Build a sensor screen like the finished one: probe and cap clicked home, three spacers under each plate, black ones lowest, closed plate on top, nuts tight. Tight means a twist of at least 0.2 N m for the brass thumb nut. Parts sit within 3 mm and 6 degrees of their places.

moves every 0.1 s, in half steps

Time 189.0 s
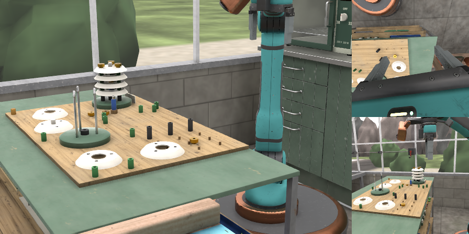C517 R568552605500600500567500426110

R501498504
B504497500
B514489500
B527479501
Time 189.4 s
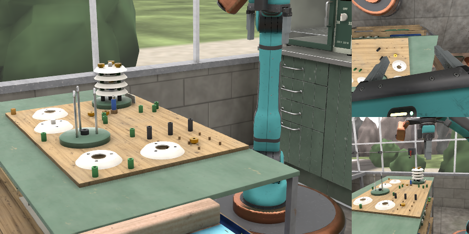C517 R564552604500600500567500426110

R492498503 B537471501
B540469501
B536472500
B526480500
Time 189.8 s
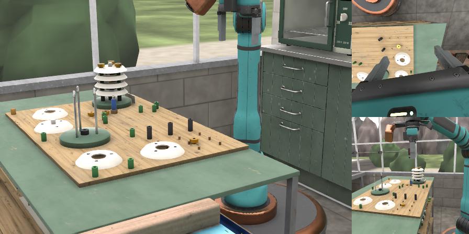C517 R544552603500600500567500426110

B513490500
hold
hold
hold
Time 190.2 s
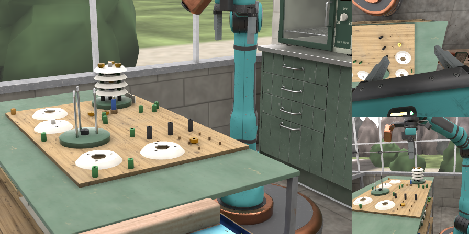C517 R543552603500600500567500426110

hold
hold
hold
R492498512
R480498522500498500500
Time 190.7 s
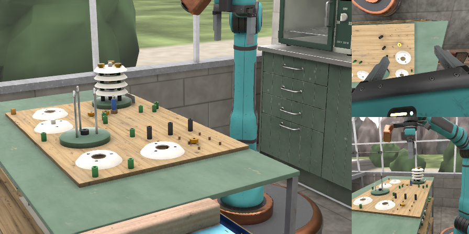C517 R542552603500600500567500426110

R460498542500496500500
R441500560500494500500
R417508582498492501500
R402516598498490501500
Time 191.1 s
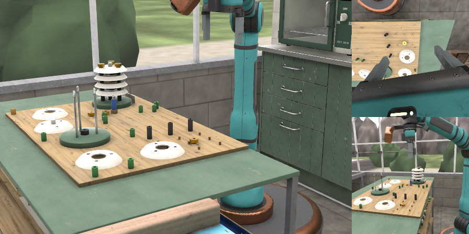C517 R533553611500600500569500428110

R393528608500490500500
R390538611500490500500
R387548610501490502500
R387552610501488502500
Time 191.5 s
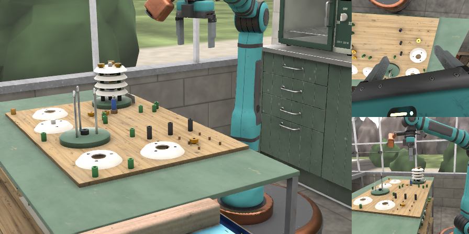C517 R515559629501600500574499432110

R387554610501488502500
R389556609501488502500
R390556611501490504500
R390556611501490504500
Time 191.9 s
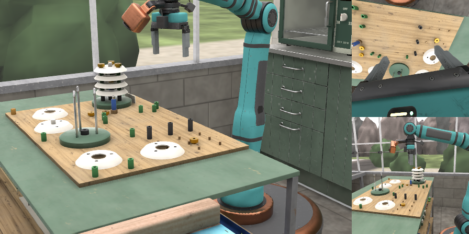C517 R496568648501600500578499438110

R387556610501490504500
R387556610501488502500
R387554610501488502500
R389556609501490502500
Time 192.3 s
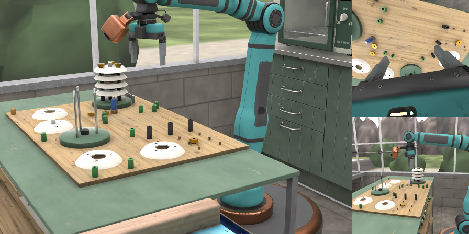C517 R479577664501600499582499442110

R392556606501490504500
R401556596501490504500
R419550581
R439540561503494501500
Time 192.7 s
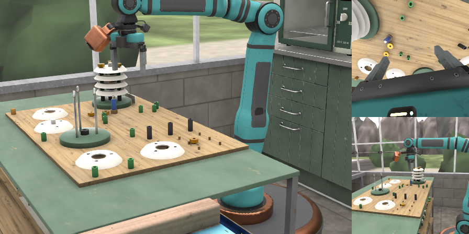C517 R459588682501600499585499447110

R463530537
R481520518
R496510506
hold
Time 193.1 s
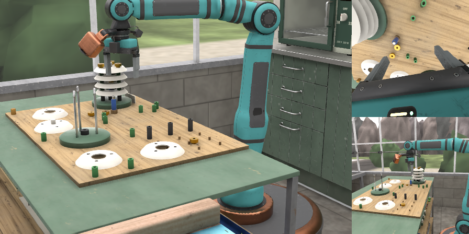C517 R454592687501600500586499449110

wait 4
R503496501
hold
hold
R503496501
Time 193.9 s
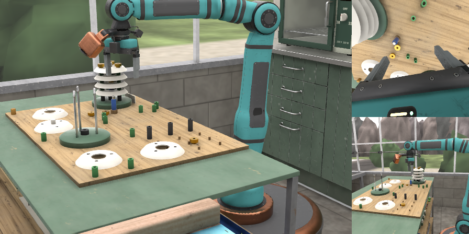C517 R454592687500600500586500449110

hold
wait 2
R496500508
R487506516498500501460
R471522532498500501460
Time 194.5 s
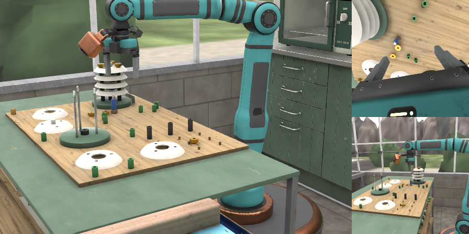C517 R454592688500600500586500449110

R458540543500500500460
R455560546500500500460
R461570540500500500460
R476560526501500502477
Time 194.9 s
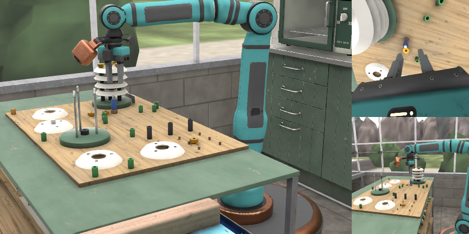C517 R447600694501600499586499449037

R490542514
R500522504
hold
R502500499500500500500
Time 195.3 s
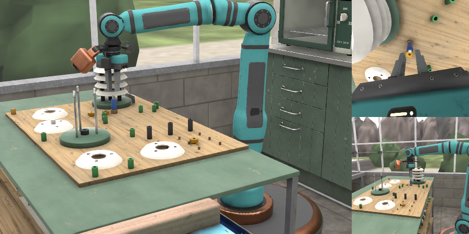C517 R445607697500600500586500449024

hold
hold
R503500501
R501504502
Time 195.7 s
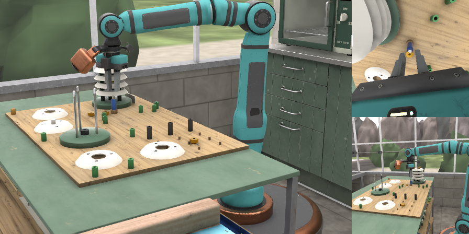C517 R445607697500600500586500449024

R501512502
R500518500
R500522500
R500522500
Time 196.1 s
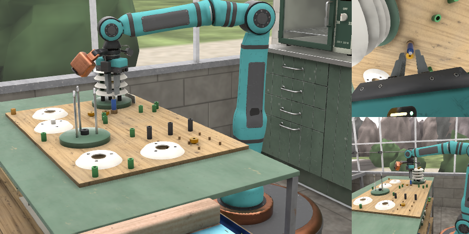C517 R444611697500600500586500449024

R503518501
R503512501
hold
hold
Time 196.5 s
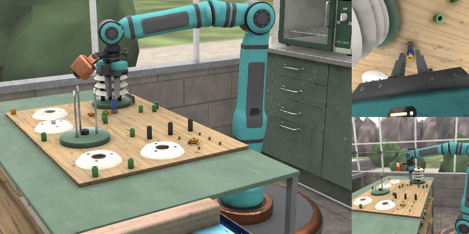C517 R444613697500600500586500449024

hold
hold
R502498499500500500476
hold
hold
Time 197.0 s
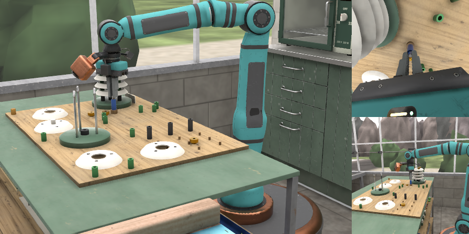C517 R444613697500600500586500449008

hold
R503494501
R503488501
R503476501
R503460501
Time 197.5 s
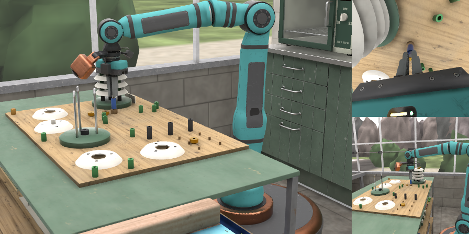C517 R444612697500600500586500449008

R502442493
R499426481
R495416457
R490410431
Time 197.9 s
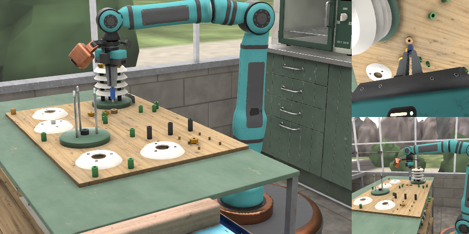C517 R444603695500600500586500449008

R486410403
R483410378
R481410362
R478410355
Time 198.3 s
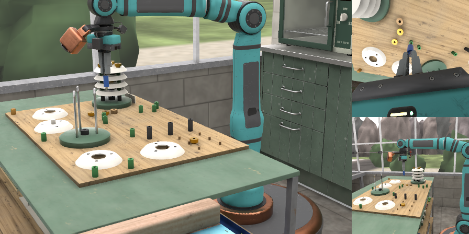C517 R440585675500600500586500449008

R478416353
R478426353
R480442352
R479460350
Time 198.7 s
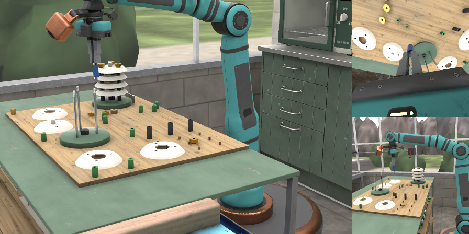C517 R437574654500600500586500449008

R479476356
R480488365
R484496387
R488498411
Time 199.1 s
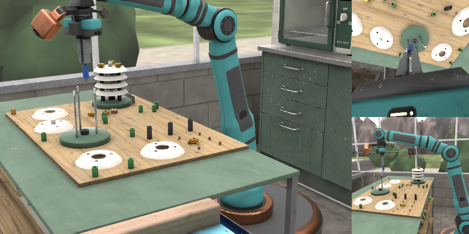C517 R433570629500600500586500449008

R493498441
R497498469
R500498487
hold
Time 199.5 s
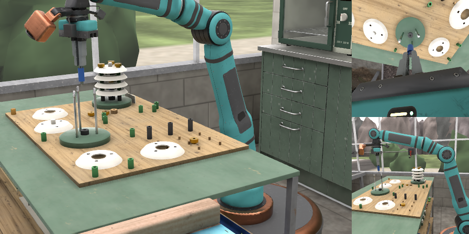C517 R431570619500600500586500449008

hold
hold
R501506502
R503516501
R503536501
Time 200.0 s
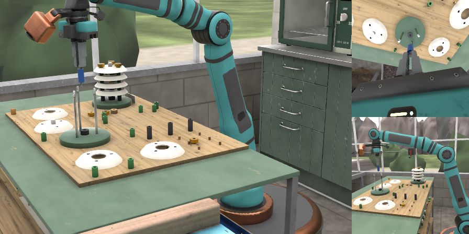C517 R431571619500600500586500449008

R503554501
R503574501
R503588501
R503596501
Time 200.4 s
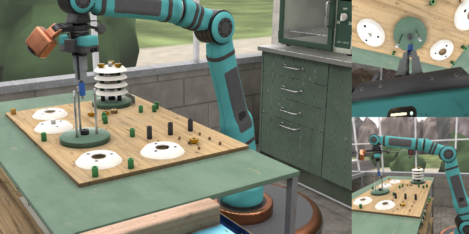C517 R431583619500600500586500449008

R503598503
R503590503
R501578502
R501556502
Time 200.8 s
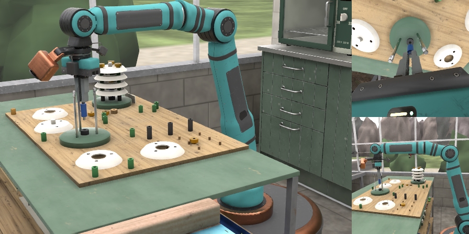C517 R431597619500600500586500449008

R501536502
R503518501
hold
hold
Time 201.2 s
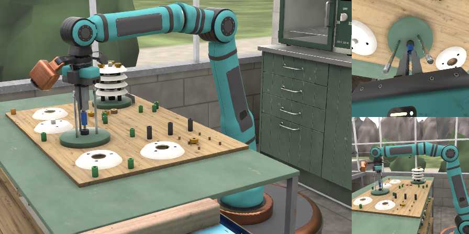C517 R431604619500600500586500449008

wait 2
R503500501
R501502502
R501504502
R500504500
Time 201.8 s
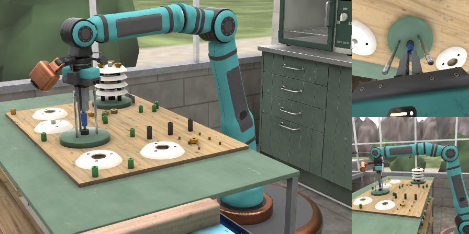C517 R431604619500600500586500449008

R502504499
R502504499
R503504501
hold
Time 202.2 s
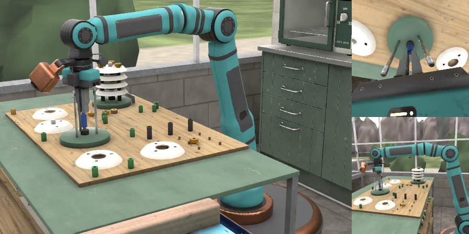C517 R431606619500600500586500449008

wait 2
R503502501
R503504501
R503508501
R501512502
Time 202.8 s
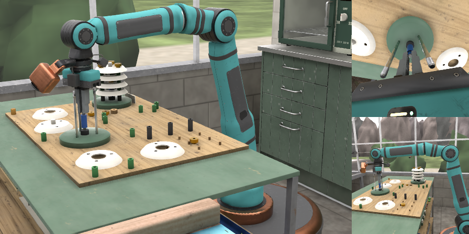C517 R431606619500600500586500449008

R501516502
R501516502
R503516501
R502516499
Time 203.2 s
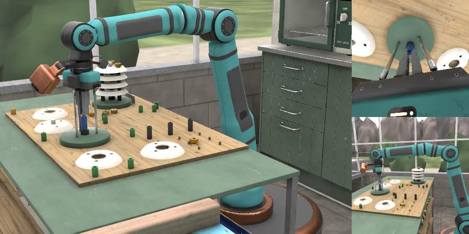C517 R431608619500600500586500449008

hold
hold
R503506501
R503504501
R503502501
R503498501
R503496501
R503494501
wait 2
R503496501500500500512
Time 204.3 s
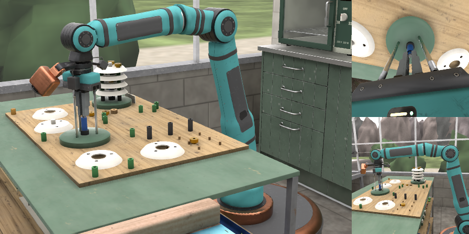C517 R431608619500600500586500449008

hold
R503490501
R500482500
R500466500
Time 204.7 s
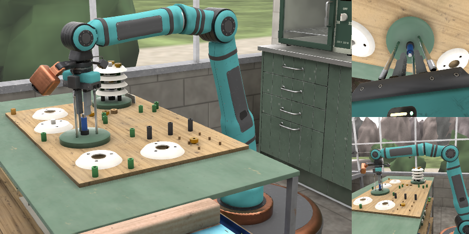C517 R431607619500600500586500449020

R501450502
R503432501
R503420501
R503412501
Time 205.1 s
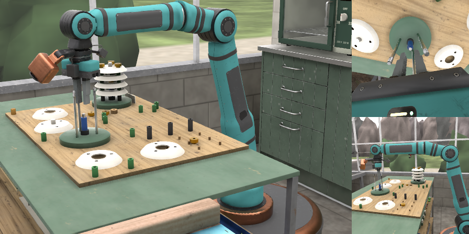C517 R431599619500600500586500449020

R501410502
R495416508
R487428516500500500511
R468452535
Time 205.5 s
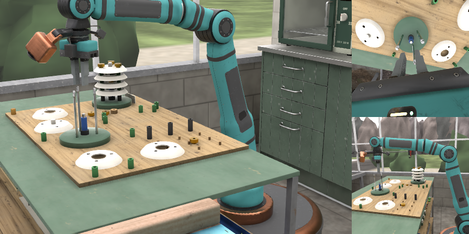C517 R430583620500600500586500449031

R447474554
R421504580
R403526595500498500500
R393544608
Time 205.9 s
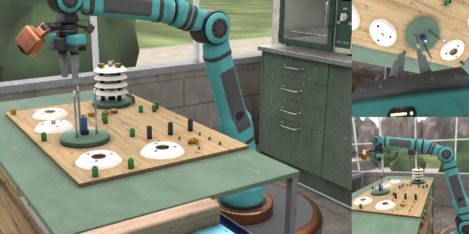C517 R421581629500600500586500449031

R390552611
R388554614
R387556614
R387556614
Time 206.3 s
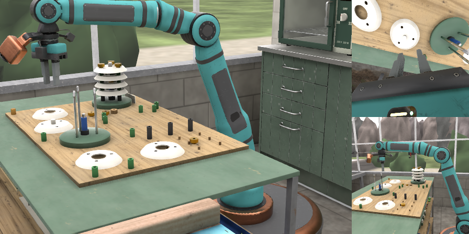C517 R402590648501600499586499449031

R388556614501498502500
R388556612
R390556611
R388556612
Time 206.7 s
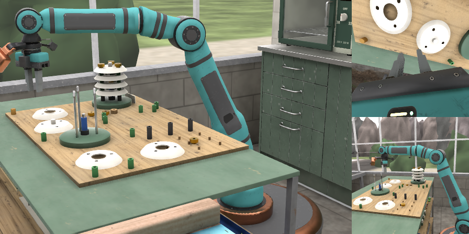C517 R380601669501600499587499450031

R390558611503498501500
R393556608
R401554601
R419548581
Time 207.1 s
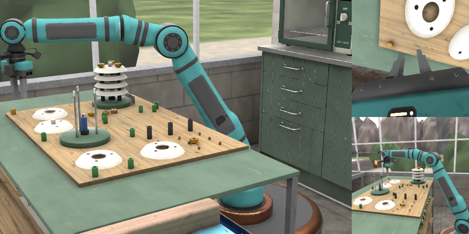C517 R361611688501600500587499451031

R440542563
R464530537
R484518519
R496508506
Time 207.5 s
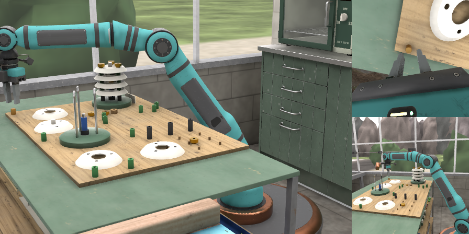C517 R352618696500600500587500451031

R501502502
hold
hold
R503500501
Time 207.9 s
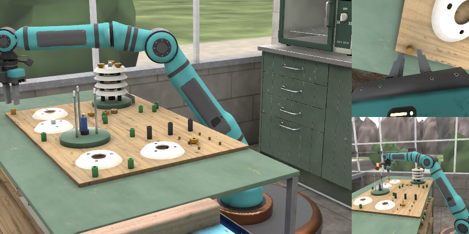C517 R352619697500600500587500451031

R503504501
R501512502
R501518502
R501524502
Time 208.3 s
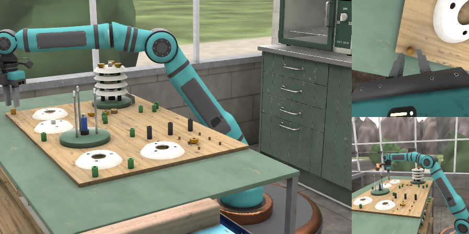C517 R352621697500600500587500451031

R503524501
R503518501
R502510499
R502504499
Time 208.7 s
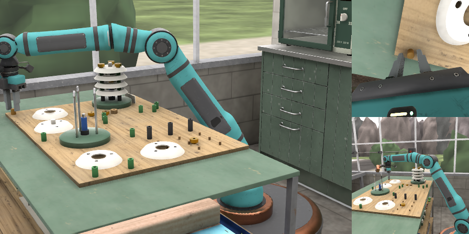C517 R352625697500600500587500451031

hold
hold
hold
R504496500500500500469
hold
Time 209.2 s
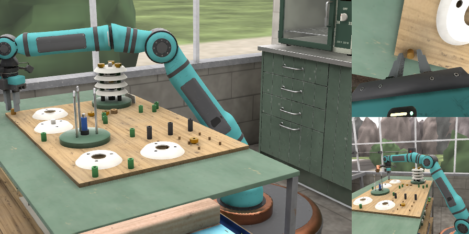C517 R352625697500600500587500451029

hold
hold
R502496499
R502490499
R504480499
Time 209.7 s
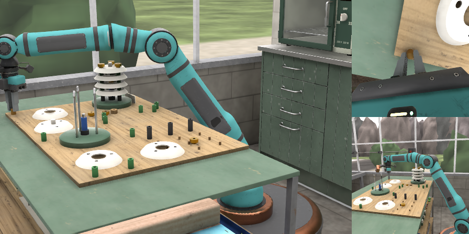C517 R352625697500600500587500451016

R512464491
R525446480
R544426458
R565412440
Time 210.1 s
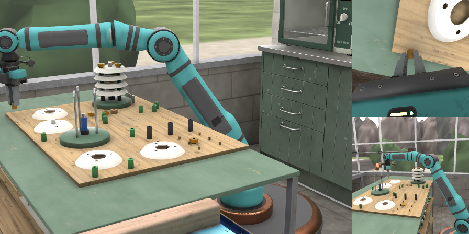C517 R355617694500600500587500451016

R585404419
R601404405
R609404398
R613404395498498501500
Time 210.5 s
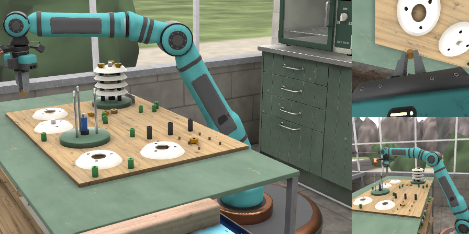C517 R370602679500600501587500451016

R612402393
R612402393
R612404393
R612410393499500498500
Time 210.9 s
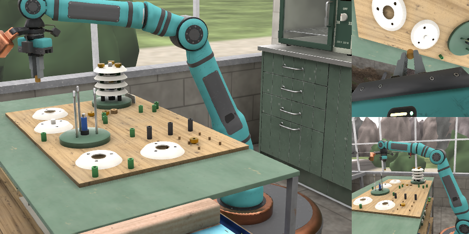C517 R389586661499600500588501452016

R614420394
R614434392
R614454392
R612472393
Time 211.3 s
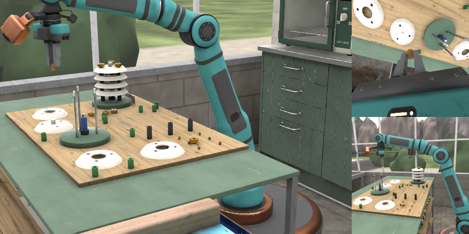C517 R408574643500600500588500452016

R611488395
R606496401
R590508416
R573522433
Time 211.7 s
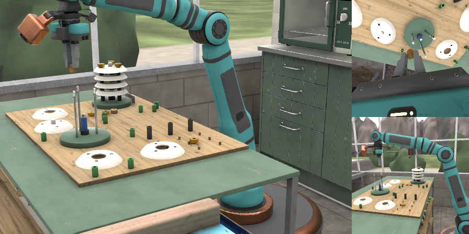C517 R425573625500600500588500452016

R547540455
R529556474
R513570489
R506576498
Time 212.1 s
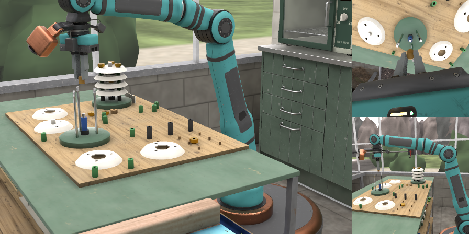C517 R431582619500600500588500452016

R503580501
R501580502
R503572501
R502562499
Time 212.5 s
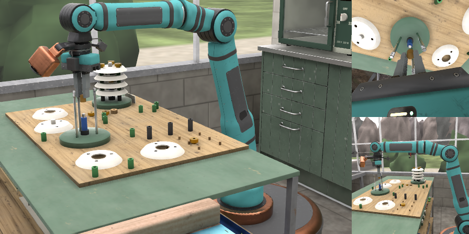C517 R432596619500600500588500452016

R503544501
R501528502
R501514502
hold
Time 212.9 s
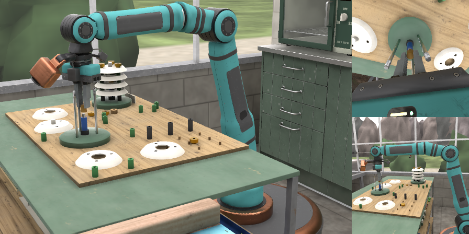C517 R431602619500600500588500452016

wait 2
R501498502
R501500502
R501502502
R500504500
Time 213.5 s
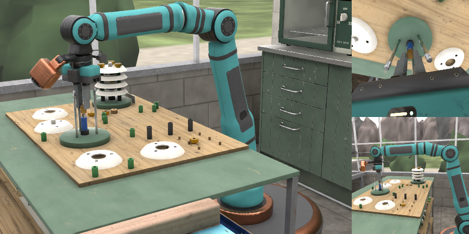C517 R431603619500600500588500452016

R500506500
R500506500
R503508501
R503506501
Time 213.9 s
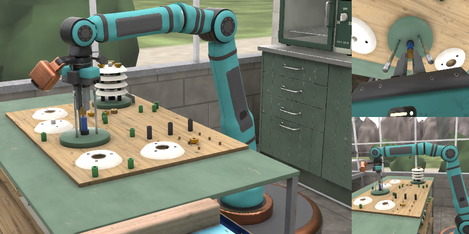C517 R431604619500600500588500452016

R503504501
hold
hold
hold
R501500502
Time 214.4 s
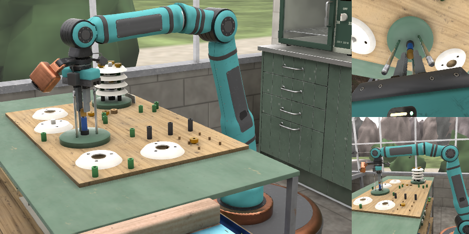C517 R431605619500600500588500452016

R501502502
R503506501
R503508501
R503510501
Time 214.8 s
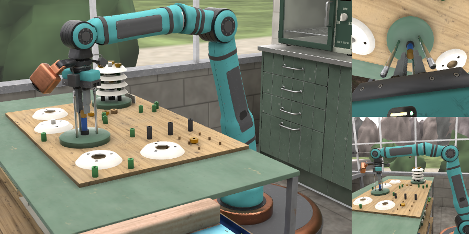C517 R431606619500600500588500452016

R503510501
R501512502
R502512499
hold
hold
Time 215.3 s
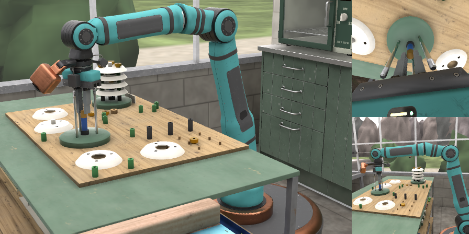C517 R431606619500600500588500452016

hold
R500508500
R500502500
R503498501
R503496501
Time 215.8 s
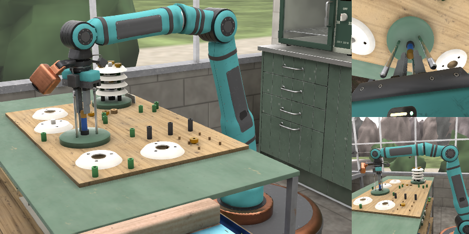C517 R431606619500600500588500452016

R503494501
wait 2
R503494501500500500510
hold
R503492501
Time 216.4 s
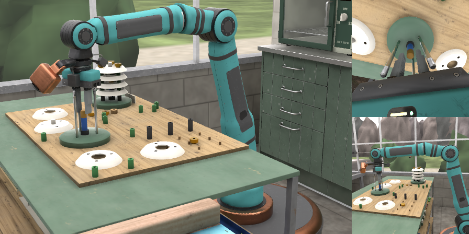C517 R431606619500600500588500452026

R500486500
R500472500
R503456501
R503442501
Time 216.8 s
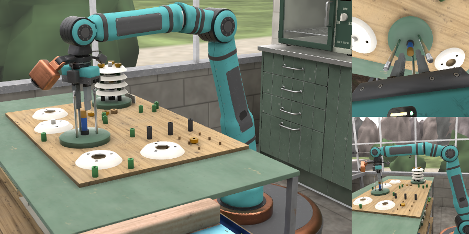C517 R431602619500600500588500452026

R503430501
R501424502
R501422502
R503426501
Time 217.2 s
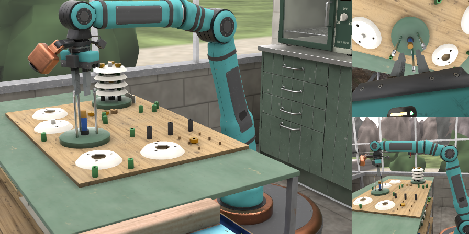C517 R431592619500600500588500452026

R506436500500498500500
R520452501502496499500
R537468501506492498503
R565482504511488496500
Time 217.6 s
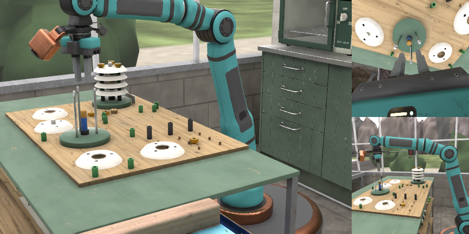C517 R434582619501600501589500454029

R591492503516482492500
R618506503522478490500
R636520503526474488500
R647544506528472490500
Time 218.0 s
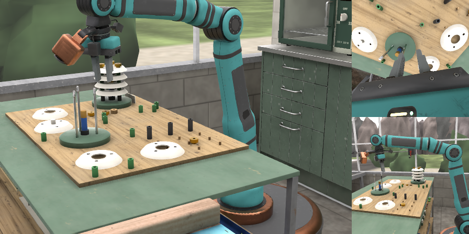C517 R448582619504599511593500463029

R647570506529472492500
R632600505525474493500
R613618505521478494500
R582620504515484494500
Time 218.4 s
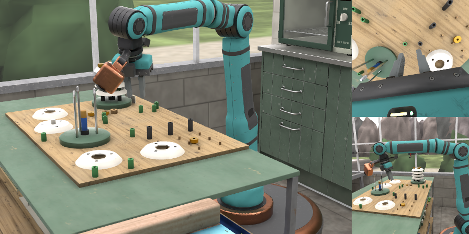C517 R472594620505596527598501478029

R556604503509490497500
R530576502506494498500
R514550503
R505526502
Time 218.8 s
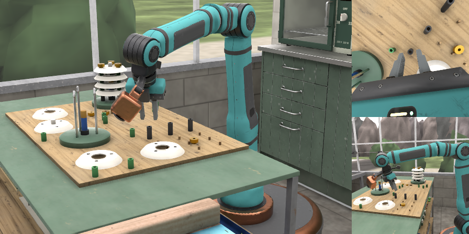C517 R481611620505594534599500485029

hold
hold
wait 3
R499498503
hold
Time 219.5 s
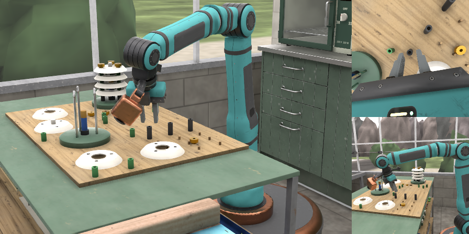C517 R481614620505594534599500485029

hold
hold
R499502503
R499506503
R498516505
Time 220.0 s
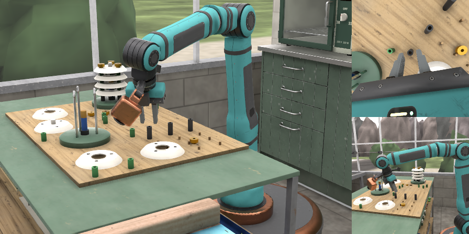C517 R481615620505594534599500485029

R498522505
R500528504
R499528503
R501524502
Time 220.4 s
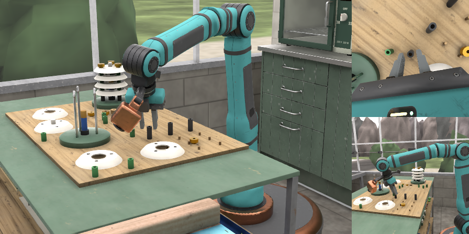C517 R481620621505594534599500485029

R501516502
R501508502
hold
hold
hold
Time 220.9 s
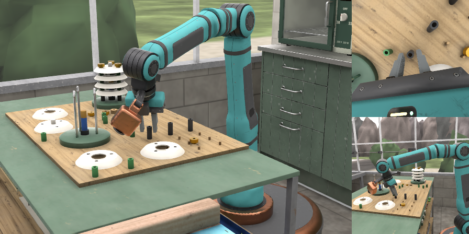C517 R480622621505594534599500485029

R501496502498500501471
hold
hold
hold
hold
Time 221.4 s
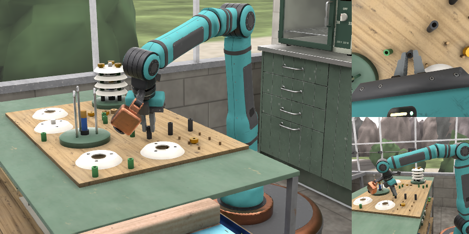C517 R480621621505594533599500485015

R501488502
R501474502
R501446502
R499420503
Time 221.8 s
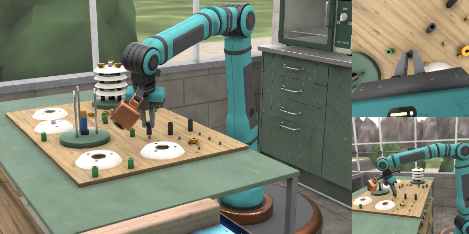C517 R480616621505594533599500485015

R489390500500498500500
R473370497502496499500
R446360492502490499500
R416360486502484499500
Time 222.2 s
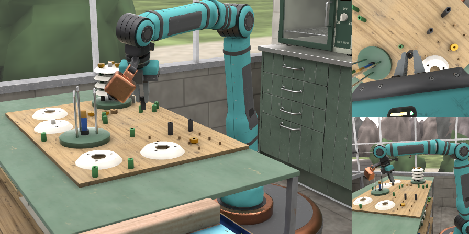C517 R475595619504594534599500488015

R387376482500478500500
R368396478500476500500
R357428476503474501500
R352456476503472501500
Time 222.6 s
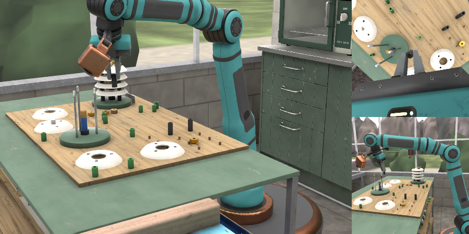C517 R453578615499594533600500502015

R358480478503472501500
R369492480501474502500
R392498484501480502500
R419502489501484502500
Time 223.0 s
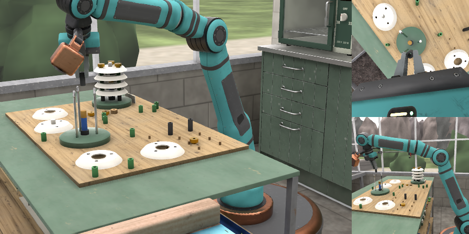C517 R432577611495594533599500516015

R451506495
R478510498
R493510498
R498508501
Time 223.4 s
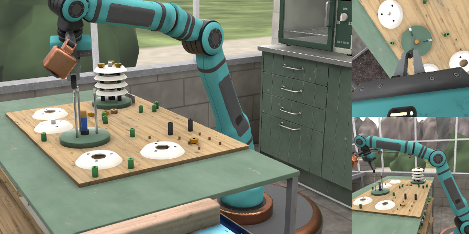C517 R427579611493594534598500519015

R500504500
hold
hold
hold
R501500502
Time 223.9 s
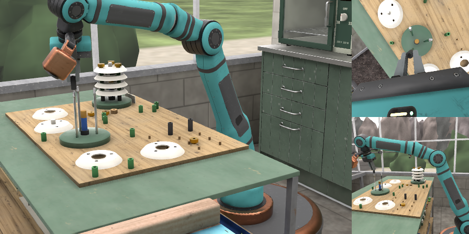C517 R427579611493594534598500519015

R501502502
R501504502
R503506501
R503506503
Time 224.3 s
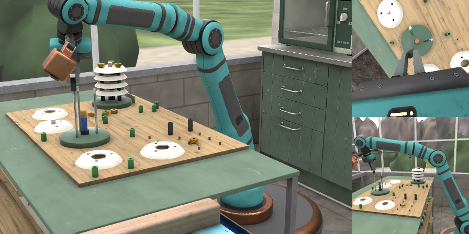C517 R427580611493594534598500519015

R503508503
R501508502
R501506502
R501504502
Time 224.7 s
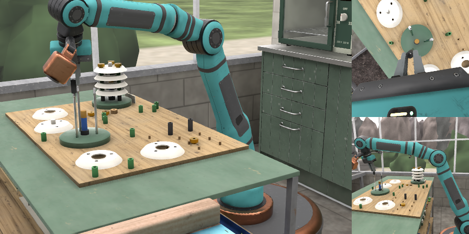C517 R427582611493594534598500519014

hold
hold
hold
R501506502
R503516501
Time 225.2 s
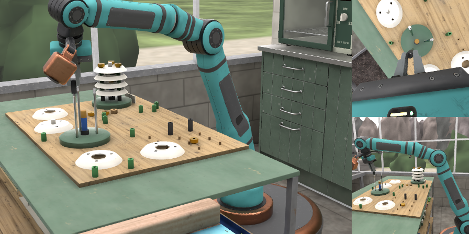C517 R427582611493594534598500519014

R503536501
R503554501
R501576502
R501590502
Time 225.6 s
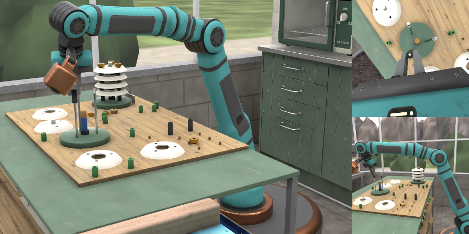C517 R427591611493594534598500519014

R501598502
R503598501
R503590501
R503578501
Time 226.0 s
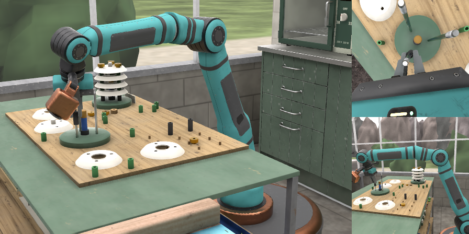C517 R427608611493594534598500519014

R501556502
R501538502
hold
hold
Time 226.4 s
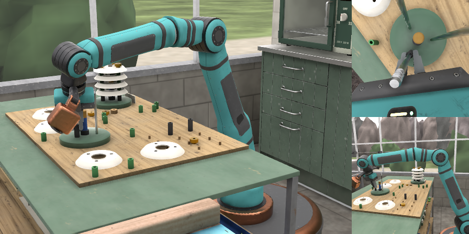C517 R427616611493594534598500519014

hold
R501498502500498500510
hold
hold
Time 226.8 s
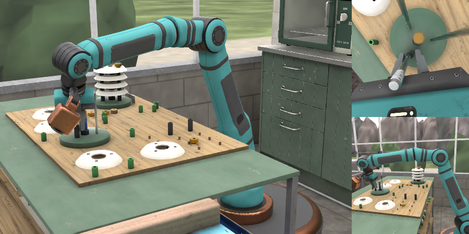C517 R427617611493594534598500520024

hold
hold
R502486499
R503472501
R503442501
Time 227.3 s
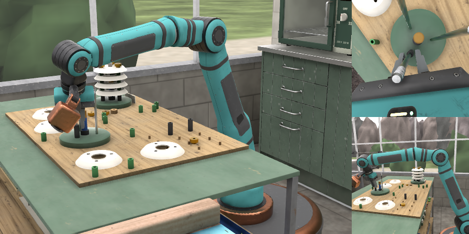C517 R427615611493594534598500520024

R501414502
R501382502
R501362502
R503356503
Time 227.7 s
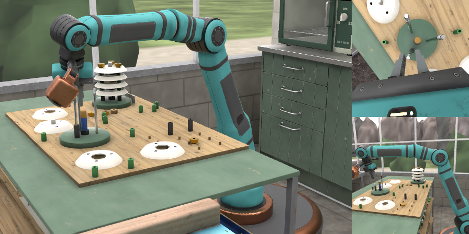C517 R427598611493594533598500520024

R508364504500500500504
R522388509
R543416514500498500500
R575458524500494500500
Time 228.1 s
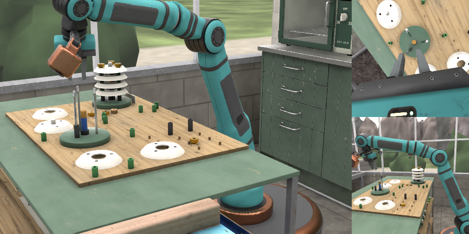C517 R431577612493594533598500521028

R605494532500490500500
R629530538500488500500
R641554542500488500500
R647572542500488500500
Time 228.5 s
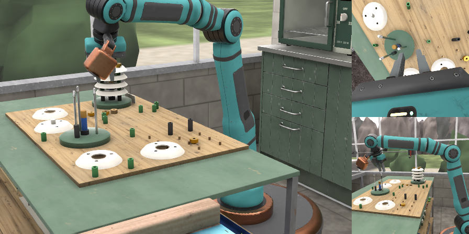C517 R449581617490594533596501527028

R647582542499488498500
R648588543499488498500
R648588543499488498500
R643588541499488498500
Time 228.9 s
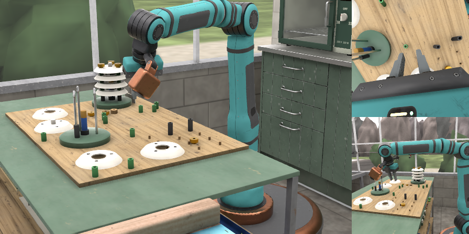C517 R478598625488594533594500535028

R631586537497488499500
R607580531497490499500
R581568523
R548548514499496498500
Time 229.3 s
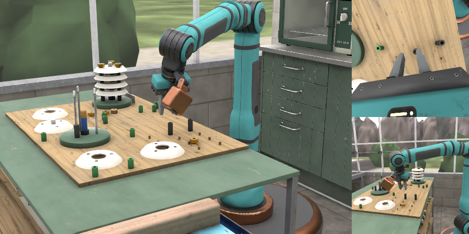C517 R494610629486594531592501540028

R524530508
R510516503
hold
hold
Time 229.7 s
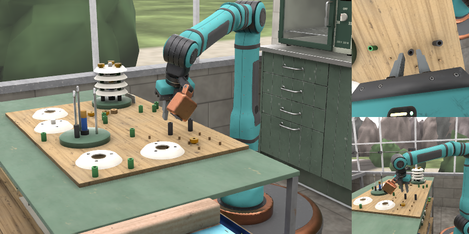C517 R497614630486594531591500541028

hold
R499500503
R499504503
R499514503
R501522502
R501528502
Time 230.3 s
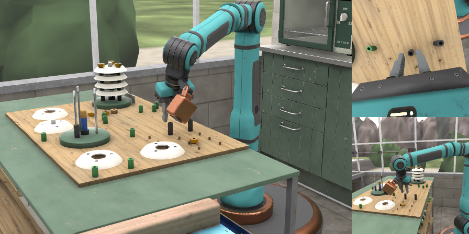C517 R497617630486594531591500541028

R501528502
R501522502
R501514504
R501506502
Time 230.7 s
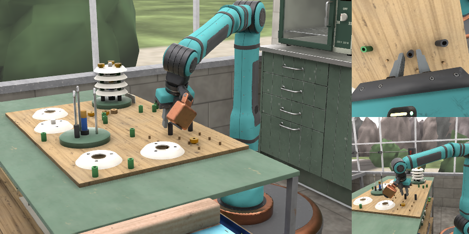C517 R497621630486594531591500541028

R501502502
hold
hold
hold
R501498502500500500471
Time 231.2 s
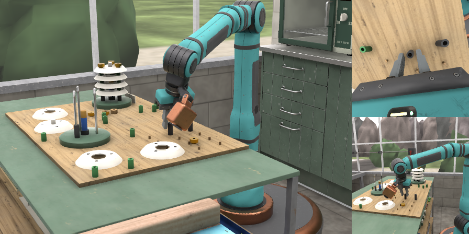C517 R497622630486594531591500541028

hold
hold
hold
R501494502
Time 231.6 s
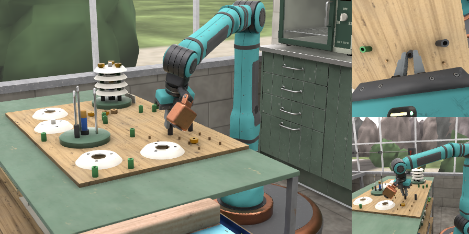C517 R497622630486594531591500541014

R501488502
R501474502
R501456502
R496438501
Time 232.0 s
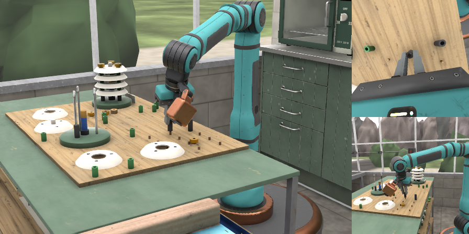C517 R497617630486594531591500541014

R489422500
R471412496500498500500
R446408492500496500500
R414408487500494500500
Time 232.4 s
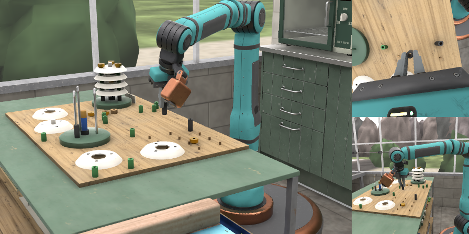C517 R493604629486594531591500542014

R386406480501492502500
R365406475501492502500
R354406473501490502500
R350410474501490502500
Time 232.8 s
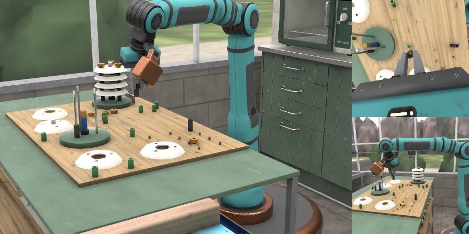C517 R469587624485594530589500546014

R352418474501490502500
R366434477501492502500
R384452481501492502500
R414476487501494502500
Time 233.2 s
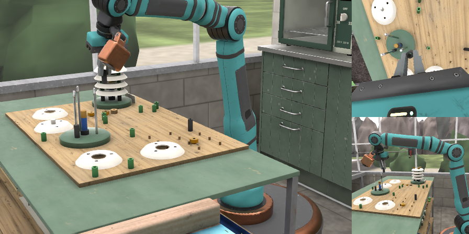C517 R446576620483594529586500551014

R444500493
R471516496
R487518499
R497514499
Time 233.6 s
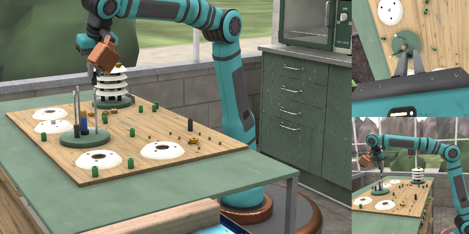C517 R441578619482594529586500552014

hold
hold
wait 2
R501500502
R501502502
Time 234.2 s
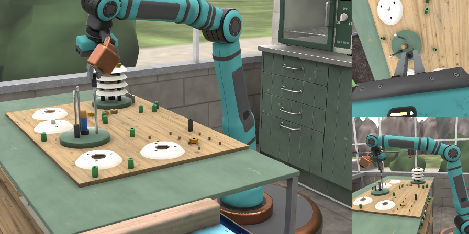C517 R441579619482594529586500552014

R501504502
R501506502
R501506502
R501506502
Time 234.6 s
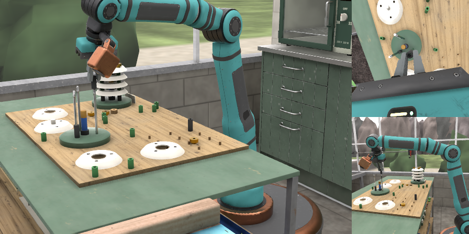C517 R441581619482594529586500552014

R503506501
R503506501
hold
hold
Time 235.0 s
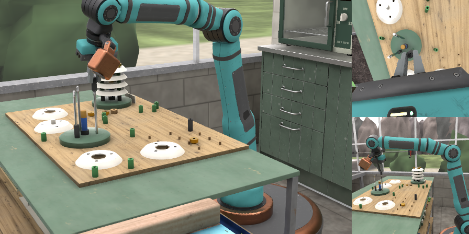C517 R441582619482594529586500552014

hold
R501506504
R501518504
R501538502
R501556502
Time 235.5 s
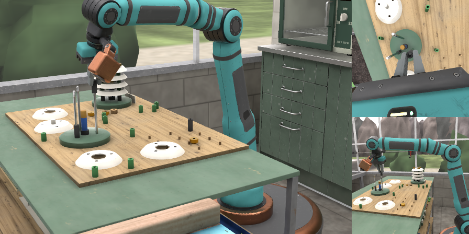C517 R441585619482594529586500552014

R501574502
R501590502
R503598501
R503600501
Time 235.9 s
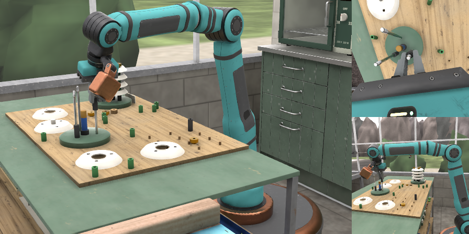C517 R441597619482594529586500552014

R503590501
R501578502
R501556502
R501538502
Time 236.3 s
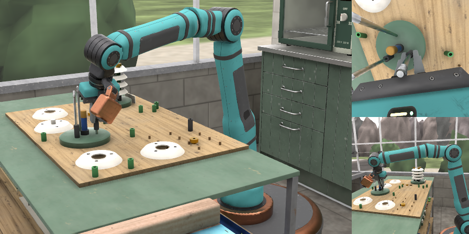C517 R441613619482594529586500552014

R503518501
hold
hold
hold
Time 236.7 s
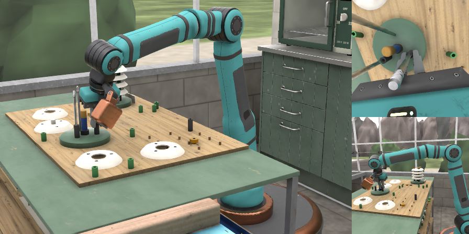C517 R441617619482594529586500552014

hold
hold
R501498502500500500510
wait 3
R501492502
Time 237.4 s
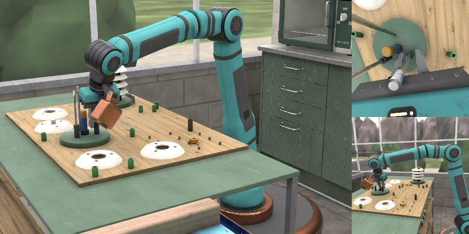C517 R441617619482594529586500552024

R501480502
R501458502
R503430501
R503400501
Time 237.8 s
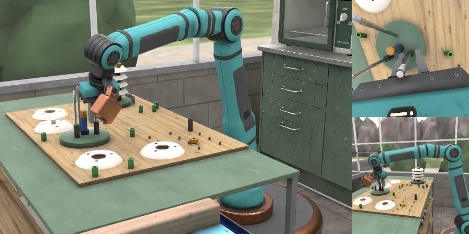C517 R441611619482594529586500552024

R503372501
R501360502
R501358504
R513376506500508500504
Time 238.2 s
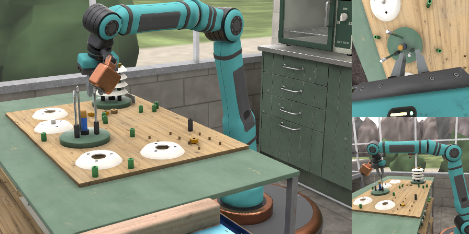C517 R441589619482594529586501552024

R530400512500518500500
R559438521502538499500
R588478531502556499500
R617516540502576499500
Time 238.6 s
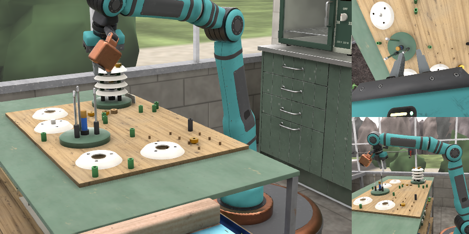C517 R447576621486594531592500540028

R638544545500588500500
R651564547500596500500
R656578547499600498500
R656586547499600498500
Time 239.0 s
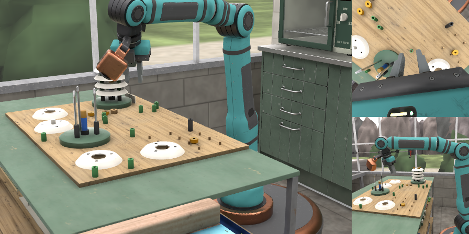C517 R473586629505594534598501482028

R655588545499600498500
R652588542499598498500
R642588539499594498500
R623584533497580499500
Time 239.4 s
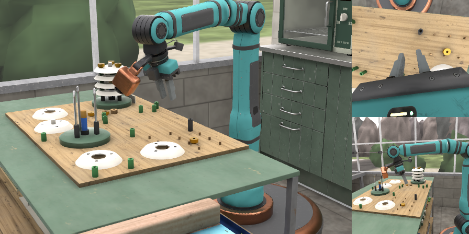C517 R499601636523594525572501431028

R597574526497564499500
R566558516497542499500
R536540510500524500500
R517524505500510500500
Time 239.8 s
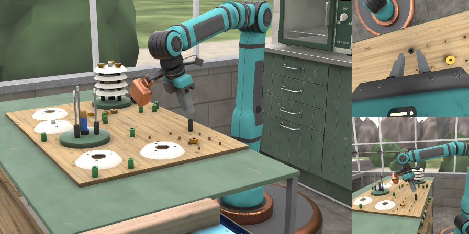C517 R512613640530594516548500412028

R505510502
hold
hold
R501500502
R501506502
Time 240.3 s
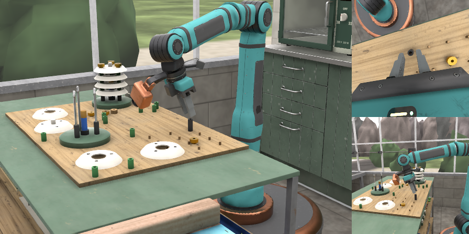C517 R513614640530594516547500412028

R501514502
R499522503
R499528503
R501528502
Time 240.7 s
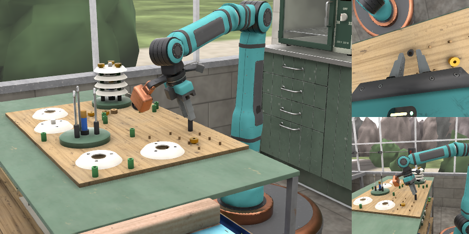C517 R512618640530594516547500412028

R501522502
R503514501
R501506502
hold
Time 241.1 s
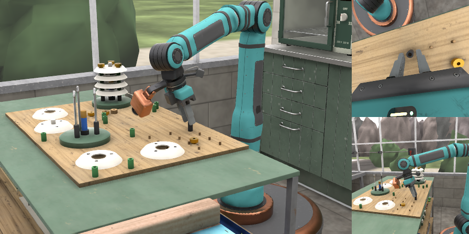C517 R512621640530594516547500412028

R501500502
hold
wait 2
R501498502500500500471
hold
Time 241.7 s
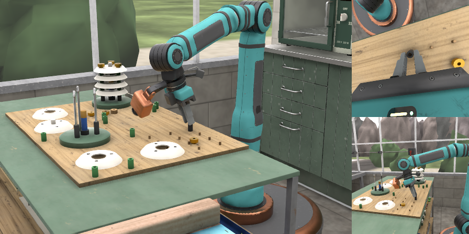C517 R512621640530594516547500412015

hold
hold
R503494501
R503488501
R501474502
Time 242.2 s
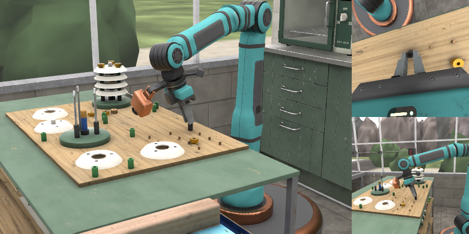C517 R513621640530594516547500412015

R501460502
R494442500498502501500
R483426500500506500500
R460414496500512500500
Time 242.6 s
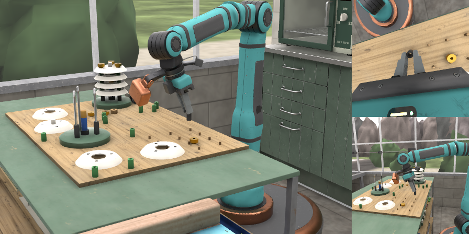C517 R511611640530594515545500411015

R433410493500518500500
R403408487500526500500
R379408485499532498500
R363408482499536498500
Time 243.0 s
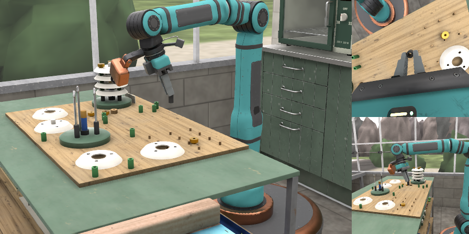C517 R497597638532594511533500406015

R356408480500538500500
R354408479500540500500
R354412479500540500500
R352422480502540499500
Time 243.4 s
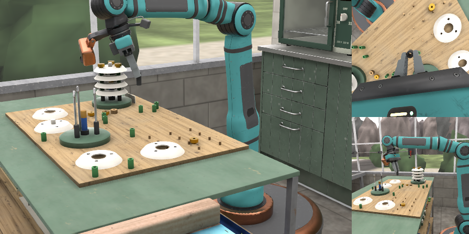C517 R472582634534594503511499401015

R352436480502540499500
R352452480500540500500
R352470480500540500500
R362486483500538500500
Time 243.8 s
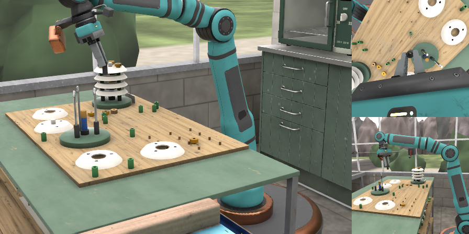C517 R447572631534594495487500401015

R377500484500534500500
R403514487500526500500
R431528491500518500500
R459536494500512500500
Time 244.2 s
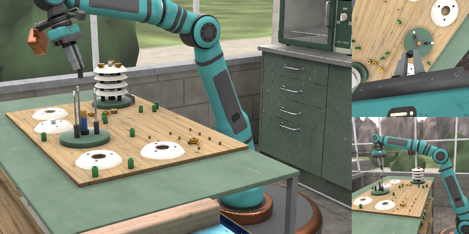C517 R427575628533594490470500405015

R482532496
R495522498
R502510499
hold
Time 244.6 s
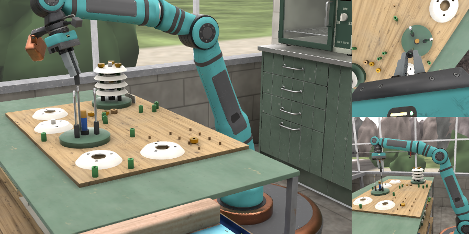C517 R426579628533594489468500405015

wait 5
R504498499
hold
hold
R504496500
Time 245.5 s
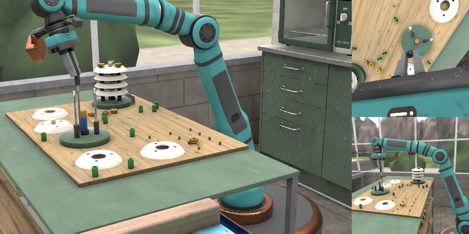C517 R426579627533594489468500405015

hold
hold
R503500501
hold
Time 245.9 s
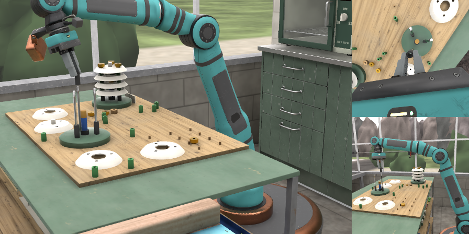C517 R426579627533594489468500405015

R502504499
R502504499
R502506499
R503506501
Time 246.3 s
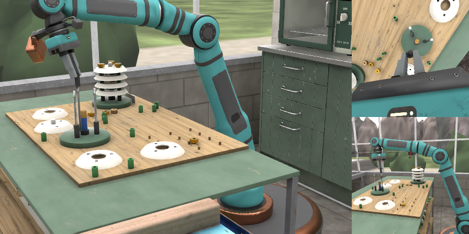C517 R426580627533594489468500405015

R503506501
R503508501
hold
hold
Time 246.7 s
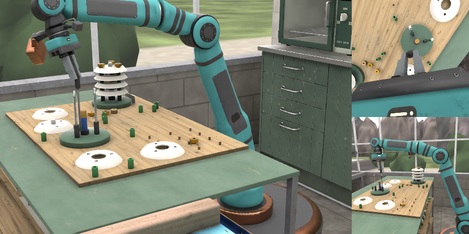C517 R426582627533594489468500405015

hold
hold
R504506500
R504516500
R503536501
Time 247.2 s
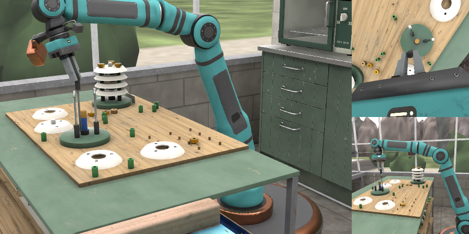C517 R426584627532594489468500405015

R503554501
R502578499
R502592499
R502600499
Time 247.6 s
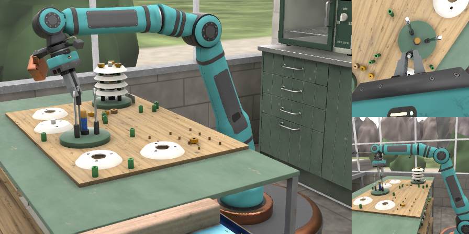C517 R426597627533594489468500405015

R503600501
R503590501
R503576501
R503556501
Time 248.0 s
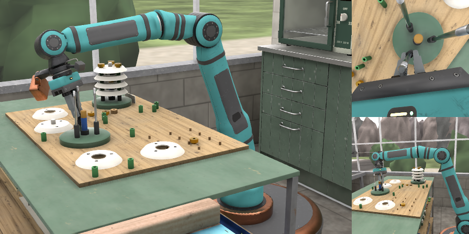C517 R426613627533594489468500405015

R503536501
R503518501
hold
hold
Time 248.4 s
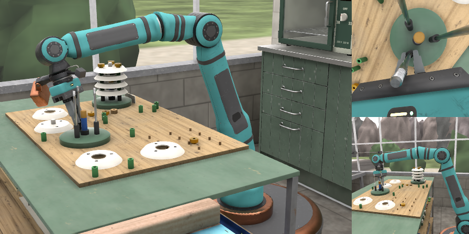C517 R426616627533594489468500405015

hold
R502498499500500500510
hold
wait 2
R503494501
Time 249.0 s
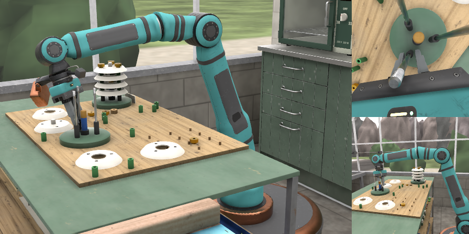C517 R426616627533594489468500405025

R503484501
R503470501
R503440501
R503412501
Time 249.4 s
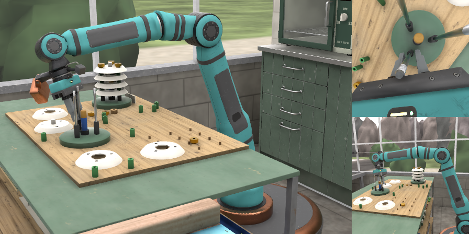C517 R426614627533594489468500405025

R503378501
R503360501
R504356499
R509364497501502502488
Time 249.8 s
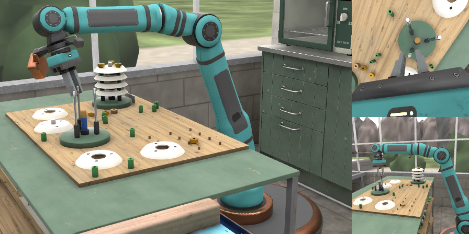C517 R426591627532594489468500405025

R525390487501506504500
R545420477502512506500
R575456460503520509500
R600484446505528513500
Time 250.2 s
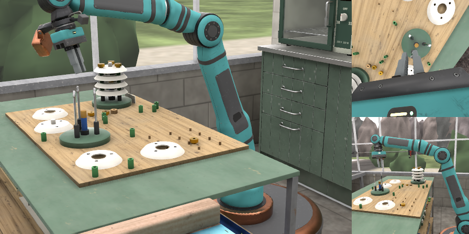C517 R432576624528595488462500408013

R621510434507534514500
R629530429508538516500
R633554428510540516500
R636572429511540517500
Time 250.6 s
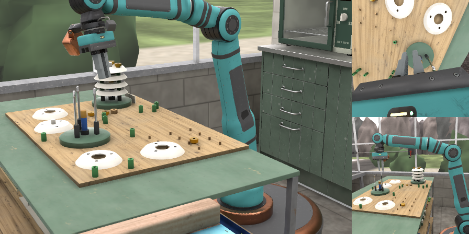C517 R453580612517598488443500418013

R636584429513540517500
R636590429512540515500
R631592433513538512500
R624592437513536512500
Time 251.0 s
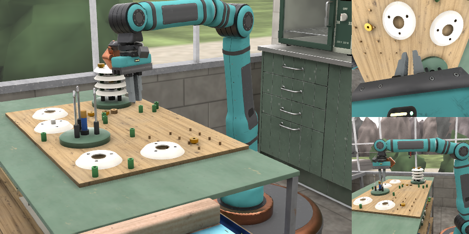C517 R475595600506600494425500434013

R604592447512530508500
R581590460509524507500
R550582475505516502500
R527570488503508501500
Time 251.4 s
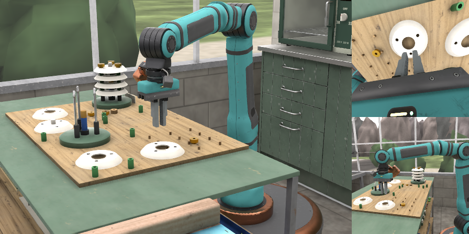C517 R491611592500600499416499447013

R512550498
R503534501
hold
hold
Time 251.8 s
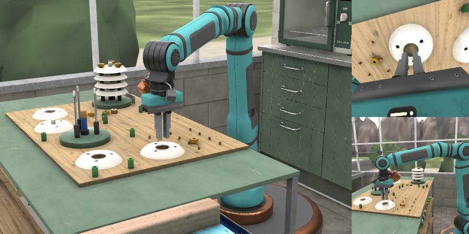C517 R492618591500600500415500447013

R501500502
hold
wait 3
R498496505
hold
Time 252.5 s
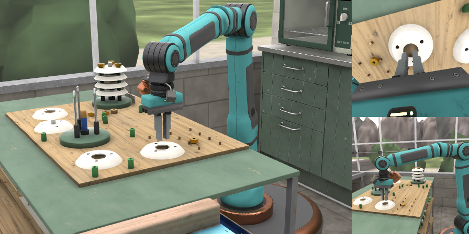C517 R492619591500600500415500447013

hold
R501498502
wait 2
R499502503
R499506503
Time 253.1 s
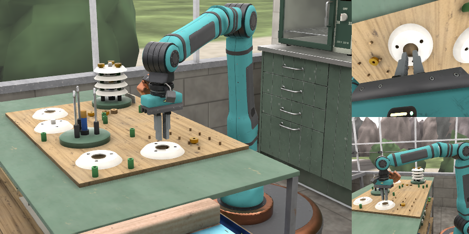C517 R492619591500600500415500447013

R499514503
R501522502
R501528502
R501528502
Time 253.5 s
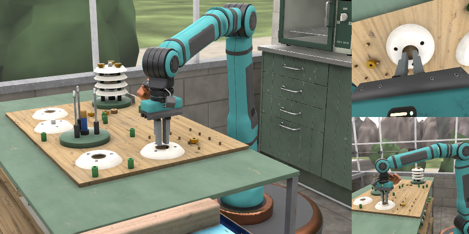C517 R492623591500600500415500447013

R501522502
R501514502
R501506502
hold
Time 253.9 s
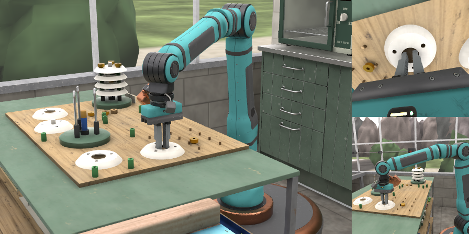C517 R492626591500600500415500447013

hold
hold
R499498503500500500511
hold
hold
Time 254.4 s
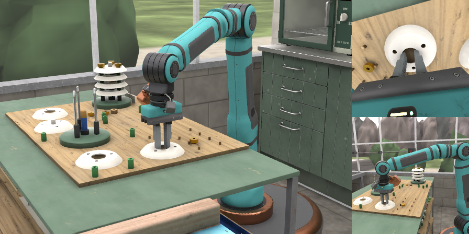C517 R492626591500600500415500447019

hold
R501492502500500500512
R501484504
R501466504
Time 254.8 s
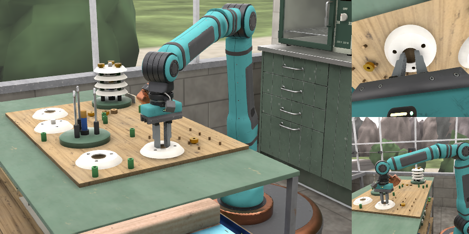C517 R492625591500600500415500447021

R500444504
R492418507
R481394511
R461378521
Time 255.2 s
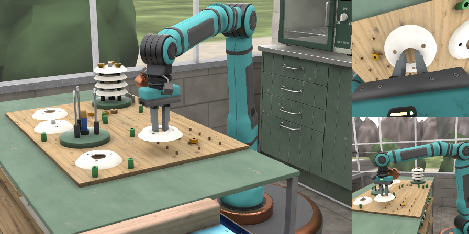C517 R490611592500600500415500447021

R439368531
R416370539
R396380549
R384400556
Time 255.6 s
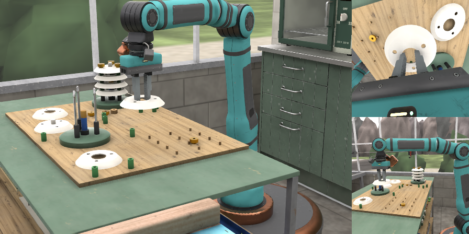C517 R478592598500600500415500447022

R377424560
R375450561
R375474561501502502500
R377488560
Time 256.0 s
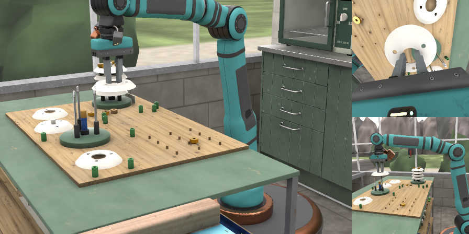C517 R454581609500600500415500448022

R379496559
R390498553
R404500546
R428502535
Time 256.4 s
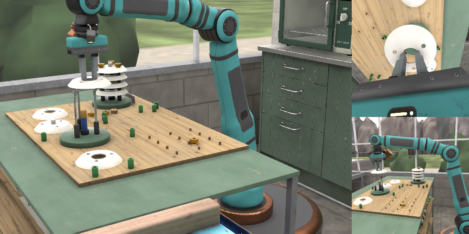C517 R438581616500600500415500448022

R451504524
R473510514
R490520508
R500524504
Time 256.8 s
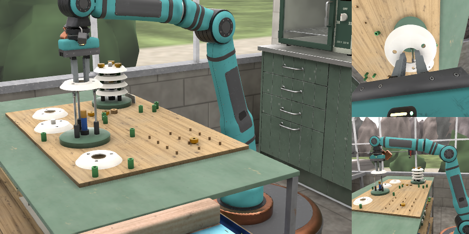C517 R431584620500600500415500448022

R503520501
R503512501
hold
hold
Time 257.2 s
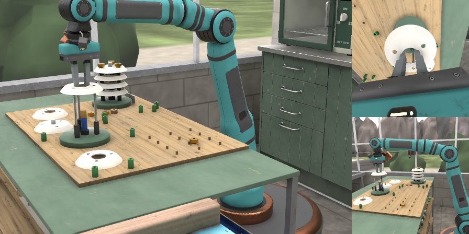C517 R431586620500600500415500448022

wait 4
R502496499
hold
hold
R503498501
hold
hold
hold
R502500499
R504502499500498500500
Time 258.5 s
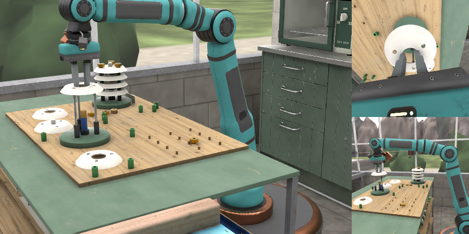C517 R431586619500600500415500448022

R504504499
R502504499
R502506499
R500506500
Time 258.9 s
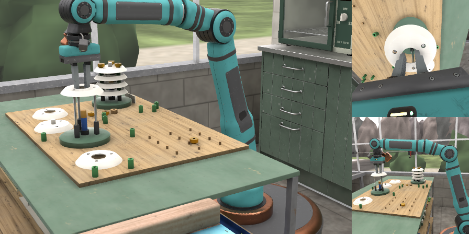C517 R431588619500600500415500447022

R503508501
R503506501
hold
R503500501
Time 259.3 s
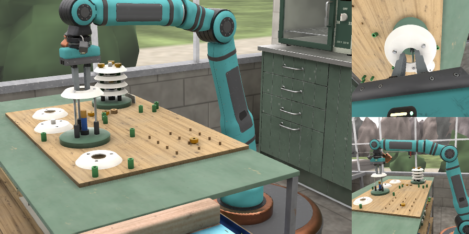C517 R431589619500600500415500447022

hold
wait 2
R501506502
R501520502
R501542502
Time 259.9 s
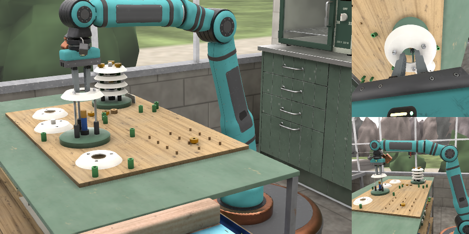C517 R431592619500600500415500447022

R503560501
R503574501
R503574501
R503560501
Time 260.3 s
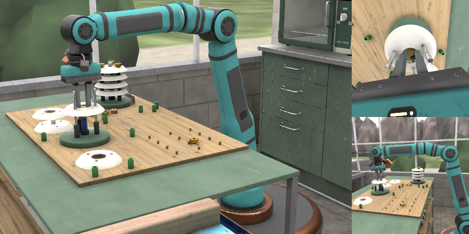C517 R431602619500600500415500447022

R501542502
hold
R501508502
hold
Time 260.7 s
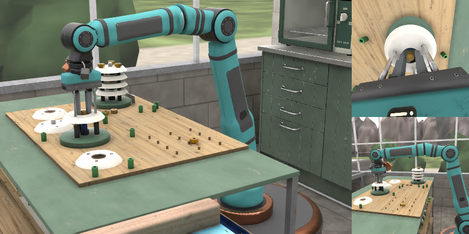C517 R431608619500600500415500447022

hold
hold
hold
R502496499500500500490
hold
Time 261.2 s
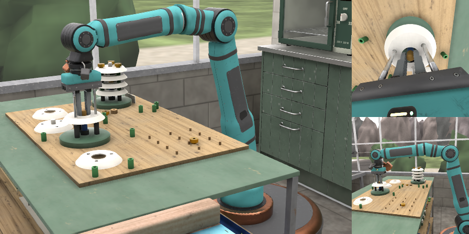C517 R431608619500600500415500447017

hold
hold
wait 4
R503496501498500501510
R503496501498500501507
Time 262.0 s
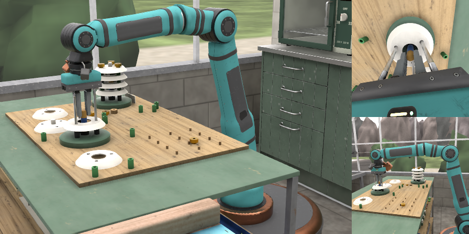C517 R431608619500600500415500447026

hold
hold
hold
R503492501
R503482501
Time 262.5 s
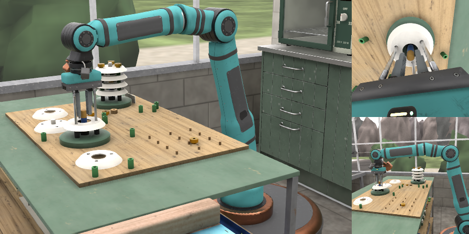C517 R431608619500600500415500447024

R503464501
R501448502
R501430502
R501420502
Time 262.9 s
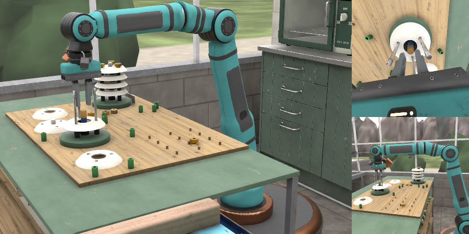C517 R431599619500600500415500447024

R503412501
R500410500
R496412500
R483420500500500500505
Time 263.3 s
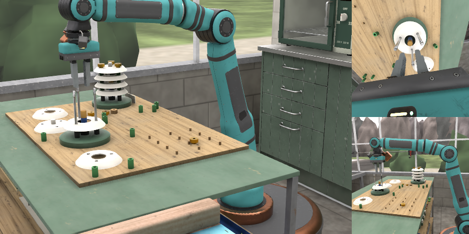C517 R431586619500600500415500447024

R460434500
R432454501
R400492501500498500500
R379530500
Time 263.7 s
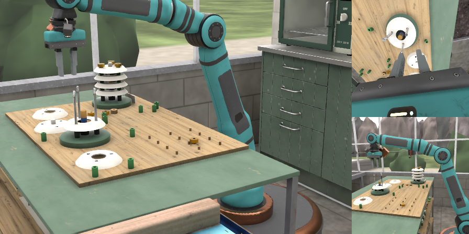C517 R419578619500600500415500447029

R379574500500498500500
R396608500500498500500
R428630501
R456640501
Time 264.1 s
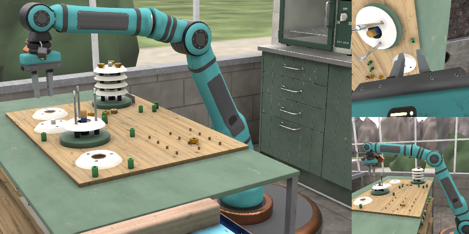C517 R401596619500600500416500446029

R479632501
R494614500
R500582500
R502552499
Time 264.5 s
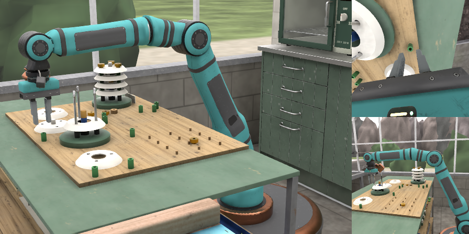C517 R399615619500600500416500446029

R503524501
hold
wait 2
R502498499
R504500499
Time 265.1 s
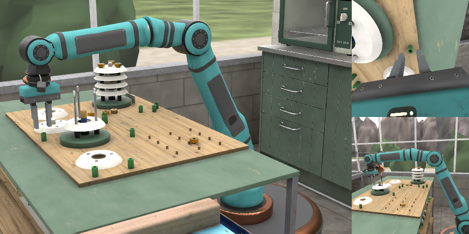C517 R399617619500600500416500446029

R504504499
R504512499
R502520499
R502524499
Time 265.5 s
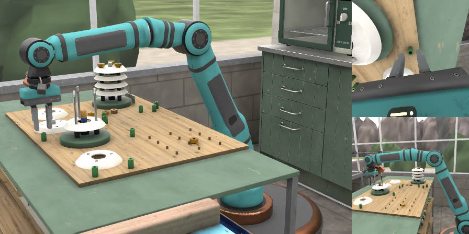C517 R400619618500600500416500446029

R503524501
R503520501
R503514501
hold
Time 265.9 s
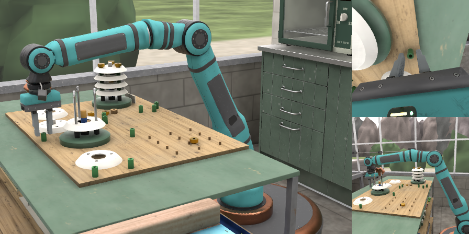C517 R400624619500600500416500446029

hold
hold
R502496499500498500471
hold
hold
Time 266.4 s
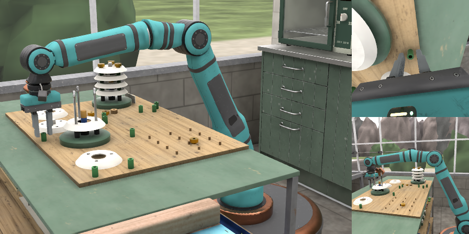C517 R400624618500600500416500445029

R503498501
hold
hold
R503496501
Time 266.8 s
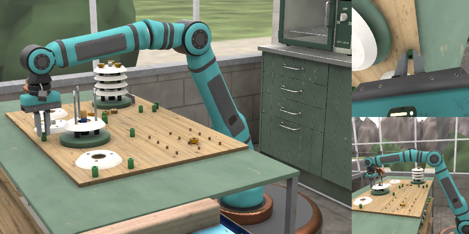C517 R400624618500600500416500445014

R502484499
R502468499
R502438499
R503408501
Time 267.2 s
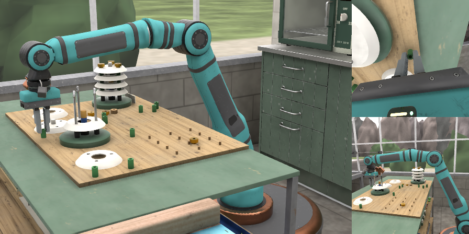C517 R400621618500600500416500445014

R503376501
R508354499
R526346495
R549350488
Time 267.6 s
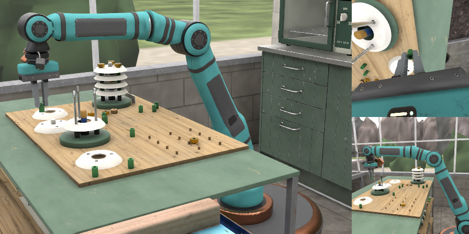C517 R400597618500600500416500445014

R584372480
R609400471
R617436470
R607466471
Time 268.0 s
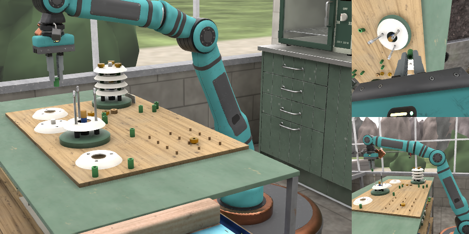C517 R416579614499600500416499445014

R578498480
R551516488
R526522495
R510518498
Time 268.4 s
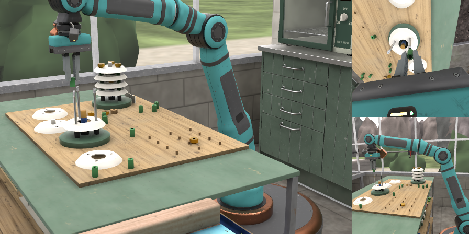C517 R427580611500600500416500445014

R504510500
hold
hold
hold
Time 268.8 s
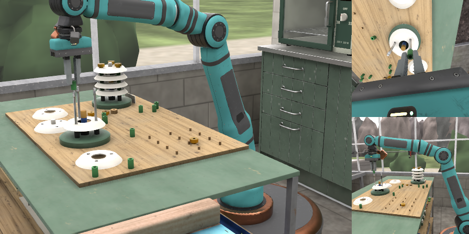C517 R427582611500600500416500445014

hold
R501498502
R501500502
R501504502
R503506501
R503506501
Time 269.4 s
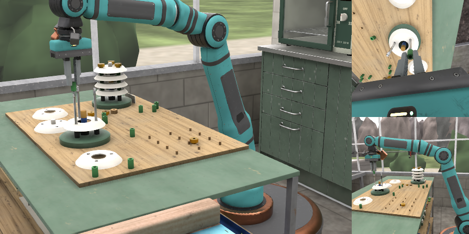C517 R427583611500600500416500445014

R503504501
R503506501
R503506501
hold
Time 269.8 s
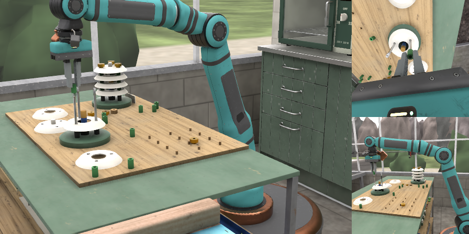C517 R427584611500600500416500445014

hold
hold
R501510502
R501526502
R501554502
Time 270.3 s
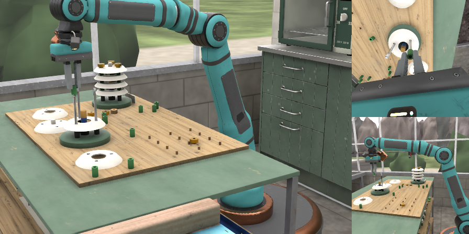C517 R427586611500600500416500445014

R502576499
R503594501
R503596501
R503578501
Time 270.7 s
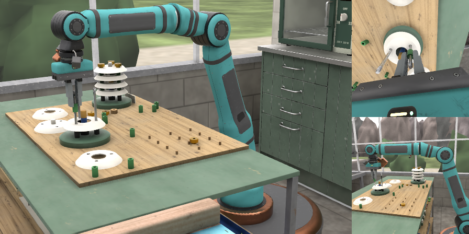C517 R427599611500600500416500445014

R503554501
R503526501
R501510502
hold
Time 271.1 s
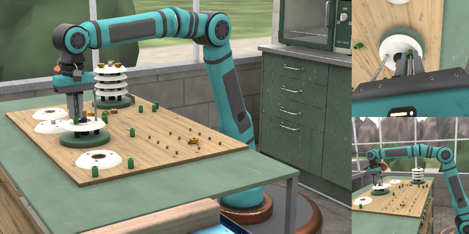C517 R427608611500600500416500445014

hold
hold
R503496501500500500510
hold
hold
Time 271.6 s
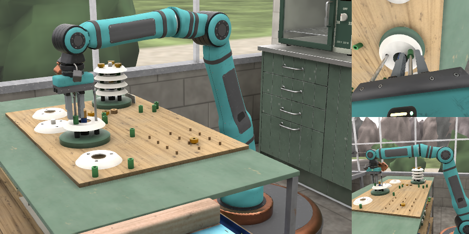C517 R427608611500600500416500445024

hold
R503494501
R503490501
R501476502
R500462500
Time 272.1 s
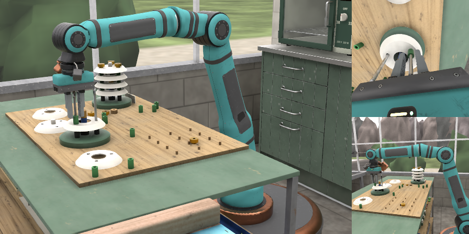C517 R427607611500600500416500445024

R500444500
R503430501
R503420501
R503414501
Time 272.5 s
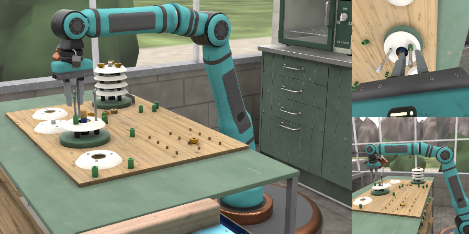C517 R427596611500600500416500445024

R503414501
R506416504
R521424509500502500505
R540434517
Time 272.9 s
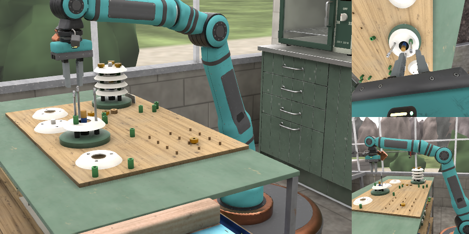C517 R427584611500600500416500445026

R567450526500502500500
R593470538500504500500
R615498547
R628530553500506500500
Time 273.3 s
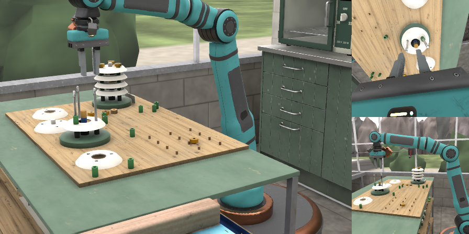C517 R441577617500600500415500447029

R628564553
R618596548500504500500
R596620539
R571634529499502498500
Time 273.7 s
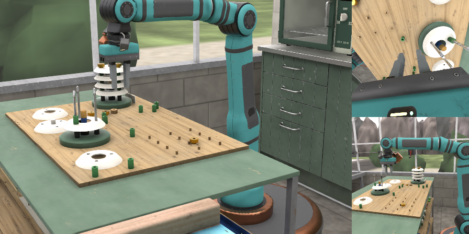C517 R462591625499600500414499449029

R545632518
R523620511
R510592505
R503564503
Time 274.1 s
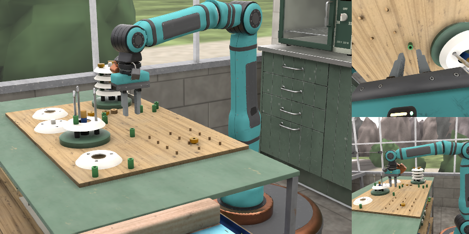C517 R467610627500600499414500450029

R501536502
R501516502
hold
hold
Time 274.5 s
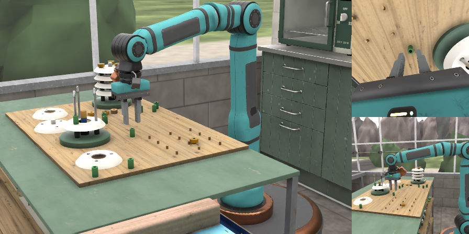C517 R467617627500600500414500450029

hold
R501500502
R501506502
R501514502
R501520502
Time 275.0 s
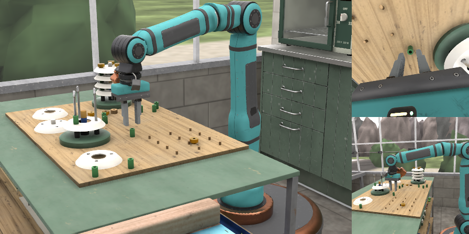C517 R467618627500600500414500450029

R503524501
R503524501
R503520501501502502500
R501514502
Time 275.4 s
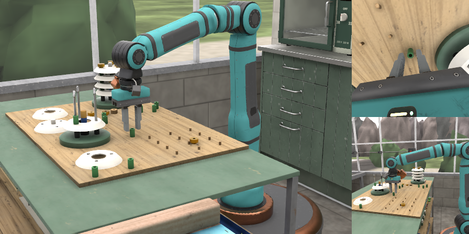C517 R467623627500600500413500450029

hold
R501500502500500500500
hold
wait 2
R503498501500500500471
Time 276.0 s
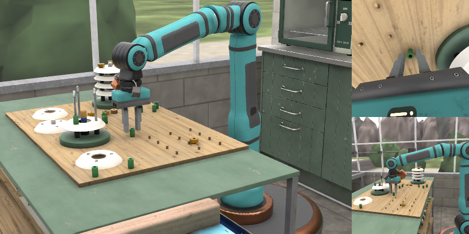C517 R467624627500600500413500450028

hold
hold
hold
R501492502
R501482502
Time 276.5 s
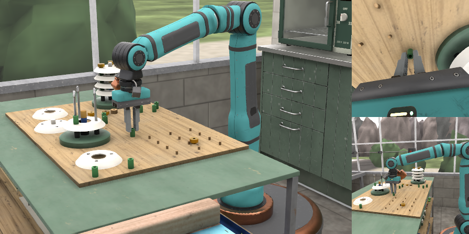C517 R467623627500600500413500450014

R501458502
R501430502
R500398500
R497372499
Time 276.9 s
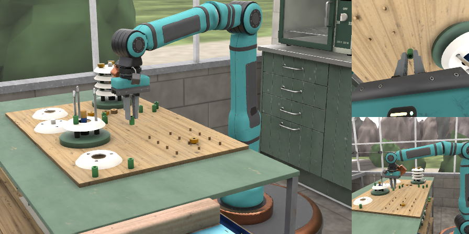C517 R467614627500600500413500450014

R483358495
R462352489
R434362482
R405380473
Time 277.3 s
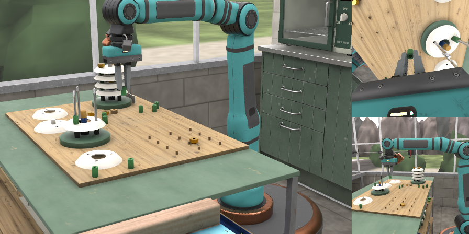C517 R460587625500600500413500450014

R393412471
R396446472
R418478479
R446504486
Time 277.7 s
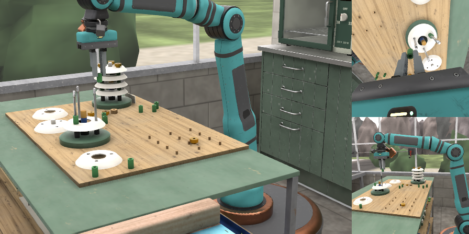C517 R443578620500600500413500450014

R469516492
R489518498
R498514501
hold
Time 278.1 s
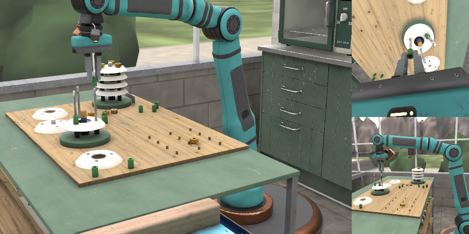C517 R441581620500600500413500450014

hold
hold
R500498500
hold
hold
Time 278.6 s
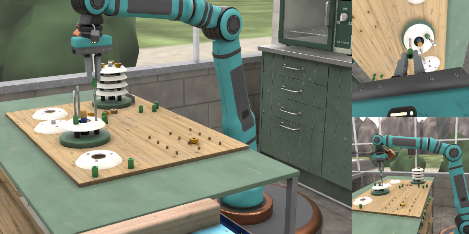C517 R440582619500600500413500450014

hold
R503500501
hold
R503502501
R501504502
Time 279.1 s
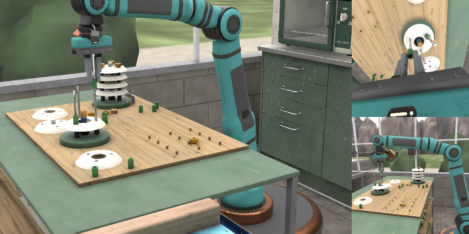C517 R441582619500600500413500450014

R501506502
R501506502
R503506501
R503506501
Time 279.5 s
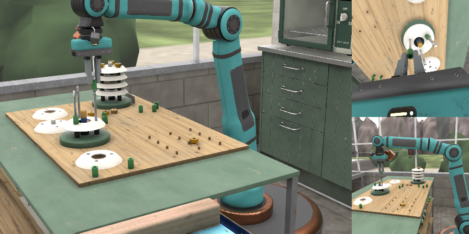C517 R440584619500600500413500450014

hold
hold
hold
R503510501
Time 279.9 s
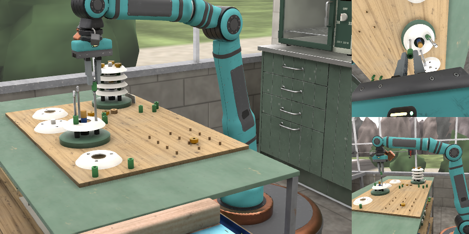C517 R440584619500600500413500450014

R503526501
R501554502
R501576502
R501594502
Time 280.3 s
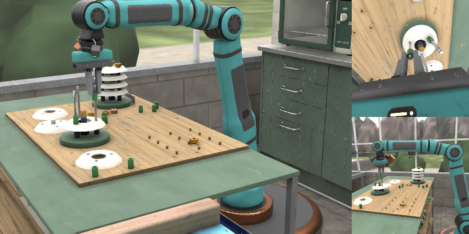C517 R440594619500600500413500450014

R503596501
R503578501
R503552501
R503526501
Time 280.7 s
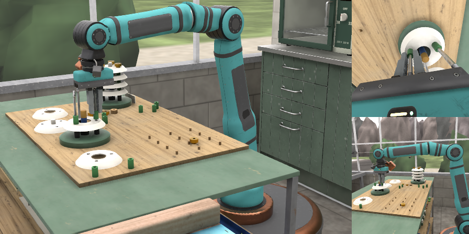C517 R440607619500600500413500450014

hold
hold
R501498502
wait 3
R503498501500500500510
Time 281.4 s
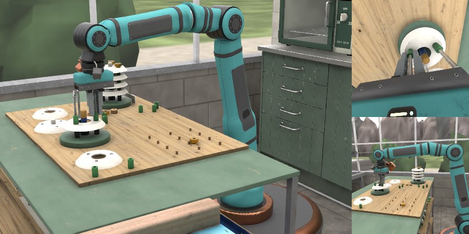C517 R440608619500600500413500450014

hold
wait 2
R501496502
R501492502
R501484502
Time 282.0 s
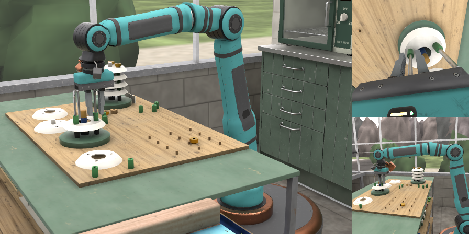C517 R440608620500600500413500450024

R503470501
R503456501
R503440501
R503430501
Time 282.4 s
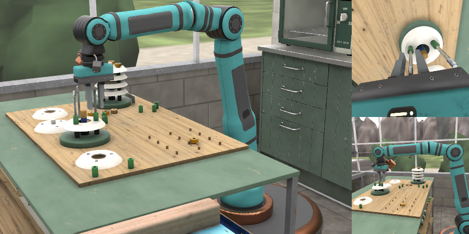C517 R441602620500600500413500450024

R500422500
R500420500
R501424502
R502432506
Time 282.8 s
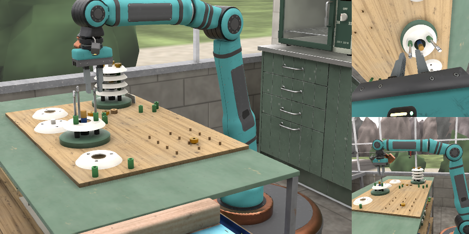C517 R440590619500600500413500450024

R504448516
R503462531500500500504
R502478559500502500500
R502490587500504500500
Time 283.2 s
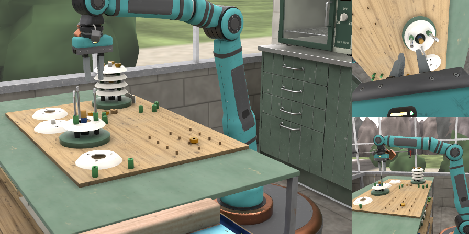C517 R440582624500600500413500450028

R502510614
R502530632500504500500
R502558640500506500500
R503584635
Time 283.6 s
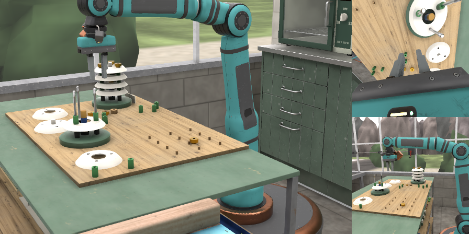C517 R440586644500600499412500453028

R503612618
R503626595503504501500
R502622563
R503606537
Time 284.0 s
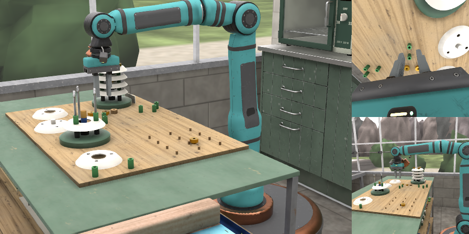C517 R441606662500600500411500455028

R504576518
R503550508
R501524504
hold
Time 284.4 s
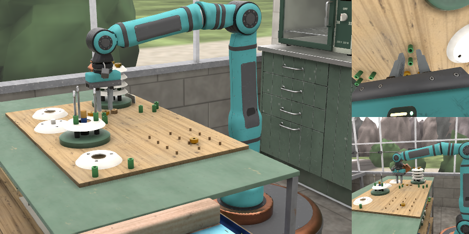C517 R441617664500600500411500455028

hold
R502498499
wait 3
R503500501
R503506501
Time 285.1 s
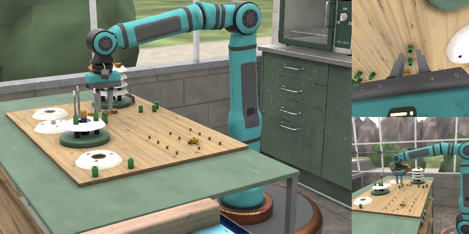C517 R441617664500600500411500455028

R503514501
R504520499
R504524499
R502524499
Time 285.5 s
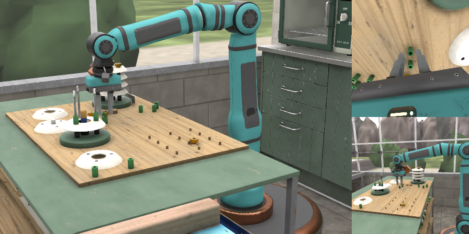C517 R441621664500600500411500455028

R503518501
R503512501
R503506501
hold
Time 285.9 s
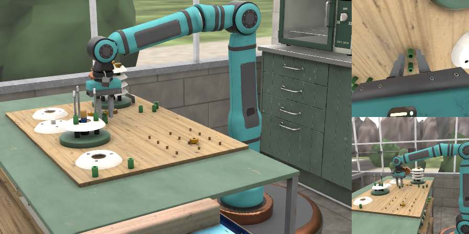C517 R441624664500600500411500455028

hold
hold
R503496501500500500471
hold
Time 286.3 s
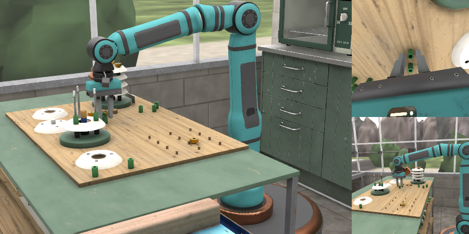C517 R441624664500600500411500455016

hold
hold
hold
R502488499
R502474499
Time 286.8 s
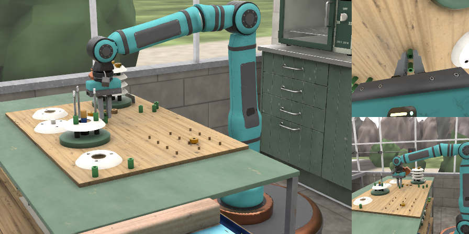C517 R441624664500600500411500455014

R502448499
R502422499
R497392491
R491372476
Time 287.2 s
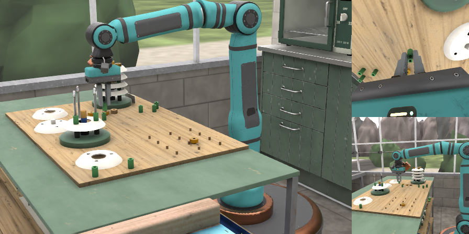C517 R441612664500600500411500455014

R482362451
R472362425
R463376399
R456396380
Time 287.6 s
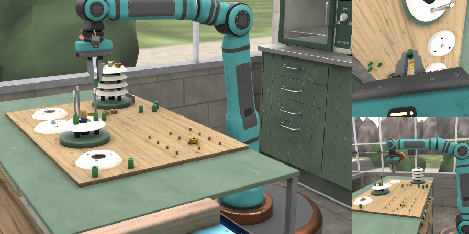C517 R435587650500600501411500455014

R454426376
R457452384
R465478404
R476494428
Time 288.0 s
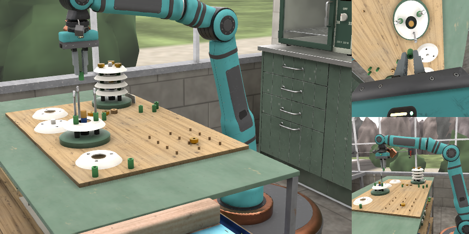C517 R429579633500600501411500455014

R486506456
R494510479
R499510492
R501508497
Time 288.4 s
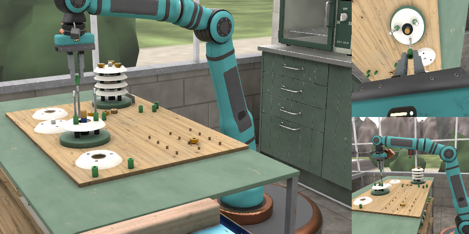C517 R427581627500600500411500455014

hold
hold
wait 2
R501500502
R499502503
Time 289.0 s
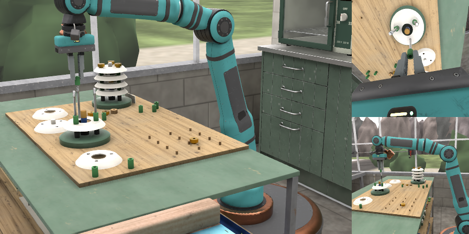C517 R426582627500600500411500455014

R499504503
R501504502
R503506501
R503506501
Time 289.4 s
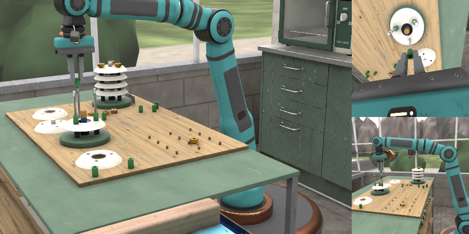C517 R426583627500600500411500455014

R503506501
R503506501
R503504501
hold
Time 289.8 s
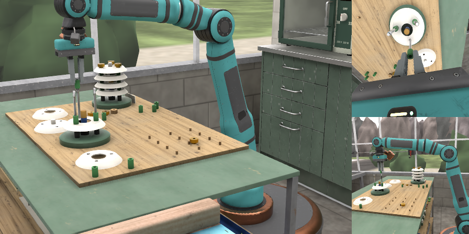C517 R426584627500600500411500455014

hold
hold
R503508501
R503524501
R503552501
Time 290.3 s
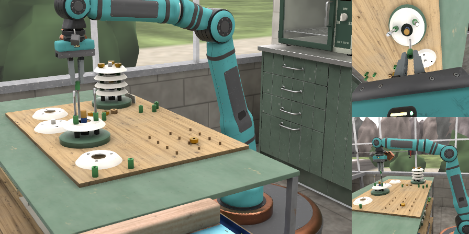C517 R426586627500600500411500455014

R502578499
R500594500
R500596500
R503578501
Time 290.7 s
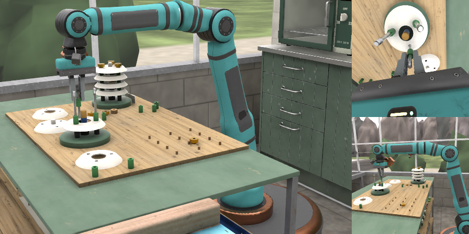C517 R426599627500600500411500455014

R503554501
R503528501
hold
hold
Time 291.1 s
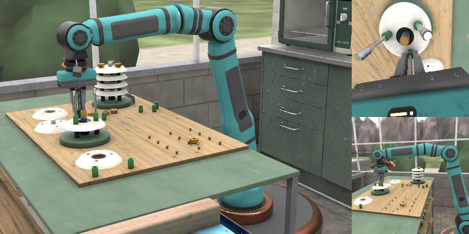C517 R426608627500600500411500455014

hold
R503496501500500500510
hold
hold
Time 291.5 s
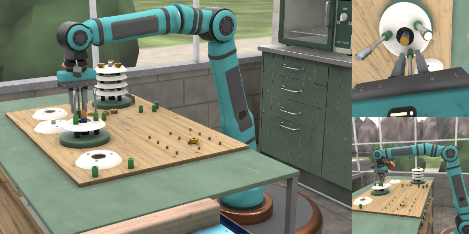C517 R426608627500600500411500455024

R501498502
hold
R501492502
R503482501
R503466501
R503450501
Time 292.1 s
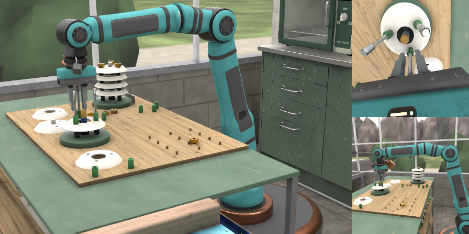C517 R426606627500600500411500455024

R502434499
R502422499
R502414499
R501412502
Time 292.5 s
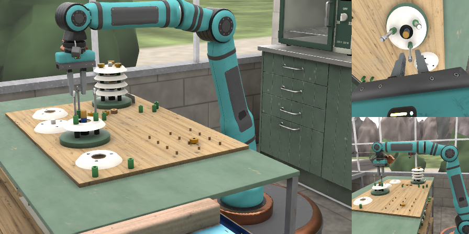C517 R426592627500600500411500455024

R498414507
R495418515500500500488
R484434532
R471454553498498501500
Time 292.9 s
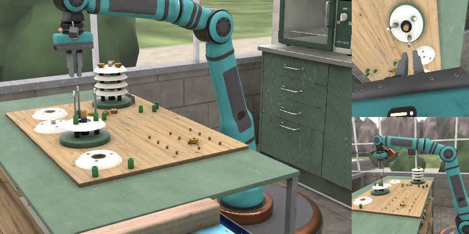C517 R425580629500600500411500455012

R452486584
R439516606500496500500
R430548622
R424570628500496500500
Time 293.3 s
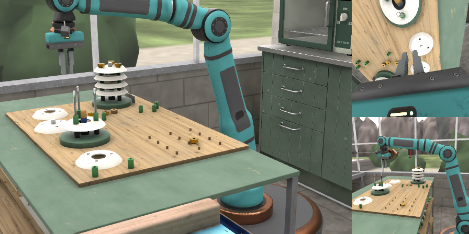C517 R414583648500600500412500453012

R423584633
R421588633501496502500
R423590633
R423590633503496501500
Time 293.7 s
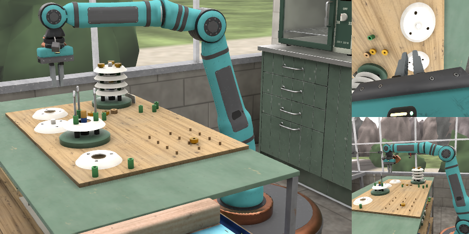C517 R400598670501600499413500451012

R427590627
R432588617503496501500
R445582593
R460568570
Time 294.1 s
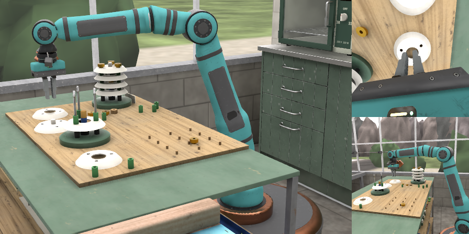C517 R389613689501600500414501450012

R479550542
R491532521501500502500
R498516507
hold
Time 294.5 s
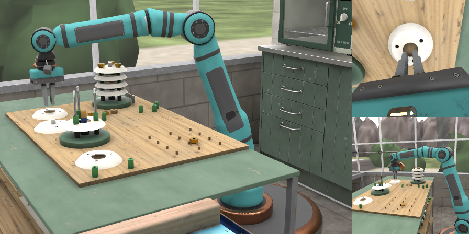C517 R386619693500600500414500450012

hold
hold
R502500499
R502504499
R503514497500498500500
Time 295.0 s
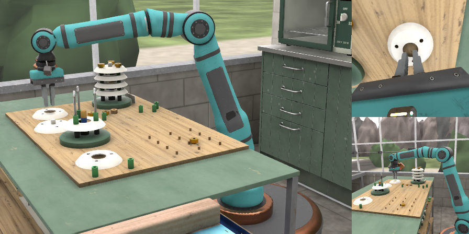C517 R386620693500600500414500450012

R503520497
R503526497
R502526499
R503522501
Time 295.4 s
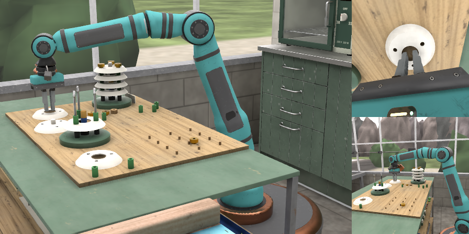C517 R386625693500600500414500449012

R503514501
hold
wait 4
R504496499
hold
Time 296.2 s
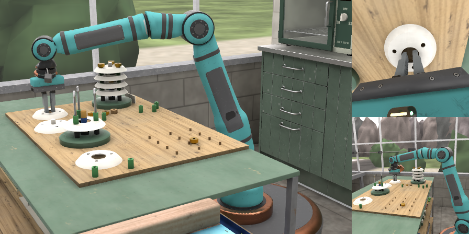C517 R386626693500600500414500449012

hold
R504498499500500500511
hold
hold
hold
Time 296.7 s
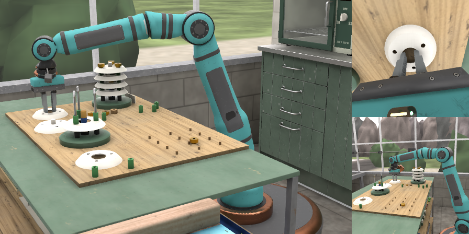C517 R387626693500600500414500449019

R503494501500500500512
R503486501
R504472499
R507454491
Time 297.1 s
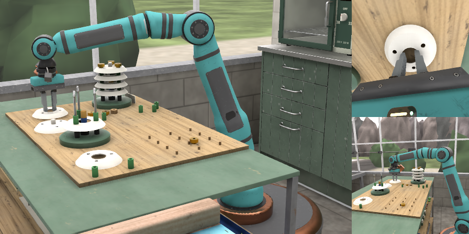C517 R387625693500600500414500449021

R517436477
R530422455
R545412430
R561406405
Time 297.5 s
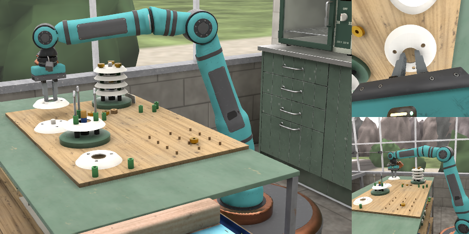C517 R389615688500600500414500449021

R571404386
R580402375
R581404372500498500500
R582404370
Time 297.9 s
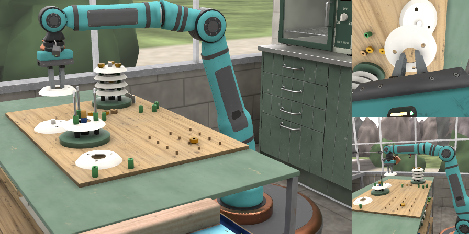C517 R401599669500600500414500449022

R583404371
R582406370
R582414370
R582426370
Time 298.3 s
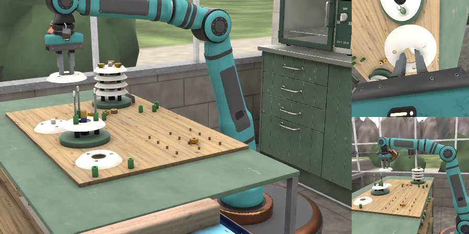C517 R414583647500600501414500448022

R578448377
R572474388
R558504408
R543530433
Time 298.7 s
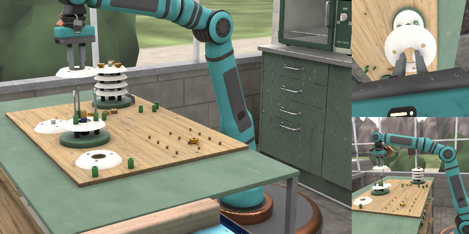C517 R428575624500600501414500448022

R527546458
R514550480
R508544493
R504532499
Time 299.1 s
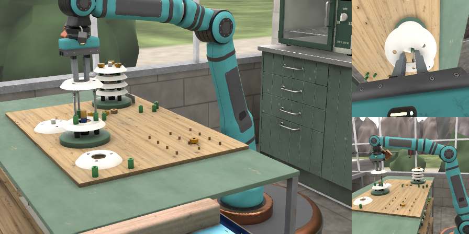C517 R431583619500600501414500448022

R503518501
hold
hold
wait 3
R501498502
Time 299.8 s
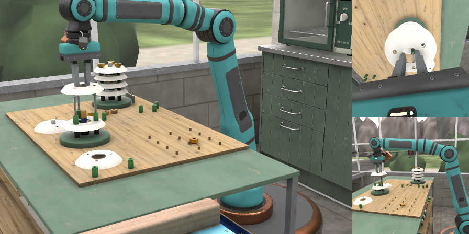C517 R431586619500600500414500448022

hold
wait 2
R501500504
R501502504
R501504502
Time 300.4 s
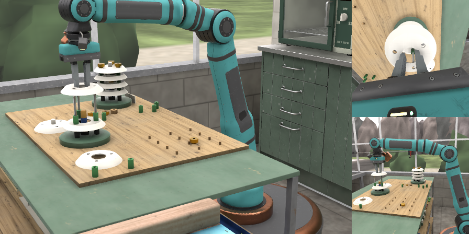C517 R431587619500600500414500448022

R501506502
R500506500
R501506502
R503506501
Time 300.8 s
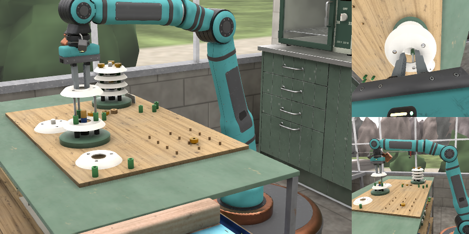C517 R431588619500600500414500448022

R503506501
R503504501
hold
hold
hold
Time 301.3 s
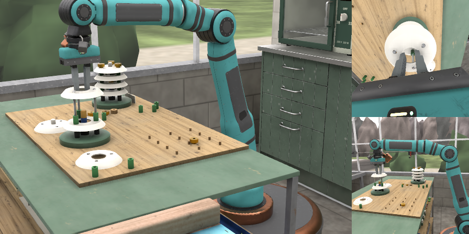C517 R431589619500600500414500448022

hold
R503504501
R503514501
R503532501
R503548501
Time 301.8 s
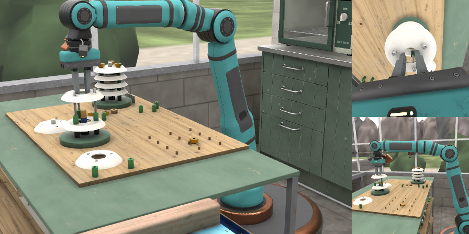C517 R431593619500600500414500448022

R500558500
R500560500
R500548500
R503532501
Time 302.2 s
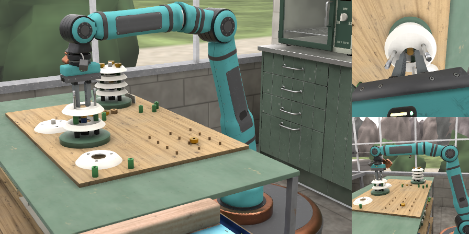C517 R431603619500600500414500448022

R503516501
hold
hold
hold
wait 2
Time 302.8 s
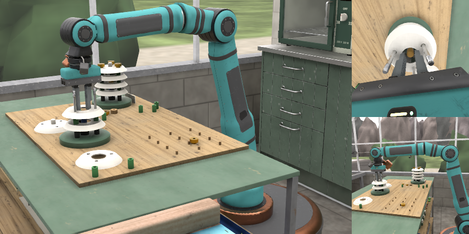C517 R431604619500600500414500448022

R503496501500500500490
hold
hold
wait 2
R501492502
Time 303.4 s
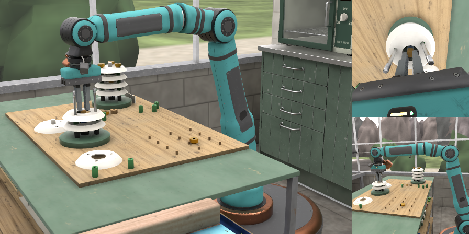C517 R431604619500600500414500448012

R501482502
R503466501
R503450501
R503434501
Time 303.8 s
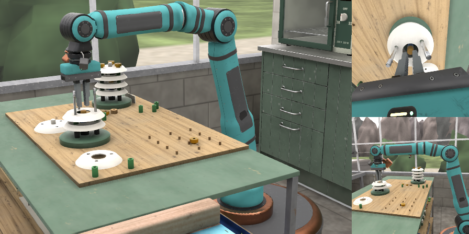C517 R431600619500600500414500448012

R503422501
R503414501
R504412499
R509420490
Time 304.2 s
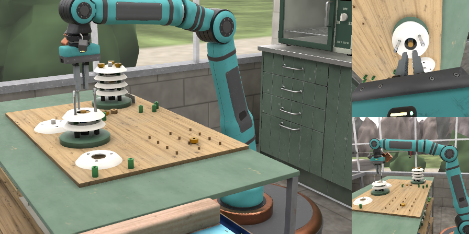C517 R431586619500600500414500448012

R519434476500500500517
R537462450
R553492425
R572530399
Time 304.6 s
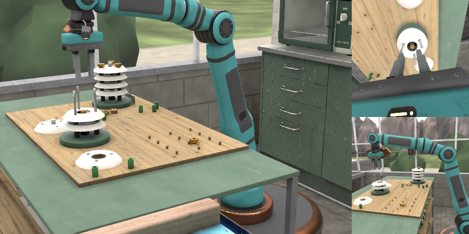C517 R435578614500600500414500448029

R583558384498502501500
R589578376
R592586372
R591590371
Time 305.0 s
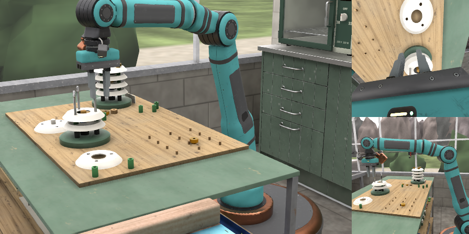C517 R450590591499600500414500449029

R592592372499500498500
R587592378
R580590387
R566582407
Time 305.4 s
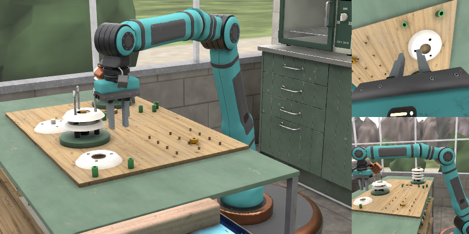C517 R465606570500600501414500449029

R551572430
R530550459
R515532482498502501500
R505516496
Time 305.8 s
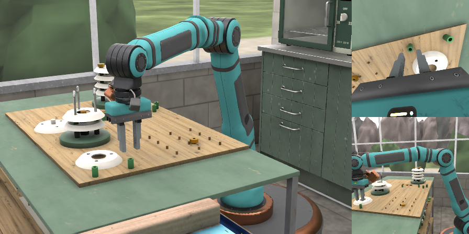C517 R471616560500600501414500449029

R503506501
hold
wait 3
R499496503
R497496503
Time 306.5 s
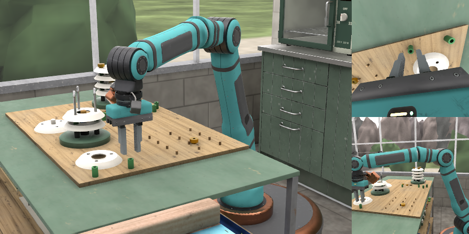C517 R472617560500600500413500450029

hold
hold
hold
R501500502
R501504502
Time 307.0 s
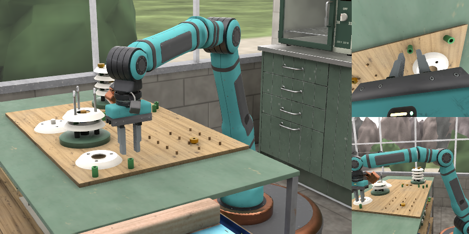C517 R471618560500600500413500450029

R501512502
R501520502499500498500
R501524504
R501524504
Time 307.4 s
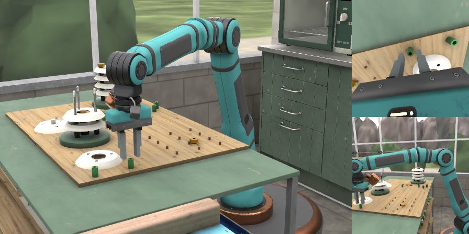C517 R471621560500600500413500450029

R501518504
R501512502
hold
hold
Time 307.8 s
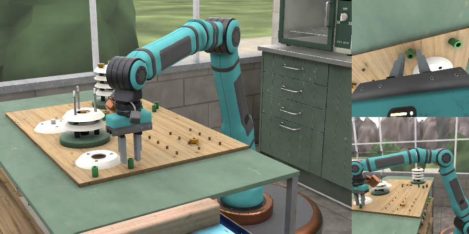C517 R472624560500600500413500450029

hold
hold
R501498502500500500471
hold
hold
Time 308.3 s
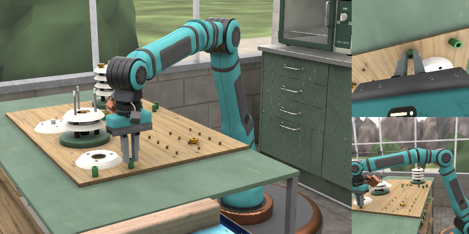C517 R472624560500600500413500450015

hold
R501494504
R501486504
R500472504
R496454506
R487436516
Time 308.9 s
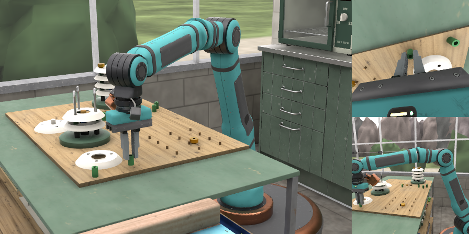C517 R472621560500600500413500450015

R473420531
R454408555
R434404580
R415402599
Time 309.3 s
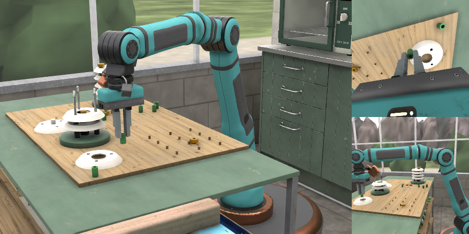C517 R465606568501600500413500450015

R405404612
R399404618
R397404619
R397410619
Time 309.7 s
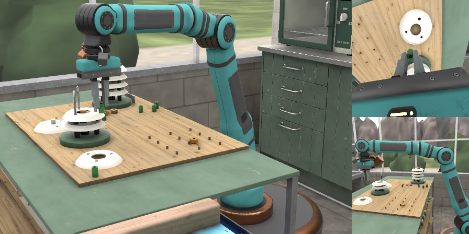C517 R448590587501600500414501450015

R399420618
R406438609501500502500
R419458594
R439482572
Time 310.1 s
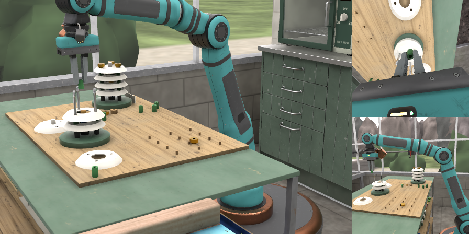C517 R432579605501600499414500450015

R462504546
R480518527
R493520511
R500514504
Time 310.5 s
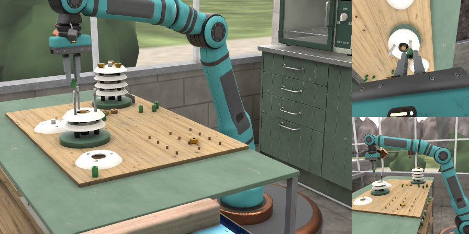C517 R427580611500600500414500450015

hold
hold
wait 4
R504498499
hold
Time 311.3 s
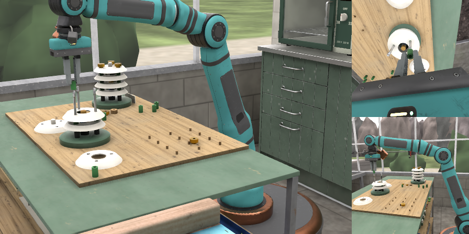C517 R427582611500600500414500450015

hold
R503498501
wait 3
R501500502
R501502502
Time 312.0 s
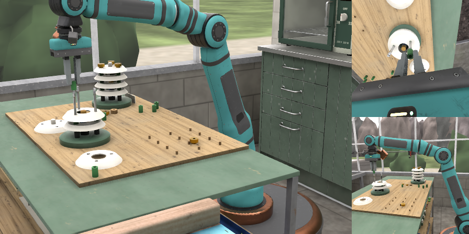C517 R427582611500600500414500450015

R501504502
R503504501
R503506501
R503506501
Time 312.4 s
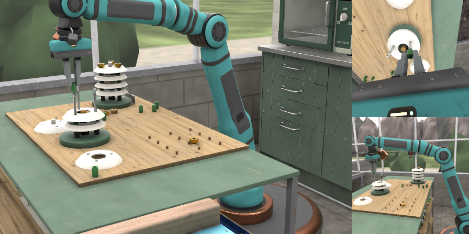C517 R427583611500600500414500450015

R503506501
R503504501
hold
hold
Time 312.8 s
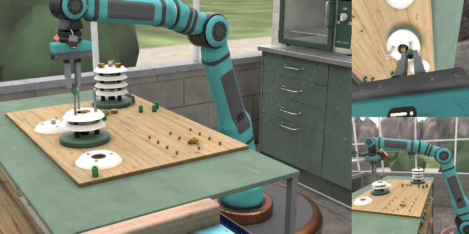C517 R427584611500600500414500450015

hold
R503506501
R501516502
R501536502
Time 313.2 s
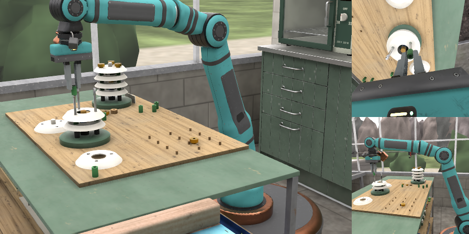C517 R427586611500600500414500450015

R503552501
R503564501
R503566501
R503554501
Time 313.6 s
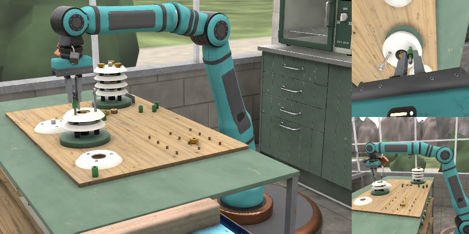C517 R427596611500600500414500450015

R503538501
R501518502
hold
hold
R503498501
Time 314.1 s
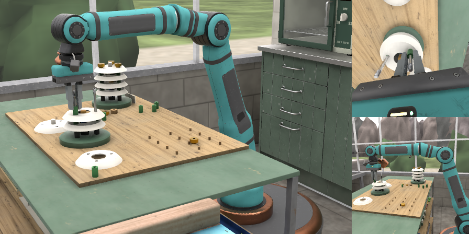C517 R427601611500600500414500450015

hold
hold
R503498501500500500510
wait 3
R501492502
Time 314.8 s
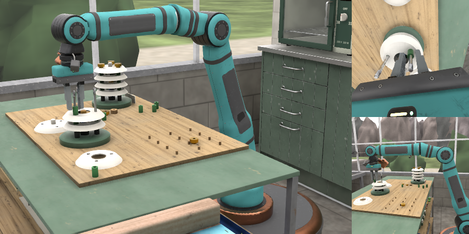C517 R427601611500600500414500450025

R501482502
R501460502
R502434499
R502414499
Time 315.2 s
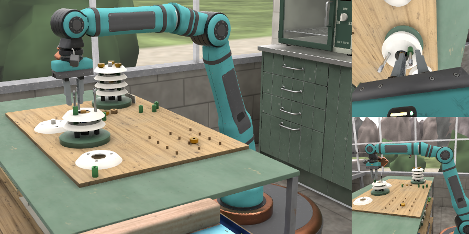C517 R427596611500600500414500450025

R503404497
R507412489500500500504
R513434472
R523466447
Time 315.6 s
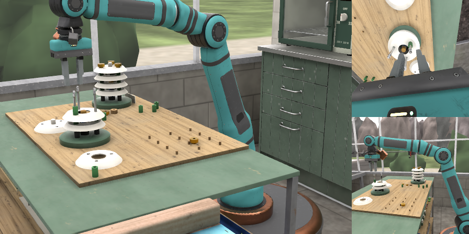C517 R427582610500600500413500450029

R533500417500502500500
R542530393
R548552376500504500500
R552568368
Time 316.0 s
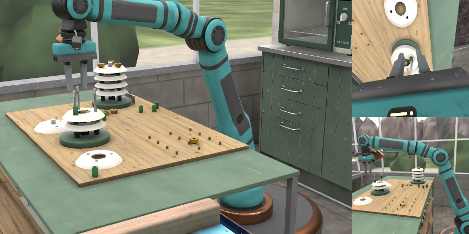C517 R433584593500600500413500451029

R552578364500504500500
R552582364
R552584364497504499500
R550584369
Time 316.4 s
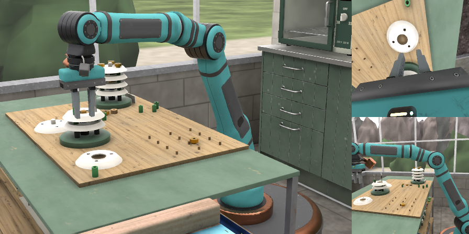C517 R442598569500600501412500453029

R547582378497504499500
R541578397
R532568420
R522552449
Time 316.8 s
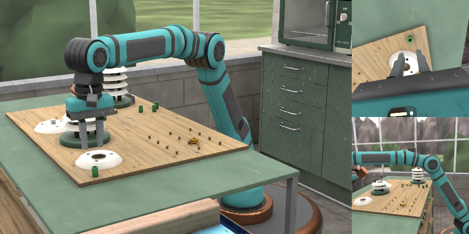C517 R449612550500600500411500454029

R511534472
R503518490
R500506500
hold
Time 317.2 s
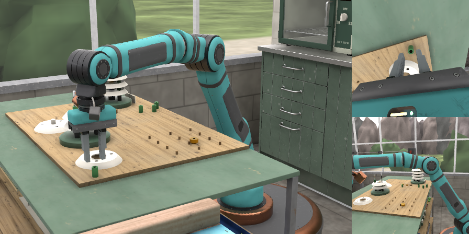C517 R451617546500600500411500454029

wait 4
R500496504
hold
R498496505
hold
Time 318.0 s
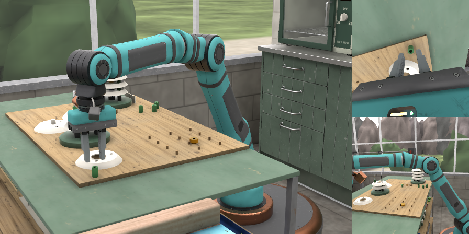C517 R450617547500600500411500454029

hold
hold
R501500502
R501504502
R501512502
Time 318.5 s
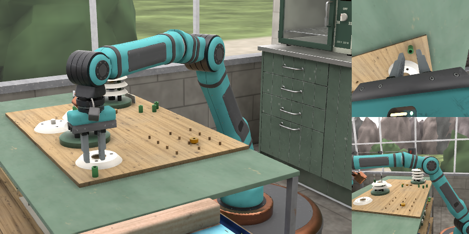C517 R450618546500600500411500454029

R501520502
R501524502
R501524502
R501518504
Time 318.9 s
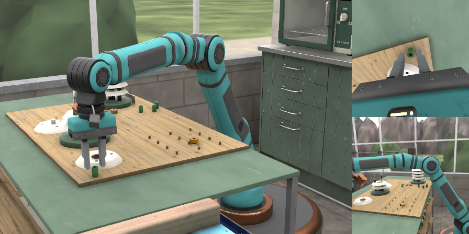C517 R450622546500600500411500454029

R501512502
hold
R499500503
hold
hold
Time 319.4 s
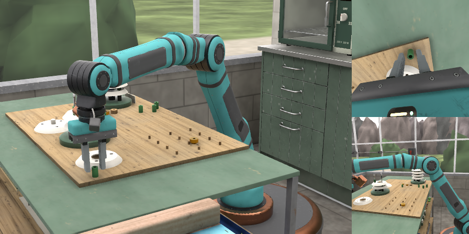C517 R450624546500600500411500454029

hold
R501496504500500500471
hold
hold
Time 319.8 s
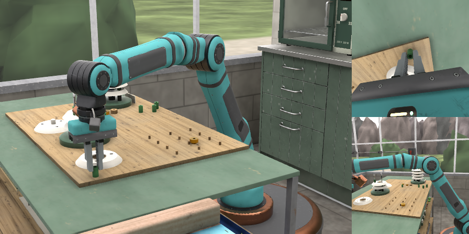C517 R450624546500600500411500454014

R501498502
R501496502
R501490502
R500482504
R499464509
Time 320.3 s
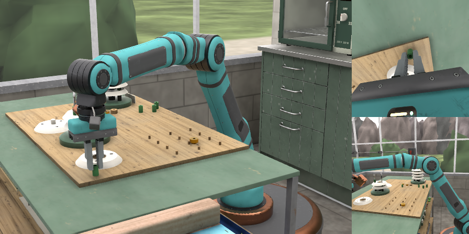C517 R450622547500600500411500454014

R497446520
R494428543
R491416569
R488406600
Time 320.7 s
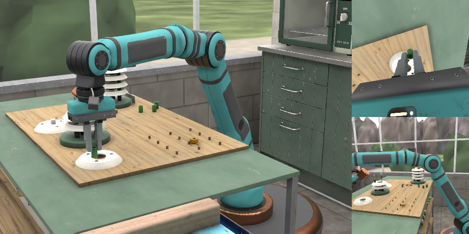C517 R449611554500600500411500454014

R485404627
R481402645
R479404653
R479404653
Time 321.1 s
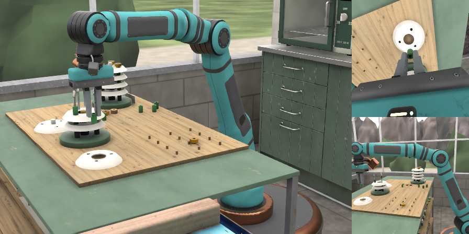C517 R446595578500600499411500454014

R480406654
R480408654
R481416652
R481432639
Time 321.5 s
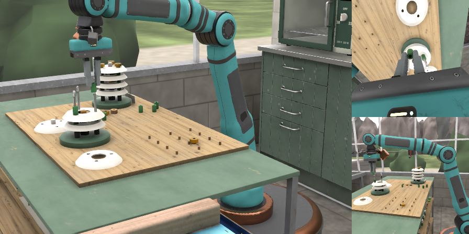C517 R443581600501600499411500454014

R485456621
R489490591
R493518562
R497530533
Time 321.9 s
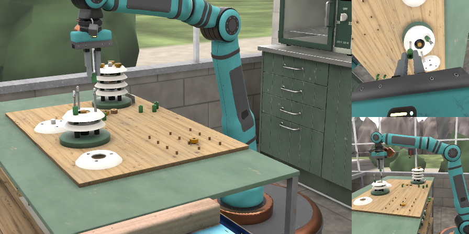C517 R441578619501600500411500454014

R499528515
R502518506
hold
hold
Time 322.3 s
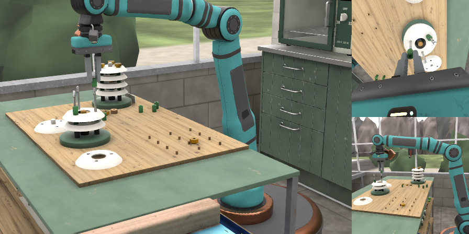C517 R441582620500600500411500454014

hold
hold
hold
R502498499
hold
hold
R502498499
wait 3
R501500502
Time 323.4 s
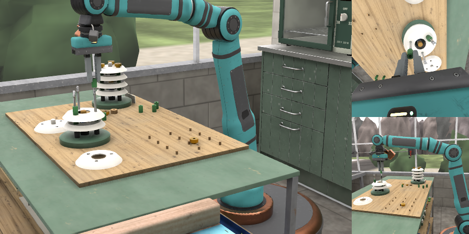C517 R441582619500600500411500454014

R501504502
R501506502
R503506501
R503506501
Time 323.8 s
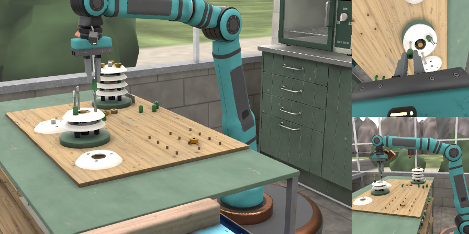C517 R440583619500600500411500454014

R503506501
R503506501
hold
hold
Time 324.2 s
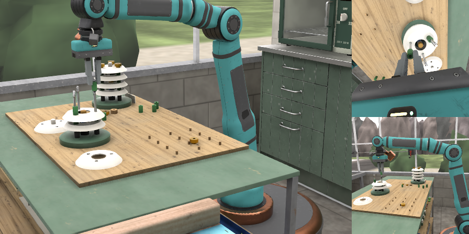C517 R441584619500600500411500454014

hold
R501506502
R501516502
R501536502
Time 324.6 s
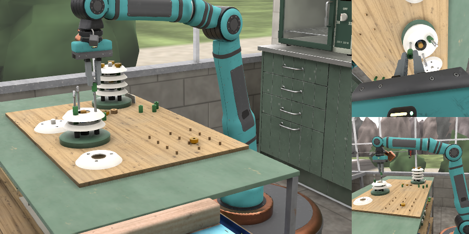C517 R441585619500600500411500454014

R503554501
R503566501
R503566501
R503552501
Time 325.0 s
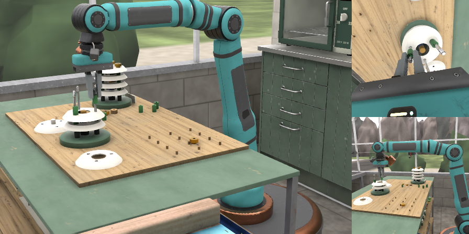C517 R441596619501600500411501454014

R503536501
R503518501
hold
hold
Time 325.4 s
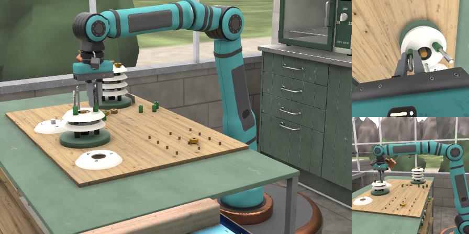C517 R441601619500600500411500454014

hold
R501498502500500500510
hold
hold
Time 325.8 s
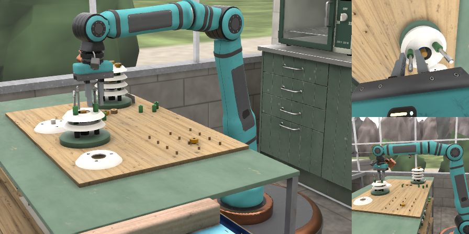C517 R440601619500600500411500454024

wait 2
R503492501
R503484501
R503468501
R503454501
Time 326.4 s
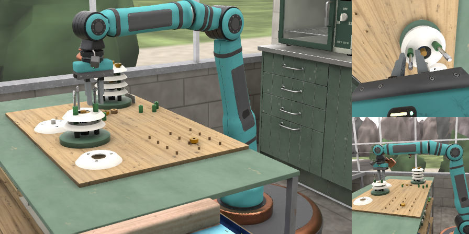C517 R441599619501600500411500454024

R500436500
R501426502
R501418502
R502420506500500500505
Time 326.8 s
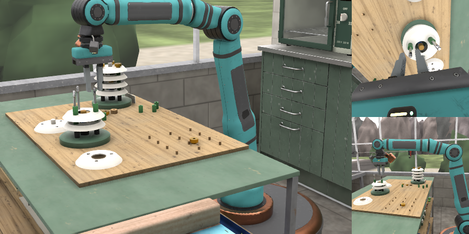C517 R440589619500600500411500454024

R501430521500498500500
R501448542500494500500
R499478573500488500500
R498506603500484500500
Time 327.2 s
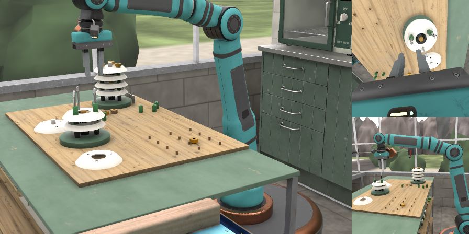C517 R440578623500600500412500452029

R496538627500480500500
R496562644500478500500
R496578651501476502500
R497586653501476502500
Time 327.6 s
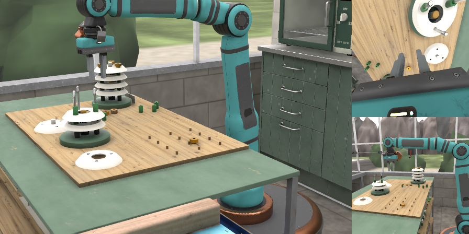C517 R439587648501600499419500441029

R497588642501478502500
R497590625503480501500
R499590594503484501500
R500588568503490501500
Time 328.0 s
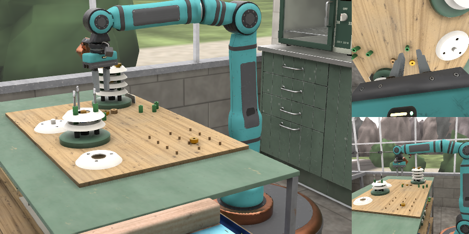C517 R439603670501600499427500431029

R501578538
R501566519501498502500
R502548506
R503532501
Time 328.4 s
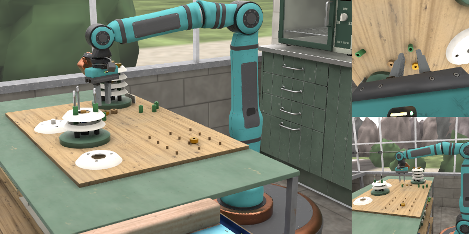C517 R438615675500600500429500430029

hold
R502504499
hold
hold
R502500499
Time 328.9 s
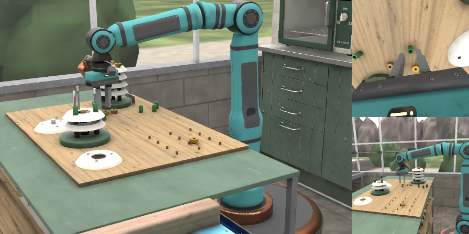C517 R438617675500600500429500430029

R503504501
R503514501
R503520501
R502524499
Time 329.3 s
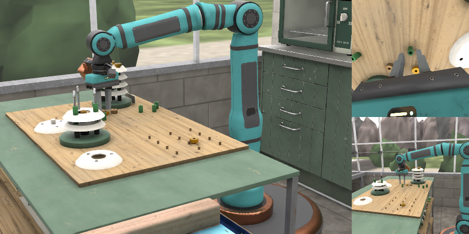C517 R438620675500600500429500430029

R502524499
R502520499
R503514501
hold
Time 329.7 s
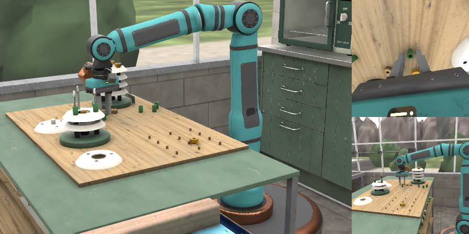C517 R438623674500600500429500430029

hold
hold
R502498499500500500471
hold
hold
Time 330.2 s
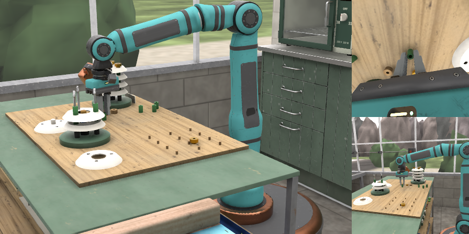C517 R438624674500600500429500430015

hold
R503496501
R503490501
R502480499
R500462496
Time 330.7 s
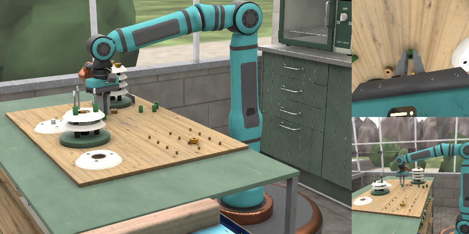C517 R438623675500600500429500430014

R498442488
R493420470
R489402453
R484388429
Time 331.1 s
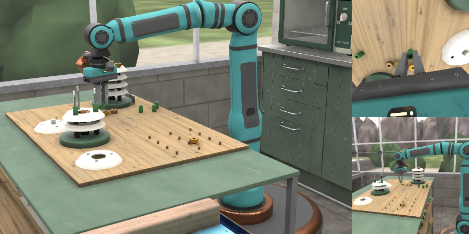C517 R437611670500600500429500430014

R480380411
R476378396
R475382386
R473396380
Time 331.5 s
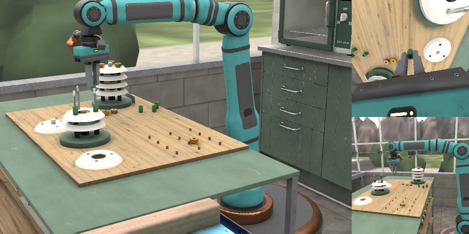C517 R433591654500600500429500430014

R473412380
R474436390
R479456401
R484480423
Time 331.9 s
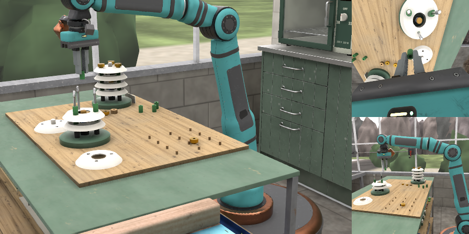C517 R429579637500600500429500430014

R489498442
R494512466
R498518482500500500500
R500518494
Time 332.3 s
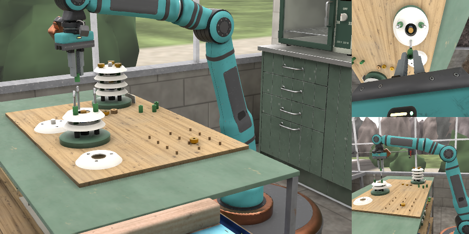C517 R427579627500600500429500430014

R502512499
R501506502
hold
hold
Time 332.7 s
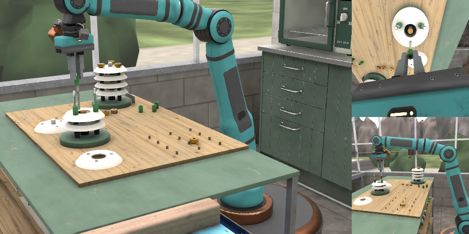C517 R426582627500600500429500430014

hold
R504500500
R504502500
R504504500
R503504501
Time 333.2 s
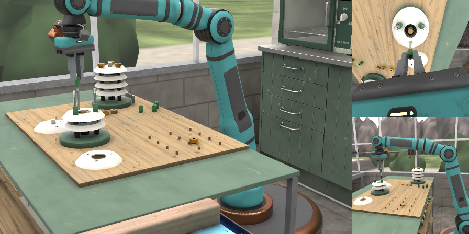C517 R426582627500600500429500430014

R503504501
R503506501
R503506501
R501506502
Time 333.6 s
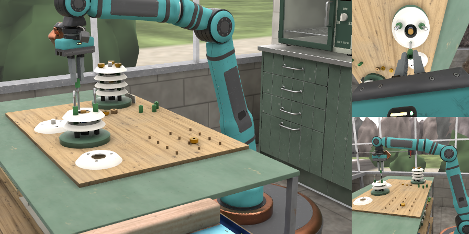C517 R427583627500600500429500430014

R501504502
hold
hold
hold
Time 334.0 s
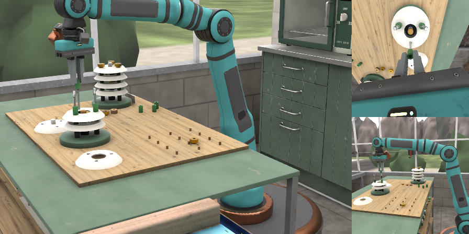C517 R426584627500600500429500430014

R503506501
R503516501
R503536501
R503552501
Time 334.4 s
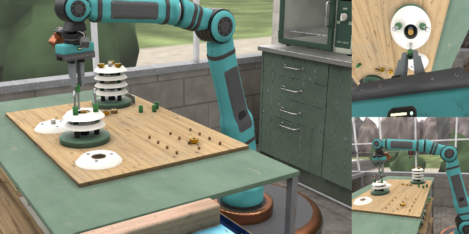C517 R426587627500600500429500430014

R502564499
R502568499
R503554501
R503538501
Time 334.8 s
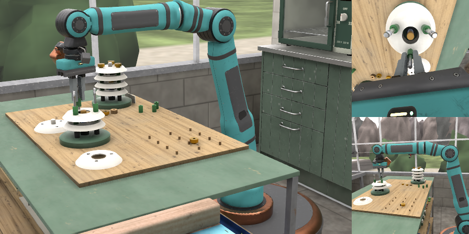C517 R426599627500600500429500430014

hold
R503506501
hold
hold
R503498501500500500510
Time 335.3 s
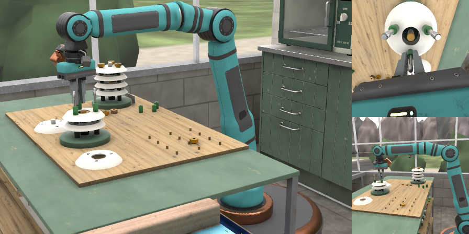C517 R427601627500600500429500430014

hold
hold
hold
R500496500
R500490500
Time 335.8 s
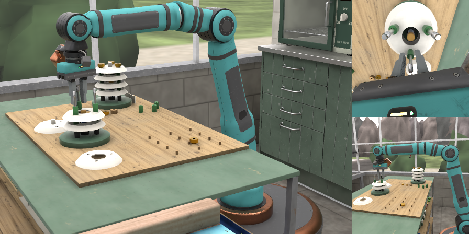C517 R427601627500600500429500430024

R500482500
R503468501
R503454501
R503438501
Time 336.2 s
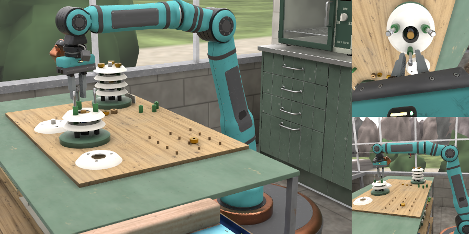C517 R426596627500600500429500430024

R503426501
R504420499500496500500
R506420493500490500488
R510428481500474500500
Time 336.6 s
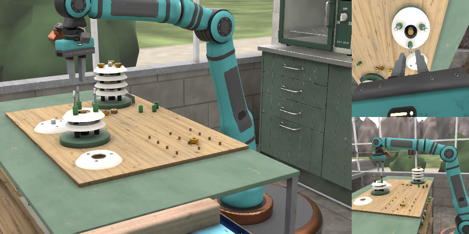C517 R427583626500600500431500427014

R517440466500456500500
R525458446500432500500
R531472429500412500500
R536486419500396500500
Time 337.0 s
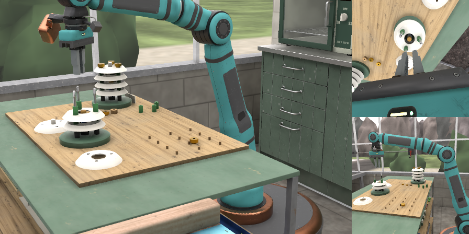C517 R431576617500600501466501406012

R540494411499388498500
R541500410497386499500
R541508410497386499500
R541528410498386501500
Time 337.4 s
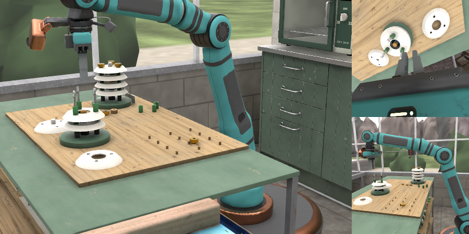C517 R437576601500600501533501406012

R541552410498384501500
R541584410498384501500
R539614409499386498500
R537634414499392498500
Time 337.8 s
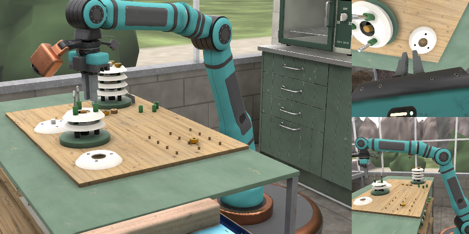C517 R443588588500600501581501441012

R533644422499400498500
R528634438497418499500
R522616456497438499500
R514584474497464499500
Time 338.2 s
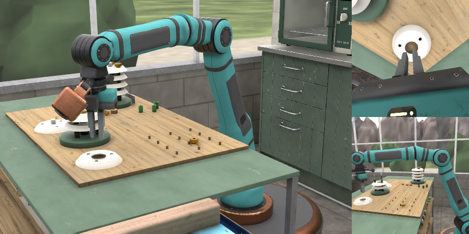C517 R448614575500600501600500493012

R507556489498482501500
R504528499
hold
hold
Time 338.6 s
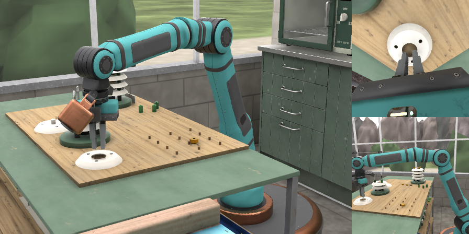C517 R449619574500600500600500498012

hold
hold
hold
R499496503
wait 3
R499500503
R499506503
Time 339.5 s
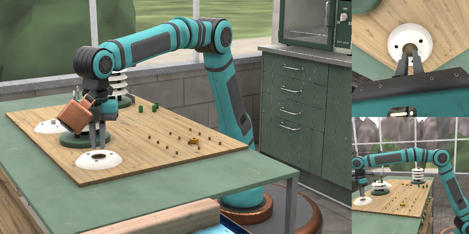C517 R449619574500600500600500498012

R499514503
R499522503
R499526503
R499526503
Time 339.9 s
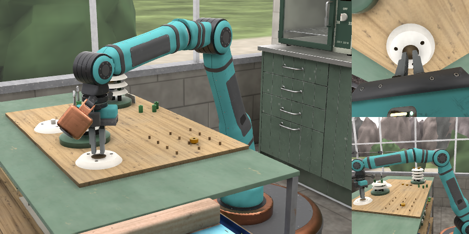C517 R448623574500600500600500498012

R501522504
R501514504
hold
R501500502
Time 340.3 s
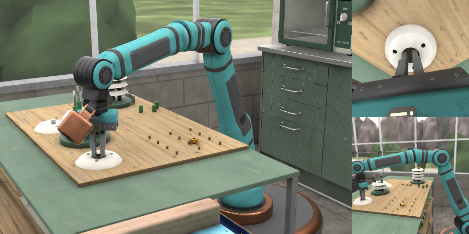C517 R448626574500600500600500498012

hold
hold
R501498502500500500511
hold
hold
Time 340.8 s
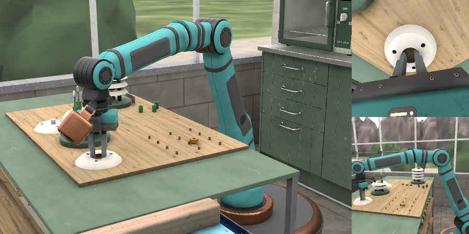C517 R448626574500600500600500498020

hold
R501490502500500500512
R501478502
R501454502
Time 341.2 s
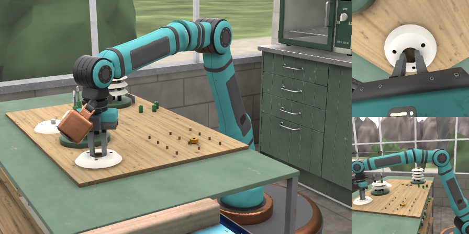C517 R448625574500600501600500498021

R501426502
R500396504
R496370508
R491352522500506500500
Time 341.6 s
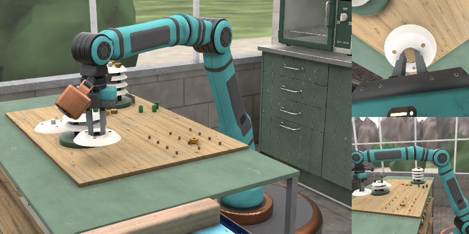C517 R448610574500600500600500498022

R484344544500514500500
R475354575500522500500
R462370606500530500500
R453400628500538500500
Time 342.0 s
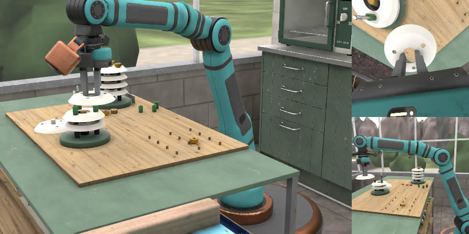C517 R443583587500600500599500484022

R446432642500542500500
R447462641500542500500
R450486631500540500500
R460504611500534500500
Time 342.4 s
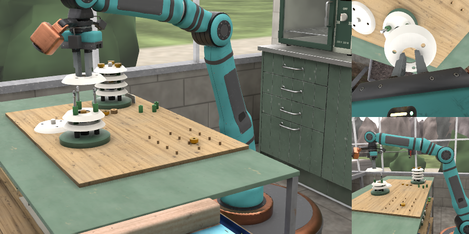C517 R434577610500600499592499461022

R469520584502526499500
R480532554503516501500
R491544527
R498542511
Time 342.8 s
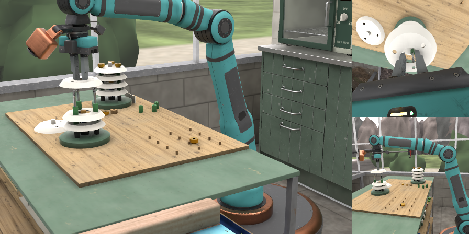C517 R431583619500600500588500452022

R501534504
R503520501
hold
hold
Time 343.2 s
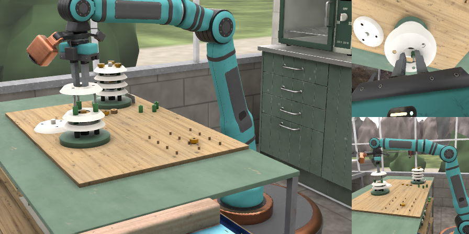C517 R431586619500600500588500452022

hold
hold
hold
hold
hold
R504498500
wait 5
R501498504500502500500
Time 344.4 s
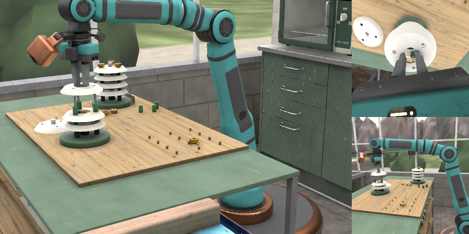C517 R431587619500600500588500452022

R501500504
R501502504
R503504501
R503506501
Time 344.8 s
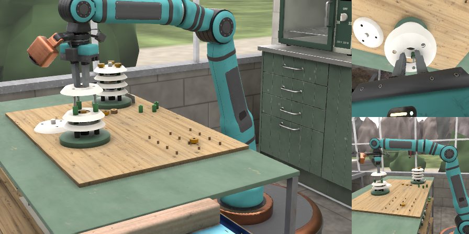C517 R431587619500600500587500451022

R503506501
R503506501
R503506501
hold
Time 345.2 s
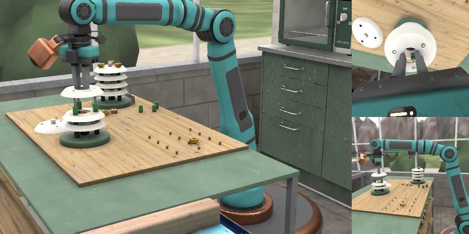C517 R431589619500600500587500451022

hold
hold
hold
R501506502
R501516502
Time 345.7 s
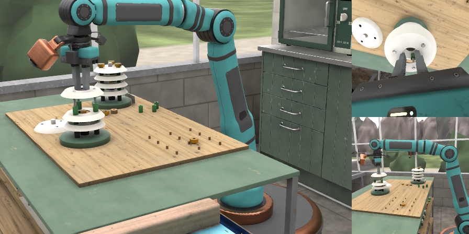C517 R431589619500600500587500451022

R501534502
R503546501
R502546499
R502536499
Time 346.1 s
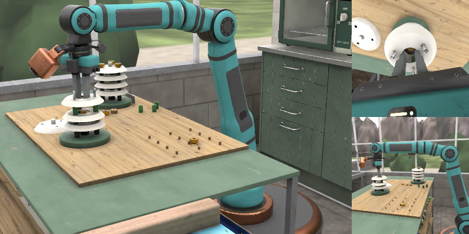C517 R431596619500600501587500451022

hold
R503506501
hold
hold
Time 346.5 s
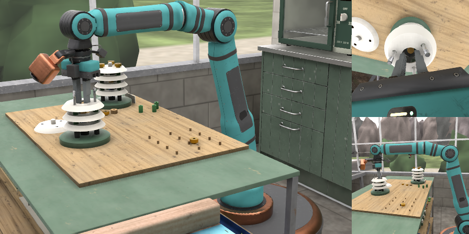C517 R431599619500600500587500451022

hold
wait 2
R501498502500500500490
hold
hold
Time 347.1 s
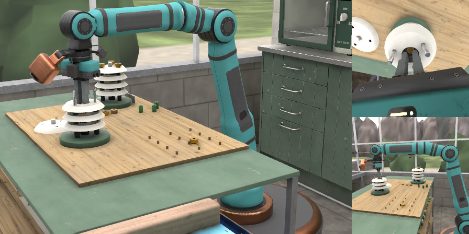C517 R431599619500600500587500451012

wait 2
R503494501
R503488501
R503474501
R503460501
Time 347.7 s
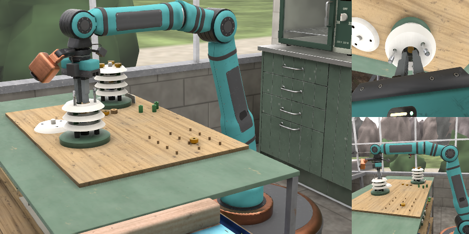C517 R431598619500600501587500451012

R503444501
R502432499
R503424503
R505420507500500500517
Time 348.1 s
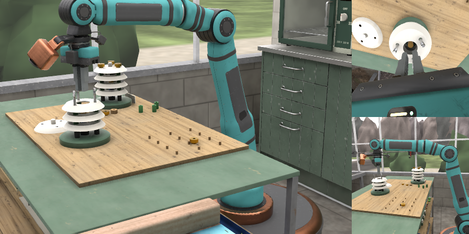C517 R431587619500600500587500451012

R510428522
R520438542
R534458570
R549476597
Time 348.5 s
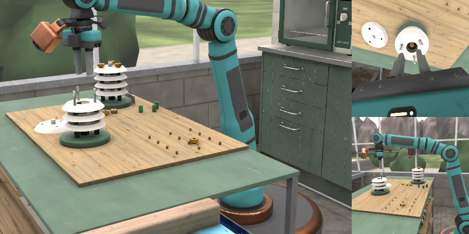C517 R434577625500600500587500451029

R559500619
R564520632
R565544636
R566562638500500500500
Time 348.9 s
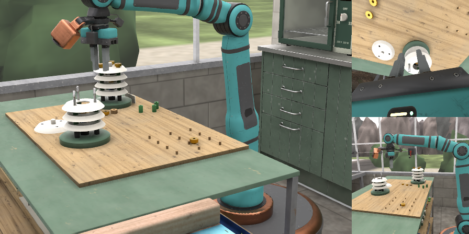C517 R444579646500600500587500451029

R566576638
R568582639
R568586639
R568588639500498500500
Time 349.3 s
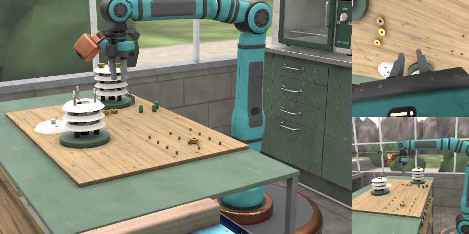C517 R455593670500600500587500451029

R566588633
R562588627
R552580607
R541572583503500501500
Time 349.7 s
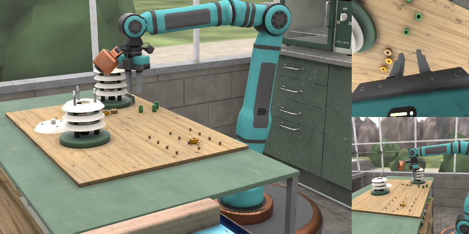C517 R464607689501600499588499452029

R526554554
R516538531
R507520514
hold
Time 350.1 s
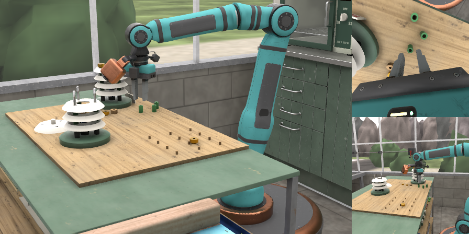C517 R469617699500600500588500452029

R501500502
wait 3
R502500499
R502506499
R502514499
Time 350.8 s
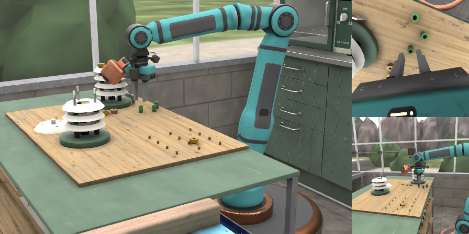C517 R469618699500600500588500452029

R503520501
R503524501
R503526501
R502522499
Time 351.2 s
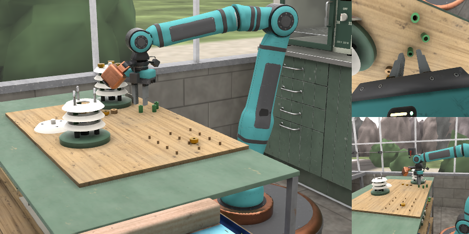C517 R469622699500600500588500452029

R500514500
hold
R501502502
R503500501
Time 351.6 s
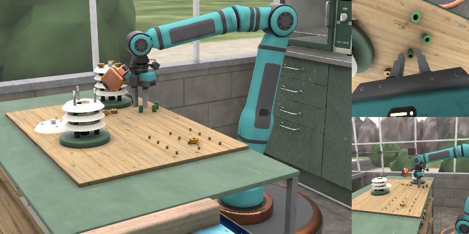C517 R469624698500600500588500452029

hold
hold
R503498501500500500471
hold
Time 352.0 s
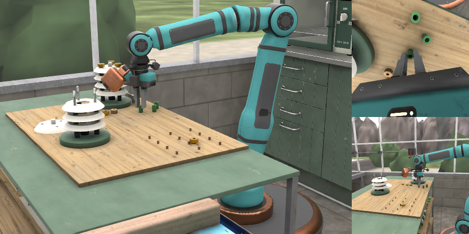C517 R469624699500600500588500452015

hold
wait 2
R500492500
R500482500
R498466494
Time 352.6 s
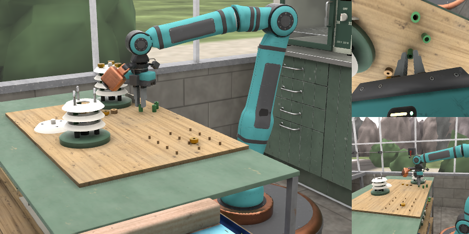C517 R469623698500600500588500452015

R495450487
R486432467
R476418445
R460410415
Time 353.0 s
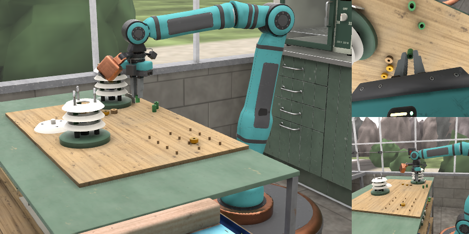C517 R466613694500600500588500452015

R450408393
R441408375
R438406367
R437406363
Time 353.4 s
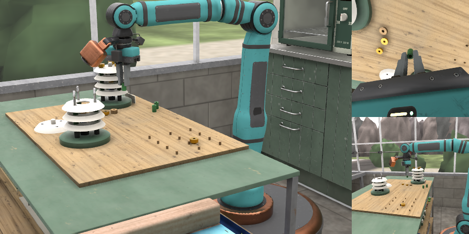C517 R457597674500600501588500452015

R437406363
R437410363
R437416363
R437430363
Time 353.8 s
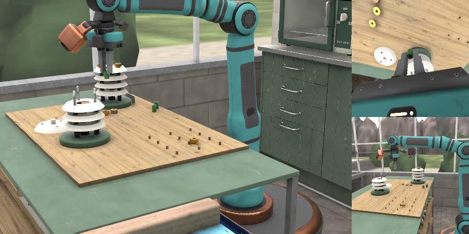C517 R444580648500600501588500452015

R438444365
R436464366
R438480367
R442496378
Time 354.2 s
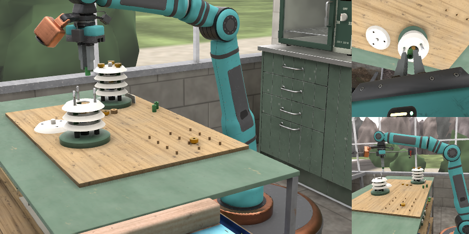C517 R435574628500600501588500452015

R451506395
R463520424
R477532449
R488536474
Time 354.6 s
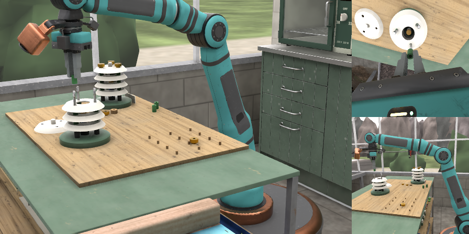C517 R427578612500600501588500452015

R497530491
R501516497
hold
hold
hold
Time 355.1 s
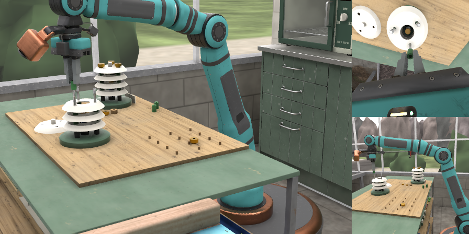C517 R427581611500600500588500452015

R501500502
R501502502
R501504502
R501506502
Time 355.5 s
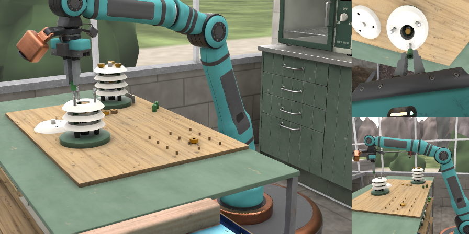C517 R427582611500600500588500452015

R503506501
R503506501
R503506501
R503506501
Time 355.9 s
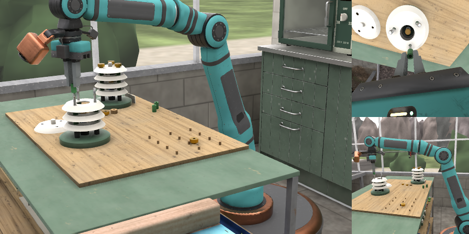C517 R427584611500600500588500452015

hold
hold
hold
R501506502
R501516502
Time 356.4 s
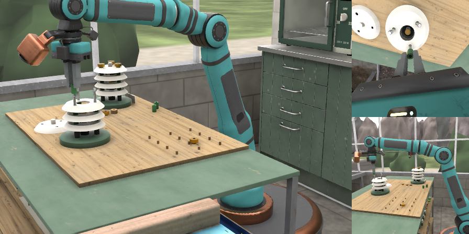C517 R427585611500600500588500452015

R501532502
R503544501
R503542501
R503532501
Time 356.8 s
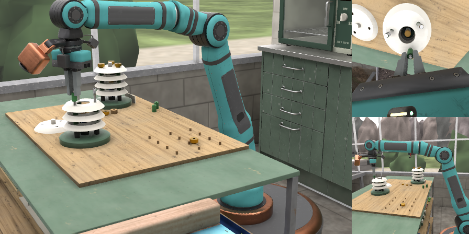C517 R427591611500600500588500452015

R502516499
hold
R501500502
R501498502
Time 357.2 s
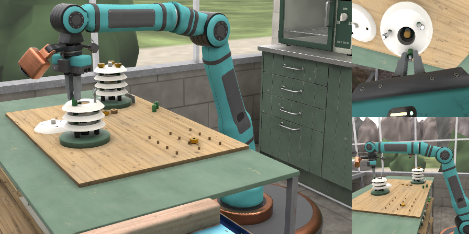C517 R427594611500600500588500452015

hold
hold
R503498501500500500510
hold
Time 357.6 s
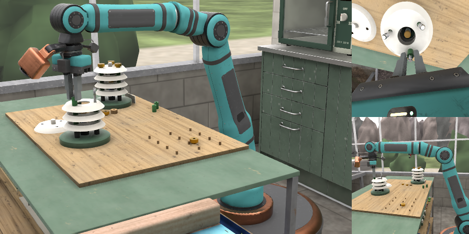C517 R427594611500600500588500452025

hold
hold
R501494502
R501488502
R501476502
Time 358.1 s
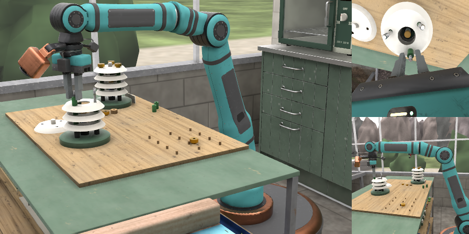C517 R427593611500600500588500452025

R503462501
R503446503
R506434504
R513430519500500500504
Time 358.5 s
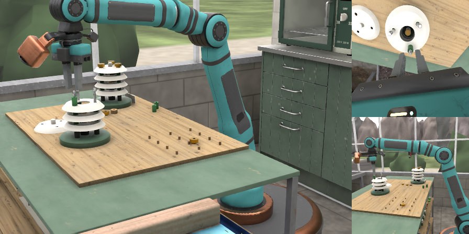C517 R427584611500600500588500452025

R525434538
R542448568
R558462594
R570480615500498500500
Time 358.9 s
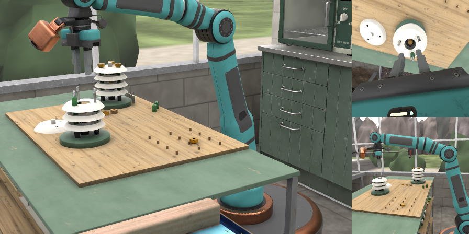C517 R432577620500600500588500452029

R579490627
R581506632
R581520634
R581538634
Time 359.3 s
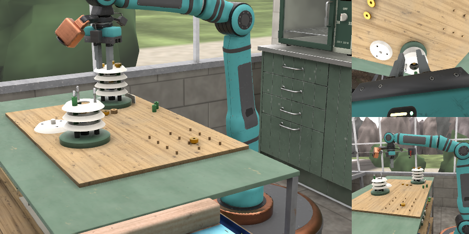C517 R447578645500600500588500453029

R584556635
R584572635500498500500
R584582635
R583588633
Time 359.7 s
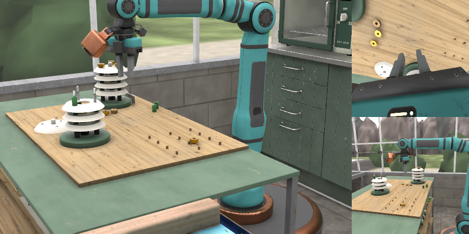C517 R460589665500600499589499454029

R583590633
R582590630
R578590625
R567584607503498501500
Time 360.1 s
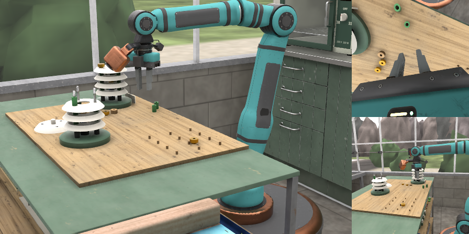C517 R473604688500600499589499454029

R553576587
R537558559
R519542534
R508522516
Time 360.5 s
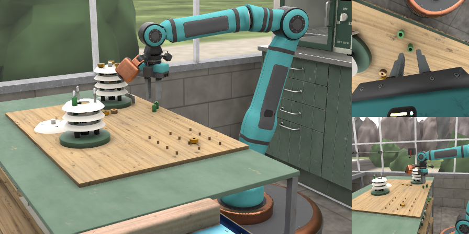C517 R481616700500600500589500455029

R502510506
hold
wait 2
R503502501
R503506501
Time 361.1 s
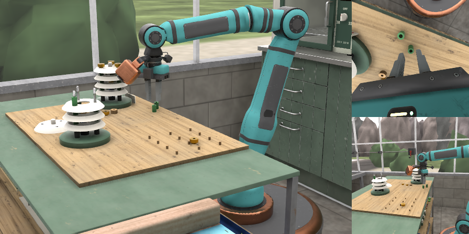C517 R481617700500600500589500455029

R504514500
R504518500
R503524501
R503524501
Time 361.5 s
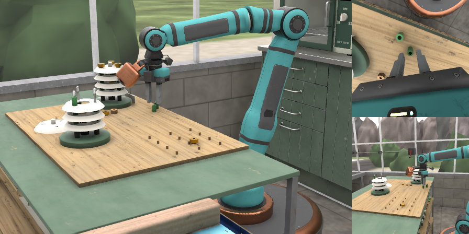C517 R481621700500600500589500454029

R501520502
R503514501
hold
hold
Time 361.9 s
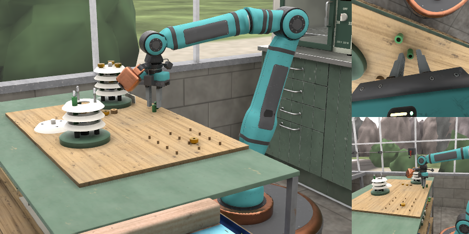C517 R481624700500600500589500454029

hold
hold
R501498502500500500471
hold
hold
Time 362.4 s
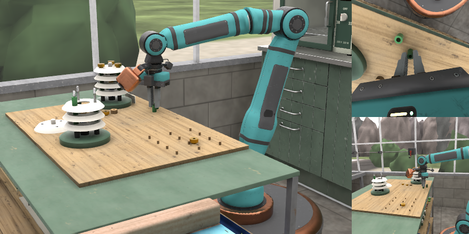C517 R481624700500600500589500455014

hold
R503494501
R503488501
R499472498
R497454491
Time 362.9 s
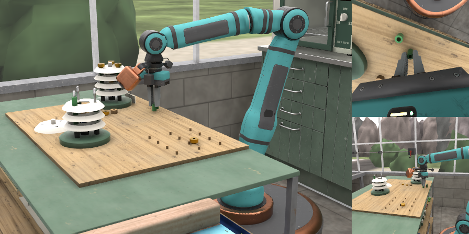C517 R481622700500600500589500454014

R486436473
R475420450
R460410421
R449404395
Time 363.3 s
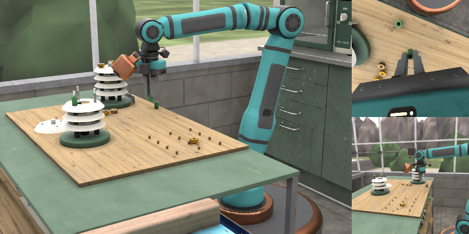C517 R477610693500600501589501455014

R437404376
R433402365
R431402359
R431402359
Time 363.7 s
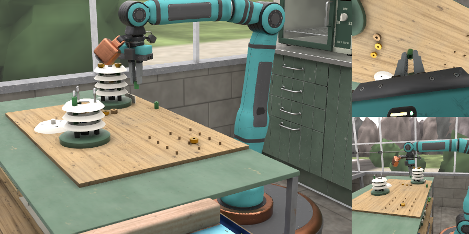C517 R466594671500600501589501454014

R431406359
R431414359
R431428359
R431446359
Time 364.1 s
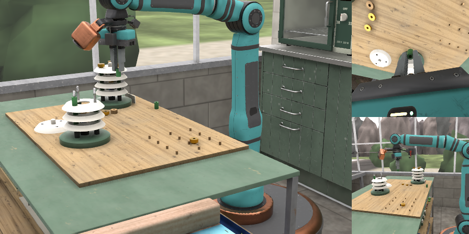C517 R454579647500600501589500455014

R434466367
R440484377
R451506401
R465526428
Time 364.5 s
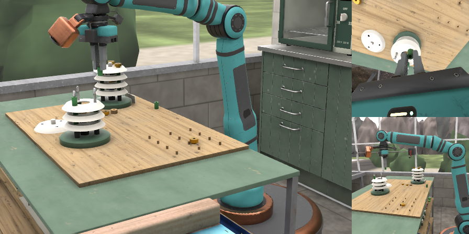C517 R443575625500600501589500455014

R480536456
R491534480
R498524494
hold
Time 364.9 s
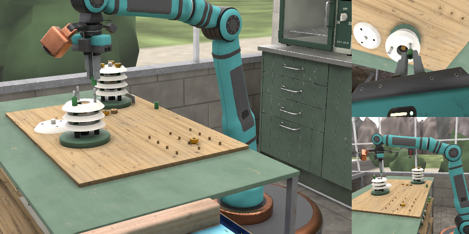C517 R440580619500600501589500455014

hold
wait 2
R502500499
R502502499
R502506499
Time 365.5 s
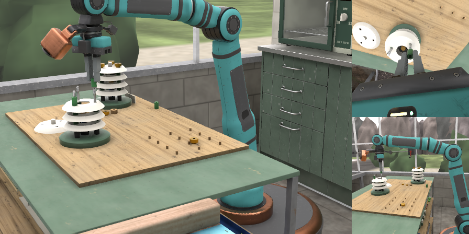C517 R440582619500600500589500454014

R503506501
R503506501
R501506502
R501508502
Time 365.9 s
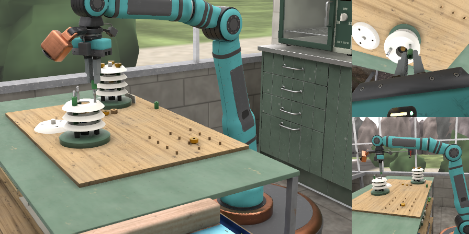C517 R440583619500600500589500454014

R501508502
hold
hold
hold
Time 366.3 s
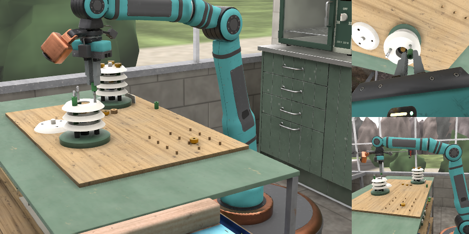C517 R440585619500600500589500454014

R503506501
R503516501
R503532501
R503544501
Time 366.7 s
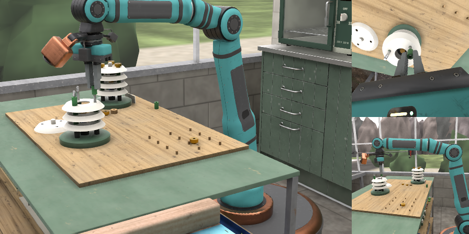C517 R440588619500600500589500454014

R501542502
R501532502
R501516502
hold
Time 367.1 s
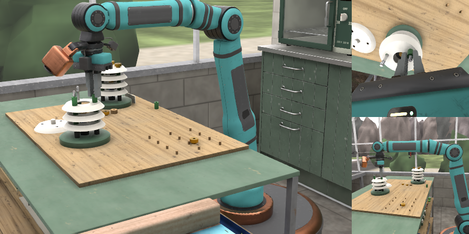C517 R440594619500600500589500454014

hold
hold
R503498501500500500510
hold
hold
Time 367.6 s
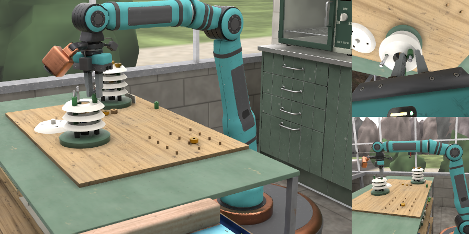C517 R440594619500600500589500455024

hold
R501494502
R501488502
R501478502
R503464501
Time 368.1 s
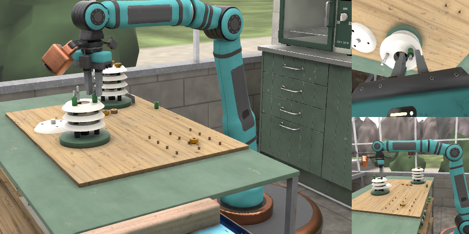C517 R440592619500600500589500454024

R503448503
R504434505
R509430518500500500505
R518434536
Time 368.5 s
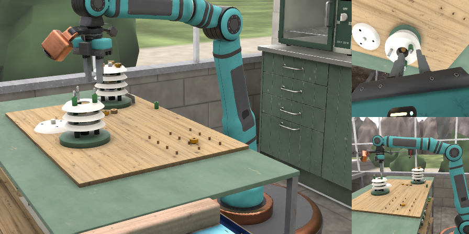C517 R441582621500600500589500454029

R532448565
R545462594
R556478616
R561492631
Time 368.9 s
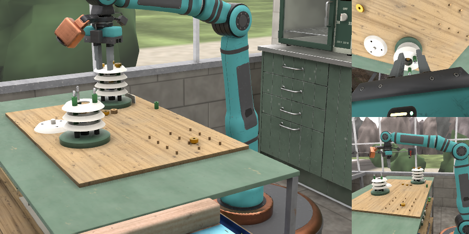C517 R448576637500600500589500454029

R563508637
R564524640500500500500
R566542640
R566560640500498500500
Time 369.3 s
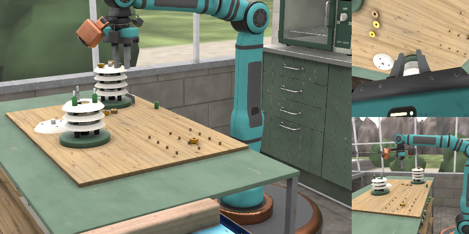C517 R459581660500600499589500455029

R566574640
R566582640
R566586640
R566588640
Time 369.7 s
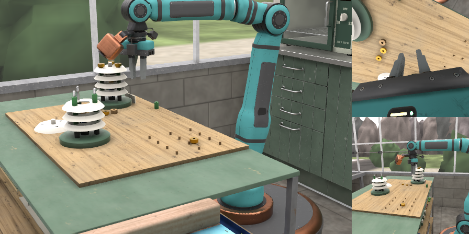C517 R470595684500600499589499455029

R565590636
R560590629
R552584613
R541574589
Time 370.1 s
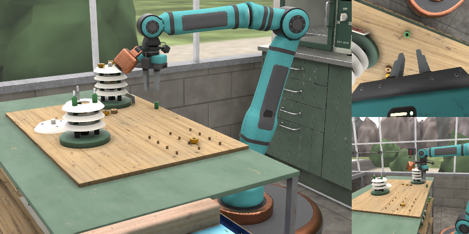C517 R480610705500600499589499455029

R528556560
R517540534
R508522516
R502510506
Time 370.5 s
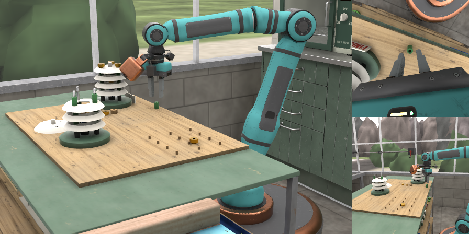C517 R483617711500600500589500455029

hold
hold
hold
R501502502500498500500
R501506502
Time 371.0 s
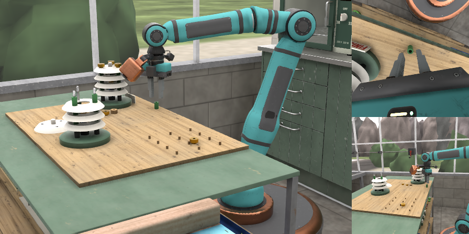C517 R483618711500600500590500455029

R501512502
R500518500
R501524502
R501524502
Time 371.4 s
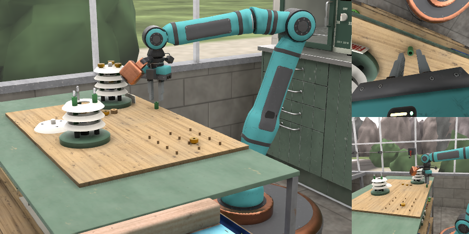C517 R483621711500600500590500456029

R503520501
R502514499
hold
hold
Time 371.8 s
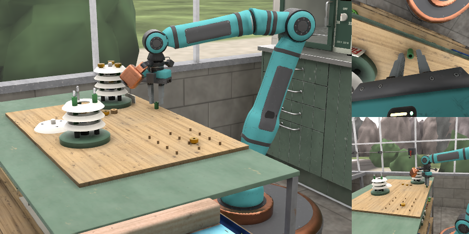C517 R483624711500600500590500456029

R501498502
hold
hold
R503498501500500500471
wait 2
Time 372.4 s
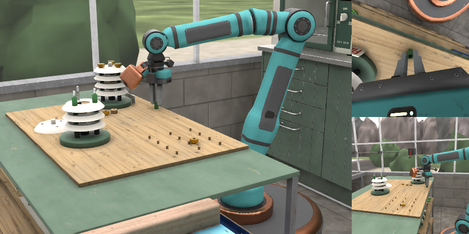C517 R483624711500600500590500456015

hold
R501494502
R501488502
R497476497
R491460486
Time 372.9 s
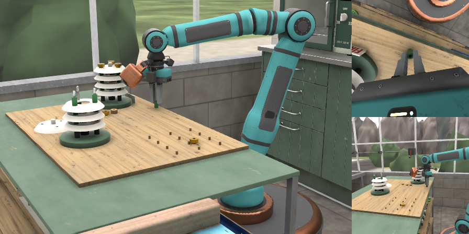C517 R483623711500600500590500456015

R479442465
R464424443
R447414419
R433408399
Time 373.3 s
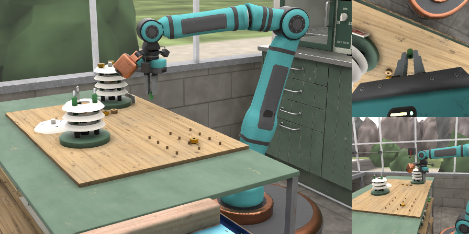C517 R477611703500600500590500456015

R424408385
R418408377
R418408375
R418406375
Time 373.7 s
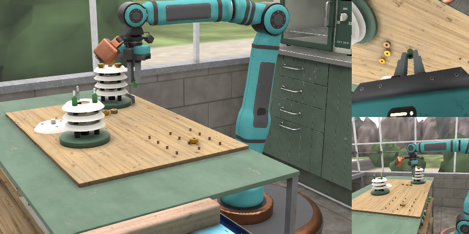C517 R463595682500600501590500456015

R418408375
R418412375
R418422375
R418436375
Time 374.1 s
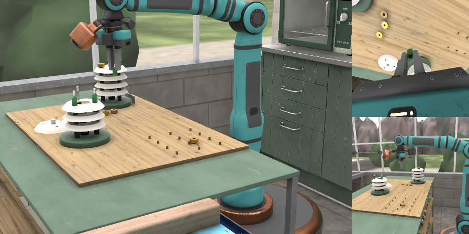C517 R449580661500600500590500456015

R418454375
R418474375
R422488382
R432500395
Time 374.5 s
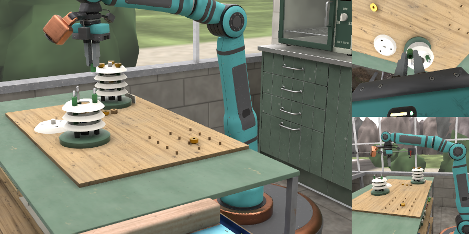C517 R435574640500600500590500456015

R446512418
R461528442
R478536463
R489534483
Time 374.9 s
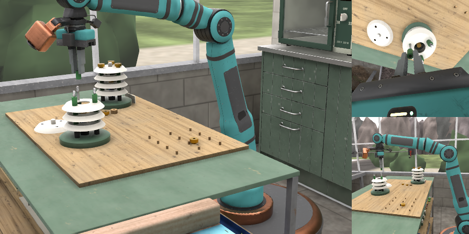C517 R427577628500600500590500456015

R498524494
hold
hold
hold
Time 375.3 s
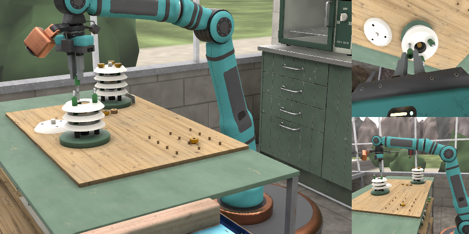C517 R426582627500600500590500456015

hold
R501500502
hold
R501504502
R501504502
R503506501
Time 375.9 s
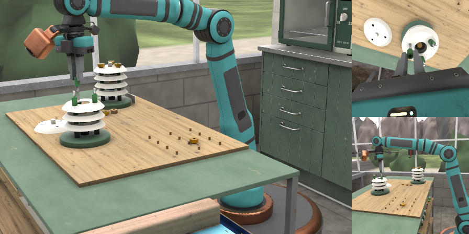C517 R426583627500600500590500456015

R503506501
R503506501
R503506501
hold
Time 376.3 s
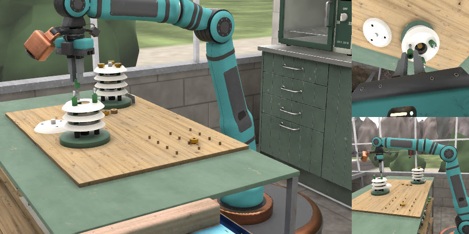C517 R426584627500600500590500456015

hold
hold
R501506502
R501516502
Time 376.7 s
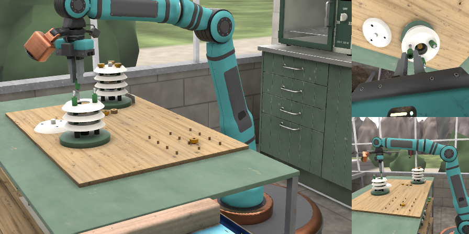C517 R426585627500600500590500456015

R503534501
R503544501
R503542501
R503532501
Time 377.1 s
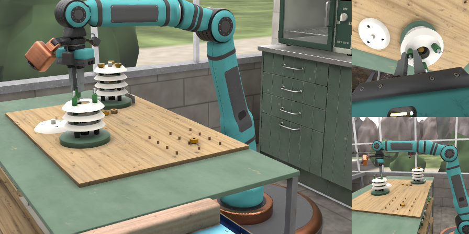C517 R426592627500600500590500456015

R503516501
hold
R500500500
hold
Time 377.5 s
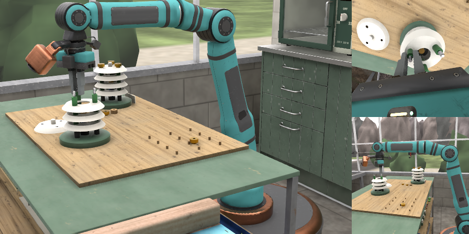C517 R426594627500600500590500456015

hold
R503498501
R503498501501500502510
hold
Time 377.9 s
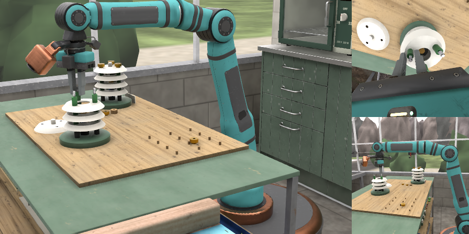C517 R426594627500600500590500456021

hold
hold
R503494501
R503488501
R503476501
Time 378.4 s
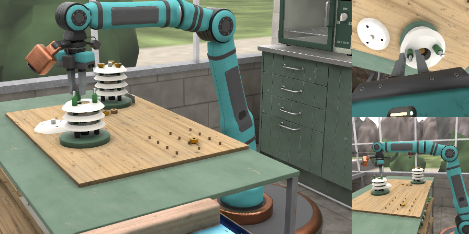C517 R426593627500600500590500456025

R503462501
R501452502
R501446502
R494450507500508500500
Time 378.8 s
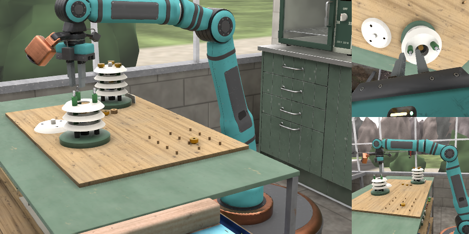C517 R426588627500600500590500456025

R485460516500520500500
R466478534500542500504
R445498554500564500500
R426526572500586500500
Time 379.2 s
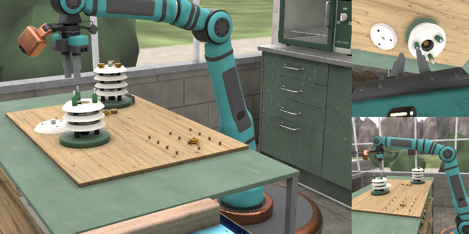C517 R421582632500600500579500439029

R412556586500602500500
R409590589500606500500
R416618584500600500500
R431628568501582502500
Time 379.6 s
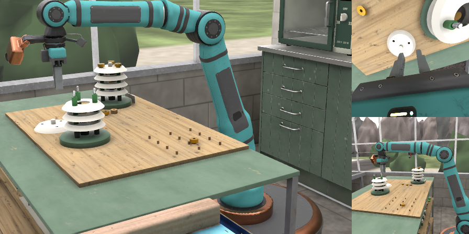C517 R408592644501600500537499407029

R450622550501560502500
R471600530501536502500
R487572516501518502500
R498542505
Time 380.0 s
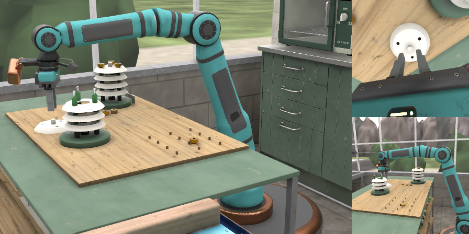C517 R399614653500600499502499400029

R503518501
hold
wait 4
R504498499
hold
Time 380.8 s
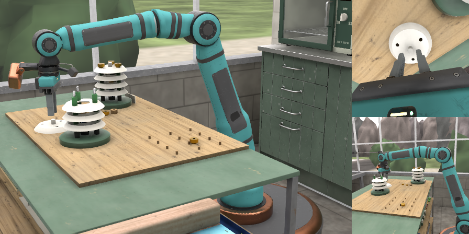C517 R399616653500600500502500400029

hold
R504496499
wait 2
R502500499
R502506499
R503516501502500499500
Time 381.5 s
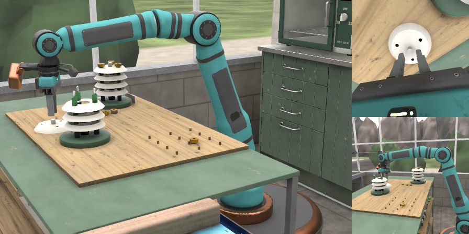C517 R399617653500600500502500400029

R503522501
R503528501
R502528499
R504522499
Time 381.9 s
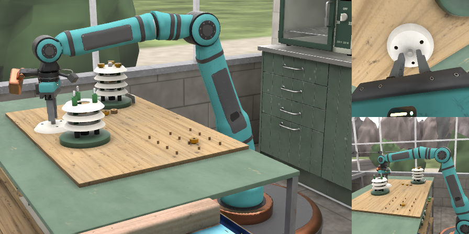C517 R399621653500600500502500400029

R504514499
hold
R503500501
hold
hold
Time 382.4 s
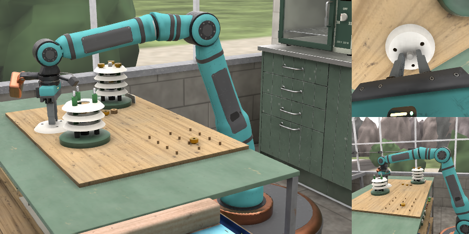C517 R399624653500600500502500400029

hold
R502496499500500500471
hold
hold
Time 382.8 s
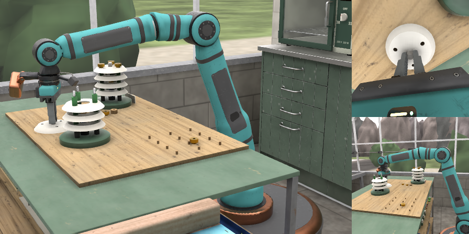C517 R399624653500600500502500400014

hold
R504496500
R504486500
R504470500
R502442499
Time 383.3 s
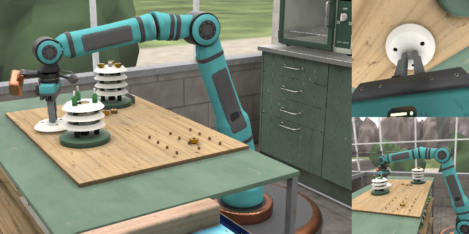C517 R399621653500600500502500400014

R502414499
R502382499
R505362496500504500500
R516350486500512500500
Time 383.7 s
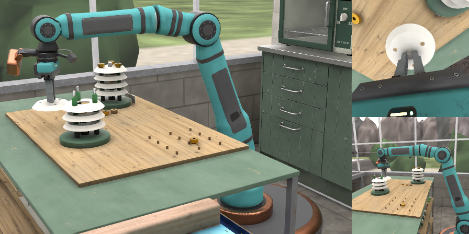C517 R399602653500600500501500400014

R530352472500526500500
R553370448500544500500
R574394428500564500500
R592428409500580500500
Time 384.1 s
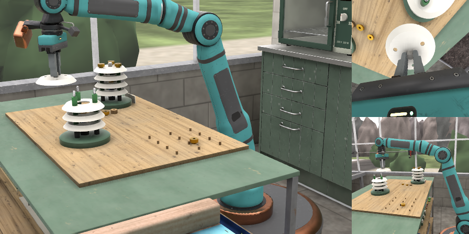C517 R408581643500600500473500404014

R603456398500590500500
R604478395500592500500
R599490399499588498500
R582498416499574498500
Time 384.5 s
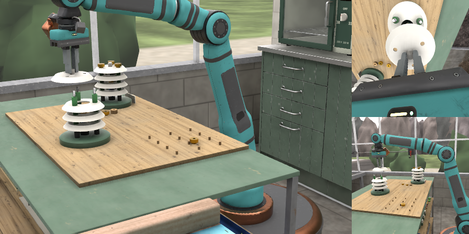C517 R425577626499600501428500431014

R564506436499556498500
R541520461499536498500
R523532481
R511536494500508500500
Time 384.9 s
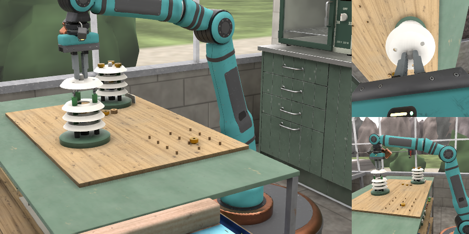C517 R431581619500600500415501447014

R504530499
R502516499
R503506501
hold
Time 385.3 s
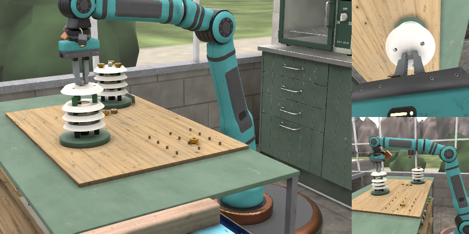C517 R431584619500600501415500448014

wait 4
R501498502
R500498504
hold
R501496502
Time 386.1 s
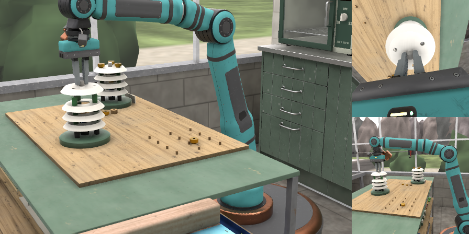C517 R431584619500600501415500448014

hold
hold
hold
R503500501
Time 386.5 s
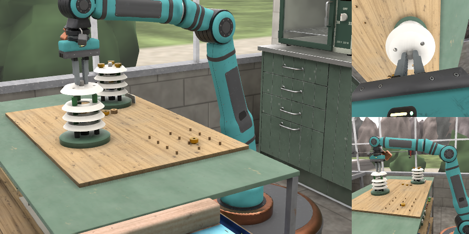C517 R431584619500600501415500448014

R503502501
R503504501
R503506501
R503506501
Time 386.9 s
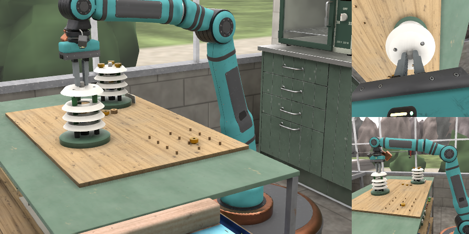C517 R431585619500600501415500448014

R503506501
R501506502
R501506504
R501504504
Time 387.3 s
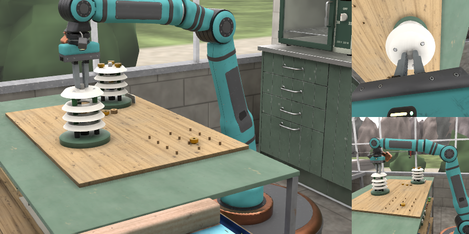C517 R431587619500600501415500448014

R503502501
hold
hold
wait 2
R503502501
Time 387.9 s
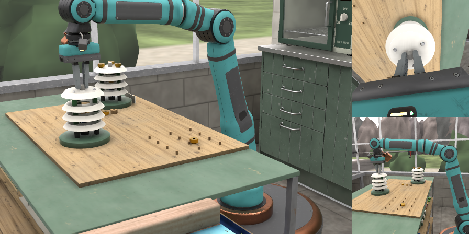C517 R431587619500600501415500448014

R503506501
R503512501
R501512502
R501508502
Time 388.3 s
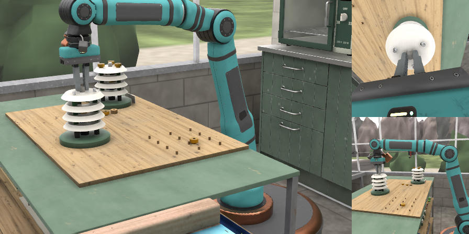C517 R431589619500600501415500448014

hold
hold
R503498501
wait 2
R503498501500500500512
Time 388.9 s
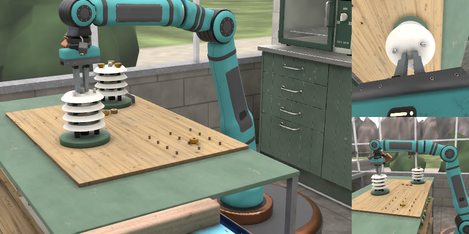C517 R431590619500600501415500448014

hold
hold
hold
R503494501
R501488502
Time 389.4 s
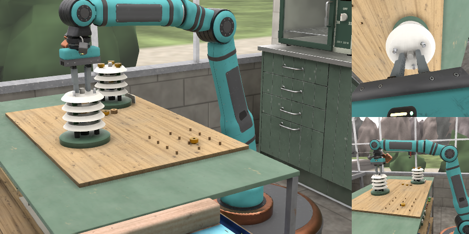C517 R431590619500600501415500448026

R501476502
R501464502
R502458506498496501500
R500458513498488501500
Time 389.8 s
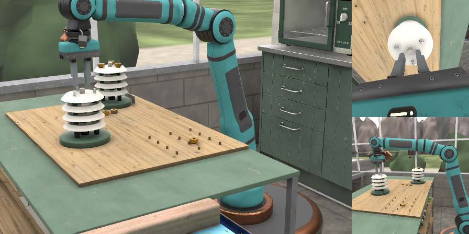C517 R431584620500600500415500447026

R500468534500472500513
R496480559500452500500
R495494589500430500500
R492508616500408500500
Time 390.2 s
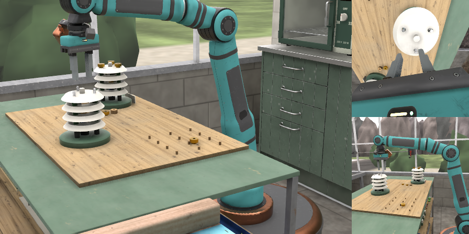C517 R430582630500600500435500424039

R490524634500394500500
R488540641500388500500
R488556641500386500500
R489572638501386502500
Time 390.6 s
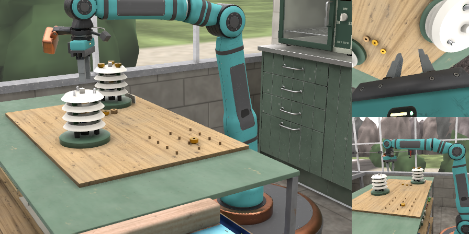C517 R428589654501600500495500400039

R491580638501386502500
R492586639501386502500
R492588635501392502500
R492588618501404502500
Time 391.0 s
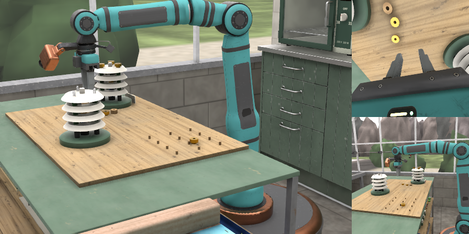C517 R426602674500600500552500414039

R494586594501424502500
R495576562500448500500
R499562537500470500500
R502544516
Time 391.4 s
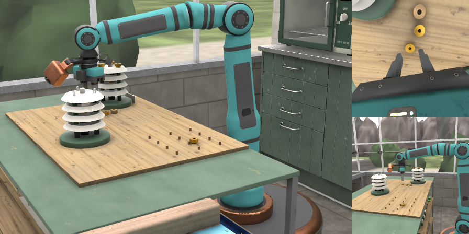C517 R425616687500600500579499439039

R503526508
R503510501
hold
hold
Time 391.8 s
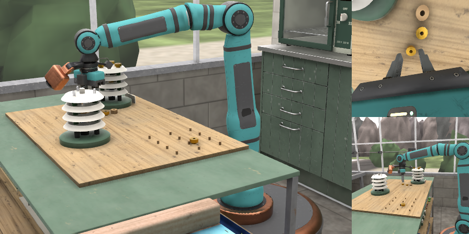C517 R425620688500600500580500440039

hold
hold
hold
R504498499
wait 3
R502500499
R502504499
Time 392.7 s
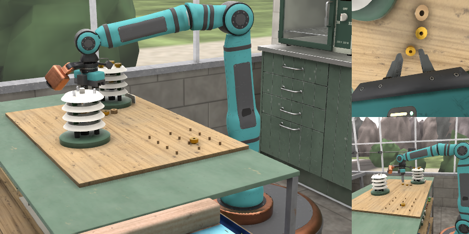C517 R425620688500600500580500440039

R502512499
R504518499
R502524499501500502500
R501524497
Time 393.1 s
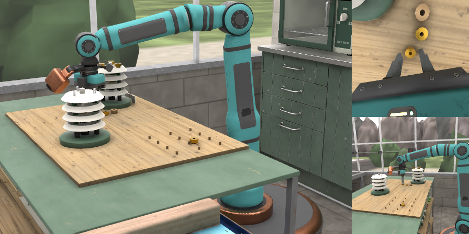C517 R425623688500600500580500440039

R502520499
R502512499
hold
R502500499
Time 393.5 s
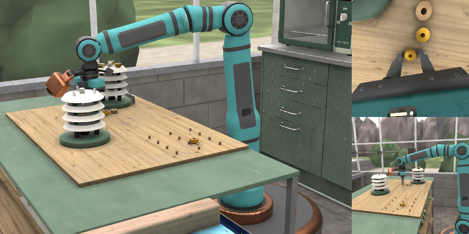C517 R425626688500600500580500440039

hold
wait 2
R503496501500500500461
hold
hold
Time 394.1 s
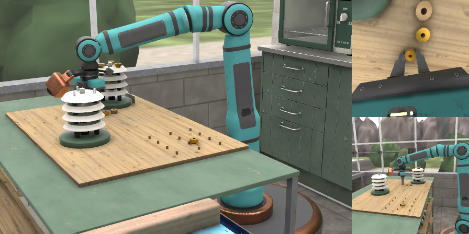C517 R425626688500600500580500440026

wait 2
R502490499
R504480499
R503462497500498500500
R504446492500492500500
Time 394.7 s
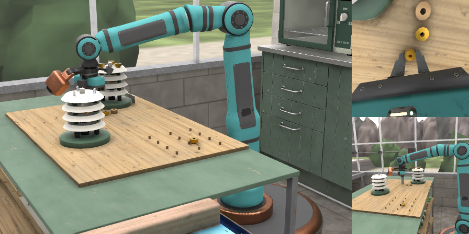C517 R425624687500600500580500440025

R504428477500478500500
R504414458500460500500
R506406430500434500500
R506402406500414500500
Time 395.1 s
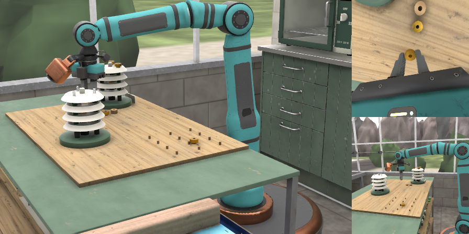C517 R425611681500600500591501458025

R505402387500396500500
R504404379499388498500
R505404375499384498500
R507406374499382498500
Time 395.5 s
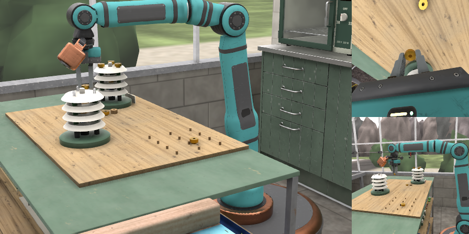C517 R426596664499600501599501512025

R507416374499382498500
R507428374499382498500
R505450375499382498500
R505466375500382500500
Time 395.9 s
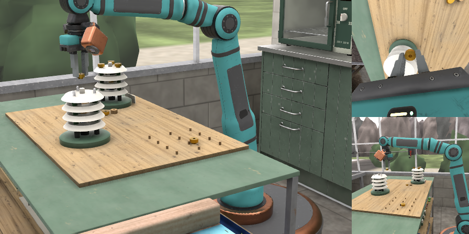C517 R426583643500600500568500573025

R505482375500382500500
R506492378500386500500
R506500394500400500500
R504504413500418500500
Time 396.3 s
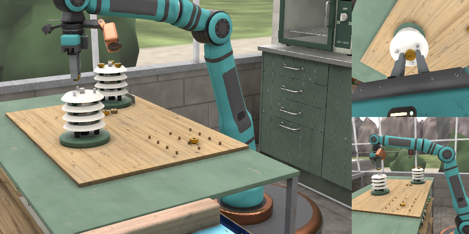C517 R427580622500600500505500600025

R504512441500444500500
R503518463500464500500
R503520484
R502516495
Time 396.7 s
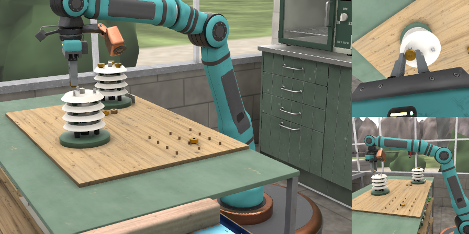C517 R427583611500600501471499596025

R502510499
hold
hold
hold
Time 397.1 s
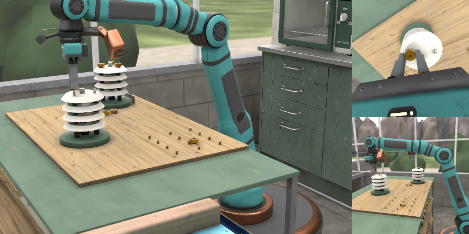C517 R427584611499600500471499596025

hold
hold
hold
R501496504
hold
hold
hold
R501498502
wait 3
R503500501
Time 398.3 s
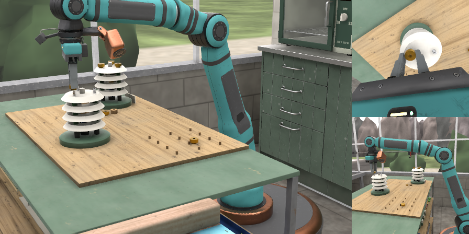C517 R427584611499600500471499596025

R503502501
R503504501
R501506502
R501506502
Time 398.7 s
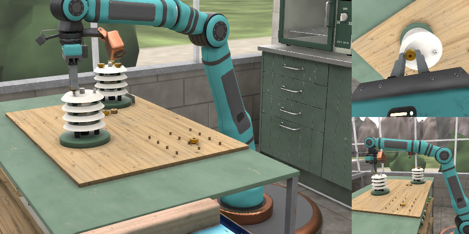C517 R427585611500600500471499596025

R501508502
R503508501
R503508501
R503508501
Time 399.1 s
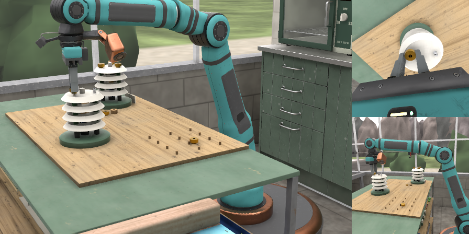C517 R427587611499600500471500596025

hold
hold
hold
R501500502500532500500
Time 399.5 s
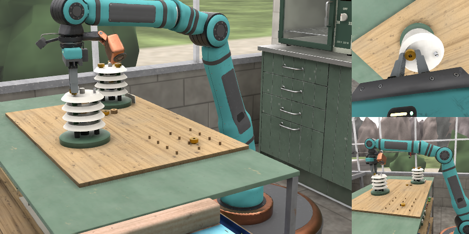C517 R427588611499600500471500596025

R501500502500568500500
R501500502500604500500
R501500502500622500500
R501500502500632500500
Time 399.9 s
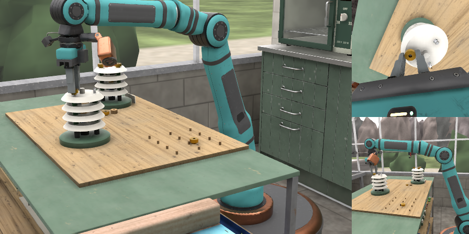C517 R427588611500600501520500598025

R501500502500636500500
R501500504498636501500
R501500504498636501500
R501500504499636503500
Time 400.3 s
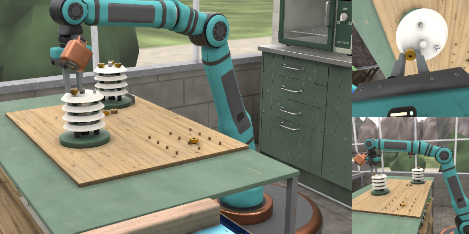C517 R427588611500600500589500545025

R501500504501638502500
R503500503501638502500
R503500501500636500500
R503500501500636500500
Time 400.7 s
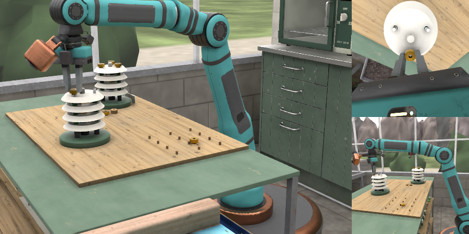C517 R427588611500600500594500466024

R503500501500636500500
R503500501501636502500
R503500501501636502500
R503500501500636500500
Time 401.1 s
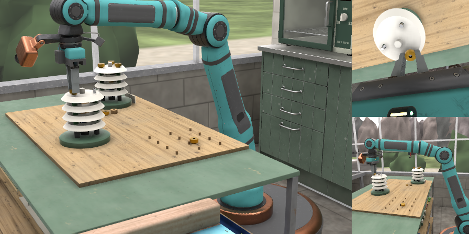C517 R427588611500600500549500413024

R503500501500638500500
R501500502500638500500
R501500502500636500500
R503500501500636500500
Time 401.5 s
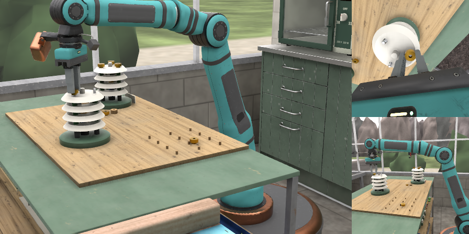C517 R427588611500600500461500408024

R503500501500636500500
R503500503500636500500
R503500503500636500500
R503500503500636500500
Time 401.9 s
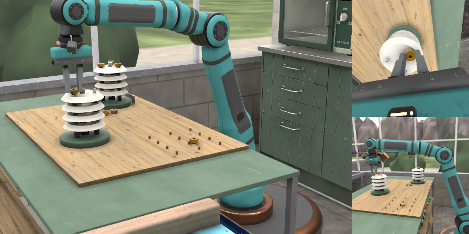C517 R427588611499600500406499465024

R503500503500636500500
R503500503500626500500
R503500503500614500500
R503498503499580498500
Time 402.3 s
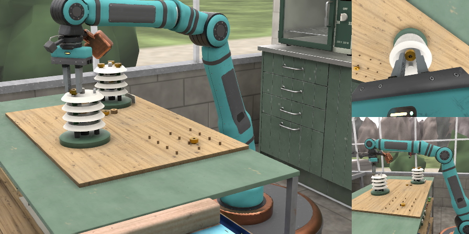C517 R427588611499600500407499536024

hold
hold
hold
hold
R503500503502500499510
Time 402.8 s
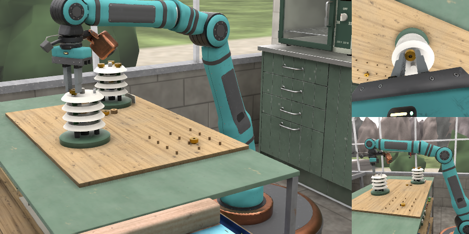C517 R427588611499600500412499547024

R503500503502500499508
hold
hold
R500496500499488498500
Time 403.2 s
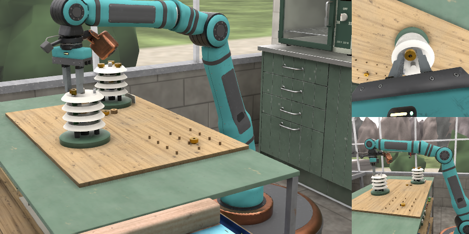C517 R427588611500600501412499547032

R503496501499458498500
R503496501500422500500
R503496501500392500500
R503496501500374500500
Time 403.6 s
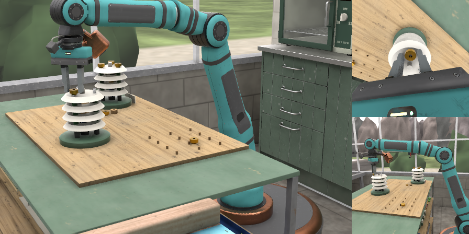C517 R427588611500600501402500520032

R501498502500366500500
R501498502500364500500
R503498501500364500500
R503496501500364500500
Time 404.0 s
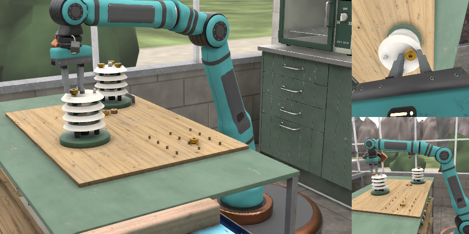C517 R427588611500600501417501445032

R503498501498364501500
R503498501498366501500
R503498501498366501500
R503496501500366500500
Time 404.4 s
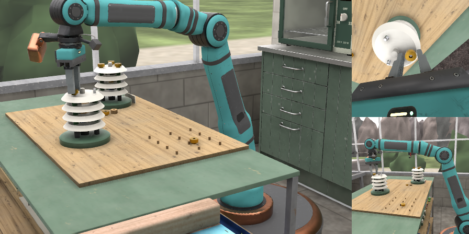C517 R427588611500600500482500402032

R501496502500364500500
R501498502500364500500
R501498502498364501500
R503498501498364501500
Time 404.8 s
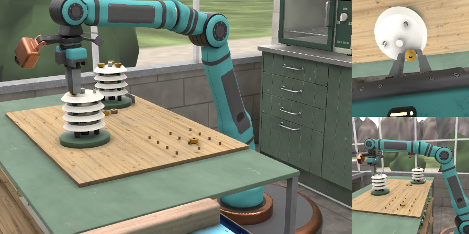C517 R427588611500600501567501426032

R503496501498364501500
R503498501500364500500
R501498502500364500500
R501498502499366498500
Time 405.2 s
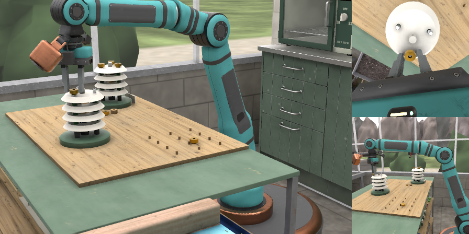C517 R427588611499600500599501488032

R501496502499366498500
R503498501501364497500
R502498499500364500500
R502498499500364500500
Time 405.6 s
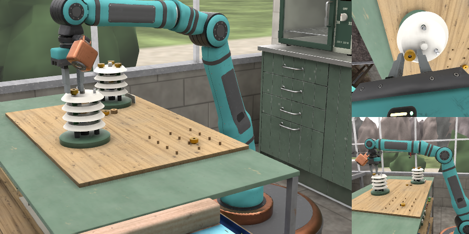C517 R427588611500600500571500571032

R501496502500364500500
R501498502502368499500
R501498502502378499500
R503498501502396499500
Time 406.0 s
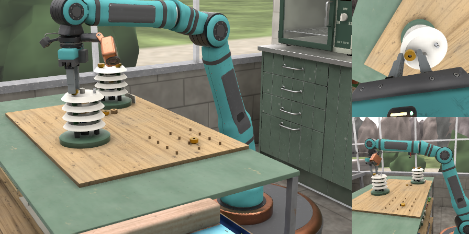C517 R427588611500600500500500600032

R503498501500434500500
R503496501500468500500
hold
hold
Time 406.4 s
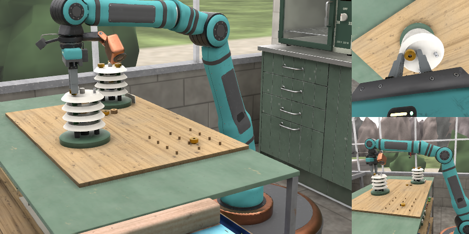C517 R427588611500600500470500595032

hold
R503498501500500500468
hold
hold
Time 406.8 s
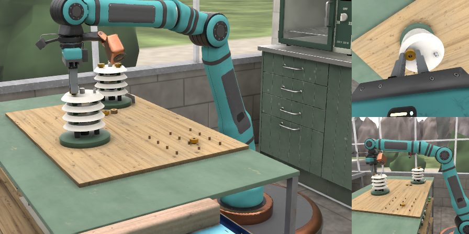C517 R427588611500600500470500595024

hold
R503498501500508500500
R503498501500536500500
R503500501500572500500
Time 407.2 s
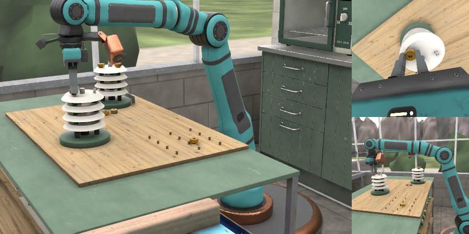C517 R427588611500600500481500598024

R501500502500604500500
R501500502500622500500
R501500502500632500500
R501500502500636500500
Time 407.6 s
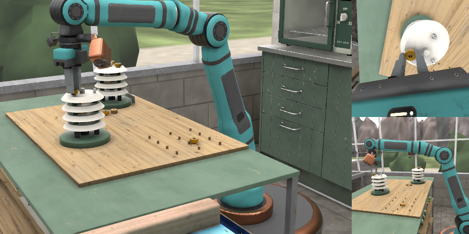C517 R427588611500600500550500586024

R503500501500636500500
R503500503500636500500
R503500503500636500500
R503500503500636500500
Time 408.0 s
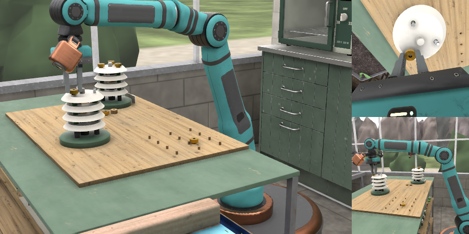C517 R427588611500600500597500523024

R503500503501636502500
R503500503501636502500
R503500503500636500500
R503500503500636500500
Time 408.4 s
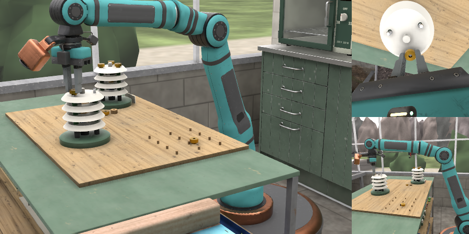C517 R427588611500600500589500454024

R503500503501636502500
R503500503501636502500
R503500503500636500500
R503500503500636500500
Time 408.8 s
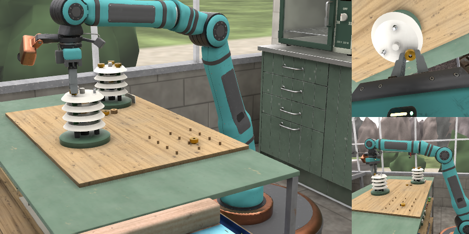C517 R427588611500600500518500402024

R503500503500636500500
R503500503500636500500
R503500503500636500500
R503500501500636500500
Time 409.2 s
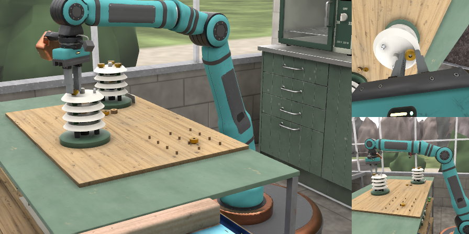C517 R427588611499600500442499419024

R503500501500636500500
R503500501499636498500
R503500501499636498500
R503500501499634498500
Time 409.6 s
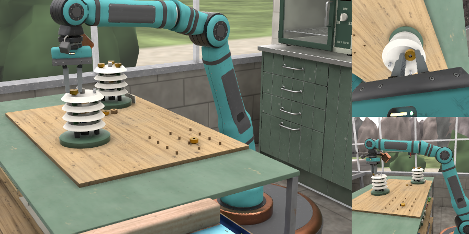C517 R427588611499600500401499486024

R503500501500626500500
R503500501500610500500
R503500501500576500500
hold
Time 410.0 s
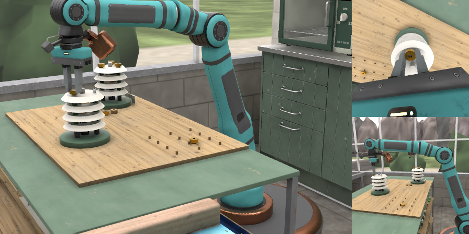C517 R427588611499600501410499544024

hold
hold
hold
R503500501500500500510
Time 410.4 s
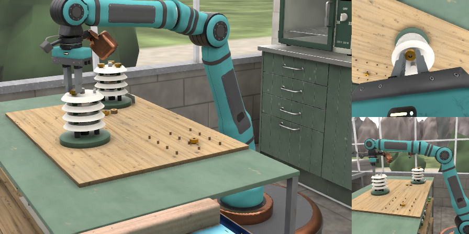C517 R427588611500600501412499547026

R503500501500500500508
R503498501500496500500
R503496501500470500500
R501496502500436500500
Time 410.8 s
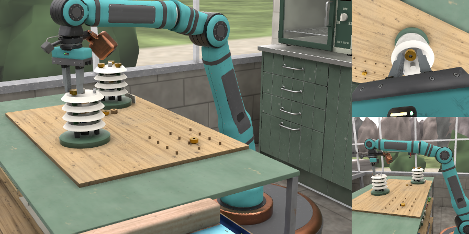C517 R427589611500600501408499539032

R501496502500402500500
R501496502500380500500
R503496501500368500500
R503498501500364500500
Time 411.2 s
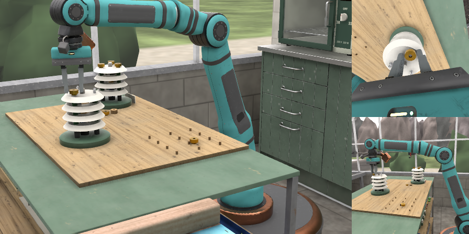C517 R427588611500600500405500470032

R503498501500364500500
R503498501500366500500
R503496501500366500500
R503496501500364500500
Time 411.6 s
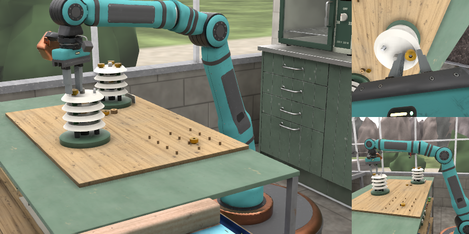C517 R427588611500600501455501411032

R501498502500364500500
R501498502498364501500
R501498502498364501500
R503496501498364501500
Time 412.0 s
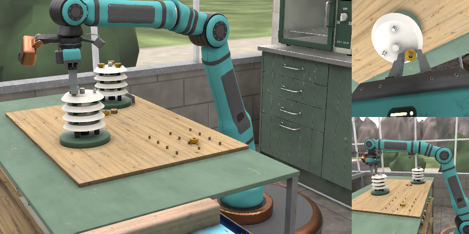C517 R427588611500600501535500406032

R503498501500364500500
R503498501500366500500
R503498501500366500500
R503496501500364500500
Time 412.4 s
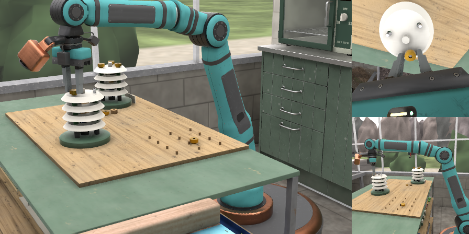C517 R427588611500600501592501460032

R503496501499364498500
R501498502499364498500
R501498502499364498500
R501498502500364500500
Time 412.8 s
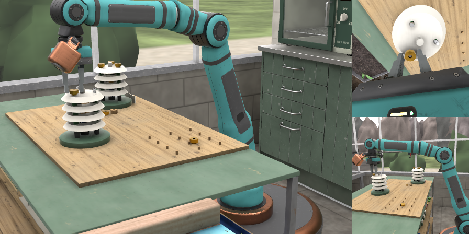C517 R427588611500600501592500539032

R503496501500364500500
R503498501500366500500
R501498502499366498500
R501498502501366497500
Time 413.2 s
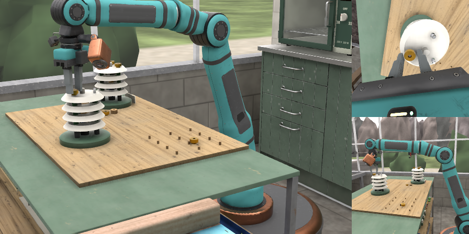C517 R427588611499600500545500589032

R500498500502372499500
R502498499502384499500
R503498501500418500500
R503496501500456500500
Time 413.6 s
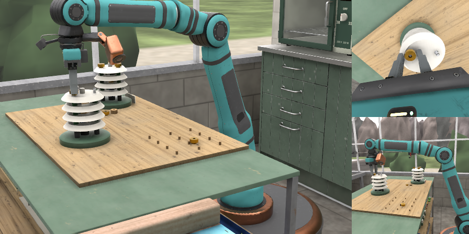C517 R427588611500600500474500596032

hold
hold
hold
R503498501500500500468
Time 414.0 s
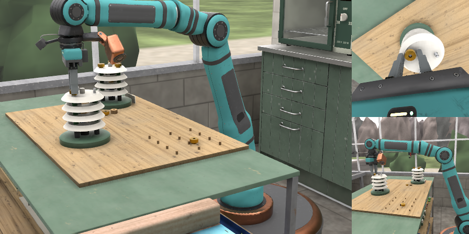C517 R427588611500600500471500596032

hold
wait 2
R501498502500502500500
R501498502500524500500
R501500502500556500500
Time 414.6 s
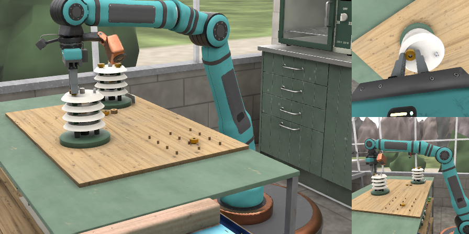C517 R427588611500600500471500596024

R503500501500592500500
R503500501500616500500
R503500501500630500500
R501500502500634500500
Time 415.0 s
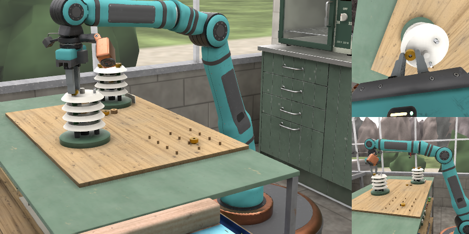C517 R427588611500600500524500597024

R501500502500636500500
R501500504500636500500
R501500504500636500500
R503500503500636500500
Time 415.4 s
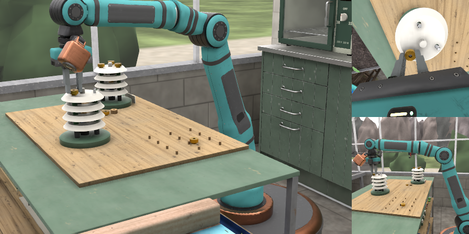C517 R427588611500600500591500541024

R503500503501636502500
R503500503501636502500
R503500503501636502500
R503500503501636502500
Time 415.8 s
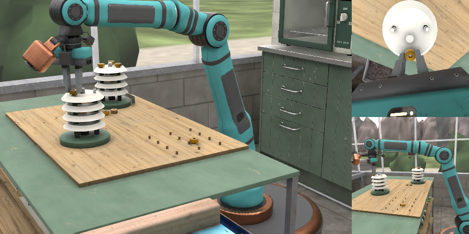C517 R427588611500600500596500471024

R503500503501636502500
R503500503501636502500
R503500503501636502500
R503500503500636500500
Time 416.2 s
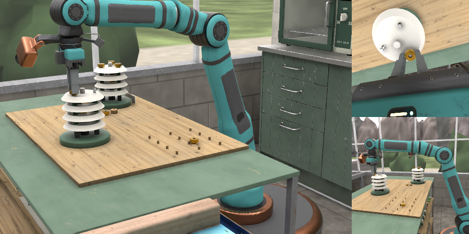C517 R427588611500600500545500411024

R503500503500636500500
R503500503500636500500
R503500503500636500500
R503500501500636500500
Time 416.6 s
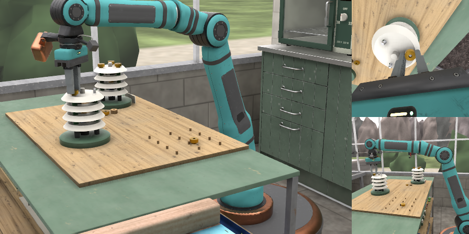C517 R427588611499600500458500409024

R503500501500636500500
R503500501499636498500
R503500501499638498500
R503500501499638498500
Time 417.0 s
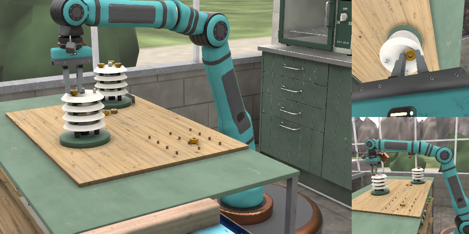C517 R427589611499600500405499469024

R503500501500630500500
R503500501500618500500
R503500501500590500500
R503500501500552500500
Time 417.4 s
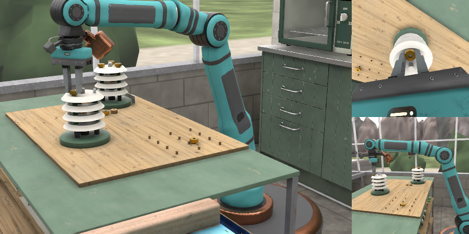C517 R427589611499600501408499538024

hold
hold
hold
hold
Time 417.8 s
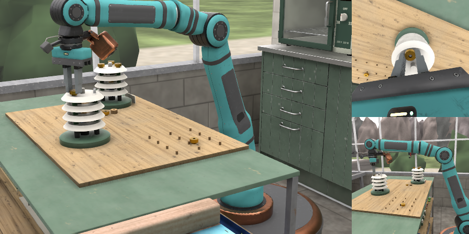C517 R427589611500600501411499547024

R503500501500500500510
R503500501500500500508
hold
hold
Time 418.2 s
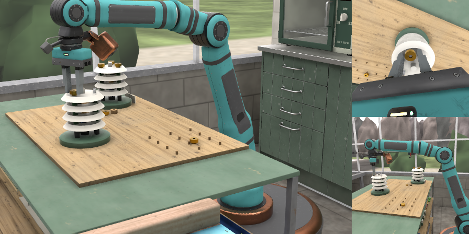C517 R427589611500600501412499547032

R501496502500482500500
R501496502500450500500
R501496502500414500500
R503496501500388500500
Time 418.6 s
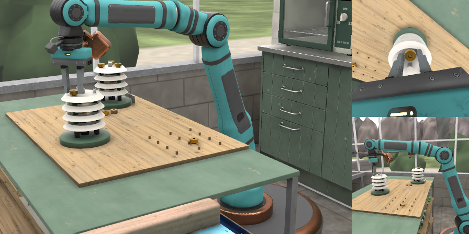C517 R427589611500600501403500525032

R503496501500374500500
R503496501500366500500
R503498501500364500500
R503498501500364500500
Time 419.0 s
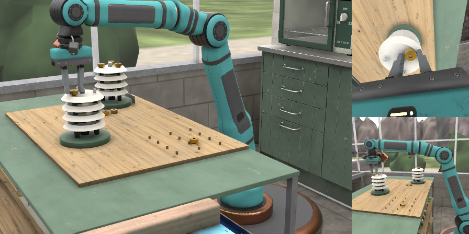C517 R427589611500600500419500441032

R503498501500364500500
R503498501500364500500
R503498501500364500500
R501498502498366501500
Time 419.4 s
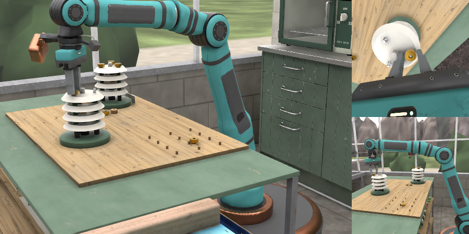C517 R427589611500600501487501401032

R501496502498366501500
R501496502498364501500
R503496501500364500500
R503498501500364500500
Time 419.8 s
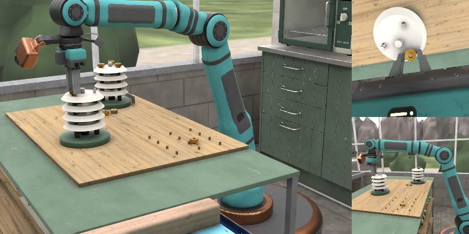C517 R427589611500600501563501422032

R503498501500364500500
R503498501498364501500
R503498501500364500500
R501498502499366498500
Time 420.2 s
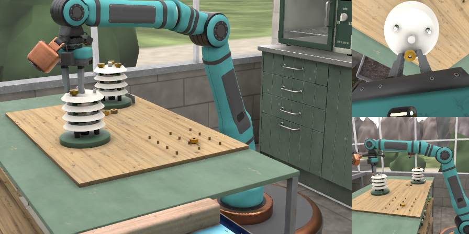C517 R427589611499600501600501492032

R501498502499366498500
R501498502499366498500
R503496501500364500500
R503496501500364500500
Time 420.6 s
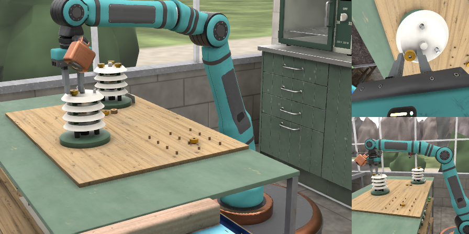C517 R427589611499600500575500566032

R500498500500364500500
R501498502502364499500
R501498502502368499500
R503498501502380499500
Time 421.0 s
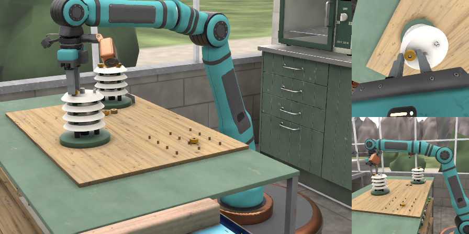C517 R427589611499600500505500600032

R503498501499404498500
R502498499500442500500
R501496502500474500500
hold
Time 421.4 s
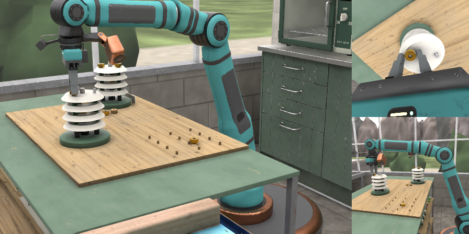C517 R427589611500600500470500596032

R503496501
R503498501
hold
hold
R503498501500500500468
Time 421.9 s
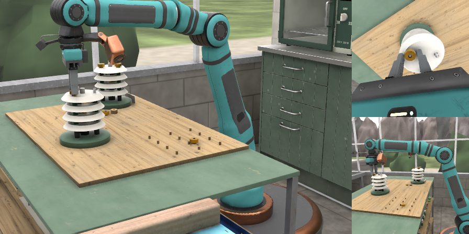C517 R427589611500600500471500596032

hold
hold
hold
R501498502500512500500
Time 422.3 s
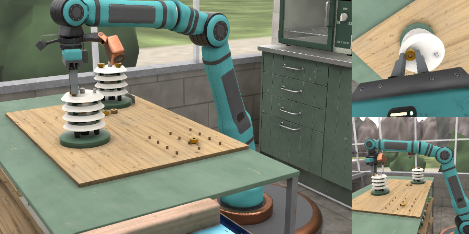C517 R427589611500600500471500596024

R501498502500542500500
R501498502500578500500
R501498502500608500500
R501498502500626500500
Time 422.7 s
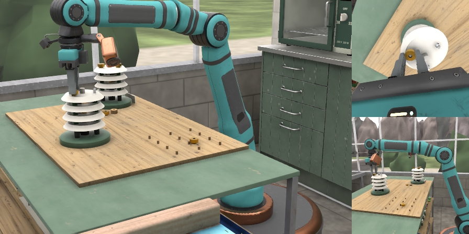C517 R427589611500600500517500599024

R501498502500634500500
R501498502500636500500
R501498502500636500500
R501498504500636500500
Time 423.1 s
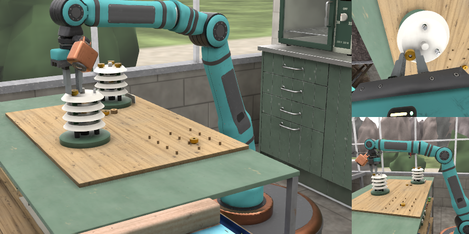C517 R427589611500600500583500556024

R501498504500636500500
R501498504500634500500
R501498504501634502500
R503498503501636502500
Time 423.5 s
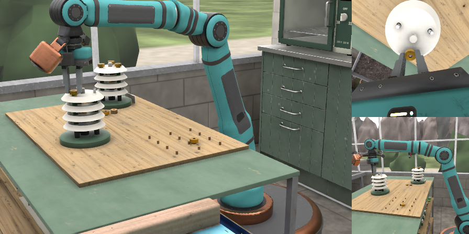C517 R427589611500600500598500479024

R503498503501636502500
R503498503501636502500
R503498503501636502500
R503498503501636502500
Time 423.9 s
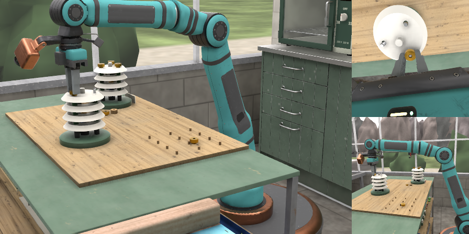C517 R427589611500600500552500415024

R503498503500636500500
R503498503500636500500
R503498503500636500500
R503498503500634500500
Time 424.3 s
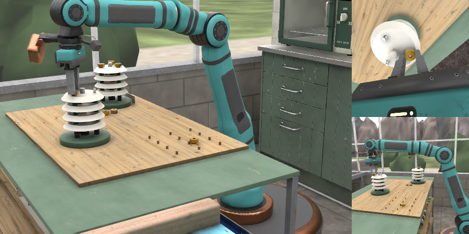C517 R427589611500600500474500404024

R503498503500634500500
R503498501500636500500
R503498501500636500500
R503498501500636500500
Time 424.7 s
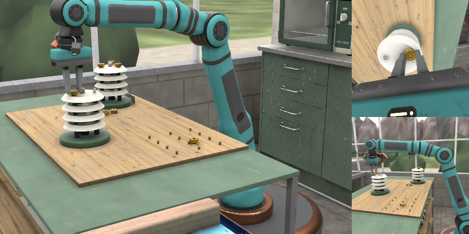C517 R427589611499600500412500452024

R503498501500636500500
R503498501500632500500
R503498501500622500500
R503498501500604500500
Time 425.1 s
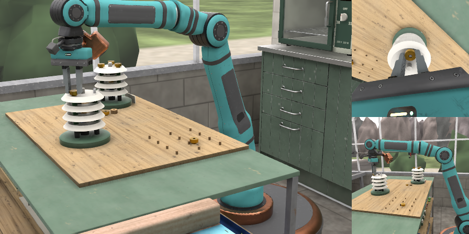C517 R427589611500600501404500527024

R503498501500568500500
hold
hold
hold
hold
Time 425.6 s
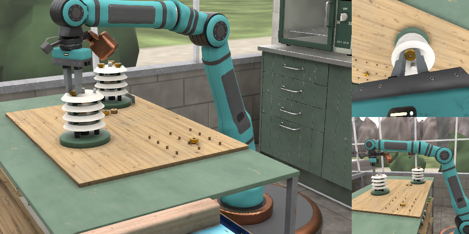C517 R427589611500600501412500547024

R503498501500500500510
R503498501500500500508
hold
hold
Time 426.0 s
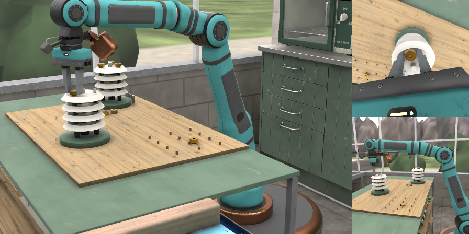C517 R427589611500600501412500547032

R501498502500492500500
R501498502500464500500
R501496502500430500500
R503496501500396500500
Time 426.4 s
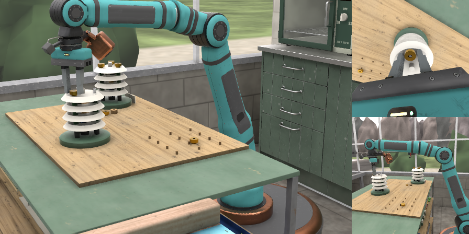C517 R427589611500600501405500531032

R503496501500378500500
R503498501500368500500
R503498501500366500500
R503498501500364500500
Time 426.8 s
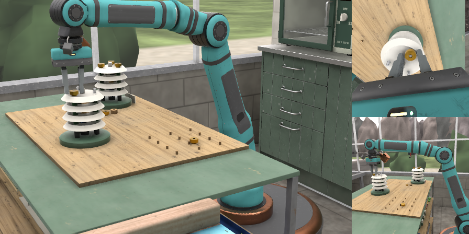C517 R427589611500600501410500457032

R503498501500364500500
R503496501498364501500
R501496502498364501500
R501496502498364501500
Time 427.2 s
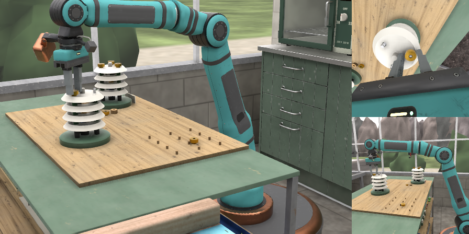C517 R427589611500600500469500405032

R501498502500364500500
R502498499500364500500
R503498501500366500500
R503498501498366501500
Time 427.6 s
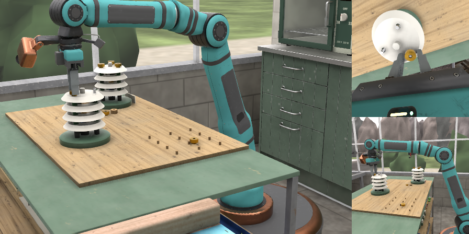C517 R427589611500600501547501412032

R503498501498364501500
R503498501498364501500
R501496502500364500500
R501496502500364500500
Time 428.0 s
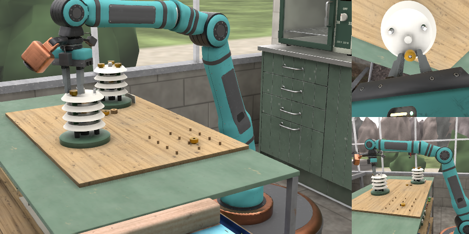C517 R427589611499600500596501474032

R501496502500364500500
R503498501499364498500
R503498501499366498500
R500498500501366497500
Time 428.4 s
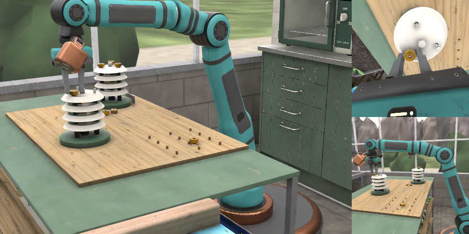C517 R427589611500600500586500552032

R500498500500366500500
R501498502500364500500
R503498501500366500500
R503496501502374499500
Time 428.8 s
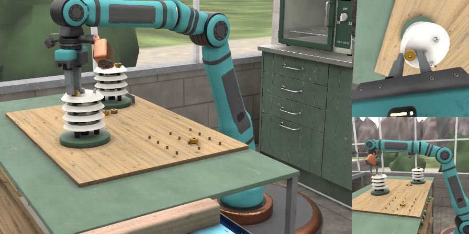C517 R427589611500600500522500598032

R502498499502390499500
R503498501502426499500
R503498501500462500500
hold
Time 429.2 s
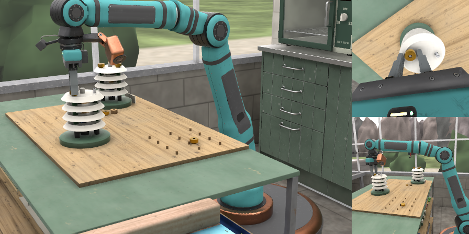C517 R427589611500600500471500596032

hold
hold
R501498502500500500468
hold
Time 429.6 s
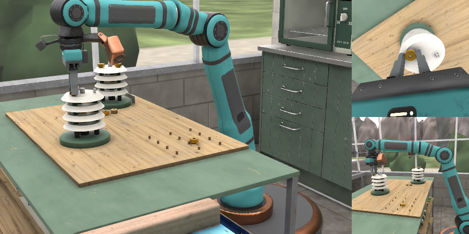C517 R427589611500600500470500595024

hold
hold
R503496501500504500500
R503496501500530500500
R503496501500562500500
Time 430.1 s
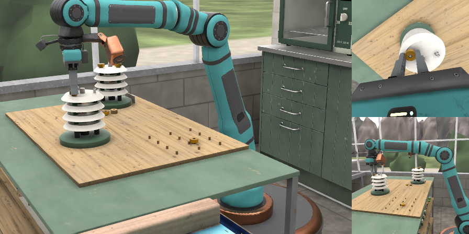C517 R427589611500600500479500598024

R501496502500596500500
R501498502500616500500
R501498502500628500500
R501498502500634500500
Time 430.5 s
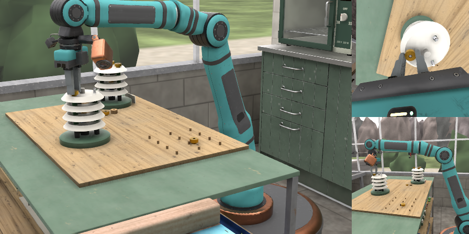C517 R427589611500600500545500589024

R501498502500636500500
R501496502500636500500
R503496503500634500500
R503496503500634500500
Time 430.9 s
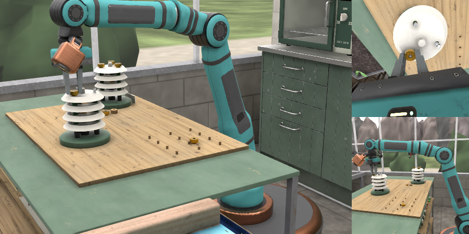C517 R427589611500600500596500529024

R503496503501636502500
R503496503501636502500
R503498503501636502500
R503498503501636502500
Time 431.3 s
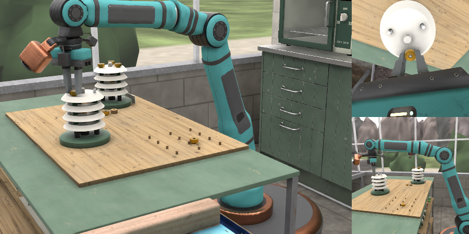C517 R427589611500600500587500450024

R503498503501636502500
R503496503500634500500
R503496503500634500500
R503496503500634500500
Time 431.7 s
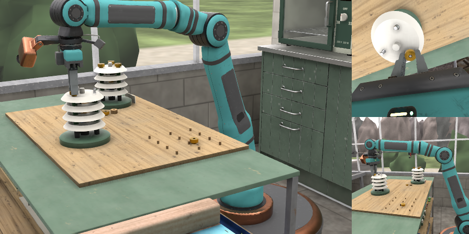C517 R427589611500600500524500403024

R503496503500636500500
R503496503500636500500
R503496501500636500500
R503496501500636500500
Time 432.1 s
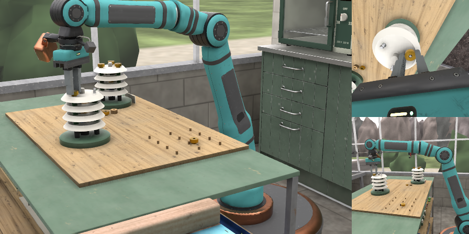C517 R427589611500600500447500415024

R503496501500636500500
R503496501500638500500
R503496501500638500500
R503498501500628500500
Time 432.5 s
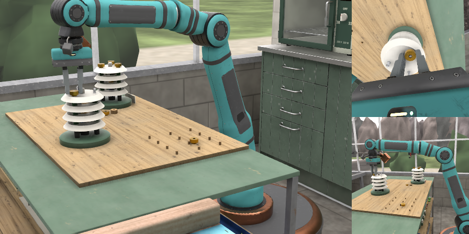C517 R427589611499600500402499479026

R503498501499612498500
R503498501499578498500
R503498501499542498500
hold
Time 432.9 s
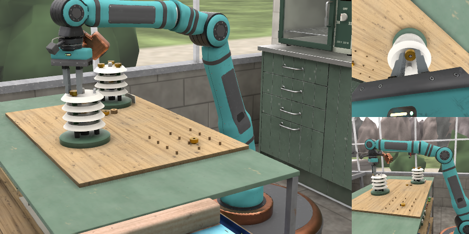C517 R427589611500600500402500521024

hold
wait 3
R503498501500502500510
R503498501500502500507
hold
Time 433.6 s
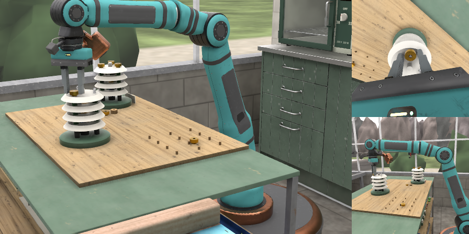C517 R427589611499600500402499521031

hold
R501490502
R501478502
R502458506500498500500
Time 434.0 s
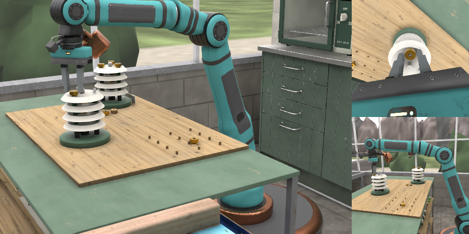C517 R427588611500600500402500522031

R505436513500492500500
R506430534500476500507
R510442562500454500500
R514472597500430500500
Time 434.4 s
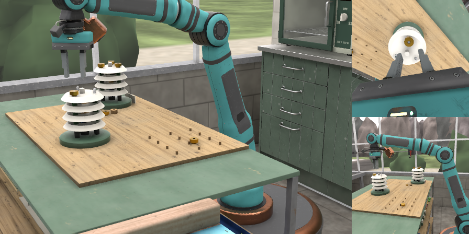C517 R428577618500600500400500505038

R519504627500408500500
R522534645500394500500
R523558654500386500500
R523576654503386501500
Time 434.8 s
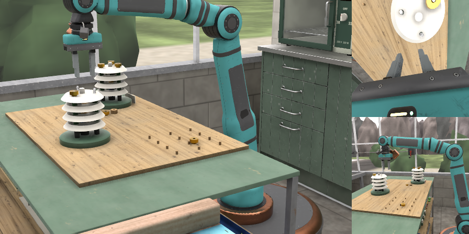C517 R431584642501600499416500446038

R523584654503386501500
R522588652501386502500
R521588650501388502500
R520588648501392502500
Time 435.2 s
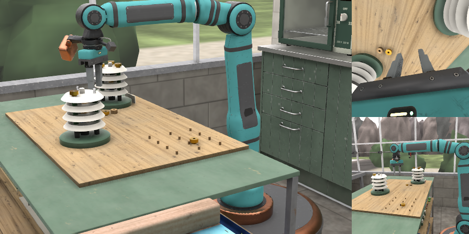C517 R434599667501600499469500405038

R521590639501398502500
R518590625501408502500
R514584597501428502500
R510570569503450501500
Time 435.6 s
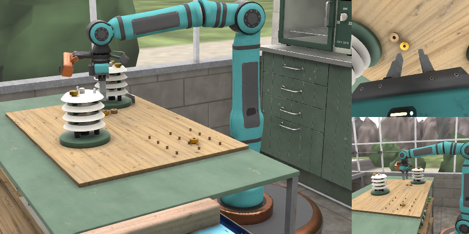C517 R437612686501600499516499401038

R507552536503472501500
R506532515
R503516503
R503504501
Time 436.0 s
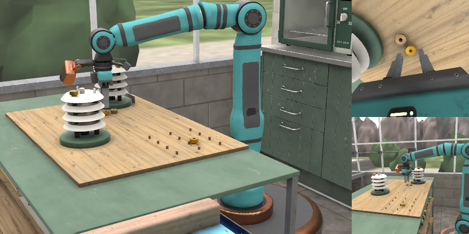C517 R437620691500600500528500404038

hold
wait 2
R503500501
R502504499
R504512499
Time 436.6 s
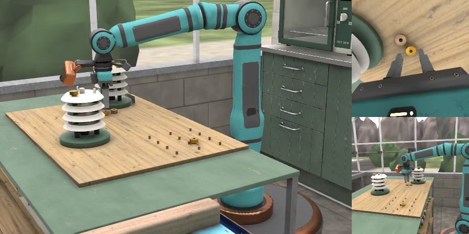C517 R437620691500600501528501404038

R504520499
R504526500
R503526501
R502520499
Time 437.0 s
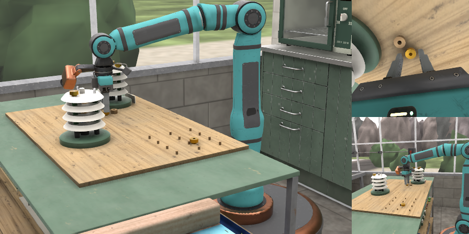C517 R438624691500600501528501404038

R502512499
hold
hold
hold
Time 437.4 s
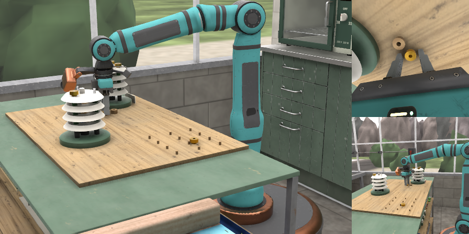C517 R438626690500600501528501404038

R503498501498500501462
hold
hold
hold
R502496499
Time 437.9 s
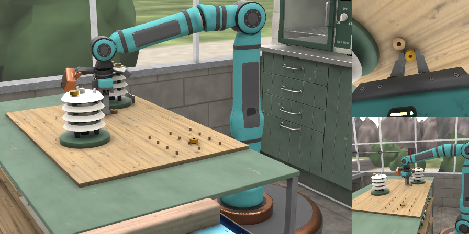C517 R438627691500600500528500404025

R502486499
R502470499
R502442499500498500500
R502414495500494500500
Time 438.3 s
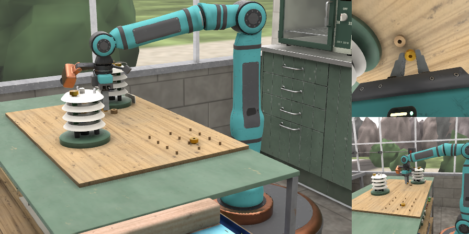C517 R438621690500600500528500404025

R503380484500478500500
R503360469500460500500
R505350449500436500500
R507352431500414500500
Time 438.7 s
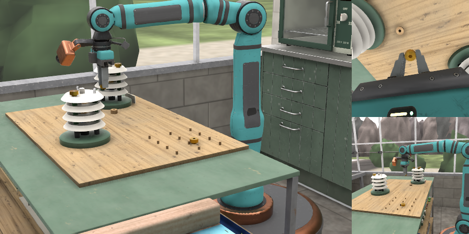C517 R438601686500600500546500411025

R507370421500398500500
R508396412500388500500
R507430408500384500500
R507458408499382498500
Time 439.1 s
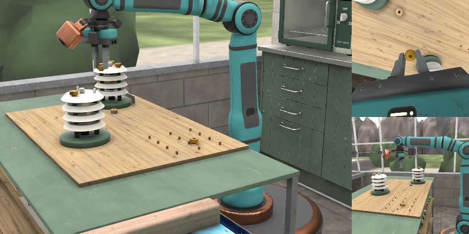C517 R439581670499600501593501464025

R507480408499382498500
R507492408499382498500
R507498408500382500500
R506500406500384500500
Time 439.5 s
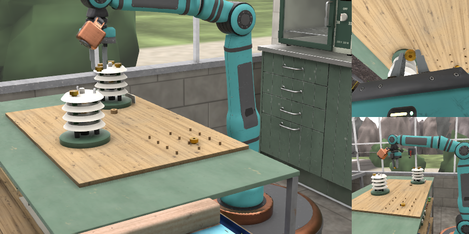C517 R439580654499600501594501533025

R504500407499384498500
R505498409499384498500
R505500409499382498500
R507498410500382500500
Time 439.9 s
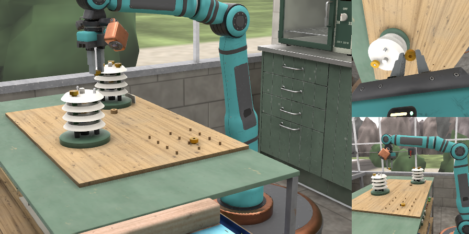C517 R440580638500600500551500586025

R507500410500384500500
R507498414500390500500
R506500423500402500500
R505502438500420500500
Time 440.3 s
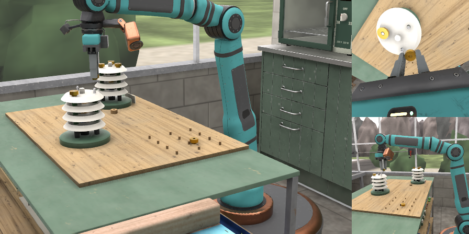C517 R440580624499600500490500599025

R504510458500444500500
R502518476500466500500
R502520489500484500500
R502518495
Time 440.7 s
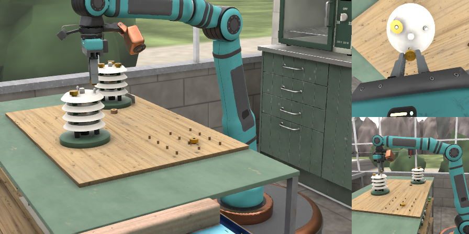C517 R441583619499600500470500595025

R502510499
hold
hold
hold
R501500502
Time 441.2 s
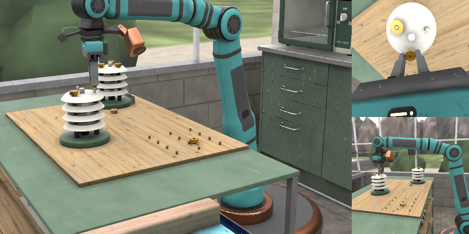C517 R441584619500600500470500595025

hold
R499502503
R501504502
R501506502
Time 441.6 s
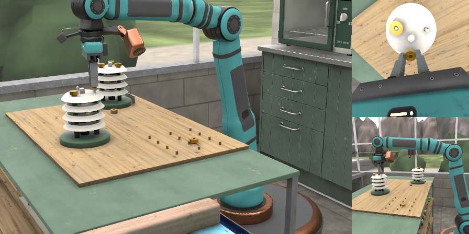C517 R440585619500600500470500595025

R503506501
R503508501
R503508501
R501508502
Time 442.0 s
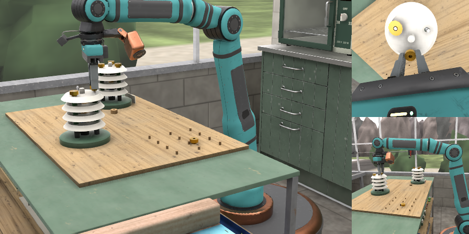C517 R440587619500600500470500595025

R501506502
R501504502
hold
R501500502
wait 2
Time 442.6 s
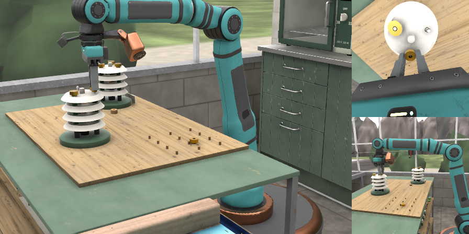C517 R440588619500600500470500595025

R501500502500532500500
R501500502500568500500
R501498502500604500500
R501498502498622501500
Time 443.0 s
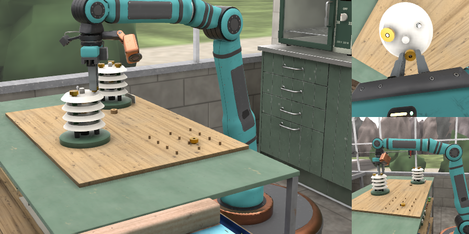C517 R440588619500600500510500600025

R501498502498632501500
R501498502498634501500
R501498502500636500500
R501498502498636501500
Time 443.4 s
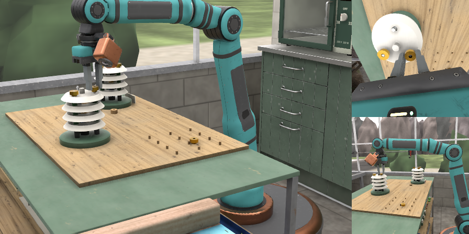C517 R440588619500600500578500562025

R501498502498636501500
R501498502501636502500
R501498502501636502500
R501498502501636502500
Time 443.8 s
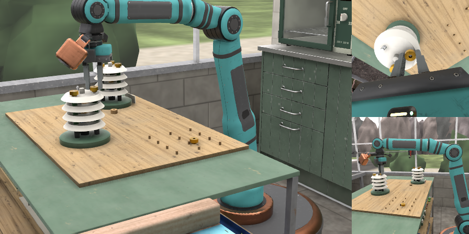C517 R440588619500600500599500486025

R501498502499634503500
R501498502501634502500
R501498502501636502500
R501498502501636502500
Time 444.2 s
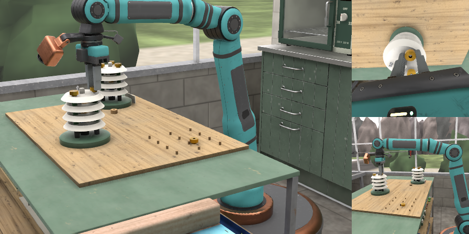C517 R440588619500600500558500419025

R501498502501636502500
R501498502501636502500
R501498502500636500500
R501498502500636500500
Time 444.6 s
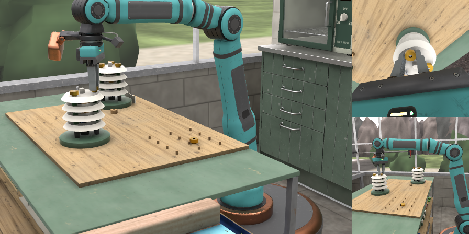C517 R440588619500600500481500402025

R501498502500636500500
R501500502500636500500
R501500502500634500500
R501500502500634500500
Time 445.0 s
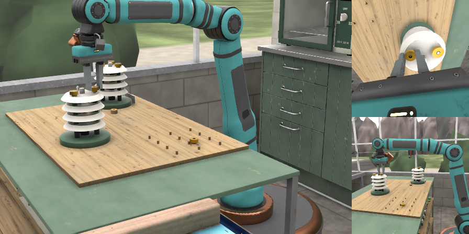C517 R440588619500600500416500446025

R501498502500636500500
R501498502500636500500
R501498502500626500500
R501498502500612500500
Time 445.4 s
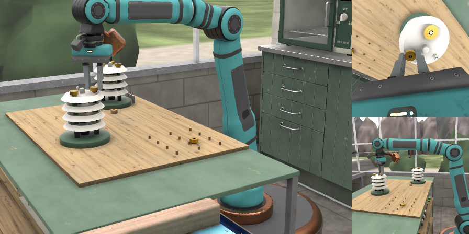C517 R440588619500600500402500521025

R501498502500578500500
R501498502500542500500
hold
hold
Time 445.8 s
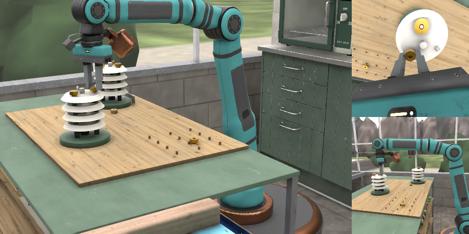C517 R440588619500600500411500546025

hold
R501498502500500500510
R501498502500500500506
hold
hold
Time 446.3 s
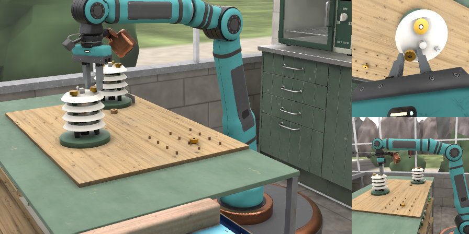C517 R440588619500600500411500546031

R503498501500498500500
R503498501500474500500
R503498501500440500500
R501496502500404500500
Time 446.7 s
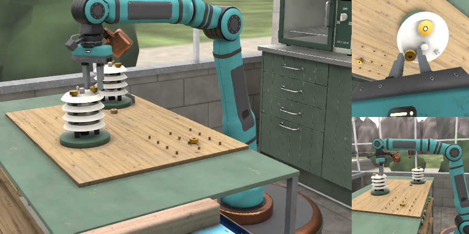C517 R440588619500600500404500527031

R501496502500382500500
R501496502500370500500
R503498501500366500500
R503498501501364502500
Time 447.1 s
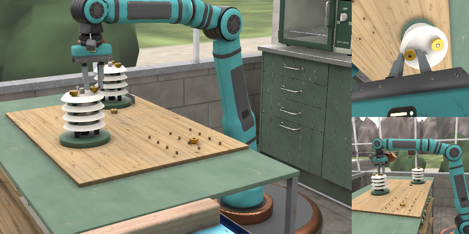C517 R440588620501600500412501453031

R503498501501364502500
R503498501501364502500
R503498501500364500500
R503498501500364500500
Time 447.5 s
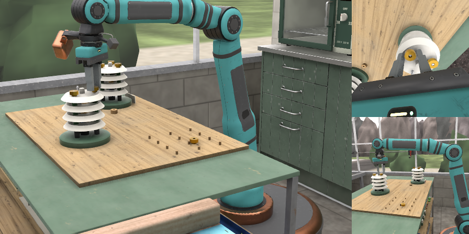C517 R440588619500600501474501403031

R501498502498364501500
R501496502498364501500
R501496502498366501500
R503498501500366500500
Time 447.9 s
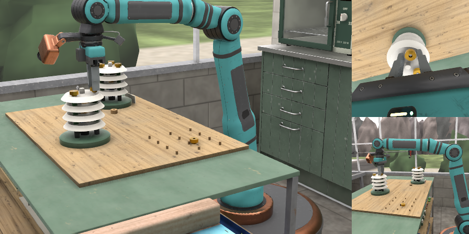C517 R440588619500600500552500415031

R503498501500366500500
R503498501500364500500
R501498502500364500500
R501498502500364500500
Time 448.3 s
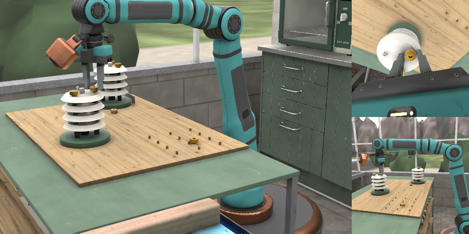C517 R440588619499600501595501469031

R501498502499364498500
R503496501499364498500
R503496501499364498500
R503498501500364500500
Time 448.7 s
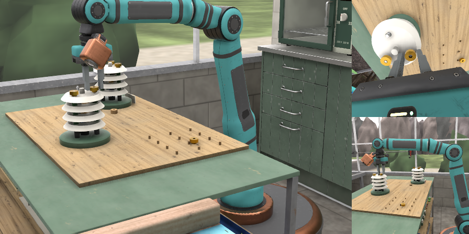C517 R440588619500600500583500556031

R501498502500364500500
R501498502500366500500
R501498502502366499500
R503498501502372499500
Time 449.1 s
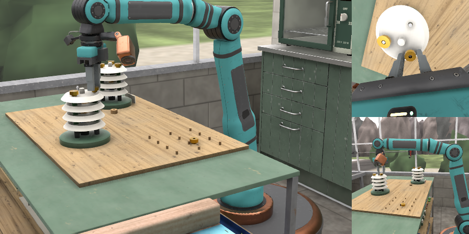C517 R440588620499600500517500599031

R503498501502384499500
R503496501500414500500
R501496502500452500500
hold
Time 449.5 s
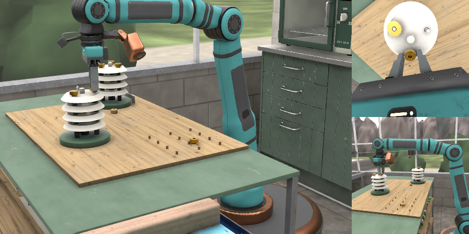C517 R440588620500600500471500596031

hold
hold
R503498501500500500468
hold
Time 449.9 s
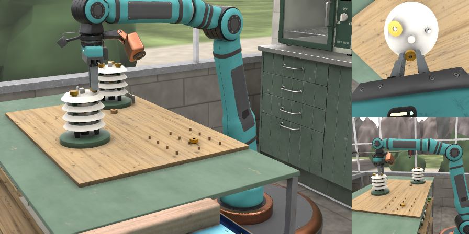C517 R440588619500600500469500595026

hold
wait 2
R503498501500522500500
R503500501500554500500
R503500501500590500500
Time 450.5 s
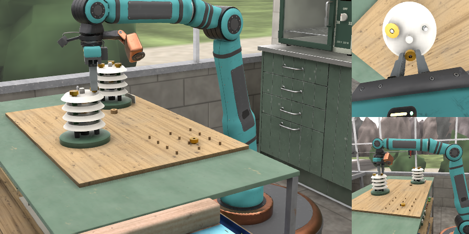C517 R440588619500600500487500599025

R503500501500614500500
R501500502500628500500
R503500501500634500500
R503500501500636500500
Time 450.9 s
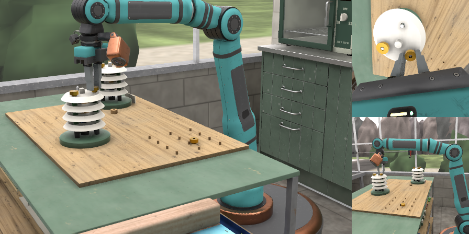C517 R440588620500600500558500582025

R503500501500636500500
R503500501498636501500
R501500502498636501500
R500500500498636501500
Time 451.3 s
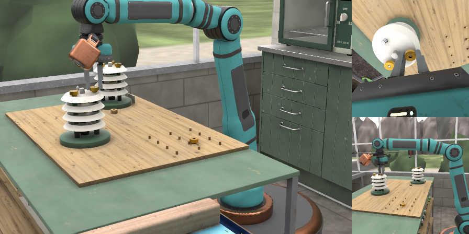C517 R440588620500600500599500514025

R500500500500636500500
R500500500500636500500
R500500500501636502500
R500500500501636502500
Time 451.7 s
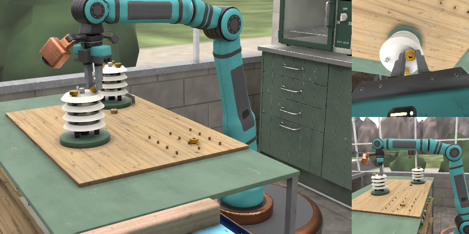C517 R441588620500600500579500438025

R500500500501634502500
R500500500501634502500
R500500500501636502500
R500500500501636502500
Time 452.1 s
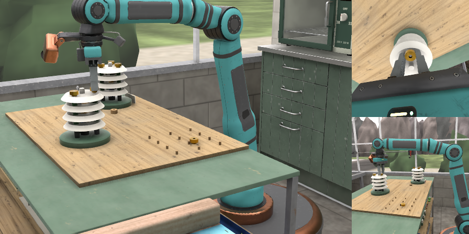C517 R441588619500600500510500400025

R498500501501636502500
R499500503501636502500
R499500503500636500500
R499500503500636500500
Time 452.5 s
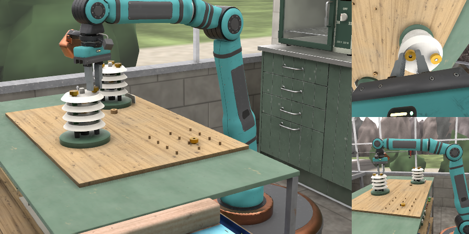C517 R441588619500600500435500424025

R499500503500636500500
R499500503500636500500
R501500502500636500500
R501500502500630500500
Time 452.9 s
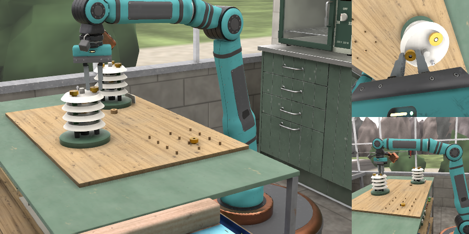C517 R440588619500600500401500485025

R501500502500620500500
R501500502500594500500
R501500504500556500500
hold
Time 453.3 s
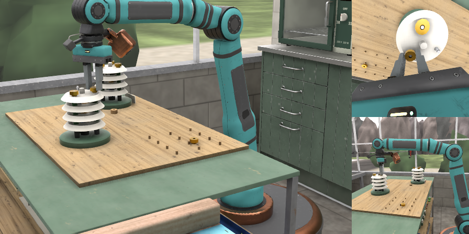C517 R440588619500600500411500545025

hold
hold
hold
R501500502500500500510
R501500502500500500506
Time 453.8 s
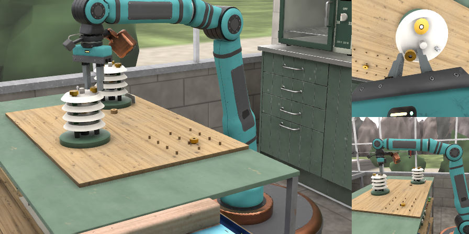C517 R440588619500600500411500546035

hold
hold
R503496501500484500500
R503496501500454500500
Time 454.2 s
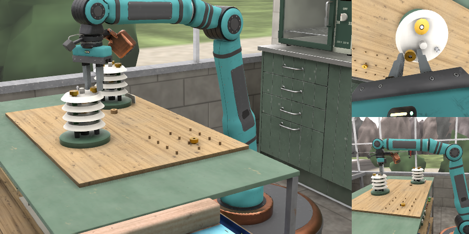C517 R440589619500600500409500542031

R503496501500418500500
R501496502500390500500
R501498502500374500500
R501498502500366500500
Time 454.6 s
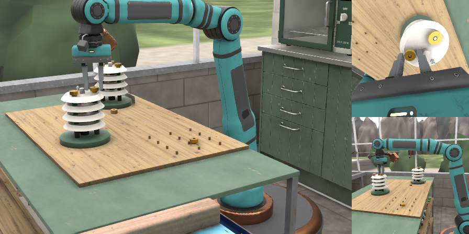C517 R440588619500600500402500479031

R503498501501364502500
R503498501501364502500
R503498501501364502500
R503498501500364500500
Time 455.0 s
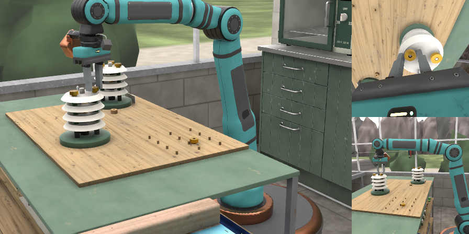C517 R440588619500600500448500415031

R501496502500364500500
R503496501500364500500
R501496502498366501500
R503498501498366501500
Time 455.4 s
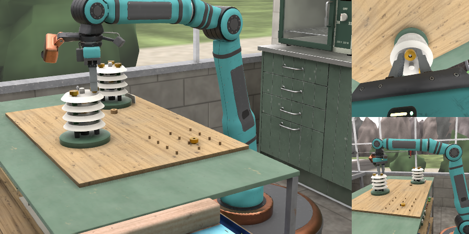C517 R440588619500600501526500403031

R501498502498364501500
R503498501500364500500
R503498501500364500500
R503498501500364500500
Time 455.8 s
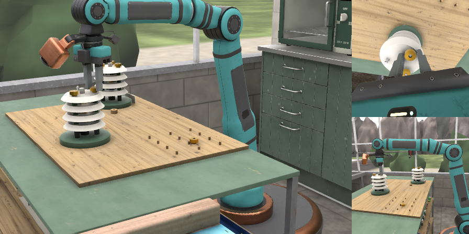C517 R440588619500600501588501452031

R501498502500364500500
R501496502500364500500
R501498502499366498500
R501498502499366498500
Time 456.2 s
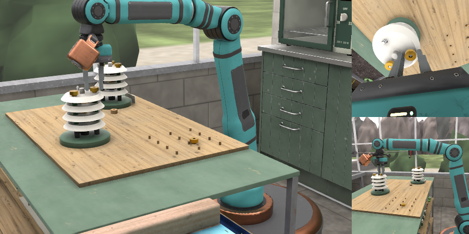C517 R440588619500600500595500531031

R501498502499366498500
R503498501500364500500
R503496501500364500500
R503496501500364500500
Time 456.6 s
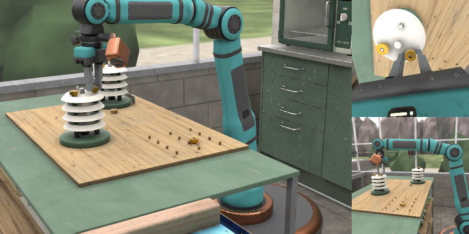C517 R440588619499600500552500585031

R501498502502368499500
R501498502502378499500
R503498501502400499500
R503498501500438500500
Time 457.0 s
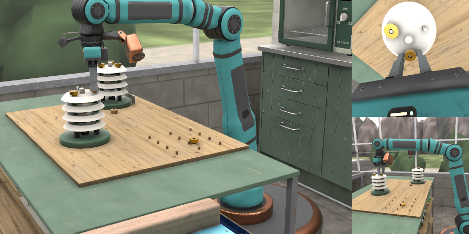C517 R440588620500600500482500598031

R503498501500470500500
R501498502500492500500
hold
hold
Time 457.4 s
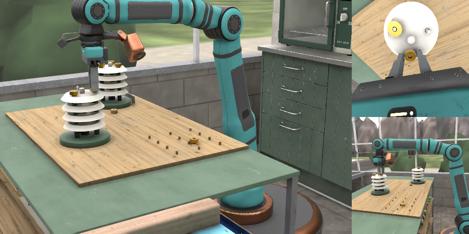C517 R440588620500600500469500595031

R503498501500502500468
hold
R503498501500500500500
hold
R503498501500500500500
R503498501500524500500
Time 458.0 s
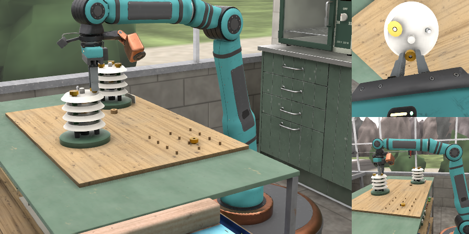C517 R440588619500600500469500595025

R503498501500556500500
R503498501500592500500
R503498501500616500500
R503498501500630500500
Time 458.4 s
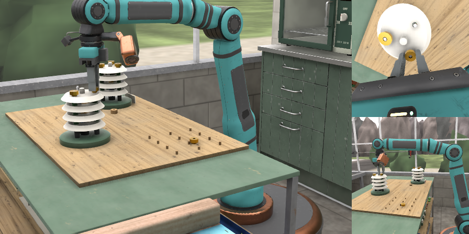C517 R440588619500600500514500599025

R503498501500634500500
R503498501500636500500
R503498501500636500500
R502498499500636500500
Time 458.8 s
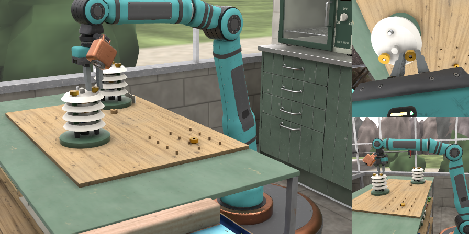C517 R440589620500600500586500550025

R502498499498636501500
R500498500498634501500
R500498500498636501500
R500498500499636503500
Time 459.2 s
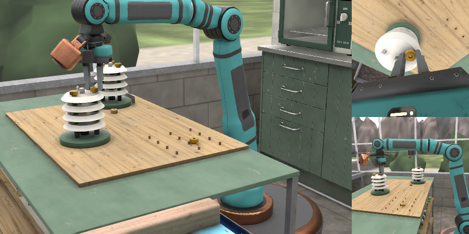C517 R440589620500600500598500482025

R500498500501636502500
R500498500501634502500
R500498500501636502500
R500498500501636502500
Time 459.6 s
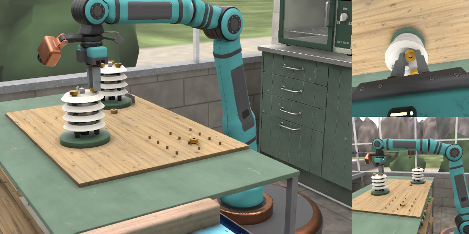C517 R441589620501600500555500417025

R500498500501636502500
R498498501501636502500
R498498501501636502500
R498498501501636502500
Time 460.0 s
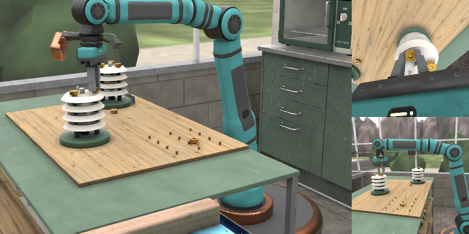C517 R441589619500600500467500405025

R499498503501634502500
R499498503500636500500
R499498503500636500500
R499498503500636500500
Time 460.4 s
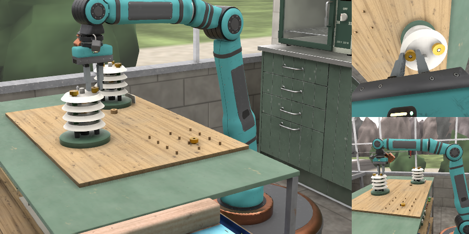C517 R441589619500600500409500458025

R499498503500636500500
R499498503500628500500
R501498502500618500500
R501498502500590500500
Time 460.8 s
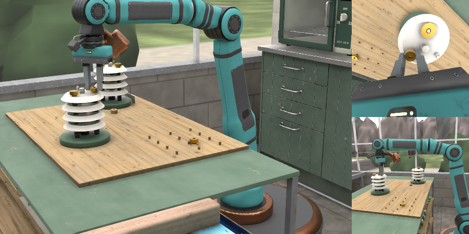C517 R440589619500600500405500531025

R501498502500552500500
hold
hold
hold
hold
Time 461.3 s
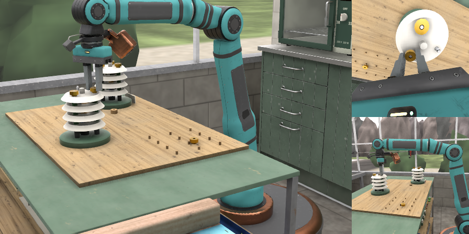C517 R440589619500600500411500545025

R501498504500500500510
R501498504500500500506
hold
hold
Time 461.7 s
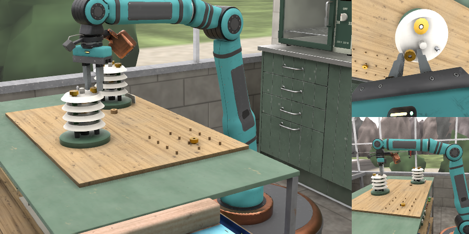C517 R440589620500600500411500545031

R502498499500482500500
R502496499500452500500
R503496501500416500500
R501496502500388500500
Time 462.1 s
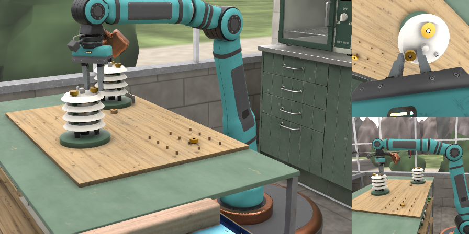C517 R440589619500600500403500524031

R501498502500372500500
R501498502500366500500
R503498501501364502500
R503498501501364502500
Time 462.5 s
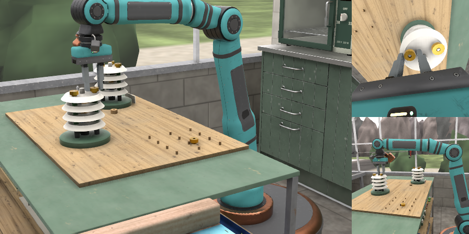C517 R440589620500600500414500449031

R503498501501364502500
R503498501500364500500
R503498501500364500500
R503496501500364500500
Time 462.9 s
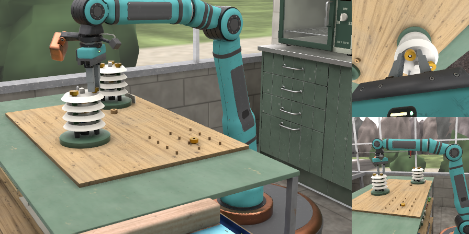C517 R440589619500600501478501402031

R501496502498366501500
R501496502498366501500
R501498502498366501500
R503498501500364500500
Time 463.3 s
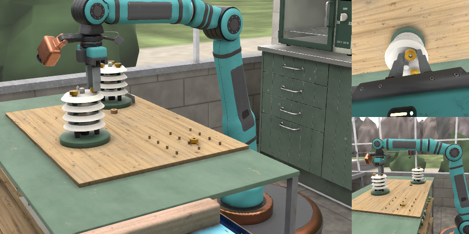C517 R440589619500600500563500423031

R503498501500364500500
R503498501500364500500
R501498502500364500500
R501498502500364500500
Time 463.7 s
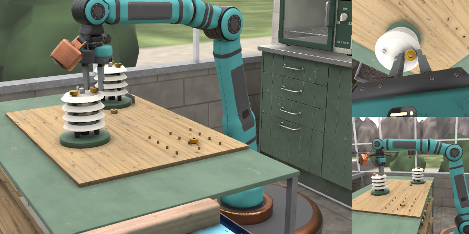C517 R440589619499600501600501493031

R501498502500364500500
R503498501499364498500
R503496501499366498500
R501496502499366498500
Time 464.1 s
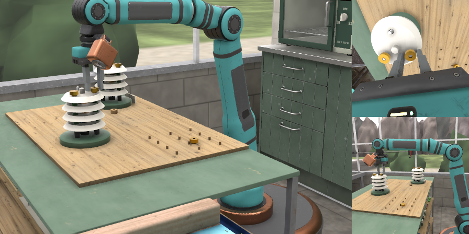C517 R440589619500600500574500567031

R501498502500366500500
R501498502500364500500
R503498501502368499500
R503498501502380499500
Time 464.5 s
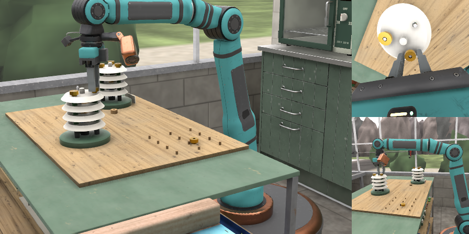C517 R440589620500600500513500599031

R503498501502402499500
R503498501500440500500
hold
hold
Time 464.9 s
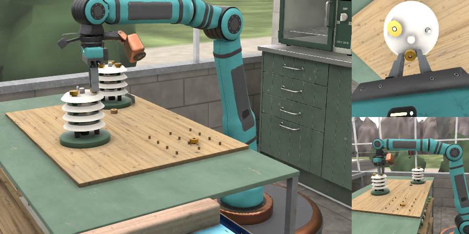C517 R440589620500600500469500595031

hold
hold
R501496502500500500469
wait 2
R501498502
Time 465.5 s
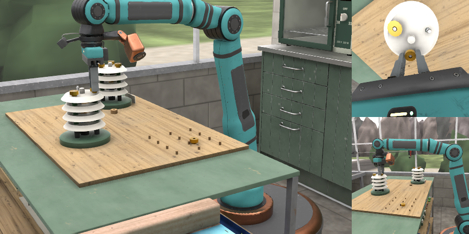C517 R440589619500600500469500595025

R501498502500514500500
R501498502500544500500
R501498502500578500500
R501498502500608500500
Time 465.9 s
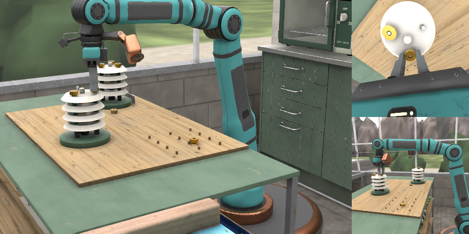C517 R440589619500600500497500600025

R501498502500624500500
R501498502500632500500
R501498502500634500500
R501498502500636500500
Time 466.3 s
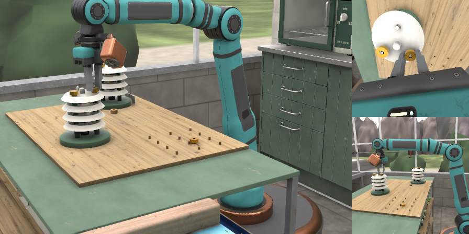C517 R440589620500600500569500573025

R501500502500636500500
R500500500501636502500
R500500500501636502500
R500500500501636502500
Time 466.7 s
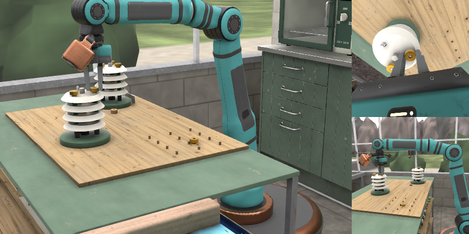C517 R440589620500600501600500500025

R500500500499636503500
R500500500499636503500
R500500500499636503500
R500500500501636502500
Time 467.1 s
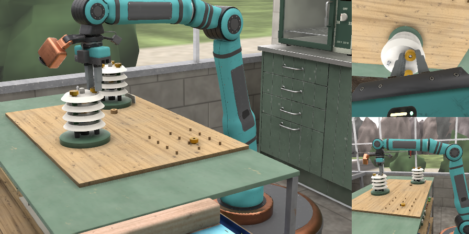C517 R441589620500600500569500428025

R500500500501636502500
R500500500501634502500
R500500500501634502500
R500500500501636502500
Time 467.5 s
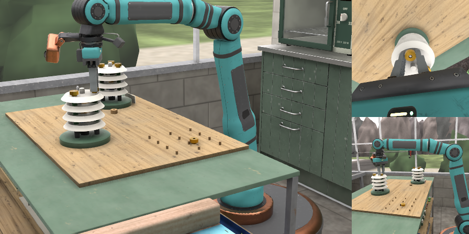C517 R441589619500600500496500400025

R501500502500636500500
R501500502500636500500
R501500502500636500500
R501500502500636500500
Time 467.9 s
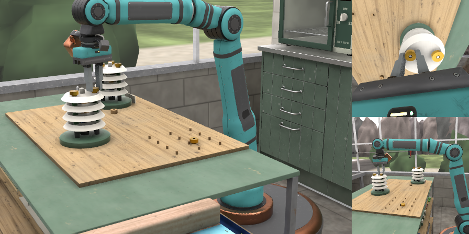C517 R441589619500600500424500435025

R501498502500636500500
R501498502500636500500
R501498502500632500500
R501498502500622500500
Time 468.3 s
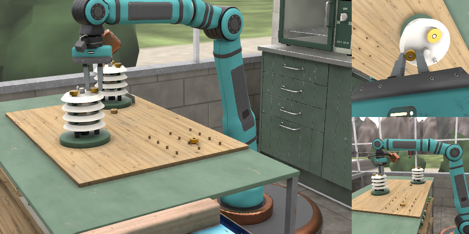C517 R440589619500600500400500509025

R501498502500604500500
R501498502500568500500
hold
hold
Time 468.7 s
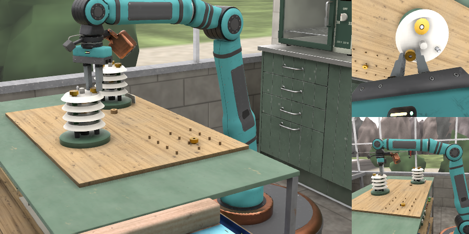C517 R440589619500600500411500545025

hold
hold
R501498502500500500510
R501498502500500500506
hold
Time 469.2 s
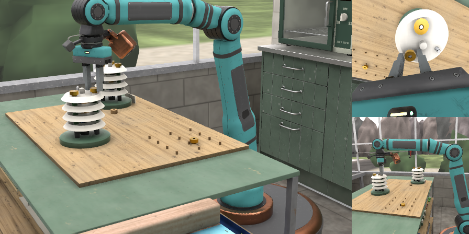C517 R440589619500600500411500546031

hold
R503498501500492500500
R503498501500464500500
R503498501500430500500
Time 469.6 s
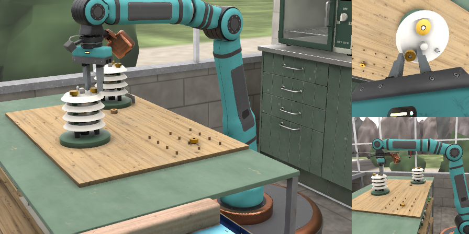C517 R440589619500600500407500536031

R501496502500396500500
R501496502500378500500
R501496502500368500500
R503498501500364500500
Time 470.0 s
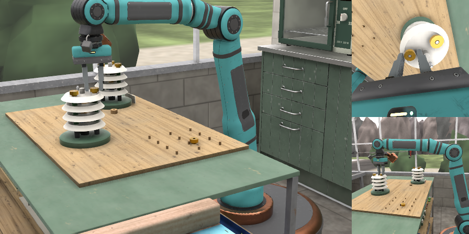C517 R440589620500600500406500466031

R503498501501364502500
R503498501501364502500
R503498501501364502500
R503498501500364500500
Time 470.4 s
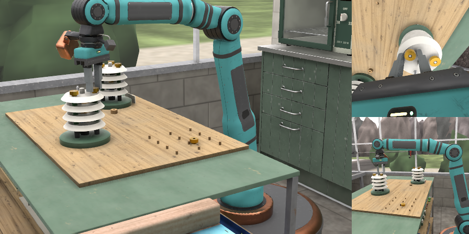C517 R440589619500600501452500413031

R503498501500364500500
R501498502498366501500
R501496502498366501500
R501496502500364500500
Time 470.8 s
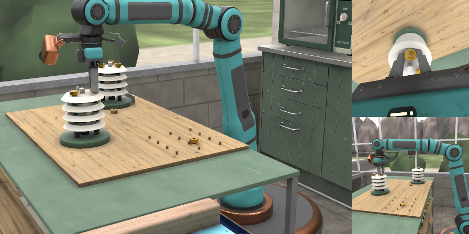C517 R440589620500600500539500408031

R503498501500364500500
R503498501500364500500
R503498501500364500500
R501496502500364500500
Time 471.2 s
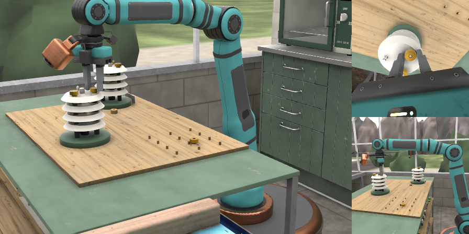C517 R440589619499600501594501465031

R501498502499364498500
R501498502499366498500
R501498502499366498500
R503498501500364500500
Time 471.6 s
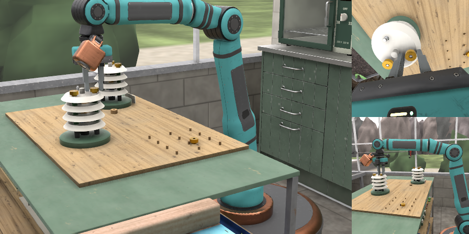C517 R440589620500600500590500544031

R503498501500364500500
R503498501500364500500
R501496502500366500500
R501496502502366499500
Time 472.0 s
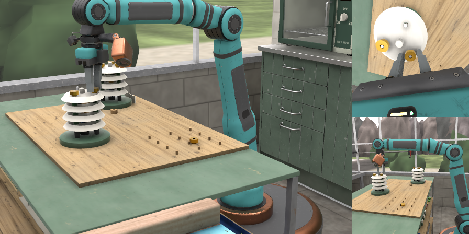C517 R440589620499600500530501595031

R503496501502376499500
R502498499502390499500
R502498499500426500500
R501498502500462500500
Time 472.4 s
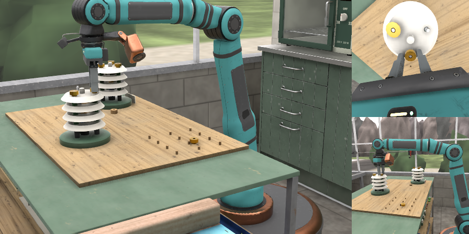C517 R440589619499600500472500596031

R501498502500488500500
hold
hold
R503498501
R503498501500500500469
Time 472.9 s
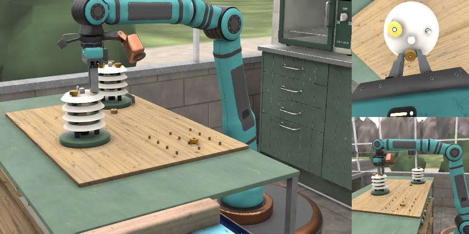C517 R440589619500600500469500595031

hold
hold
hold
R503498501500514500500
R503498501500544500500
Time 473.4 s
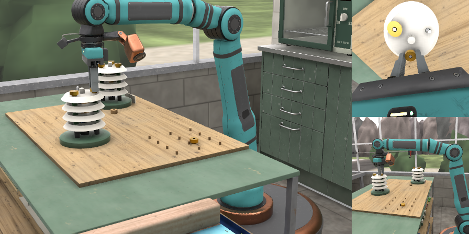C517 R440589619500600500469500595025

R503498501500580500500
R503498501500608500500
R503498501500624500500
R503498501500632500500
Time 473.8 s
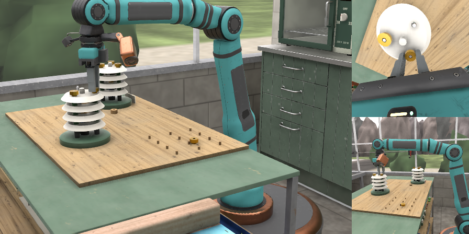C517 R440589620500600500526500597025

R503498501500634500500
R503498501498636501500
R502498499498636501500
R502498499498636501500
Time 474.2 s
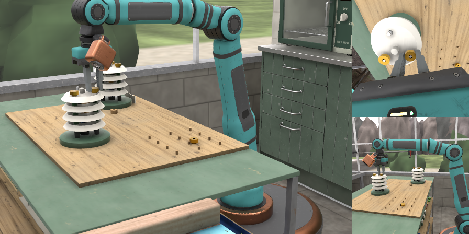C517 R440589620500600501588500548025

R502498499498636501500
R500498500498634501500
R500498500498634501500
R500498500499634503500
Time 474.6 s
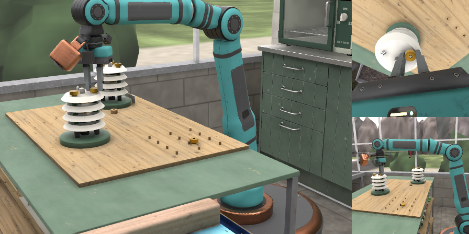C517 R441589620500600500596500471025

R500498500501636502500
R500498500501636502500
R500498500501636502500
R500498500501636502500
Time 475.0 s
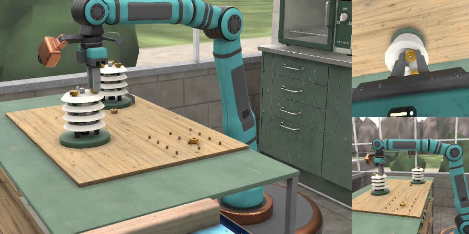C517 R441589620501600500544500410025

R500498500501636502500
R498498501501636502500
R498498501501636502500
R498498501501636502500
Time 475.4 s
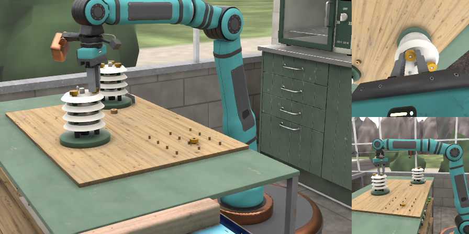C517 R441589619500600500466500406025

R499498503501636502500
R503498501500638500500
R502496499500636500500
R502496499500630500500
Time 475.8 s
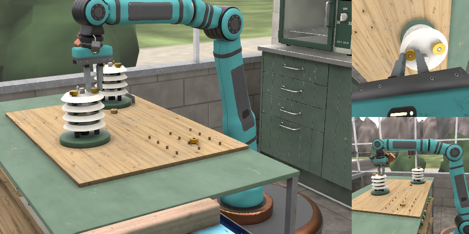C517 R440589620499600500409500459024

R500496500500620500500
R500498500498598501500
R501498502498560501500
hold
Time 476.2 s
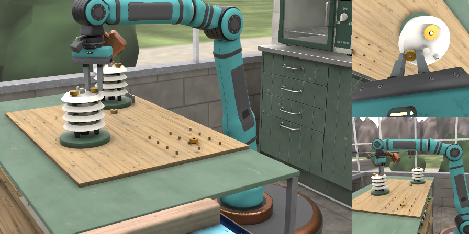C517 R440589619499600500402499518025

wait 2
R501498502500500500500
hold
R501498502500512500500
R501498502500538500500
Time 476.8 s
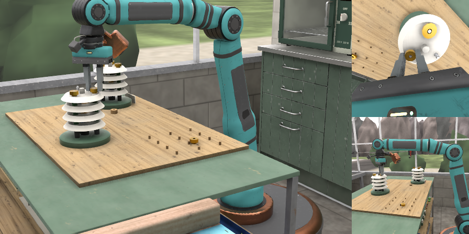C517 R440589619500600500403500522025

R501498502500550500500
R501498502500538500500
R501498502500520500500
hold
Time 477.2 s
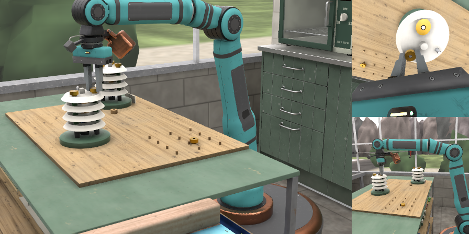C517 R440589619500600500409500542024

hold
hold
R501498502500504500510
R501498502500504500508
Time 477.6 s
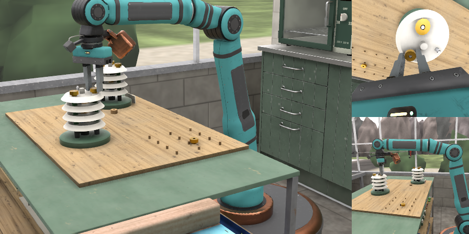C517 R440589619500600500410500543028

hold
hold
R503490501
R503480501
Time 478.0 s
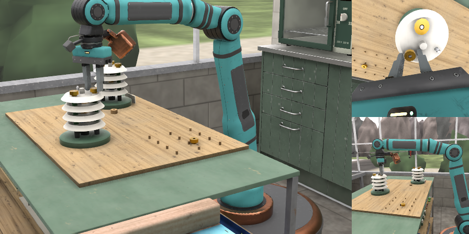C517 R440589620500600500410500544032

R504466500500498500500
R511456500500492500500
R526456497500478500507
R553468493500458500500
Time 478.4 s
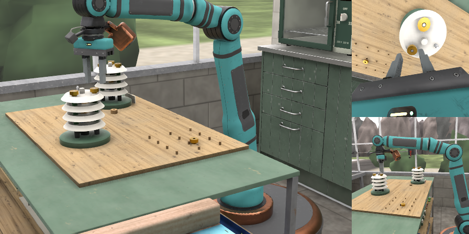C517 R443582619500600500407500537039

R582486491500436500500
R610504487498412501500
R630524484500396500500
R641542482500386500500
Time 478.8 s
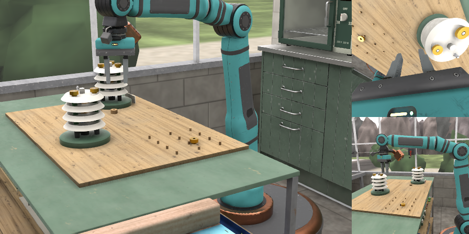C517 R461584617500600500401500486039

R644560481500384500500
R645574483500382500500
R647584482500382500500
R647588482500382500500
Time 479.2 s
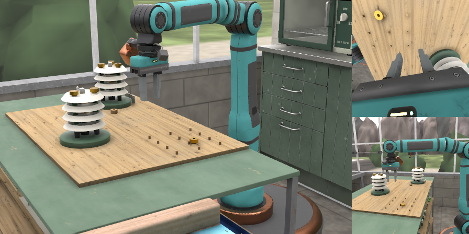C517 R486597613499600501433500425039

R643590484499384498500
R635590484499390498500
R619586488499402498500
R597576490499422498500
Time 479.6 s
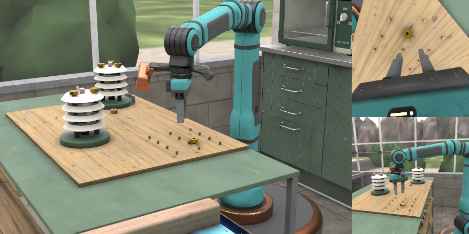C517 R506611610499600501485501401039

R568562494499446498500
R539544496497470499500
R516526498498486501500
hold
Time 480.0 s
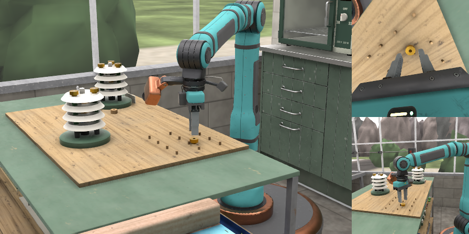C517 R515620609499600500511500401039

R501502502
hold
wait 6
R501500502
R501504502
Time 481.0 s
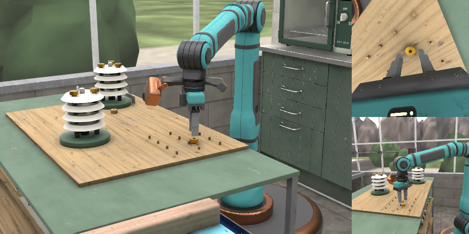C517 R515620609499600500510500401039

R501512502499500498500
R501518502
R499522503
R501522502500500500500
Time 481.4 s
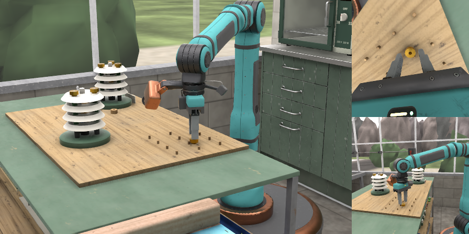C517 R515623609500600500510500401039

R501518502
R501512502
R501506502
hold
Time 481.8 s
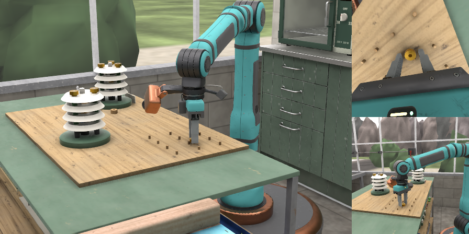C517 R515626609500600500510500401039

hold
hold
R501498502500500500461
hold
hold
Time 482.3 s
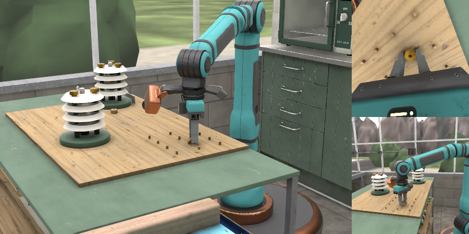C517 R515626609500600500510500401026

hold
R501496502
R501490502
R501482502
R501466502
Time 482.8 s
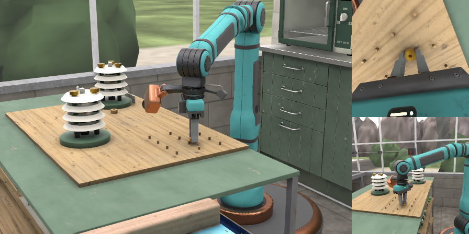C517 R515625609500600500510500401025

R499450503500498500500
R491430505500490500500
R479416508500476500500
R457410511500456500500
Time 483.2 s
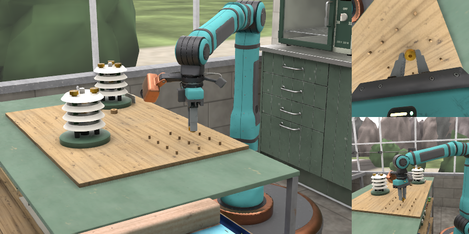C517 R513615609500600500516500401025

R439408514500434500500
R417406518500414500500
R405406520500400500500
R396406524500392500500
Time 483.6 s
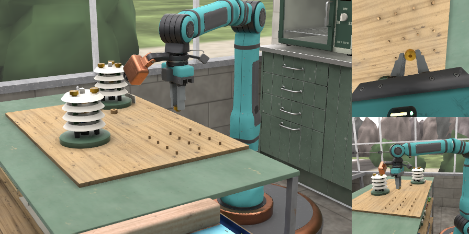C517 R503602611500600500551500414025

R394408524500388500500
R394414524498386501500
R394424524498386501500
R394440524501386502500
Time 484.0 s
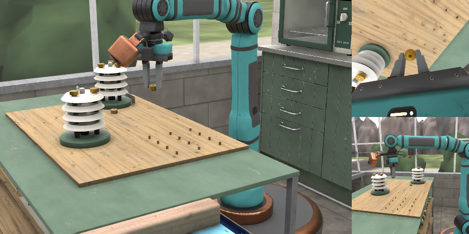C517 R485587615501600500593499464025

R394456524501386502500
R394476524501386502500
R394488524500386500500
R395496526500386500500
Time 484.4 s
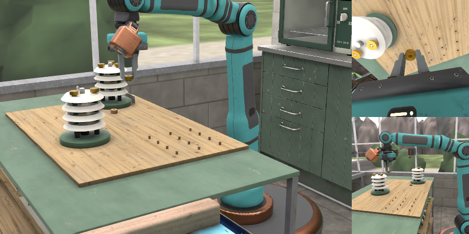C517 R464580619500600500592500539025

R394498524500386500500
R394498524500386500500
R394498524501386502500
R396498524501388502500
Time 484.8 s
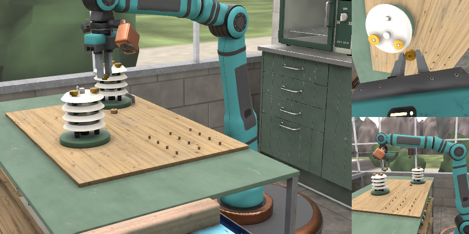C517 R446580623500600499547500588025

R399498522501394502500
R413500519503408501500
R431502515503424501500
R455512512503448501500
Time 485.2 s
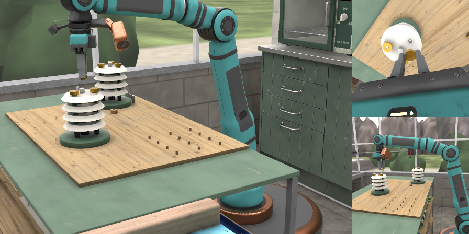C517 R430580627500600500491500600025

R475518507500468500500
R489522504
R496516501
R501508502
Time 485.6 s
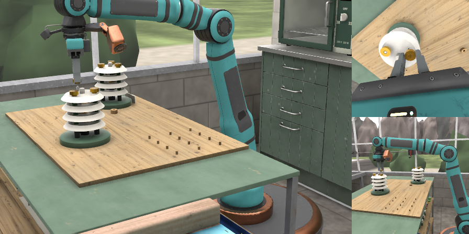C517 R426584627501600500478500597025

R503502501
hold
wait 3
R504498500
hold
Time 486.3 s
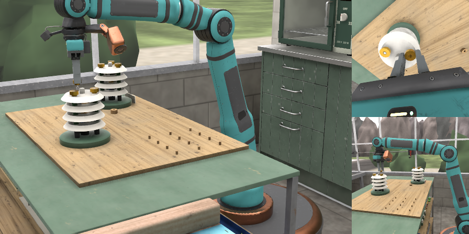C517 R426584627500600500478500597025

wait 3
R502498499
R501500497
R501502497
R502504499
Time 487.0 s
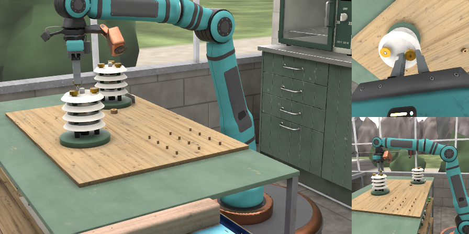C517 R427585627500600500478500597025

R503506501
R503506501
R503508501
R503510501
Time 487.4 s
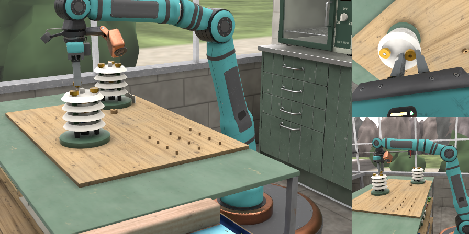C517 R427586627500600500478500597025

R503508501
R503508501
hold
hold
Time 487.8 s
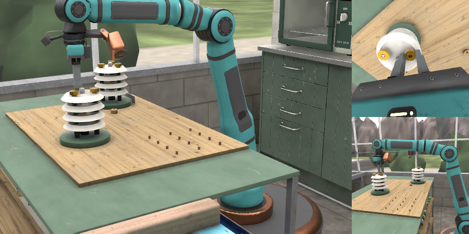C517 R426588627500600500478500597025

hold
R502500499500532500500
R502498499500568500500
R502498499500604500500
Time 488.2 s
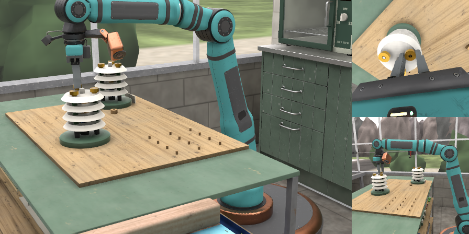C517 R427588627500600500493500600025

R503498501500622500500
R503498501500632500500
R503498501501634502500
R504498500501636502500
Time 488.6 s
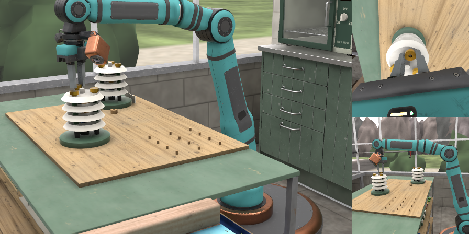C517 R426588627501600500555500584025

R504498500501636502500
R504498500500636500500
R504498500500636500500
R504498500500636500500
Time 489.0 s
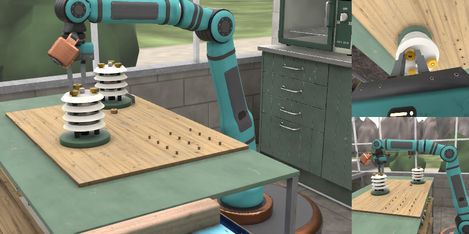C517 R426588627500600500600500508025

R504498500500636500500
R504498500500636500500
R504498500500634500500
R504498500500634500500
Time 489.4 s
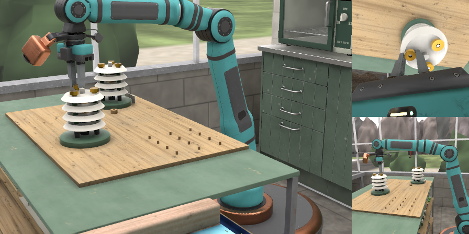C517 R426588627500600500574500433025

R504498500500636500500
R504498500500636500500
R504498500500636500500
R504498500500636500500
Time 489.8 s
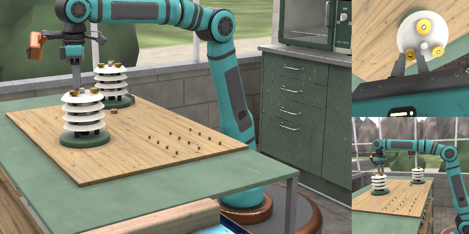C517 R426588627500600500513500401025

R504498500500636500500
R504498500499636498500
R504498500499634498500
R504498500499636498500
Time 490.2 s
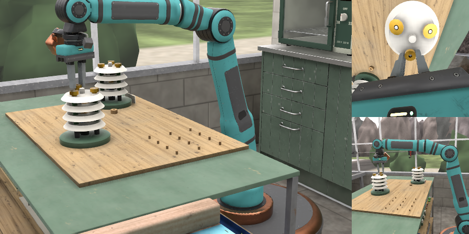C517 R426588627499600500429499429025

R504498499499636498500
R504498499499636498500
R504498499499634498500
R504498499499626498500
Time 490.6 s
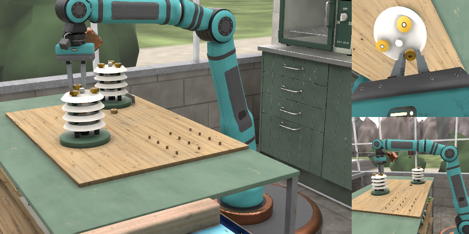C517 R426588627499600500400499502025

R504498499499612498500
R504498499499578498500
R504498499499542498500
hold
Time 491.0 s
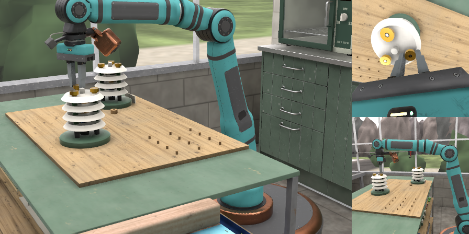C517 R426588627500600500415500552025

hold
hold
R504498499500498500510
R504498499500498500506
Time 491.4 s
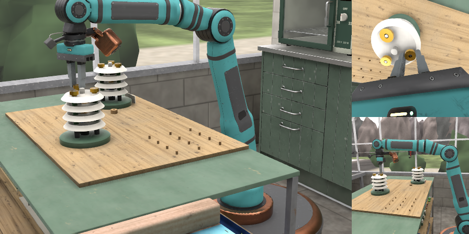C517 R426588627500600500416500554032

hold
hold
R501498502500498500500
R503498501500474500500
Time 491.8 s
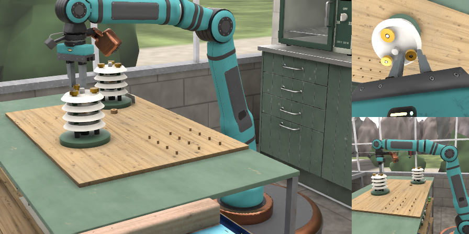C517 R427588627500600501415500552031

R503496501500440500500
R503496501500404500500
R503496501500382500500
R503498501500370500500
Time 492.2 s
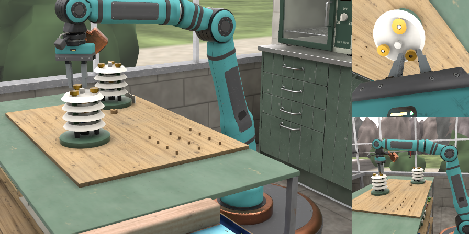C517 R427588627500600500400500499031

R503498501500366500500
R503498501500364500500
R501498502500364500500
R503498501498364501500
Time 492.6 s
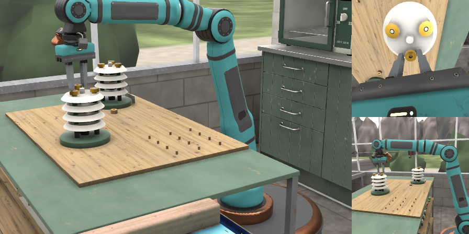C517 R427588627501600500424501435031

R503498501498364501500
R503496501498364501500
R503496501501364502500
R500498500501366502500
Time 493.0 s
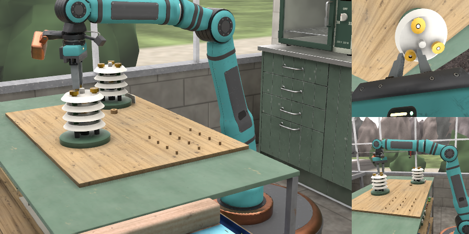C517 R427588627500600501506501400031

R503498501498366501500
R503498501498364501500
R503496501498364501500
R503496501500364500500
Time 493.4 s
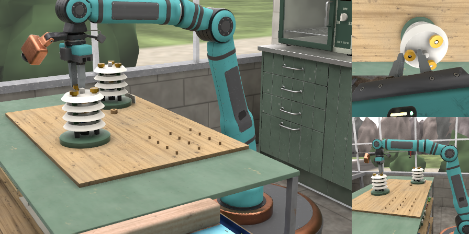C517 R427588627500600500576500435031

R503498501500364500500
R501498502500364500500
R501498502499364498500
R501496502499366498500
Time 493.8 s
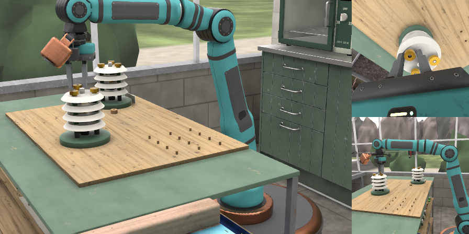C517 R427588627500600500599500511031

R502498499499366498500
R502498499500366500500
R503498501500364500500
R503498501500364500500
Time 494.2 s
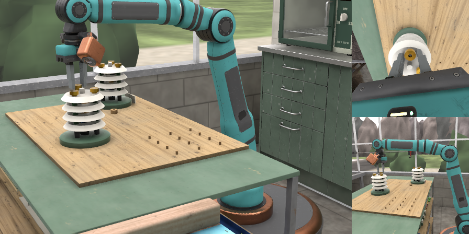C517 R427588627500600500561500579031

R503498501500364500500
R503498501500372500500
R503498501502384499500
R503496501502414499500
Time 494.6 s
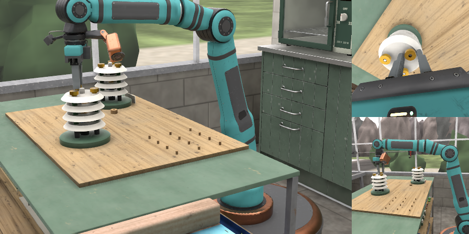C517 R427588627500600500499500600031

R500496500502452499500
R500498500500482500500
hold
R503498501
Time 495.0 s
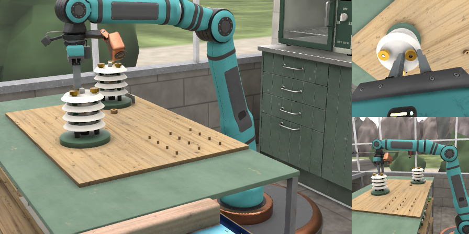C517 R426588627500600500477500597031

hold
hold
R503498501500500500468
hold
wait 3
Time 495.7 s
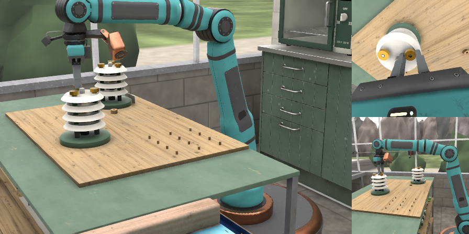C517 R427588627500600500478500597025

R502498499500520500500
R502498499500554500500
R502500499500590500500
R502500499500614500500
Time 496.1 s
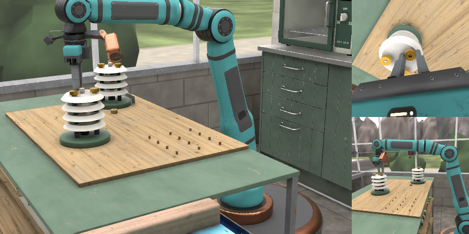C517 R427588627500600500511500599025

R502500499500628500500
R503500501500634500500
R503500501498636501500
R503500501501636502500
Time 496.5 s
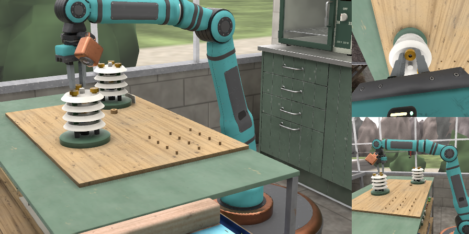C517 R427588627500600500572499569025

R503500501501636502500
R503500501501636502500
R504500500498636501500
R504500500498636501500
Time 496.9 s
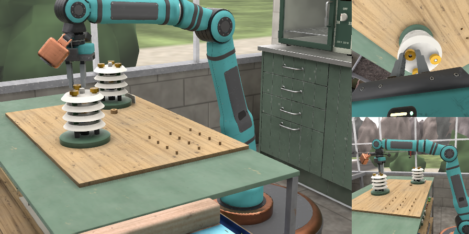C517 R426588627500600500600500496025

R504500500500636500500
R504500500500636500500
R504500500502636499500
R504500500502636499500
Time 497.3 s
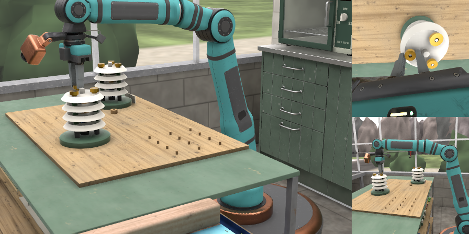C517 R426588627500600500558500418025

R504500500502636499500
R504500500500636500500
R504500500500636500500
R504500500502636499500
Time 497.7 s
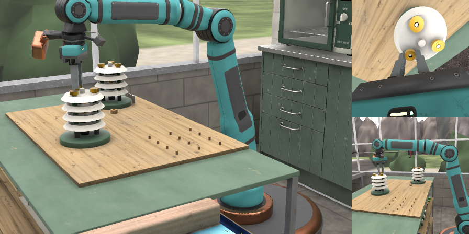C517 R426588627500600499481499402025

R506500500502636499500
R506500500502636499500
R506500500500636500500
R504500500499636498500
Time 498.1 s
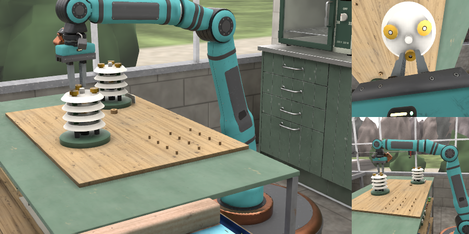C517 R427588627499600500416499446024

R503498501499636498500
R503498501499636498500
R504498500499630498500
R504498500499620498500
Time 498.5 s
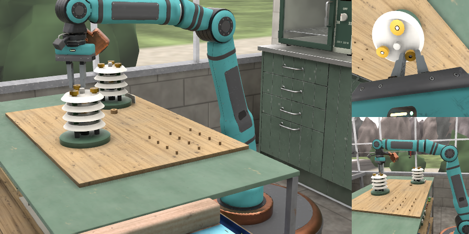C517 R426588627499600500403499522024

R504498500499594498500
R505498502499556498500
hold
hold
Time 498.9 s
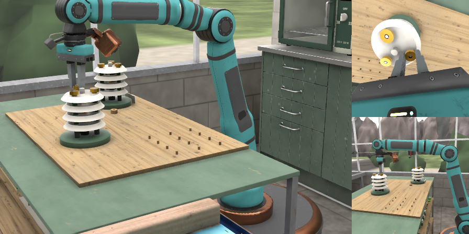C517 R426588627499600500415499553024

hold
hold
R504498500499500498510
R504498500499500498508
hold
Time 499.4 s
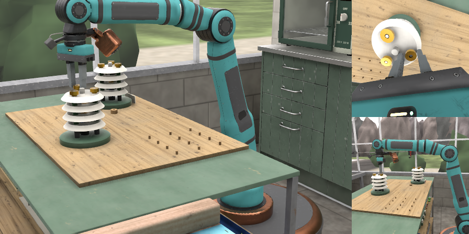C517 R427588627500600500415500553032

R503498501
R503498501500484500500
R503498501500454500500
R503496501500418500500
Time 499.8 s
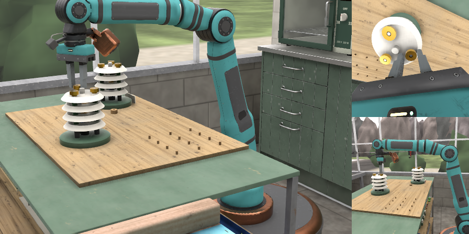C517 R427588627500600500408500540032

R501496502500390500500
R501498502500372500500
R503498501500366500500
R503498501501364502500
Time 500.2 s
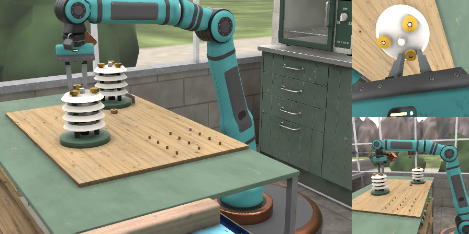C517 R427588627501600500405501468032

R502496499499364503500
R503496501499364503500
R503498501500364500500
R503498501500366500500
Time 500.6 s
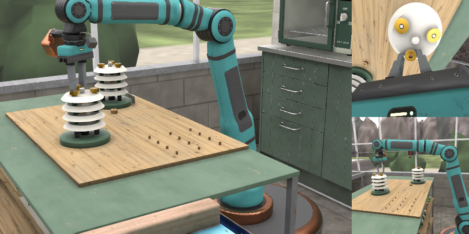C517 R427588627500600500458500409032

R502498499500366500500
R503498501498364501500
R503498501498364501500
R503498501498364501500
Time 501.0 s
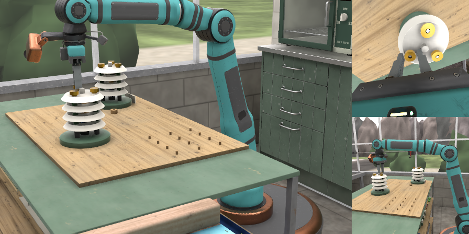C517 R427588627500600500537500407032

R503496501498364501500
R503498501500364500500
R501496502500364500500
R501498502500366500500
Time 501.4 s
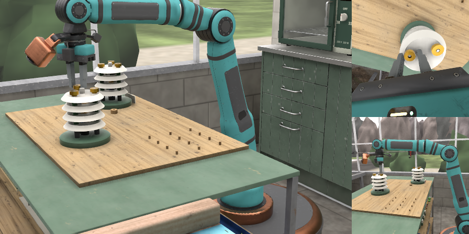C517 R427588627500600501593500463032

R501498502498366501500
R503498501500366500500
R503496501499364498500
R502498499499364498500
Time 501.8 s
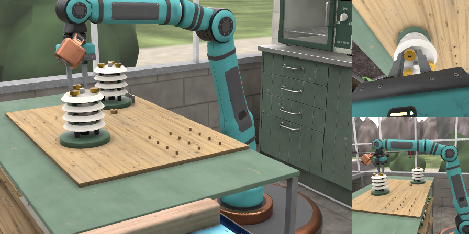C517 R427588627499600500595500532032

R502498499499364498500
R503498501500364500500
R503496501500364500500
R503498501500368500500
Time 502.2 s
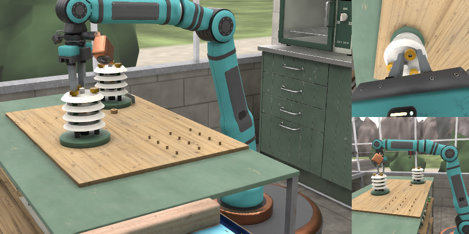C517 R427588627500600500542500591032

R501498502500380500500
R501498502502400499500
R503496501502436499500
hold
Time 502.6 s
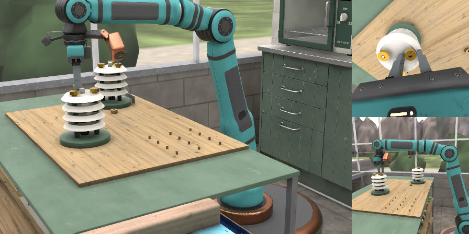C517 R427588627500600500479500598032

hold
hold
hold
R501498502500502500468
hold
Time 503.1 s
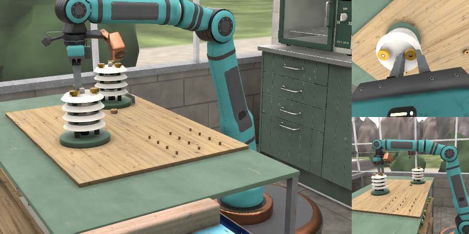C517 R427588627500600500478500597028

hold
R502498499
R502498499498510501500
R502498499498538501500
R502500499498574501500
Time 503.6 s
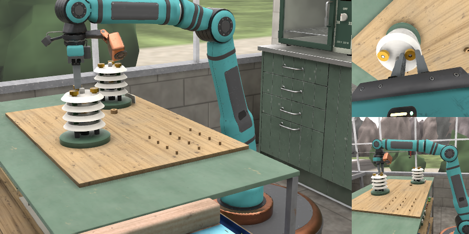C517 R427588627500600500481500598024

R502500499500606500500
R502500499500624500500
R502500499500632500500
R503500501501634502500
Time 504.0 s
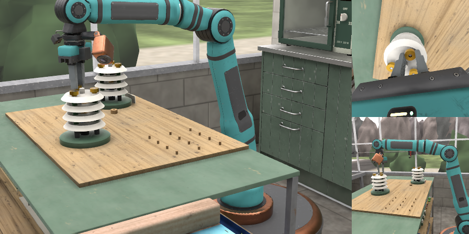C517 R427588627501600500550500587024

R503500501501636502500
R503500501501636502500
R503500501500636500500
R503500501500636500500
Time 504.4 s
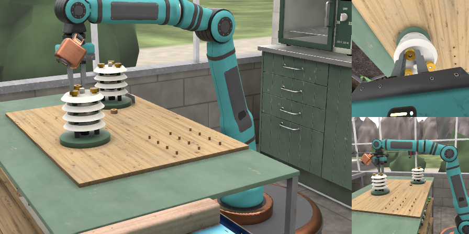C517 R426588627500600500594500534024

R503500503501636502500
R503500503501636502500
R505500502501636502500
R505500502501636502500
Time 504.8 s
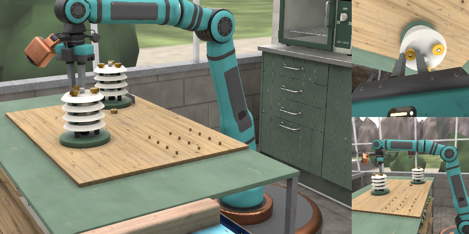C517 R426588627500600500584500446024

R505500502500636500500
R505500502500636500500
R505500502502636499500
R506500500502636499500
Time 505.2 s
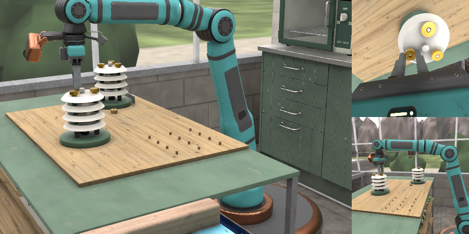C517 R426588627500600500529500404024

R506500500502636499500
R506500500499636498500
R506500500499636498500
R506500500499636498500
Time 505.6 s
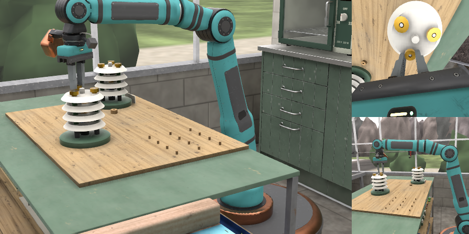C517 R426588627499600500442500418024

R506500500499636498500
R506500498499636498500
R506500498499636498500
R506500498499634498500
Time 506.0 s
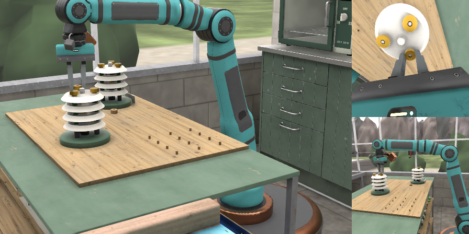C517 R426588627499600500403499476024

R504500499499624498500
R504500499499608498500
R504500499499572498500
hold
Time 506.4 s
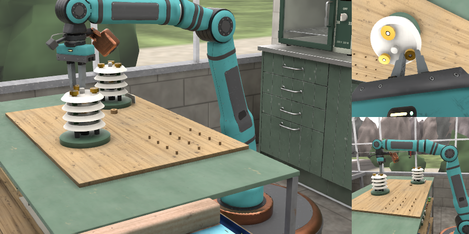C517 R427589627500600501413499549024

hold
hold
R503500497498500501500
hold
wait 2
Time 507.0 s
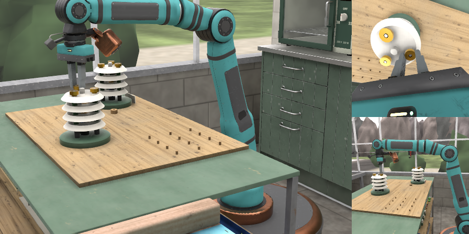C517 R427589627500600501415500553024

R504500499498500501510
R504500499498500501508
R502498499
hold
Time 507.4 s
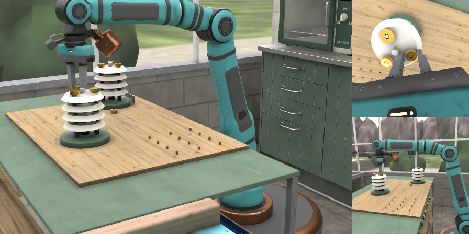C517 R427589627500600500415500553032

R503496501500482500500
R503496501500450500500
R503496501500414500500
R503496501500386500500
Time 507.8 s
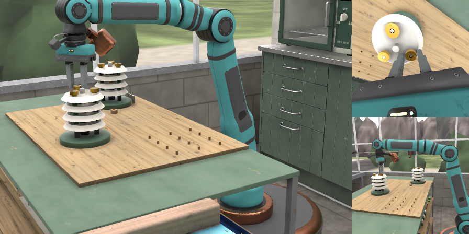C517 R427589627500600500403500524032

R503498501500372500500
R503498501500366500500
R503498501500366500500
R503498501501364502500
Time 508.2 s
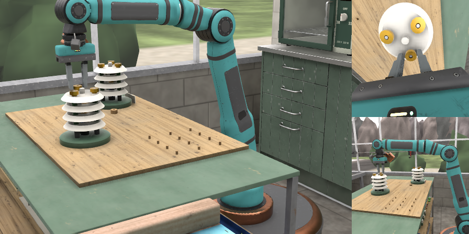C517 R427589627501600500415501448032

R503498501501364502500
R503496501501364502500
R501496502500364500500
R500498500498364501500
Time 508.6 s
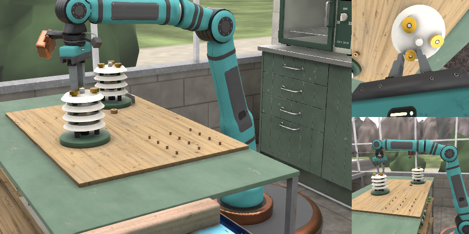C517 R427588627500600501470501405032

R500498500498364501500
R503498501498366501500
R503496501500366500500
R503498501500366500500
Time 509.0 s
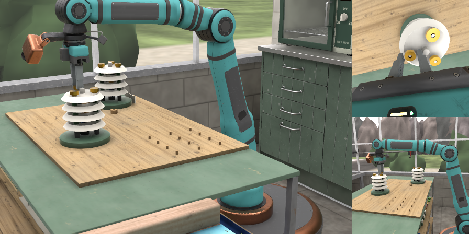C517 R427589627500600501556500417032

R503498501500364500500
R503498501498364501500
R503496501500364500500
R503496501499364498500
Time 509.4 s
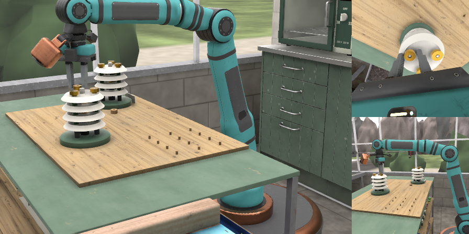C517 R427588627499600500599501484032

R503498501499364498500
R501498502499364498500
R501498502500366500500
R503498501500366500500
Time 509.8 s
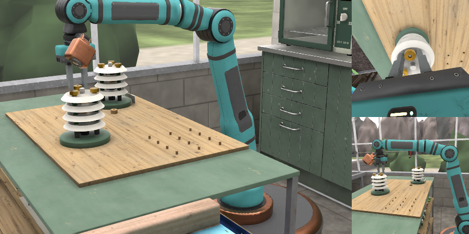C517 R427589627500600500585500552032

R502498499500364500500
R503498501500364500500
R503496501500368500500
R503498501502380499500
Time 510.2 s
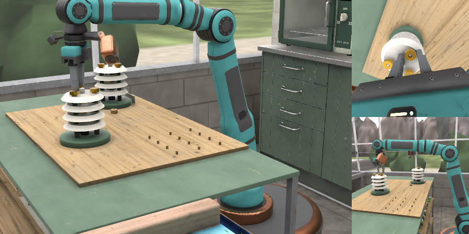C517 R427589627499600500512500599032

R502496499502404499500
R500498500502440499500
hold
hold
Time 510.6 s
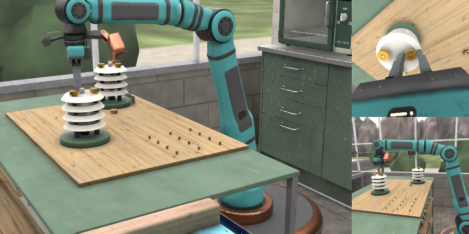C517 R427589627500600500477500597032

R503498501
hold
R503498501500502500468
hold
hold
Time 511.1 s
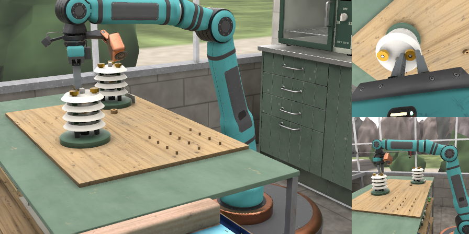C517 R427589627500600501478499598024

hold
hold
R502498499500526500500
R502498499500560500500
R502498499498596501500
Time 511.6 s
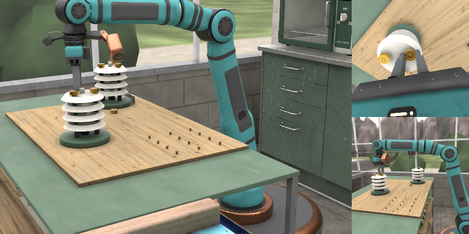C517 R427589627500600501498499600024

R502498499498618501500
R503498501498630501500
R503498501498634501500
R503498501498636501500
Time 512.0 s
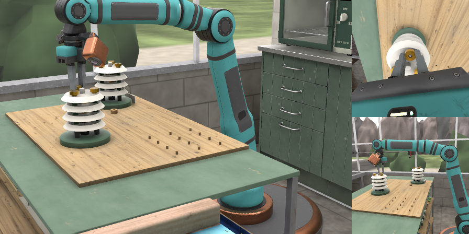C517 R427589627500600500560499580024

R503498501500636500500
R503498501500636500500
R503498501501636502500
R504498500501636502500
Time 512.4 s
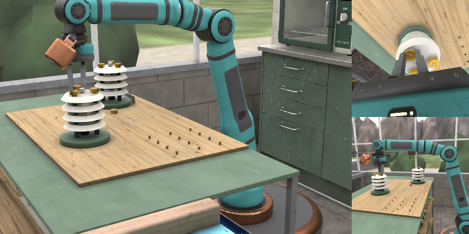C517 R426589627500600500600500501024

R504498500501636502500
R504498500501634502500
R504498500501634502500
R504498500500636500500
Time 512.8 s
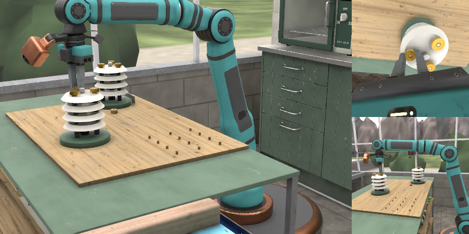C517 R426589627500600500570500429024

R504498500500636500500
R504498500500636500500
R504498500500636500500
R504498500502636499500
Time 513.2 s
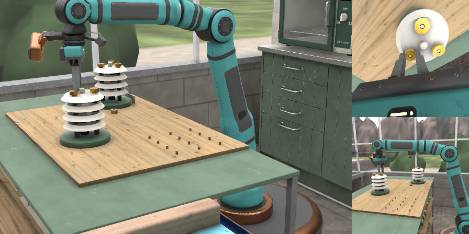C517 R426589627500600500507500400024

R504498500502636499500
R504498500502634499500
R504498500500634500500
R506498500500636500500
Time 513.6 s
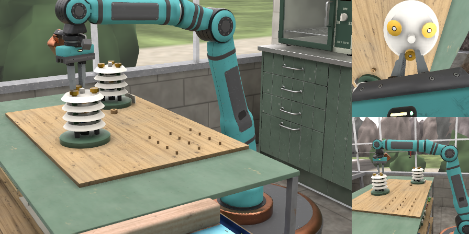C517 R426589627500600500433500426024

R506498498500636500500
R504498499499636498500
R504498499499636498500
R504498499499628498500
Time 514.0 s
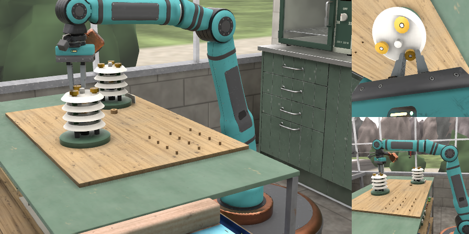C517 R426589627499600500400499508024

R504498499499616498500
R504498499499586498500
hold
R504498499499518498500
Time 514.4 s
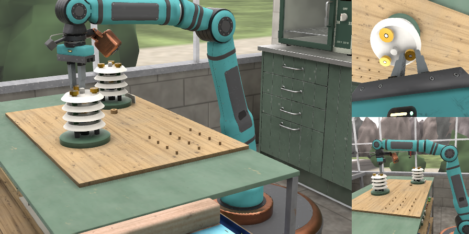C517 R426589627500600501415499553024

hold
hold
hold
R504498499498500501510
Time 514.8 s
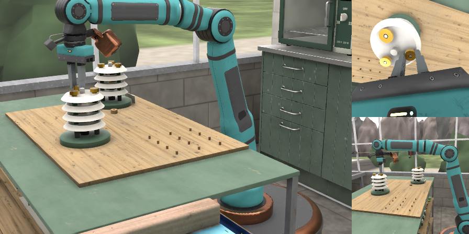C517 R426589627500600501415500553024

R504498499498500501508
hold
hold
R501498502500492500500
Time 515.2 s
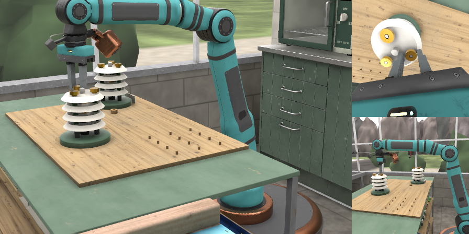C517 R427589627500600500415500553032

R503496501500462500500
R503496501500428500500
R503496501500396500500
R503498501500378500500
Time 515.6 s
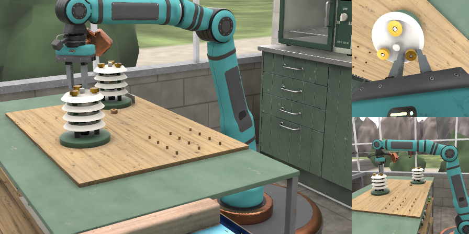C517 R427589627500600500401500513032

R503498501500368500500
R503498501500364500500
R503496501501364502500
R500498500501364502500
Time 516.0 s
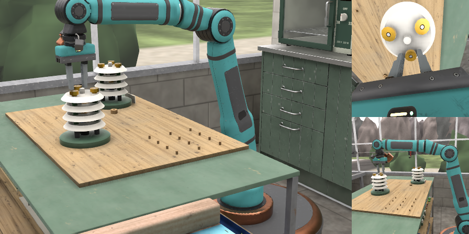C517 R427589627500600500422500438032

R502498499501364502500
R503498501500364500500
R503498501500364500500
R503496501498366501500
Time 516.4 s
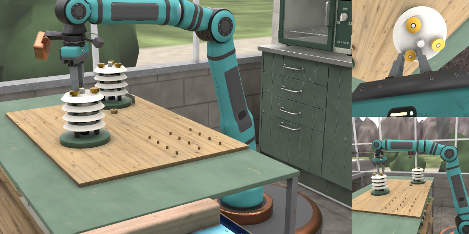C517 R427589627500600501492501400032

R501498502498366501500
R503498501498366501500
R503498501500364500500
R503496501500364500500
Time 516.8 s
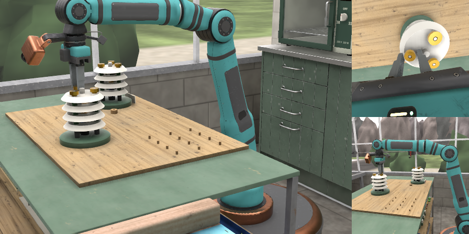C517 R427589627500600500558500419032

R503496501500364500500
R501498502498364501500
R503498501497364499500
R501498502499364498500
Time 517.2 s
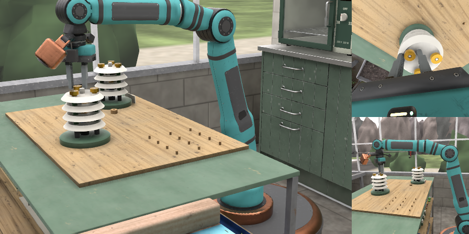C517 R427589627500600500600500496032

R503498501500366500500
R502498499500366500500
R503496501500364500500
R503496501500364500500
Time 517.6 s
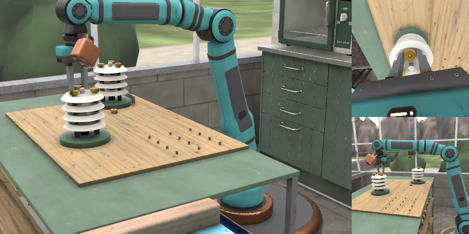C517 R427589627500600500572500570032

R501498502500364500500
R503498501502366499500
R500498500502376499500
R502498499502390499500
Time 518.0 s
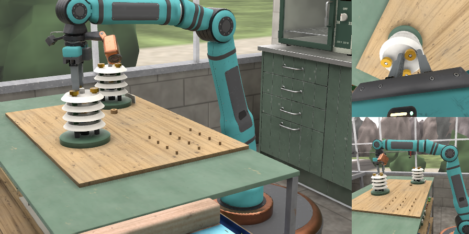C517 R427589627500600500502500600032

R503498501500426500500
R503496501500462500500
hold
hold
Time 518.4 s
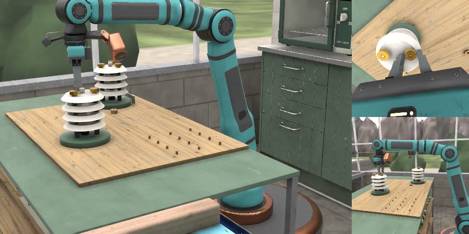C517 R427589627500600500478500597032

hold
R503498501
R503498501500500500468
hold
hold
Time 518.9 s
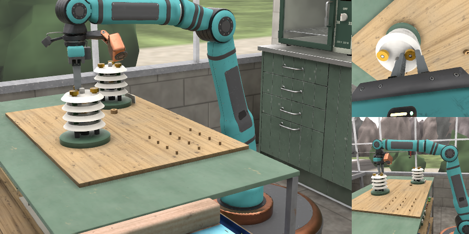C517 R427589627500600500478500597024

hold
R502498499500514500500
R502498499500544500500
R502498499500578500500
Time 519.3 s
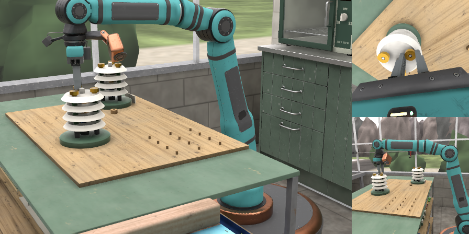C517 R427589627500600500492500600024

R502498499500608500500
R502498499500626500500
R503498501500634500500
R503498501500634500500
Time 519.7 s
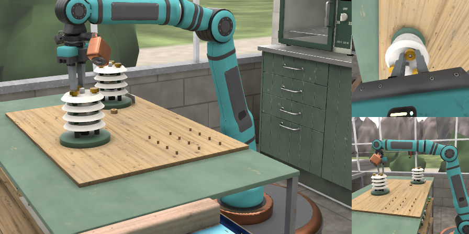C517 R427589627500600500561500580024

R503498501500634500500
R503498501500634500500
R503498501500636500500
R503498501500636500500
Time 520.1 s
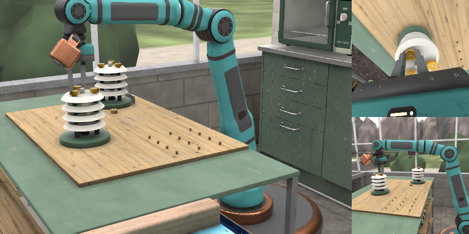C517 R426589627500600500598500522024

R503498501500636500500
R504498500500636500500
R504498500501636502500
R504498500501634502500
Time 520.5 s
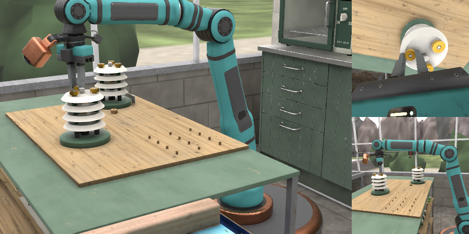C517 R426589627500600500583500444024

R504498500500634500500
R504498500500634500500
R504498500500636500500
R504498500500636500500
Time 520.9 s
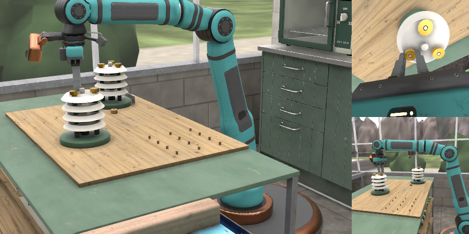C517 R426589627500600500517500401024

R504498500500636500500
R504498500502636499500
R506498500500636500500
R506498500500636500500
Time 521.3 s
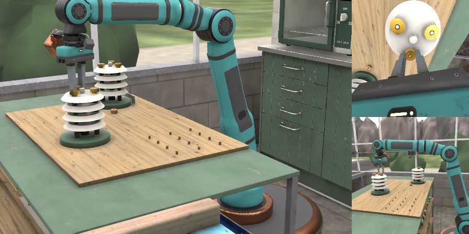C517 R426589627499600500433499426024

R506498498500636500500
R504498499499636498500
R504498499499632498500
R503498503499622498500
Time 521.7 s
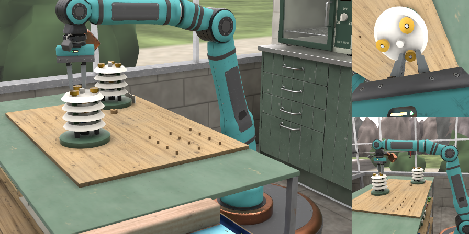C517 R426589627499600500400499495026

R503498503499598498500
R505498502499560498500
hold
hold
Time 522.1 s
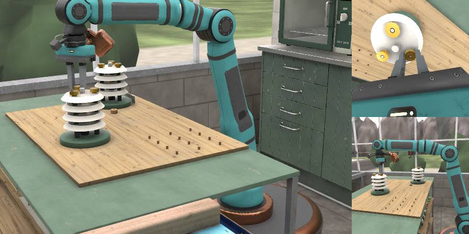C517 R426589627499600500404500528024

hold
hold
R504498500502502499510
R504498500502502499507
hold
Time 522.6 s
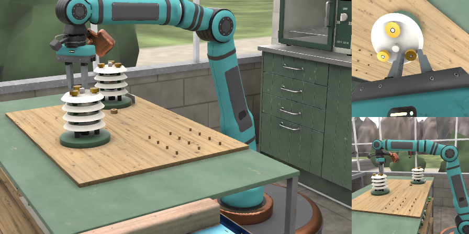C517 R427589627500600500404500529033

hold
R501494502
R501490502
R503480501
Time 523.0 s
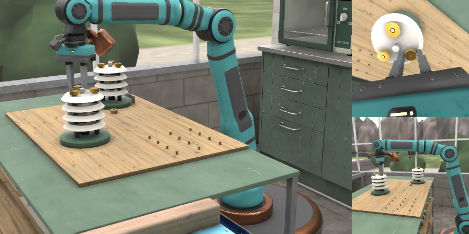C517 R427589627500600501404500529031

R503468501
R508452504498496501500
R514438510498488501500
R532428522500472500529
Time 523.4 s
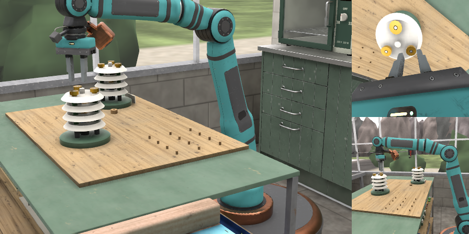C517 R427582628500600500404500527031

R554426538500452500500
R574430551500432500500
R589440563500418500500
R589456563500418500500
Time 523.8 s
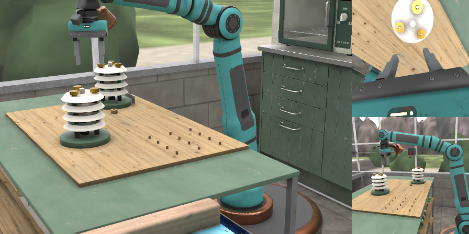C517 R436572634500600500400500499060

R575472553500430500500
R555486539500450500500
R532494522500470500500
R517496511
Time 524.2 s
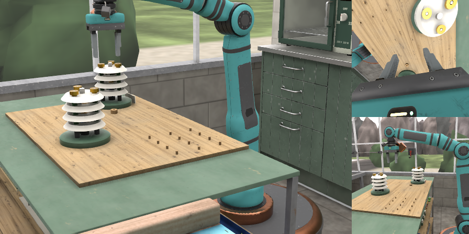C517 R448567643500600500409500459060

hold
hold
hold
hold
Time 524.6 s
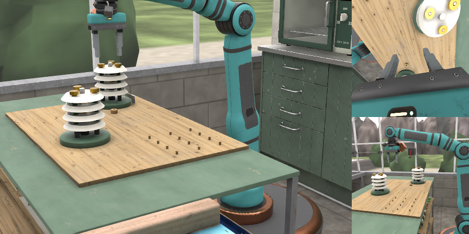C517 R449567643500600500410500457060

hold
hold
hold
hold
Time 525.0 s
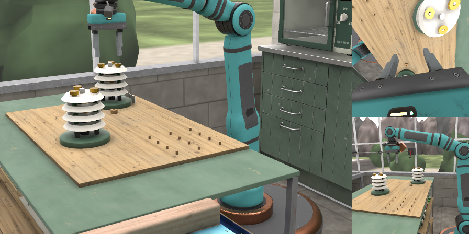C517 R449567643500600500410500457060

done
